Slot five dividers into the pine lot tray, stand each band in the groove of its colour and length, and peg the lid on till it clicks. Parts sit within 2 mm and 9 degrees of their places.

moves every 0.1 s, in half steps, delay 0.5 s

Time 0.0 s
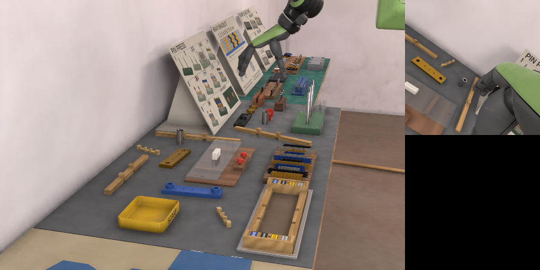C517 R545585656500600500403500526096t515488623i521606624m504606625r487607622e594476683

hold
R501500510498506504500
R502500527494514508500
R502500551489524518500
R503502574485534526500
R503504584486542533500
R502508582487544534500
R497510579492546533500
R490514577495548531500
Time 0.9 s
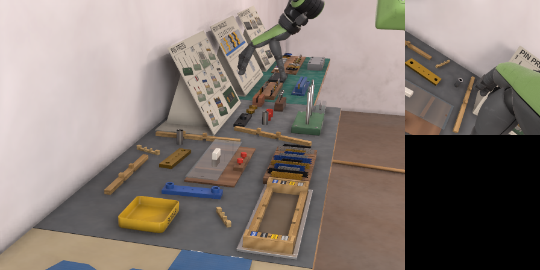C517 R545585659496600497405497532096t515488623i521606624m504606625r487607622e599478685

R484520577496550527500
R478522579497552521500
R475520569497548515500
R474516553497538508500
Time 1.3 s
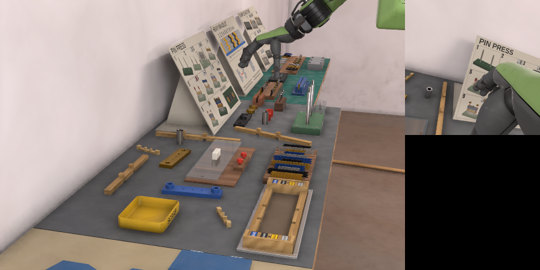C517 R544586676472596492421482559096t515488623i521606624m504606625r487607622e631500690

R482508534498522504500
R490500516500510503500
hold
hold
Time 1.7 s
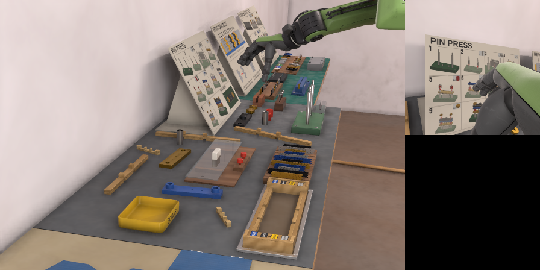C517 R540590693454589503451472583096t515488623i521606624m504606625r487607622e647533678

hold
hold
B500500501
B498500509
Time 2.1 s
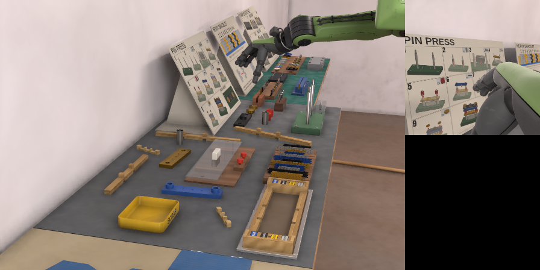C517 R537592699453588508464473589096t515488623i521606624m504606625r487607622e643547671

R500500500500500500500 B496500524
R499500498 B493500541
B491500555
R497498497 B489499566
B488499572
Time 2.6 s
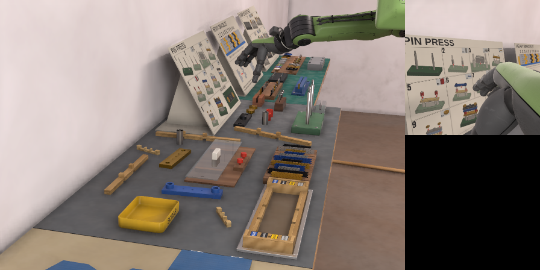C517 R537591699453588508464473589096t515488623i521606624m504606625r487607622e643547671

R500500497 B488499574
B488499571
R499500498 B489499566
B490499555
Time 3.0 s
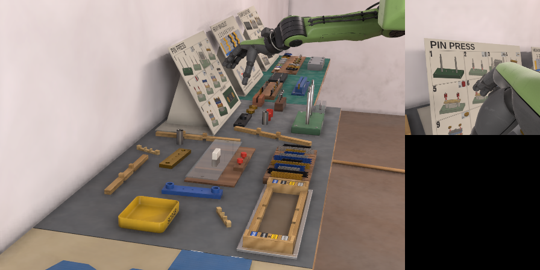C517 R526592689452588503455473585096t515488623i521606624m504606625r487607622e634547672

R501500502 B493500542
B496500526
B498500511
R500500503
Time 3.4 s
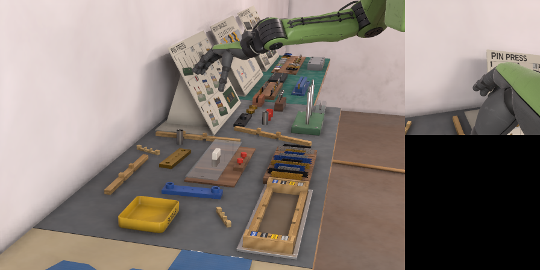C517 R506591664452588493439473574096t515488623i521606624m504606625r487607622e615548671

hold
hold
hold
hold
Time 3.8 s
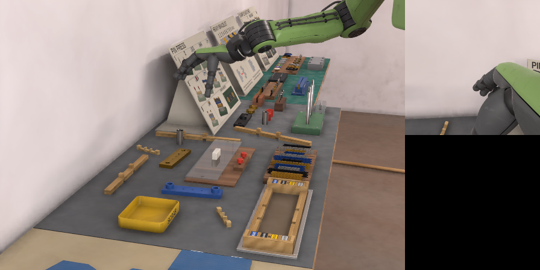C517 R496591648454588487430472565096t515488623i521606624m504606625r487607622e604548668

Rm500498500
Ri498500500m500481499r500489501
Ri496500500m500456485r500458494
Ri495500500m502446462r502437467
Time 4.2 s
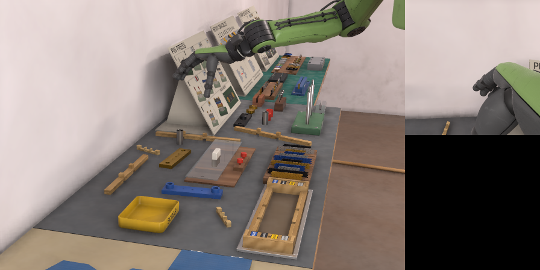C517 R496591648454588487429473565096t515488623i521606624m504606625r487607622e604547668

Rm502461457r503451448
Ri498500500m502484470r502480459
Rr501497481
Rm500499494r500499493
Rt500501500i500499500m500500496r500500495
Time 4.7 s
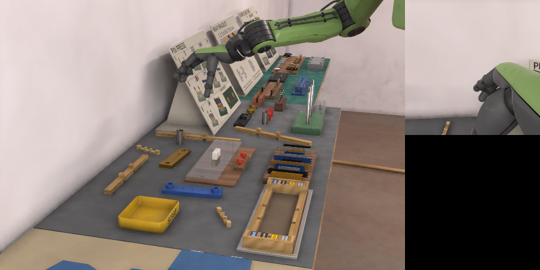C517 R496591648454588487429473565091t515488623i519606624m504582622r487588622e604547668

R493508501502500499500t500505501i500496501m500500497r500501496
R479522503505502496500i500496501
R457546505511502491500
R437568506516502481500
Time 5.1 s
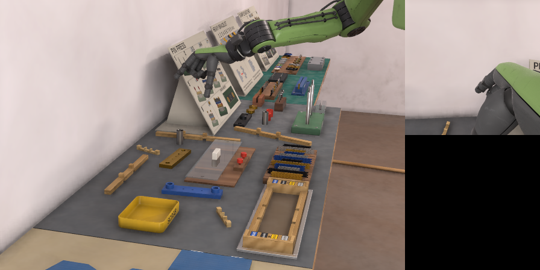C517 R496591648454588487429473565072t515488623i515605624m506544579r490540572e604547668

R420584508518500472500
R411590507519498463500
R414584507513496460500
R427572510507496465500
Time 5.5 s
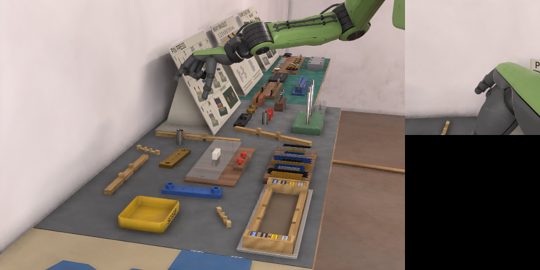C517 R495593648454588488429472565066t515492624i515602625m506544574r490540566e603551665

R441558511504496471500
R454548511500496476500
R468540509499498483500
R484538509497498490500
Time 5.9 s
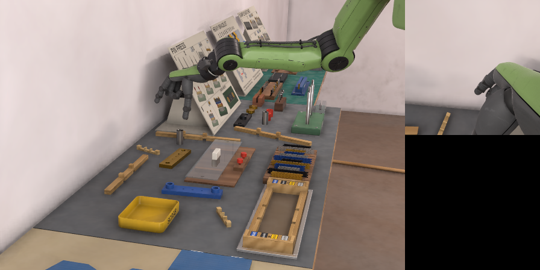C517 R480611650472596499425478562065t515493624i515601625m506544574r490540566e587568643

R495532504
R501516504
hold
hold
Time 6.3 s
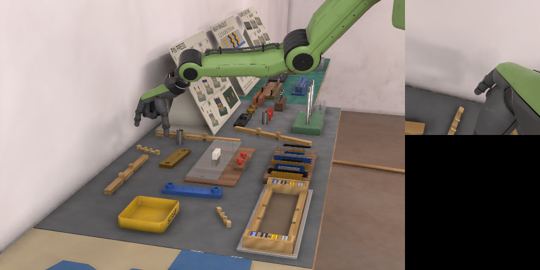C517 R468624651494600501420494559065t515493624i515601625m506544574r490540566e563564629

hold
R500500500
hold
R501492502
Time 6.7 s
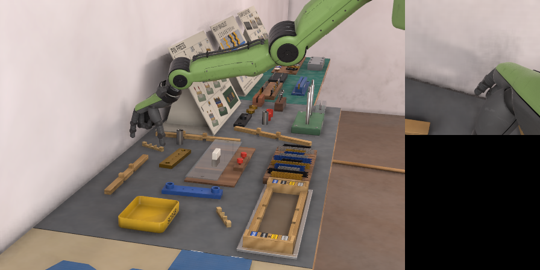C517 R466631651499600500419499558065t515493624i515601625m506544574r490540566e556559625

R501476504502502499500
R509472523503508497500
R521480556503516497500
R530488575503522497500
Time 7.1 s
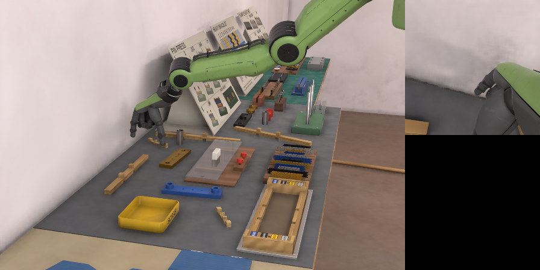C517 R466631652498600500419499558065t515493624i515601625m506544574r490540566e556559625

R526484570503520497500
R519482547503514497500
R510486521
hold
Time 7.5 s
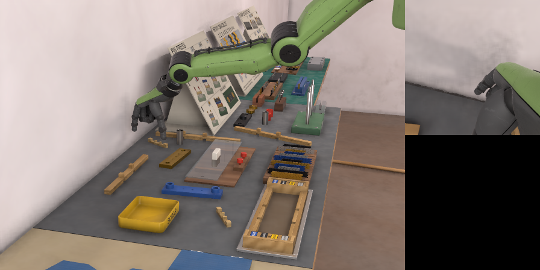C517 R467627655500600501421499562065t515493624i515601625m506544574r490540566e557560627

R501500502
hold
hold
R500502500
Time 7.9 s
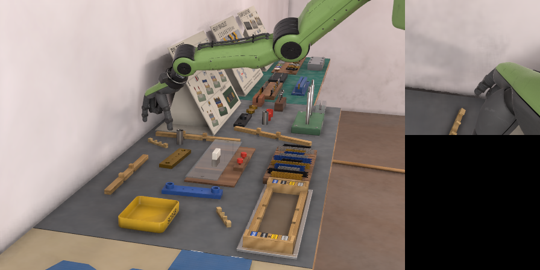C517 R472624667501600503429499571065t515493624i515601625m506544574r490540566e559558633

R500514497e500516500
R500530497e500534500
R500538500e501542502
R498530501e500532500
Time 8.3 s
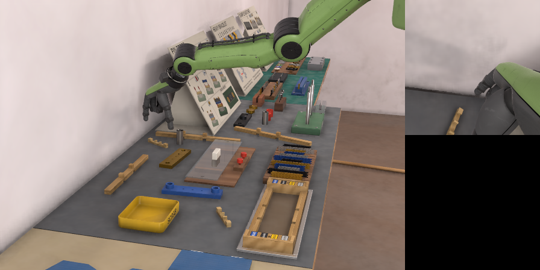C517 R472624668501600503429499571065t515493624i515601625m506544574r490540566e560558634

Re500516500
hold
R502498499
hold
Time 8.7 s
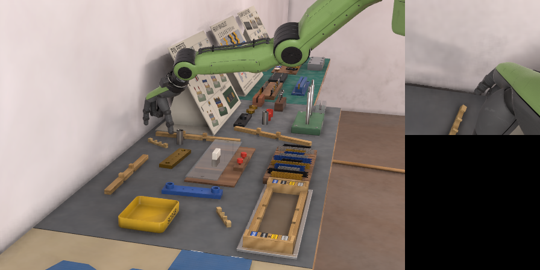C517 R472628667501600503429499571065t515493624i515601625m506544574r490540566e560561634

hold
R500510503498500501500
R500518503
R500522503498500501500
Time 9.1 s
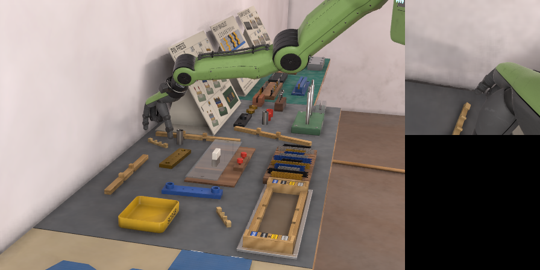C517 R472630668501600503429498571065t515493624i515601625m506544574r490540566e560566634

R500522503498500501500
R500522503498500501500
R501520502498500501500
R500514500498500501500
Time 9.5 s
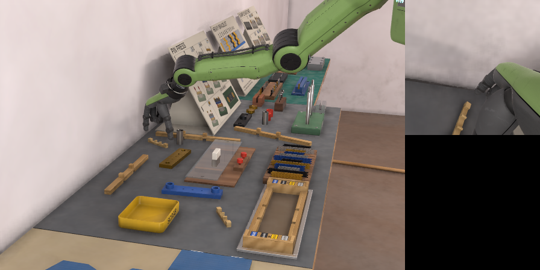C517 R472632668501600503429499571065t515493624i515601625m506544574r490540566e560565634

hold
hold
hold
Rt500507500i500493500
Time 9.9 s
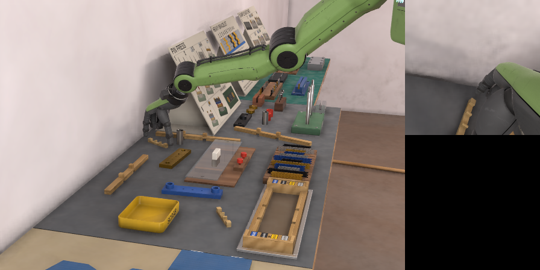C517 R472636669500600501429499571065t515493624i515601625m506544574r490540566e557564632

hold
Rt500506500i500494500
Rt500506500i500494500
Rt500507500i500493500
Rt500504501i500496501
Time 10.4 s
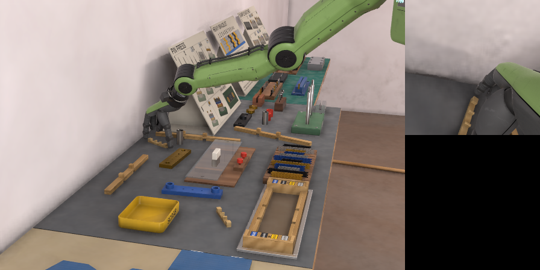C517 R472638668500600501429499571064t515493624i515601625m506544574r490540566e556564632

Rt500511501i500490501m500500498r500500498
Rt500518501i500483501m500500497r500500497
Rt501520500i501481500m500500497r500500497
Ri501481500m500500497r500500497
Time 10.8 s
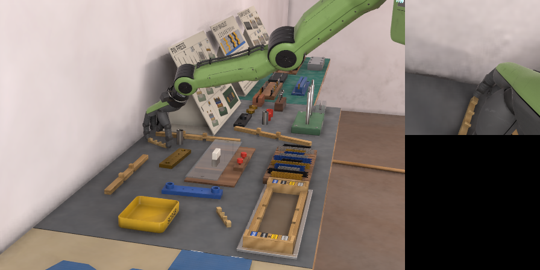C517 R472638669500600501429499571052t515501624i515592625m506544574r490540566e556564632

Rm500500497r500500497
Rm500500497r500500497
Rt500519500m500500497r500500497
hold
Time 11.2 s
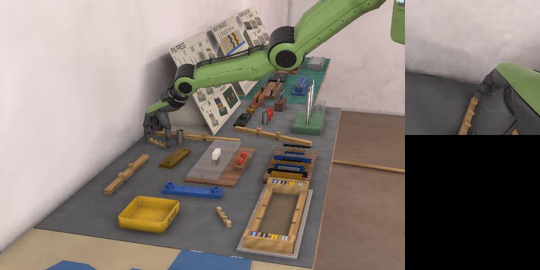C517 R472638669500600501429499571050t515502625i515591625m506544572r490541564e556564632

Rm500500497r500501497
R500490500
R498472501503500500500m500500497
R500458503506500500500m500501498r500501499
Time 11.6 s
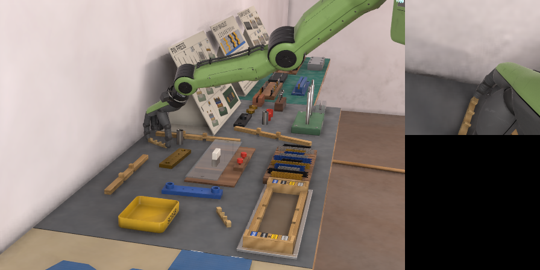C517 R472638669500600501429499571050t515502625i515591625m506544568r490541560e556564632

R503452500506502500500
R518454500503510497500
R544460499500522497500
R575470502499534496500
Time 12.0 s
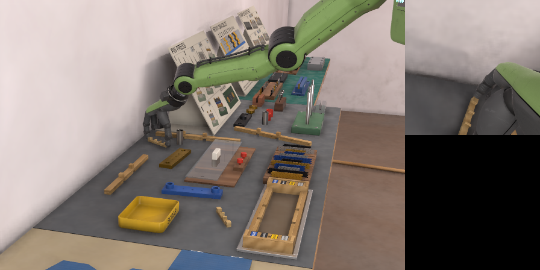C517 R472636669500600501429499571050t515502625i515591625m506544565r490542557e557564632

R602480502499544496500
R615494499499548498500
R621508494500548503500
R623512490501548507500
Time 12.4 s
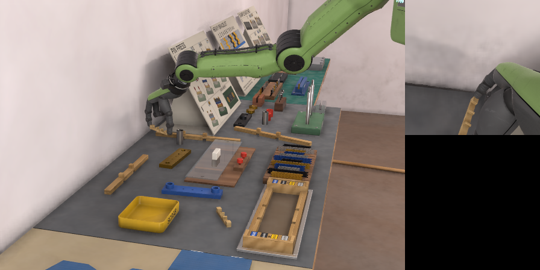C517 R474627669501600504433497574050t515502625i515591625m506545563r490542556e562566636

R622508486502546506500
R608502484504538502500
R581500487503528500500
R549502493502518499500
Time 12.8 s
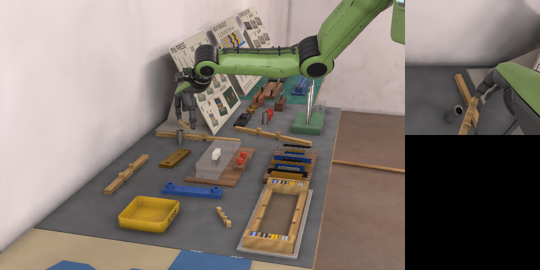C517 R495624669502600503458498591050t515502625i515591625m506545563r490542556e577571643

R520502496
R504502499
hold
hold
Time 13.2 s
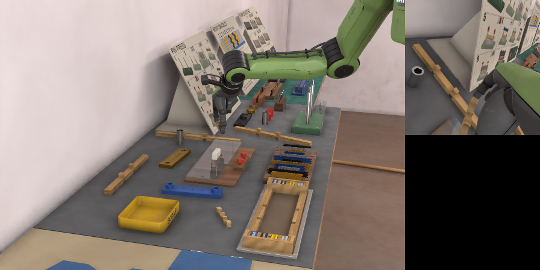C517 R519624666499600505486495599050t515502625i515591625m506545563r490542556e595572650

B499500502
B497500508
B494500516
B490500526
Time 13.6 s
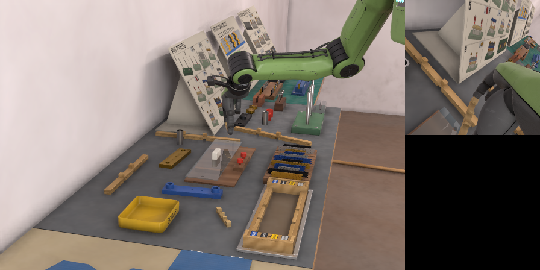C517 R523625666500600506492494600050t515502625i515591625m506545563r490542556e598572651

B487500534
R502498499 B484499543
B481499550
R499500498 B477499556
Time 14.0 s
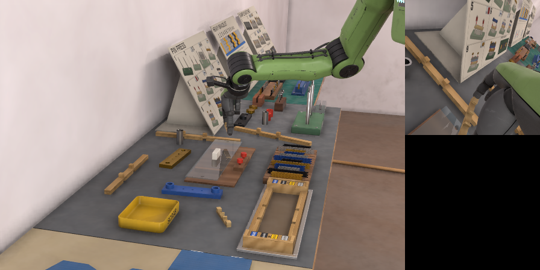C517 R522625664500600506491494599050t515502625i515591625m506545563r490542556e598572651

B475499562
B473498569
R502498499 B471498575
B469498578
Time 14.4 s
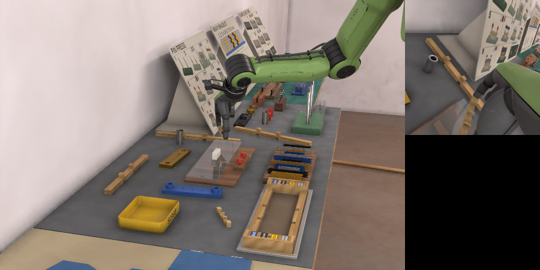C517 R517625653499600506480494598050t515502625i515591625m506545563r490542556e595572648

B468498581
R500500500 B467497584
B466497586
B466497586
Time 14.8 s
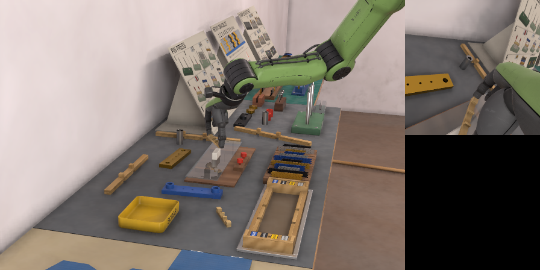C517 R512625632498600505462494592050t515502625i515591625m506545563r490542556e589572642

B466497585
B467497584
B468497582
B469497579
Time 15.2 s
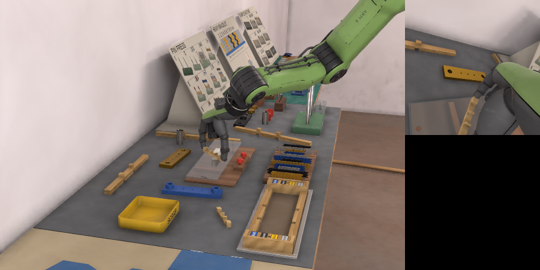C517 R511625605497600505441495581050t515502625i515591625m506545563r490542556e584572633

B470497575
B472498570
B474498564
R500500500 B476498559
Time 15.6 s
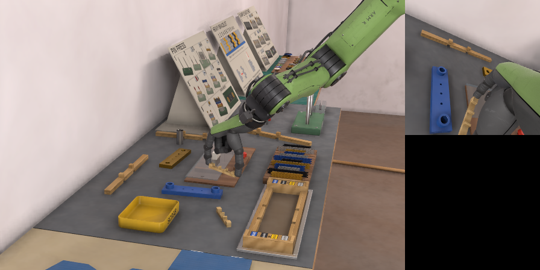C517 R517625577496600504423495564050t515502625i515591625m506545563r490542556e580572622

B479498553
R500500500 B482499546
B485499538
B488499530
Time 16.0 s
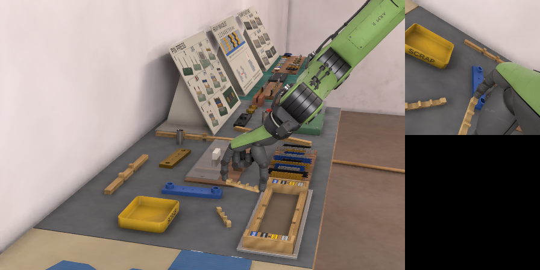C517 R528625555495600503411494546050t515502625i515591625m506545563r490542556e580572612

B491499522
R500500500 B495499513
R498502501
hold
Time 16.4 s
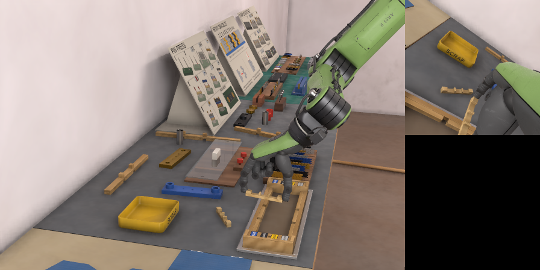C517 R538625542495600502405494532050t515502625i515591625m506545563r490542556e581572606

hold
hold
hold
R503516492499498496500 B500500500
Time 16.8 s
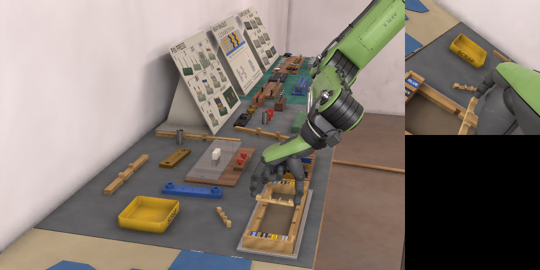C517 R542624538495600502404494527050t515502625i515591625m506545563r490542556e581572603

R507530486499498493500
R505534490499498493500
R502526496
R500516500499500498500
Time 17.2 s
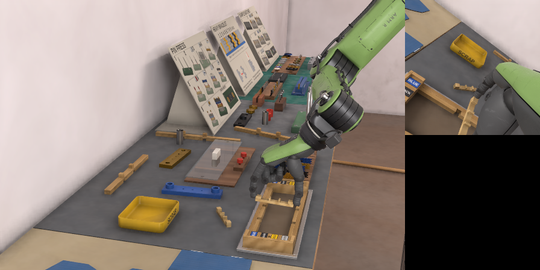C517 R541625537495600502404494527050t515502625i515591625m506545563r490542556e581572603

hold
hold
hold
R500504500498500501500
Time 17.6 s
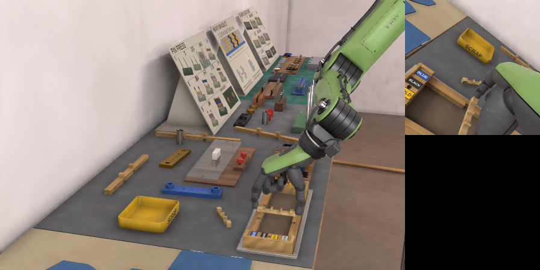C517 R542630536499600502403498526050t515502625i515591625m506545563r490542556e583574601

R500508503497502500500
R500510503497502500500
R500510500
hold
R500502497
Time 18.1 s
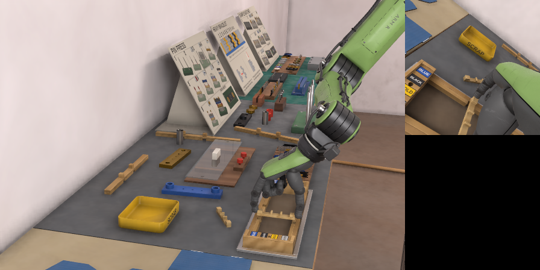C517 R542632535499600501403499526050t515502625i515591625m506545563r490542556e584574601

R500502500
R500502503
R501502502
hold
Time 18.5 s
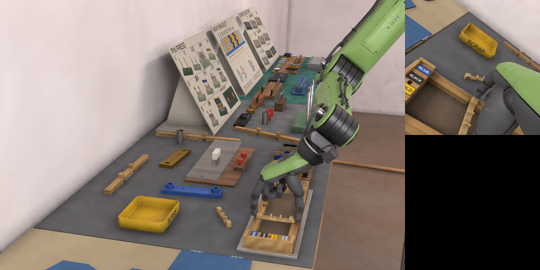C517 R542634536499600499404500527050t515502625i515591625m506545563r490542556e585575601

R503504497499500498500
R506504498
R505504496
hold
R502500499
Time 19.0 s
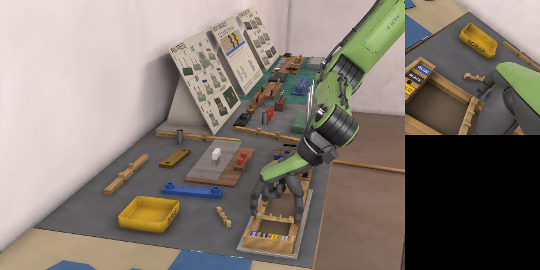C517 R542634536499600499404499527050t515502625i515591625m506545563r490542556e585575602

R503500503
R498500504
R494500502
R496500498
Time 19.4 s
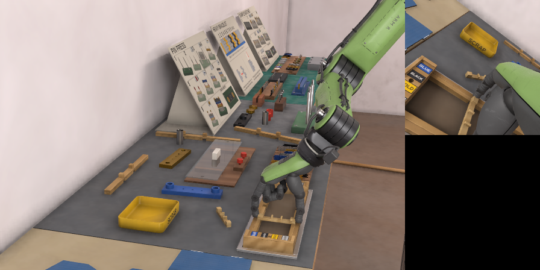C517 R543634536500600499404500527050t515503625i515591625m506545563r490542556e585575602

hold
R502500499
hold
hold
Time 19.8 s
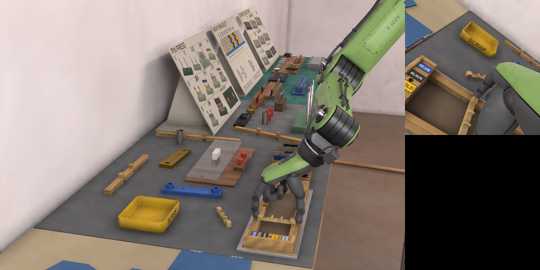C517 R543635536500600499404500527050t515503625i515591625m506545563r490542556e585575602

hold
Rt501509500i501490500
Rt499500500i500499500
Rt500499500i500502500
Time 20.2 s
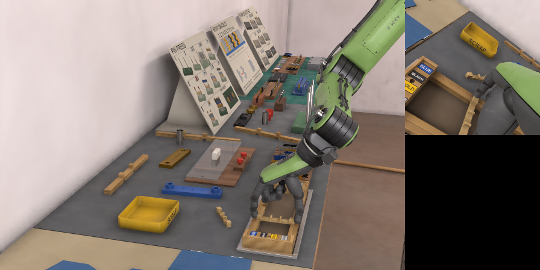C517 R542635536500600499404500527050t514503625i515591625m506545563r490542556e585575601

Rt500498500i500503500
Rt500497500i500503500
Rt500493500i500506500m500499503r500499502
Rm500499506r500499505
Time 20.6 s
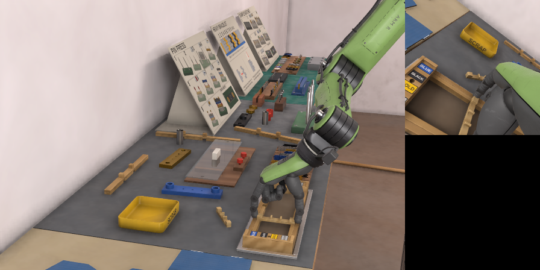C517 R542635536500600499404500527051t515502624i515592625m506545563r490542556e585575601

Rt501497500m500500506r500499505
Rt501499500i500501500m500500506r500499506
Rm500500505r500499505
hold
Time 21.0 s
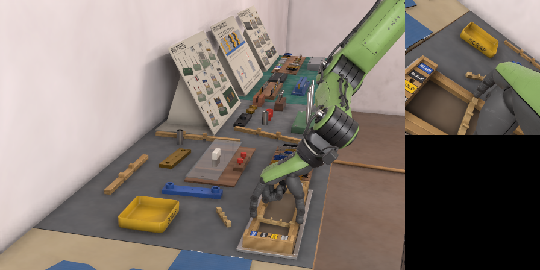C517 R542635536500600499404500527057t514498624i515596625m506545563r490542556e585575601

Rm500500502r500500502
hold
hold
R500480500500500503500
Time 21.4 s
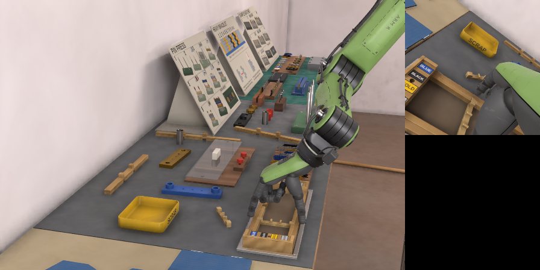C517 R542635536500600499404500527064t515493624i515601625m506544571r490541563e585575601

R500462500502502506500
R491460502504510505500
R481472503505522503500
R464484504507538502500
R452494509508550501500
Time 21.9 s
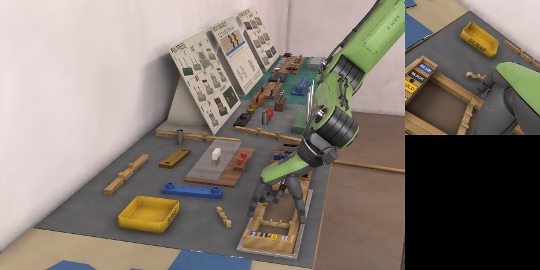C517 R542634536500600499404500527064t515493624i515601625m506544574r490540566e585575601

R449496512510556499500
R448496513510556499500
R449494514507556499500
R449494517507556499500
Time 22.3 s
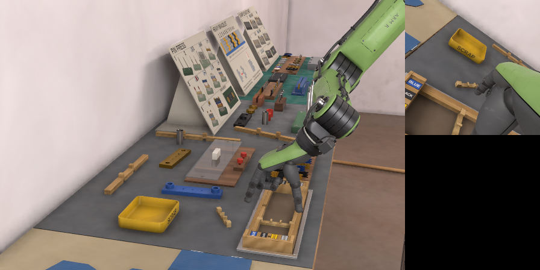C517 R540627536497600502407496537064t515493624i515601625m506544574r490540566e583573600

R449494517504556499500
R452494517500554497500
R460498521497548500500
R470504520494538502500
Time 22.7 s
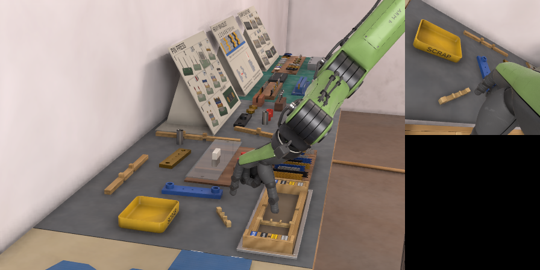C517 R529627538500600509429494570064t515493624i515601625m506544574r490540566e581571585

R483520514493524504500
R495532507493510504500
R500526503494502502500
hold
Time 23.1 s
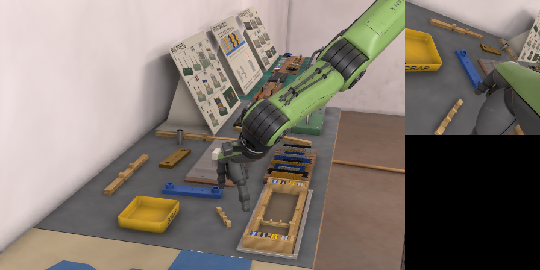C517 R519626542506599509461494592064t515493624i515601625m506544574r490540566e577562567

hold
hold
R501516502498498504500
R500534503495496510500
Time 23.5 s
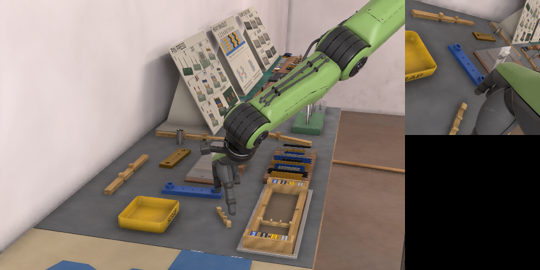C517 R516630544505600504476498597064t515493624i515601625m506544574r490540566e574554559

R501536502496496511500
R500526500495498510500
R500514500
hold
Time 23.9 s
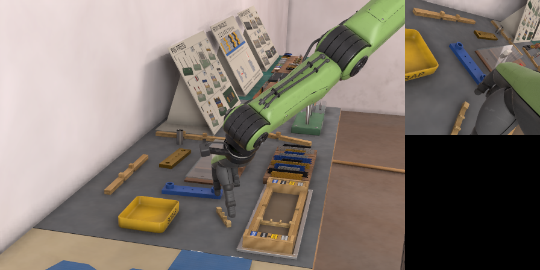C517 R515631544504600503475498597064t515493624i515601625m506544574r490540566e574554559

hold
hold
Rt500505500i500494500
hold
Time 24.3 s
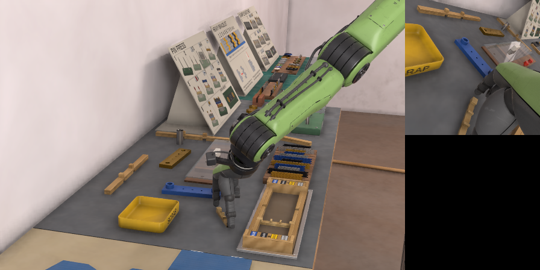C517 R515637544497600500474500596064t515493624i515601625m506544574r490540566e576557561

Rt500504500i500495500
Rt500504500i500495500
Rt500504500i500495500
Rt500504500i500495500
hold
Rt500510501i501490501m500500498r500500498
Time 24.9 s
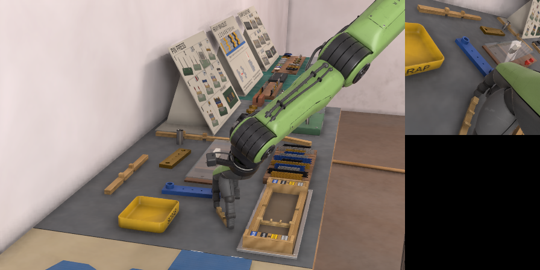C517 R515638544497600499474500596057t515497625i515595625m506544574r490540566e576558561

Rt500517501i501484501m500500497r500500497
Rt501518501i501483501m500500497r500500497
Rt501519500i501482499m500500497r500500497
Rm500500497r500500497
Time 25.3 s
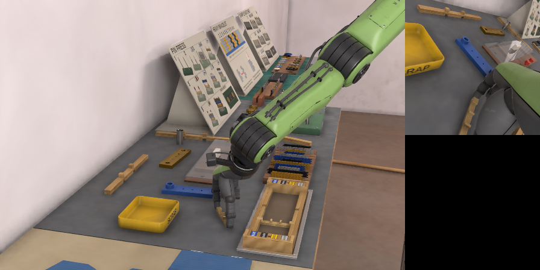C517 R515638544497600499474500596052t515500624i515591625m506544574r490540566e576558561

Rm500500497r500500497
Rm500500497r500501497
hold
Rm500500497r500501498
hold
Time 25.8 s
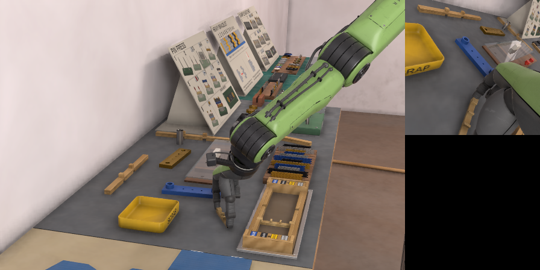C517 R515638544497600499474500596051t515501625i515590626m506544570r490540562e576558561

R501496502m500500497r500501498
R501482502e500482500
R501466502e500466500
R503458500t501518499i501482499m500501499r500501499e500458500
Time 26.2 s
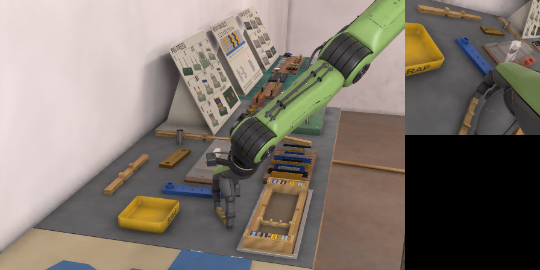C517 R515638544497600499474500596051t515501625i515590625m506544566r490541558e576558561

R502458499t500516497i500484497e500458500
R502466499t500515497i500485497e500468500
R500510500t499499501i499501502m500499512r500497511e502502499
Rt499497502i499504503e500522500
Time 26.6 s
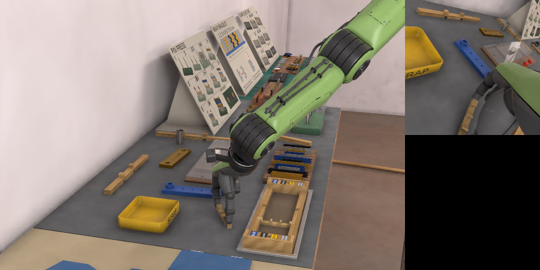C517 R515635544497600499474500596035t516512625i516580625m506544563r490542556e576556561

R499514498t499498502i499502502
Rt500504500i500496500r500500502
Rt500506500i500495500
Rt500506500i500495500
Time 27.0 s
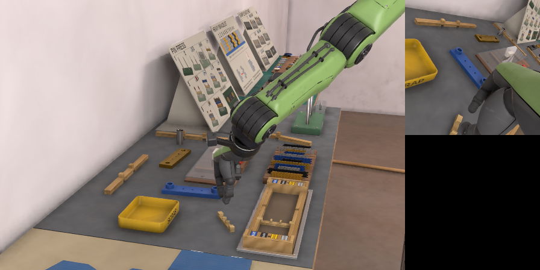C517 R515627544497600499474500596006t516531622i516560622m506545563r490543556e576547561

Rt500505500i501495500
Rt500505500i501495500
Rt500505500i501495500
Rt499505500i500495500
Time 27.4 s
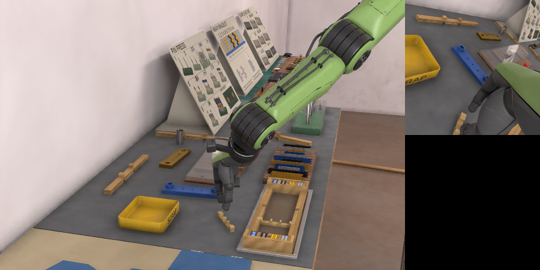C517 R515631544497600499474500596009t515529624i515563625m506544574r490540566e576551561

Rt499505500i500495500
Rt500492500i499509500
Rt501482500i499518500
Rt501475499i499526499
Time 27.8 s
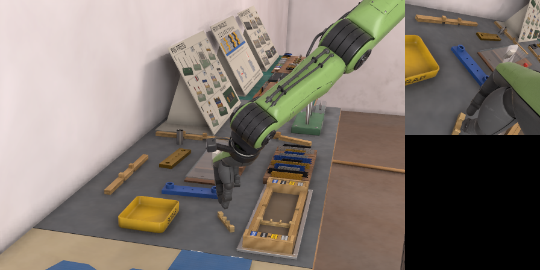C517 R515631544497600499474500596000t515536625i516557626m506544574r490540566e576550561

Rt500473499i499527499
Rt500473500i500527500
Rt500478500i500520500
Rt500487500i500512500
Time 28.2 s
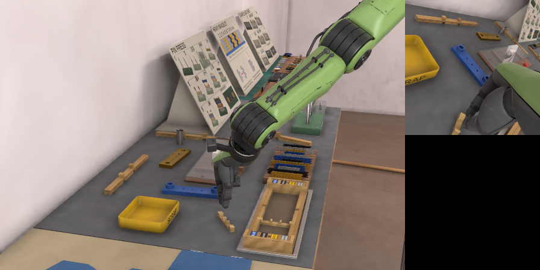C517 R515630544497600499474500596000t515535625i516557626m506544574r490540566e576550561

hold
R500494500
R500480497504500499500
R502462490505498496500
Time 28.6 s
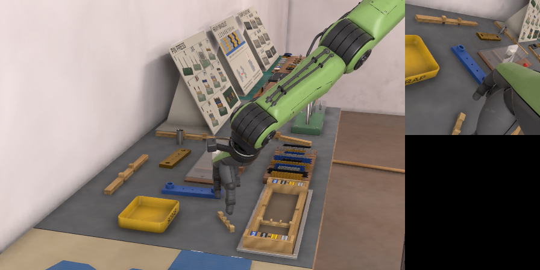C517 R515631544497600499474500596052t515501625i515594626m506544574r490540566e576550561

R503448479505496493500
R504444473503494492500
R505448478503494492500
R507462486503496495500
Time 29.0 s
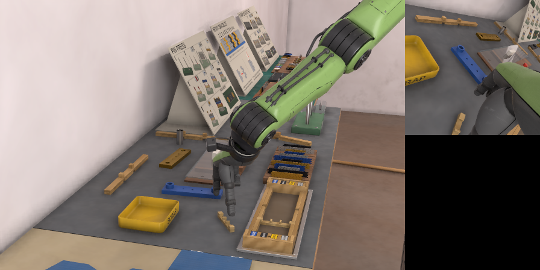C517 R515630544497600500474499596064t515493625i515599626m506544574r490540566e576550561

R505480493
hold
hold
hold
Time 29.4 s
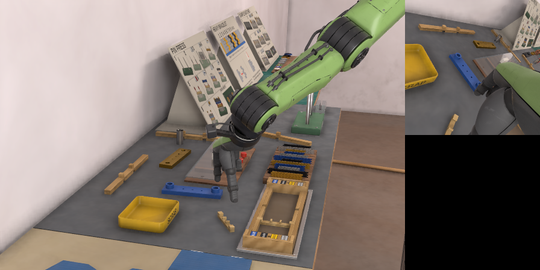C517 R516619540502600503471497596064t515493625i515599626m506544574r490540566e575550561

R500508500e499506498
R500524500e499522498
R500540500e500536497
R500552500e500544497
R500552500e500544497
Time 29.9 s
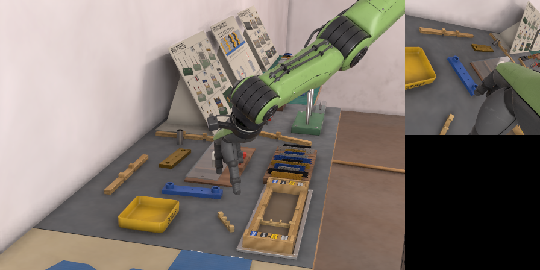C517 R517616539504600505469497595064t515493625i515599626m506544574r490540566e575549562

R502548499e502544499
R500534497e498542501
R500518500e498530501
Re498512501
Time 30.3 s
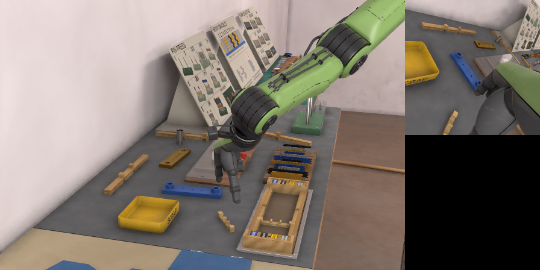C517 R517622539504600504469497595064t515493625i515599626m506544574r490540566e575553561

hold
hold
hold
R502518499497500503500
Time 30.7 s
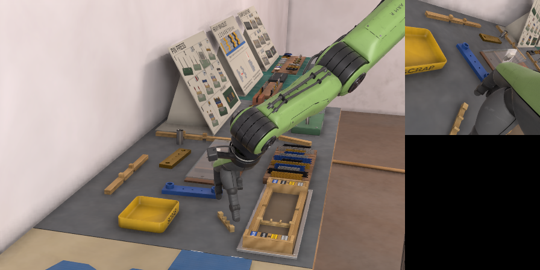C517 R517631538504600504469497595064t515493625i515599626m506544574r490540566e575562561

R500532500495500507500
R500536500495500507500
R500526500495500504500
R500514500497500503500
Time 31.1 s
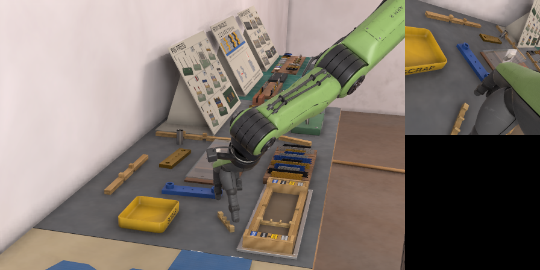C517 R516631539504600504469497595064t515493625i515599626m506544574r490540566e575564562

hold
hold
hold
hold
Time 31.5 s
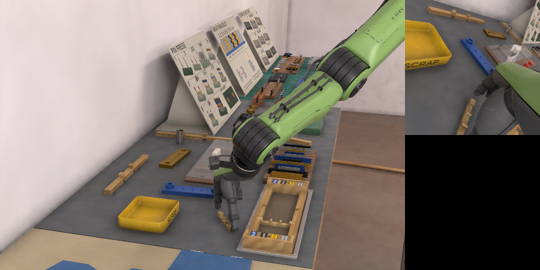C517 R516637539500600501469499595064t515493625i515599626m506544574r490540566e576565562

Rt500503500i500499500
Rt500504500i500498500
Rt500504500
Rt500504500i500502499
Rt500504500
Ri500504498
Rt500499500i500508498
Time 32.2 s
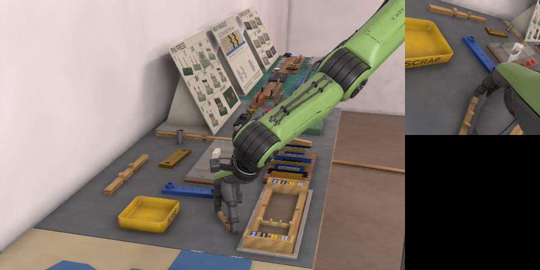C517 R516638539499600501469499595062t515494625i515598626m506544574r490540566e576566562

Rt500505501i500501500m500500499r500500499
Rt500513501i500493501m500500497r500500497
Rt500518500i500485502
Rm500500497r500500497
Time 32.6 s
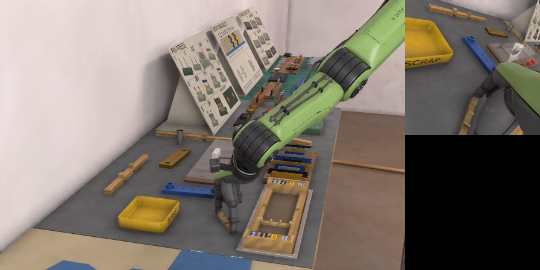C517 R516638539499600501469499595054t515499625i515593627m506544574r490540566e576566562

Ri500486502m500500497r500500497
Rt501514500m500500497r500500497
Ri501485502m500500497r500500497
Rm500500497r500501497
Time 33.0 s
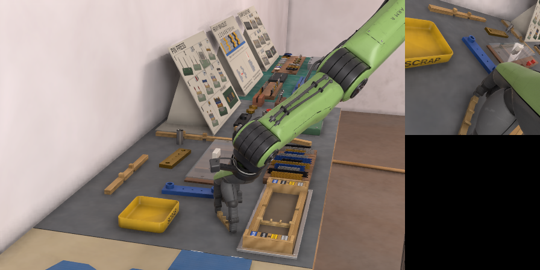C517 R516638539499600501469499595051t515503625i515595627m506544573r490540565e576566562

R502496499
R502484499m500500497r500501498e500486500
R500466500e500466500
R501450502m500500497r500501498e500454500
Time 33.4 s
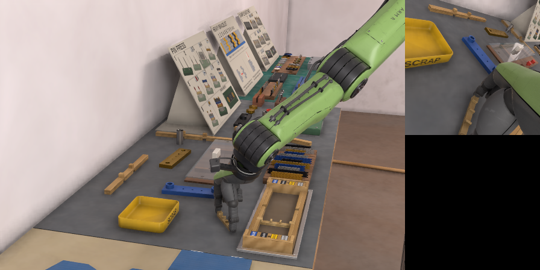C517 R516638539499600501469499595049t515505625i515595627m506544569r490540561e576566562

R501444502e498452501
R501446502e498454501
R500452500e500454500
R500464500e502456499
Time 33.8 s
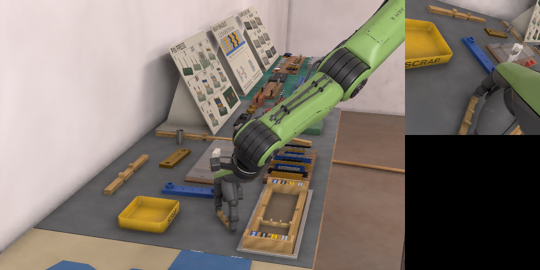C517 R516636538499600501469499595049t516505625i515594627m506544566r490541558e576565562

Re502474499
hold
hold
hold
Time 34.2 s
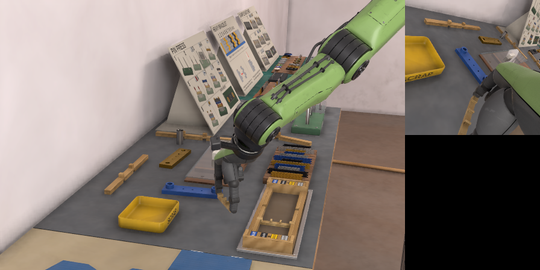C517 R516625538499600501469499595049t516505625i515594627m506544563r490542556e576555562

R500498500
hold
R508502503503492500500
R515506505506482500500
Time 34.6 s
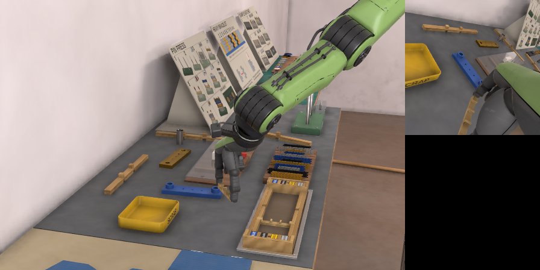C517 R516621539499600501469499595049t516505625i515594627m506544563r490542556e576549562

R529512512508470501500
R541514517508458501500
R552518521508450501500
R555516524504448502500
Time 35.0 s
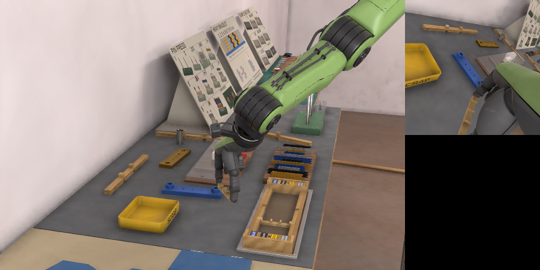C517 R516621539499600501469499595049t516505625i515594627m506544563r490542556e576549562

R555512524500446503500
R555510524497446503500
R558510524497446500500
R562508526496448498500
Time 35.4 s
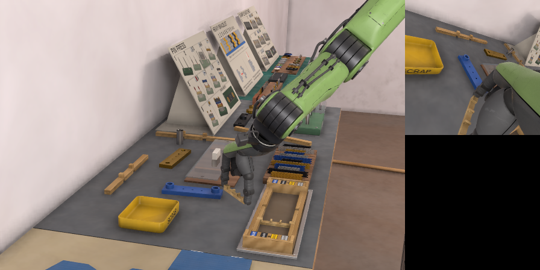C517 R523623542498600507447493584049t516505625i515594627m506544563r490542556e579558573

R559508523496452495500
R552512521498458494500
R533522514498474494500
R515532505498488494500
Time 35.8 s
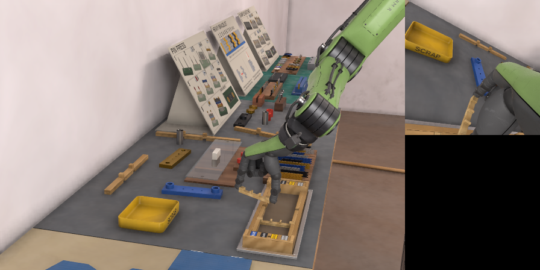C517 R534626547493600505419492558049t516505625i515594627m506544563r490542556e582564596

R504526499
R503512497
hold
R501500502500500500500
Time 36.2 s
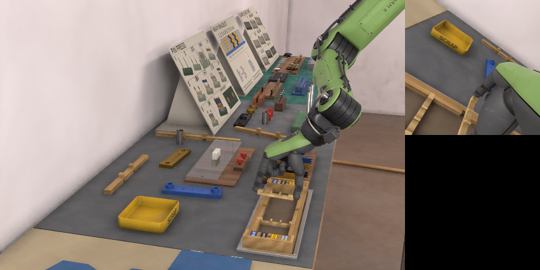C517 R545628552495600501404495528049t516505625i515594627m506544563r490542556e583562615

hold
R503502500502502499500
R506506498
R505508496500502497500
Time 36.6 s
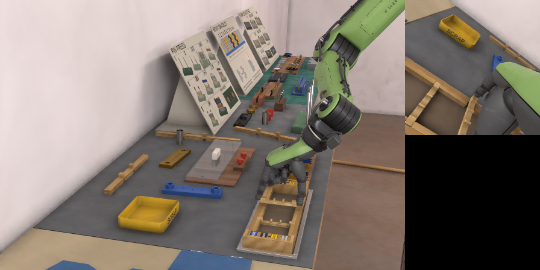C517 R546632552498600500403498526049t516505625i515594627m506544563r490542556e585563617

R502508499
R500506500
R500504500
R500502500
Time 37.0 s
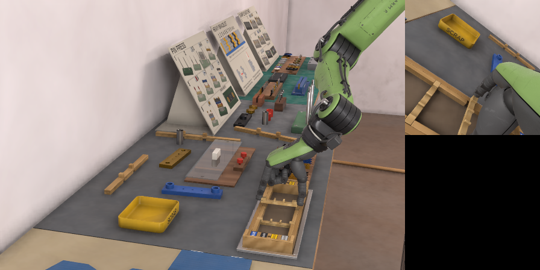C517 R547632553498600501404498527049t516505625i515594627m506544563r490542556e585563616

R503502503
hold
R500502500
R503502497
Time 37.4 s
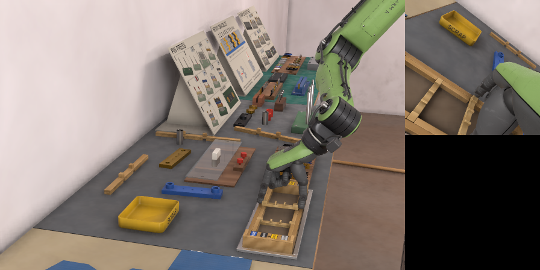C517 R547634552499600500404499527049t516505625i515594627m506544563r490542556e586564616

R505502496499500498500
R505502496
Rt500512499i500494499m500501500r500501500
R498504501
R497504505t500511499i500496499
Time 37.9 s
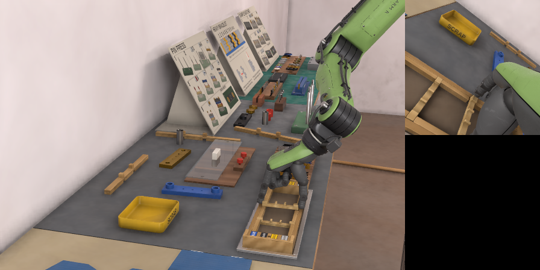C517 R547634553499600500404499527049t516505625i515594627m506544563r490542556e586564616

R494504505t501514499i501494499
R491504502t501515498i501493498
hold
R493504501i500498499
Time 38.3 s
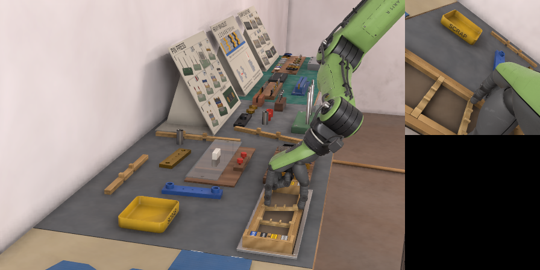C517 R548634552500600500404500527038t515510625i516582628m506544563r490543556e587565616

hold
R498500501
hold
Rt501527496i500488497
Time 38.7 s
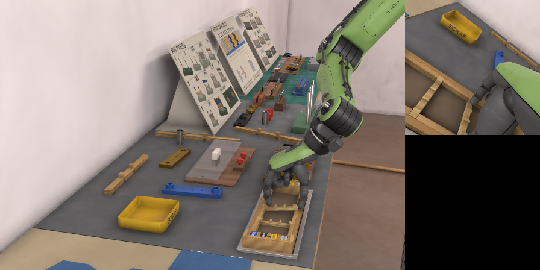C517 R548634552499600500404500527036t515510625i516576627m506545563r490543556e586564616

hold
hold
R491504502
R490506503t502524496
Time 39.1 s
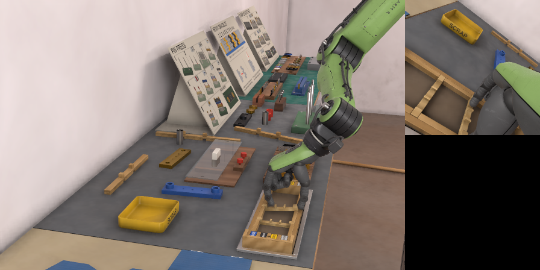C517 R549634552500600500404500527033t515511624i516574626m506545563r490543556e587565616

R490508503
R491510505
Ri501494499
hold
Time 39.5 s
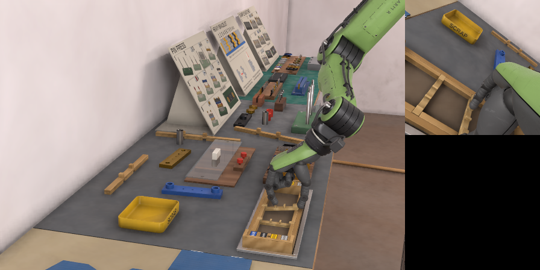C517 R549634552500600500404500527028t514514625i516569624m506545563r490543556e587565616

hold
R497502500500500500500
hold
hold
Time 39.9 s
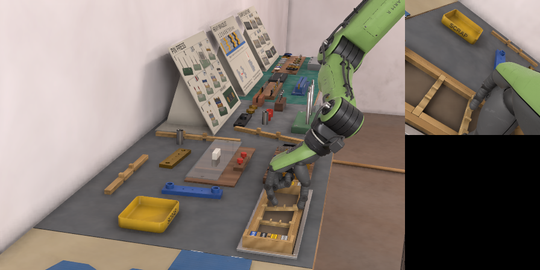C517 R549634552500600500404500527028t514513625i515568624m506545563r490543556e587565616

hold
Rt501521496
Rt500510499i500497499
Rt500499500i500501500
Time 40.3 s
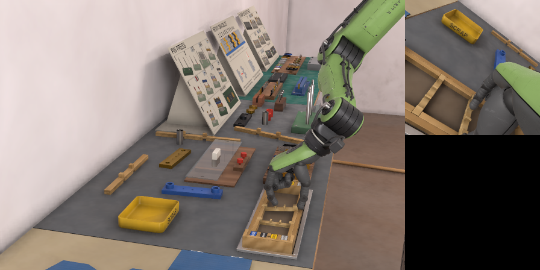C517 R549634552500600499404500527028t515514625i516569624m506545563r490543556e587565616

Rt500498500i500502500
Rt500498500i500504501
Rt500498500i500505501
Rt501494500i500512501m500499504r500499503
Rt501486499i500519500m500498507r500497506
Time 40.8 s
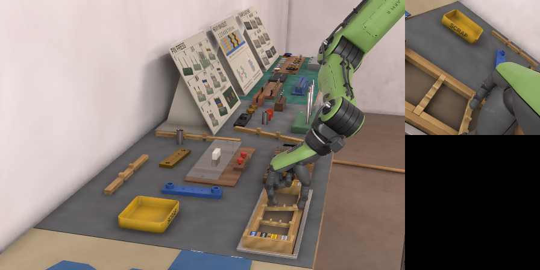C517 R549634552500600499404500527028t515514625i515569624m506545563r490543556e587565616

Rt501482499i500524500m500498507r500497507
Rt500489499i500519500m500500506r500499506
Rt500497500i500519498m500501504r500500504
Ri500504499m500501503
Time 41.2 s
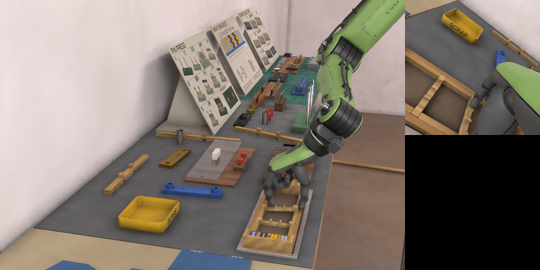C517 R549634552500600499404500527035t514509625i515573625m506545563r490543556e587565616

hold
Ri500498500r500500501
Ri500499500
hold
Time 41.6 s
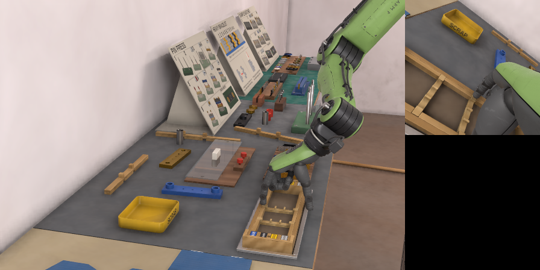C517 R549634552500600499404500527063t515492624i515597626m506543571r490540563e587565616

hold
R500498500
R500490500e500490500
R500480500e500480500
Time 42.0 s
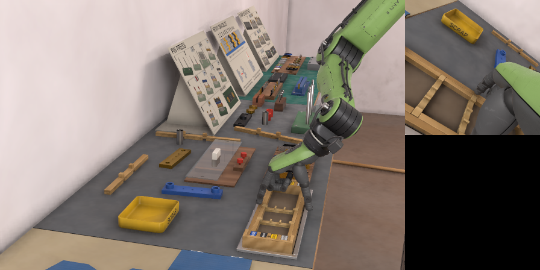C517 R549634552500600499404500527064t515493624i515601625m506544574r490540565e587565616

R500478500e500476500
R500486500e500486500
Re500496500
hold
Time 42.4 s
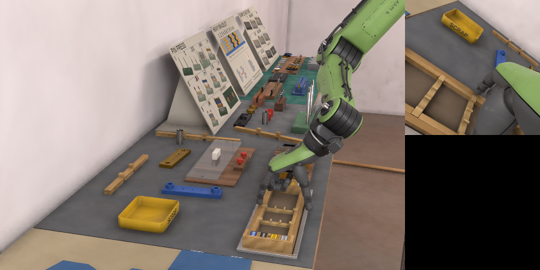C517 R548634552500600499404500527064t515493624i515600625m506544574r490540566e587565616

hold
hold
R500478500500500503500
R499460498501500507500
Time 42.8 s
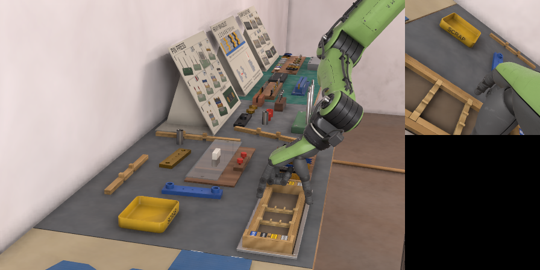C517 R548631552500600499404500527064t515493624i515600625m506544574r490540566e587561616

R499468498
R500488500
hold
hold
B499500498
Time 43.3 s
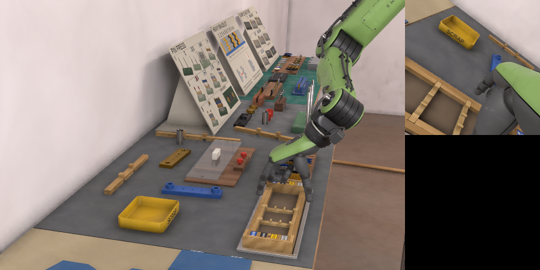C517 R548628552498600499404499527064t515493624i515600625m506544574r490540566e586561616

B497500490
B493500478
R500500503 B490500465
R500500506 B486501455
B483501445
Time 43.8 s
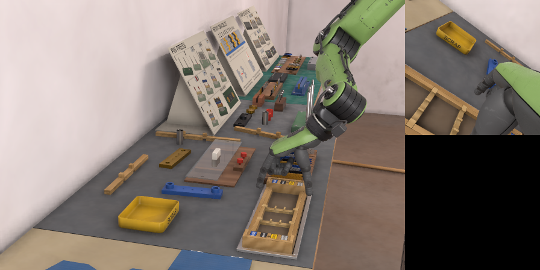C517 R548625552497600500404497527064t515493624i515600625m506544574r490540566e585559617

B481501437
R501498502 B479501430
R501498502 B477502424
B475502420
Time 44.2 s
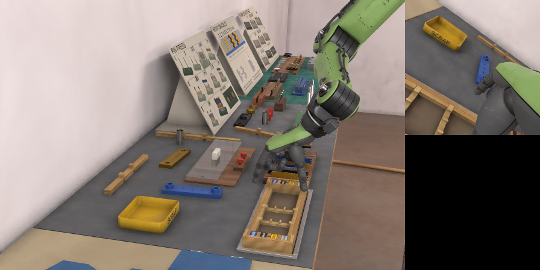C517 R546625561497600500405497532064t515493624i515600625m506544574r490540566e586559624

B475502419
B475502419
B475502419
B476502422
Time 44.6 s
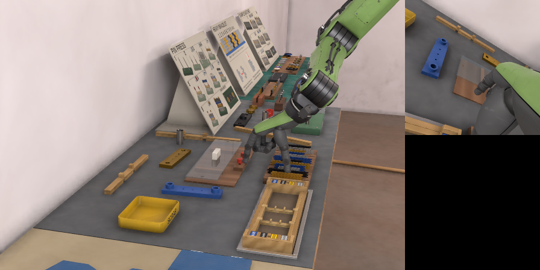C517 R542625593497600501412497548064t515493624i515600625m506544574r490540566e593559648

B477502428
B479501434
B482501442
B485501450
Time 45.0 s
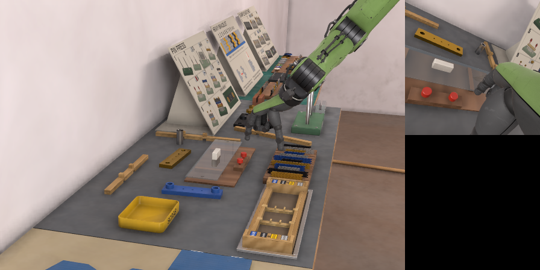C517 R546625636497600501426497567064t515493624i515600625m506544574r490540566e608559678

B488501460
R499500498 B491501472
R499500498 B495500484
R497500497
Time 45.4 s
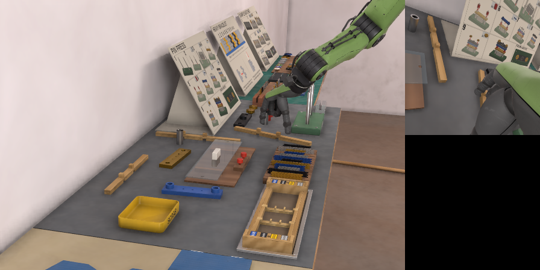C517 R558625673497600502442497581064t515493624i515600625m506544574r490540566e628559701

hold
hold
hold
hold
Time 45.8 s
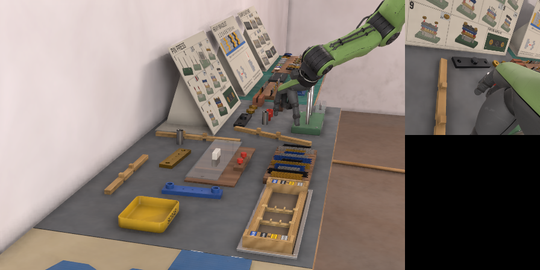C517 R569625693498600502452497588064t515493624i515600625m506544574r490540566e641559712

R492502499500492500500t500502500i500498500
R479504497500480497500t500504501i500494501
R462504496503466497500t500509502i500489502m500500498r500500498
R452502493503456497500t500501500i500501500m500500501r499500500
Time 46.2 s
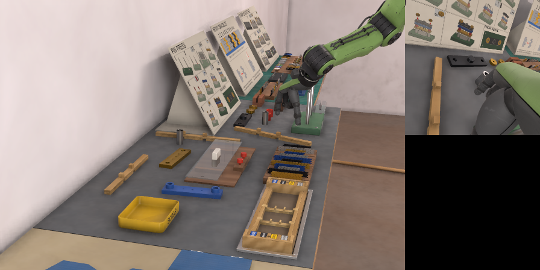C517 R569625694498600502453497588064t515493624i515600625m506544574r490540566e642559712

R449500493506452498500m500500501r500500501
R455500496507456499500r500500501
R469506498504468499500
R483514499500482500500
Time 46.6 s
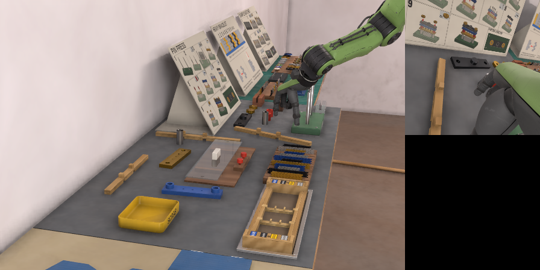C517 R568626694498600502448497585061t515495625i515598625m506544574r490540566e641559712

R494512500
hold
hold
R500516500497498500500
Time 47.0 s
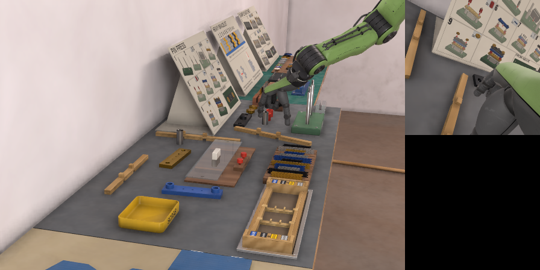C517 R558626693499600506424496564059t515496625i515598625m506544574r490540566e638558712

R498532501494498500500
R498534501493498501500
R500526500
R503514500497500500500
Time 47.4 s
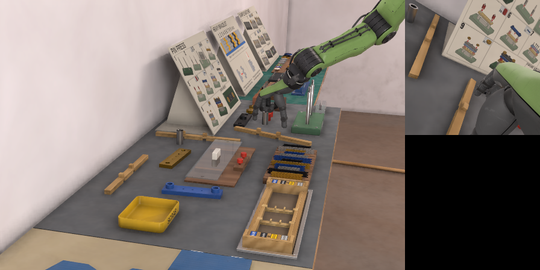C517 R556628693499600506419496558060t515496625i515598625m506544574r490540566e638558712

hold
hold
hold
Rt500503500i500495500
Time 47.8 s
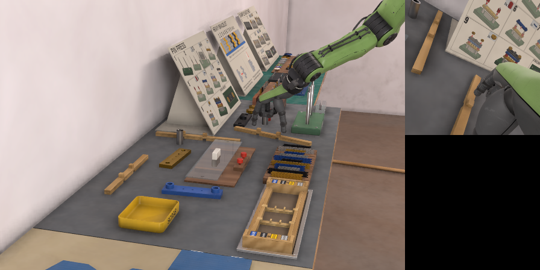C517 R555633693499600503418497557060t515496625i515598625m506544574r490540566e638560710

R500500500t500504500
Ri500495500
Rt500503500i500495500
Rt500503500i500495500
hold
Rt500511501i500490501m500500497r500500497
Rt500518501i500484501
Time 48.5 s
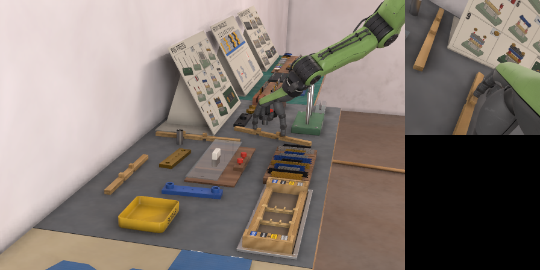C517 R556635693499600502418498557055t515499625i515594625m506544574r490540566e639560710

Rt500518501i500483501m500500497r500500497
Rt500519500i501482500m500500497r500500497
Rt501518500m500500497
R500496500m500500497r500500497
R499478498504500499500m500500497r500501497
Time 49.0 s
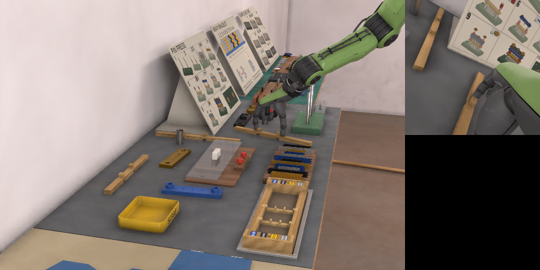C517 R555635693499600502418498557053t515500625i515591625m506544574r490540565e639560710

R499458498509500498500
R500448497513500497500m500500497r500501497
R506450495513498497500
R525460486509482498500m500500497r500501498
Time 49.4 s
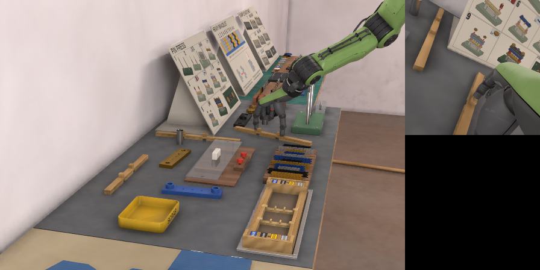C517 R555635693499600502418498557051t515501625i515591626m506544569r490540561e639560710

R547474478506466498500
R568488471502452496500
R576498466499444496500
R581502462498440494500
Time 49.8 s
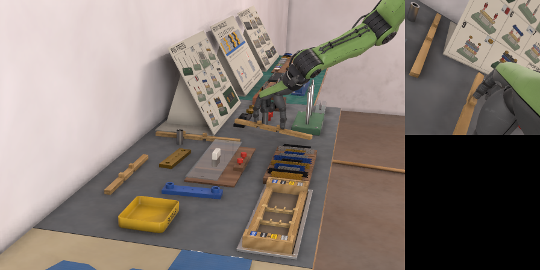C517 R555628693500600507418496557051t515501625i515590626m506544566r490541558e638558712

R580504461496440493500
R583504461495440491500
R584502463494440492500
R586502466495440494500
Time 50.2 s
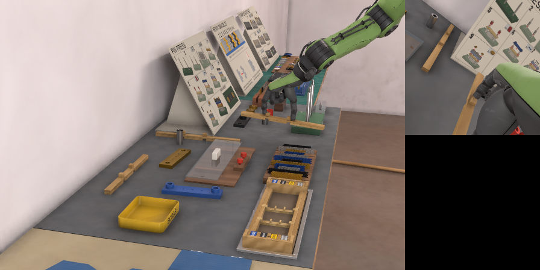C517 R564622689499599512408495538051t515501625i515590626m506544563r490542556e642553720

R588502467495440494500
R589500469496440495500
R588498470496442498500
R574498476496452501500
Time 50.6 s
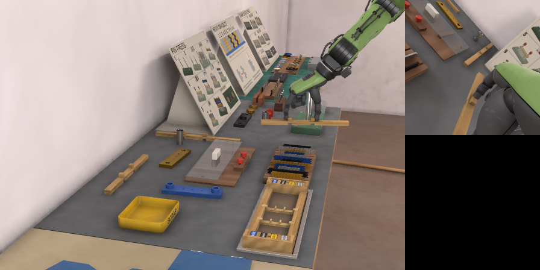C517 R580622682499599510400499496051t515501625i515590626m506544563r490542556e649543730

R555498485497466503500
R530498492498482501500
hold
hold
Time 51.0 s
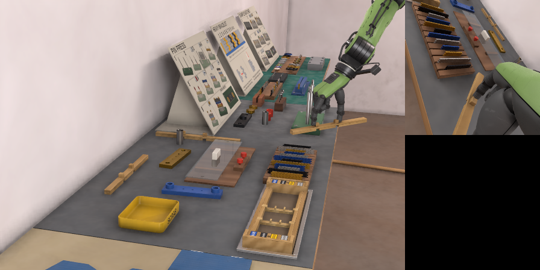C517 R597622674499600507411503454051t515501625i515590626m506544563r490542556e653534735

hold
hold
hold
hold
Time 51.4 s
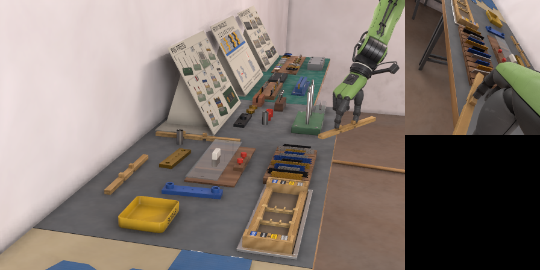C517 R609622670497600505426501433051t515501625i515590626m506544563r490542556e658531737

Rt499519500m500501500r500501500
hold
hold
B502500502
B509500508
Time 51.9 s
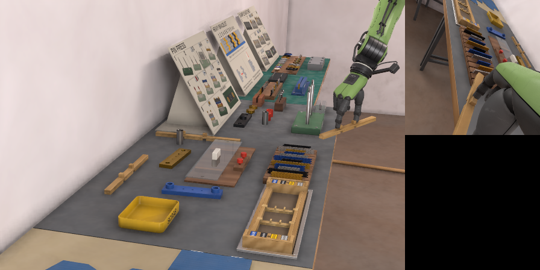C517 R609622670497600505426501433051t515501625i515590626m506544563r490542556e658531737

R500500500500498500500t502518501 B520500517
B531501527
B541501536
R495500494 B549502543
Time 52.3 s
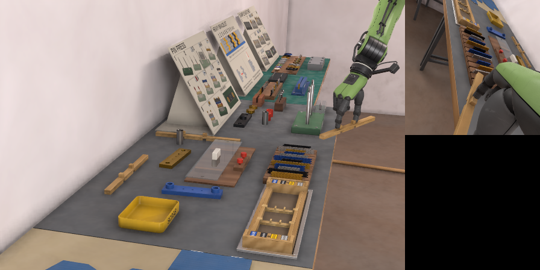C517 R609622670497600505426501433052t514501625i515590626m506545563r490543556e658531737

B557503549
B562503555
B567504556
B570504559
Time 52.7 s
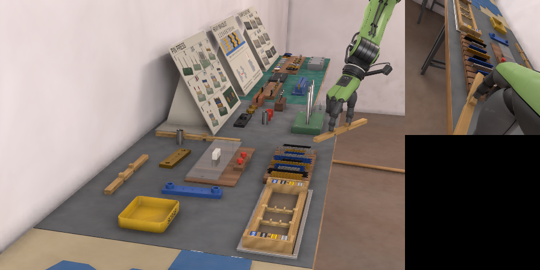C517 R600622660496600504431500428052t515501625i515590626m506545563r490543556e647531731

B571504560
B570504559
B568504557
B564503554
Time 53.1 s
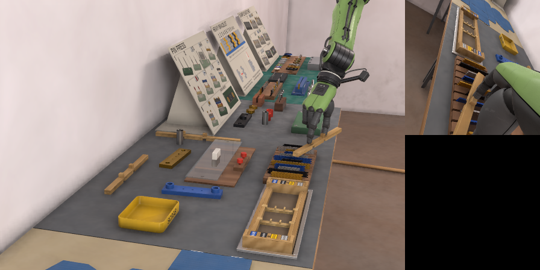C517 R578622631496600504442500419052t515501625i515590626m506545563r490543556e616531710

B558503549
B550502543
B542502535
B533501527
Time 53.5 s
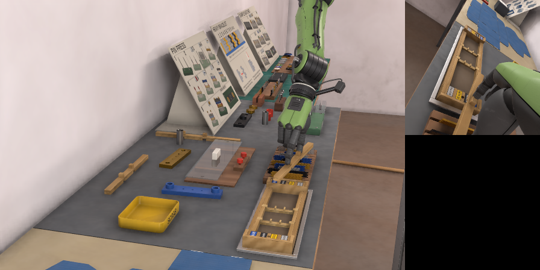C517 R558622591495600503457501410052t515501625i515590626m506545563r490543556e582531676

B523501519
B512501509
R501500504
hold
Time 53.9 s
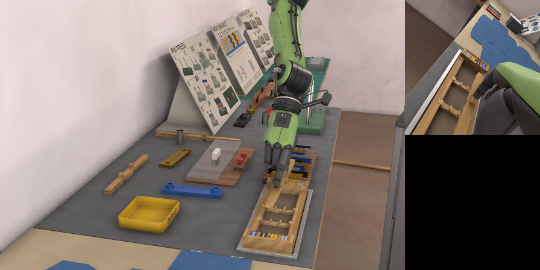C517 R546622557495600503470501405052t515501625i515590626m506545563r490543556e557530643

hold
hold
hold
R500500497
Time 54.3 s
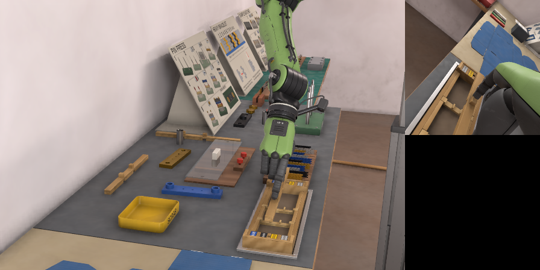C517 R544622545495600502474501403052t515501625i515590626m506545563r490543556e549530628

hold
hold
hold
hold
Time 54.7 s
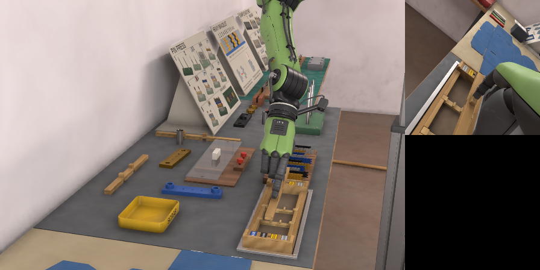C517 R544622546495600502474501403052t515501625i515590626m506545563r490543556e549531628

R500510497498500504500 B500500500
R503520497499500508500
R506522498499500508500
R506518495499500508500
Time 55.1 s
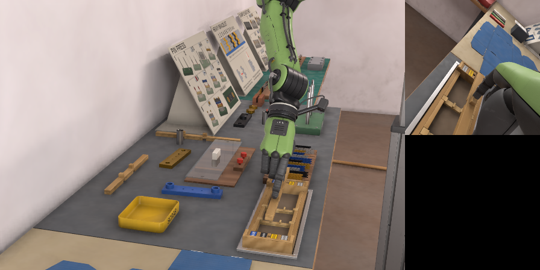C517 R544622546495600502474501403052t515501625i515590626m506545563r490543556e549531628

R503512495
hold
hold
hold
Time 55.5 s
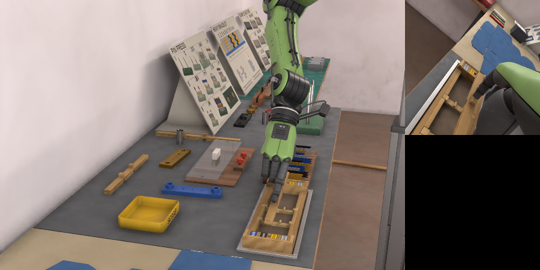C517 R544625545491600502474499403052t515501625i515590626m506545563r490543556e553534629

R503504500503500503500
R504508499505500506500
R504508499505500506500
R502506499
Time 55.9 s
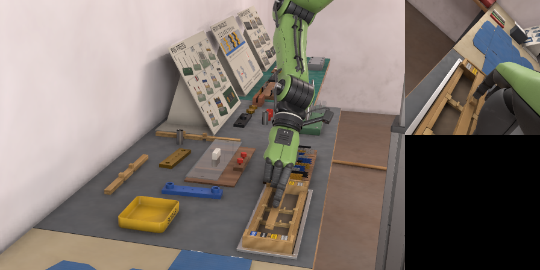C517 R545627545489599501474498403052t515501625i515590626m506545563r490543556e559539629

R499504496501500502500
R498502491500500503500
R498504491498500501500
R500508497497500500500
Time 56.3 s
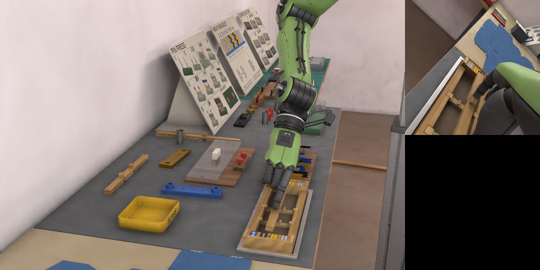C517 R545628545486599504474500403052t515501625i515590626m506545563r490543556e562541629

R501514502497500500500
R501518504
R500518503
R501514502
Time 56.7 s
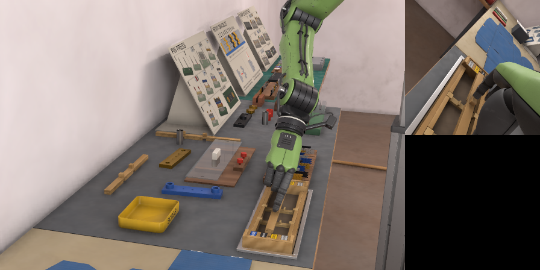C517 R545629544484599504475500403052t515501625i515590626m506545563r490543556e564543628

R506506500500500500500
R510502499
R507502499
R503506497501500502500
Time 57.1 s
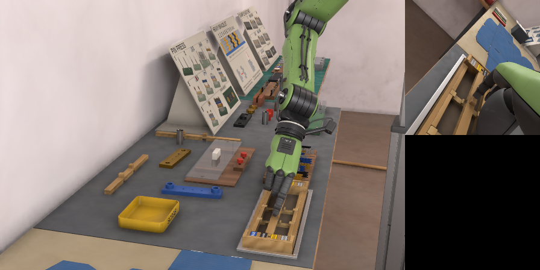C517 R545632544484599503474498403052t515501625i515590626m506545563r490543556e566545628

R499506498
R496504501
R494502502
R494502502
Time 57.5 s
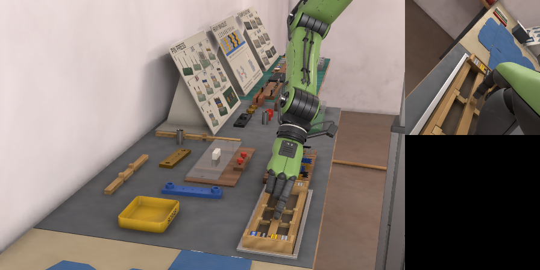C517 R546633544484599502474498403052t514501625i515590626m506545563r490543556e569547628

hold
hold
hold
hold
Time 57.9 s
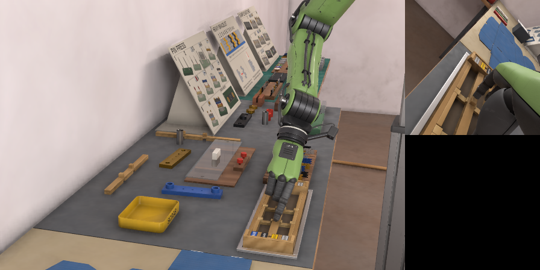C517 R545634544483598503474498403052t515501625i515590626m506545563r490543556e570548627

hold
hold
R500500497
hold
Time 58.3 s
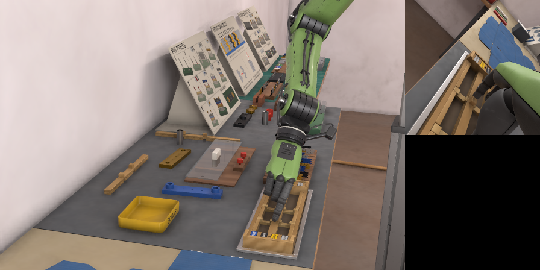C517 R545634544483598503474498403052t515501625i515590626m506545563r490543556e569547627

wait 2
R500502500t500509500i500491500
Rt499500500i500500501
R500500500500500500500t500499500i500501500
Rt500497500i500502500
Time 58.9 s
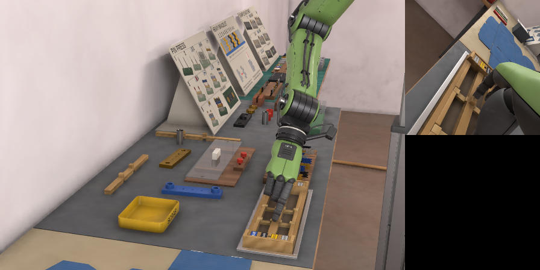C517 R545634544483598503474498403052t515501625i515590626m506545563r490543556e570548627

Ri500502500
Ri500502500
Ri500504500m500499504r500499503
Rt500499500m500500506r500497506
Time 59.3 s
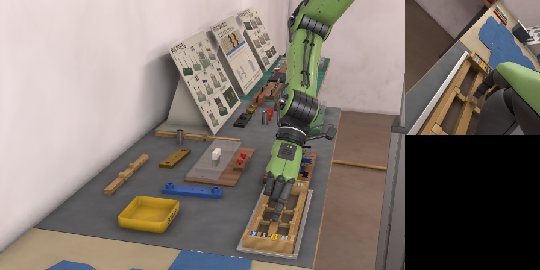C517 R545634544483598503474498403054t514500625i515592626m506545563r490543556e570548627

R500488500m500500506r500497507
R499468498503500497500m500500506r500499505
R487462506500500494500m500499505r500500504
R466472519497498490500
R441482532496496483500t500499500m500500502r500500502
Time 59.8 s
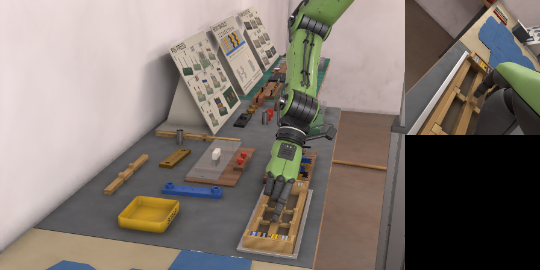C517 R545634544483598503474498403058t515497625i515596626m506544564r490543557e570548627

R422486541496496474500
R412488541497494469500
R407486542499494464500
R404480548500494463500
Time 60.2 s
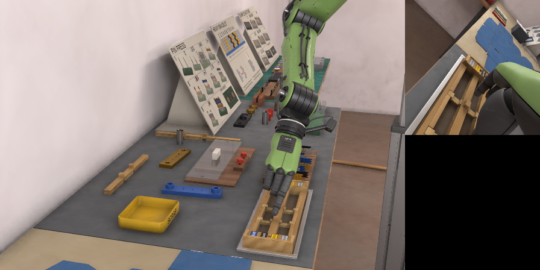C517 R544629544485599503474499403060t515496625i515598626m506544572r490540564e563543628

R402472552499496464500
R400464559495500470500
R398454566493502477500
R397446570494502484500
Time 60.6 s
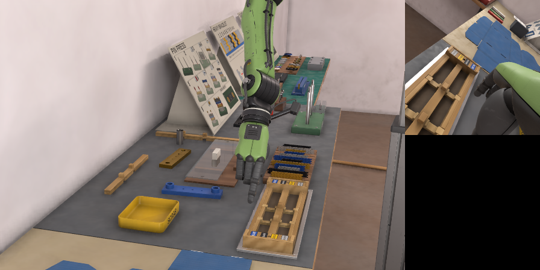C517 R530626552501600500478500403060t514495625i515598626m506544574r490540566e537522623

R401438572494502492500
R403434572494502500500
R408432571497502505500
R411428571499502511500
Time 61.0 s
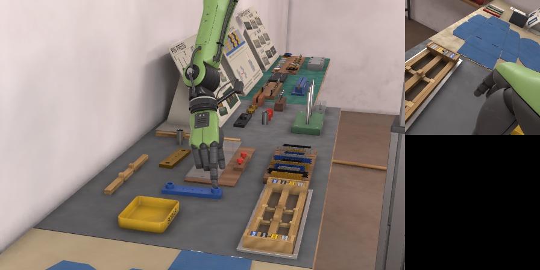C517 R510621562526597499481504402060t514495625i515598626m506544574r490540566e523510611

R413426571500504516500
R418424573501504523500
R419422572502504527500
R428428567505504527500
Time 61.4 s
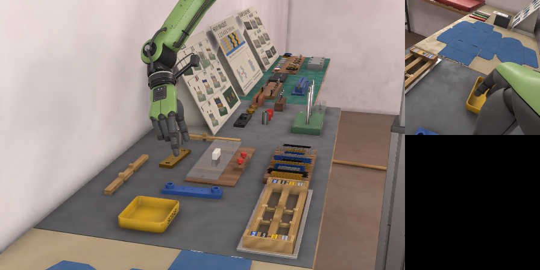C517 R489608577533594495480501402060t514495625i515598626m506544574r490540566e521509608

R445442552505504525500
R465462535506502519500
R483484517
hold
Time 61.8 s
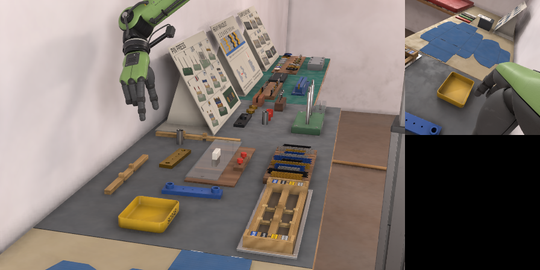C517 R470592592522597494477499403060t514495625i515598626m506544574r490540566e520509607

R500502500
hold
R500502500
R500508500e501510502
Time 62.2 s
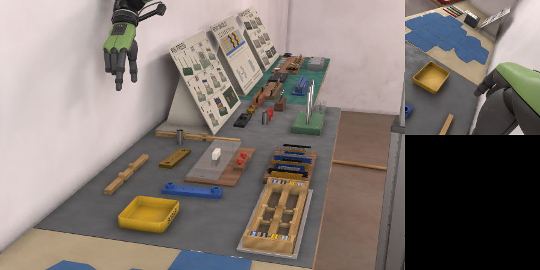C517 R457580603506600497475498403060t514495625i515598626m506544574r490540566e520509606

R500520500e500522500
R500530500e500532500
R500540500e501540502
R500550500e501546502
R500558500e503550503
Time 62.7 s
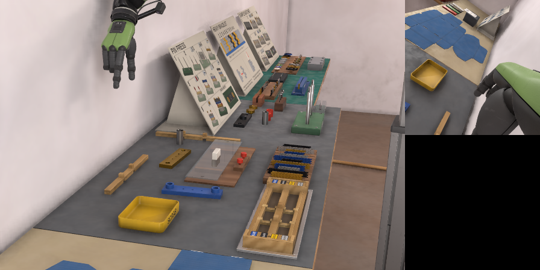C517 R456579604504600498475499403060t514495625i515598626m506544574r490540566e520509605

R500556500e503550503
R500552500e501548502
R498546501e501548502
R498544501e500546500
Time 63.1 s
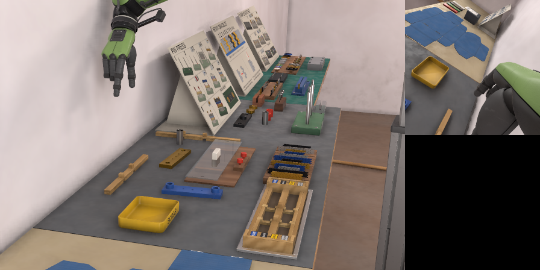C517 R456585604504600498475499403060t514495625i515598626m506544574r490540566e520515606

R498548501e501548502
R499548498e500548500
R499546498e500546500
R497546500e500546500
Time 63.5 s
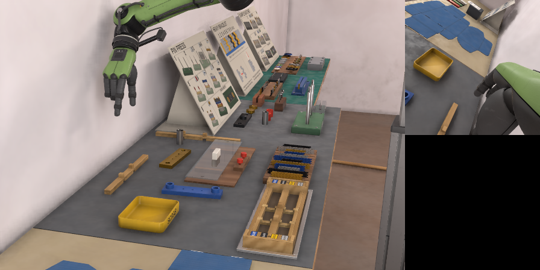C517 R456597604504600498475499403060t514495625i515598626m506544574r490540566e520525606

R498548501e501548502
R500548500e501548502
R500546500e501548502
R498546501e501548502
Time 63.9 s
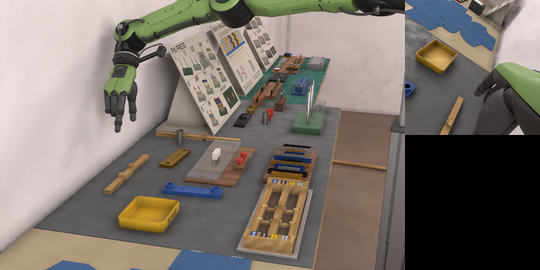C517 R456607604504600498475499403060t514495625i515598626m506544574r490540566e520535606

R498546501e500546500
R500540500e500546500
R500530500e499540498
R500516500e499524498
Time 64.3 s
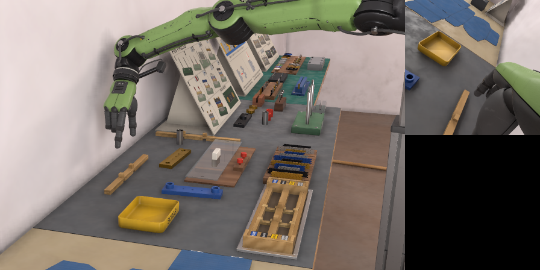C517 R456617604504600498475499403060t514495625i515598626m506544574r490540566e520545606

R500506500
hold
hold
hold
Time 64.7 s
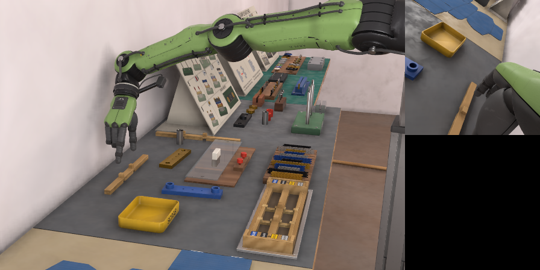C517 R456626604504600498475499403060t514495625i515598626m506544574r490540566e520555606

R500520500500500503500
R501536502501502507500
R503536500501502507500
R502524499501500507500
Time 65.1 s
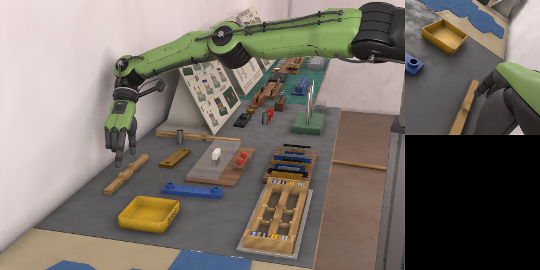C517 R456628604504600498475499403060t514495625i515598626m506544574r490540566e520558605

R502516499501500504500
R500506500
hold
hold
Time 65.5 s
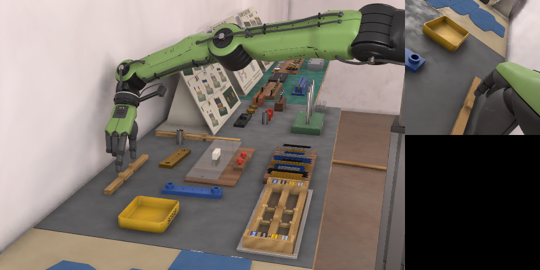C517 R456632604502600498475498403060t514495625i515598626m506544574r490540566e520560606

Rt500504500i500496500
R500498500
Rt500504500
Rt500504500i500497500
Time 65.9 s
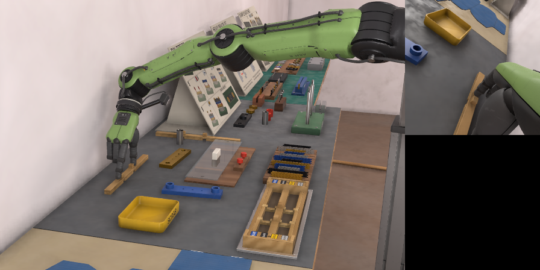C517 R456636604499600498475498403061t515495625i515598626m506544574r490540566e521560607

Rt500504500i500497500
Rt500501500i500500499
Rt500506501i500495501m500500499r500500499
Rt501512501i501488501m500500497r500500497
Rt501518501i501482501
Rm500500497r500500497
Rt501518500m500500497r500500497
R500498500i501483500m500500497
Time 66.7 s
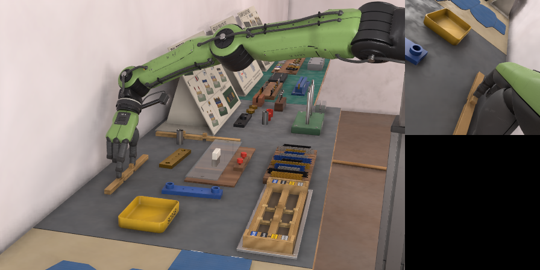C517 R456635604499600498475498403053t515500624i515593625m506544574r490540566e521560607

R500490500m500500497r500500497e500490500
R502476499t500517500m500500497e500476500
R502464499m500500497r500501497e500462500
R502454499e500456500
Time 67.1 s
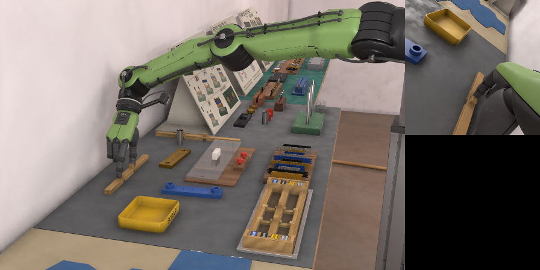C517 R456635604499600498475498403051t515501625i515591626m506544570r490541562e521560607

R502446499m500500497r500501498e499454498
R502440499e497450497
R503446500e499452498
R503450500m500501499r500501499e500454500
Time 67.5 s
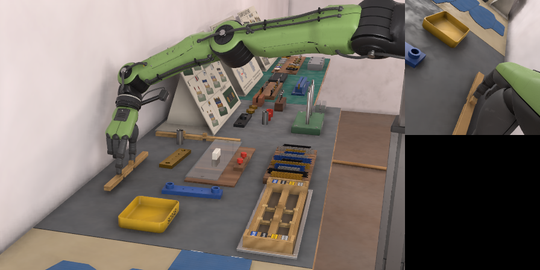C517 R456632604499600498475498403051t515502625i515591626m506544566r490541559e521558607

R503454500e500454500
R502450499e499454498
R502452499e500454500
R502452499e500454500
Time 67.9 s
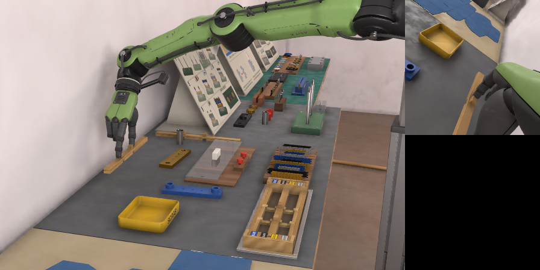C517 R456621604500600498475498403051t515501625i515591626m506544563r490542557e521548607

R504452499e500454500
R503452500e500454500
R503450500e500454500
R502452499e500454500
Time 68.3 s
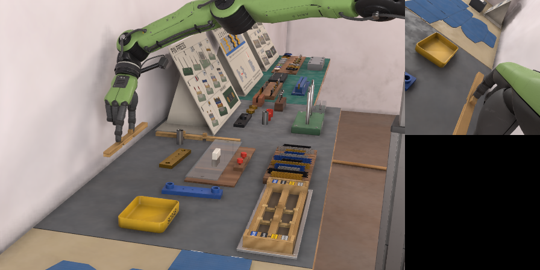C517 R456611604500600498475498403051t515501625i515591626m506545562r490543556e521538607

R502450499e499454498
R502454499e500454500
R502464499e501456502
R504478499e501470502
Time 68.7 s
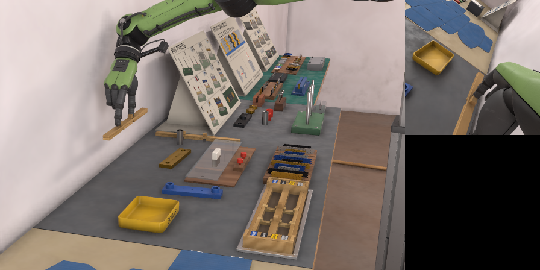C517 R456601604500600498475498403051t515501625i515591626m506545562r490543556e521528607

R503490500
R500496500
hold
hold
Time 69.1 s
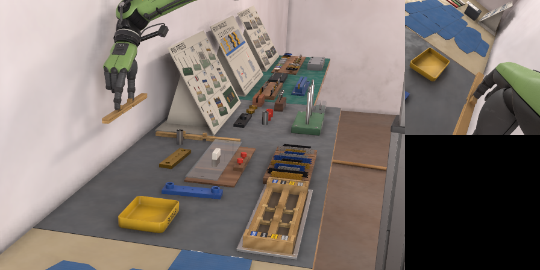C517 R456591604500600498475498403051t515501625i515591626m506545562r490543556e521518607

hold
R515512484498498494500
R531526466495498485500
R551544446496496477500
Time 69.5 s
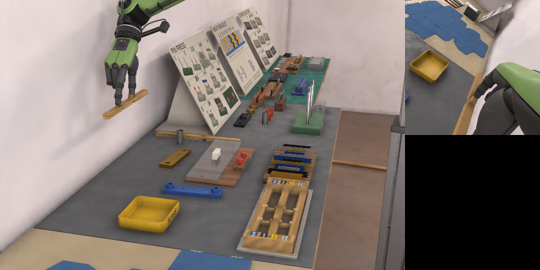C517 R456590604499600498475498403051t515501625i515591626m506545562r490543556e521514607

R567556430495496473500
R580560421494496474500
R584558420495496475500
R586556419496496480500t502518500
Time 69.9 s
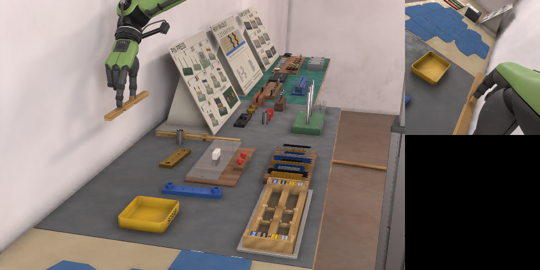C517 R458591602502600497475498403051t515501625i515591626m506545562r490543556e521514607

R587554420497498484500
R590552421498498488500
R593548421
R596544421502498499500
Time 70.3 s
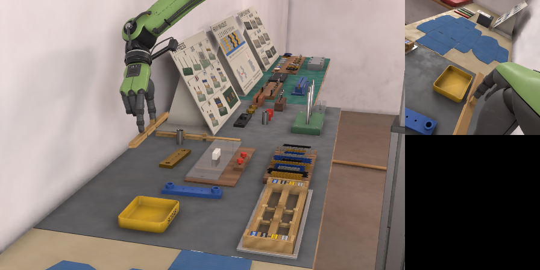C517 R473603587520598494478498403051t515501625i515591626m506545562r490543556e521513608

R600540423504496505500
R604534425505496512500
R606526430503496519500
R608516445501500523500
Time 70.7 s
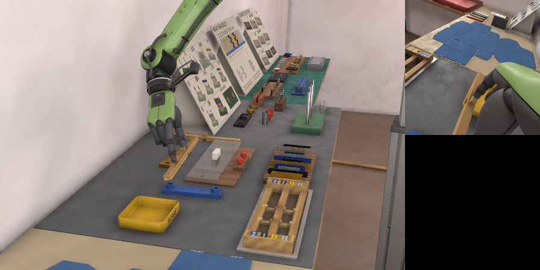C517 R492614571531595493479499402051t516502625i515591626m506545562r490543556e522513609

R607510459502502524500
R600506473505506527500t500517500
R585506483505510527500
R559508492502510524500
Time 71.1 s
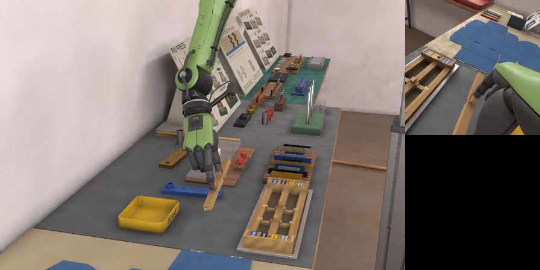C517 R513622555526596496482501402051t516502625i515591626m506545562r490543556e522513610

R534514497501506517500
R516512500501502510500
R503506497
R499500498
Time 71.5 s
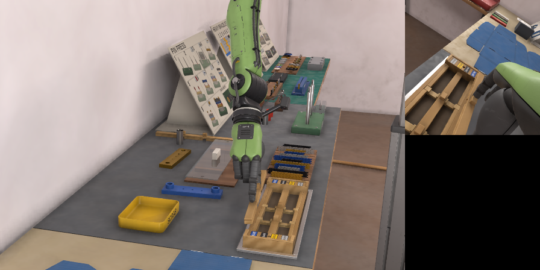C517 R534625547508600498479500402051t516502625i515591626m506545562r490543556e531520618

hold
hold
hold
hold
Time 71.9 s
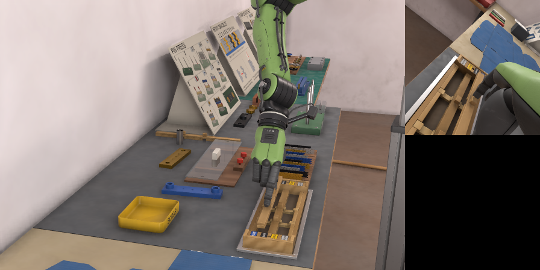C517 R540627546497600499475498403051t516502625i515591626m506545562r490543556e545532627

hold
hold
R503502500504500507500
R504506499509500513500
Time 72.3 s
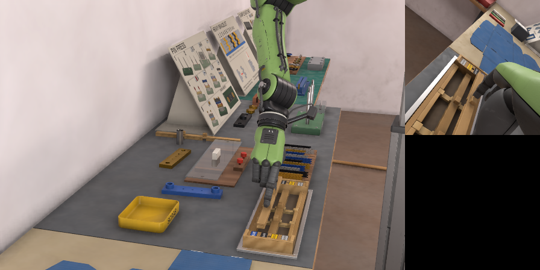C517 R540627546497600499475498403051t516502625i515591626m506545562r490543556e546532627

R503506497506502510500
R500506497504502507500
R499506496502500506500
R499504490501500507500
R498504491497500503500
R500506497494500500500t499517500
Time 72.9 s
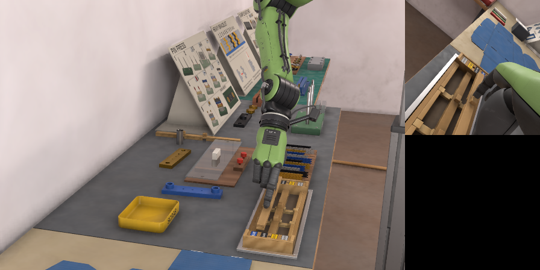C517 R540628546492600502475500403051t516502625i515591626m506545562r490543556e549535628

R500512503
R501518504498500501500
R501518504501500504500
R504514502
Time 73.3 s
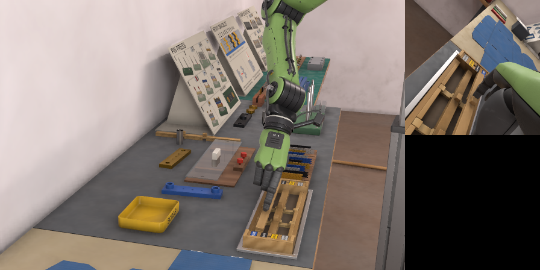C517 R540629545487599504475501403051t516502625i515591626m506545562r490543556e553539628

R507506499
R509502498
R506504498501500502500
R503506497500500503500
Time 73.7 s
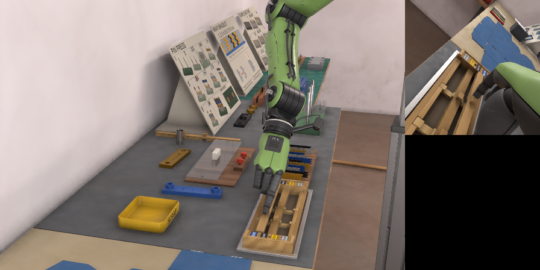C517 R540631545487599502475498403051t514502625i515591626m506545562r490543556e556541628

R500504500
R497502503t502517500
R494502502
R493504504
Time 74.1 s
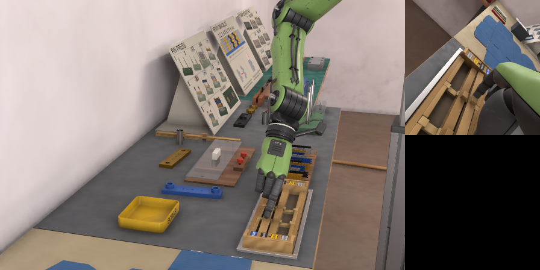C517 R541633545486599502475499403051t514502625i515591626m506545562r490543556e559544628

hold
hold
hold
hold
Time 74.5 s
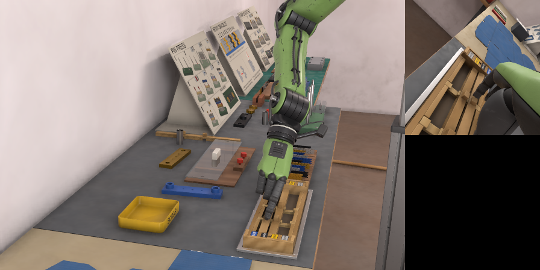C517 R541634545485599502475498403051t514501625i515591626m506545562r490543556e561545628

Rt500513501i500487501
Rt500504500i500496500
Rt500499500i500501500
Rt500498500i500502500
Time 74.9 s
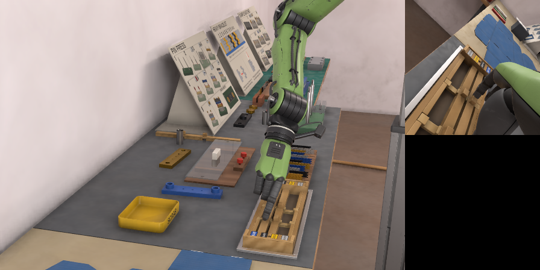C517 R540634546485599502475498403051t515502625i515591626m506545562r490543556e560545628

Rt500497500i500503500
Rt500496500i500503500
Rt500497500m500500501r500500501
Ri500502500m500499505r500499505
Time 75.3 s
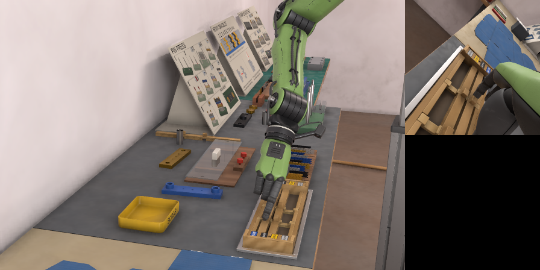C517 R540634546485599502475498403053t515501625i515592626m506545562r490543556e560545628

R500496500500500500500m500499506r500497506
R500478500503500497500m500500506r500498507
R498462501507502496500m500500506r500499505
R489464512514506498500m500500505
R480472525523512502500r500500502
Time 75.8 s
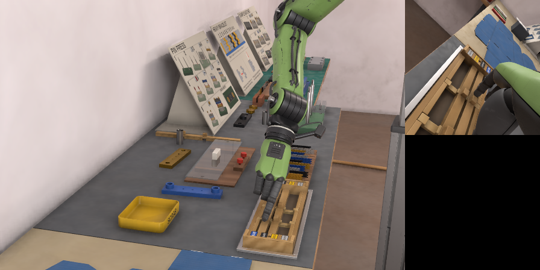C517 R540634546485599502475498403060t515496624i515597625m506545563r490543556e560545628

R468476546532520510500m500500502
R458476562539526514500
R456482569541528520500
R456488566539528522500
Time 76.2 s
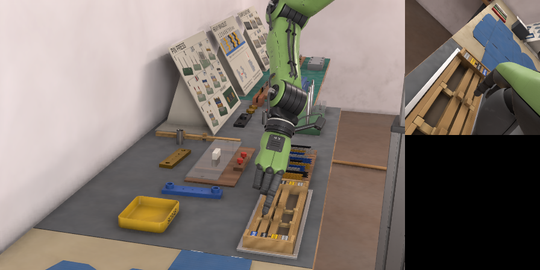C517 R540629546486599506474502403060t515496624i515598625m506544572r490540565e555541628

R466488553532524520500
R477488538523518515500
R489492518512510508500
R494498505505504503500
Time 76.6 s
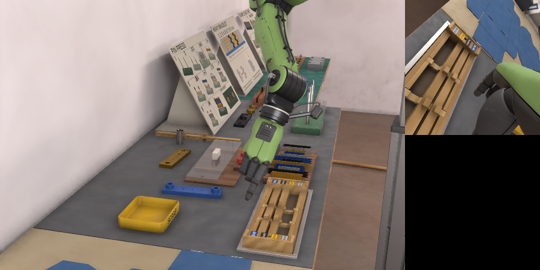C517 R532624557482594531459521411060t515496624i515598625m506544574r490540566e545533626

hold
R500500500
hold
hold
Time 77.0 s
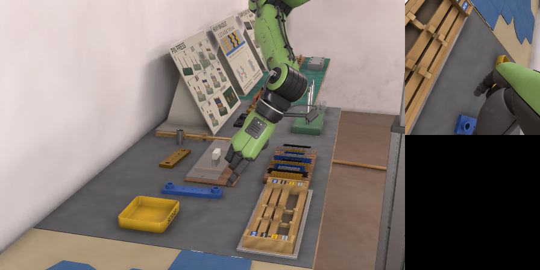C517 R526621568478583552443532424060t515496624i515598625m506544574r490540566e544534625

hold
R500500497
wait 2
R500500500
hold
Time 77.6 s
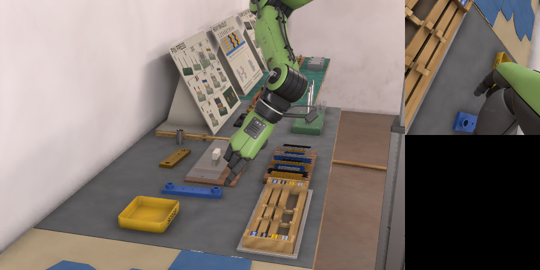C517 R525621568478582553442533425060t515496624i515598625m506544574r490540566e545535625

B500500496
B501500483
B503500465
R500500503 B504500448
B505500438
B505500433
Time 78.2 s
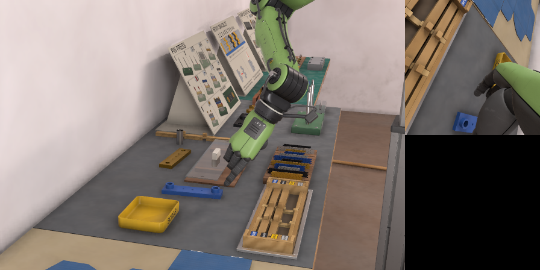C517 R525621568478582553442533425060t515496624i515598625m506544574r490540566e545535625

B505500435
B504500444
B503500459
B502500477
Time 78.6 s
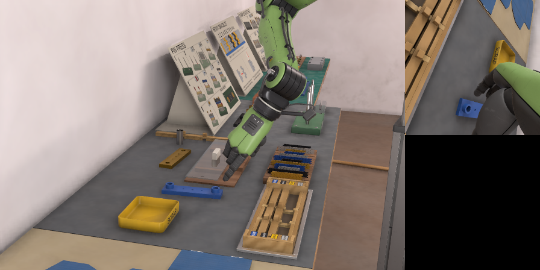C517 R526621577483582555436533431060t515496624i515598625m506544574r490540566e550535632

R500500497
hold
hold
hold
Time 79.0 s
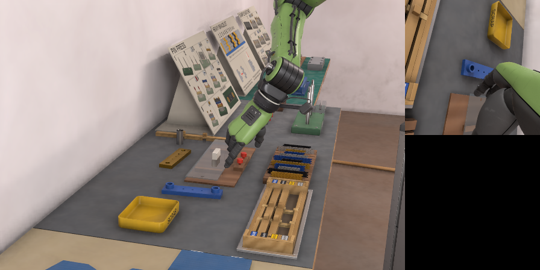C517 R529622596493582557424533443060t515496624i515598625m506544574r490540566e563535645

hold
R477502507500506506500
R449504514498512510500
R414506526496518517500
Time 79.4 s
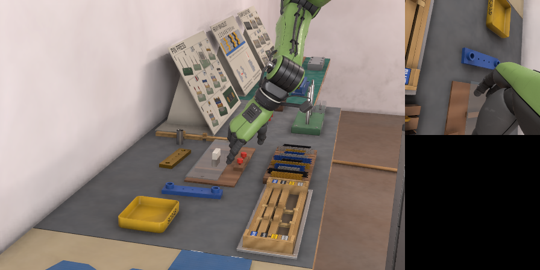C517 R530622600496582557422533447060t515496624i515598625m506544574r490540566e567535648

R390506541493526522500
R382506556492530525500
R387504568491532523500
R394502580488534523500
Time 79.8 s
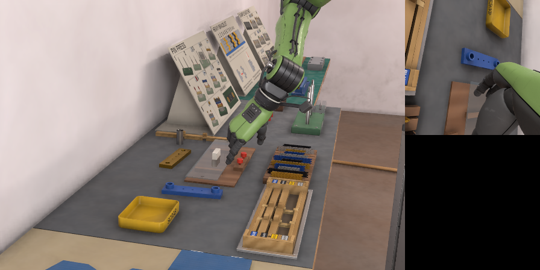C517 R529622600495582557421532448060t515496624i515598625m506544574r490540566e566535647

R402500591488536523500
R416500605488536520500
R429500613487534519500
R444498619489528515500
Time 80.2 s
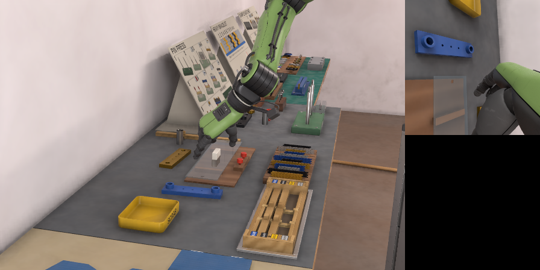C517 R509624608493584555410518461060t515496624i515598625m506544574r490540566e556531645

R460496623489524512500
R480492628491524508500
R498492628488524505500
R522490618488526502500
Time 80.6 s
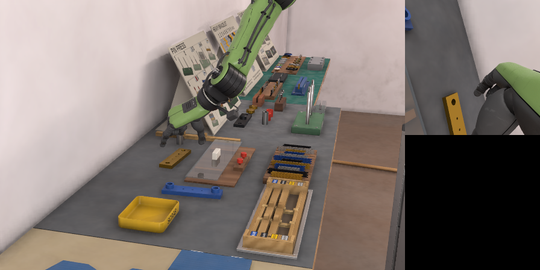C517 R489625627493587549401501485060t515496624i515598625m506544574r490540566e550527643

R541490604486526499500
R561504593482520491500
R573520582477514485500
R563526559481508490500
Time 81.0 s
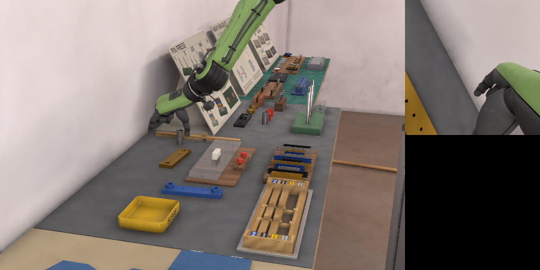C517 R480625652495590543400492504060t515496624i515598625m506544574r490540566e548522644

R539522533489506496500
R518514511494502500500
hold
hold
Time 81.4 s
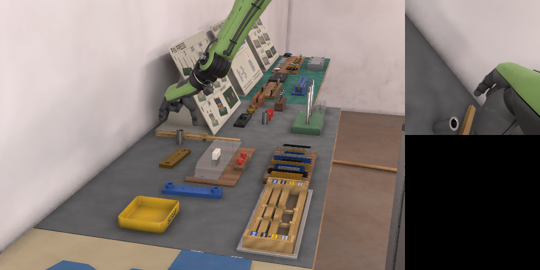C517 R488624674503594533402495521060t515496624i515598625m506544574r490540566e549517646

hold
R500498500
hold
R500508503498500501500
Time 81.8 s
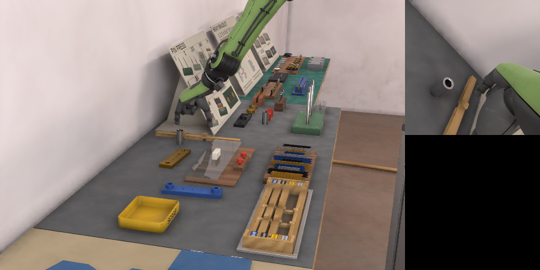C517 R498629683508597523403502526060t515496624i515598625m506544574r490540566e556522649

R501524510494500505500
R503530510492500506500
R504524505494498505500
R500516500497498503500
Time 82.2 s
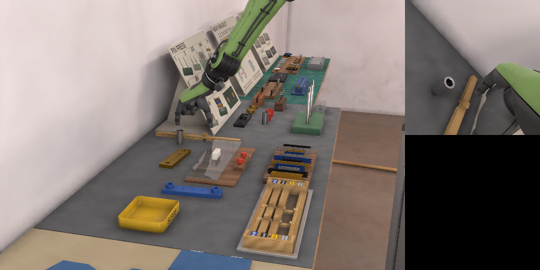C517 R498629683508597523403502526060t515496624i515598625m506544574r490540566e556522649

R500512500497500503500
R499508498
R500504500
hold
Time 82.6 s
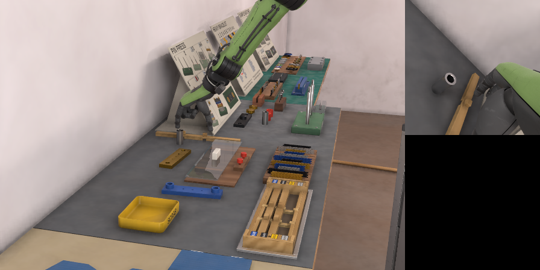C517 R498632684506598519403501526060t515496624i515598625m506544574r490540566e559528648

hold
hold
hold
hold
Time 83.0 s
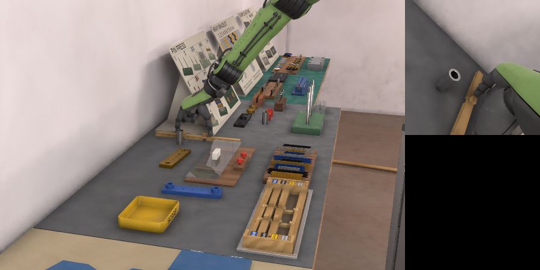C517 R498635684504598517403500525060t515496624i515598625m506544574r490540566e561533646

hold
R500498503
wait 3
Rt500505500i500495500
hold
Rt500504500i500496500
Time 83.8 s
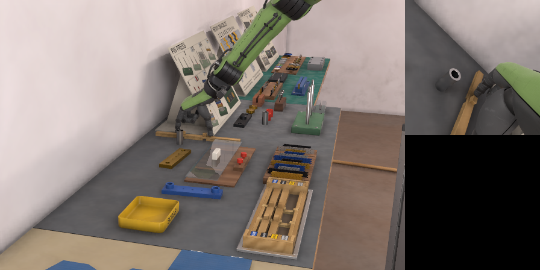C517 R498635684504598517403499525060t515496624i515598625m506544574r490540566e561533646

Ri500496500
Rt500505501i500494501m500500499
Rt500513501i500488501m500500497r500500497
Rt500519500i501483500
Ri501483500m500500497r500500497
Rm500500497r500500497
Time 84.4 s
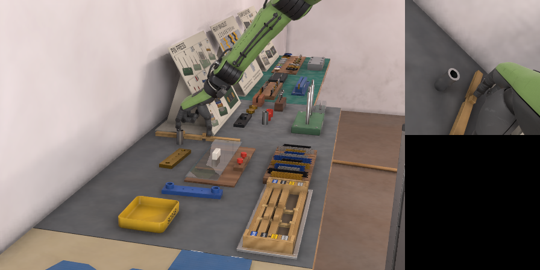C517 R498635685504598517403499525054t515500624i515593625m506544574r490540566e561533646

Rm500500497
Rm500500497r500500497
R500496497
R500482497m500500497r500501497e500482500
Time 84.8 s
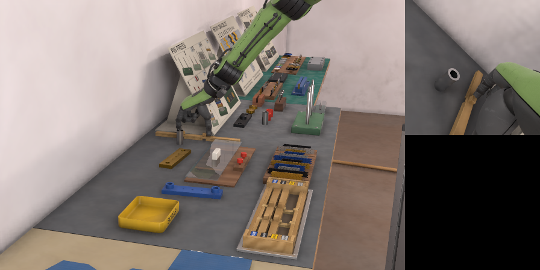C517 R498635684504598517403499525051t515501625i515591626m506544572r490540564e561533646

R500466500e500466500
R501456502t501518500m500500497r500501498e500458500
R502462499e502464499
R502476499e503478497
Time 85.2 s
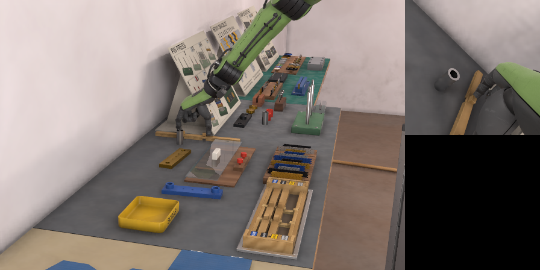C517 R498635685504598517403499525051t515502625i515591626m506544568r490540560e561533646

Rm500501499r500501499
hold
hold
hold
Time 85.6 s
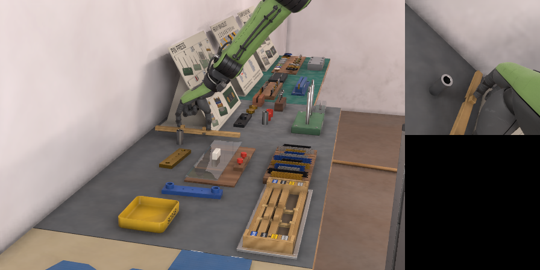C517 R498629685504598517403500525051t515502625i515591626m506544565r490541557e561527646

R499496498
R498486494503498497500
R491476484505496496500
R477468454509486492500
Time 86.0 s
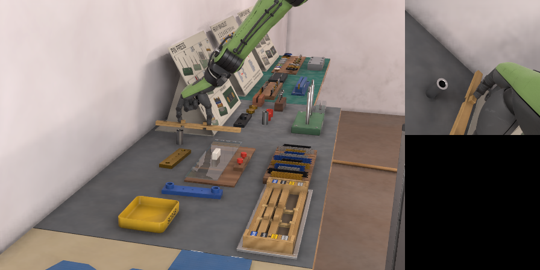C517 R498627684504598517403499525051t515502625i515591626m506545563r490542556e561525646

R468470422511476491500
R464488396503468492500
R466506387496462495500
R468510380495460497500
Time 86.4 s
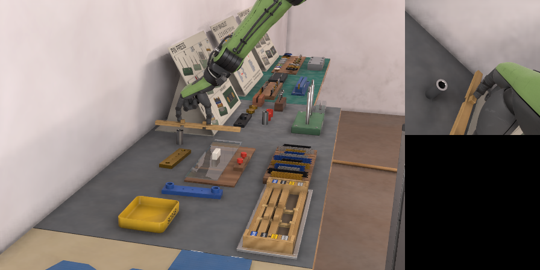C517 R498625684504598518403500525051t515502625i515591626m506545563r490542556e560523647

R473504379496458498500
R479500376496458498500
R486500375496456501500
R492502373497456503500
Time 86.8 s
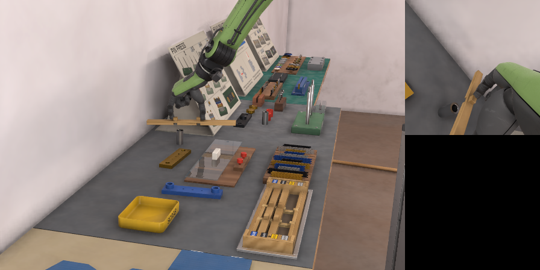C517 R492621670507597524401504510051t515502625i515591626m506545563r490542556e553512647

R499500375498456507500
R506490377500456506500
R511480383501458504500
R512478406501466504500
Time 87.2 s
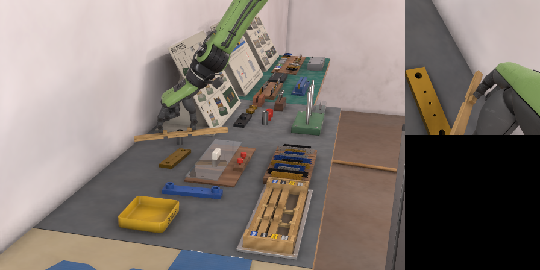C517 R486622645502597523402506480051t515502625i515591626m506545563r490542556e549513645

R512484434500478503500
R507490468501488502500
R504496489
hold
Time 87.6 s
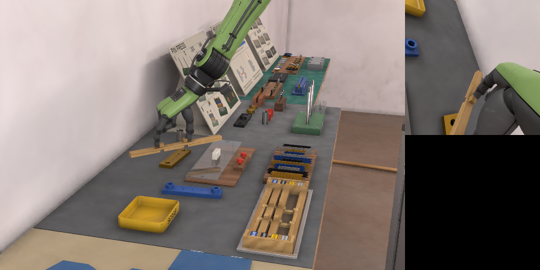C517 R485622619492597521413503450051t515502625i515591626m506545563r490542556e548515643

R500500500497500500500
hold
hold
B500500498
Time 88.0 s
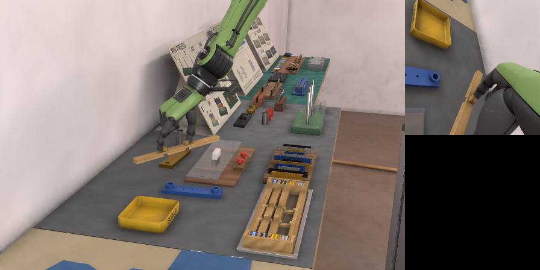C517 R487618604486597520423503436051t515502625i515591626m506545563r490542556e546514642

B500500490
B500500474
B500500457
R503500503 B500500442
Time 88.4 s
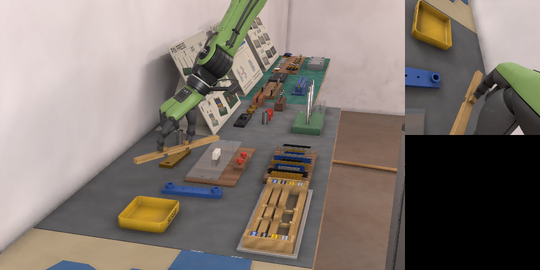C517 R487618604486597520424502435051t515502625i515591626m506545563r490542556e546514642

R501500504 B500500434
R503500503500502500500 B500500431
B500500435
B500500443
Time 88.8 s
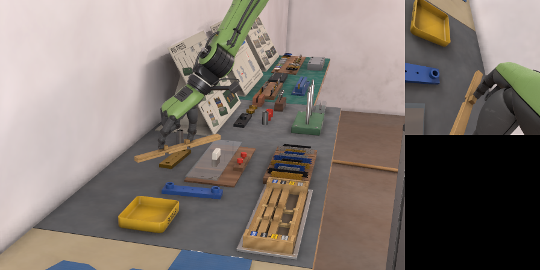C517 R488618608487597520422502438051t515502625i515591626m506545563r490542556e548514645

Rt502518500r500501500 B500500457
B500500475
R497498497 B498500492
R496498495501498502500 B490500500
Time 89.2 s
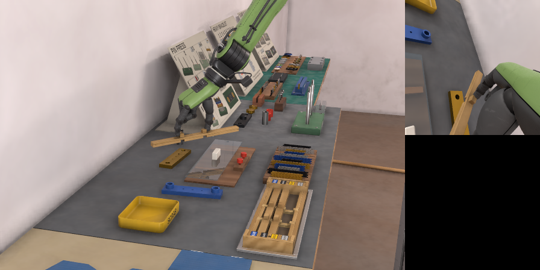C517 R499618635491597522412502453051t515502625i515591626m506545563r490542556e565514659

B478500502
B465500501
B454500501
B445500500
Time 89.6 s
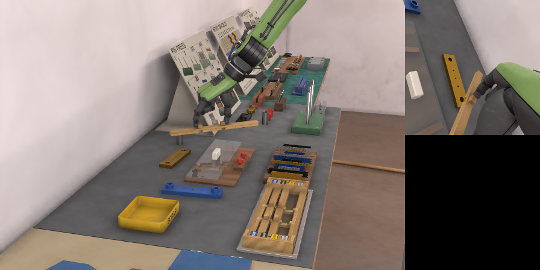C517 R510618653494597523406502465051t516502625i515591626m506545563r490543556e579514668

B438500500
B434500500
Rt500517500 B433500500
B434500500
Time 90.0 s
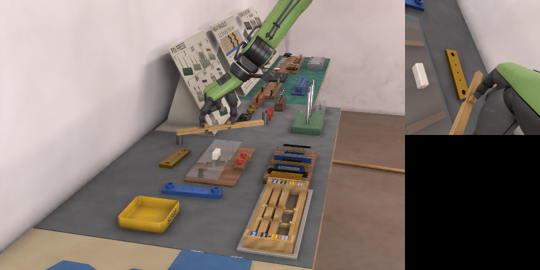C517 R516618656494597524406503465051t516502625i515591626m506545563r490543556e586514672

B437500500
B443500500
R499500498 B452500500
B462500500
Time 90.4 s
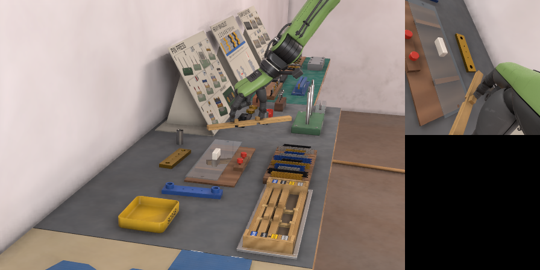C517 R539618668494597524406502465051t516502625i515591626m506545563r490543556e608514684

B474500500
B487500500
B497500503
B501500510
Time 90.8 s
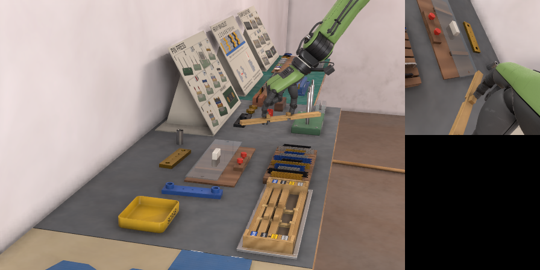C517 R562618681493597523406502465051t516502625i515591626m506545563r490543556e631514696

Rt499518500 B501500521
R502498499 B500500533
B500500543
R502498499 B500500551
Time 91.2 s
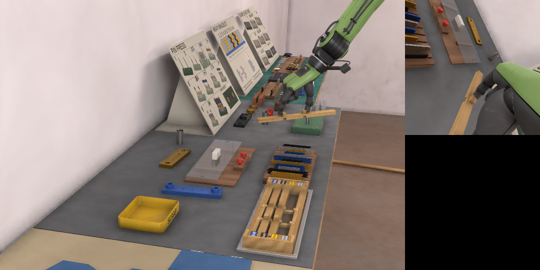C517 R573618687493597523406502465051t516502625i515591626m506545563r490543556e641514702

R499498496 B500500559
B500500567
B500500573
B500500578
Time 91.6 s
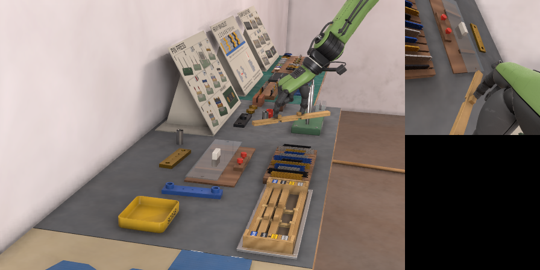C517 R567618679492597523409502460051t515502625i515591626m506545563r490543556e635514698

R502498499 B500500581
B500500583
B500500584
B500500584
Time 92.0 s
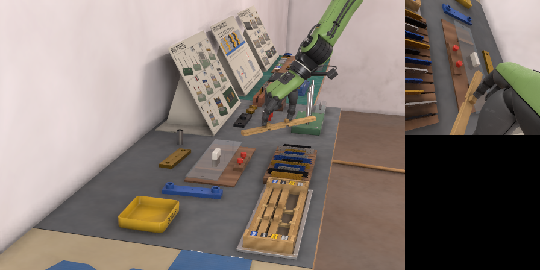C517 R555618656488597522416502445051t515502625i515591626m506545563r490543556e619514686

B500500582
B500500579
B500500574
B500500568
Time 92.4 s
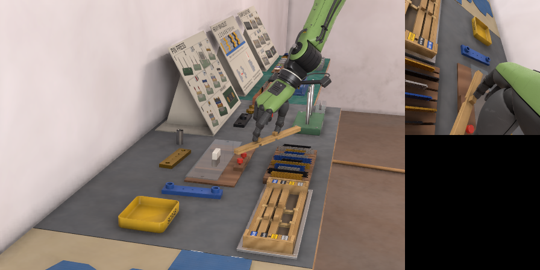C517 R545618621484597518431502427051t515502625i515591626m506545563r490543556e600514665

B500500561
B500500553
B500500544
R500500503 B500500534
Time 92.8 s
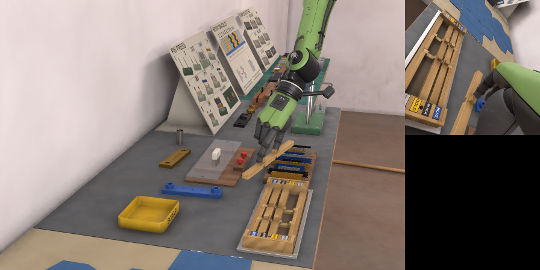C517 R543618583480597514450502413051t515502625i515591626m506545563r490543556e586514640

B500500524
B500500513
R500500503
hold
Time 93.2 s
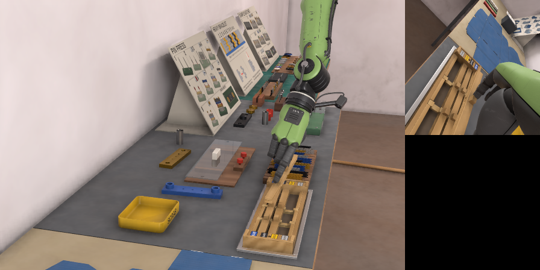C517 R548618555478597510467502406051t515502625i515591626m506545563r490543556e580514618

hold
Rt502517500
hold
hold
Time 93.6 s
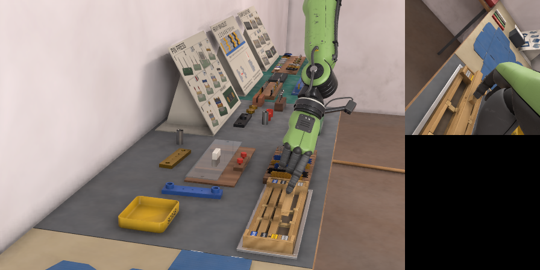C517 R551618544477597509474503403051t515502625i515591626m506545563r490543556e578514609

R497506500498500504500
R494514500498500507500
R494518500497500508500
R497518497498500507500t500518500
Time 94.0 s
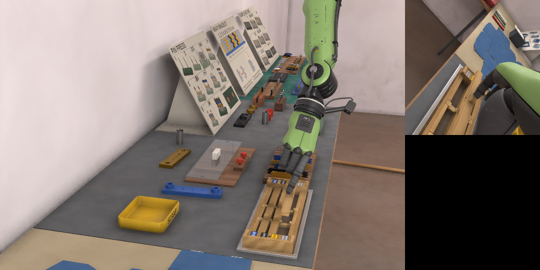C517 R551618544477597509474502403051t515502625i515591626m506545563r490543556e578514609

R500512497500500506500
hold
hold
hold
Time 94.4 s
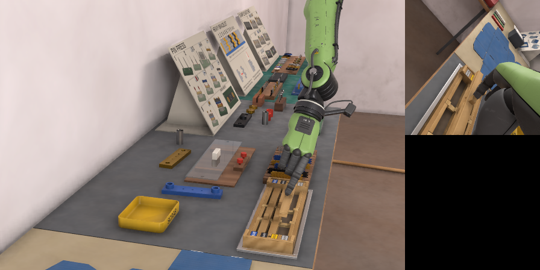C517 R550620544475596508474501403051t516502625i515591626m506545563r490543556e580517611

hold
hold
R502500499
hold
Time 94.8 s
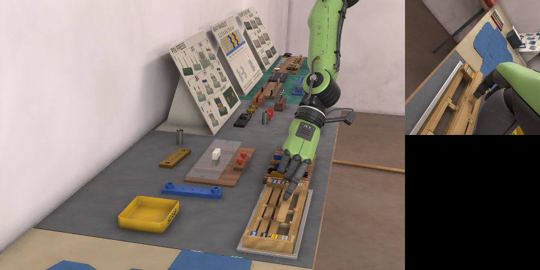C517 R550622544471595507474500403051t516502625i515591626m506545563r490543556e583523613

Rt499517500
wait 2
R502504499
R502514499e500514500
R500524500e499524498
R499524498e496522498
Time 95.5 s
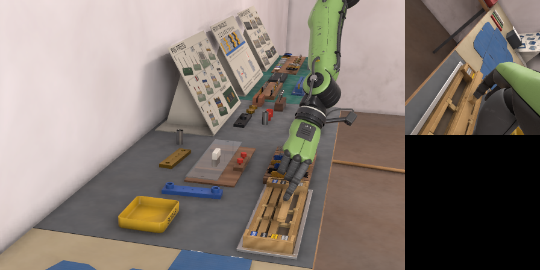C517 R550622544471595507474499403051t516502625i515591626m506545563r490543556e583523613

hold
hold
hold
hold
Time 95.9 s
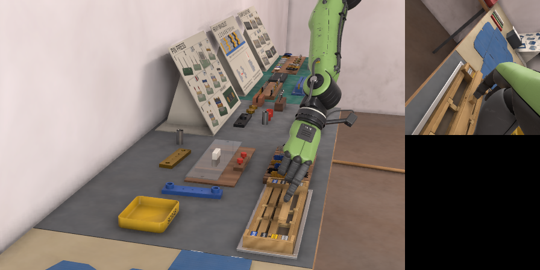C517 R550623544471595507474499403051t515502625i515591626m506545563r490543556e583524613

hold
R496488501495500488500
R491476502491500477500
R491470502491500468500
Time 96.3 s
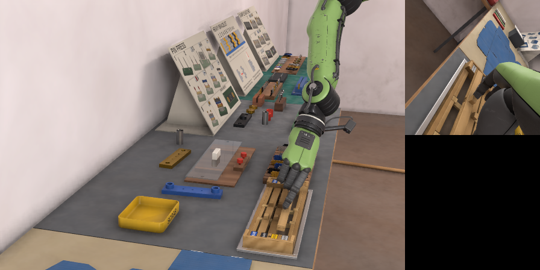C517 R550627543471595507474499403051t515502625i515591626m506545563r490543556e583527612

R496472501496500467500
R500482500499500477500
hold
hold
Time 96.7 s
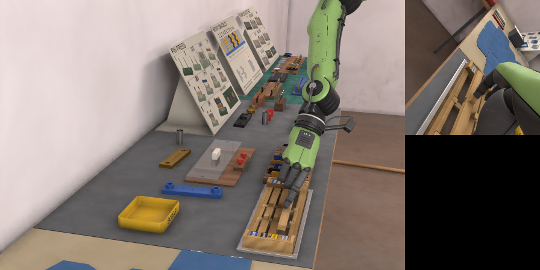C517 R550626544474596506474499403051t515502625i515591626m506545563r490543556e582525612

R501498502
Rt502517500
R500508500e503510503
R500522500e501524502
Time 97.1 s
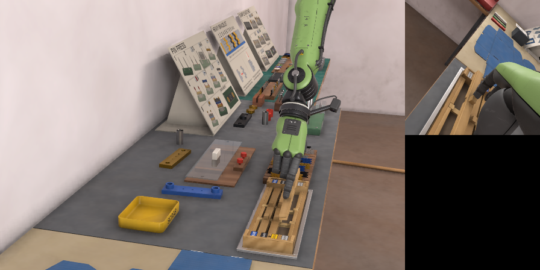C517 R549621544494600502474500403051t515502625i515591626m506545563r490543556e576515606

R500532500e501534502
R499528498e500530500
R499514498e500516500
hold
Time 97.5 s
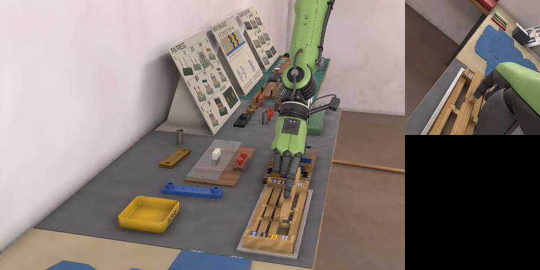C517 R550621544495600502474500403051t515502625i515591626m506545563r490543556e576515606

Rt500518500
hold
hold
R502504499503500510500
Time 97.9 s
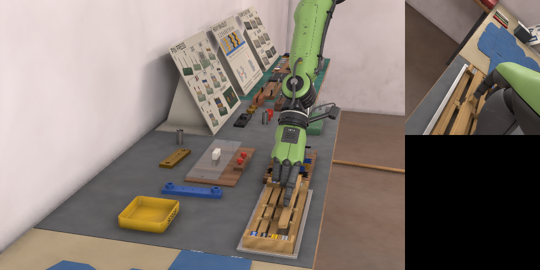C517 R550626544495600502474500403051t516502625i515591626m506545563r490543556e576520606

R503508497507500520500
R506508495508500525500
R506504498508500522500
R506504500506502516500
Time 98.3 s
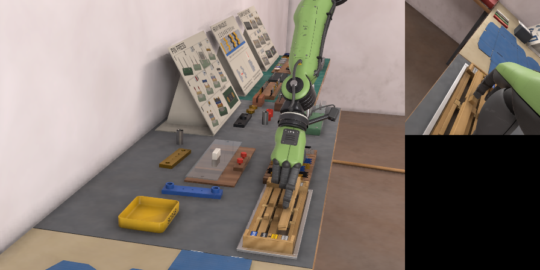C517 R549626544494600502474500403051t516502625i515591626m506545563r490543556e576520606

R502506499505500512500
R500506494502500512500
R499502490502500512500
R501504492500500506500
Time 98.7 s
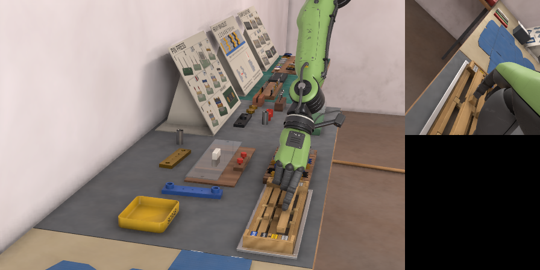C517 R549628543483598505474501403051t516502625i515591626m506545563r490543556e577523608

R500508497496500498500
R500514503496500498500
R501518504498500501500
R503518503501500504500
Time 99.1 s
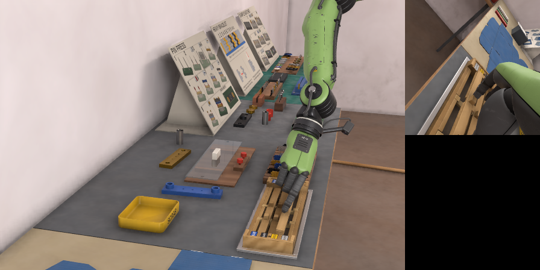C517 R549629543473596509474501404051t516502625i515591626m506545563r490543556e579527610

R501512502501500504500
R506506500
R509502498
R507504496
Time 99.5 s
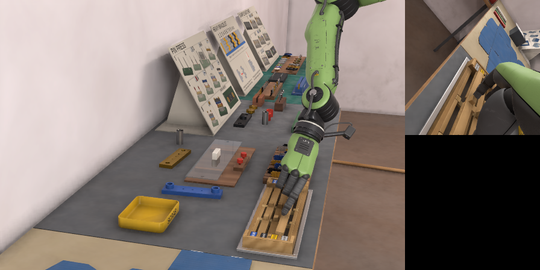C517 R549630542471596507473499404051t516502625i515591626m506545563r490543556e581531611

R503506497500500503500
R500504500
R498504501
R496502501501500502500
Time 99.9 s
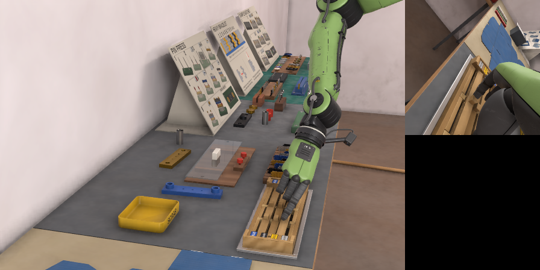C517 R550633543469595508474499404051t515502625i515591626m506545563r490543556e584535613

R496502501
hold
R498500501
hold
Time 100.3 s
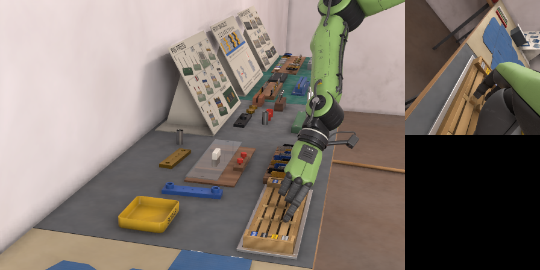C517 R551634542468594508474499404051t515502625i515591626m506545563r490543556e585537613

hold
Rt500513501i500487501
Rt500504500i500496500
Rt500499500i500501500
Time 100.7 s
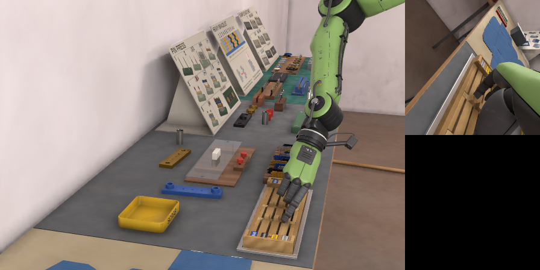C517 R550634543467594508474499404051t515502625i515591626m506545563r490543556e585537613

Rt500498500i500502500
Rt500497500i500503500
Rt500496500i500503500
Ri500503500m500499502r500499502
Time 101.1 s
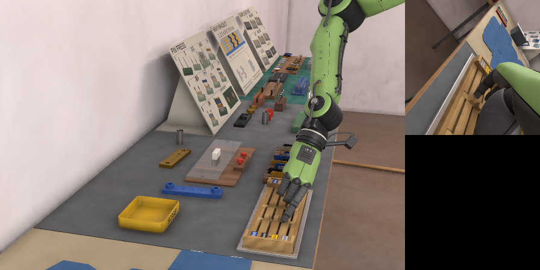C517 R550634543467594508474499404051t515502625i515592626m506545563r490543556e585537613

Rm500499506r500499505
Rr500499505
Rm500500506r500499505
Rm500500505r500499505
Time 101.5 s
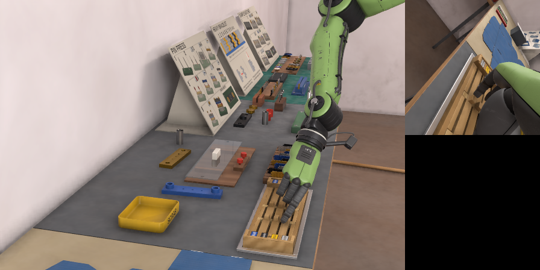C517 R550634543467594508474499404056t515499624i515595625m506545563r490543556e585537613

Rm500500504r500498504
Rm500500503
hold
R500490500e500490500
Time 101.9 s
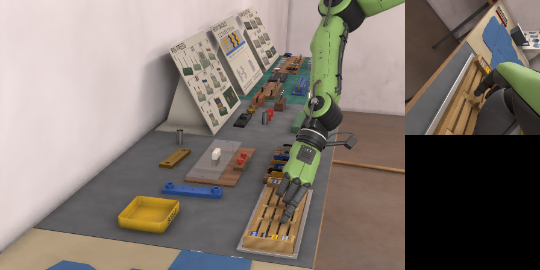C517 R550634543467594508474499404060t515496624i515598625m506544569r490542561e585537613

R500474500e500474500
R502458499e497458500
R503452500e497452500
R501458502e503460500
R498472501e506474500
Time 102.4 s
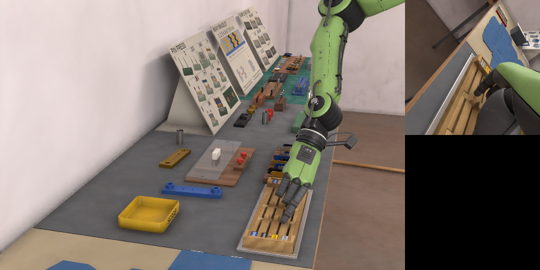C517 R550634543467594508474499404060t515496624i515598625m506544574r490540566e585537613

Re504492502
hold
R502500499
hold
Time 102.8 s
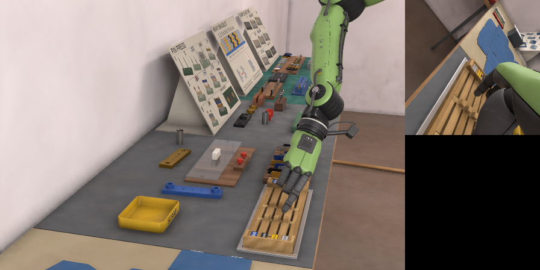C517 R550627543468594508474499404060t515496624i515598625m506544574r490540566e585530613

hold
Ri500501500
Rt500498500i502502500m500500508
Rt500496499i505505499m499505527
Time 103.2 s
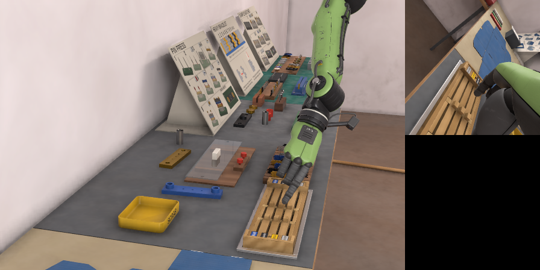C517 R550623543467594508474499404060t515496624i515598625m506544574r490540566e585526613

Rt500494499i507506499m499531545
Rt500494499i506506499m501554539
Rm503550522
Rm500533504
Rm500515499
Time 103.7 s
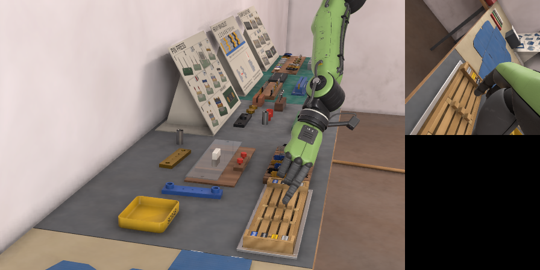C517 R550623543468594508474499404061t515495624i516599625m506543576r490540566e585526613

hold
R499502508500500497500t500506501i500493501m500493499
R502504530499500490500t500511501i500488501m500488500
R502510561500500479500t500515501i500486501m500487501
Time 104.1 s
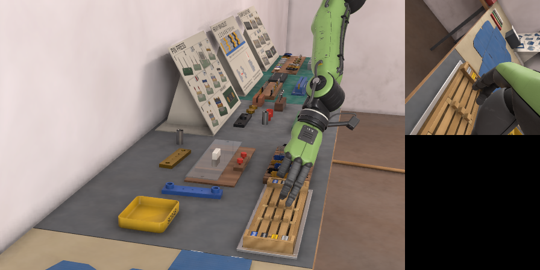C517 R550623543468594508474499404096t515488623i523606624m507592626r490540566e585526613

R504514597503500466500t500513500i501488500m500487500
R506516621502500459500t500512500i500488500m500488500
R508514630501500457500t500513500i500489500m500488500
R509510631498500460500t500513500i500488500m500488500
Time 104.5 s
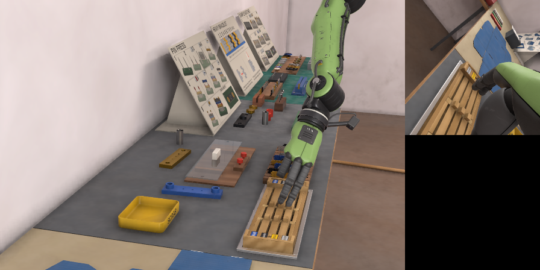C517 R550623543468594508474499404096t515490623i523604625m507604625r490540566e585526613

R512504631494500465500t500511500i500488500m500488500
R516500620492500472500t500509500i500488500m500488500
R516500596493500482500t500509500i500487500m500488500
R511500562495502491500t500510500i500487500m500488500
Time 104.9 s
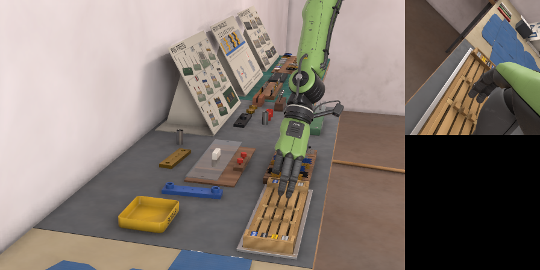C517 R551626561489599509474506403064t515507624i524586626m507586625r490540566e582517616

R505500527t500510500i500494500m500495500
R502498506t500509500i500495500m500495500
Rt500503499i500496499m499497499
Rt500501500i500498500m500498500
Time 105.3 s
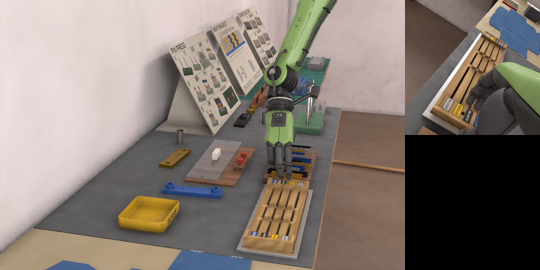C517 R554628588514599505476509403035t515521624i524571626m507571625r490540566e585517623

R502504499503500503500t500503499i500498499m500498499
R504514499506500510500t501510497i499496498m500496498r500501498
R504522499506500513500t500501500i500500499m500499500r500500501
R503520500501500510500t500503499i500499500m500498500r500500499
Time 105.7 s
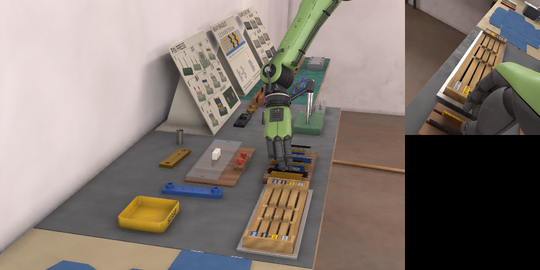C517 R556628596518598503476507403012t515533625i524560626m507561626r490540566e588519625

R500516500497500505500t501507498i499497500m500496499r500500497
R498512501494500502500t501512495i499494498m499494497r500500497
R500510500494500502500t499495502i501503501m500503501r500500502
Rt499491503i501505501m500505502
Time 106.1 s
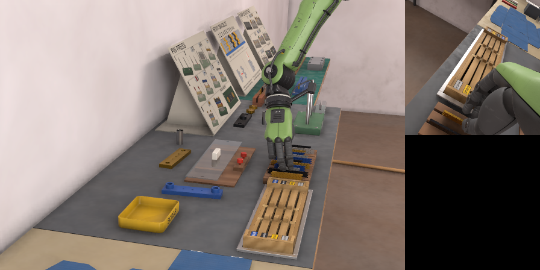C517 R556629596515599505476509403003t515538623i523555624m506557624r490540565e588519626

Rt499490504i501505502m500505503
Rt499496502i500502501m500502501
Rt500501500
R503498500i500499499m500499499
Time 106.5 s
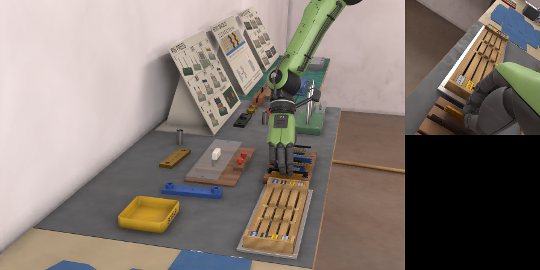C517 R556632596510599504475506403000t516543622i523553624m506553623r490540563e591522627

Rt500509499i500493499m500494499
Rt500506500i500494500m500495500
Rt500506500i500495500m500495500
Rt501504498i499499499m500500499
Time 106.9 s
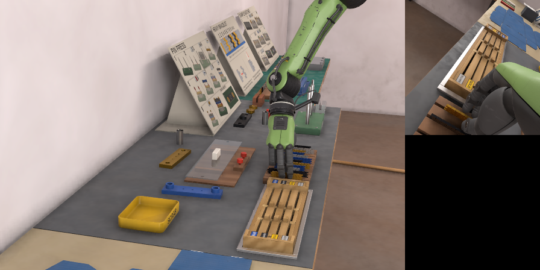C517 R556634596509600502475505403010t515534625i524559626m506558626r490540566e591523627

Rt501509496i499497498m500498498r500500499
Rt501511496i498496498m500497498r500500497
hold
Rt501509497r500500497
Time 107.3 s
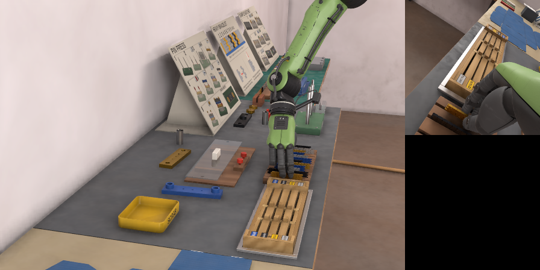C517 R556633596509600502475505403000t515539625i524554626m506555625r490540566e591523627

Ri499495498r500500497
hold
Rr500500497
hold
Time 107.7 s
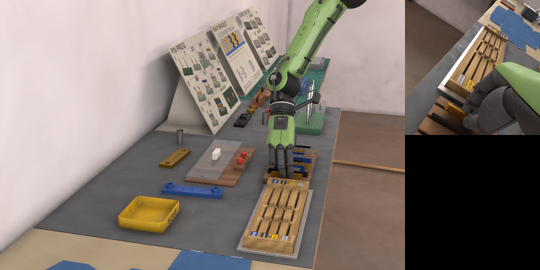C517 R556633596509600502475505403000t515540624i524555625m506555625r490540565e591523627

Rr500501497
R500492500500500497500
R497474500502500490500
R495458497504500483500r500501499
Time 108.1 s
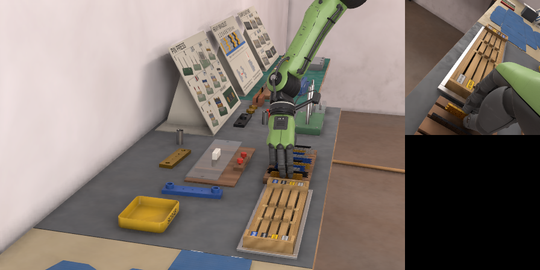C517 R556633596509600502475505403000t515541624i524554625m507555625r490540561e591523627

R493456485507506481500
R491466465509516482500
R482482436511532488500m499496498r500501499
R477494414512544498500
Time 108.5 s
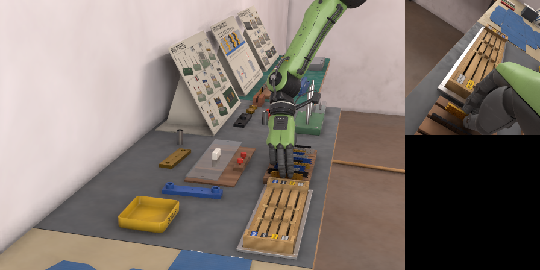C517 R556633596510599502475505403000t515541624i524554625m507555625r490541557e591523627

R478502406510552505500
R480504409505554512500
R484502416500554518500
R486500422495552522500
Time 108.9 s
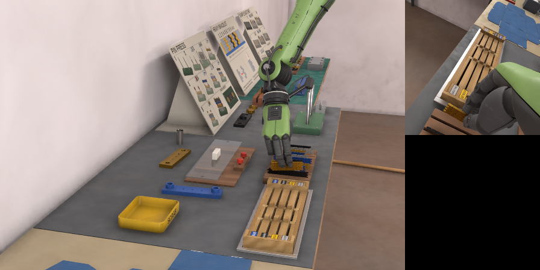C517 R555625593523597506472513405000t515541624i524554625m507555625r490542557e585515623

R490500427495550525500
R492500428494548526500
R492500428494550526500
R490500427495552525500
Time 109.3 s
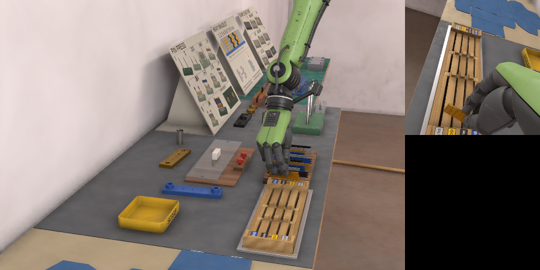C517 R550625574523597504441518422000t515541624i524554625m506555625r490543556e580512616

R489500423498552520500
R488498418502554514500
R487496417504556507500
R485496418506554500500
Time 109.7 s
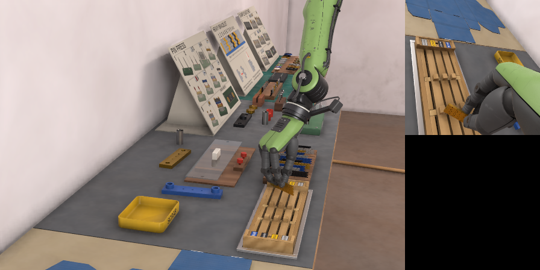C517 R547625559506600495415503448000t515541624i524554625m506555625r490543556e583518616

R485496424506552495500
R488500437505542490500t500508498
R495508460502528490500
R499514483500512494500
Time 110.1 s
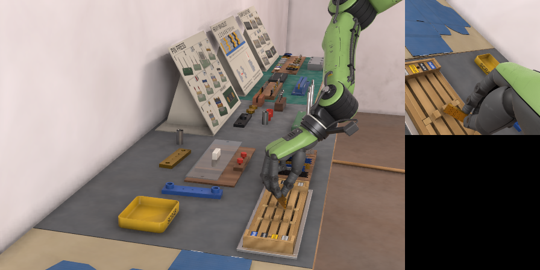C517 R545625543490599494402489483000t515541624i524554625m506555625r490543556e592539609

R499508496500504497500
hold
hold
hold
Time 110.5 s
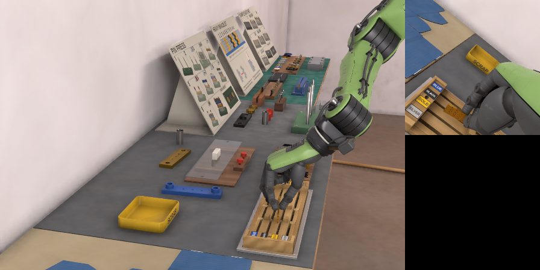C517 R542625527493600502402492519000t514540624i524554625m506555625r490543556e599553586

R499508498
R499514498499500498500
R499516498499500498500
R499512498499500498500
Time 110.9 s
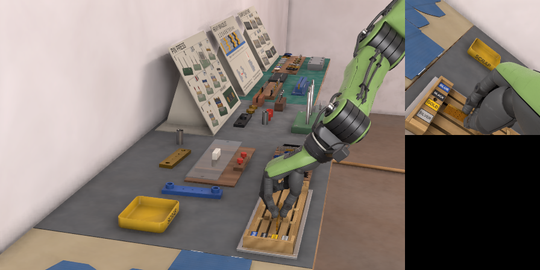C517 R542627525496600503403496525000t514540625i524554625m506555625r490543556e601554580

R499508498
R500504500
R497502500
R496502501
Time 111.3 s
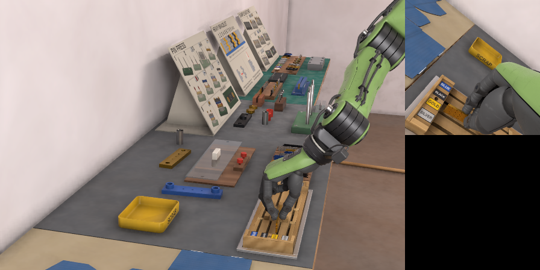C517 R542629525497600502403496525000t514540625i524554625m506555625r490543556e601554579

hold
R504500499
R510500497500500500500
R510502497t501509497i500496499
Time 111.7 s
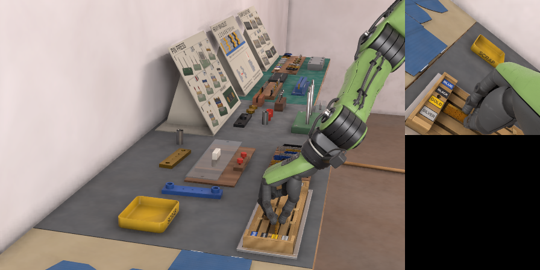C517 R542631525498600502403498525000t514540625i524554625m506555625r490543556e602554578

R502502496500500500500
R495502494
R493506495496500501500
R497508500491500502500
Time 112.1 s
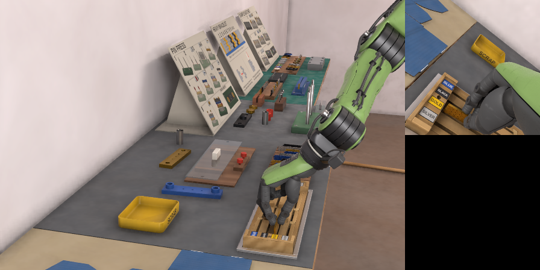C517 R542631524498600501403498525000t514540625i524554625m506555625r490543556e602554577

R501508504488500505500
R501504504488500505500
R501504504491500502500
hold
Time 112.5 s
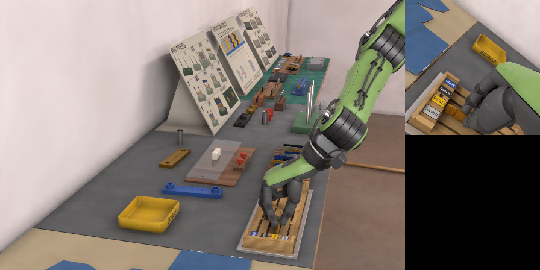C517 R542631524499600501403498525000t514541625i524554626m506555625r490543556e602555577

hold
hold
Rt500506498i499497499
Rt500502499i500499499m500499499
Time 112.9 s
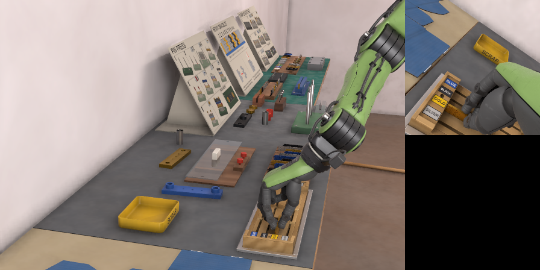C517 R542633524497600494403498525000t514541625i525554626m506555625r490543556e602555580

Rt500499500i500501500m500501500
Rt500498500i500502500m500503500
Rt500497500i500504500m500504500
Ri500503500
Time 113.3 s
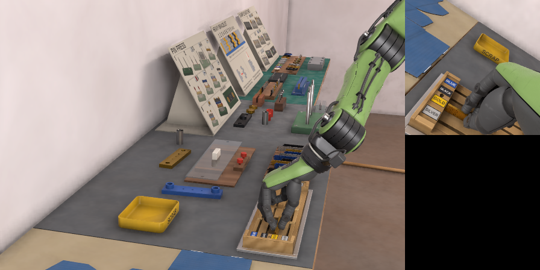C517 R542633524496600492403498525000t514541625i525554626m506555625r490543556e602555581

Rt500498500m500499500r500499503
Ri499500500m500499500r500498506
R500496500t501499500r500497507
R500480500501500504500t501500500r500499506
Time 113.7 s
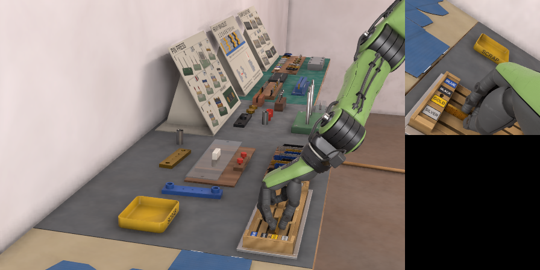C517 R542633524496600492403498525002t514539625i525556626m506556625r490543556e602555581

R502464506501498507500r500500504
R504468526501486510500
R507484549498472510500
R508496572498458510500r500500501
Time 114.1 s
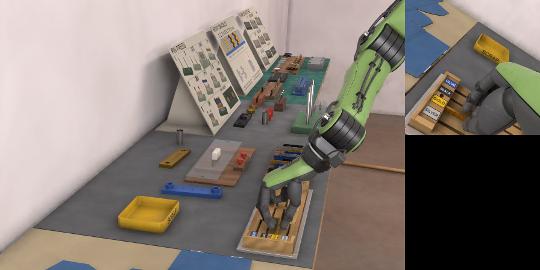C517 R542633524496600492403498525007t514536625i524558626m506557625r490542559e602555581

R510500583497450505500
R513502586497446500500
R515502585498444491500
R512504582500444484500
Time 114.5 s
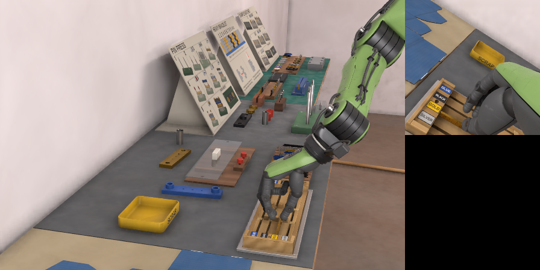C517 R542628526492599492402494521007t515536625i524558625m506558625r490541565e600553587

R511504580502448480500
R511504580503450479500
R512502579505448478500
R515500582502448477500
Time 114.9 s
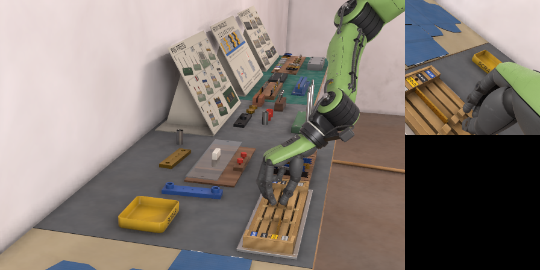C517 R544627542492599488401490488007t515536625i524558625m506558625r490541566e593540609

R516496586499448480500
R519498594497446487500
R525498600495444494500
R530500606493446501500
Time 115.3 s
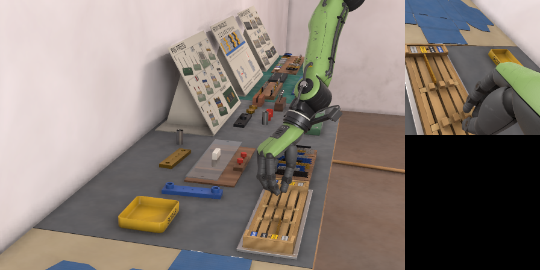C517 R546628558509599489413502451007t515536625i524558625m506558625r490541566e586523617

R532498602492448506500
R528498582494458508500
R520498557497470508500
R510498531498484504500
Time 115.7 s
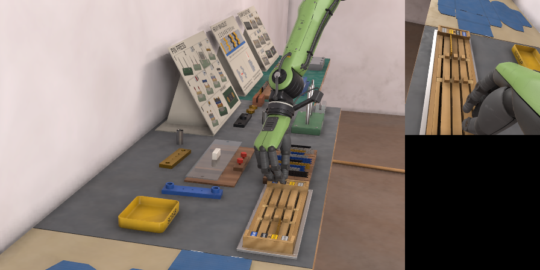C517 R550628577524597495438512422007t515536625i524558625m506558625r490541566e585518620

hold
R500498500502500499500
hold
R502500499
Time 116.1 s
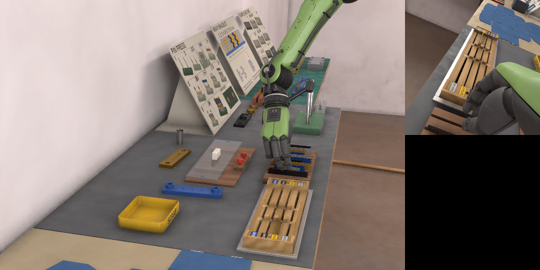C517 R556628597522598499469506405007t515536625i524558625m506558625r490541566e589520626

R502504499
R502514499502500506500
R502524499505500512500
R502522499502502512500
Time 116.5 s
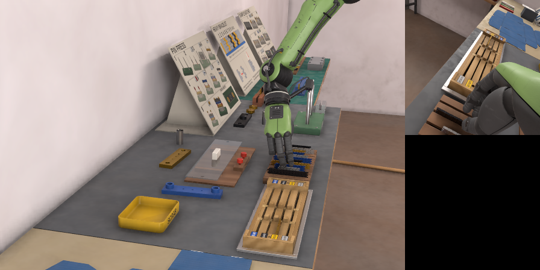C517 R557628601520598500476505403007t515536625i524558625m506558625r490541566e590520627

R503516500497502508500
R501512502494502505500
R503510500493502504500
R500508500
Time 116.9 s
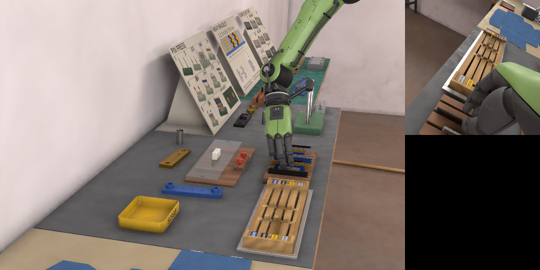C517 R557629601518598501476505403007t515536625i524558625m506558625r490541566e590521627

hold
hold
hold
Rt500506500i500495500m501496501
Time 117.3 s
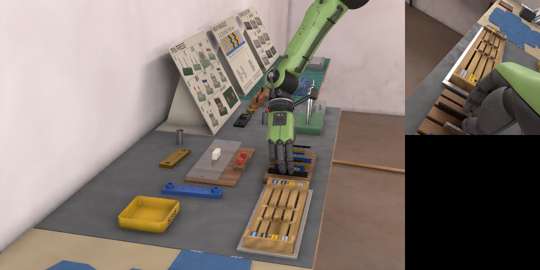C517 R557633601512599499474503403007t515536625i524558625m506558625r490541566e593524628

hold
Rt500506500i500494500m500495500
Rt500504499i500498500m500498499
Rt501508497i499497498m499497498r500500499
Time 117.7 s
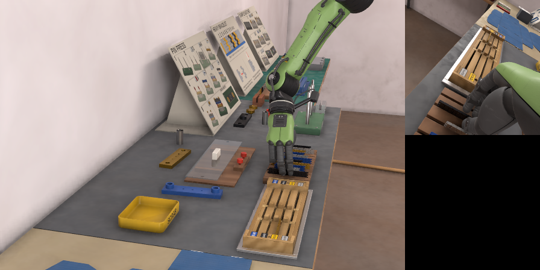C517 R557634601511599497474500403007t515536625i524558625m506558625r490541566e594526628

Rt501511495i499496497m499496497r500500497
Rt501510496i499496498
Rt501511497i499495499m500495498r500500497
Rt501510497r500500497
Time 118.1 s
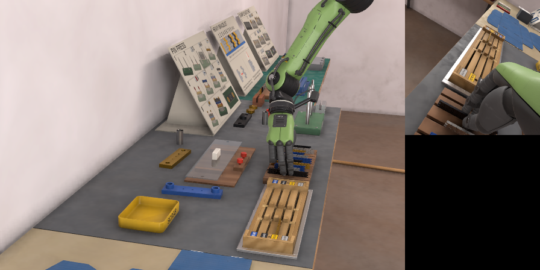C517 R557634601511599497474500403000t515539625i524554626m507555626r490541566e594526628

hold
Rr500500497
hold
Rr500501497
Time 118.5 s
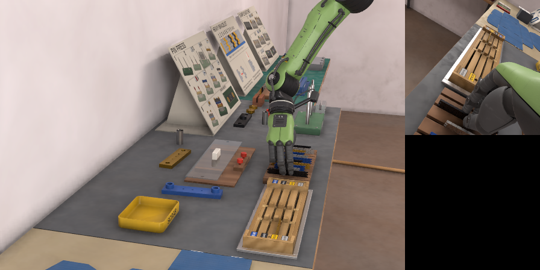C517 R557634601511599497474501403000t515541624i524554625m506554625r490541563e594526628

R500488500499498496500
R497470500500498487500
R493458498503500482500i498494498r500501498
R492458491506504479500
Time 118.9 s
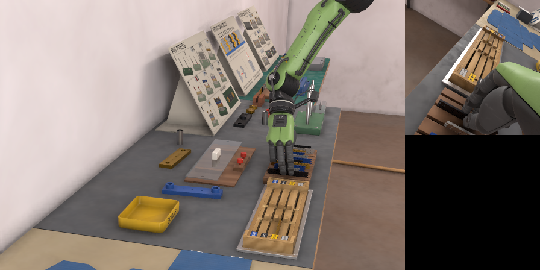C517 R557634601511599497474501403000t515541625i524554626m506554626r490541560e594526628

R487468479512516480500
R482482463516532481500
R477494454520544486500
R476500450518550490500
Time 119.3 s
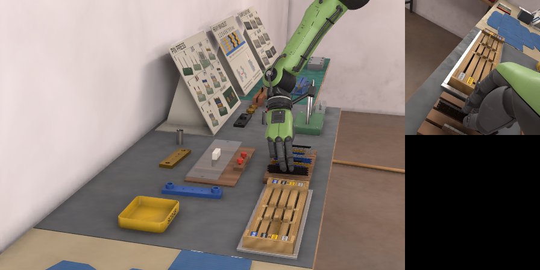C517 R557630601517599497475502403000t515541625i524554626m506554626r490542557e593524628

R478504450517552496500
R481504450516554500500
R485506452512554505500
R489506457510554512500
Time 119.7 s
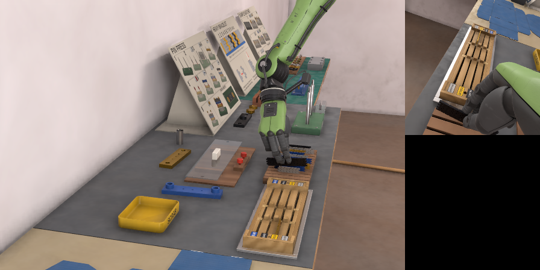C517 R554624596530595502460514409000t515540625i523554626m506554626r490542556e587516625

R493506461509554516500
R496502464504554520500
R498500467500552524500
R502496469495552525500
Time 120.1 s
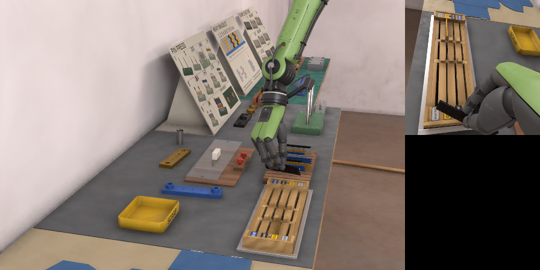C517 R550625585533594501430525433000t515540625i523554626m506554626r490542556e582511619

R505496472492552525500
R504496473491550523500
R504496473491550521500
R504498471491550521500
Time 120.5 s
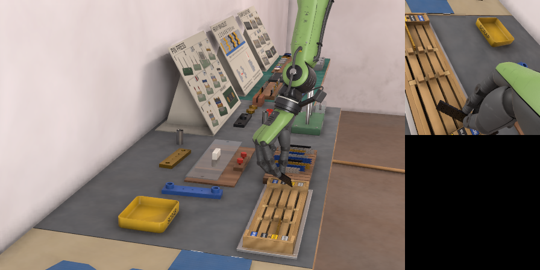C517 R548626577521598495408518466000t515540625i523554626m506554626r490542556e580509616

R502504475493542514500
R501512483497526505500
R500514494498512501500
hold
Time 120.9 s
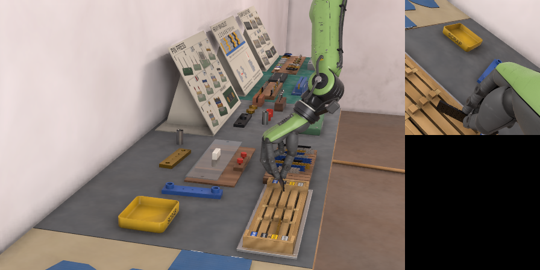C517 R548625571500599485400500501000t515540625i523554626m506554626r490542556e583516619

R500502500
hold
hold
R499506498
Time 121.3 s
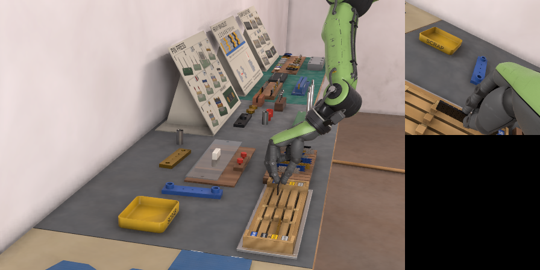C517 R548627567488598483404493527000t515540625i523554626m506554626r490542556e590529620

R499514498500498497500
R499516498
R498512501
R500508500499500498500
hold
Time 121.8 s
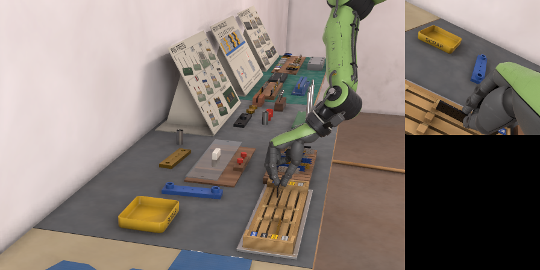C517 R548627566488598483404493527000t515540625i523554626m506554626r490542556e591531620

R504502499
R506502498
R503502500
R494500502
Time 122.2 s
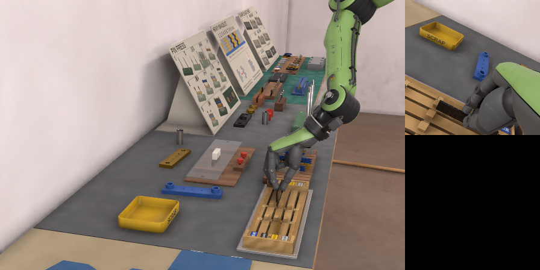C517 R548630566490598483404494527000t515540625i523554626m506554626r490542556e593534619

R491500505
R493502504
R501502504
R507502505502500499500
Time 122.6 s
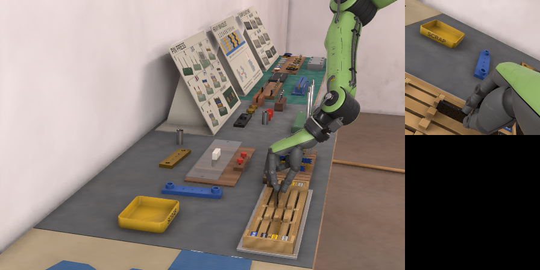C517 R549631566490598482404495527000t515540625i523554626m506554626r490542556e594535619

R507504505504500499500
R504506499507500499500
R502508496511500501500
R502506496513500502500
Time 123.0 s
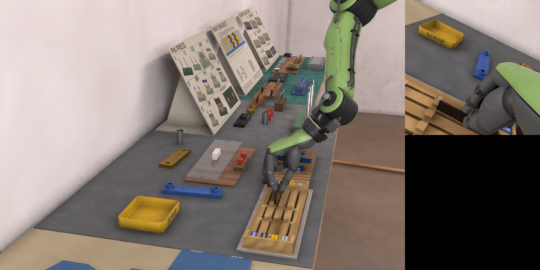C517 R547631567490598482404495527000t515540625i523554626m506554626r490542556e593535619

R500504497508500501500
hold
hold
hold
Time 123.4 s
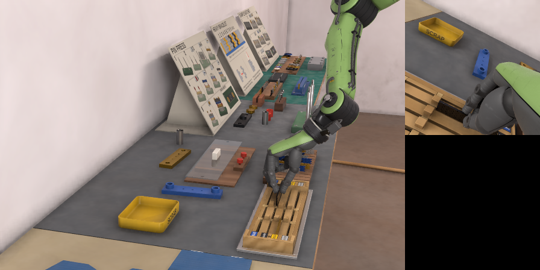C517 R548632567490598485404495526000t515540625i523554626m506554626r490542556e594536619

Rt500505499i500497499m500498499
Rt499500500i500499500m500499500
Rt500499500i500502500m500502500
Rt500498500i500503500m500503500
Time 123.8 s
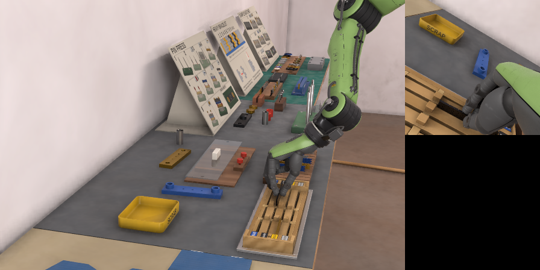C517 R548634567490599491404492526000t515540625i523554626m506554626r490542556e596539618

Rt500497500i500504500m500504500
hold
Rm500501500r500499504
Rt501500499i500500499r500499505
Rm500499499r500499505
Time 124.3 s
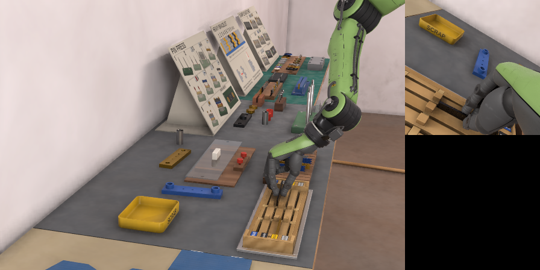C517 R548634567490599491404492526001t514538625i524555626m507555626r490542556e596539618

Rr500499506
R500488500498500501500r500499505
R500468500500500506500
R501464507500492503500r500500502
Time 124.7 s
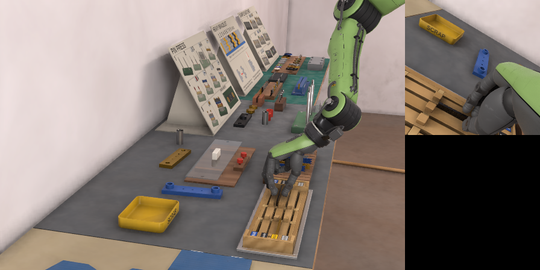C517 R548633567490599491404492526008t514536625i524558626m507559626r490542557e596539618

R502478514500478497500
R501492526504464489500
R499498533504454483500
R500498537505448478500
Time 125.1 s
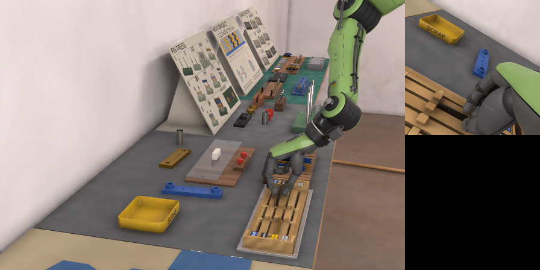C517 R548633567489599490404492526006t515536624i524558625m507558625r490540564e595538618

R500498537506448476500
R501498536508448475500
R503498534506450474500
R503498537501448473500
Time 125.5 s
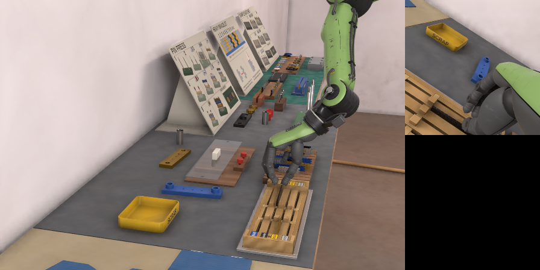C517 R548628570492599490401493512006t515536624i524558625m507558625r490540566e590528621

R505498540498448476500
R509498545493448480500
R515498548490446485500
R519498553486444493500
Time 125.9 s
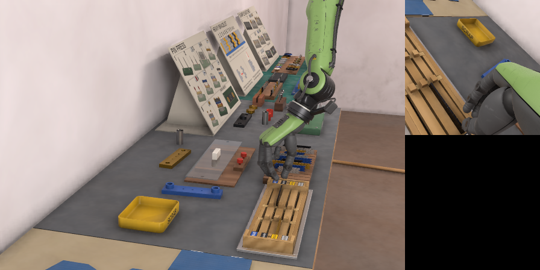C517 R549628577512599495404510475006t515536624i524558625m507558625r490540566e582514619

R523500554483446499500
R525500557481446506500
R527502556479448510500
R524502550482454513500
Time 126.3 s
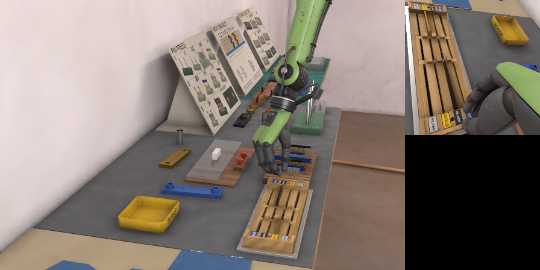C517 R550627586529596503423525442006t515536624i524558625m507558625r490540566e581511619

R520502538486464512500
R512500524491478508500
hold
R501500502500498500500
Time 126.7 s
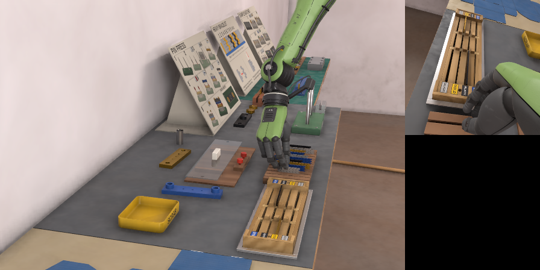C517 R554627597529596504452518414006t515536624i524558625m507558625r490540566e587516625

hold
hold
R503512500505500506500
R504524499509500511500
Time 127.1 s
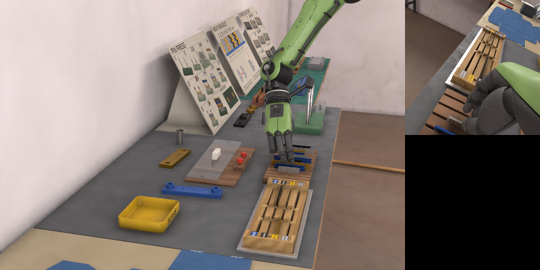C517 R558628606521598500475505403006t515536624i524558625m507558625r490540566e592521629

R504524499506500510500
R500516500498500507500
R500512500493502504500
R501510502491502502500
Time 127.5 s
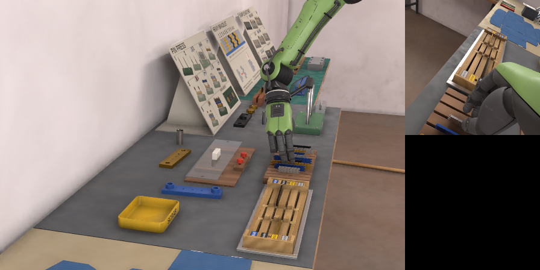C517 R558628606520598500476505403006t515536624i524558625m507558625r490540566e592521629

R501508502
hold
hold
hold
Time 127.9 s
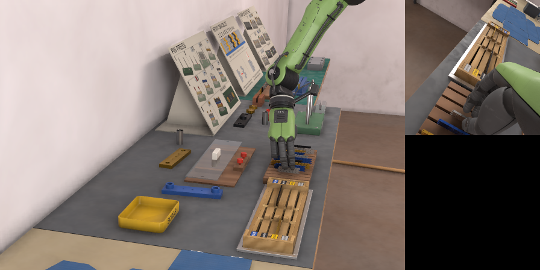C517 R559632606514599503476506403006t515536624i524558625m507558625r490540566e593523630

Rt500504500i500496500m500496500
hold
Rt500504500i500495500m500495500
Rt500499500i500495500m499500500
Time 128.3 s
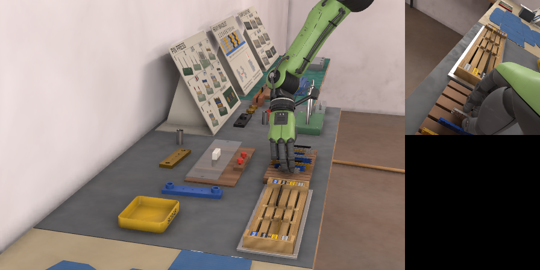C517 R559633606513599499475502403006t515536624i524558625m507558625r490540566e595526630

Rt500504498i500499499m500499499
Rt501509497i499498498m500497498r500500497
Rt501511496m500496498
Rt501508498i499497499r500500497
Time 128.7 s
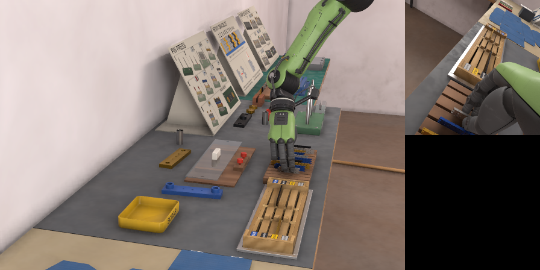C517 R559634606513599499474502403001t515539624i524555625m507555625r490540566e595526630

Rr500500497
hold
Rr500500497
R499488498500498494500
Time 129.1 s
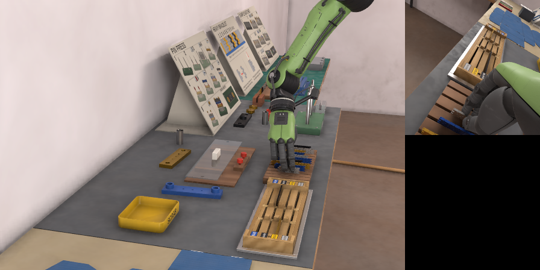C517 R559633606513599499474502403000t515539624i524554625m507554625r490540565e595526630

R497470500502498487500r500501497
R495458494503502482500
R493460482506508479500
R489472462513518481500r500501498
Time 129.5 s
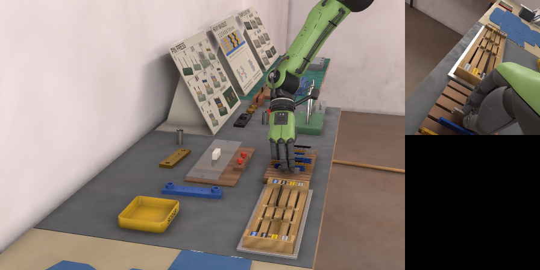C517 R559633606513599499475502403000t515540624i524554625m507554625r490540561e595526630

R485486436520532483500
R483498415522544489500
R483504409520552496500
R484504414517554504500
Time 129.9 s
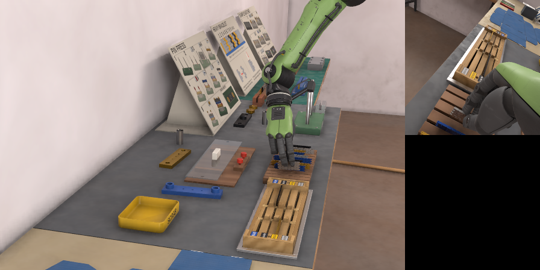C517 R558629606520598500475505403000t516540624i524555625m506554625r490541558e592521629

R489502420513552512500
R495500426510550521500
R498500433504550526500
R499496438498550528500
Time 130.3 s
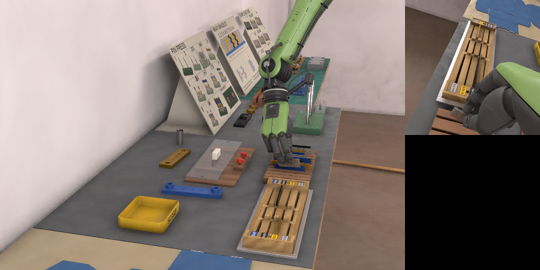C517 R556625594532595506457520412000t516540624i524555625m506554625r490542556e584513623

R499496440493550532500
R502496441493548532500
R503498439493550529500
R502500435497552524500
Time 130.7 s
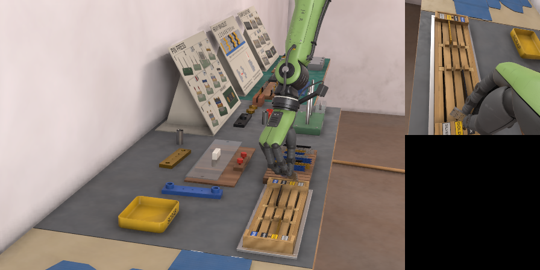C517 R553626577527596505426524437000t516540624i524555625m506554625r490542556e579509615

R500500429501554520500
R496500427506554513500
R496498430508552506500
R499504446507540499500
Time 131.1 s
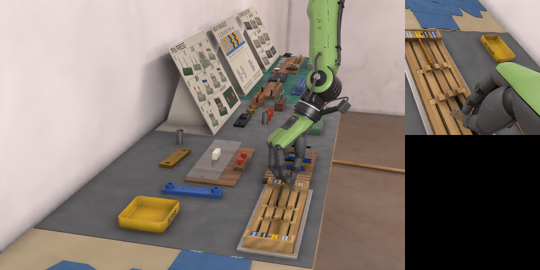C517 R553625564506600495406504467000t516540624i524555625m506554625r490542556e583516617

R500514469506524495500
R499518490
R500510500500504497500
hold
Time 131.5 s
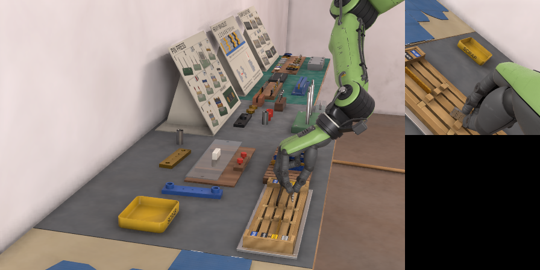C517 R552625550490599496401490505000t516540624i524555625m506554625r490542556e594540613

R500498500
hold
hold
hold
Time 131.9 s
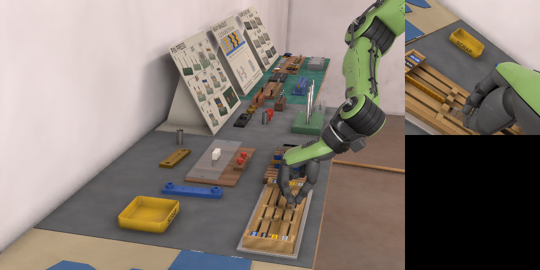C517 R553628542492600503403491524000t516540624i524555625m506554625r490542556e600551601

hold
hold
R500504500500494500500
R498508501499492498500
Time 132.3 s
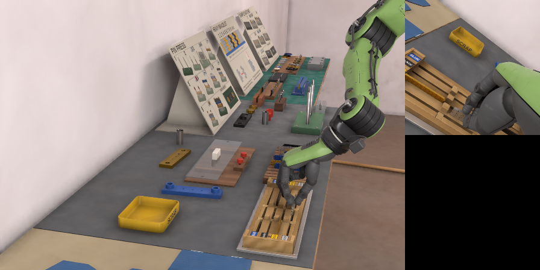C517 R553628542492600502404491525000t516540624i524555625m506554625r490542556e600551600

R498510501499494498500
R500510500
R502508499
R500506500502500499500
R496504501
R496502501500500500500
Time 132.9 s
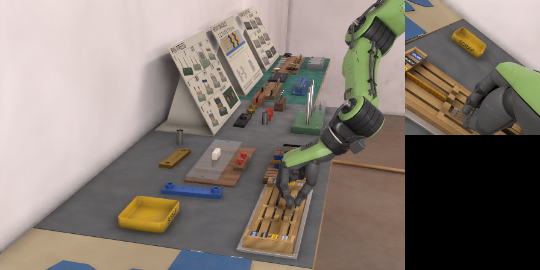C517 R552629542492600502403492522000t516540624i524555625m506554625r490542556e600551601

R500500500
R506500498
R507500496499500498500
R509502495
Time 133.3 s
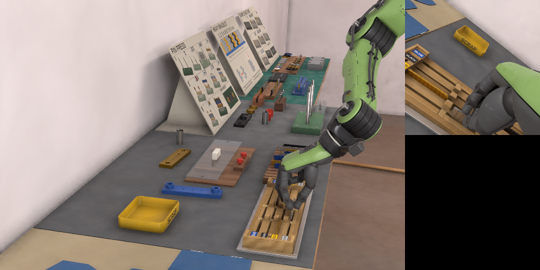C517 R552631543493600502402493521000t516540624i524555625m506554625r490542556e601552601

R502502496
R493502495
R493504498494500500500
R498508501490500501500
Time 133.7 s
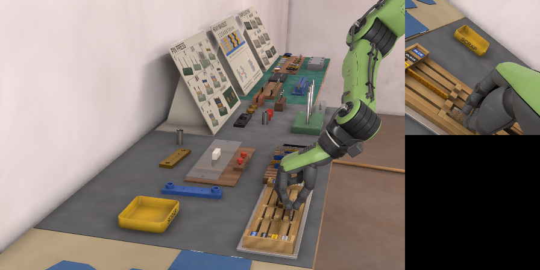C517 R552631543493600502402493521000t516540624i524554625m506554625r490542556e601552600

R501508507484500500500
R501506507482500500500
R501502504487500500500
hold
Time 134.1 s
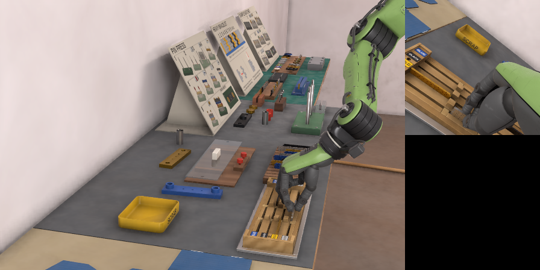C517 R552632542494600501402494521000t516540624i524555625m506554625r490542556e601552600

hold
R500500500
Rt500505498m500498499r500501500
Rt500502500i500499500m500499500
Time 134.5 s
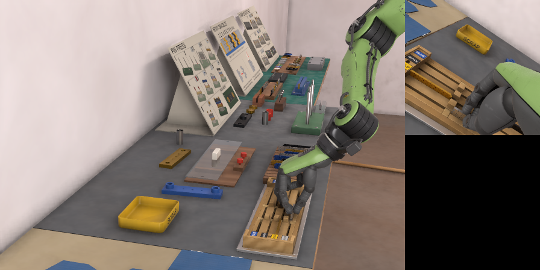C517 R552633542493599491402495522000t516540624i524555625m506554625r490542556e601551603

Rt500499500i500501500m500501500r500499500
Rt500498500i500502500m500502500r500499500
Ri500502500m500502500
Ri500502500
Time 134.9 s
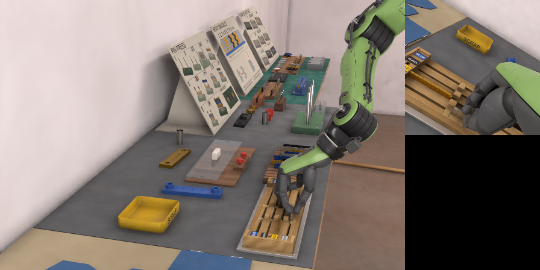C517 R552633542493599489402496522000t516540624i524555625m506554625r490542556e600551604

R500496500t500499500i500501500m500501500r500499503
R500480500500500503500t500499500m500501500r500499505
R500464506500496506500r500499505
R500470524498484504500t500499500r500499506
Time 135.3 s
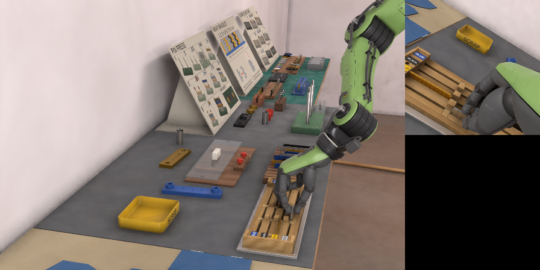C517 R552633542493599489402496522002t516538624i524556625m507555625r490542556e600551604

R502486546497470500500r500499505
R502498564499456496500
R501500572501448489500
R502500577503446485500
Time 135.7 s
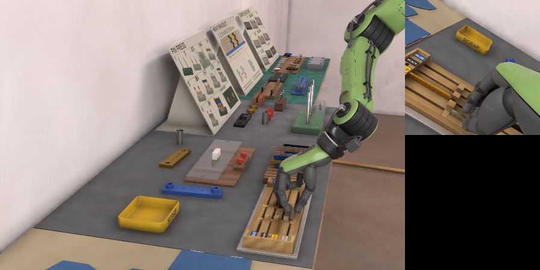C517 R552632542492599489402495522005t515537624i524557625m507557625r490541559e600550605

R504500573506448479500
R504500570509450477500
R503498568509450477500
R503498568508450475500
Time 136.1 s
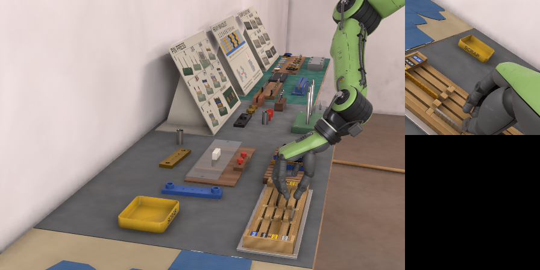C517 R552627550494599487400494502006t515536624i524557625m507557625r490540565e593538615

R504496573505450475500
R505498577499450480500
R509496582494448484500
R514498588487448490500
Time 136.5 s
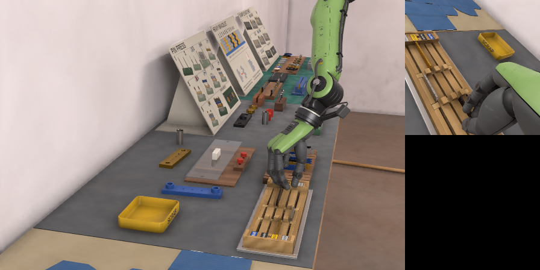C517 R553628565511599491407508465006t515536624i524557625m507557625r490540566e584518619

R517498594482448497500
R519500594480450507500
R521500587479452513500
R520500570483462514500
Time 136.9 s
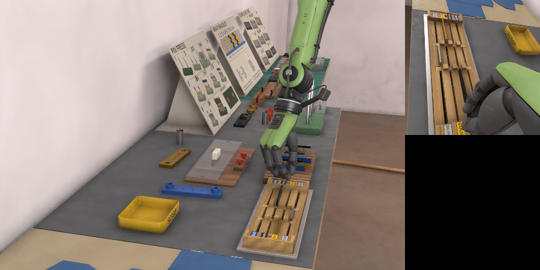C517 R554627581529596503428523435006t515536624i524557625m507557625r490540566e581511619

R516500550488474513500
R508500525494486508500
hold
hold
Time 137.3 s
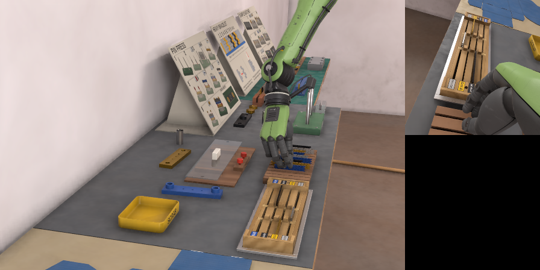C517 R557627600530595503458516411006t515536624i524557625m507557625r490540566e588517626

R500500500
hold
hold
hold
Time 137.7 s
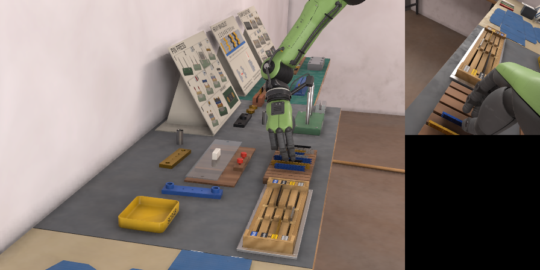C517 R559628611521598499476504403006t515536624i524557625m507557625r490540566e593522630

R502500499
hold
hold
hold
R502514499505500506500
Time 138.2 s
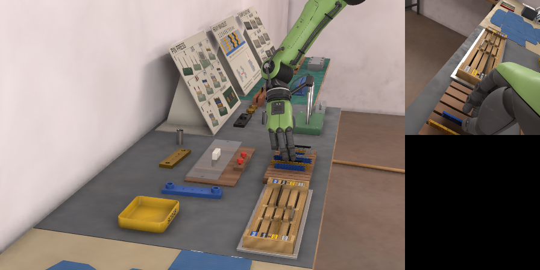C517 R559628611521598499476504403006t515536624i524557625m507557625r490540566e593522630

R502526499510500512500
R503524500506500510500
R501516502497500505500
R501512502493502504500
R501512502493502504500
hold
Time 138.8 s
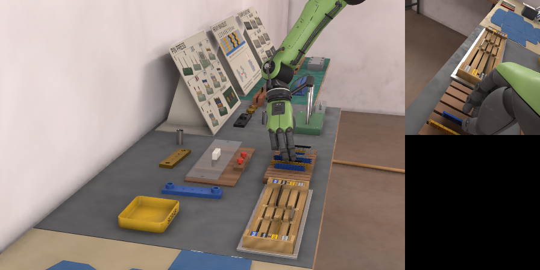C517 R560629611519598501476505403006t515536624i524557625m507557625r490540566e593522631

hold
hold
hold
R500500500
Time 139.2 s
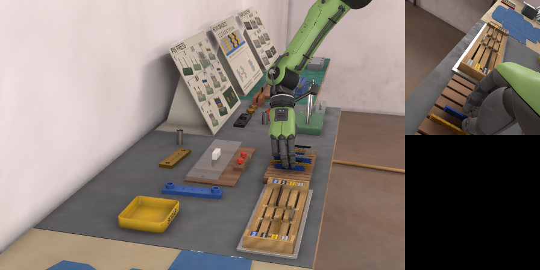C517 R560633611514599501475504403006t515536624i524557625m507557625r490540566e596525631

Rt500504500i500496500m500496500
Rt500505500i500495500m500495500
Rt500505500i500494500m500495500
Rt500502499i500499499m500499499
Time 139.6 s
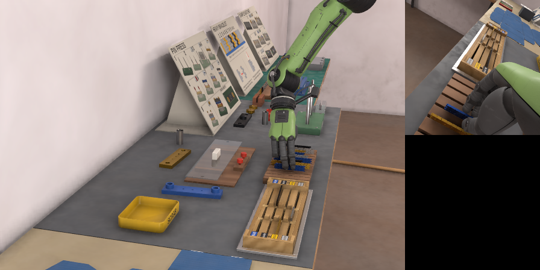C517 R560634611513599499475502403006t515536624i524557625m507557625r490540566e597527631

Rt500506497i499498498m499498498r500501499
Rt501510496i499497498m499497498r500500497
Rt501509497r500500497
Rt501507498i499496499r500500497
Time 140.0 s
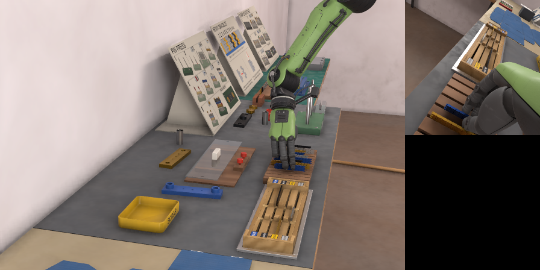C517 R560634611513599499475502403001t515538625i524555626m507555626r490540566e597527631

Rm500496498r500500497
Rr500500497
Rr500501497
hold
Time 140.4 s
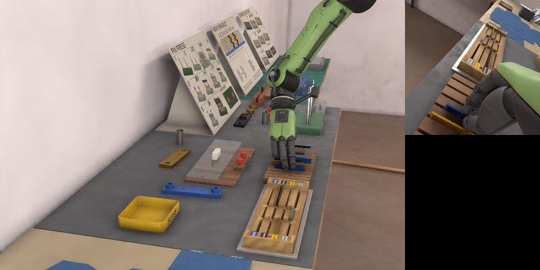C517 R560634611513599499475502403000t515540624i524554625m506554625r490540564e597527631

Rr500501498
R500496500499500498500
R497480500501498492500r500501498
R493462498500498484500
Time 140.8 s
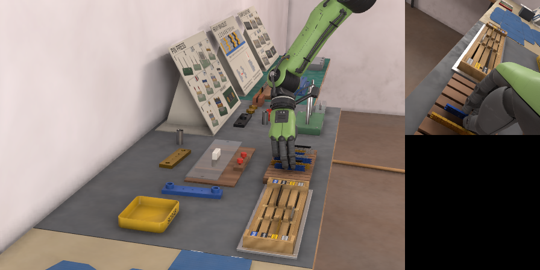C517 R560634611513599499475502403000t515540624i524554625m506554625r490540560e597527631

R490458488504504480500
R485462470507512481500
R474478436511526482500
R462490406517540489500
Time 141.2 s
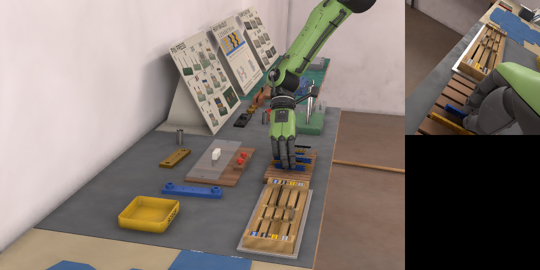C517 R560633611514599498475502403000t515539624i524554625m506554625r490542557e597527631

R459502390519548494500
R459504390515552503500
R463506395510554512500
R468502401506554519500
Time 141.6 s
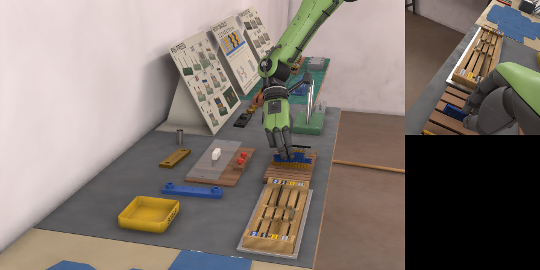C517 R557625607527596501470509405000t515539624i524554625m506554625r490542556e591520629

R475500409500552524500
R476500413495552528500
R478500416492550531500
R478500419492550531500
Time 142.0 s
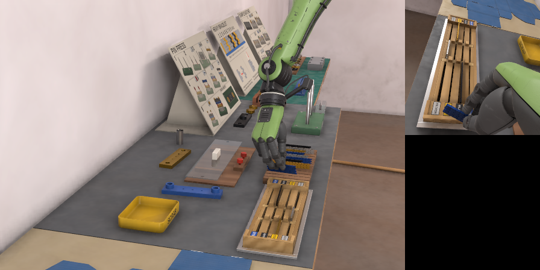C517 R549625585530595502440520422000t515539624i524554625m506554625r490542556e583514620

R480500418493550529500
R480500415497552524500
R476500407500554518500
R472498403505556509500
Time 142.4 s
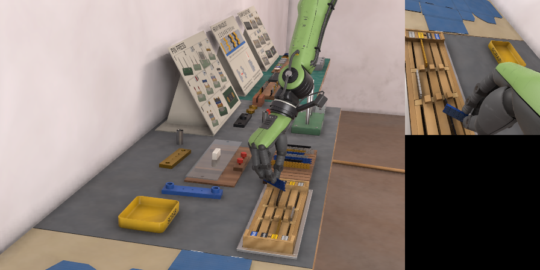C517 R543625566512599493413507451000t515539624i524554625m506554625r490542556e581514616

R472496403508554501500
R474496411509548492500
R483504441505534490500
R494514471502518490500
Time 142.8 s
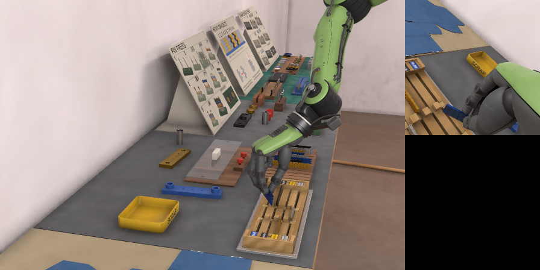C517 R538626549490599489402488485000t515539624i524554625m506554625r490542556e588532613

R498512494
hold
hold
hold
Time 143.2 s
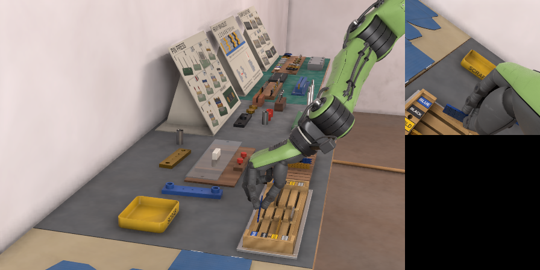C517 R533626529489599498403489521000t515539624i524554625m506554625r490542556e596550588

hold
hold
R503498500
hold
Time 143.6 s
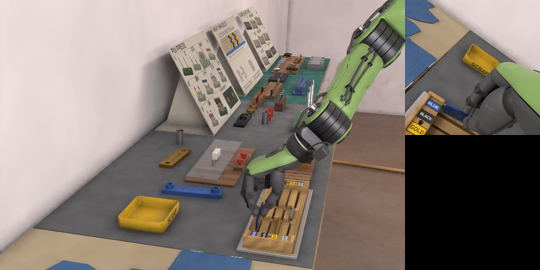C517 R533628527492600499404492525000t515539624i524554625m506554625r490542556e598552579

hold
R500498500
hold
hold
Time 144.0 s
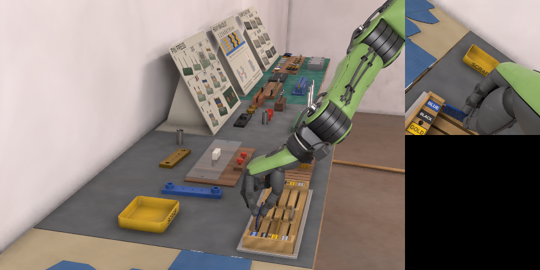C517 R533628527492600499404492525000t515539624i524554625m506554625r490542556e598552579

R498506501499502498500
R498514501
R500514500500502497500
R500510500500502497500
R500508500
hold
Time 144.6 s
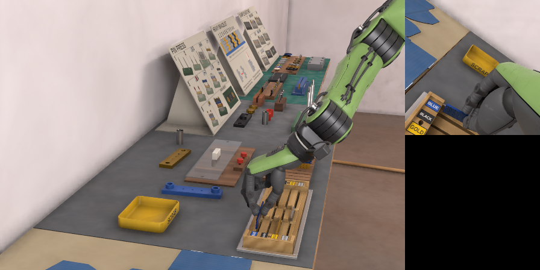C517 R533627527491600499404492525000t515539624i524554625m506554625r490542556e598552580

R496502501
R494502502
R497502500
R506500498
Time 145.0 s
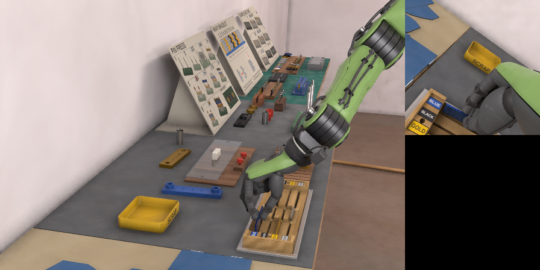C517 R533630527493600499404494527000t515539624i524554625m506554625r490542556e599553577

R510500497499500498500
R510500497
R500502494
R493502495
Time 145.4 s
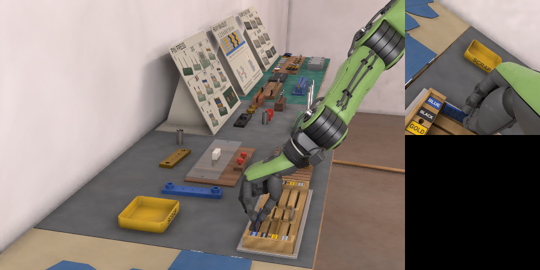C517 R532631528494600499404494527000t515539624i524553625m506554625r490542556e599553577

R493504495496500501500
R497506500491500502500
R501508504487500503500
R502506506487500503500
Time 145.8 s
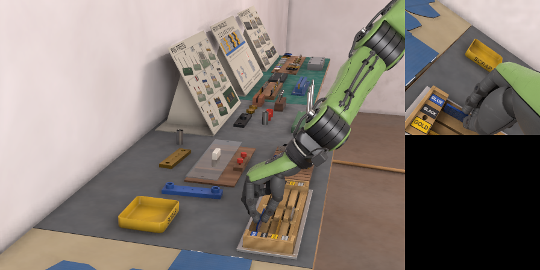C517 R533631527494600498404495527000t515539624i524554625m506554625r490542556e599553577

R501504504491500502500
hold
hold
hold
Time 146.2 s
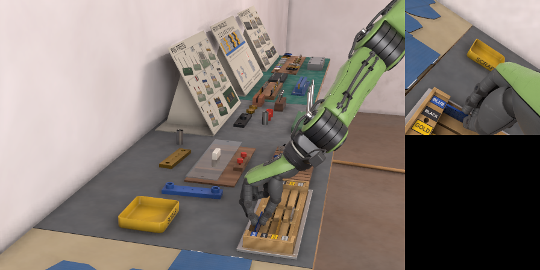C517 R532633526493600494404495527000t515539624i524554625m506554625r490542556e599553576

R501500502t500504499i499498499m500499500
Rt499500500i500499500m500499500
Rt500499500i500502500m500501500
Rt500498500i500503500m500502500
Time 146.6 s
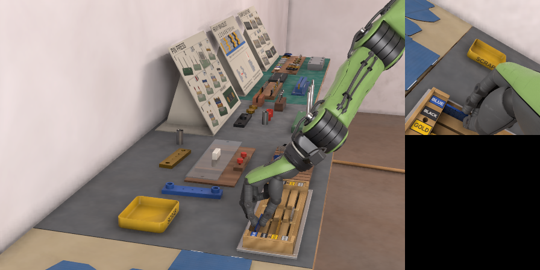C517 R532633527492599489404495527000t515539624i524554625m506554625r490542556e599553579

Ri500502500
Ri500502500m500502500
Rr500499505
Rr500498506
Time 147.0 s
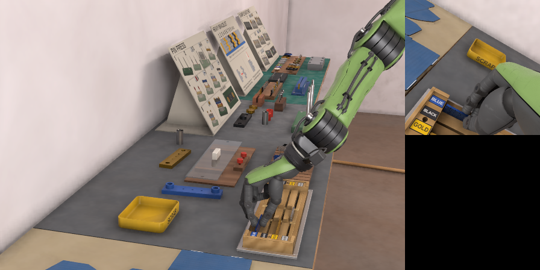C517 R532633527492599489404495527001t515538624i524554626m507554625r490542556e599553579

Rt500499500r500498506
Rr500499505
hold
R500494500r500500502e502494499
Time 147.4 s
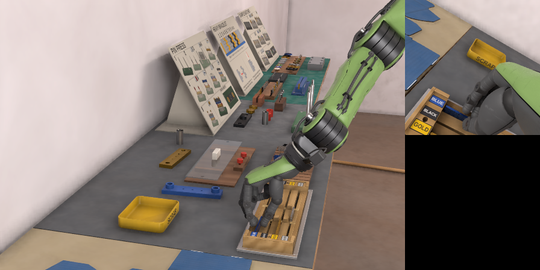C517 R532633527492599489404495527005t515537624i524557625m507557625r490542556e599553579

R500482500r500500501e502480499
R500468500e500466500
R500462500e500462500
R500468500e500470500
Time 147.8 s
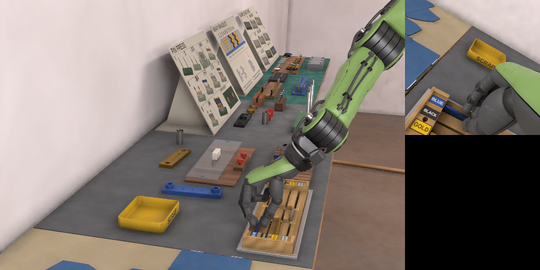C517 R532633527492599489404495527006t515536624i524557625m507557625r490540564e599553579

Re500484500
hold
hold
R502500499
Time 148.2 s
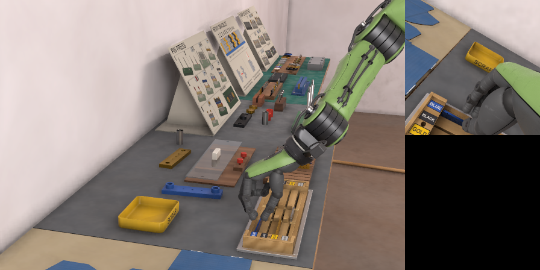C517 R532629527492599489404495527006t515536624i524557625m507557625r490540566e599550579

hold
R501500504500498500500
R500504518503488503500
R497508539504476505500
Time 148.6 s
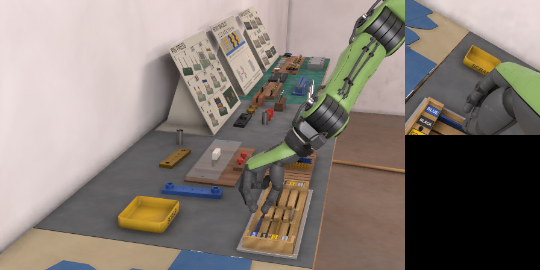C517 R532626527492599489404495527006t515536624i524557625m507557625r490540566e599546579

R498506565506460508500
R503500587508448509500
R508496599508444506500
R515498600508442501500
R522500600510444494500
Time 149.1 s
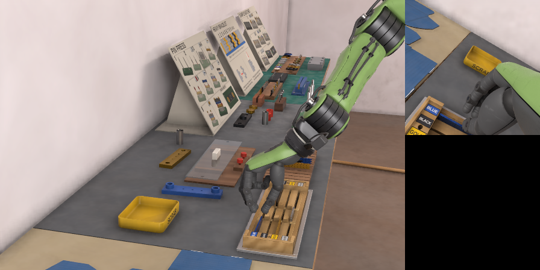C517 R532626528492599490403494524006t515536624i524557625m507557625r490540566e599546581

R527502603512444490500
R531504605514444486500
R536506606513446484500
R540506608510446481500
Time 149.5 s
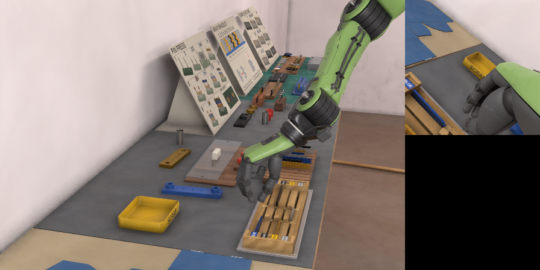C517 R532627545489599492401489490006t515536624i524557625m507557625r490540566e595539602

R544502610507446481500
R549500613500446482500
R556498615494446484500
R560498620489448491500
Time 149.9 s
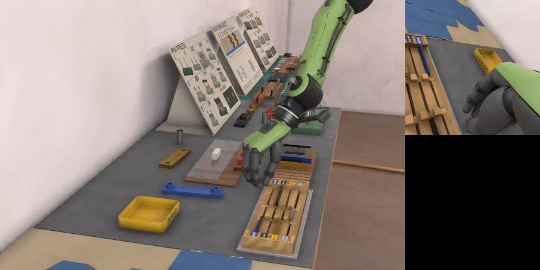C517 R538627566498600498413497451006t515536624i524557625m507557625r490540566e590524617

R562496616487452498500
R555494592488462502500
R540494563493472504500
R523496530
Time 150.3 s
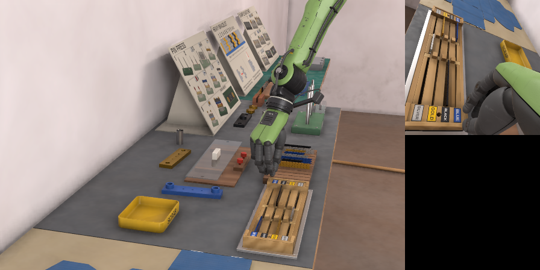C517 R547628589510599504439510421006t515536624i524557625m507557625r490540566e590517624

R508498509500496500500
hold
hold
hold
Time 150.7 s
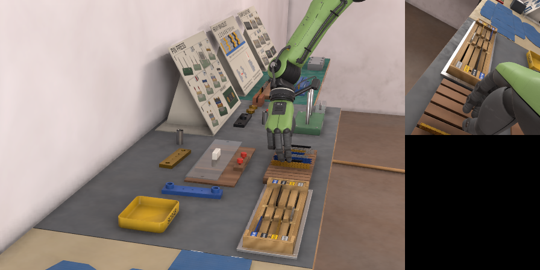C517 R558628612512599501469505405006t515536624i524557625m507557625r490540566e597520631

hold
hold
R500500497
hold
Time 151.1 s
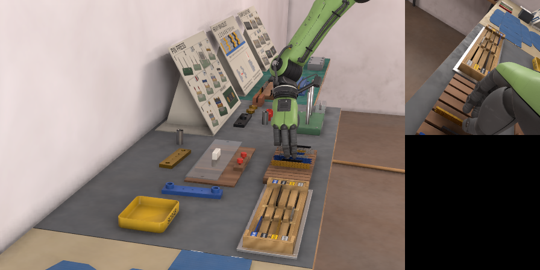C517 R561627616511599500475503403006t515536624i524557625m507557625r490540566e598520632

hold
R500502500
R503514500505500506500
R503524500509500511500
R503524500503500510500
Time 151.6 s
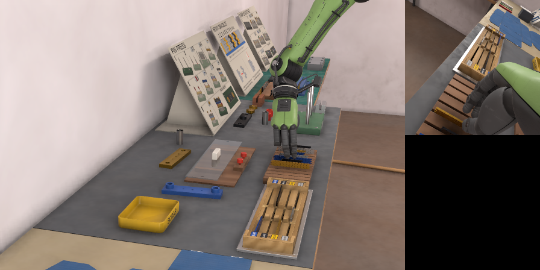C517 R561627616511599500475503403006t515536624i524557625m507557625r490540566e598520632

R500518500495502507500
R501514502493502504500
R500510500494502502500
R501506502497500503500
R500502500
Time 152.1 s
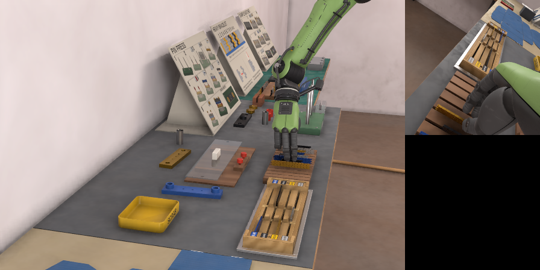C517 R561630616508600504475505403006t515536624i524557625m507557625r490540566e599521633

hold
hold
hold
Rt500505500i500495500m500495500
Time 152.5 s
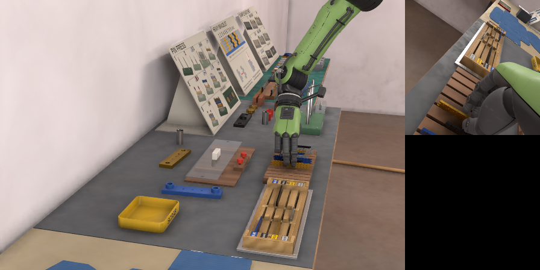C517 R561633616504600500474501404006t515536624i524557625m507557625r490540566e602526632

hold
Rt500505500i500494500m500495500
Rt501502499i500499499m500499499
Rt501507497i499498498m499497498r500501499
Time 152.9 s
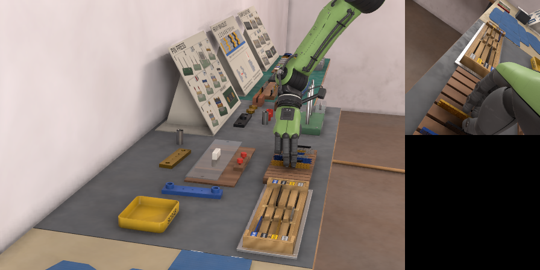C517 R561634616503600499474500403006t515536624i524557625m507557625r490540566e602527631

Rt501510496i499497498r500500497
Rt501509497m499496498r500500497
Ri499496499m500496498r500500497
Rr500500497
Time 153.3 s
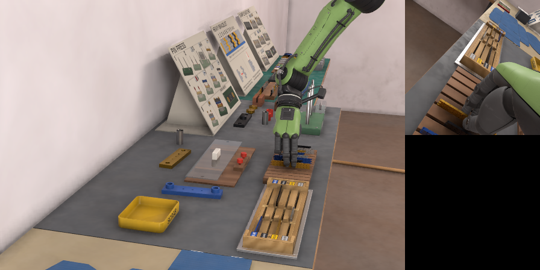C517 R561634616503600499474500403000t515538625i524553626m507554626r490540566e602527631

Rr500500497
hold
Rr500501497
hold
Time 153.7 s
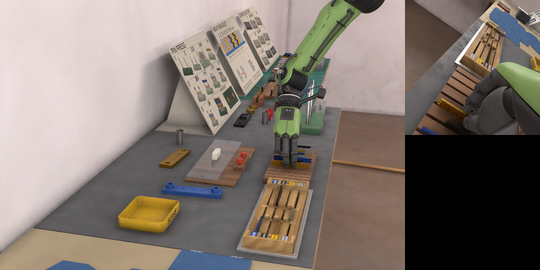C517 R561634616503600499474500403000t515540624i524554625m506554625r490540563e602527631

R500488500499500496500
R497468500500500487500r500501498
R493454495503502482500
R491456487506506479500
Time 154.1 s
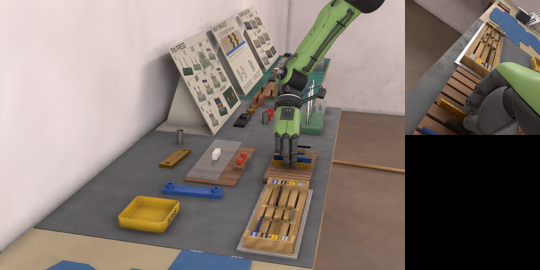C517 R561634616503600499474500403000t515539624i524554625m506554625r490540559e602527631

R488470468510518478500
R484484448517536480500
R481494435521548485500
R482500429520554493500
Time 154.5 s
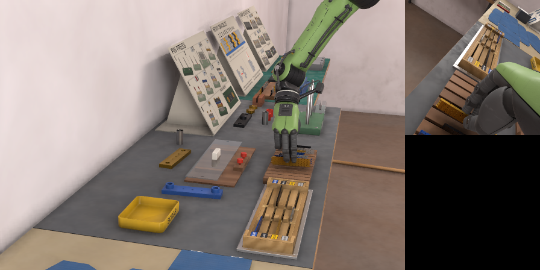C517 R561629616509600499474502403000t515539624i524554625m506554625r490542556e600524632

R483506431518556500500
R487506432514558507500
R491504437510558512500
R492502438507556518500
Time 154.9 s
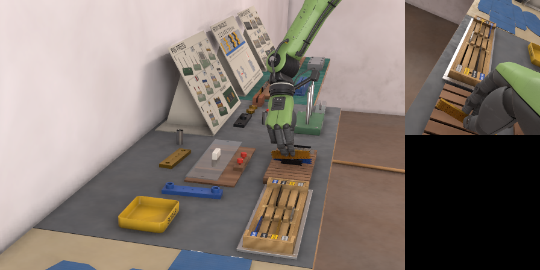C517 R559624608524597506458515410000t515539624i524554625m506554625r490542556e593514631

R493498440503556521500
R496496443497556524500
R497496444495556525500
R497494444494554524500
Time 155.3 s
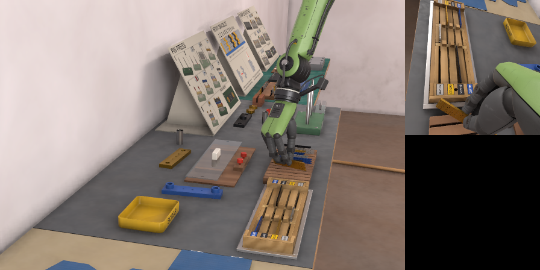C517 R556625594526596507426524437000t515539624i524554625m506554625r490542556e587508626

R499492443493556522500
R499490443493556522500
R498492449494550518500
R499492459495540512500
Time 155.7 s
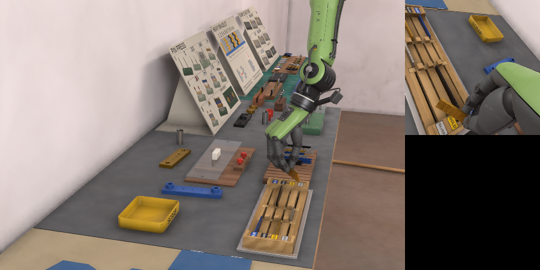C517 R554625582512599499405512472000t515539624i524554625m506554625r490542556e586510623

R499494474498526507500
R500496487
R499498498
R500500503500500500500t500507498r500501500
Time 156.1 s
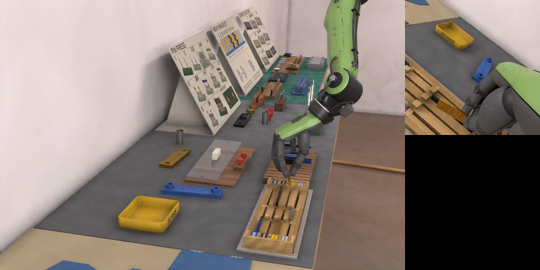C517 R553623570495600492401495511000t515539624i524554625m506554625r490542556e592522622

hold
R500504500
R500516500e500516500
R502528499e498528501
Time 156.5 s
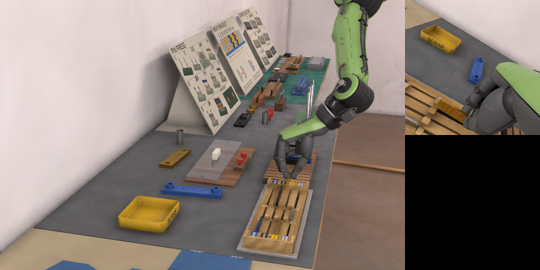C517 R553622565489599492404491526000t515539624i524554625m506554625r490542556e595530618

R502530499e498530501
R500518500e498518501
hold
hold
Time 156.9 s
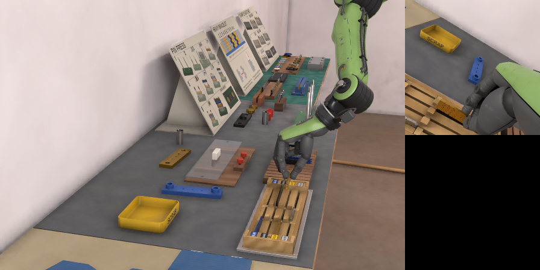C517 R553623565489599492404491527000t515539624i524553625m506553625r490543556e596531618

R502504499499500498500
R500512500
R500514500499500498500
R500510500499500498500
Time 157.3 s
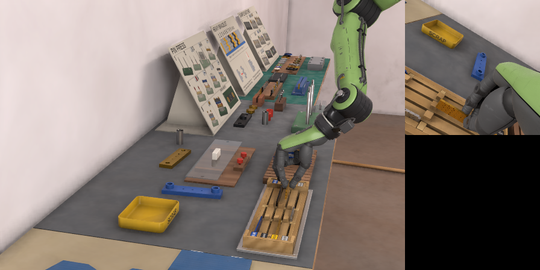C517 R553628565489599492404491526000t515539624i524553625m506553625r490543556e595536618

R500506500
R500506500
R504504499499498498500
R506502498
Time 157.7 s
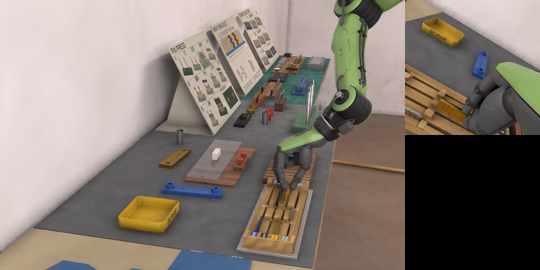C517 R553629565490599492404492527000t515539624i524553625m506553625r490543556e596537618

R503500500500500500500
R496500501
R493502504
R493502504
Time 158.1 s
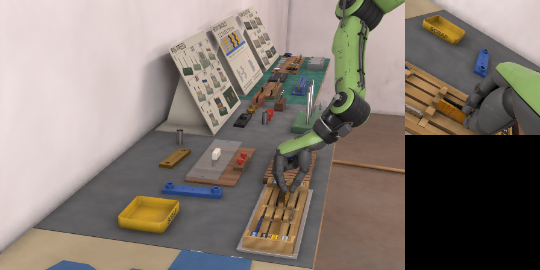C517 R553631565491599491404493526000t515539624i524553625m506553625r490543556e597538618

R500502506
R505502506
R507504505504500499500
R504506499507500499500
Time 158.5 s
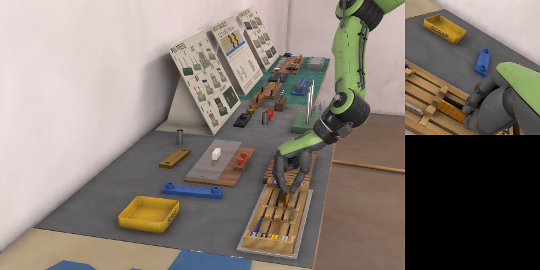C517 R553631565491599491404494526000t514539624i524553625m506553625r490543556e597538618

R502506496510500499500
R500504494511500501500
R500500497508500501500
R500498500
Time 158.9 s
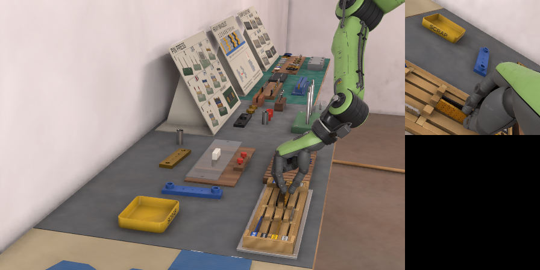C517 R553632566491599491404494526000t515539624i524553625m506553625r490543556e597538618

hold
hold
hold
Rt500504499i500498499m500498499
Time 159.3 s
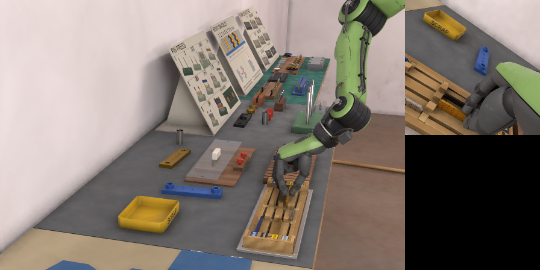C517 R553633566491600498404492526000t514539624i524553625m506553625r490543556e599541616

Rt501500500i500499500m500499500
Rt500499500i500502500m500502500
Rt500497500i500503500m500503500
hold
Rt500499500i500502500m500502500r500499502
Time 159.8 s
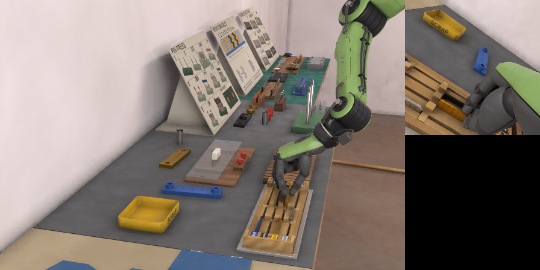C517 R553633566491600499404492526000t514539624i524553625m506553625r490543556e599541616

R500488500500500503500r500499505
R501470502500500506500i500501500r500499505
R499466511498490504500r500499506
R496480527497474497500r500499505
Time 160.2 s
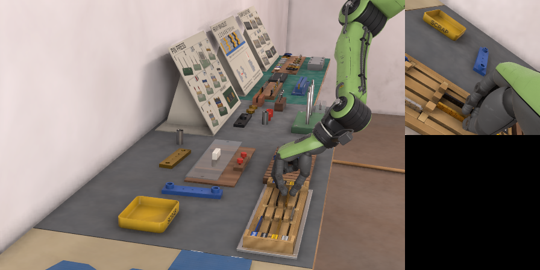C517 R553633566491600499404492526004t515537624i524556625m507556625r490543556e599541616

R495494541498460488500r500499504
R495500549497452481500
R494500552499448474500
R494500552501448470500
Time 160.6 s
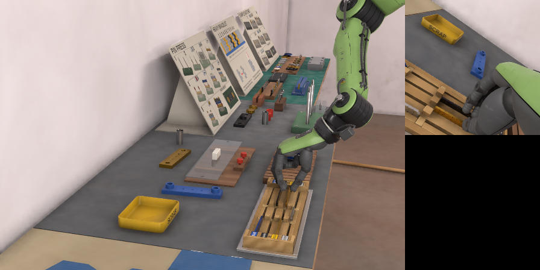C517 R553629566489599498404490525006t515536624i524557625m507557625r490542561e597539617

R496500548500450469500
R498498547500452469500
R500498550497452471500
R504498554491452474500
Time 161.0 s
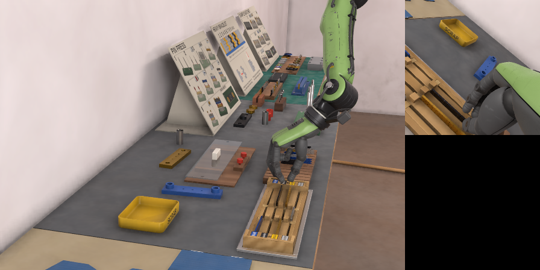C517 R552627574499600495400499496006t515536624i524557625m507557625r490540566e590524622

R509498563487450479500
R517498572487448488500
R525500579483446496500
R529500580481446503500
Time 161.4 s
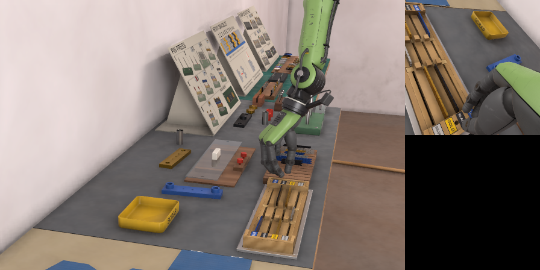C517 R552627585522598499410520461006t515536624i524557625m507557625r490540566e583511621

R531500579479446510500
R531502579477448517500
R530502569480456520500
R524500553486466517500
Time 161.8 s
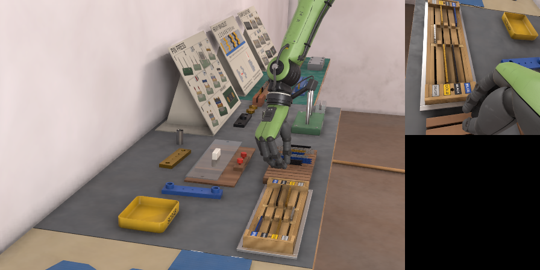C517 R554627599534594502433526430006t515536624i524557625m507557625r490540566e586512625

R517498533492478512500
hold
hold
hold
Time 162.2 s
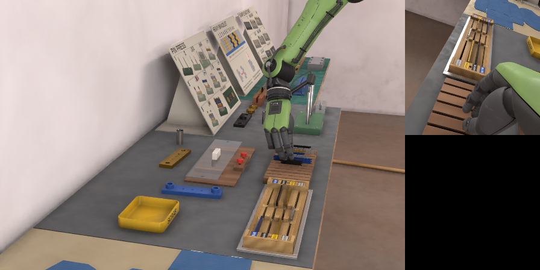C517 R560628615525597499463509408006t515536624i524557625m507557625r490540566e594521631

hold
R500512500504500505500
R502524499506500510500
R503524500503500510500
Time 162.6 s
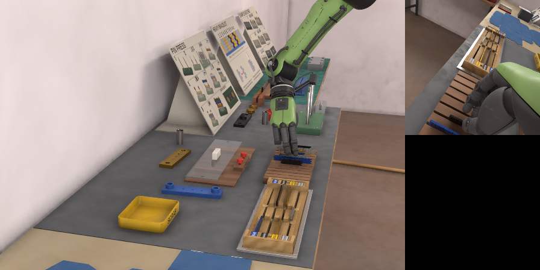C517 R562628621518598497475501403006t515536624i524557625m507557625r490540566e598525633

R503516500498502507500
R501512502494502505500
R500512500494502505500
hold
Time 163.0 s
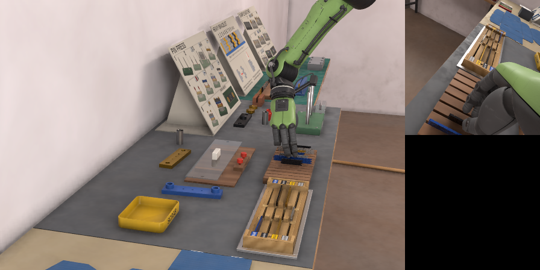C517 R562629621516599498475503403006t515536624i524557625m507557625r490540566e598525633

hold
hold
Rt500505500i500495500m500495500
hold
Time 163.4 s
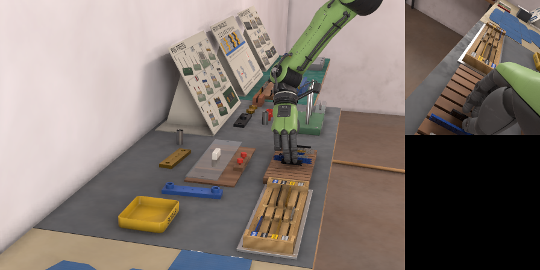C517 R562633621511599496474500403006t515536624i524557625m507557625r490540566e601528633

Rt500505500i500494500m500494500
Rt501503499i499499499m500499499
Rt501508497i499498498m499497498r500500499
Rt501510496i499497498m499497497r500500497
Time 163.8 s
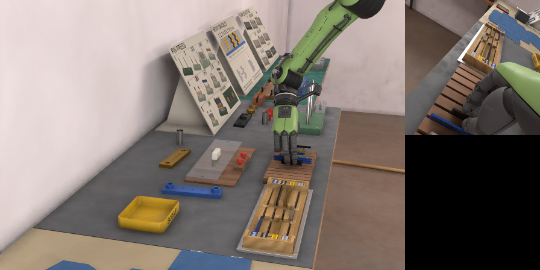C517 R562634621511599496474499403006t515536624i524557625m507557625r490540566e601530632

Ri499496499
Ri499495499m500495498r500500497
Rr500500497
hold
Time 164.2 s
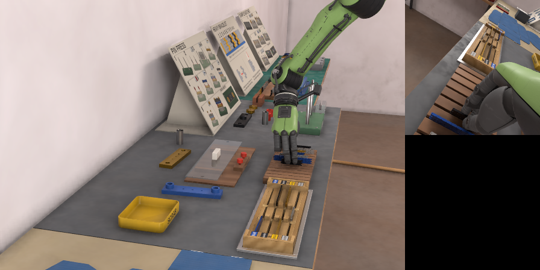C517 R562633621511599496474499403000t515538625i524554626m507554626r490540566e601530632

Rr500500497
hold
Rt501509497r500501497
R500490500499500496500
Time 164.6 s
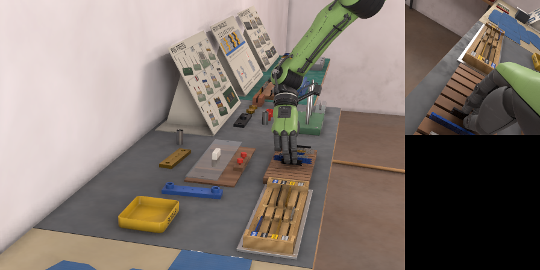C517 R562634621511599496474499403000t515540624i524554626m506554625r490540562e601530632

R500470500498500488500
R495460494499500483500r500501499
R489462483502504480500
R479474460510514481500
R464486430520526483500
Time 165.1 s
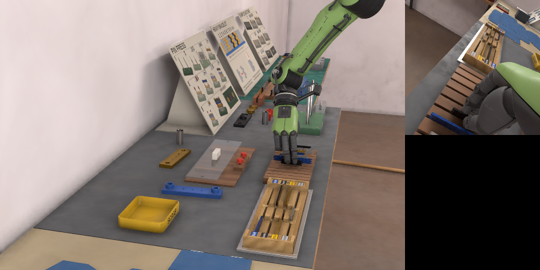C517 R562634621511599496474499403000t515540624i524553626m507553625r490541558e601530632

R460496410528534489500
R462500409533536498500
R466502411531538508500
R470500412524540516500
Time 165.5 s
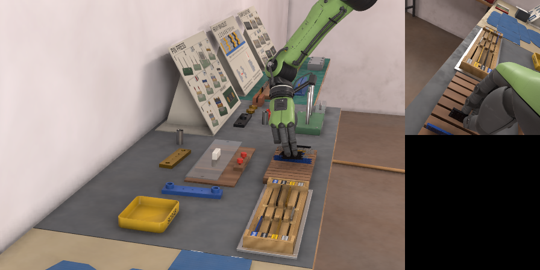C517 R561627620521598495473501404000t515540624i524553626m507553625r490542556e598525633

R474500420518538524500
R479498429513534531500
R480496433506534532500
R480496430495538528500
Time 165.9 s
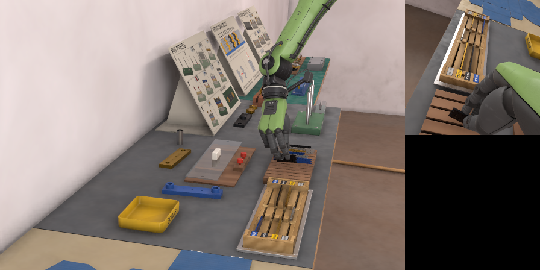C517 R554625604529596508453521414000t515540624i524553626m507553625r490542556e587513626

R480498427486542527500
R482500423482544526500
R486502422484546524500
R488502421488548523500
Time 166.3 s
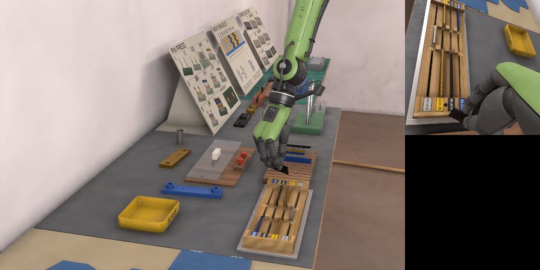C517 R549625588517597515429523433000t515540624i524553626m507553625r490542556e580507618

R491502421493550522500
R492500423496552517500
R497498429498554510500
R502496438498554504500
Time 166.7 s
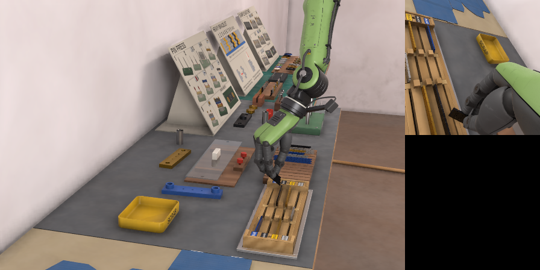C517 R544625572501600506410503457000t515540624i524553626m507554625r490542556e583514618

R505500451497544500500
R504506471499528498500
R502508487499514498500
hold
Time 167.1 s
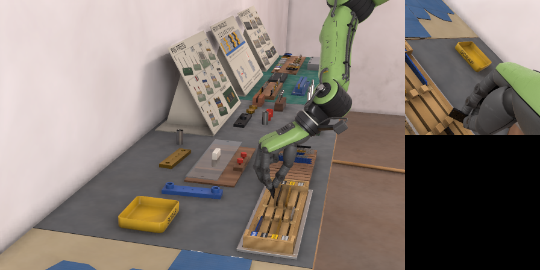C517 R542626556488599501401488492000t515540624i524553626m507554625r490542556e591534613

hold
hold
hold
R500502500
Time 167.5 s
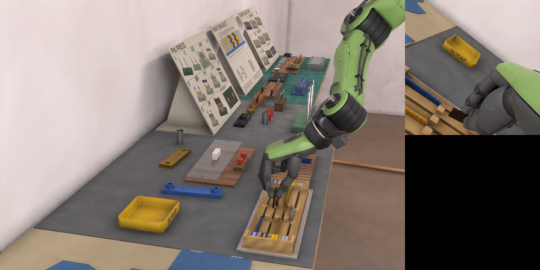C517 R543626546488599504403487522000t515540624i524553626m507554625r490542556e597547600

R500508500e500510497
R500512500500502500500e499514498
hold
hold
hold
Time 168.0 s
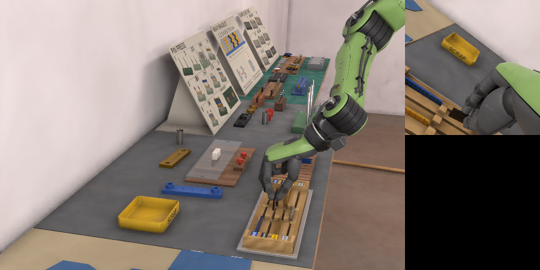C517 R543627545488599504404487525000t515540624i524553626m507554625r490542556e598548599

R500504500
R499508498502498499500
R499510498
R500510500499500498500
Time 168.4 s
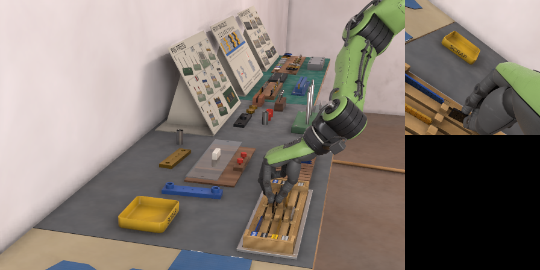C517 R543629545488599504404487525000t515540624i524553626m507554625r490542556e598550599

R501508502
R500506500
R497504500
R496502501
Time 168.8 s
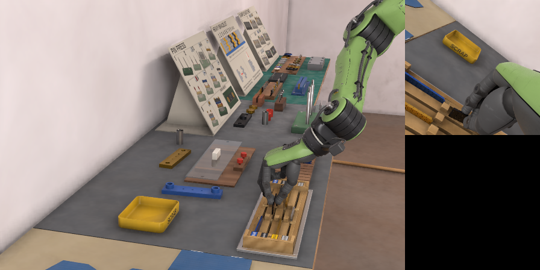C517 R542629545489599504404488525000t515540624i524553626m507554625r490542556e598550598

R498500501
R504500499500500500500
R510502497
R509502495
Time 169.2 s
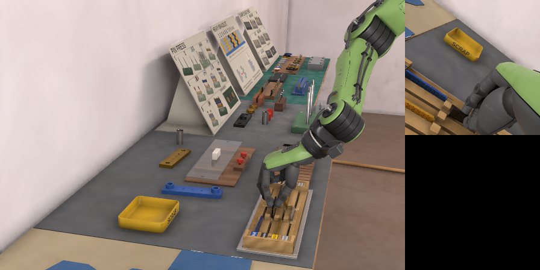C517 R542631545490599504404489525000t515540624i524553626m507554625r490542556e599551597

R500502494500500500500
R495502494
R495504497496500501500
R497506500488500502500
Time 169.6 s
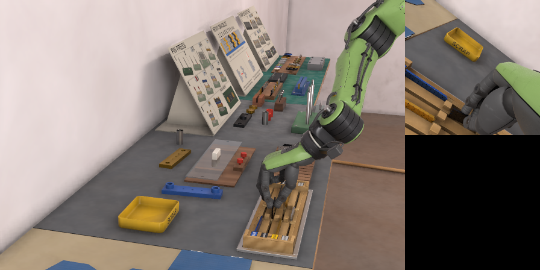C517 R542631545490599504404489525000t515540624i524553626m507554626r490542556e599551597

R500508506484500503500
R501506507481500503500
R501504504487500500500
hold
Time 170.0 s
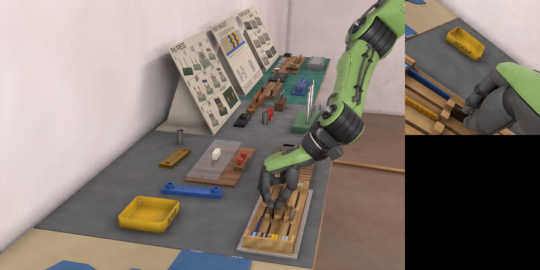C517 R542632544490599503404490525000t515540624i524553626m507554626r490542556e599551596

hold
R500500500500500500500
Rt501506498i499497499m499496498r500501500
Rt500502499i500499499m500499499r500501500
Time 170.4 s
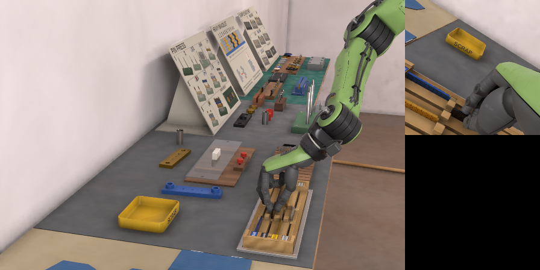C517 R542633545489599492404492526000t515540624i524553626m507553625r490542556e599550599

Rt500499500i500501500m500501500r500499500
Rt500498500i500502500m500502500r500499500
Rt500497500i500503500m500503500
Rt500498500
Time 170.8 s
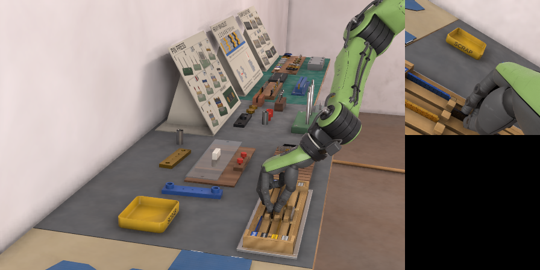C517 R542634545489599491404492526000t515539624i524553626m507553625r490542556e599550600

Rt500499500i500503500m500502500r500499503
Rr500499505
R500496500i500501500r500499505
R501478502501500504500r500499506
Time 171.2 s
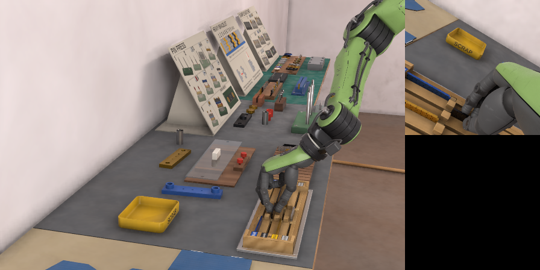C517 R542634545489599491404492526003t514537624i524555625m507555625r490542556e599550600

R502462506501498507500t501500500
R505468527498484507500r500500503
R509484553496468501500
R510496576498454494500r500500501
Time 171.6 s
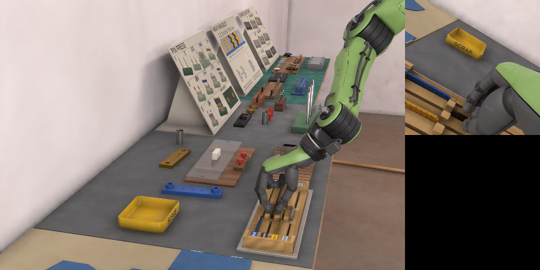C517 R542633545489599491404492526007t514536624i524558625m507557625r490541560e599550600

R512500585501448486500
R514502588503446479500
R516502584505448472500
R516500581508450469500
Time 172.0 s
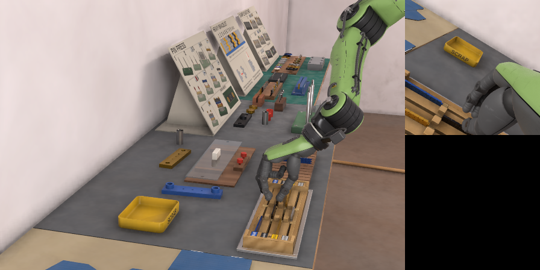C517 R543628548486599490403489519007t515536624i524558625m507558625r490540565e596545606

R515498579510450468500
R515500582505448469500
R519498587501448470500
R524498593493448477500
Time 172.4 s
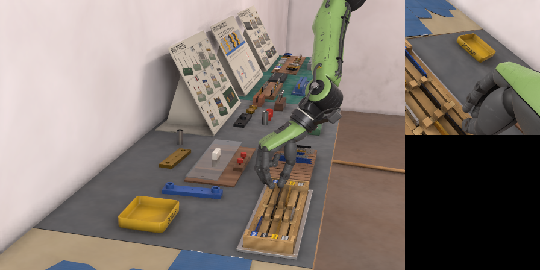C517 R545627565502599488402500482007t515536624i524558625m507558625r490540566e587525618

R529498599486446483500
R533500606481446493500
R538500609479446503500
R541502610476448512500
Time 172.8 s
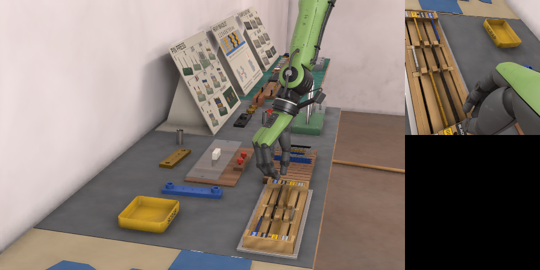C517 R549628582526597498417521449007t515536624i524558625m507558625r490540566e582512619

R541500604479450518500
R537500584483460520500
R529500559487472516500
R516500528494486508500
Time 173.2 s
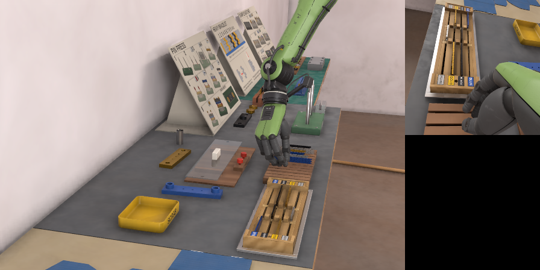C517 R555627604534594501444521420007t515536624i524558625m507558625r490540566e587516626

R505498509
R500500500500498500500
hold
hold
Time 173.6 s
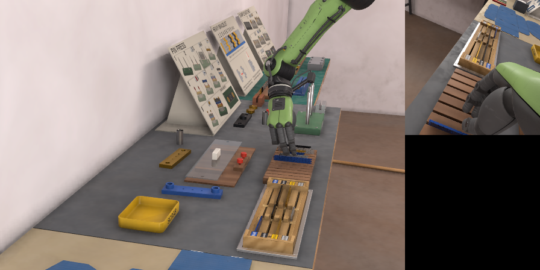C517 R562628624522598496471503404007t515536624i524558625m507558625r490540566e597525633

R502512499507500505500
R502524499512498508500
R502522499505500509500
R500516500497500505500
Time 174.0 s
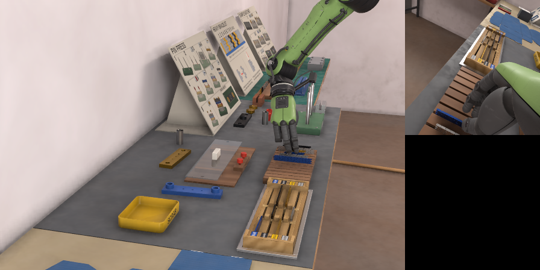C517 R564628626519598496475501403007t515536624i524558625m507558625r490540566e599527634

R501512502494502505500
R501512502494502505500
hold
hold
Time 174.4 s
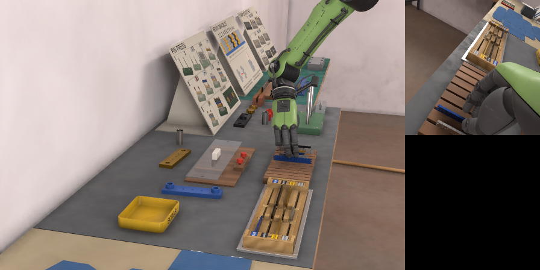C517 R564631626516599501476504403007t515536624i524558625m507558625r490540566e599526635

hold
Rt500504500i499496500m500496500
Ri499495500m500495500
Rt500505500i500495500m500495500
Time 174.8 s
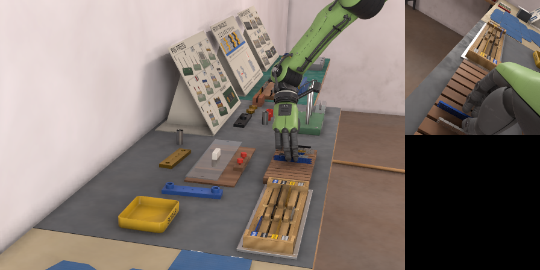C517 R564633626512599496474499403007t515536624i524558625m507558625r490540566e602531634

Rt500501500m500499500
Rt500505498i499498499m499498498r500500499
Rt501509496i499497498m499496497r500500497
hold
Ri499496498r500500497
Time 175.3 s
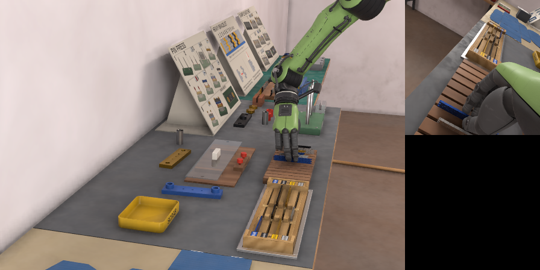C517 R564634626512599496474499403002t515538624i524555626m507555626r490540566e602531634

Rt501508498r500500497
Ri499496499
Rr500500497
hold
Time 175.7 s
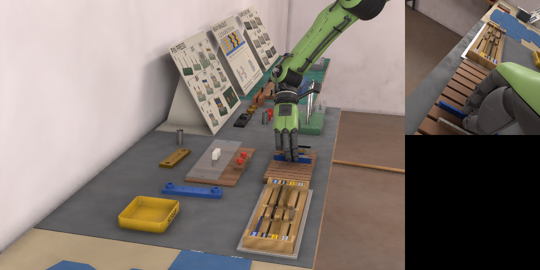C517 R564633626512599496474499403000t515539624i524554625m506554625r490540565e602531634

Rr500501497
R500496500
R497480500498500491500
R494460500497500484500r500501499
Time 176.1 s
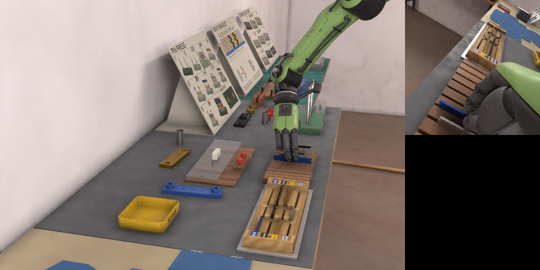C517 R564634626512599496474499403000t515540624i523554625m506554625r490540561e602531634

R491454492499502480500
R485460479502510477500
R468472453510524475500r499501499
R453482430518538474500
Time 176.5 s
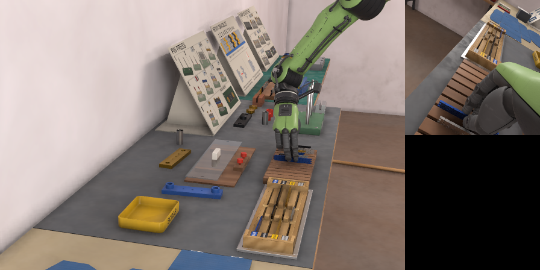C517 R564633626512599496475499403000t515540624i524554625m506554625r490541557e602531634

R447490416523546478500
R447494414524550482500
R449498412521554490500
R452504412519556497500
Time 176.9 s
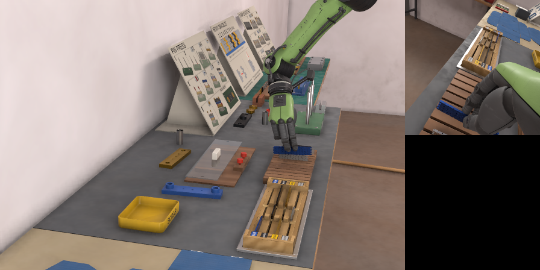C517 R562625624525597495472502404000t515540624i524554625m506554625r490542557e598525633

R457506413515556505500
R464506415513556512500
R474508423510554521500
R485508436508550525500
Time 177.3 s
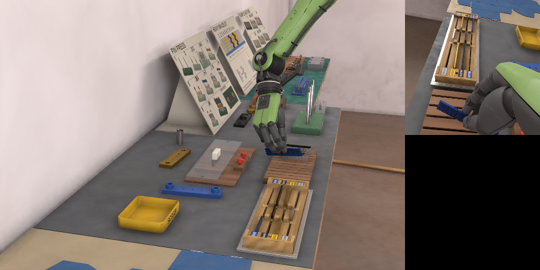C517 R553622608539592499446522419000t515540624i524554625m506554625r489543556e588516627

R496504449503548529500
R505500459499550530500
R510500462496550529500
R510502462492550528500
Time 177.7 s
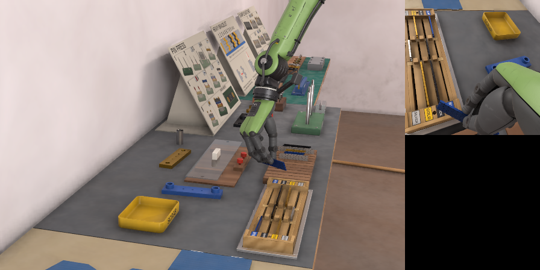C517 R544623590536593495419528449000t515540624i524554625m506554625r489543556e581510619

R510502460491550526500
R510504460493548522500
R508510469496534514500
R504518483500520506500
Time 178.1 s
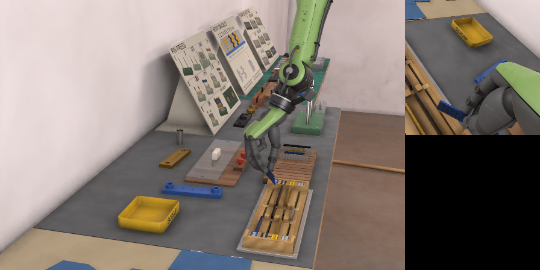C517 R542624578514598488402512483000t515540624i524554625m506554625r489543556e580510616

R500514494
hold
hold
hold
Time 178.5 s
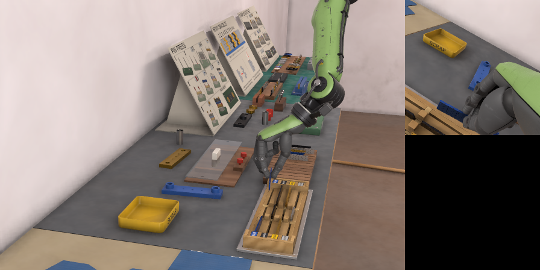C517 R543625570491598481402494518000t515540624i524554625m506554625r489543556e587523619

hold
R500506500499498498500
R499512498499496496500t500508497i499495498m500497499
R499514498
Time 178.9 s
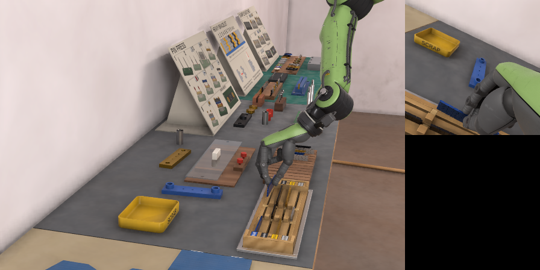C517 R543628568487598482404492527000t515540624i524554625m506554625r489543556e591531619

R500510500
R500508500
R500506500
R504504499499498498500
R507500499
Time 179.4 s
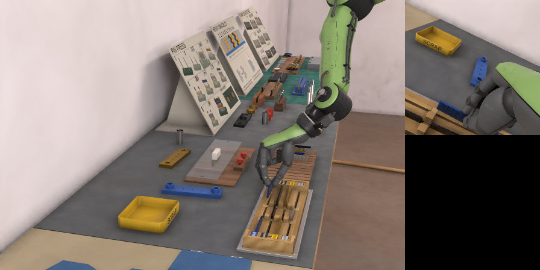C517 R543629568488598482404493526000t515540624i524554625m506554625r489543556e591531619

R503500500500500500500
R496500501
R491502502
R493500504
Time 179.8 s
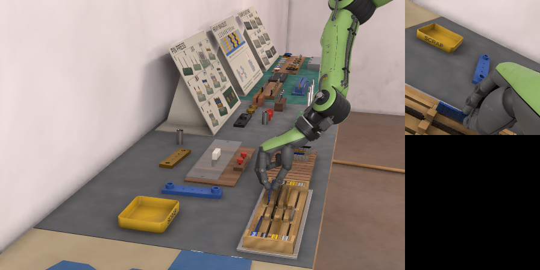C517 R543631568489598482403494525000t515540624i524553625m506554625r489543556e592533618

R500500506
R505502506
R505504503503500500500
R504506499507500502500
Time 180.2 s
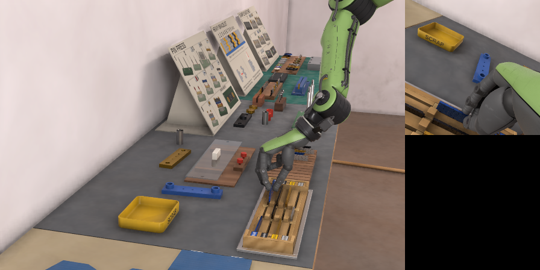C517 R543631568490598481403495525000t515540624i524553625m506554625r489543556e593533619

R502506496513500502500
R502506496513500502500
hold
R502498499504500502500
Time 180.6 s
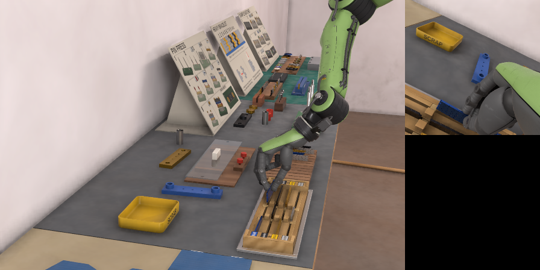C517 R543632568490598481403495525000t515540624i524554625m506554625r489543556e593533619

R502496499
hold
hold
Rt501506498i499496499
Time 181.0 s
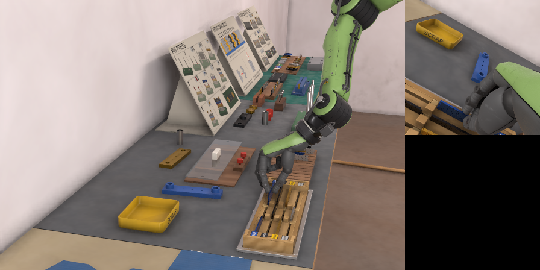C517 R544633568489599488403492525000t515540624i524554625m506554625r489543556e594537617

Rt500502500i500499500m500499500
Rt500499500i500501500m500501500
Rt500498500i500502500m500502500
Ri500502500m500502500
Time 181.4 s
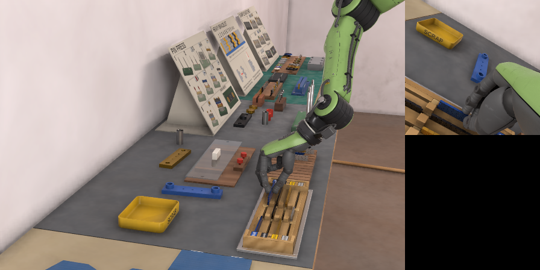C517 R544633568488599490403491525000t515540624i524554625m506554625r489543556e594537617

hold
R500496500i500502500m500502500r500498504
R501480502500498503500t500499500r501497506
R501466504498496504500r501498507
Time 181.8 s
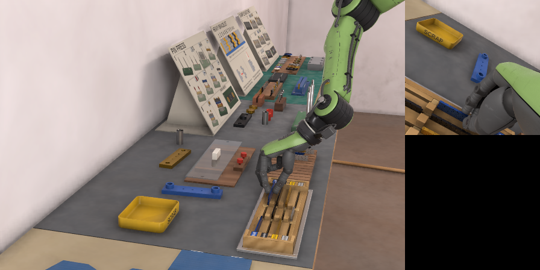C517 R544633568488599490403491525001t515538624i524555626m506555626r489543556e594537617

R501472520497482497500r500500506
R501488536500468487500r500500504
R502498548502456480500
R501500554504452473500
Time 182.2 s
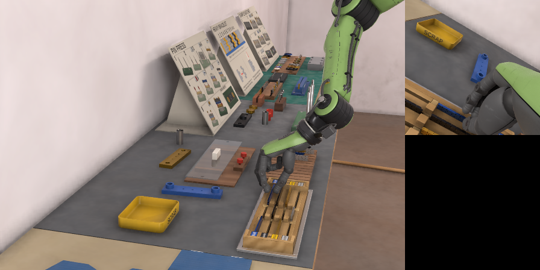C517 R544632568488599490403491524005t515537624i524557626m506557626r489541558e594537617

R501500554504452468500
R503500553503452466500
R506500553498452467500
R510498558495452470500
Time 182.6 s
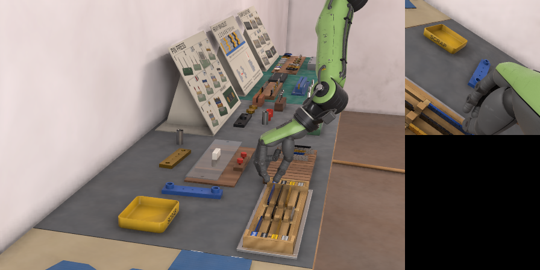C517 R544627573494599488400495509006t515536624i524558626m506558626r490540565e588526620

R517498567492450475500
R526498577490448482500
R533498585487446490500
R538498588482446497500
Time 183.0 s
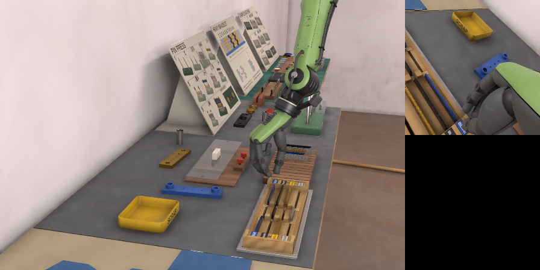C517 R545628584520598492405517474006t515536624i524558626m506558626r490540566e582513620

R543500587478446505500
R546502587479446513500
R548502588480448520500
R547500583483452523500
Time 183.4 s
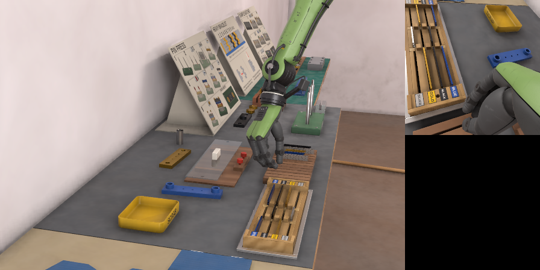C517 R550627599536593497424528441006t515536624i524558626m506558626r490540566e585513623

R540498566486460520500
R529498546490472516500
R515500524495484510500
hold
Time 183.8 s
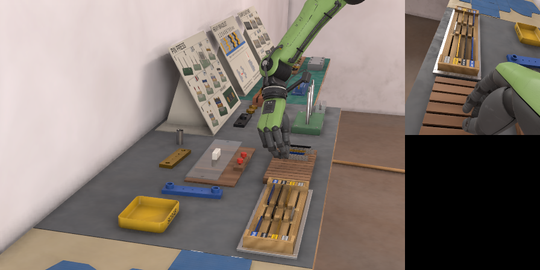C517 R558627618531595498452514413006t515536624i524558626m506558626r490540566e593522631

hold
hold
R502514499507500502500
R503526497511500507500
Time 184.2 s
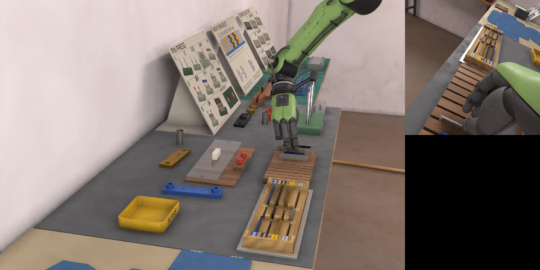C517 R565627630519598495474500403006t515536624i524558626m506558626r490540566e601528635

R504524499506500508500
R503516500500502506500
R500512500498502504500
R500512500498502504500
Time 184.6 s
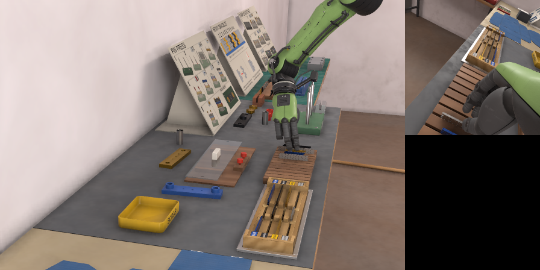C517 R565628631518598495475500403006t515536624i524558626m506558626r490540566e601529635

hold
hold
hold
hold
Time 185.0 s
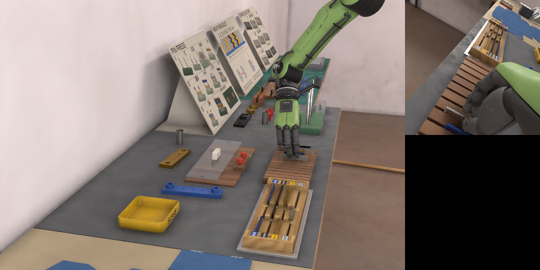C517 R565632631513599499474502403006t515536624i524558626m506558626r490540566e602529635

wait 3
Rt500504500i500494500m500494500
hold
Rt500504500i500494499m500494499
Rt500502499i499498499m500498499
Rt501507498i499497499m500497498r500500499
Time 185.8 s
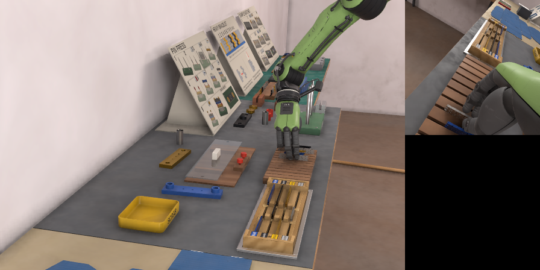C517 R565633631512599498474501404006t515536624i524558626m506558626r490540566e603531635

Rt501510496i499496498r500500497
Rm499496498
Rt501509497i499495498m499495498r500500497
Rr500500497
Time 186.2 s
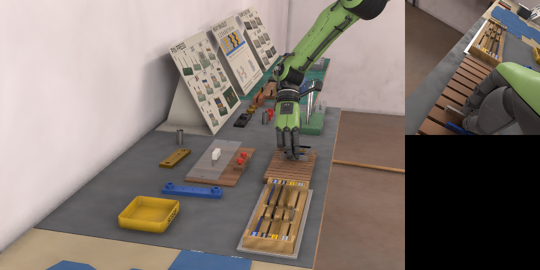C517 R565633631512599498474501404000t515538625i524553626m506553626r490540566e603531635

hold
Rr500501497
hold
hold
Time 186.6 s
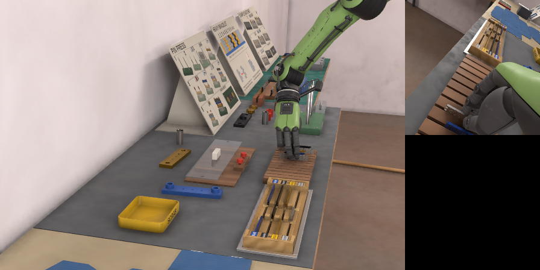C517 R565633631512599498474501404000t515539624i524553625m506553626r490540563e603531635

R498480501498500491500r500501498
R497460500495500485500
R491454489497502481500
R485462470502506477500r500501499
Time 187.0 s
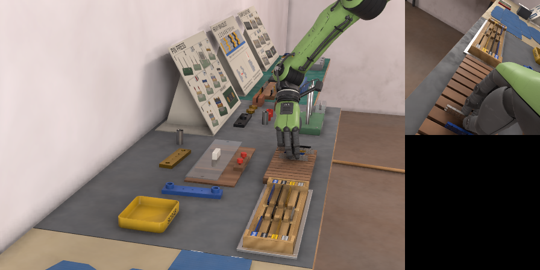C517 R565633631512599498474501404000t515539624i524553625m506553626r490541559e603531635

R476474431509518474500
R467486397516530473500
R462496375519538476500
R465500375520542483500
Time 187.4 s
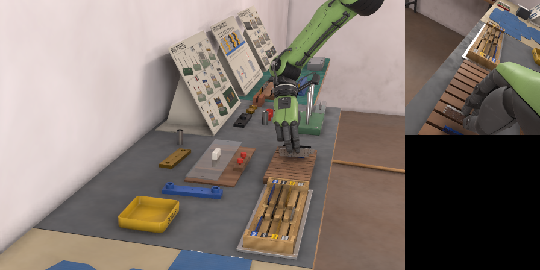C517 R565628631518598496473501404000t515539624i524552625m506553626r490542557e602529635

R474502396516536491500
R482504423514528498500
R485504436510524502500
R486502438508522503500
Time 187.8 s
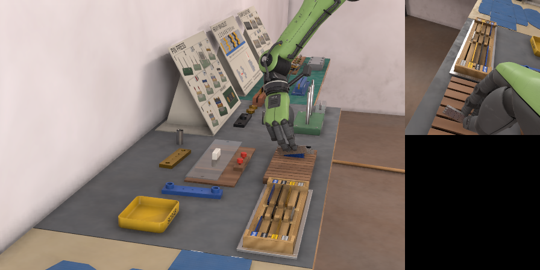C517 R560624615536593500460515409000t515539624i524552625m506553626r490543556e593520632

R489504441507522505500
R491506447506520508500
R491504450506520510500
R494500453505520512500
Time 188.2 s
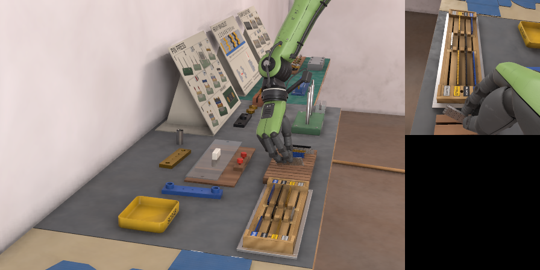C517 R555624595541591501441527424000t515539624i524552625m506553626r490543556e585513623

R497500453503520513500
R498500457502518514500
R498498457500518516500
R498496457500520518500
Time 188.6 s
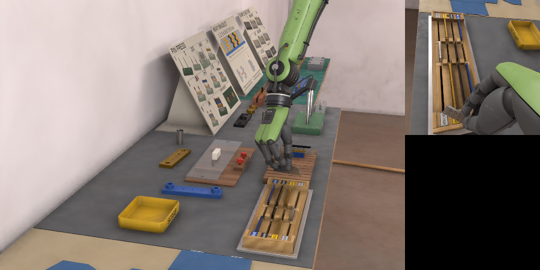C517 R553625583537593500429528435000t515539624i524552625m506553626r490543556e581510618

R497492444497526524500
R497486432493534529500
R497482419492540533500
R497482413493544532500
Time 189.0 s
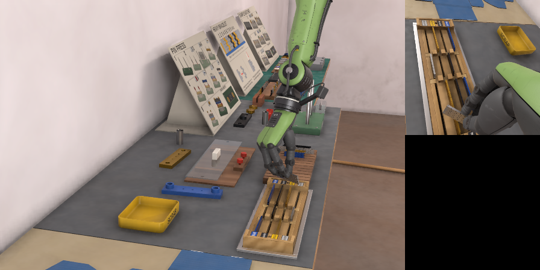C517 R552625574527596498418522447000t515539624i524552625m506553626r490543556e579509615

R498484402496548529500
R496480393503550521500
R493476390506550510500
R487474395510550502500
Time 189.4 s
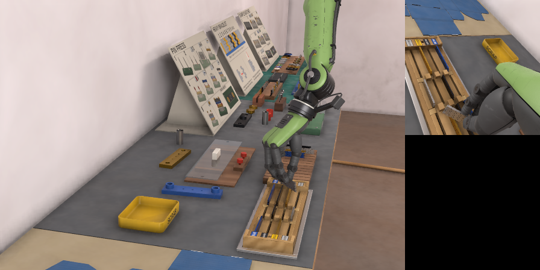C517 R550623561509599491406505465000t515539624i524552625m506553626r490543556e580513615

R490476411509542495500
R495478433506530492500
R499484464503516495500
R498492488
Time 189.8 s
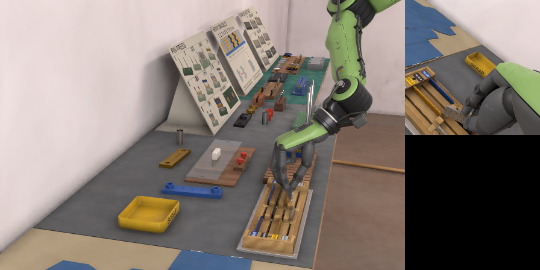C517 R549619540487599491401487499000t515539624i524552625m506553626r490543556e590536611

hold
hold
hold
hold
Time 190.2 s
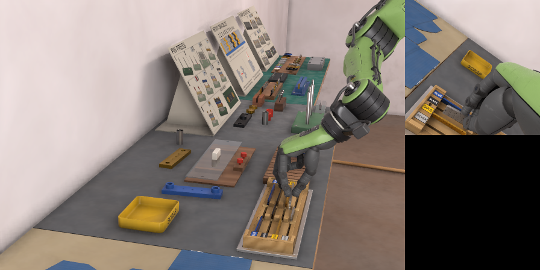C517 R548615524490599500404490525000t515539624i524552625m506553626r490543556e598551589

R500502500
R501514502e502514499
R503532500500502500500e502532499
R502546499e500546497
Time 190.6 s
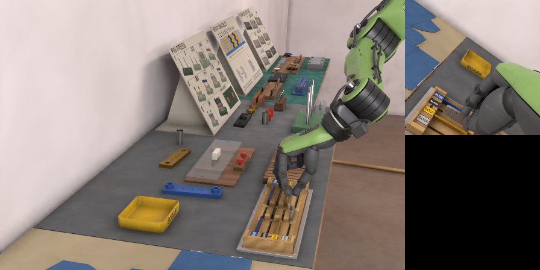C517 R547615523490599500404490525000t515539624i524552625m506553626r490543556e598552586

R500548497i499497499m500495497e500548497
R499542498e500544500
R500526500e500530500
hold
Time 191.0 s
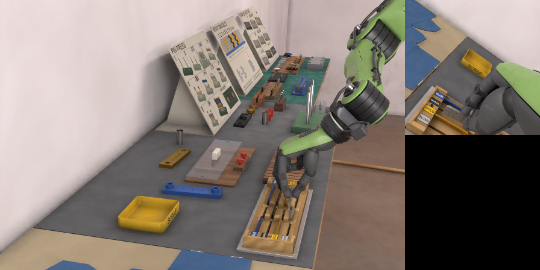C517 R547617524490599500404490525000t515539624i524552625m506553626r490543556e598553586

hold
hold
hold
R500510500499500498500
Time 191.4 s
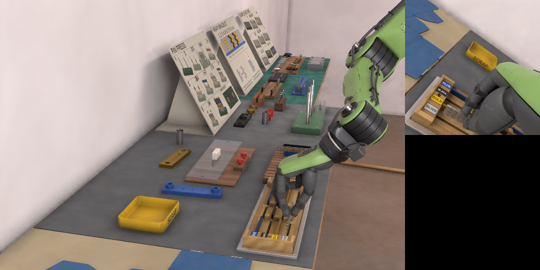C517 R547627523490599500404490526000t515539624i524553626m506553625r490543556e598562586

R500518500
R499518498500500497500
R499512498
R500508500499500498500
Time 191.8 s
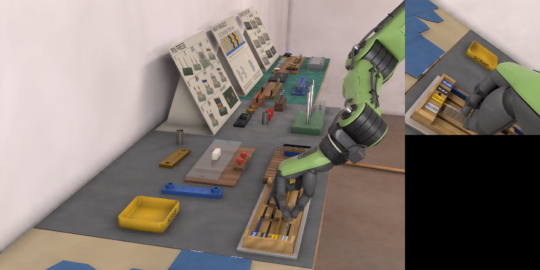C517 R547627523490599500404490526000t515539624i524553626m506553625r490543556e598564586

R500506500
R497504503500500500500
R494502502
R499500498
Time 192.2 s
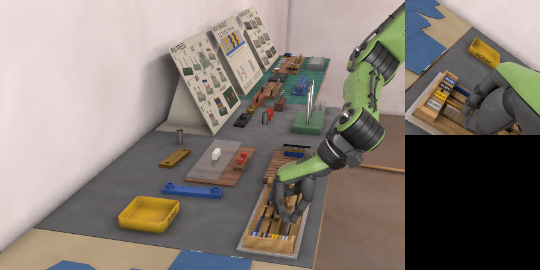C517 R547630523491600500404492526000t515539624i524553626m506553625r490543556e599565585

R506500498
R510500497499500498500
R509500498
R502502496
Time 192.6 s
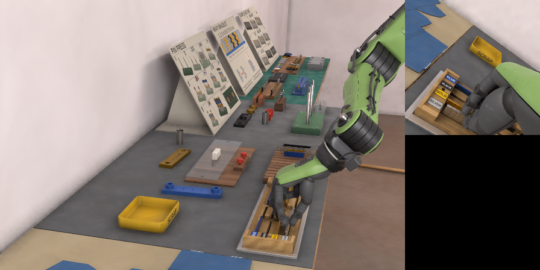C517 R547631523492600500404492526000t515539624i524553626m506553625r490543556e599565585

R493504495
R493506495497500500500
R499506498491500502500
R501506504487500503500
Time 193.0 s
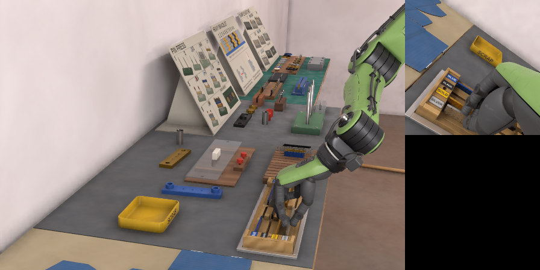C517 R547631523492600499404493526000t515539624i524553626m506553625r490543556e599565585

R500504506487500503500
R501500504491500502500
hold
R502498499
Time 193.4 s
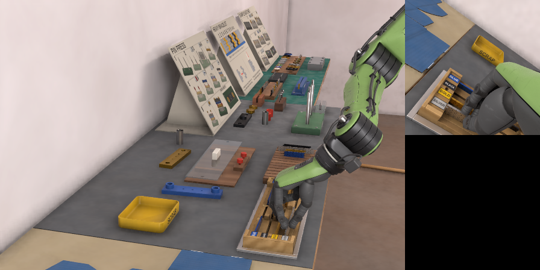C517 R547632522493600498404493527000t515539624i524553626m506553625r490543556e600565584

hold
Rt501510497i499495499m500496499
hold
R500498500
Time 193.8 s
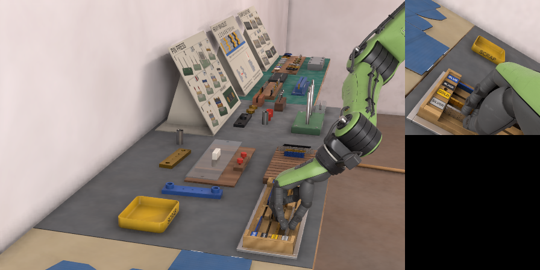C517 R547633523490599490404493527000t515539624i524553626m506553625r490543556e599565588

R498492501500494503500
R498486501503490503500
R503480500511492501500
R506478500518496500500
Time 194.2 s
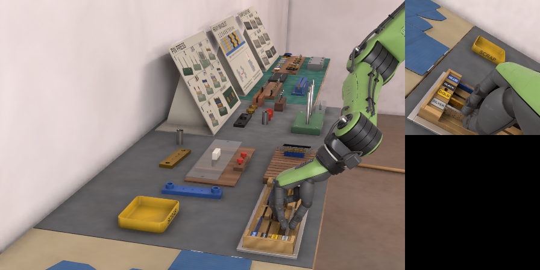C517 R547633523490599490404493527000t515539624i524553626m507553626r490543556e599565588

R504484499514498498500
R502494499
hold
hold
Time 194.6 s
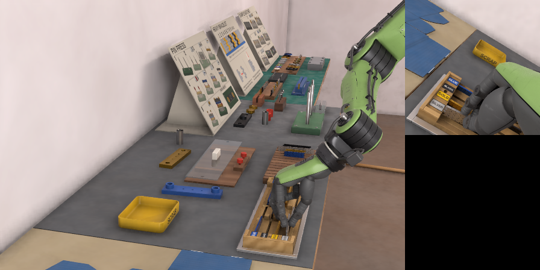C517 R546631523489599492403491523000t515539624i525553626m507553626r490543556e598564589

hold
R500506500500502500500
R498512501500502497500i498496498m499495497
R498514501500502497500
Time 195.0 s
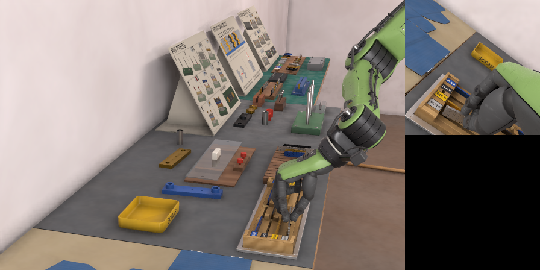C517 R547628523490600499403490521000t515539624i525553626m507553626r490543556e598564587

R498510501
R500508500
R500506500
R497504500
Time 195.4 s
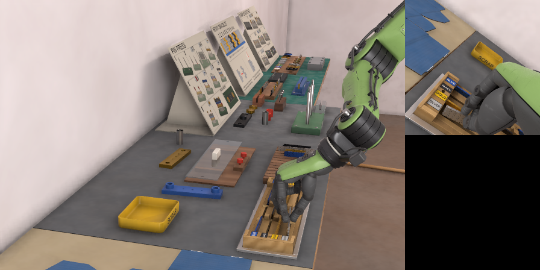C517 R547629523491600500403491522000t515539624i524553626m507553626r490543556e598564587

R496502501
R500500500
R504500499500500500500
R509500498499500498500
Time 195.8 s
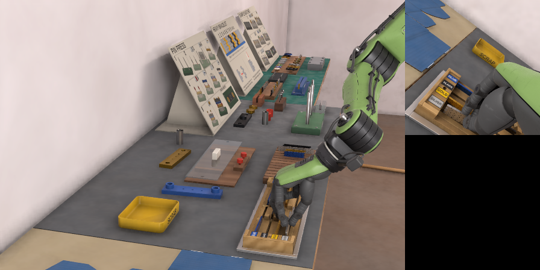C517 R547631523492600500403492522000t515539624i524553626m507553626r490543556e599565586

R510502497
R502500496
R495500494
R493502495496500501500
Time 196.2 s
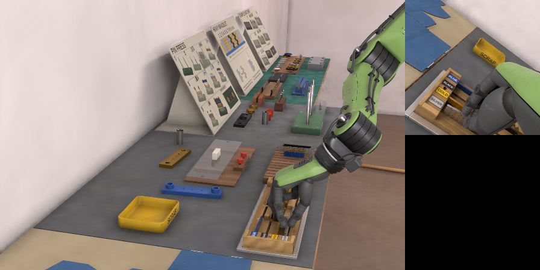C517 R546632523492600500403492522000t515539624i524553626m507553626r490543556e599565586

R499504498491500502500
R500504503487500503500
R501502504487500503500
R501502504491500502500
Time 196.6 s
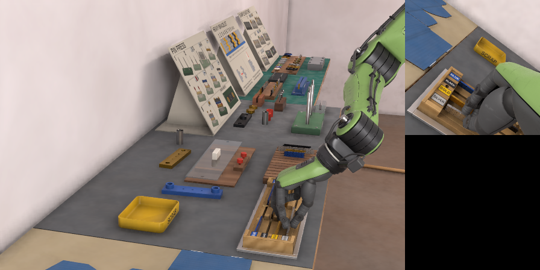C517 R547632523492600499403493522000t515539624i524553626m507553625r490543556e599565586

hold
hold
hold
Rt500505498i500498499m500498499
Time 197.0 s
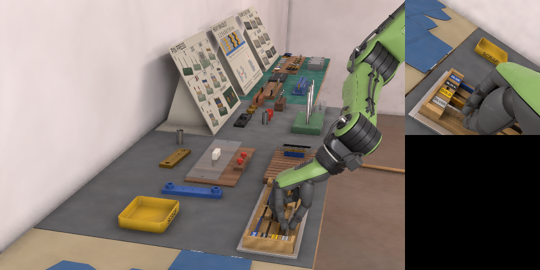C517 R547633522491599492403493523000t515539624i524553626m507553625r490543556e599565587

R500500500t499500500i500499500m500499500
Rt500498500i500502500m500501500
Rt500497500i500503500m500503500
Ri500503500
Ri500504500m500504500r500500501
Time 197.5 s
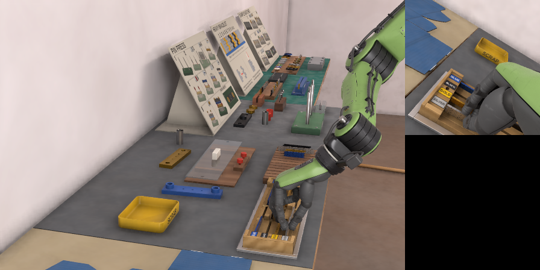C517 R547633523490599490403493523000t515539624i524553626m507553625r490543556e599564589

Rt501500500i500502500m500502500r500498505
Rr500499505
Rr500499505
Rr500499503
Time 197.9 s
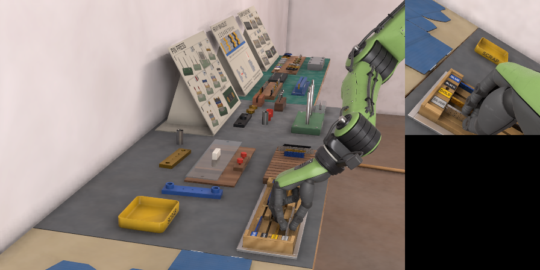C517 R547633523490599490403493523003t515537624i524555626m507554626r490543556e599564589

hold
Rt499500500
hold
R500494500
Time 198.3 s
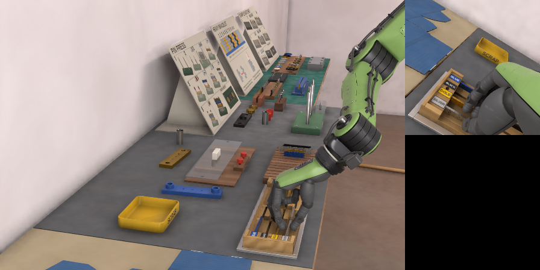C517 R547633523490599490403493523007t515536624i524558626m507557626r490541560e599564589

R500482500e500482500
R500464500r500500501e500464500
R500450500r500500502e500452500
R501448502r500500502e498452501
R500452500e500454500
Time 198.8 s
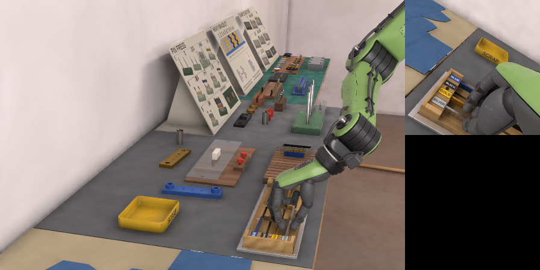C517 R547633523490599490403493523007t515536624i524558626m507557626r490540563e599564589

R500466500r500500501e502462499
R500482500e502480499
hold
hold
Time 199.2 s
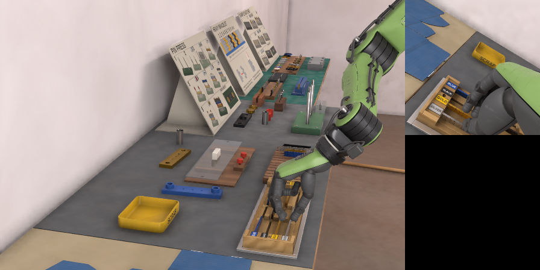C517 R547626522490599490403493523007t515536624i524558626m507557626r490540564e599558589

R498520513502490499500
R493538529503480500500
R491542557504466502500
R491532579507454505500
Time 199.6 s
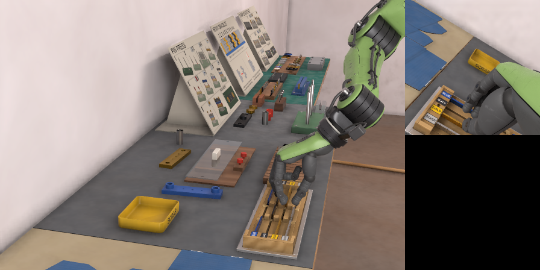C517 R547619523490599490403493523007t515536624i524558626m507557626r490540566e599550589

R493518600505446503500
R500506611504444499500
R506500618506446492500
R512500619511448485500
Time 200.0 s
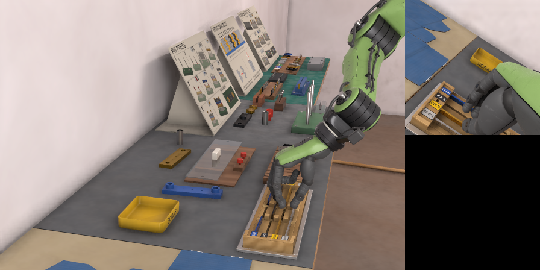C517 R546623525491599491402493516007t515536624i524558626m507557626r490540566e599550592

R516500620514452480500
R519500621517454477500
R520500619518456474500
R521498617514456473500
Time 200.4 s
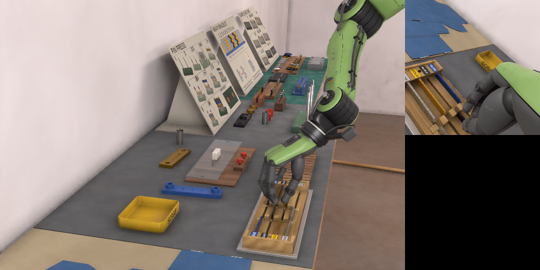C517 R545627545493599492402491480007t515536624i524558626m507557626r490540566e593538610

R521498611505460472500
R522498600494466474500
R518498579489476481500
R515498561488482489500
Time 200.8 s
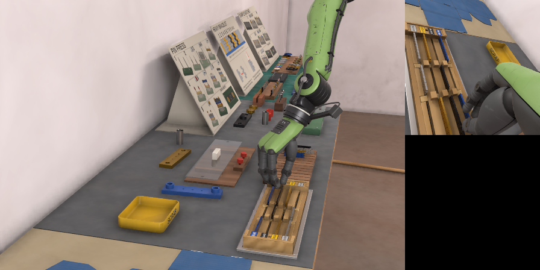C517 R548628570507600502416507447007t515536624i524558626m507557626r490540566e585518619

R515498548488486492500
R515500548488486495500
R514500551486486499500
R515502555486486502500
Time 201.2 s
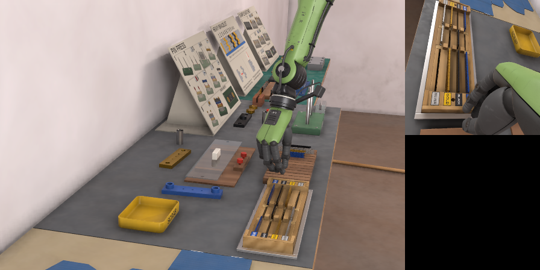C517 R552628593524597510437523426007t515536624i524558626m507557626r490540566e584512623

R520500557484486503500
R524500559485484505500
R522500560489484509500
R521500561492484512500
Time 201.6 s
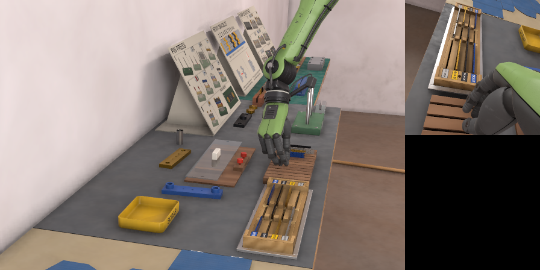C517 R555628604529596504448520417007t515536624i524558626m507557626r490540566e589516628

R522500560492484512500
R528498560493484514500
R528498558496484514500
R526496552498484513500
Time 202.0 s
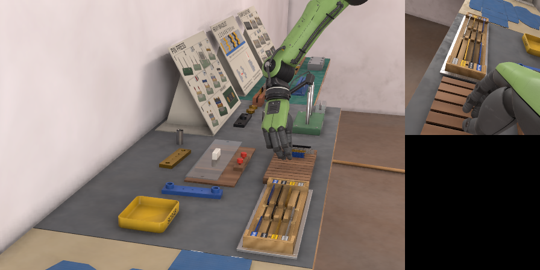C517 R559628616527596497457509410007t515536624i524558626m507557626r490540566e596523632

R516496531
hold
R500500500
hold
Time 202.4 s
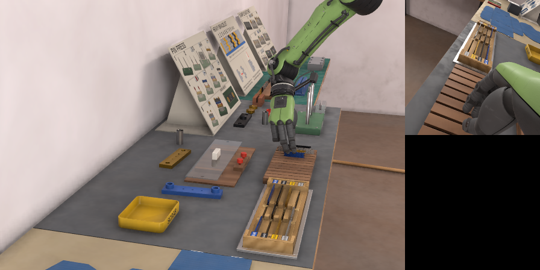C517 R563628629519598494468500405007t515536624i524558626m507557626r490540566e602529634

R500502500501500502500
R500514500501500507500
R502524499500500513500
R502524499502502509500
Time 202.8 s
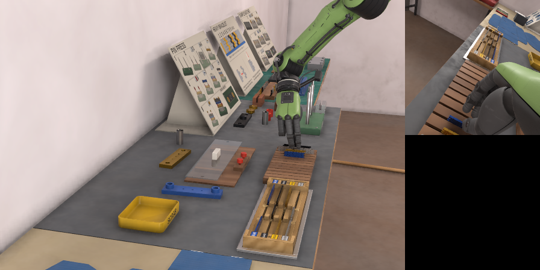C517 R567627636514599494475497403007t515536624i524558626m507557626r490540566e604531635

R500516500507502505500
R500512500508500501500
R500510500507500502500
hold
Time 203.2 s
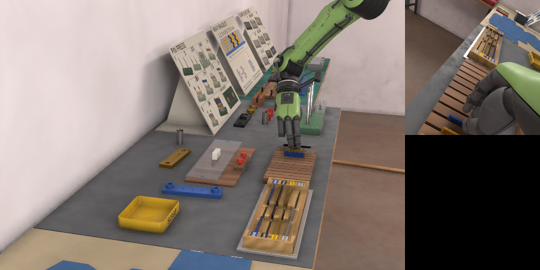C517 R566629636512599494475497403007t515536624i524558626m507557626r490540566e605532635

hold
R502500499
hold
R500500500
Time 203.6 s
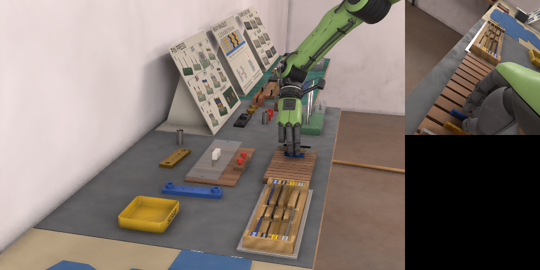C517 R566633636508600498474500403007t515536624i524558626m507557626r490540566e606533634

Rt500504500i500494500m500495500
Rt500505500m500494500
Ri500493499m500494499
Rt501502499i499497499m499498499
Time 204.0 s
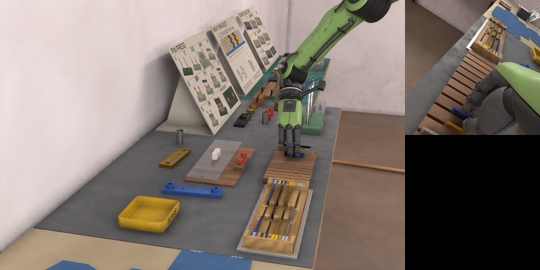C517 R566633636507600499474501403007t515536624i524558626m507557626r490540566e606533635

Rt501506497i499496498m499497498r500500499
Rt501510496m499496497r500500497
Rm500496498
Rr500500497
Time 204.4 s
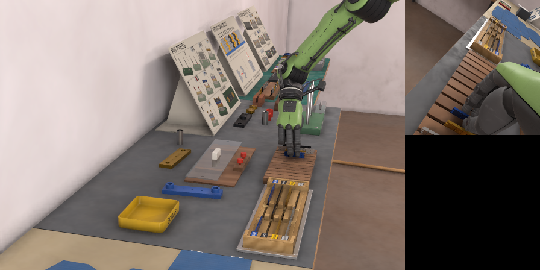C517 R566634636507600499474501403001t515538625i524554626m507554626r490540566e606533635

Rt501508498i499496499r500500497
hold
Ri498495498r500500497
hold
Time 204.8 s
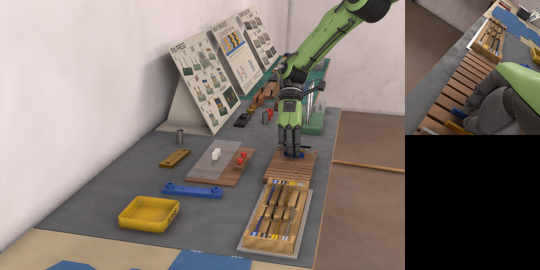C517 R566634636507600499474501403000t515539624i524553625m506553625r490540565e606533635

Rr500501497
R500496500
R500480500498500494500
R496462498494500487500r500501499
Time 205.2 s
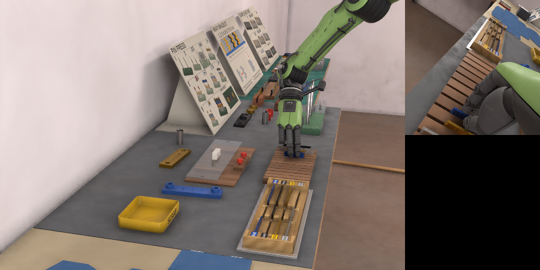C517 R566634636507600499474501403000t515539624i524553626m507553625r490540561e606533635

R491458489496504483500
R484464475499510480500
R469478442508522475500i499496499r500501499
R457488413515534471500
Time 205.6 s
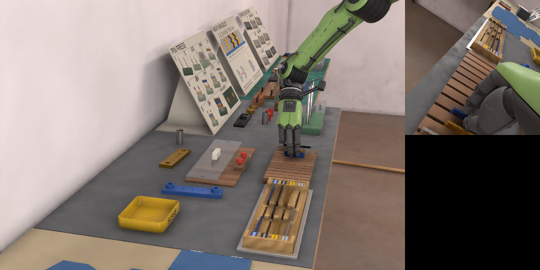C517 R566633636507600499474501403000t515539624i523553625m507553625r490541557e606533635

R450496392519542476500
R452500388523546483500
R454504387523548493500
R458502389523550502500
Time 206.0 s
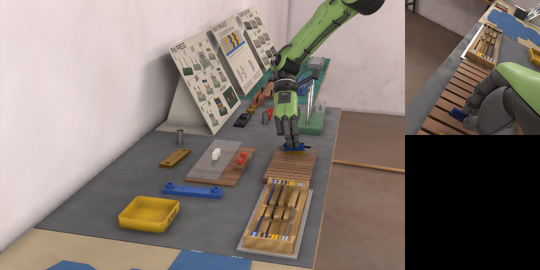C517 R565626633519598496471501404000t515539624i523553625m507553625r490542556e602528635

R463504395518550511500
R469502403513546518500
R476502413509544526500
R482500423506540532500
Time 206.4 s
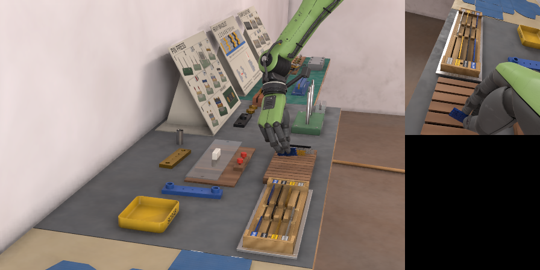C517 R556625613535594501448520417000t515539624i523553626m507553625r490543556e591517630

R486500428500540534500
R486498428497540537500
R485498424497542537500
R482500418499546535500
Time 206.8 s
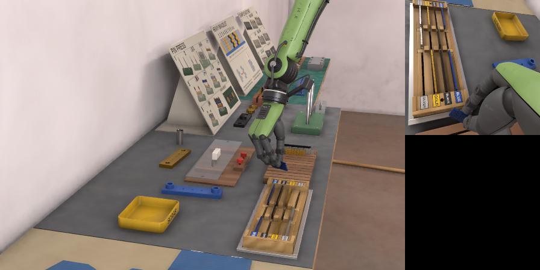C517 R548625591530595502422526443000t515539624i523553626m507553625r490543556e582509621

R483500412502548530500
R482498408507550520500
R482496411510550512500
R484498419510546502500
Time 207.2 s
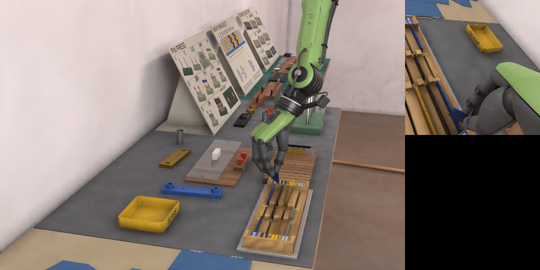C517 R544625575507600498405506469000t515539624i523553626m507553625r490543556e583513618

R491508447507530496500
R496520474503514495500
R499516496t500508497
R498504501499500498500
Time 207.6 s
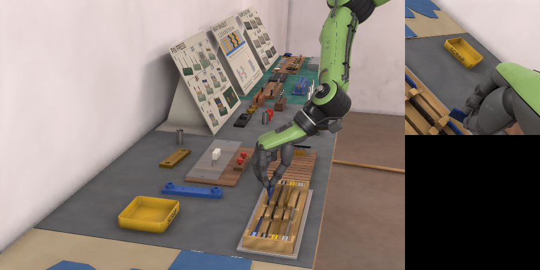C517 R540625558486599500401486502000t515539624i523553626m507553625r490543556e592535612

R500498503500500500500
R500498500
hold
hold
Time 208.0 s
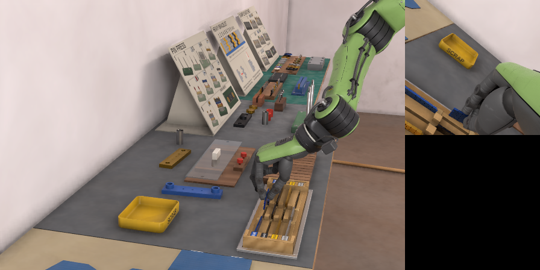C517 R538628546488599509404486524000t515539624i523553626m507553625r490543556e597548595

hold
R500500500
hold
hold
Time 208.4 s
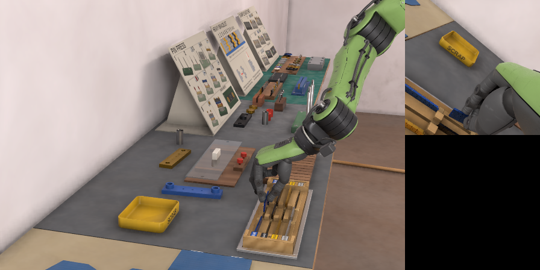C517 R538628546489599509404487525000t514539624i523553626m507553625r490543556e598549595

hold
R500504500499502498500
R499508498
R499510498499502498500
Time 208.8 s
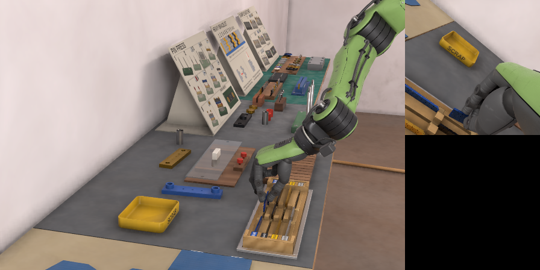C517 R538628546489599509404487525000t514539624i523553626m507553625r490543556e598549594

R500510500499502498500
R500508500
R498506501
R496502501
R494502502
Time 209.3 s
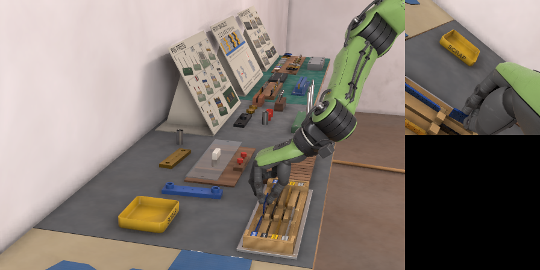C517 R538630546489599508404488526000t514539624i523553626m507553625r490543556e598549594

R497500500500500500500
R506500498
R510500497
R509502498
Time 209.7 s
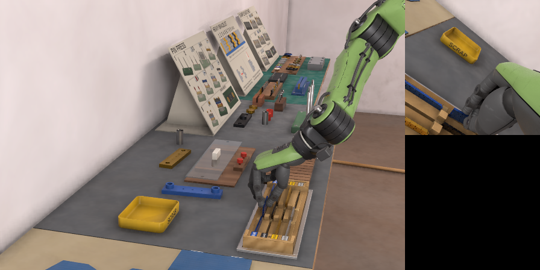C517 R537631546490599508404489527000t514539624i523553626m507553625r490543556e599550592

R502502496500500500500
R495504494499500498500
R493506495494500500500
R497506500488500502500
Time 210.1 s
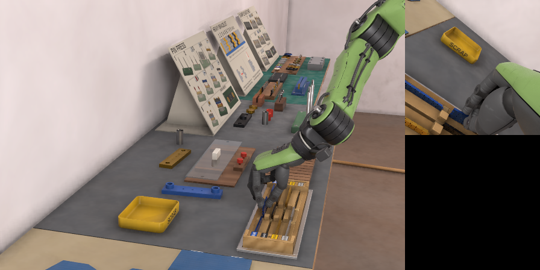C517 R538632546491599508404489527000t514539624i523553626m507553626r490543556e599550592

R500504506484500503500
R501502507483500504500i500497499
R501500504488500502500
hold
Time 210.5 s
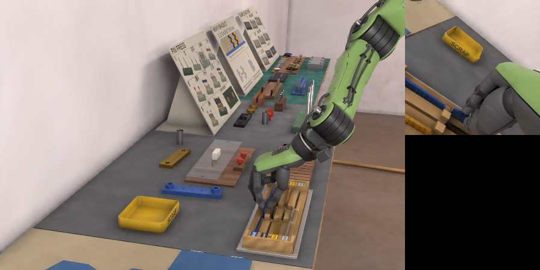C517 R537632545491599507404490527000t514539624i523553626m507553626r490543556e599550591

R502498499
hold
hold
hold
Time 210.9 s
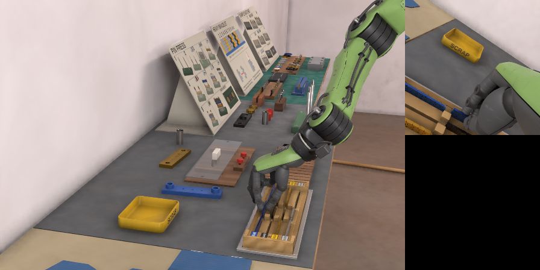C517 R537633546489599497404490528000t514539624i524553626m507553626r490543556e599550595

Rt500504499i500498499m500498499
Rt499500500i500501500m500499500
Rt500498500i500502500m500501500
Rt500497500i500503500m500503500
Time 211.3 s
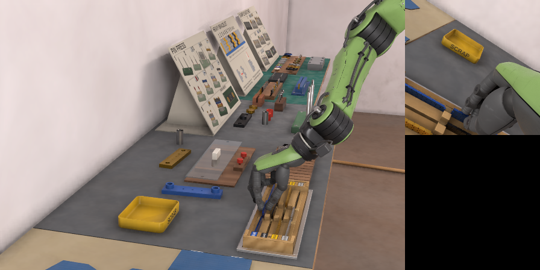C517 R537633545489599496404490528000t514539624i524553626m507553626r490543556e599549596

hold
Ri500503500m500503500r500500501
R501490502501500502500t501501500r500499505
R501470502501500504500t501501500
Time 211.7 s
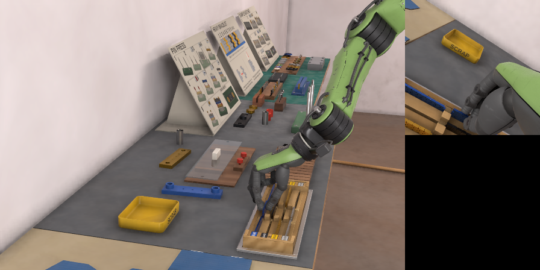C517 R537633545489599496404490528001t514538624i524554626m507554626r490543556e599549596

R501466520501490507500r500499505
R504478551501472504500r500499505
R509494579502456499500r500499505
R511500593501448492500r500499503
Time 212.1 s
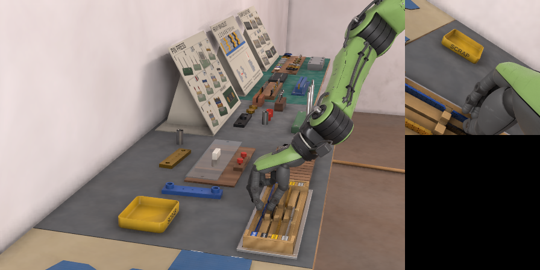C517 R537633545489599496404490528006t514536624i524557626m507557626r490543556e599549596

R514504596497446481500
R516504589497448471500
R516502581496454467500
R515502574494460465500
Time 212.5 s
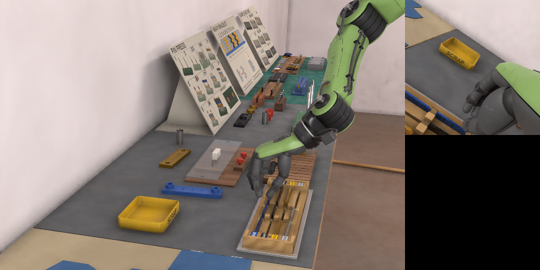C517 R538627552485599495402486515006t515536624i524558626m507558626r490541564e595543605

R513500571491464468500
R512498569488466471500
R515498574485464476500
R520498582480462483500
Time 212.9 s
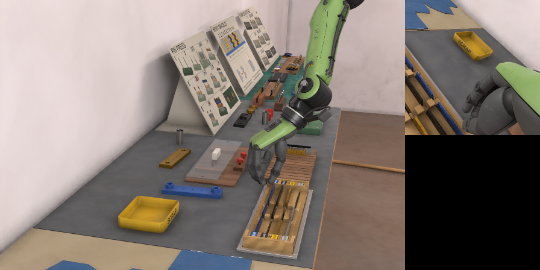C517 R541628571503600491403501478006t515536624i524558626m507558626r490540566e587524619

R531498595478458493500
R542500611479454503500
R553500621480452514500
R560500623485450523500
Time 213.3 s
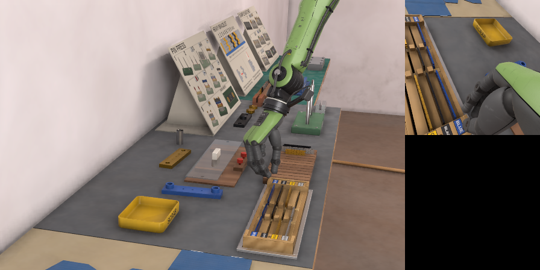C517 R544628586527596489414519453006t515536624i524558626m507558626r490540566e585516621

R564500621492450531500
R564498619499452535500
R557498601502458533500
R546498576502468527500
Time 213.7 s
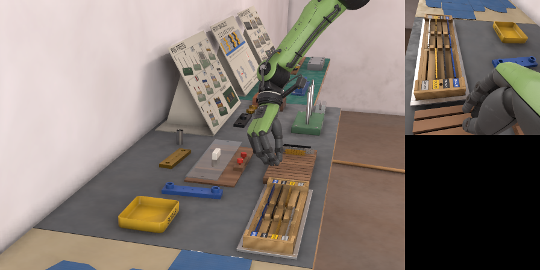C517 R551628607534593485433512426006t515536624i524558626m507558626r490540566e593524627

R529498546501480517500
R513498521502490509500
hold
hold
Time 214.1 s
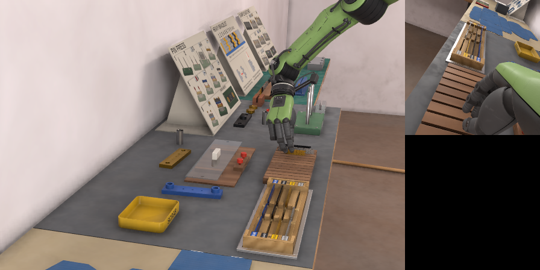C517 R563628632517598489462496408006t515536624i524558626m507558626r490540566e603534631

hold
hold
R502512499503502503500
R502522499504502507500
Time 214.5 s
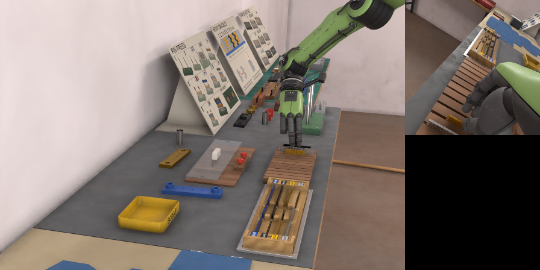C517 R568628641507599492475494403006t515536624i524558626m507558626r490540566e608537632

R500524497505500506500
R499516498507500502500
R500512500508500501500
R500510500507500499500
R500506500
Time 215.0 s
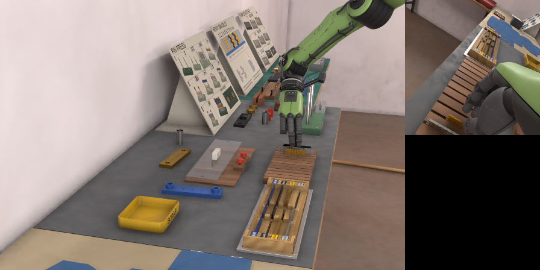C517 R568629641506600492474494403006t515536624i524558626m507558626r490540566e608537632

R500502500503500500500
hold
hold
hold
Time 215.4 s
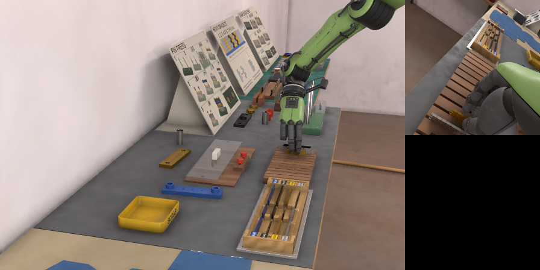C517 R568633641504600497474498403006t515536624i524558626m507558626r490540566e608537633

hold
hold
hold
hold
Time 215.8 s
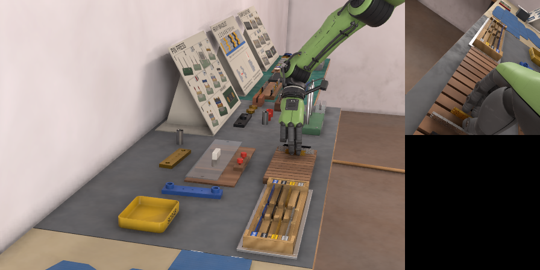C517 R568634641504600499474500403006t515536624i524558626m507558626r490540566e608536634

Rt500504501i499494500m499494500
R500498500
Rt500505500i500494499m500494499
Rt501504498i500498498m500498498
Rt501509496i499497498m500497497r500500498
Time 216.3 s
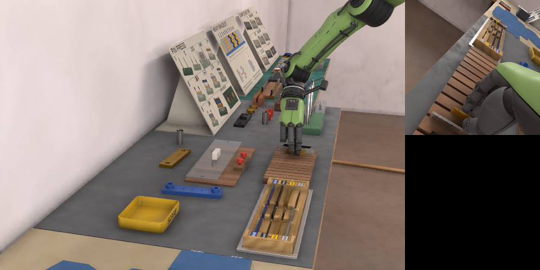C517 R568634641504600499474500403006t515536624i524558626m507558626r490540566e608536634

Rt501511496i499496499r500500497
Rt501509497r500500497
Ri499495498m499496498r500500497
Rr500500497
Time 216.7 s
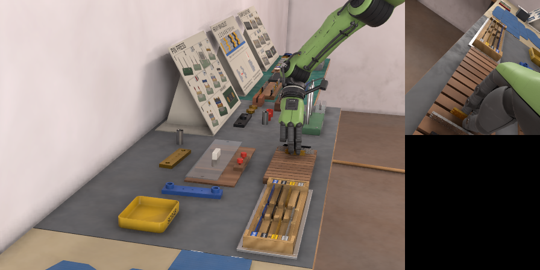C517 R568633641504600499474500403000t514538626i524553626m506553626r490540566e608535634

hold
Rr500501497
hold
hold
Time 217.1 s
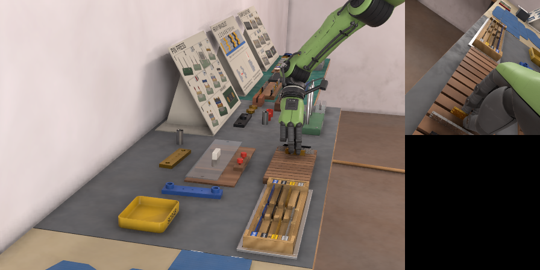C517 R568633641504600499474500403000t515540624i524554626m507554625r490540563e608535634

R500480500495500494500r500501498
R496460498490500488500
R490454488491504484500
R484464472495510478500
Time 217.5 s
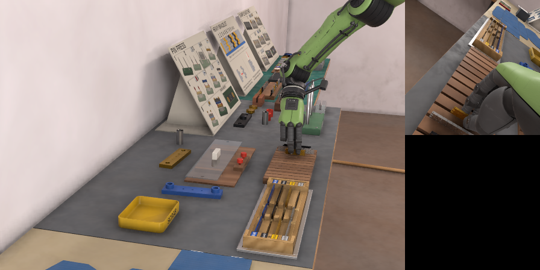C517 R568633641504600499474500403000t515540624i524553625m506554625r490541559e608535634

R469478439501520470500
R460490410509530464500
R455496389517538467500
R457498382522544473500
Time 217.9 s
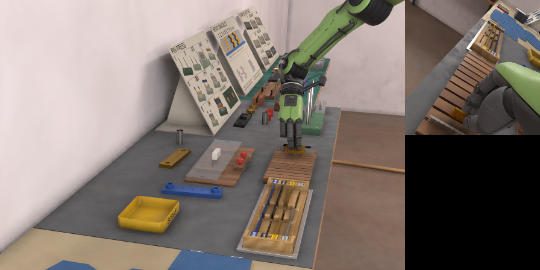C517 R567630640508600496474498403000t515540624i524553625m506554625r490542557e607534634

R459502378524548482500
R461502378525548492500
R466506380521548500500
R472504384516546510500
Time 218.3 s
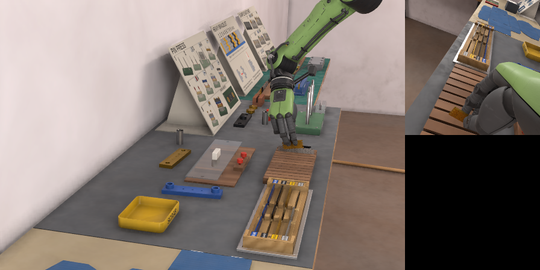C517 R563624629527596494462505408000t515540624i524553625m506554625r490542556e600526634

R481504403514542520500
R490502424513536528500
R496502437509534532500
R498500436503534534500
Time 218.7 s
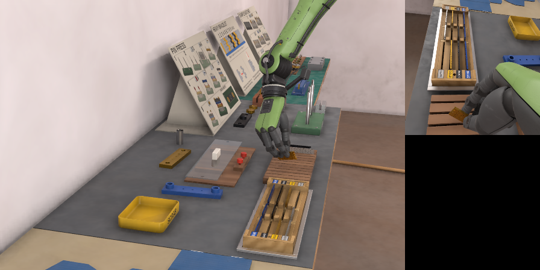C517 R555624604539592499436526427000t515540624i524553625m506554625r490542556e588514627

R498498433500536537500
R497498429500538537500
R499498422502542533500
R499496412506546529500
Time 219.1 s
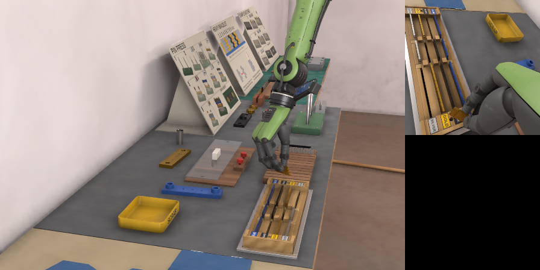C517 R550625584528596499415524453000t515540624i524553625m506554625r490542556e581508619

R495494405511550522500
R491490403515552511500
R494490419513542502500
R499490440509530498500
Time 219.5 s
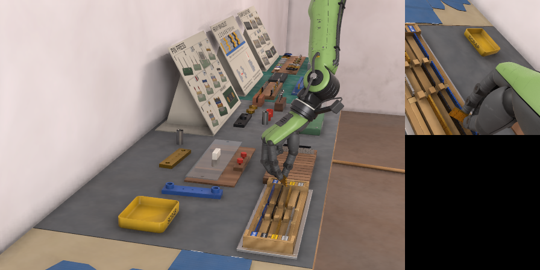C517 R549625570502600496403501477000t515540624i524553625m506554625r490542556e585517619

R499492472506516498500
hold
R498498501
hold
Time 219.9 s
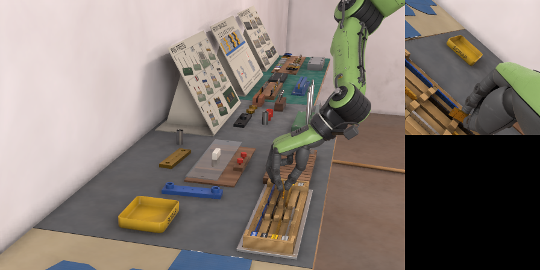C517 R548624551487599505402487511000t515540624i524553625m506554625r490542556e596542608

hold
R502510499e498510501
R501522502e498524501
R501530502e498532501
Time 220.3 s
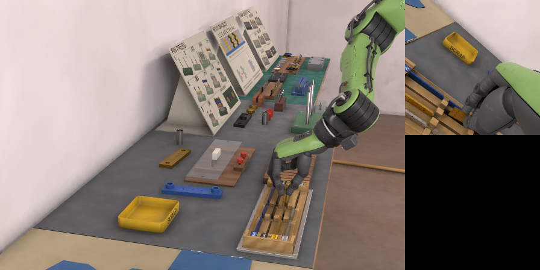C517 R548623543490599512404488525000t515540624i524553625m506554625r490542556e599549597

R500524500e500526500
Re500514500
R502502499
Ri498495498m500497499r500501499
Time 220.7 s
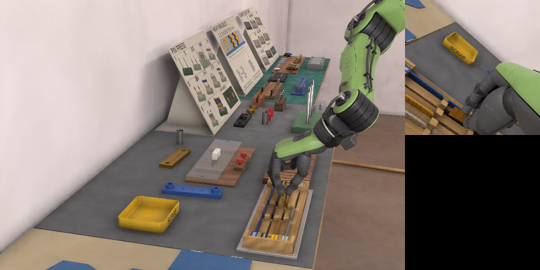C517 R547624543490599511404487524000t515540624i524553625m506554625r490542556e599549597

hold
R500500500
R500502500
R500504500
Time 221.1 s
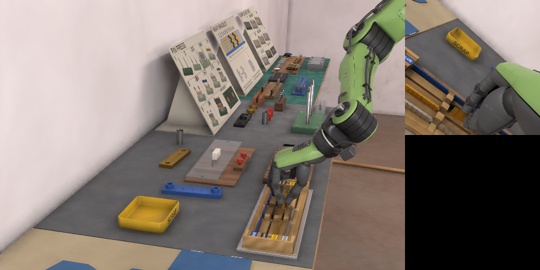C517 R547629543490599511404487524000t515540624i524553625m506554625r490542556e598554597

R501506502497502500500
R501508502
R500510500
R499508498502500499500
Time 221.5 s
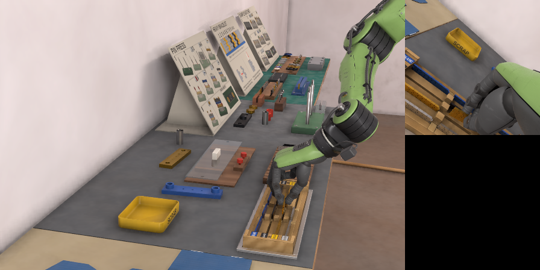C517 R547628543490599511404487524000t514540624i523553625m506554625r490543555e599554597

R499506498
R496502501500500500500
R495502504
R500500503
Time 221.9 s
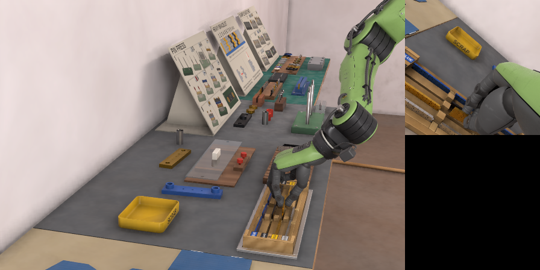C517 R548630543490599510404488525000t514540624i523553625m506554625r490543555e599555597

R506500498
R509500495
R509502495499500498500
R500502494
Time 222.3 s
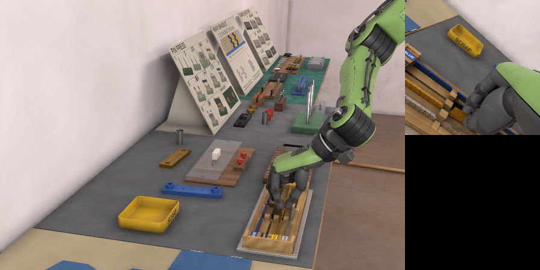C517 R547631543491599510404489525000t514540624i523553625m506554625r490543555e599555596

R493504495
R493506498496500501500
R498508501488500502500t501509497i500496499m500495498
R501506504483500504500
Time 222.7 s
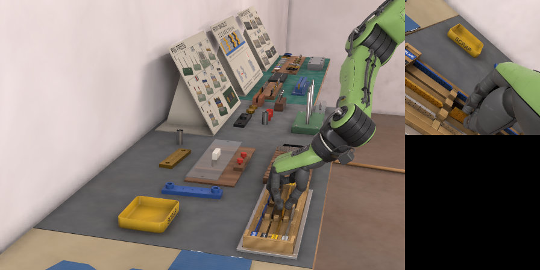C517 R548631543492599510404489525000t514540624i523553625m506554625r490543555e600555596

R500506506483500504500
R500504506
R500502503
hold
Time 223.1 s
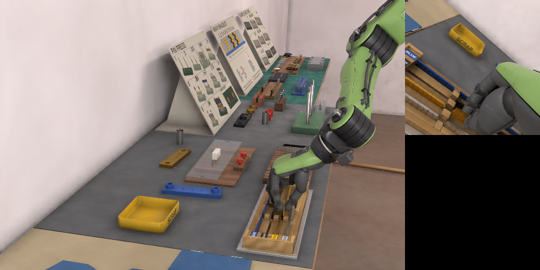C517 R547632543492599509404490526000t514540624i523552625m506555626r490543555e600556595

hold
R503496500498508501500
R503488497501514502500
R500484497513510500500t503508497i498496498m500494497
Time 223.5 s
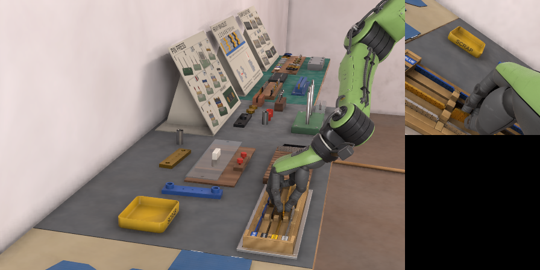C517 R547632543489599499404490527000t513540624i524553625m506555626r490543555e599554600

R499482498524504498500
R498486501520500496500
hold
hold
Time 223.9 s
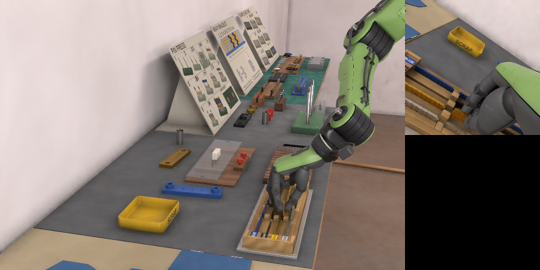C517 R547632543489599499405490528000t513540624i524553625m506555626r490543555e599554600

hold
hold
R499504498502500499500
R499508498
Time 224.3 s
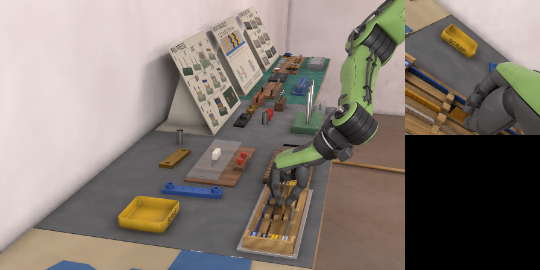C517 R547629543490599510406488531000t514540624i523553625m507554626r490543555e599555595

R499512498500500497500
R500510500
R500508500
R500506500
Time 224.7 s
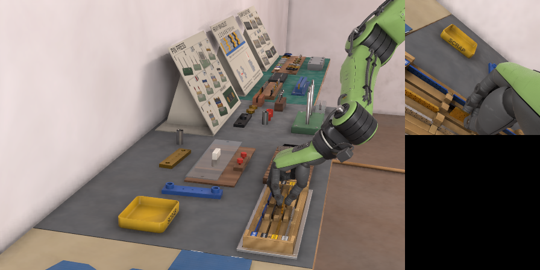C517 R547629543490599511406487531000t514540624i523553625m507554626r490543555e599555595

R498504501
R496502501
R497502500
R503500497500500500500
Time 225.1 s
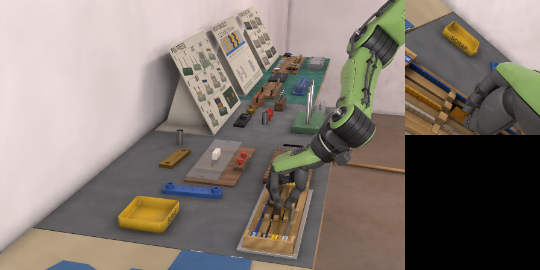C517 R547631543492599512406489531000t514540624i523553625m507554626r490543555e600556593

R510500497
R510500497502500499500
R502502496
R493502495500500500500
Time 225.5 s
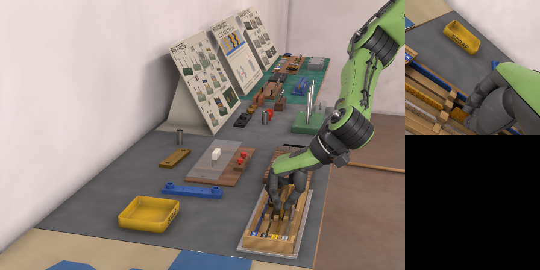C517 R547632543492599512406489531000t514540624i523553625m507554626r490543555e600556593

R493502495494500502500
R497502500488500505500
R501502504484500506500
R502502506484500506500t504508498i500496499m499494497
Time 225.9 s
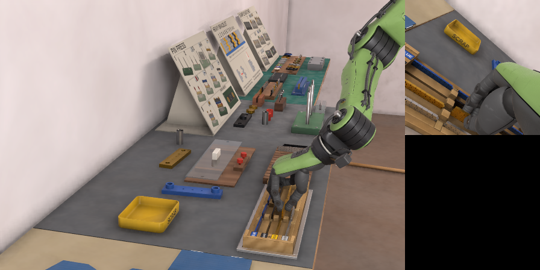C517 R548632543493599512405490531000t514540624i523553625m507554625r490543555e600557593

R503502503490500503500
R500502500496500501500
hold
hold
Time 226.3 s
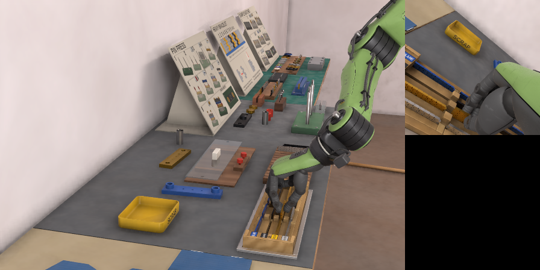C517 R547633542492599508406490532000t514540624i523553625m507554625r490543555e600556593

hold
Rt501504499i499498500m500497499
Rt500501500i500499500m500500501
Rt500499500i500501500m500502500
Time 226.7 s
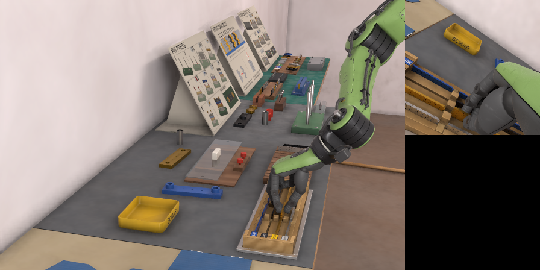C517 R547633543490599500406490532000t515540624i524553625m507554625r490543555e600555597

Rt500497499i500503499m500503499
hold
Rt500498500
R501488502500500503500t500500501i500502500m500501500r500498504
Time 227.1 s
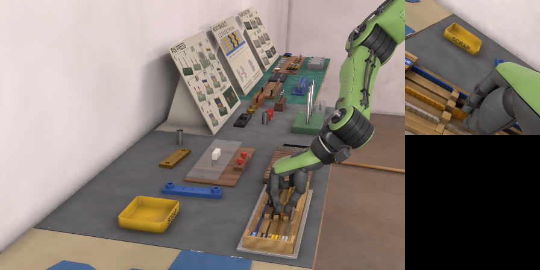C517 R547633543490599500406490532000t515539624i524553626m507554625r490543555e600555597

R501468502501500507500r500499505
R497462518502490509500r500499506
R494476545499474508500t501500500r500499506
R490492572498460504500m499500500
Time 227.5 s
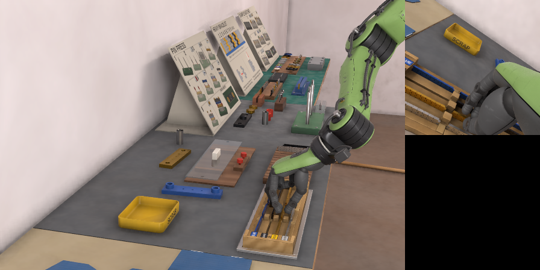C517 R547633542490599500406490532004t514537624i524555625m507557625r490543555e600555597

R489500588495448497500r500499503
R490502590497444487500
R492502583499448477500
R493504569500454469500r500500501
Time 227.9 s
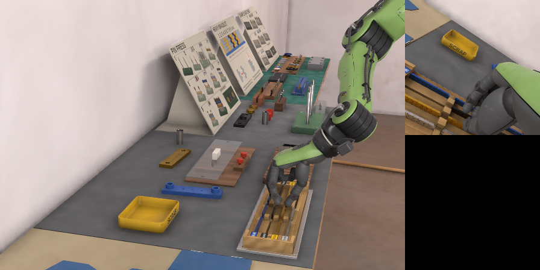C517 R547628543486599500405487530006t514536625i524557625m507557625r490542560e597552601

R497506561500460463500
R499506551500468466500
R500502540498476473500
R500498531497482479500
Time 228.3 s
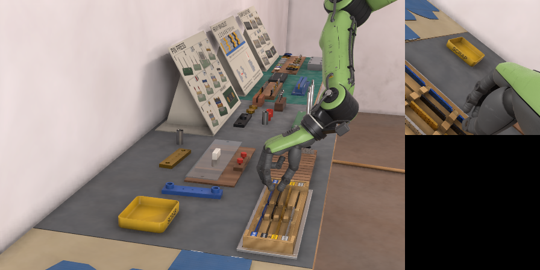C517 R544627560489599494401489497006t515536625i524557625m506558625r490540565e588531616

R501496528497484481500
R502496530499484483500
R504498536495484485500
R505500540493484485500
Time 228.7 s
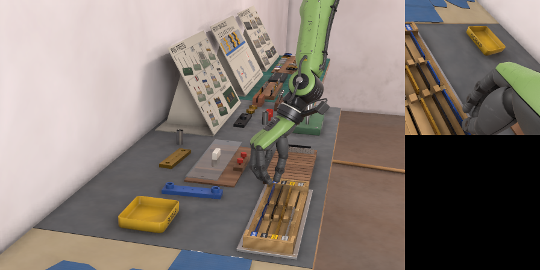C517 R544628573514599493406511468006t515536625i524557625m506558625r490540566e580515615

R508498543491484487500
R511498546491484489500
R510500549489482491500
R511500546489482493500
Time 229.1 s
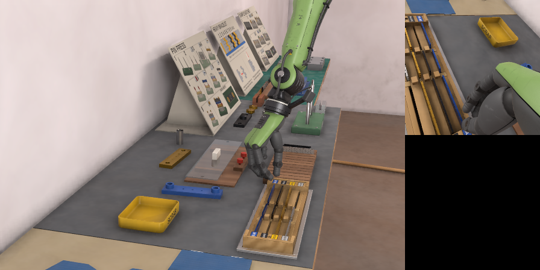C517 R545628579528596494413523456006t515536625i524557625m506558625r490540566e579512615

R508500538490486498500
R509498529492490499500
R509498526494490500500
R514500535493488501500
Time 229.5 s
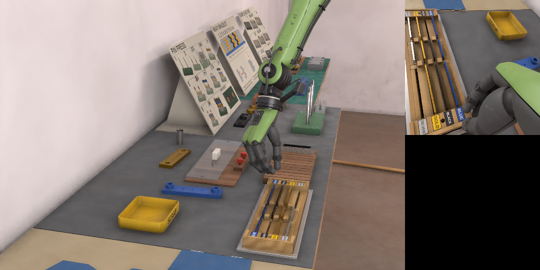C517 R546627588538592493422528445006t515536625i524557625m506558625r490540566e582515619

R516502550490482503500
R520502564488478505500
R524500569488478508500
R527500566489478509500
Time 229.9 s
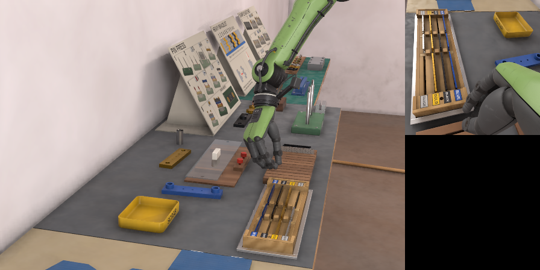C517 R548627596542590490429526435006t515536625i524557625m506558625r490540566e585519623

R527500566491478511500
R528500563490480513500
R530500563490480513500
R539502577491474521500
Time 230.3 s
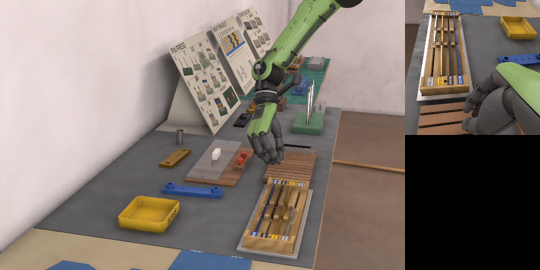C517 R551627606541591489437520425006t515536625i524557625m506558625r490540566e590524627

R550500602495468531500
R555498605496468535500
R547498583499472530500
R532498549501482520500
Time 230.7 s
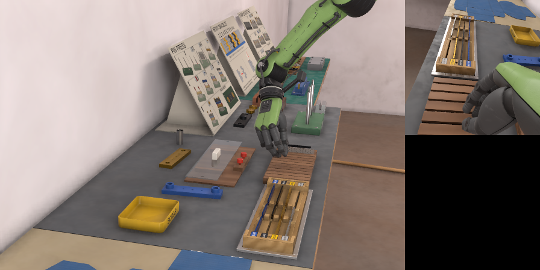C517 R557628620535593488448509415006t515536625i524557625m506558625r490540566e596530631

R513498521
hold
hold
R500500500
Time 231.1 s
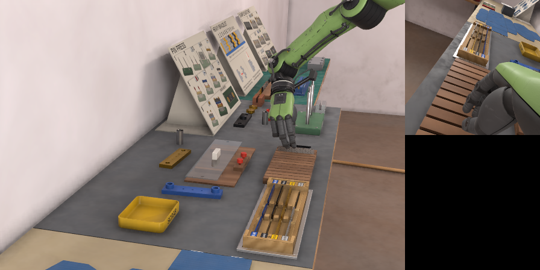C517 R565628639518598489466496406006t515536625i524557625m506558625r490540566e604538633

R500508500501500502500
R500520500505500506500
R500526500507500505500
R499520498507500502500
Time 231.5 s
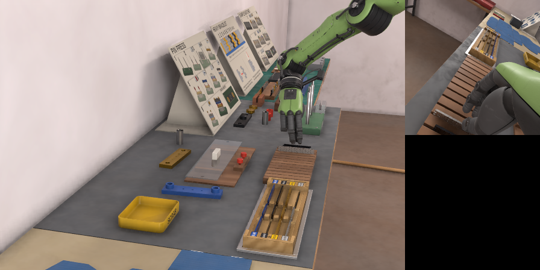C517 R569628645510599491474494404006t515536625i524557625m506558625r490540566e607541633

R499514498507500499500
R499512498507500499500
R500508500
hold
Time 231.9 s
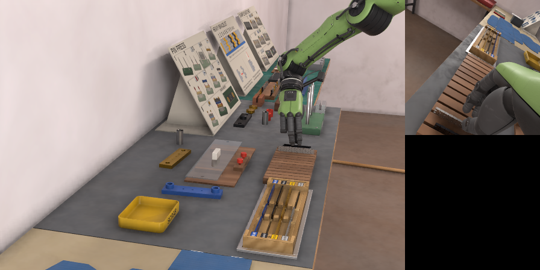C517 R569629646509599492474495404006t515536625i524557625m506558625r490540566e608541634

hold
Rt500505500i500497500m500496500
Ri500496500
Rt500506500i500496500m500495500
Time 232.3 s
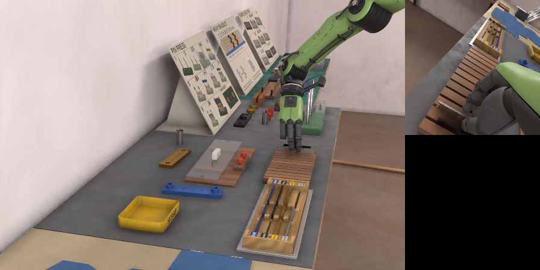C517 R569633646508600498474500403006t515536625i524557625m506558625r490540566e608539635

Rt500500499i500495500m501500500
Rt500506498i499499499m500499499r500500499
Rt501511496i498498498m500497498r500500497
hold
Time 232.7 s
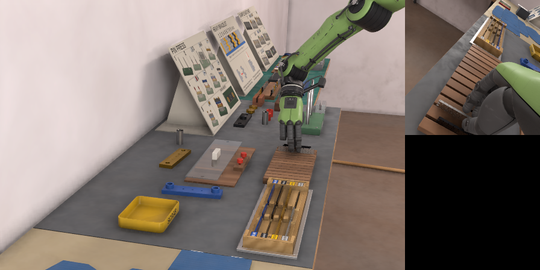C517 R569634645508600498474500403005t515537625i524557625m506557625r490540566e608539636

Ri499496499m500496498r500500497
Rt501509497r500500497
R500500500r500500497
Rr500500497
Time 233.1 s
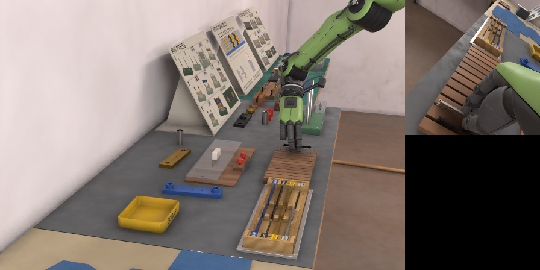C517 R569634645508600498474500403001t515538625i524554626m507555625r490540566e608539635

hold
Rr500501497
R500496500
R498480501495500497500
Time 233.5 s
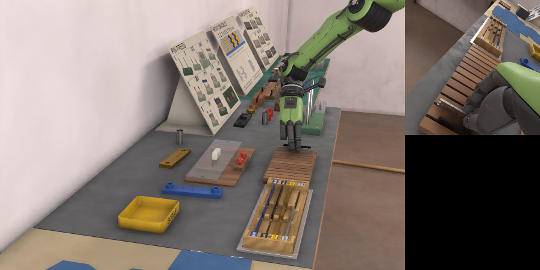C517 R569634646508600498474500403000t515540624i523555625m507554625r490540562e608539636

R496460501489500491500r500501499
R488452489488504486500
R477454473490508479500
R454460440498518467500r500501499
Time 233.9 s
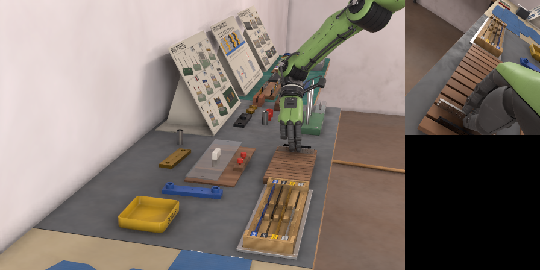C517 R569634646508600498474500403000t515540624i523554625m507554625r490541558e608539635

R436466407507528459500
R430480387515536459500
R433490381520542465500
R436498379523546475500
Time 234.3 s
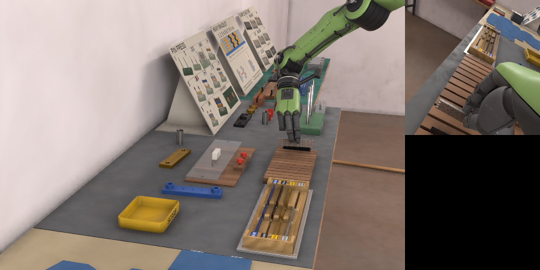C517 R567626644515599492472496404000t515540624i523555625m507554625r490542557e606538635

R439502376525546484500
R442506373523546493500
R446508372520544502500
R456510377514538514500
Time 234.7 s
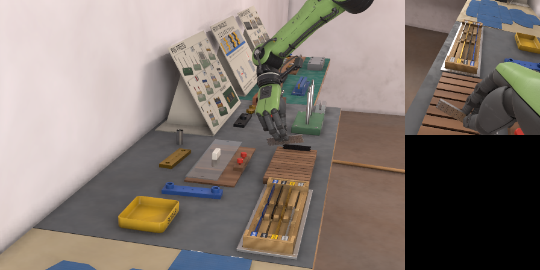C517 R556620625539592492453512412000t515540624i523555625m507554625r490543556e595527632

R465512385512532524500
R483514412513528531500
R500516442513526534500
R513512466513528534500
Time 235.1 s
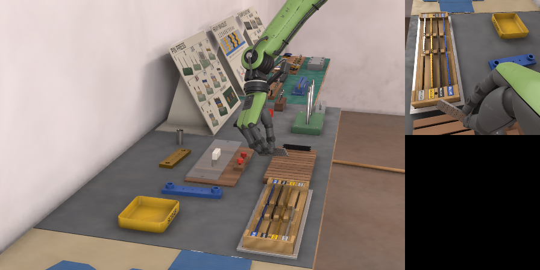C517 R544620599546588493430531436000t515540624i523555625m507554625r490543556e584516622

R519504476510528533500
R526498481506532532500
R536496480502538530500
R550496478494546526500
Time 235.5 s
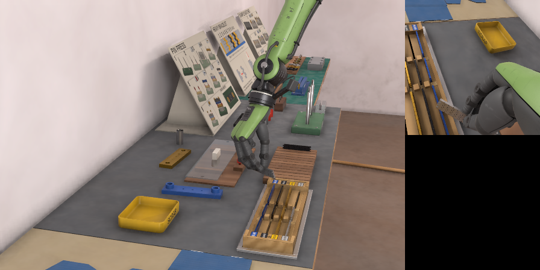C517 R538623578529595494413524456000t515540624i523555625m507554625r490543556e577510612

R560498475488550520500
R565502471486552514500
R562508468488550508500
R546516474491536502500
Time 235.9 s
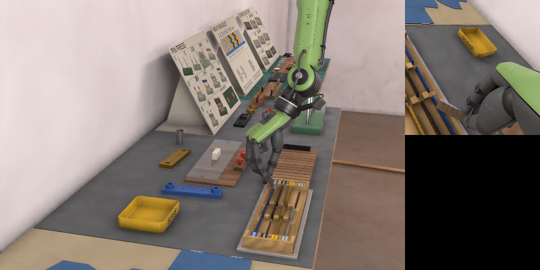C517 R541624572505600495403504478000t515540624i523555625m507554625r490543556e577510611

R527522485496520498500
R509518495500508497500
R503508500
hold
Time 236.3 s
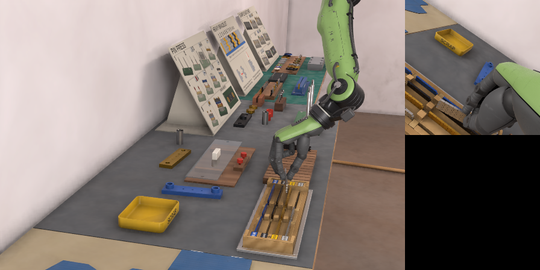C517 R553624567490599489401491514000t515540624i523555625m507554625r490543556e585524619

hold
R500504500499498498500
R498510501495496497500t500508497
R497514503496496495500
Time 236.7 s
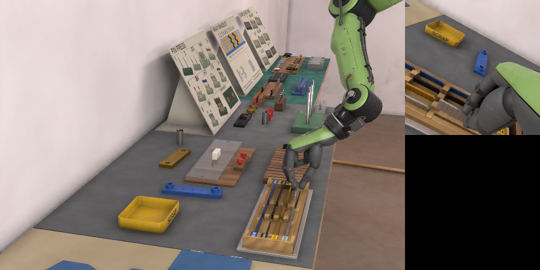C517 R558628564489599488404492527000t515540624i523555625m507554625r490543556e593536620

R497512503
R500508500
R502504499
R504504499499500498500
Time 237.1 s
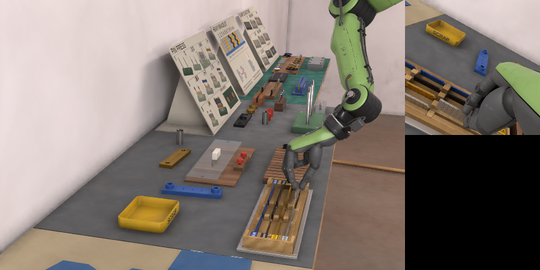C517 R558628564490599487404493526000t515540624i523555626m507554625r490543556e593537620

R507502499
R501500502
R496500501
R491502502501500502500
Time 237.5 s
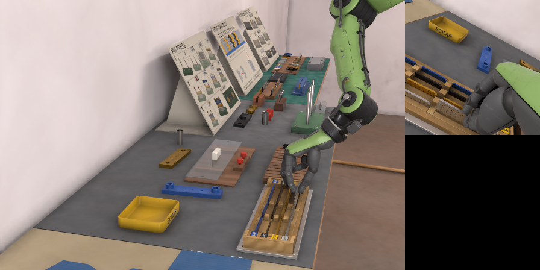C517 R558631564492599486403495525000t515540624i523554625m507554625r490543556e594537621

R493502504
R500502506500500500500
R506502508
R508504503503500500500
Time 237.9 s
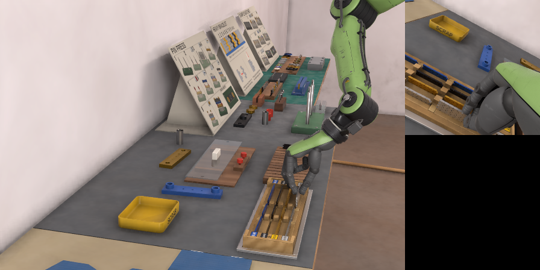C517 R558631564492599485403496525000t515540624i523554625m507554625r490543556e594538621

R506506500507500502500
R502506496510500502500
R500504497513500502500
R500502497
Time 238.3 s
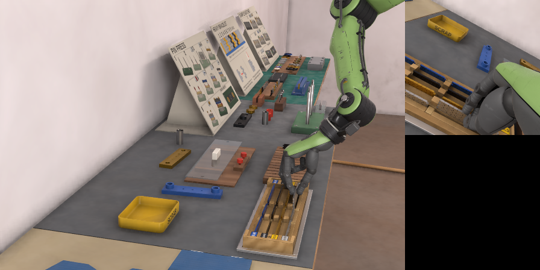C517 R557632565492599486403496525000t515540624i523554625m507554625r490543556e594538621

R502498499
hold
hold
hold
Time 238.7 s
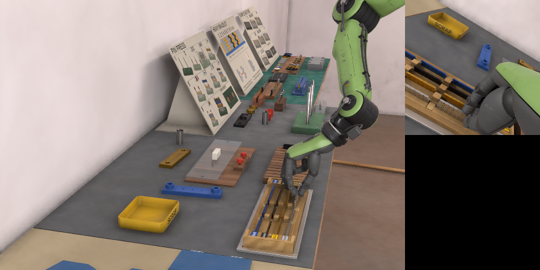C517 R558633565492599491403494525000t515540624i523554625m507554625r490543556e596540620

hold
Rt501507498
R500500500
hold
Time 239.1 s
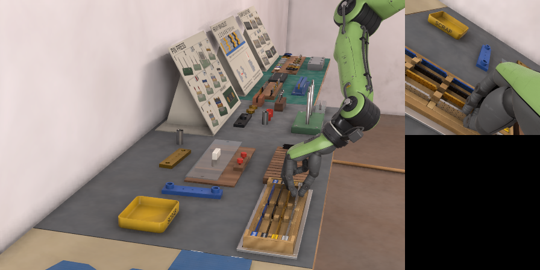C517 R558633565491599493403493525000t515540624i523554625m507554625r490543556e597542619

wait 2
Rt500504499i500498499m499498499
Rt500500499i500500501m500499500
Rt500499500i500502500m500502500
Rt500497500i500503500m501503500
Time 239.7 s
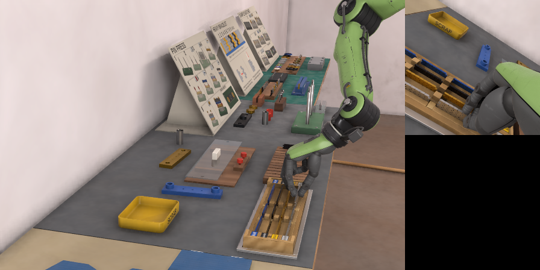C517 R558633565491599493403493525000t515540624i523554625m507554625r490543556e597542619

Rt500498500m500503500
Rt500498500m500501500r500499502
R500490500500500503500r500499505
R499472498500498506500r500497506
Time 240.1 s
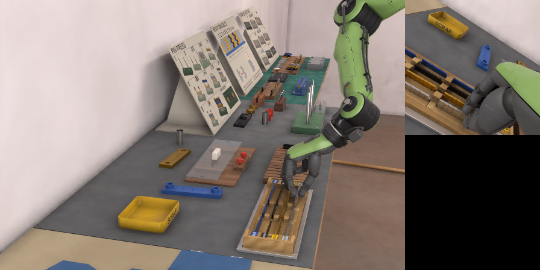C517 R558633565491599493403493525001t515539624i524555626m507555625r490543556e597542619

R482464482498492507500r500498506
R457474453495484507500r500499505
R428486428492474506500
R406492414491464505500r500500502
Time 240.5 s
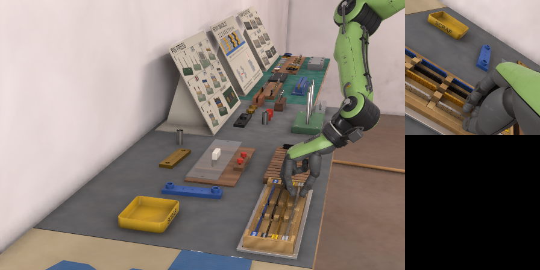C517 R558633565491599493403493525006t515536624i524558626m507557625r490542557e597542619

R399494431494454505500
R402492465501448507500
R420494505503444503500
R444498532500446497500
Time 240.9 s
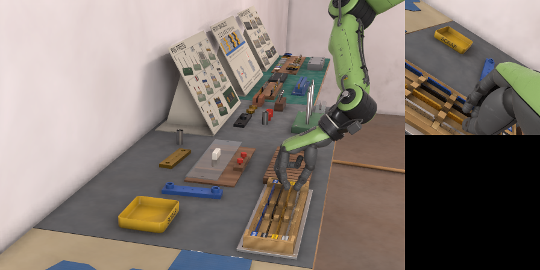C517 R552627558488599490402489517006t515536624i524558626m507557625r490540564e592537618

R465498551499448490500
R479494562497452484500
R488494578497456481500
R493498600499458483500
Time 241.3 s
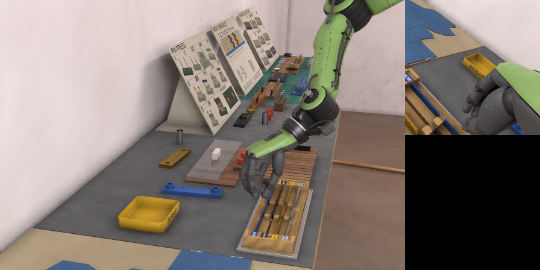C517 R532626547489598485402486485006t515536624i524558626m507557625r490540566e588537610

R498500620501464489500
R501500633505468496500
R507498638507472502500
R517498638508474503500
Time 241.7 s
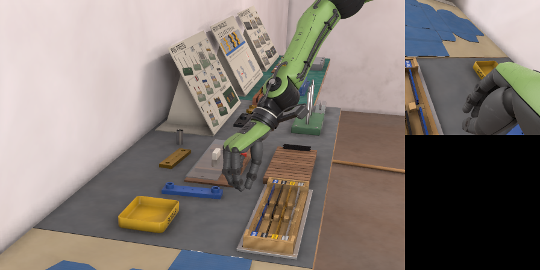C517 R526626558503598482413494451006t515536624i524558626m507557625r490540566e584528612

R530498634508474506500
R542498632508472506500
R556500628507472505500
R570500622503472503500
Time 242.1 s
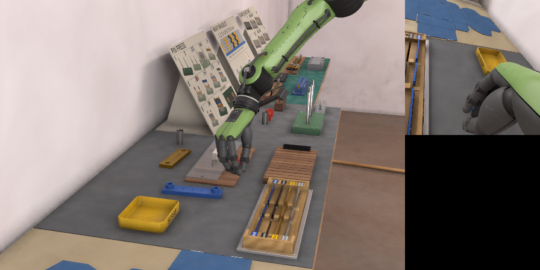C517 R526626584514598486429500430006t515536624i524558626m507557625r490540566e585527615

R582502614500474503500
R594506604497474503500
R604508598495474504500
R611510590495476507500
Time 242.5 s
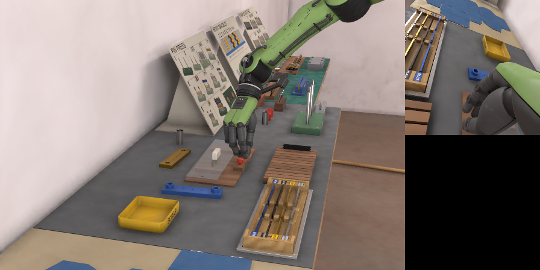C517 R532625612511599494444501417006t515536624i524558626m507557625r490540566e590531621

R602508576497480508500
R584506555498484507500
R553502531498490504500
R523500512
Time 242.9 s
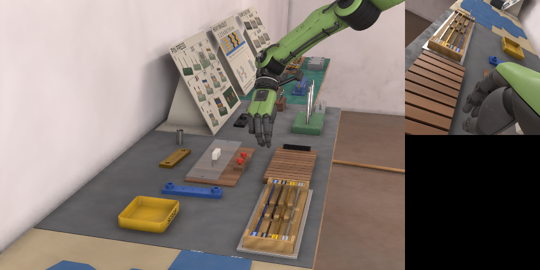C517 R550626635509599495460499408006t515536624i524558626m507557625r490540566e598537627

R504500502502498499500
hold
hold
hold
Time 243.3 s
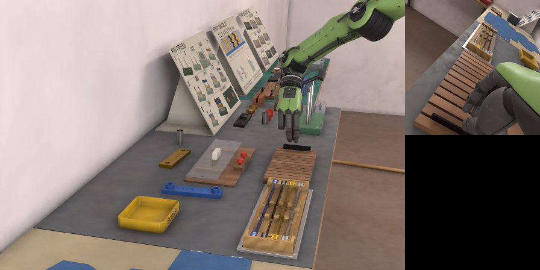C517 R569628650504600493473494404006t515536624i524558626m507557625r490540566e608544631

R502512499504500502500
R503522497505502503500
R504522499507502502500
R502516499506500500500
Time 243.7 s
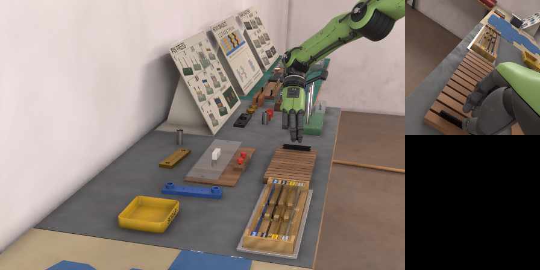C517 R570628651504600493475495403006t515536624i524558626m507557625r490540566e609544632

R500512500506500500500
R499512498504500499500
R498506501
hold
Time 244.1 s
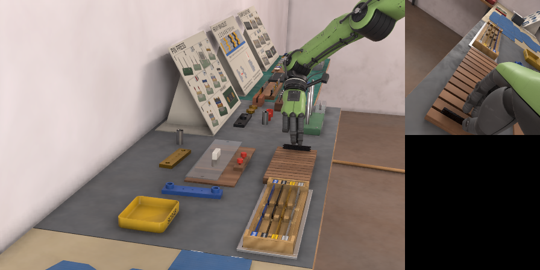C517 R570631651503600495474496403006t515536624i524558626m507557625r490540566e610544633

hold
hold
Rt500505500i500494499m500495500
hold
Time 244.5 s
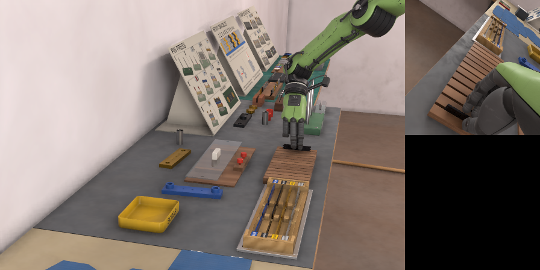C517 R571633650504600499474500403006t515536624i524558626m507557625r490540566e610542634

Rt500505500i500494500m499495500
Rt500503499i499499500m499499500
R500502500t501507497i499498498m499498498r500500498
Rt501510496i499497497m500497497r500500497
Rt501509497r500500497
Ri499495499m500495499r500500497
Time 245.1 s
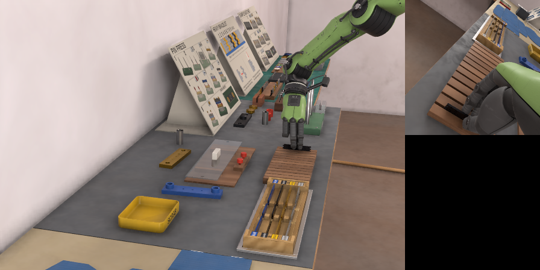C517 R570633651504600500474501403001t515538625i524554625m507554625r490540566e610542635

Rr500500497
Rr500500497
hold
Rt501509497r500501497
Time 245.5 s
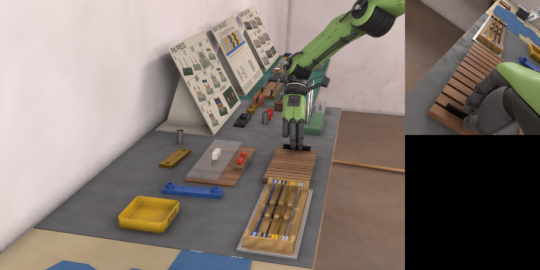C517 R571634651504600499474500403000t515540624i524554625m506554625r490540564e610542635

hold
R500490500497500500500
R498470501492500497500r500501499
R493458495488500495500
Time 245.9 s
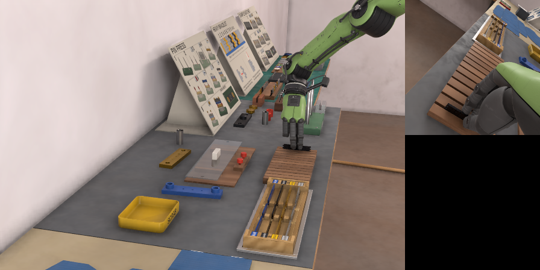C517 R570633651504600499474500403000t515539624i524553626m506553626r490540560e610542635

R483458486489502493500
R462468462489504493500m499496497r500501499
R434476432491508492500
R418486410492512491500
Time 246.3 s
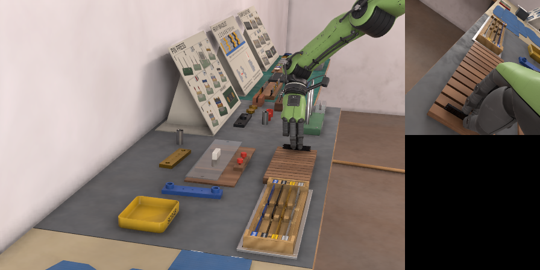C517 R570633651504600499474500403000t515539624i524553626m506553626r490541557e610542634

R411492402496514493500
R413498398496516495500
R415500397497518500500
R417500397498520501500
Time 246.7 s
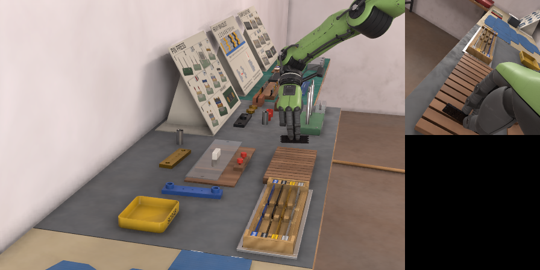C517 R566625647508599491473493404000t515539624i524553626m506553626r490542556e607542632

R419500396497520503500
R422500393498522504500
R422502390500526506500
R425502388500528506500
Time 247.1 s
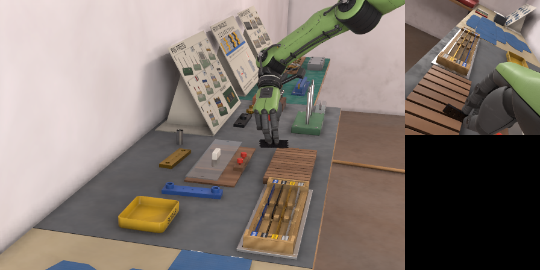C517 R549623627512598486463491407000t515540624i524553626m506554625r490543556e598539625

R434502386501532507500
R441504385503534510500
R450504385506536513500
R460504392505538515500
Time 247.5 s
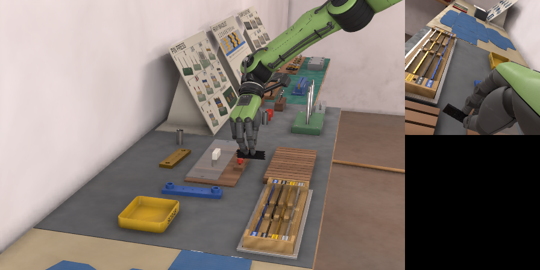C517 R532623605509598483450489414000t515540624i524553626m506554625r490543556e591536618

R474502401505540515500
R485502415506540516500
R494500429510538518500
R503498439513538518500
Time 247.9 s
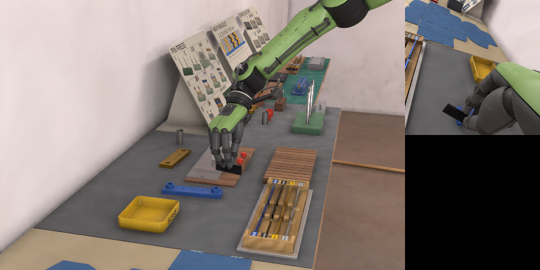C517 R518624581501598483433488427000t515540624i524553626m506554625r490543556e586533612

R512494443516540515500
R520492443516542513500
R532492442516546507500
R546494434512548498500
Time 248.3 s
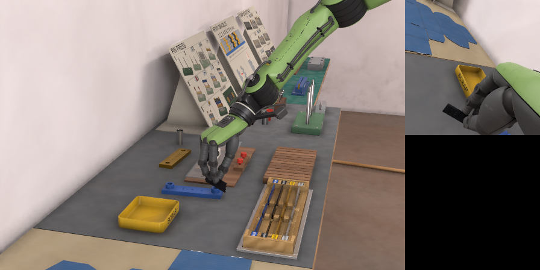C517 R511624561487598488417482448000t515540624i524553626m506554625r490543556e584533607

R565498426504550489500
R581504426494550484500
R591508428486548483500
R575514444486538486500
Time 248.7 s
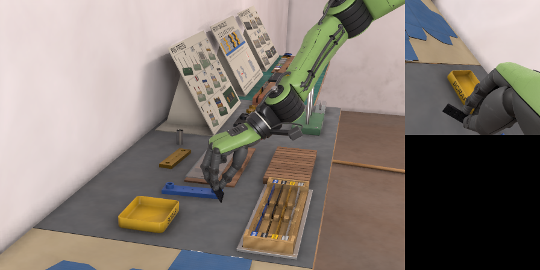C517 R513623549475597503407477471000t515540624i524553626m506554625r490543556e587540601

R548522467490524488500t500509498i498495498m500496499
R521522485495512494500
R507512496497504497500
hold
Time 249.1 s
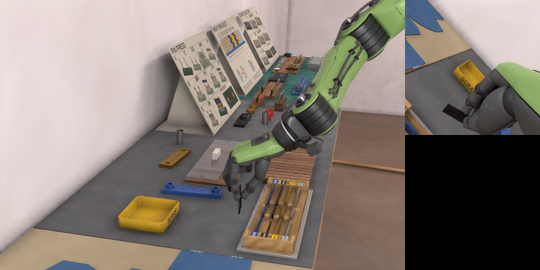C517 R526623534484598514402483505000t515540624i524553626m506554625r490543556e593551586

hold
R500500500
R500504500
R497512500500502497500
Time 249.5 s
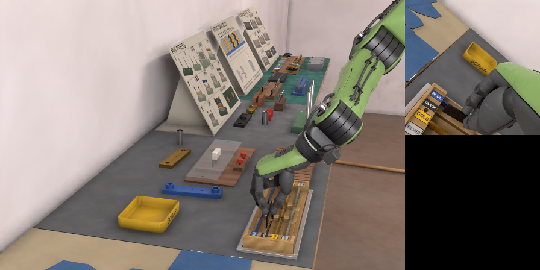C517 R538627526494600508404492525000t514540625i523553625m506554626r490543556e598556578

R497514500500504497500
R499512498499502498500
R500508500
R500506503499500498500
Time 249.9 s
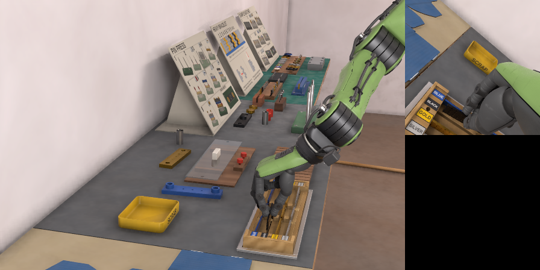C517 R538627526495600508404493525000t514540625i523553625m506554626r490543556e599556578

R498504501
R494502500
R496502501
R503500500
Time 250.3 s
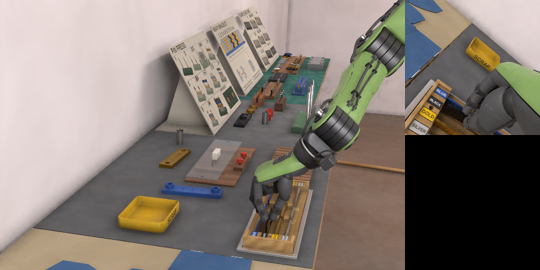C517 R537630526496600507404495527000t514540625i523553625m506554626r490543556e599556576

R509500498
R510500497
R505502496
R496502495500500497500
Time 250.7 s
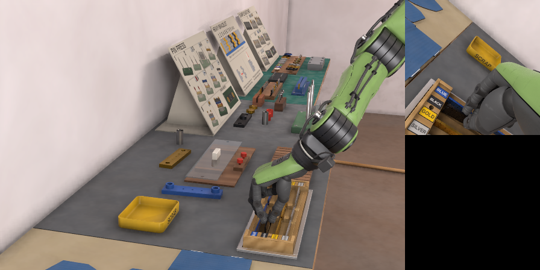C517 R537631526497600507404495527000t514540625i523553625m506554626r490543556e599556575

R493504495499500498500
R496506498494500502500
R501506502490500503500
R501504504487500506500
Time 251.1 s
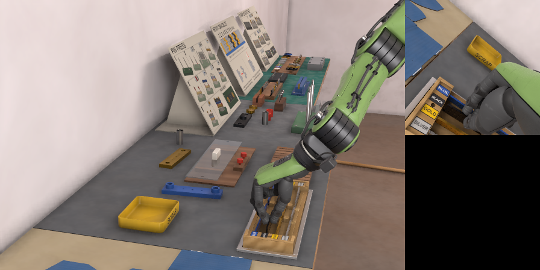C517 R538631526497600507404495527000t514540625i523553625m506554626r490543556e600557575

R501502504488500505500
hold
R502498499498500501500
hold
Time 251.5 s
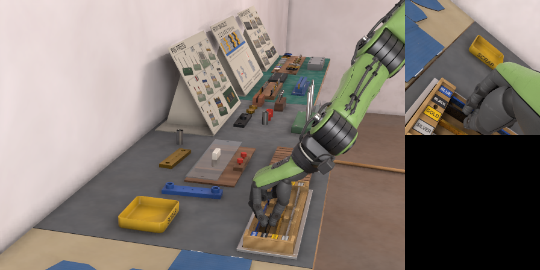C517 R537632525497600504404496527000t514540625i523553625m506554626r490543556e600557574

R500498500t501509497m500495497
hold
hold
Rt500504498i500498499m500498499
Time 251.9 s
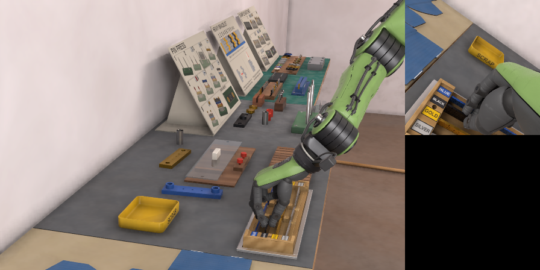C517 R537633525494600498404495527000t514540625i523553625m506554626r490543556e600557578

Rt499500500i500499500m500500501
Rt500499500i500502500m500502500
Rt500498500i500503500m500503500
Rt500497500i500504500m500504500
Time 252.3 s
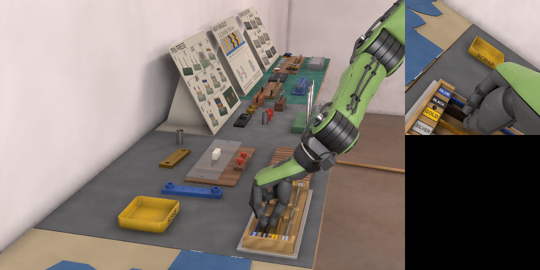C517 R537633525494600498404495527000t514540625i523553625m506554625r490543556e600557579

Rt500497500r500500501
Rt501498500i500501500m500501500r500499505
Rt501500500r500497506
R501490502r500498507
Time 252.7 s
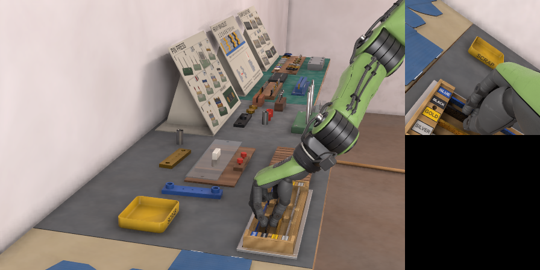C517 R537633525494600498404495527002t514538625i523555625m506555626r490543556e600557579

R503474500501500504500r500499505
R503470500503508503500
R503484500502520499500r500500502
R506496498500532497500
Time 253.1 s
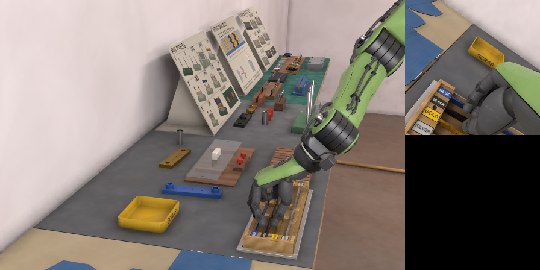C517 R537633525494600498404495527008t514535625i523558625m506558626r490542559e600557579

R512500498500542494500
R516496500500546494500
R521490500502548496500
R520484502503542497500
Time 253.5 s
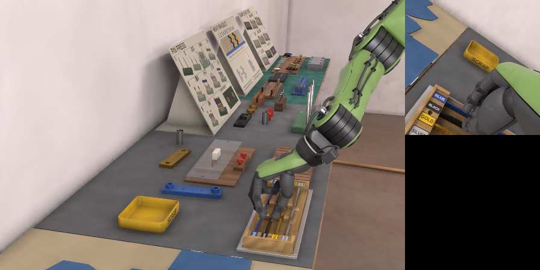C517 R537628525492600499405493531007t515535625i523558625m506558626r490540565e599556580

R516484500503532497500
R510488499502518499500
R506494500502508499500
hold
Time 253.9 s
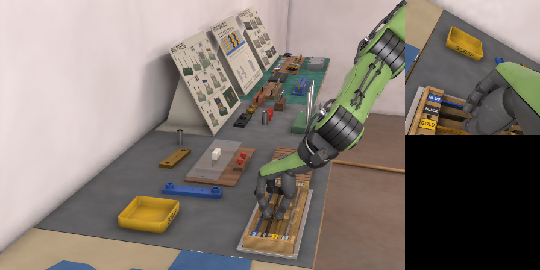C517 R540628525496600501418496558007t515536625i523558625m506558626r490540566e600556571

R501500502500500500500
hold
hold
B501500498
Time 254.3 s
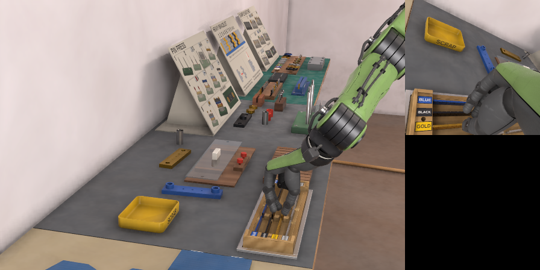C517 R543625525497600504432495573007t515536625i523558625m506558626r490540566e601556564

B505500492
B510500482
B515500471
B520499462
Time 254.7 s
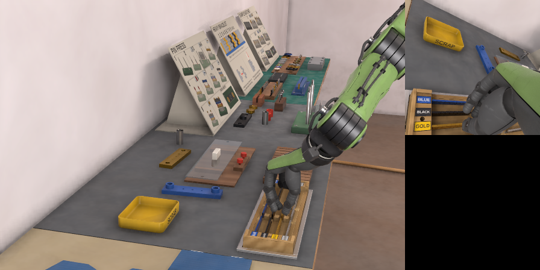C517 R543625525497600504432495573007t515536625i523558625m506558626r490540566e601556564

B525499453
R498500501 B530499445
B534498439
B537498431
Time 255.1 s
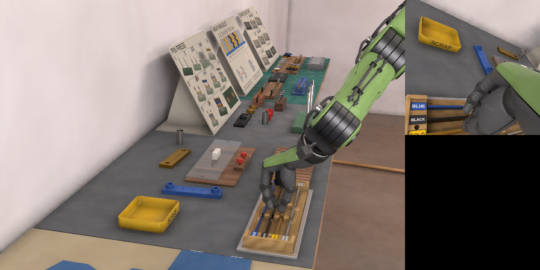C517 R540625528497600504434495575007t515536625i523558625m506558626r490540566e600556565

R498502501 B539497426
B541497421
B543497418
B545496417
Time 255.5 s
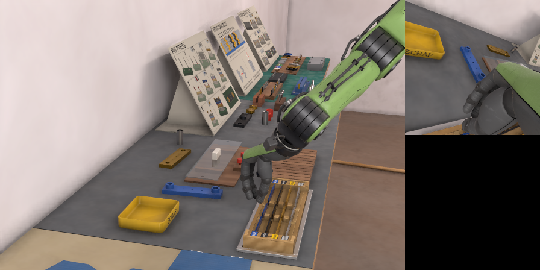C517 R530625541498600504446495584007t515536625i523558625m506558626r490540566e595556568

B545496416
B545496417
B543497420
B542497422
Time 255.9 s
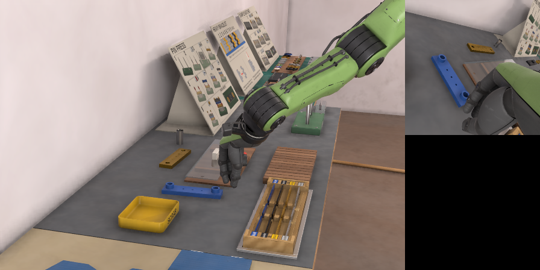C517 R519625564499600505466495594007t515536625i523558625m506558626r490540566e588555576

B539497426
B537497430
B533497438
B529498446
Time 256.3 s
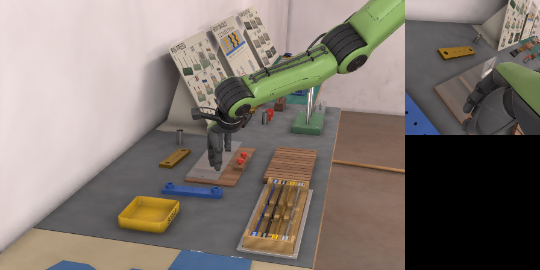C517 R512625590500600505489495599007t515536625i523558625m506558626r490540566e582555585

R502498499 B525498455
B521499463
R502498499 B515499471
B509499481
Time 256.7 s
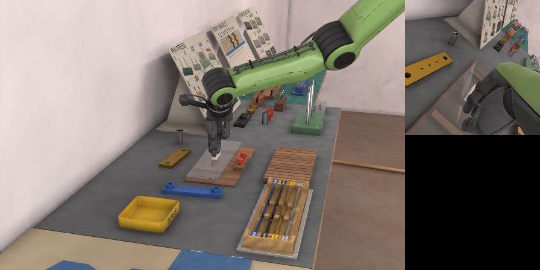C517 R512625614501600505511495599007t515536625i523558625m506558626r490540566e579555594

R502498499 B504499489
hold
hold
hold
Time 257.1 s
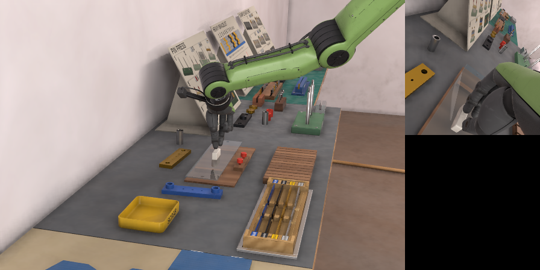C517 R513625628502600505523495597007t515536625i523558625m506558626r490540566e578556601

hold
hold
hold
hold
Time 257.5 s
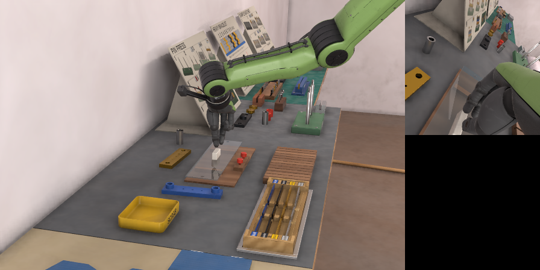C517 R514625630502600504525495597007t515536625i523558625m506558626r490540566e578556602

hold
hold
Rt500497500i500505501m500498498
Rt500484502i500519503m499489488
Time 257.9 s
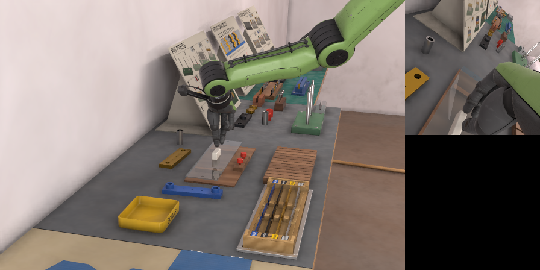C517 R514625631502600504526495597007t515536625i523558625m506558626r490540566e578556602

Rt500468502i499535502m499483469
Rt501460499i496539498m499488461
Rt501468496i493528495m501498465
Ri493513496m501503480
Rm501502492
hold
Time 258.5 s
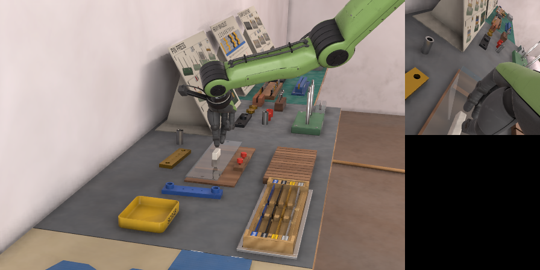C517 R514625631502600504526495596014t514531626i523565627m506554622r490540566e578556602

Rt500506501i500498501
R499502498499500498500t500515501i500490501
R495506497496500495500t500516501i500489501
R495506497496500495500t500513500i500487500
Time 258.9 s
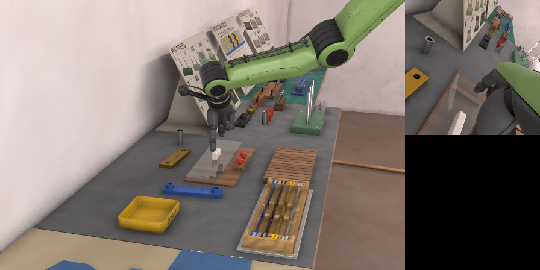C517 R514625631502600504526495596069t515490624i517605624m506543576r490540566e578556602

Rt500506500i500489500
Rt500505500i500494500
Rt500505500i500497500
Rt500509500i500494500m500500498r500500498
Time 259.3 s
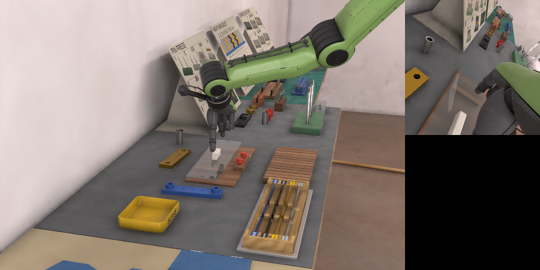C517 R514625631502600504526495597062t516495624i515601625m506544575r490540566e578555602

Rt499500500i500498500m500500499r500500501
R499506498498500501500m500500501r500500501
R499522498498500504500m500500501r500500501
R500534500497500505500t500498500
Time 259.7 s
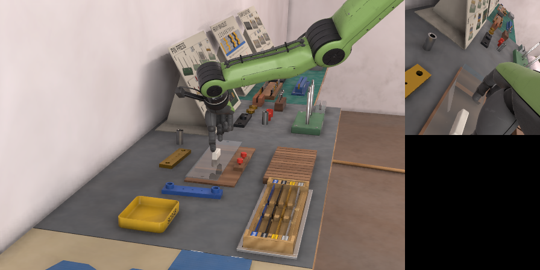C517 R514626630504600502526497597042t516508624i515586625m506544575r490540566e576555601

R501532502497500505500
R500524500497500505500
hold
hold
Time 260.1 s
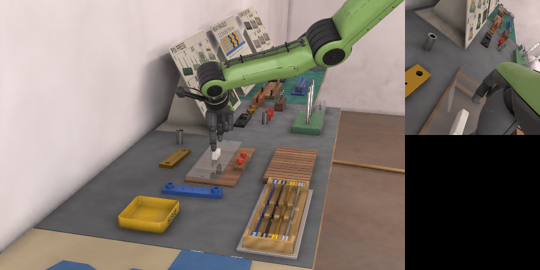C517 R514627630504600502526497597037t515511624i515583625m506544574r490540566e576555601

hold
hold
hold
hold
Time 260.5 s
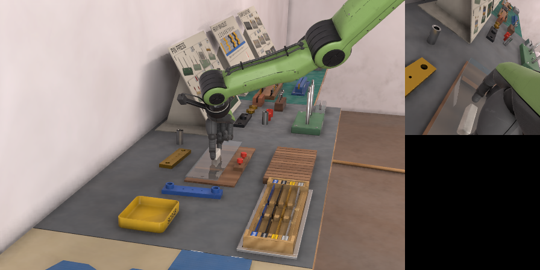C517 R514633631500600500526500597039t515509624i515584625m506544574r490540566e575555599

R501500502500500500500
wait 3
Rt501505500i500495500
hold
Rt500505500i500495500
Rt500504500i500495500
Ri500495500
Rt500503500i500495500
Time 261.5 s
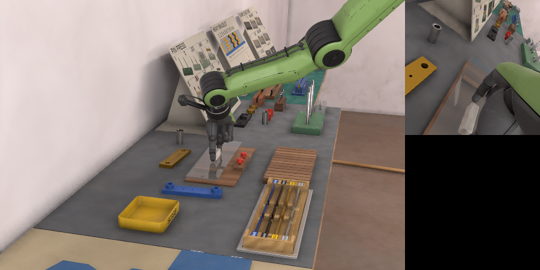C517 R514633631500600500526500597039t515509624i515584625m506544574r490540566e575556599

Rt500504500i500496500
Rt500504500i500501500
Rt500502500i500498500
Rt500508499i501491499m500500498r500500498
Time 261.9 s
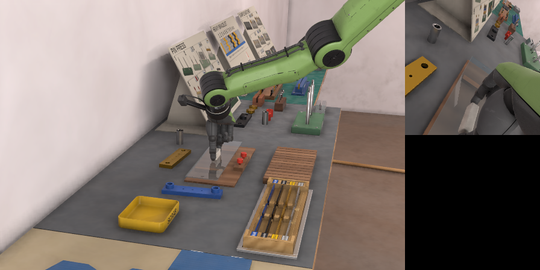C517 R514633631500600500526500597029t515516624i515576625m506544574r490540566e575556599

Rt501514498i502483497m500500497r500500497
Rt501516497i502482496m500500497r500500497
Rt501518496i502482496m500500497r500500497
Rt501519496m500500497r500500497
Rm500500497r500500497
R500496500t501518496m500500497r500500497
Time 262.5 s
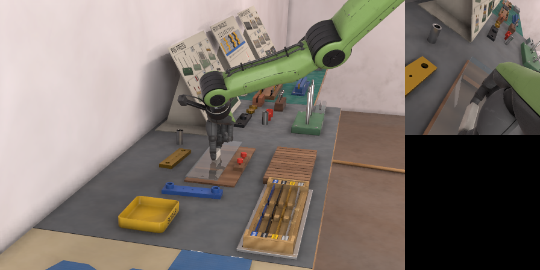C517 R514633631500600500526500597025t515518625i515574625m506544574r490540566e575556599

R500484500e500484500
R500468500m500500497r500501497e500468500
R499456498e500456500
R502460499m500500497e500460500
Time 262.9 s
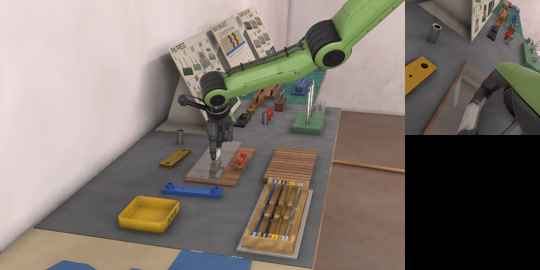C517 R514633631500600500526500597024t515519624i516572625m506544570r490540562e575556599

R502472499m500501498r500501499e500472500
hold
hold
Rr500501499
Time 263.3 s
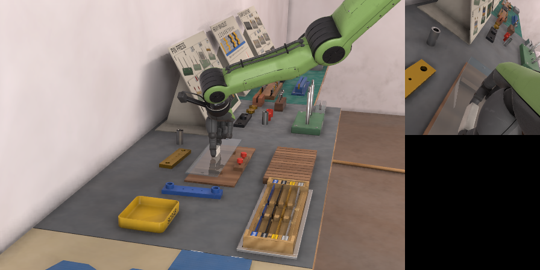C517 R513630631500600500526500597024t515519624i516573626m506544566r490541558e575552599

hold
hold
B498500503
B492500512
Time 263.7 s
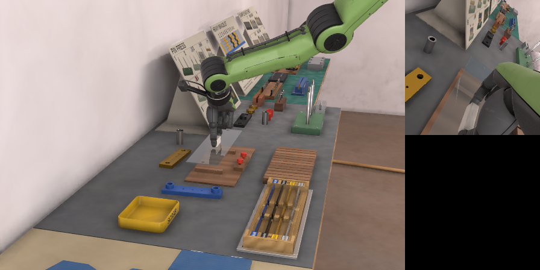C517 R514624630499600500526500597024t515519624i516573626m506545563r490542556e575546599

B484500526
B475499538
R504496499 B467499546
R503496497 B461499554
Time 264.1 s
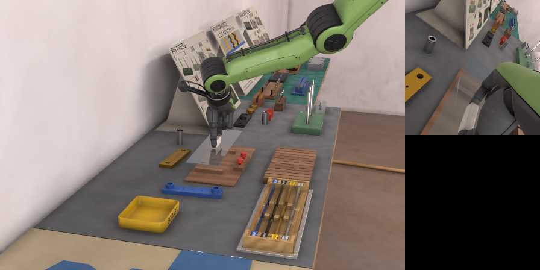C517 R514624630500600500526500597024t515519624i516573626m506545563r490543555e575547599

B458499561
B456498568
B456498569
B459499566
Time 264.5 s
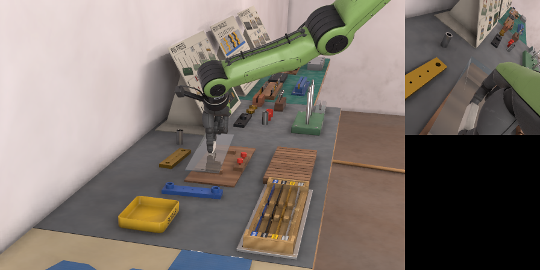C517 R510625618500600500515500599024t515519624i516573626m506545563r490543555e575547594

B463499559
B469500551
B476500539
B485501525
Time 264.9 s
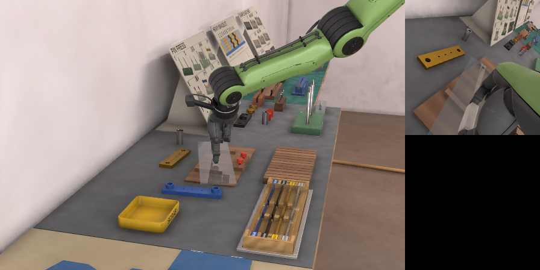C517 R512624597500600499495501600024t515519624i516573626m506545563r490543555e580547586

R497502500 B494501512
hold
R497500500
hold
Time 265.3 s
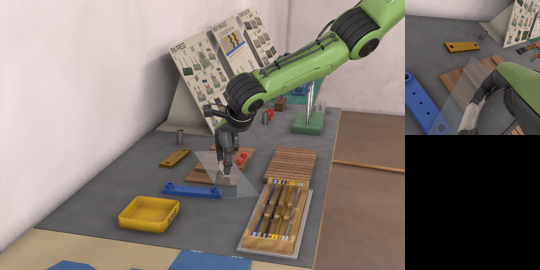C517 R517624580500600499479501598024t515519624i516573626m506545563r490543555e586547580

hold
Rt502517496
hold
hold
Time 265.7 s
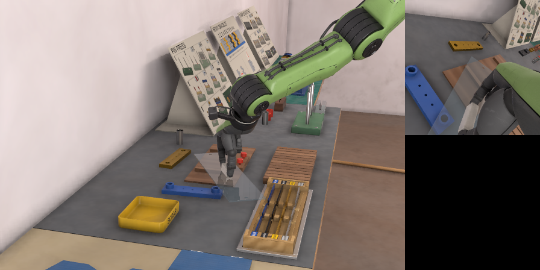C517 R518624577500600500476500597024t515519624i516573626m506545563r490543555e588547579

B500500500
B500500503
B500500507
B500500508
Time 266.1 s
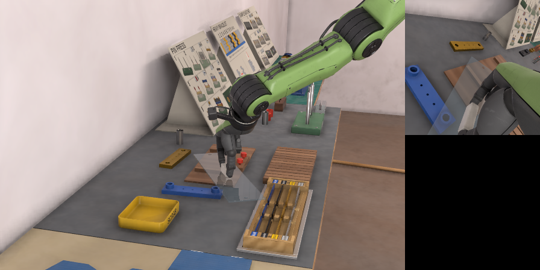C517 R518624577500600500476500597024t515519624i516573626m506545563r490543555e587547579

hold
hold
hold
R503498497500502500500
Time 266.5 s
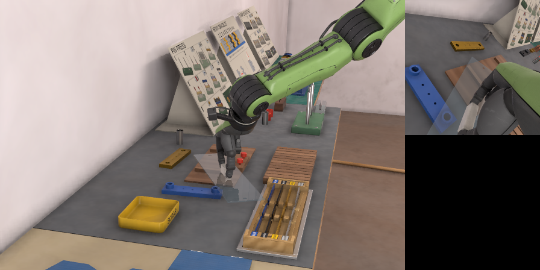C517 R518624576500600500475500597024t516519624i516573626m506545563r490543555e587547579

R516498481498510501500
R533498459497518503500
R556496434497532505500
R579490417497544508500
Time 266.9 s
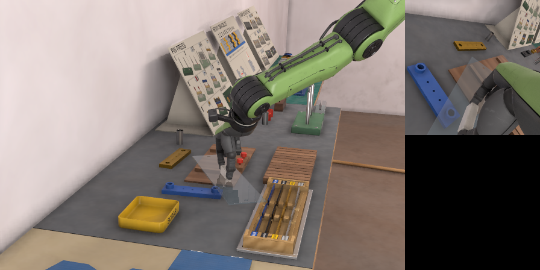C517 R517624574500600500474500597024t516519624i516573626m506545563r490543555e587547577

R592482411498550510500
R592476417501548507500
R576476435501540504500
R555482453503528503500
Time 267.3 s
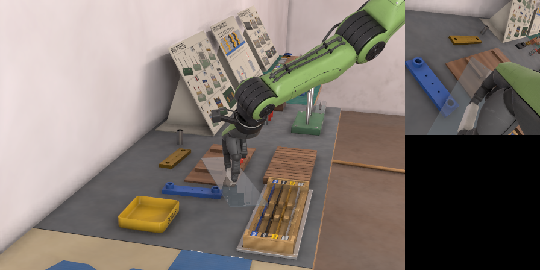C517 R522624568498600498483501599024t516519624i516573626m506545563r490543555e588548576

R527490477501516502500
hold
hold
R502500499
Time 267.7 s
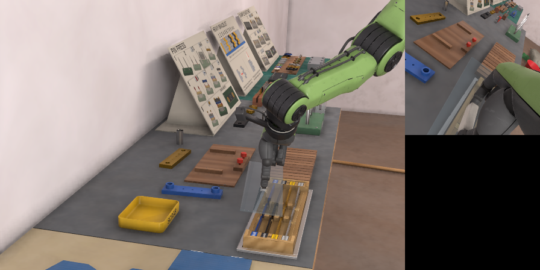C517 R540620551491600499517502599024t516519624i516573626m506545563r490543555e596553570

hold
hold
hold
hold
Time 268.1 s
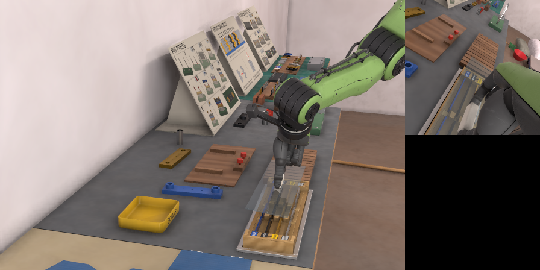C517 R545618547490599501526502596024t516519624i516573626m506545563r490543555e598555567

R499500498
hold
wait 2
R500504500
R500518500e500518500
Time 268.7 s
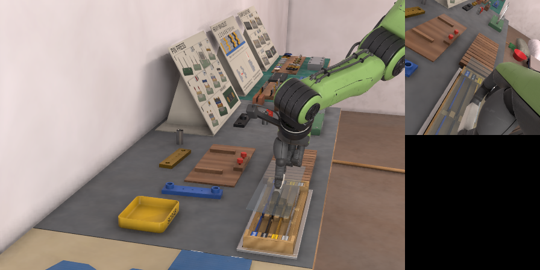C517 R545618547490600501526502596024t516519624i516573626m506545563r490543555e598555567

R502532499e500536500
R502538499e501542502
R499528498e500532500
R500514500
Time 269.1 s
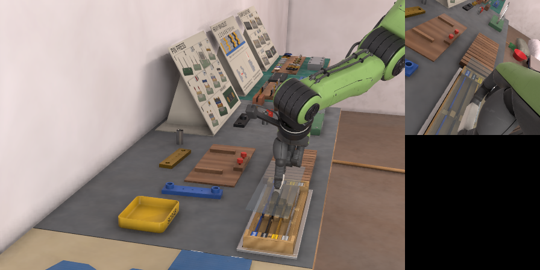C517 R545619547490600501526502596024t516519624i516573626m506545563r490543555e598555567

R500502500
hold
hold
hold
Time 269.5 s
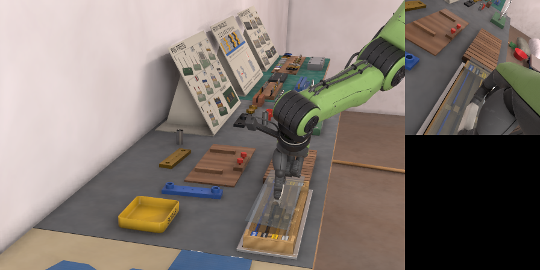C517 R545625547490600501526502596024t516519624i516573626m506545563r490543555e598561567

R502506499500500497500
R503514500499498496500
R503514500
R501510502500500497500
R501506504500500500500
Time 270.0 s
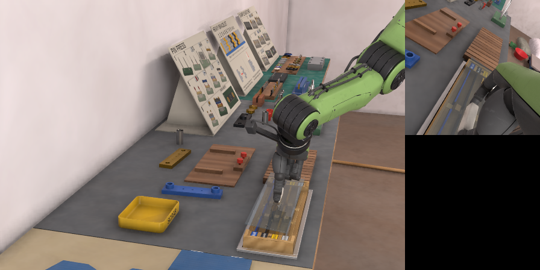C517 R545626547490600501526502596024t516519624i516573626m506545563r490543555e598563567

R502504506
R501502504502500499500
R501502502502500496500
R506502498502500496500
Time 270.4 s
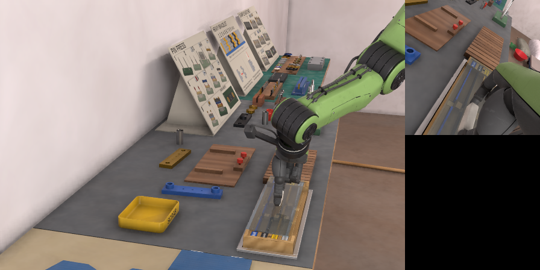C517 R545628547492600500525502597024t516519624i516573626m506545563r490543555e598562566

R512502495
R510502497
R505502496500500500500
R500504497
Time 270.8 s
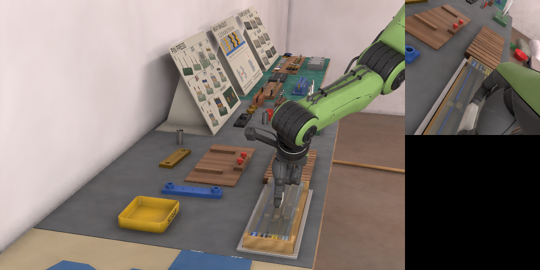C517 R545629548493600501525501597025t516518624i516572625m506545563r490543555e598562566

R499504498
R499502498500500500500
hold
hold
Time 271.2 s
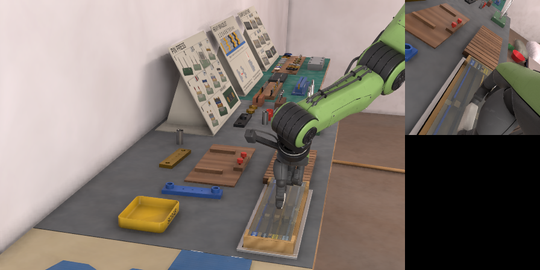C517 R547630547495600501526500597025t517518624i516572625m506545563r490543555e598563565

R500502497t500510499i500491498
Rt501500500i501500500
Rt500498500i500501500
Rt500497500i500502500
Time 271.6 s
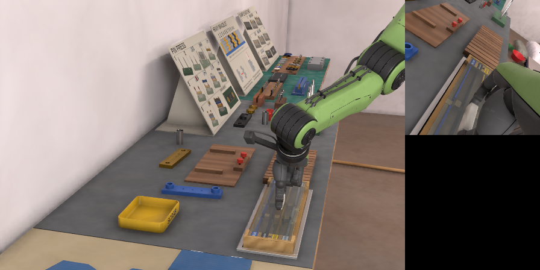C517 R546630547495600501526500597025t516518624i516572625m506545563r490543555e598562565

Rt500496500i500503500
Rt500493500i500509500m500499503r500499503
Rt500494500i500510500m500499506r500498506
Rt499496500i499507500m500500506r500498508
Ri499502500m500500506
Rm500500505r500499504
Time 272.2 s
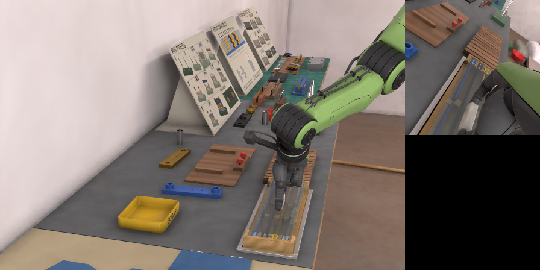C517 R546630547495600501526500597028t516516624i516574626m506545563r490543555e598562564

hold
Rm500500502r500500502
hold
hold
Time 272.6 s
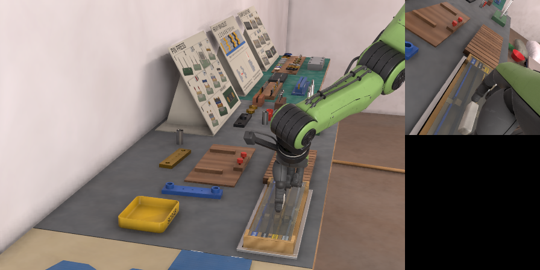C517 R546631547495600501526500597039t516510624i516584626m506544569r490541561e598562564

R500496500
R500486500e500488500
R500478500e499476498
R500478500e499476498
hold
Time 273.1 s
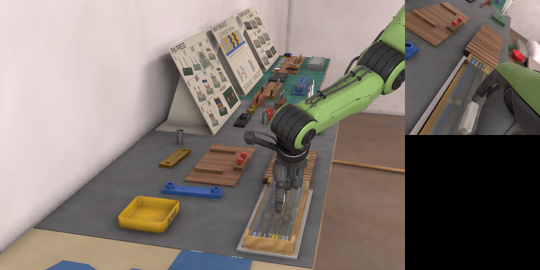C517 R546631547495600501526500597040t515509624i515584626m506544574r490540566e598562564

hold
hold
hold
R501486502500500503500
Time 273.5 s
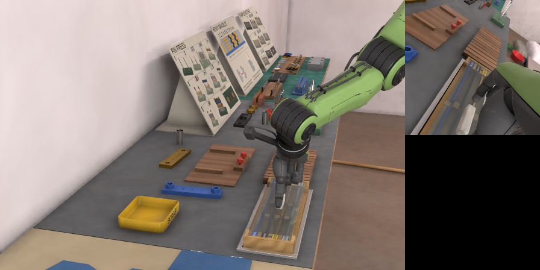C517 R546627547495600501526500597040t515509624i515584626m506544574r490540566e598560564

R500472503499498508500
R498472504492498525500
R501478507486496536500
R507474505483496536500
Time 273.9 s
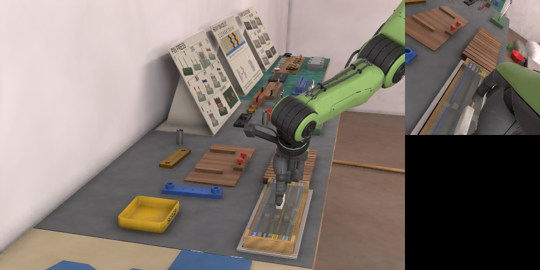C517 R546627547495600501526500597040t515509624i515584626m506544574r490540566e598559564

R511470501486496527500
R509480498492498515500
hold
hold
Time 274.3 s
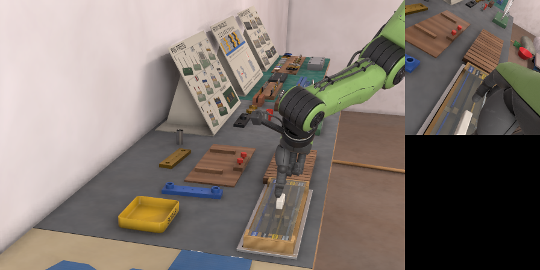C517 R546622547483599498524507597040t515509624i515584626m506544574r490540566e600560570

hold
hold
Rt500498500i501503500m500500504
Rt500492501i503511501m499505523
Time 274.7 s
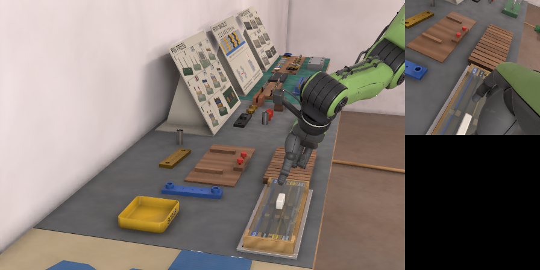C517 R547617547467594489520518596040t515509624i515584626m506544574r490540566e606563581

Rt500484500i506517500m498528544
Rt500483499i506516498m497551543
Rt500488498i506509498m500554525
Ri503504499m503532506
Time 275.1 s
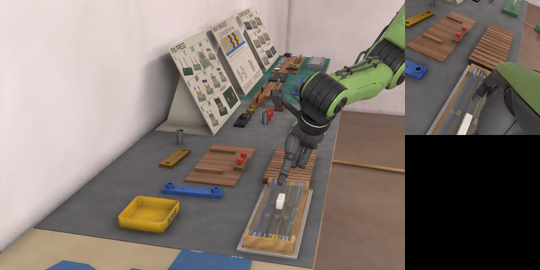C517 R546617547468594489520518596040t515509624i515584626m506544574r490540566e606563581

Rm503516500
hold
hold
R496500514503488500500t500508501i500496501m500496499
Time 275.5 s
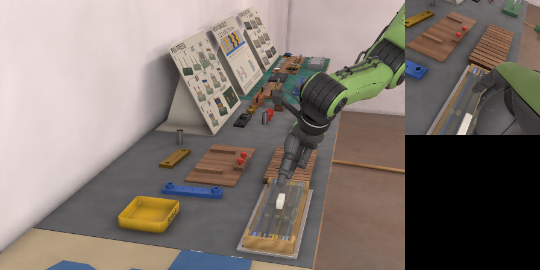C517 R546617547468594489520518596086t515491624i521602625m503582624r490540566e606563581

R490502532504476499500t500516501i500488501m500488499
R487504553508460501500t500515501i500486501m500489500
R485504565511450501500t500512500i500489500m500487500
R483502572514444501500t500512500i500489500m500488500
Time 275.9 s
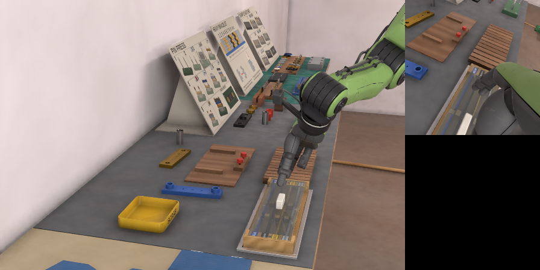C517 R546617547468594489520518596096t515488623i523606624m507606626r490540566e606563581

R480502572515444503500t500514500i500489500m500488500
R482502571515444503500t500513500i500489500m500488500
R482502571517444501500t500510500i500489500m500488500
R482502571517444501500t500508500i500488500m500488500
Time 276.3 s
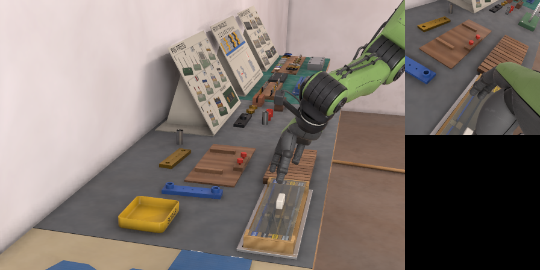C517 R545618555471595487499514599075t515504625i523592626m507595625r490540566e606562589

R482502571517444501500t500501500i500498500m500499500
R482500568517446501500t500508498i500496499m500496499r500500498
R482500568517446499500t500500499m500499500r499500500
R482500568517446496500t500506499i500494499m500495499r500500499
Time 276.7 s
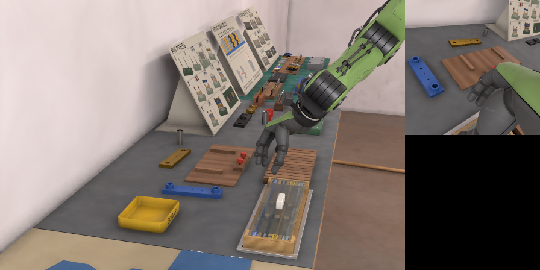C517 R541619570475596486460503592044t515519625i523579626m507579625r490540566e607555608

R482500568518444493500t500498501i500499501m500498501r500500501
R482500565518446490500t500502500i500500501m500499500
R482500565517446489500t501509498i500496499m500496499r500500498
R482498565517446486500t500498500i500500499m500499500r500500501
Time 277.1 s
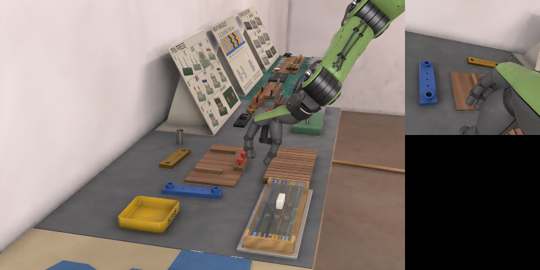C517 R537619584480597489427492568029t515527624i523571625m507571625r490540565e605542624

R482496565518446484500i500501500m500501501r500500501
R482496562517448483500m500502501
R484496561514450483500
R487494553510458487500
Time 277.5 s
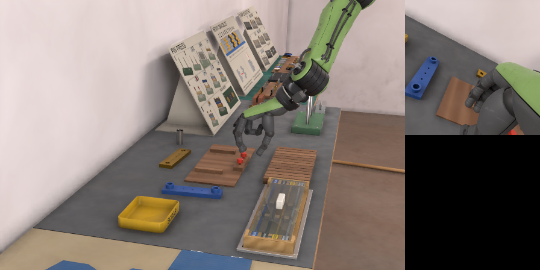C517 R534619599488599495406490533026t515528624i523568626m507569625r490540566e598525633

R491494539508470491500
R496496520503484495500
R501498507502494499500
hold
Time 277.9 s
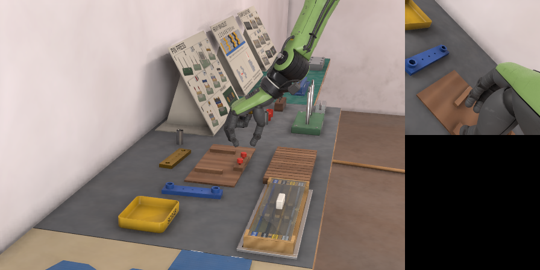C517 R530619613500600505400500494028t515526624i523568625m507568625r490540566e591511634

hold
hold
R502510499e501512502
R502526499e501528502
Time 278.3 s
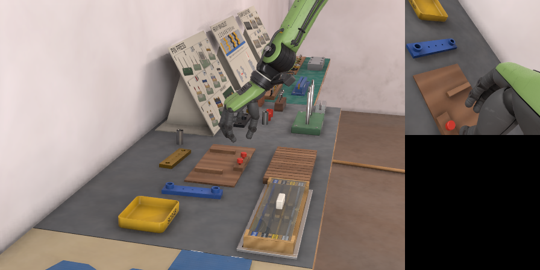C517 R529618620504599510403507476028t515525624i523568625m507568625r490540566e588508633

R500540500e501542502
R497542500e499542498
R497532500e499530498
hold
hold
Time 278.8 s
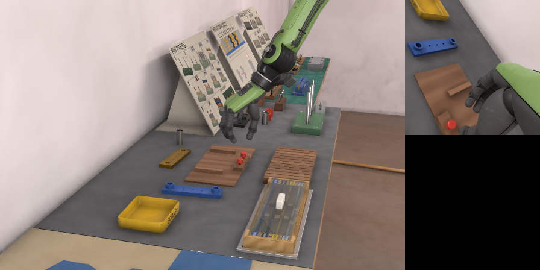C517 R529619620504599510403506475028t515525624i523568625m507568625r490540566e588508633

hold
hold
hold
R501516502488500502500
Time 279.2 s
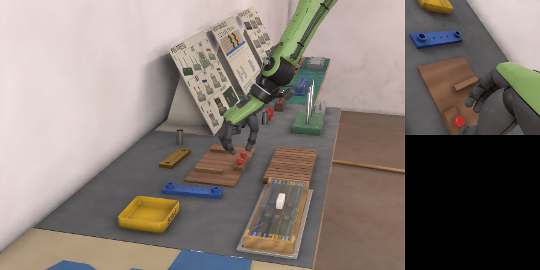C517 R528627620504599510403506476028t515525624i523568625m507568625r490540566e588516633

R501530502480498504500
R504528502483498504500
R502518499
R499512498498500504500
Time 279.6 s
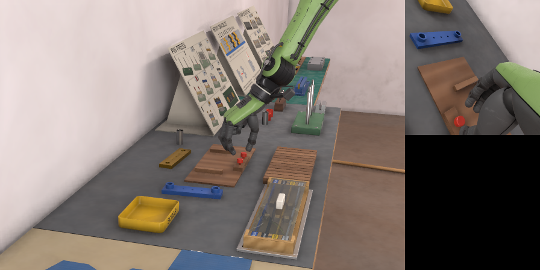C517 R529627620504599510403506475028t515525624i523568625m507568625r490540566e588516633

R499512498
R500508500
R503504500501500502500
R500500500
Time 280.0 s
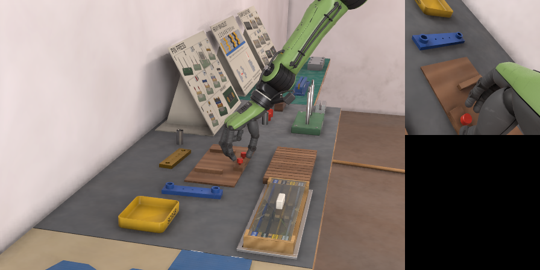C517 R529631620502600500403502474028t515525624i523568625m507568625r490540566e594524635

R499498498500500500500
hold
R500500500t500503500i500496500m500495500
Rt500504500i500495500
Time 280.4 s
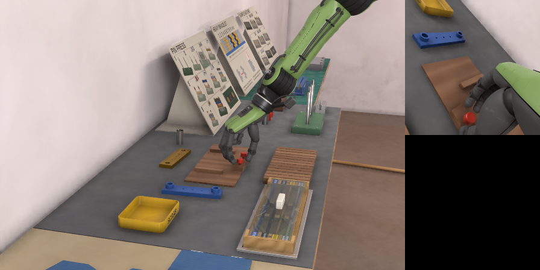C517 R529633620500600500403500474028t515525624i523568625m507568625r490540566e596528635

Ri500495500m500495500
Rt500503501i500495500m500494500
Rt500503501i500495500m500495500
Rt500504500i500495500m500494500
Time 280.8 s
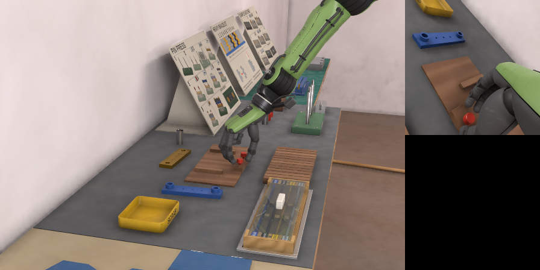C517 R529633619500600500403500474028t515525624i523568625m507568625r490540566e596528635

Rt500506500i500495500m500494500
Rt500506500i500495500m500497500
Rt500501500i500494500m500500499
Rt500506498i500498499m499496498
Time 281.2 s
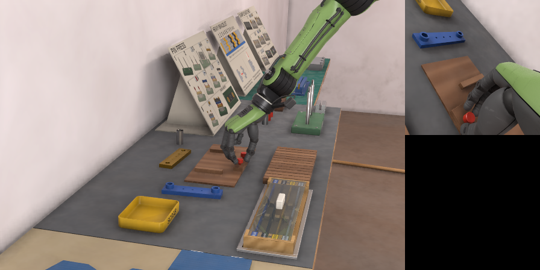C517 R529633620500600500403500474016t515529625i524561625m507561626r490540566e596528635

Rt500510496i499497498m499493497r500500498
Rt501511497r500500497
Rm500495498r500500497
Ri499496499r500500497
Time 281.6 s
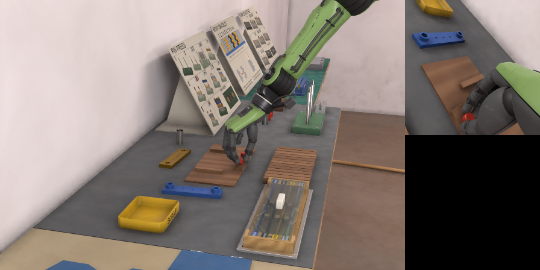C517 R529633620500600500403500474010t515532626i524556626m507557626r490540566e596528635

Rr500500497
hold
R502492499t500509497i499496498r500500497e500492500
R502482499e500482500
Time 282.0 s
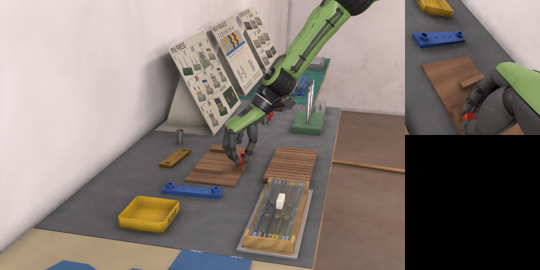C517 R529633620500600500403500474008t515533625i524556625m506556626r490540564e596528635

R500476500e500478500
Rr500501498
hold
hold
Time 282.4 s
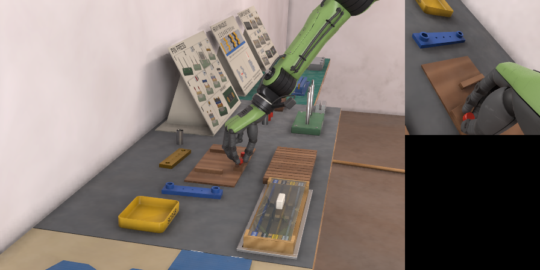C517 R529633620500600500403500474008t516533625i524556626m506557626r490540561e596528635

Rr500501499
hold
R502496499
R500478500502500496500
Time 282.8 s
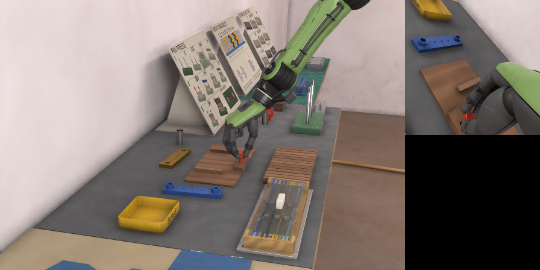C517 R529630620500600500403500474008t516533624i524556625m506557626r490541558e596525635

R500462497504500489500
R506466479502488487500
R518480453502474490500
R533492430501460492500
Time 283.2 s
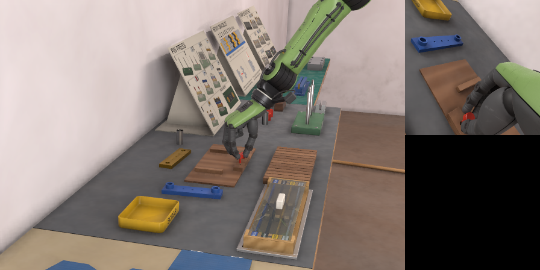C517 R529630620500600500403500474008t516533624i524556625m506557626r490542556e596525635

R546496416498450494500
R555502411496444498500
R561506411494444505500
R567506412491444508500
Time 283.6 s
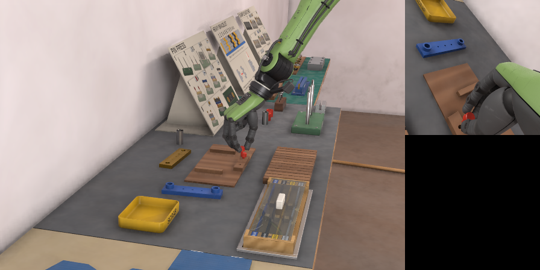C517 R530624617507600502405507469008t516533624i524556625m506557626r490542556e590516634

R571500416489444509500t499509498r500501500
R564496433492454506500t499510497i499495498m500494497
R549492453494466505500m500494498
R528494474496482501500t500509498i499496499m500495498
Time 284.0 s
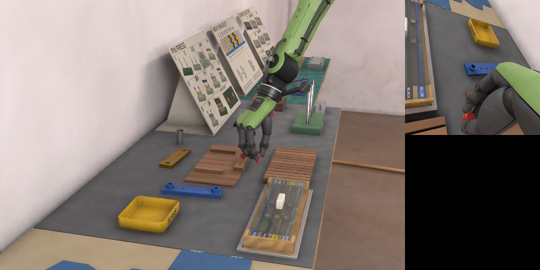C517 R539624600508600504423509437008t516533624i524556625m506557626r490542556e588513633

hold
hold
Rt500509497
R501500502
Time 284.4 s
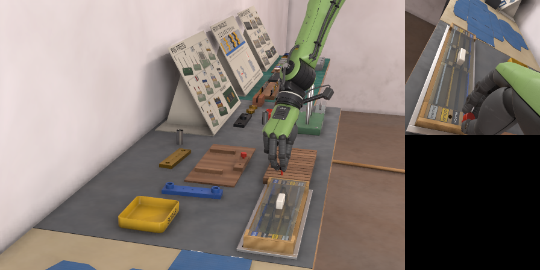C517 R553625584502600500449501414008t515533625i524556625m506557626r490543556e590516634

R503504500503512500500
R504510499506524500500
R503512497504522502500
R502510499500514503500
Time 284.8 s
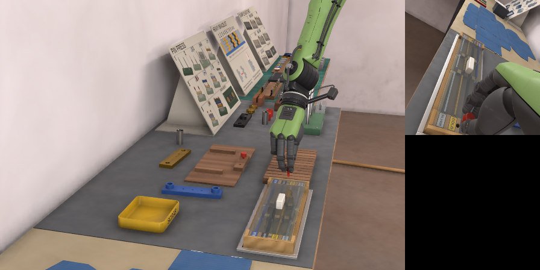C517 R555624582502600499454500411008t515533625i524556625m507557626r490543556e591516634

R500508500
R501506502498504501500
hold
R500502500
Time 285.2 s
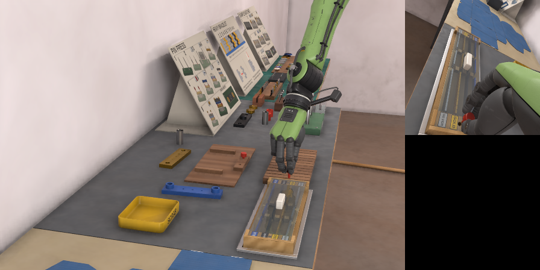C517 R555625582502600501445502417008t515533624i524556625m507557626r490543556e592517635

hold
R499500498501502502500
hold
R502500496498502501500
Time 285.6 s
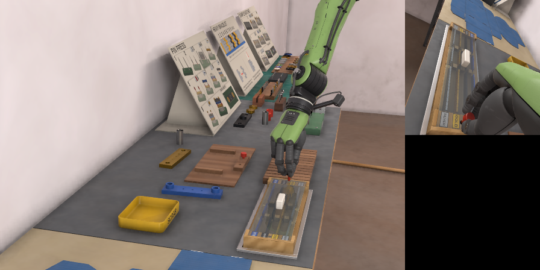C517 R555627582501600500441500419008t515533624i524556625m507557626r490543556e595520636

R503502497
R503502500500500500500
R503502503500500500500
R501504502500502500500
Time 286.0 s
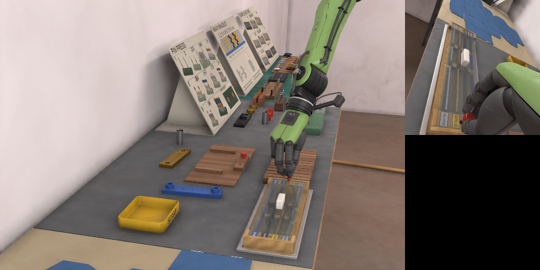C517 R555627582500600501440500420008t515533624i524556625m507557626r490543556e595521636

R500506500498504501500
R500508500500506503500
R501510502500506503500t501509498
R501510502500506503500
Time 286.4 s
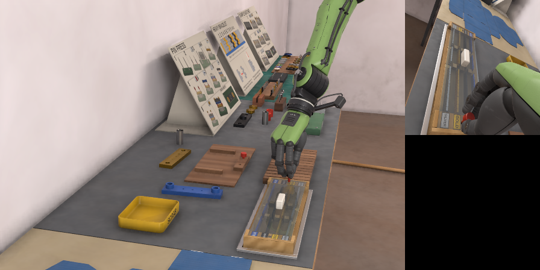C517 R555628582500600500440500420008t515533624i524556625m507557626r490543556e596521636

Rt501511497i499495498m499494497
R501504502t501512496m499493497
Ri499494498r500500499
hold
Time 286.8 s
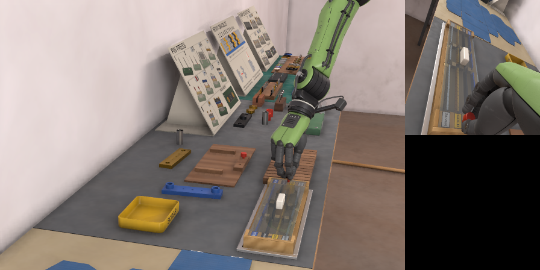C517 R555629582499600500437499422008t515533624i524556625m507557626r490543556e598523637

R500500500
hold
hold
hold
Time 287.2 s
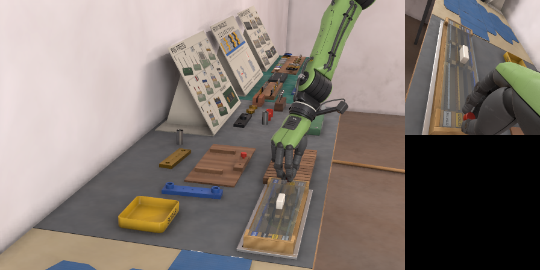C517 R555630582498600499436498423007t515534624i524556625m506556626r490543556e599525637

R500500500
hold
hold
hold
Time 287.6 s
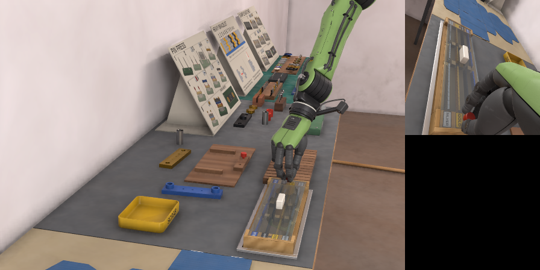C517 R555630581498600499436498423007t515533624i524555625m506556626r490543555e599525637

hold
R500500500499504498500t501506499i499497499m500497499
R500500500499506498500t499500500i500499500m500499500
Rt500499500i500502500m500501500
R500496500502500499500t500498500i500503500m500503500
R500484503502492496500t500497500i500504500m500504500
R500476503505484493500t500495500i500508500m500508500r500499502
R500480500503486495500t500497500r500498506
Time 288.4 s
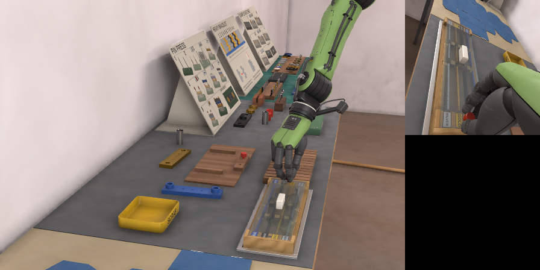C517 R555630581498600499434498424008t515533625i524556625m506556626r490543555e599525637

R500492500t500499500r500498508
Rt500501500r500498506
Rm500500499r500499504
hold
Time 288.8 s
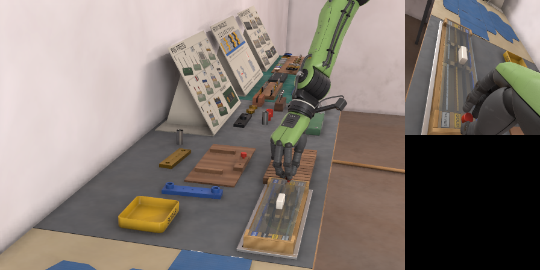C517 R555628582500600500437500423015t515530625i524559625m506560626r490543556e597523637

Rr500500502
Rt500506500i499495500m500496500
hold
Rt500506500i500495500m500496500
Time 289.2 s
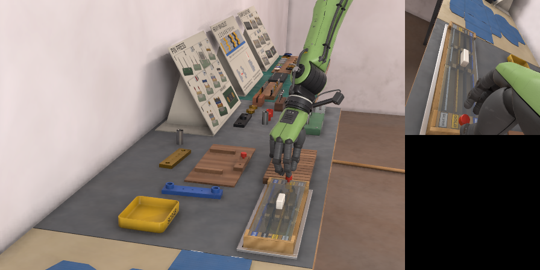C517 R555626582502600501440502420022t515528625i524565625m506566626r490540564e593518635

Rt500505500i500495500m500495500
Rt500504500i500495500
Rm501495500
Rt500505498i500498499m500499499
Rt500501500i500499500m500498500
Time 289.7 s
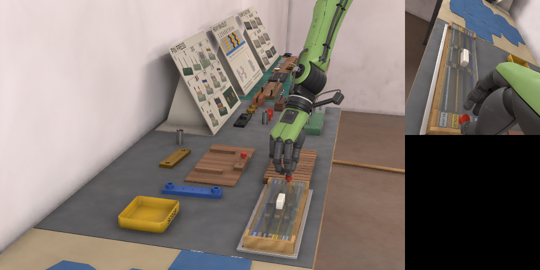C517 R555626582502600501440502420015t515532625i523562625m506562625r490540566e593518635

R500504500498502501500
R502510499498508504500
R503514500498510504500
R503512500497508503500
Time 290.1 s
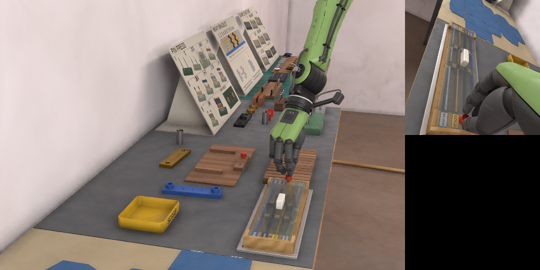C517 R555626582502600501440502420004t515537625i524556625m506557625r490540566e593518635

R501512502498506501500
R501514502500506503500
R501516502500506503500
R501516502i500501500
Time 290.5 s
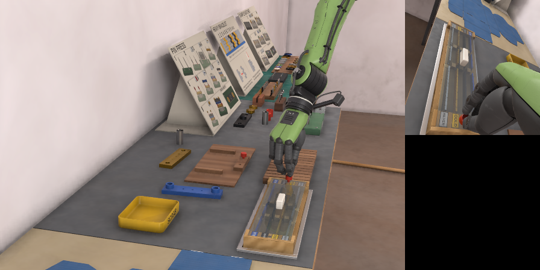C517 R555627582501600501438501421002t515538625i524555625m506555625r490540566e595520636

R503512503498504501500t502500500
hold
R501508502500500500500
R500502503500496497500t504500499i501500500m501498499
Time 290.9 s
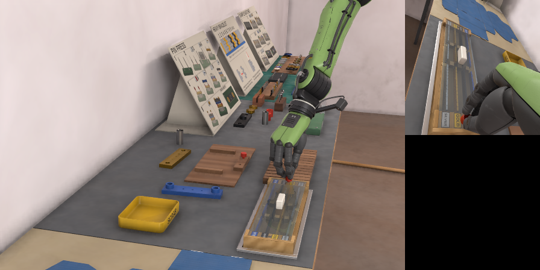C517 R555629582499600500434499425002t514538625i523555625m506556626r490540566e598524637

R501500504500496497500t504501500
R501500502
Rt501502500i499499500m499498499
Rt501507498i499497499m499496498r500500498
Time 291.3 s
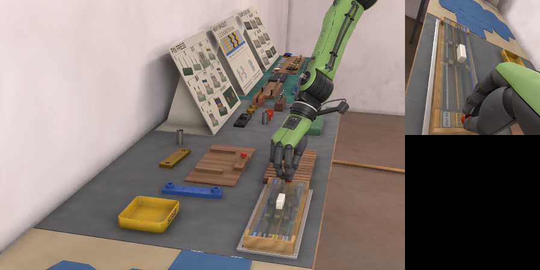C517 R555630582498600499433498426003t513538624i523555625m506557626r490540566e600526637

Ri499497499r500500497
R500494503502500496500t501503499i500499499m500498499r500500499
R495480504505502493500t500499500i500501500m501500500r500500502
R481478521507508489500t500496501i500503501m500502500
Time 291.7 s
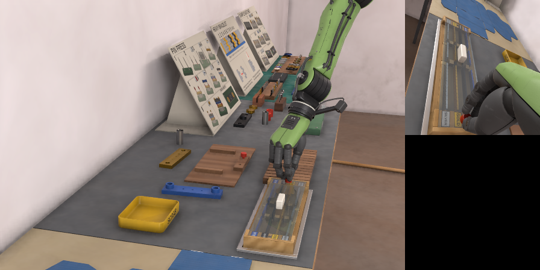C517 R555630582499600500434499425003t515537624i524555625m507556625r490540566e598524637

R465488551504518486500t500490501i500508501m500507500
R449500583501526486500t500487501i500513500m500512500
R442502602497532487500
R443502612495536491500t500494500i500506500
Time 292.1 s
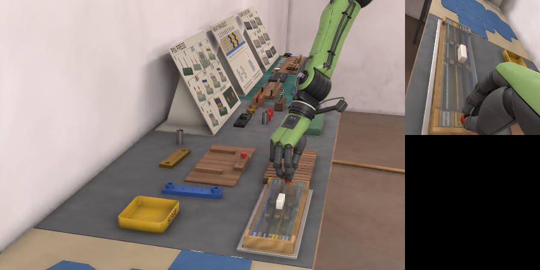C517 R555629582500600500434500425000t515540623i524554625m506557625r490540564e598524637

R448500615495538494500
R452500617494538500500
R455500614493538504500
R465502601495534507500
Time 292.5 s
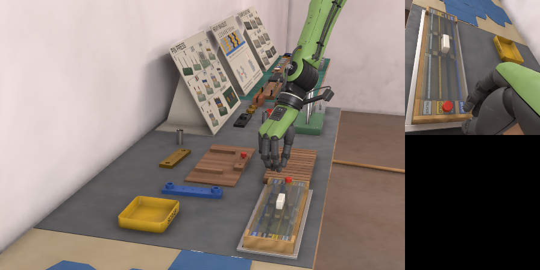C517 R549626592509600502426508433016t515531624i524562625m507563625r490540566e591516634

R477504575498526507500
R487504543500516506500
hold
R500500503
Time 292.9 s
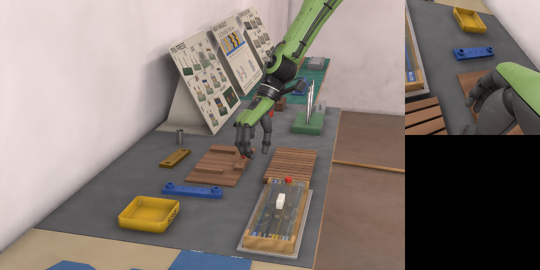C517 R538626615513599495412510454028t515526624i524568625m507569625r490540566e593517635

hold
hold
hold
R502516499507500505500
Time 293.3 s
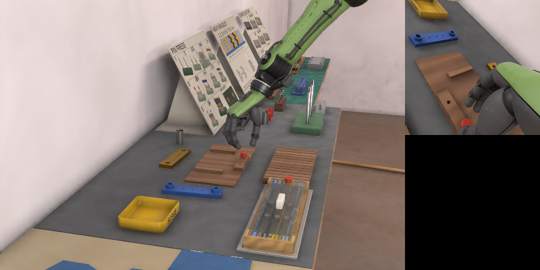C517 R532627631508599489404505472028t515526624i524568625m507569625r490540566e597523636

R503530497513502510500
R503532497513502510500
R502524499512502508500
R500514497
hold
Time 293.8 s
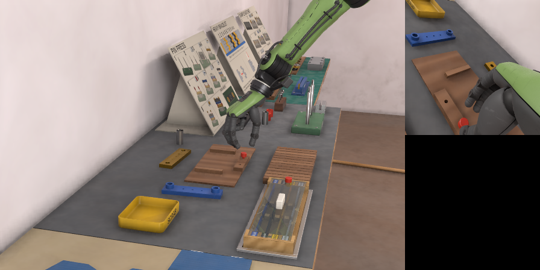C517 R532627632508599490404505472028t515526624i524568625m507569625r490540566e597524636

hold
hold
Rt500506500i500495500m499495500
R500500500
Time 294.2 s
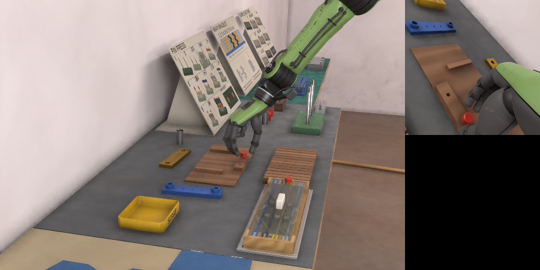C517 R532633632502600498403501474028t515526624i524568625m507569625r490540566e600528635

Rt500505500i500495500m500495500
Rt500504500i500495500m500495500
Rt500504500i500495500m500495500
Rt500504500i500495500m500495500
Rt500505500i500494500m500495500
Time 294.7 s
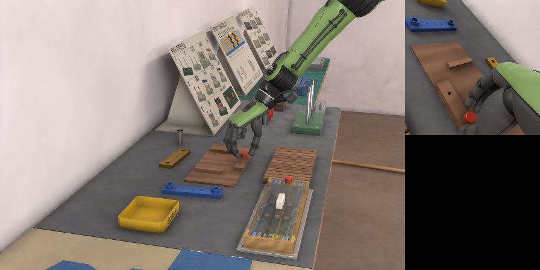C517 R532633632501600499403501474022t515528624i524566625m506566625r490540566e600529635

Rt500501500i500499500m500499500
Rt501506498i499498499m500498499r500500499
Rt501511496i499497498m500496497r500500497
Rt501513496i499495498m500495497
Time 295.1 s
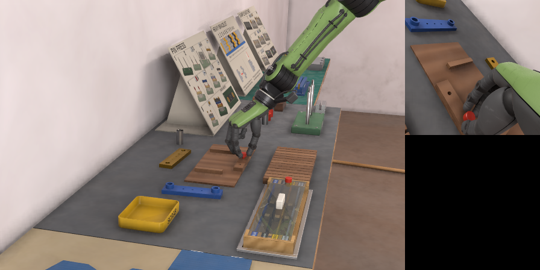C517 R532633632501600499403501474011t515533625i524560626m506560626r490540566e600529635

Rt501511496i499494498r500500497
Ri499493498m499494498r500500497
hold
Rr500500497
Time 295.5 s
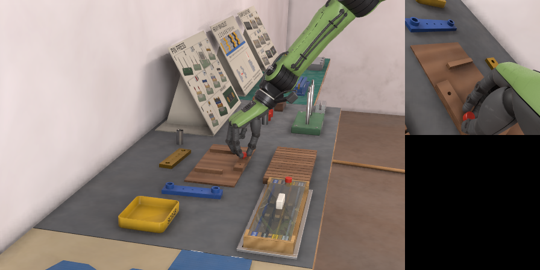C517 R532633632501600499403501474009t515534625i524558626m506559626r490540566e600529635

hold
Rt501511497r500501497
hold
hold
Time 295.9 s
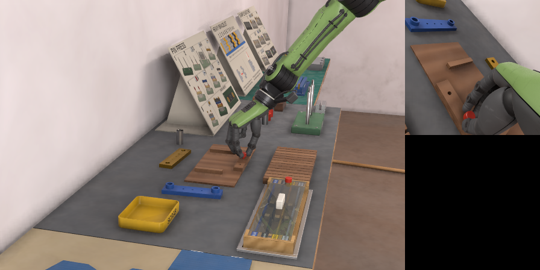C517 R532633632501600499403501474007t515535624i524558625m506558625r490540561e600529635

R495476504500500494500r500501498
R493454504500498487500
R494448492501498483500
R501460470501500483500r500501500
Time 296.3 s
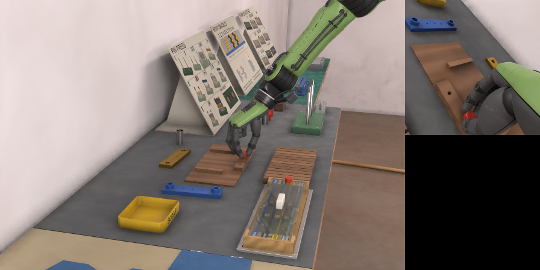C517 R532633632501600499403501474007t515535624i524557625m506558625r490541558e600529635

R501478431
R503490395502498499500
R503496374501498507500
R505492367499498514500
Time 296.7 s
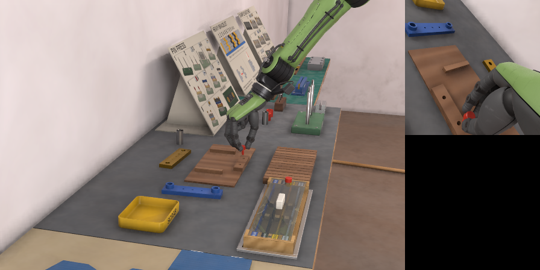C517 R531628632506600499404506473007t515535624i524557625m506558625r490542556e597523636

R508490364497500518500
R511486367494500521500
R511484367494502521500
R511482367494502521500
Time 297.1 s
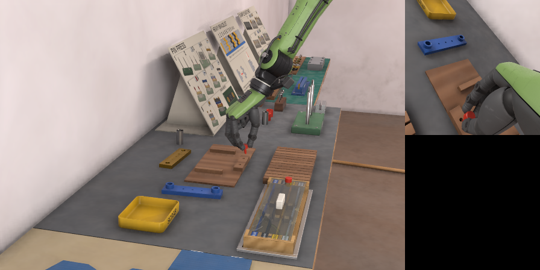C517 R532624616511599501404511473007t515535624i524557625m505558625r490543556e589513634

R511482365494502518500
R508480364496502514500
R505480364498504510500
R505480364501504504500
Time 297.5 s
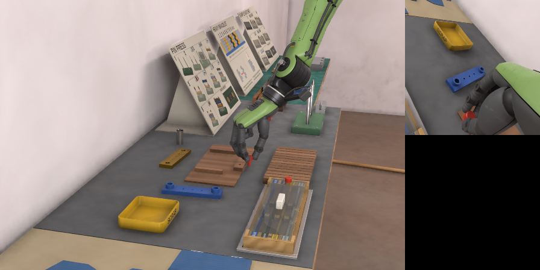C517 R533621588498600498404498473007t515536624i524557625m505558625r490543556e589516632

R505478364502502499500
R505476364503500495500
R504476366504500489500
R505478370503500485500t500511497i498494498
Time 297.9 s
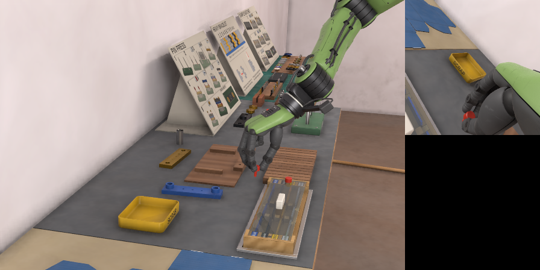C517 R535617561486599496404485475007t515536624i525557625m505558625r490543556e598537628

R503480392501498486500
R503484424501498489500
R503492461
hold
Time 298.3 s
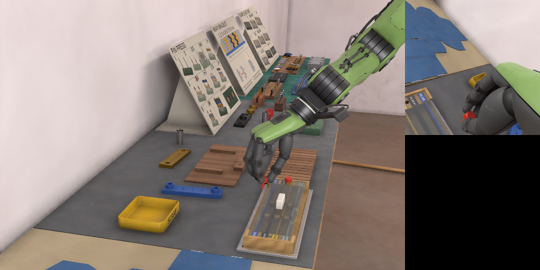C517 R536613533488599498404487477007t515536624i525557625m505558625r490543556e604560607

R500500500
hold
hold
R500500500500500500500
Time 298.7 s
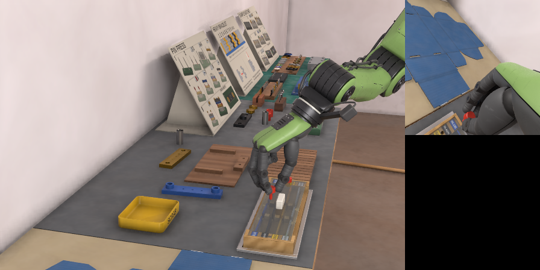C517 R537609512497600499403497476007t515536624i524557625m505558625r490543556e604567582

hold
hold
hold
hold
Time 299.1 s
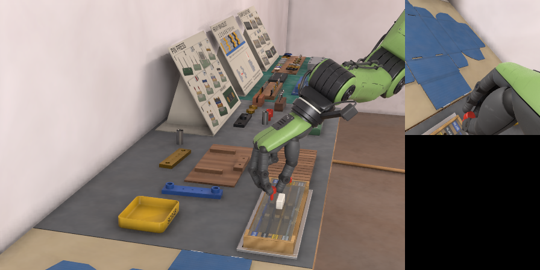C517 R537609512497600499403497476007t515536624i524557625m505558625r490543556e604568580

R500504500
R500518500e501518502
R501534502e501536502
R501548502e501546502
R499550498e502546499
R500550497e502546499
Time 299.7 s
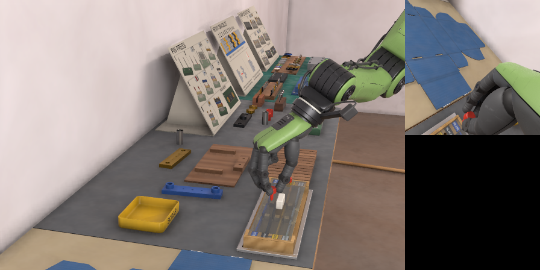C517 R537609512497600499403497476007t515536624i524557625m505558625r490543556e604568580

R502538499e500544500
R502522499e498532501
Rt499510496m501494497
hold
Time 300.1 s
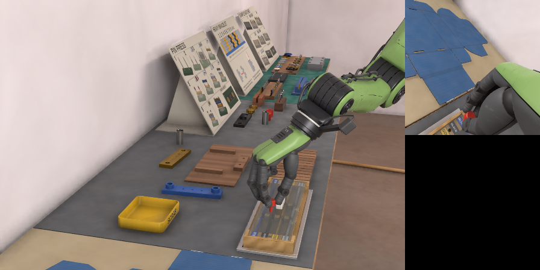C517 R537617512497600499403497476007t515536624i524557625m505558625r490543556e604573580

hold
hold
hold
R500508500500498500500
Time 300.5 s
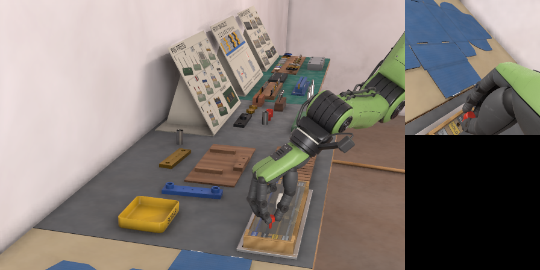C517 R537624512497600499403497476007t515536624i524557625m505558625r490543556e604582580

R500516500
R501516502500498500500
R500512500500498500500t501511497m500495498
R500508500
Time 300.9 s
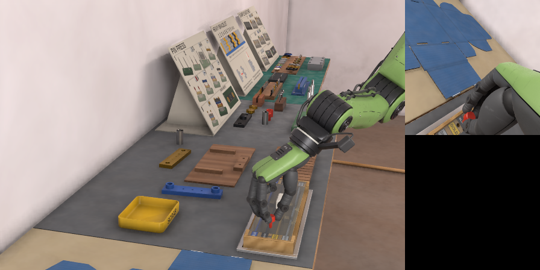C517 R537624512497600499403497476007t514535624i524557625m507558625r490543556e604582580

R500504500
R501502502
R501502502
hold
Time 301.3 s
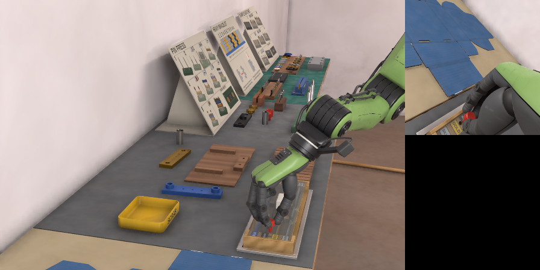C517 R537626512497600499403497474007t514535624i524557625m507558625r490543556e605583580

R499500498
R497502497
R499502496
R503502497500498500500
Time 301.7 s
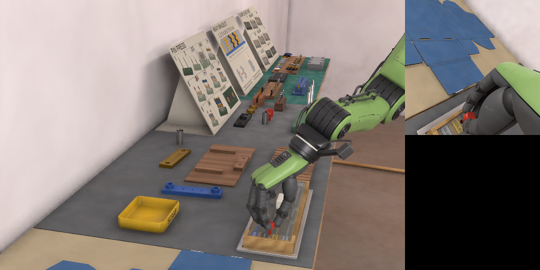C517 R537627512497600499403497474007t514535624i524557625m507558625r490543556e605583580

R504500502
R503502503t502511497m499494497
R498504501
R499508498
R500510500
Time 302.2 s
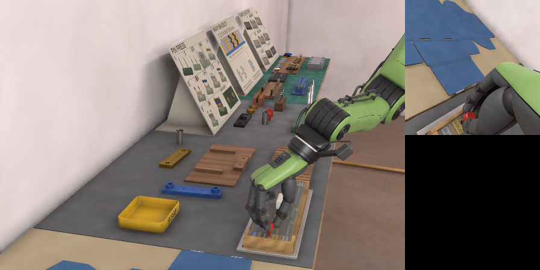C517 R537628512497600499403497474007t514535624i524557625m507558625r490543556e605583580

R501510502
R500512503
hold
R500506500
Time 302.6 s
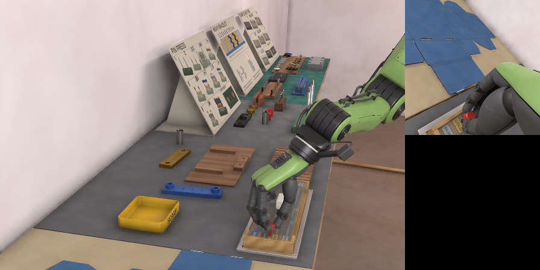C517 R537628512497600499404497473007t515535624i524557625m506558625r490543556e605583580

hold
hold
R500502500503502497500t501508498i499496499m500496499
R500500500505502496500t500503499i500498499m500499499
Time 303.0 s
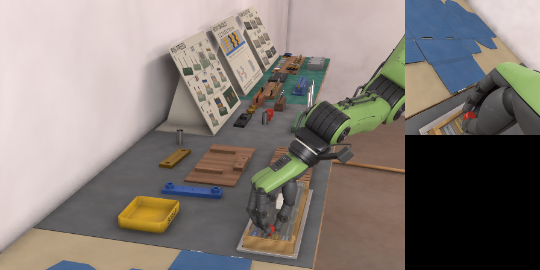C517 R537630512497600498404497473007t515535624i524557625m506558625r490543556e606583580

R500498500503502497500t500499500i500501500m500501500
R500496500t500498500i500502500m500502500
R501484502500502500500t500497500i500503500m500503500
R501472502500504500500t500496500i500504500m500504500
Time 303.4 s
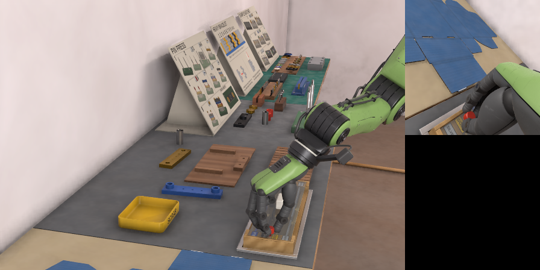C517 R537630512498600498404497473007t515535624i524557625m506558625r490543556e606583580

R501478502t500496500i499506500m500505500r500498504
Rt500497500m500503500r500499505
R500500500500500500500i500502500r500499505
Rr500499506
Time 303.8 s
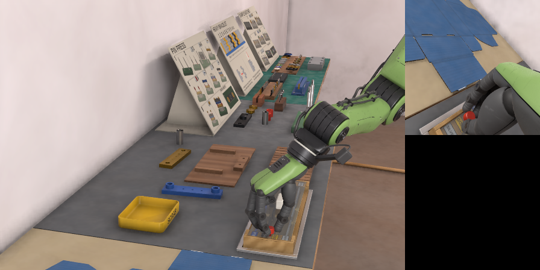C517 R537630512499600500403500474011t515534624i524559626m506560625r490543556e605583578

Rt500505500i500495500m500496500r500499505
Ri500494500
Rt500505500i500494500m500495500
Rt500505500i500494500m500495500
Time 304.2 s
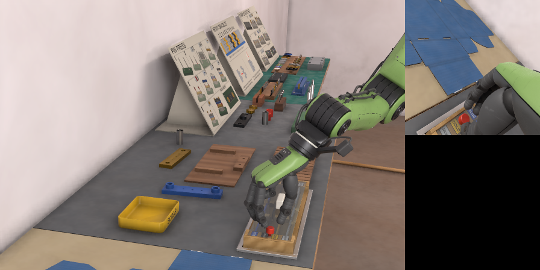C517 R537626512499600500403499476020t515529624i524565626m506565625r490541559e604583579

Rt500504500m500495500
Rt500502499i499498499m500499499
Rt501507498i499496499m500497499r500500499
R500506500t500502500i500499500m500499500r500500501
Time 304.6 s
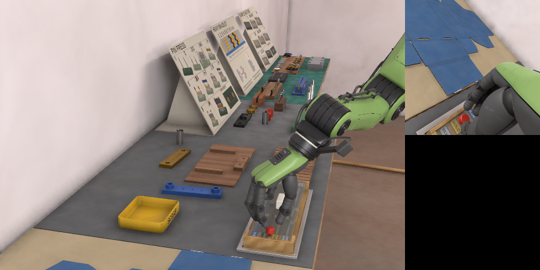C517 R537626512499600500403499476014t515532624i524561626m506562625r490540566e604583579

R500514500500498500500t500504499i500497499m500498500r500500499
R500516500t500507498i499496499m500496499r500500497
R500514500500498500500t500498501i500502501m500500501r500500501
R503516500i501503501r500500502
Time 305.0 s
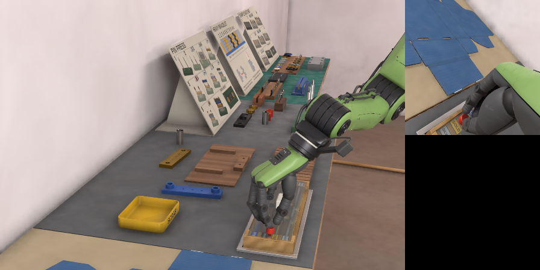C517 R537626512499600500403499476004t515537624i524555625m506557625r490540566e604583579

R501518502t500496501m501503502r500500502
R501520502t500496501m501505503
R501520502
R501518502502500499500t499495502m501506504
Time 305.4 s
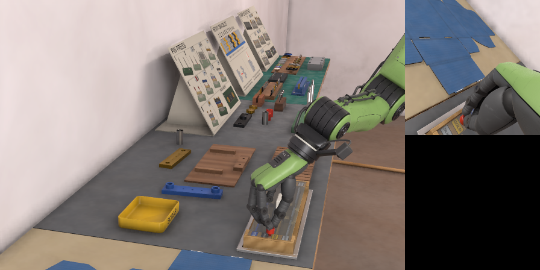C517 R537627512499600500403499475000t515542623i523553625m506554624r490540564e605583579

R504514502m501507504
R504510502t499494501
R503504503t499493501m501508504
R501504502
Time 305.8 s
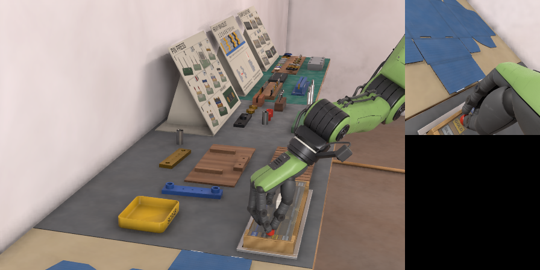C517 R537629512499600500403499474000t515541624i524556626m506552623r490540566e605583579

Rt500501500m500507504
Rt501503500m500507504
hold
R500504500t500498499i500504499m500512503
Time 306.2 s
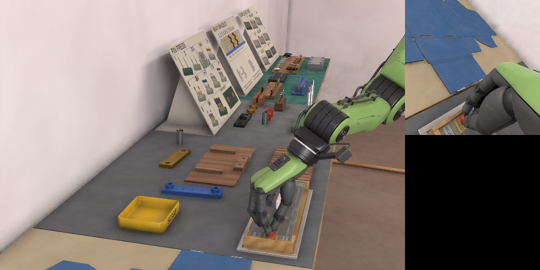C517 R537629512499600500403499474001t515539625i524556626m506553624r490540566e605583578

R504490499t500488499i500512499m500522502
R515472495t500480500i500519500m500528501
R535450489499498498500t500475500i500525501m500526498
R554438483t500479500i500521500m500515498
R554442486497498497500m500505499
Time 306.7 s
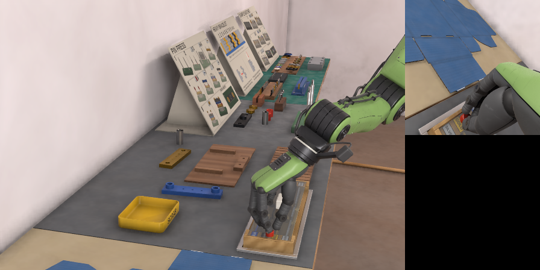C517 R537629512499600500403499474003t515537625i524556626m506555625r490540566e605583579

R543454492
R523476496
R509492498
hold
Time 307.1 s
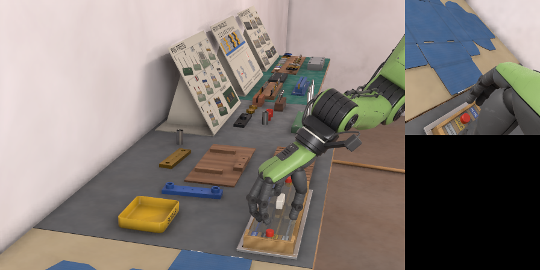C517 R542622511500600500403499474054t515515625i524580626m506587626r490540566e606583579

hold
hold
hold
hold
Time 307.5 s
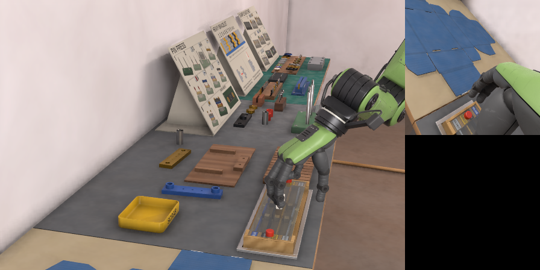C517 R549614509501600499404500473068t515506624i524588625m506588625r490540566e608584580

R500502497
R500502497500500500500
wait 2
R500494500
R500482500e500482500
R500464500e500464500
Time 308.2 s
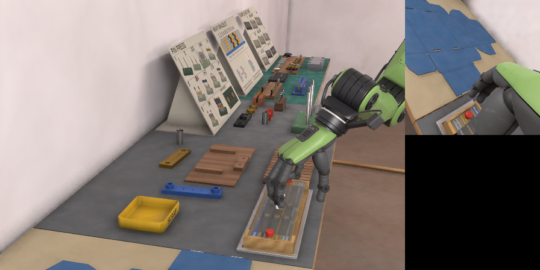C517 R549614509501600499404501473068t515505624i524588625m506588625r490540566e608584579

R500452500e500454500
R501452502e500456500
R500458500e501458502
R500474500e503466500
R500490500
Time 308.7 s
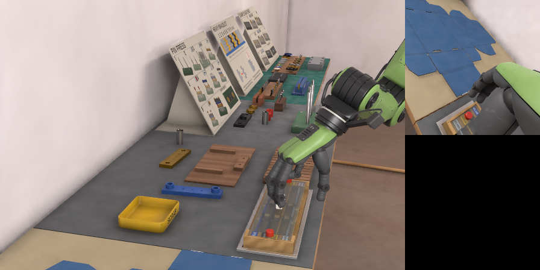C517 R549612509501600499404501473068t515505624i524588625m506588625r490540566e608583579

hold
hold
hold
hold
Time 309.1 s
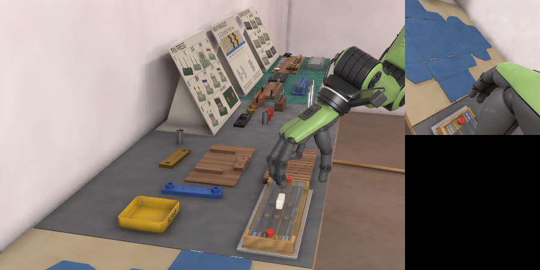C517 R549602509501600499404501473068t515505624i524588625m506588625r490540566e607574579

hold
hold
hold
hold
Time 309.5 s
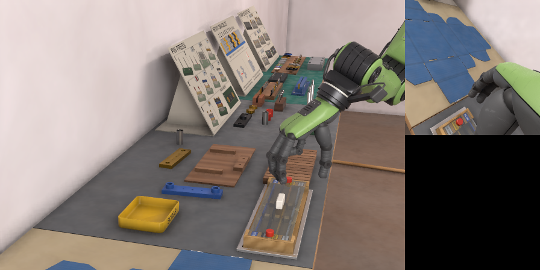C517 R549601509501600499404501473068t515505624i524588625m506588625r490540566e608572579

hold
hold
hold
hold
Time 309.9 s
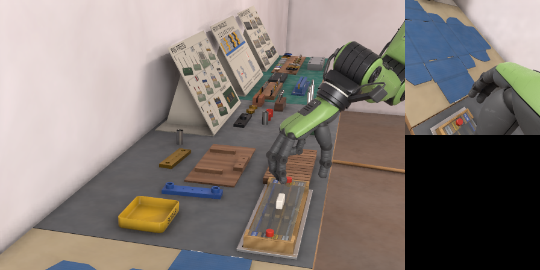C517 R549601509501600499404501473068t515505624i524588625m506588625r490540566e608572579

hold
hold
hold
hold
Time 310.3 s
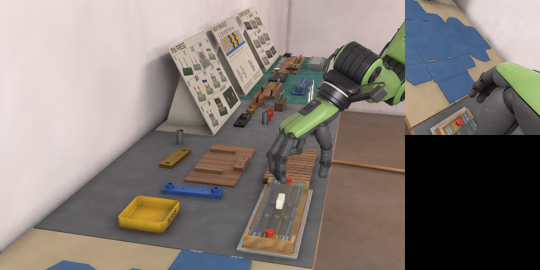C517 R549601509501600499404501473068t515505624i524588625m506588625r490540566e608572579

done
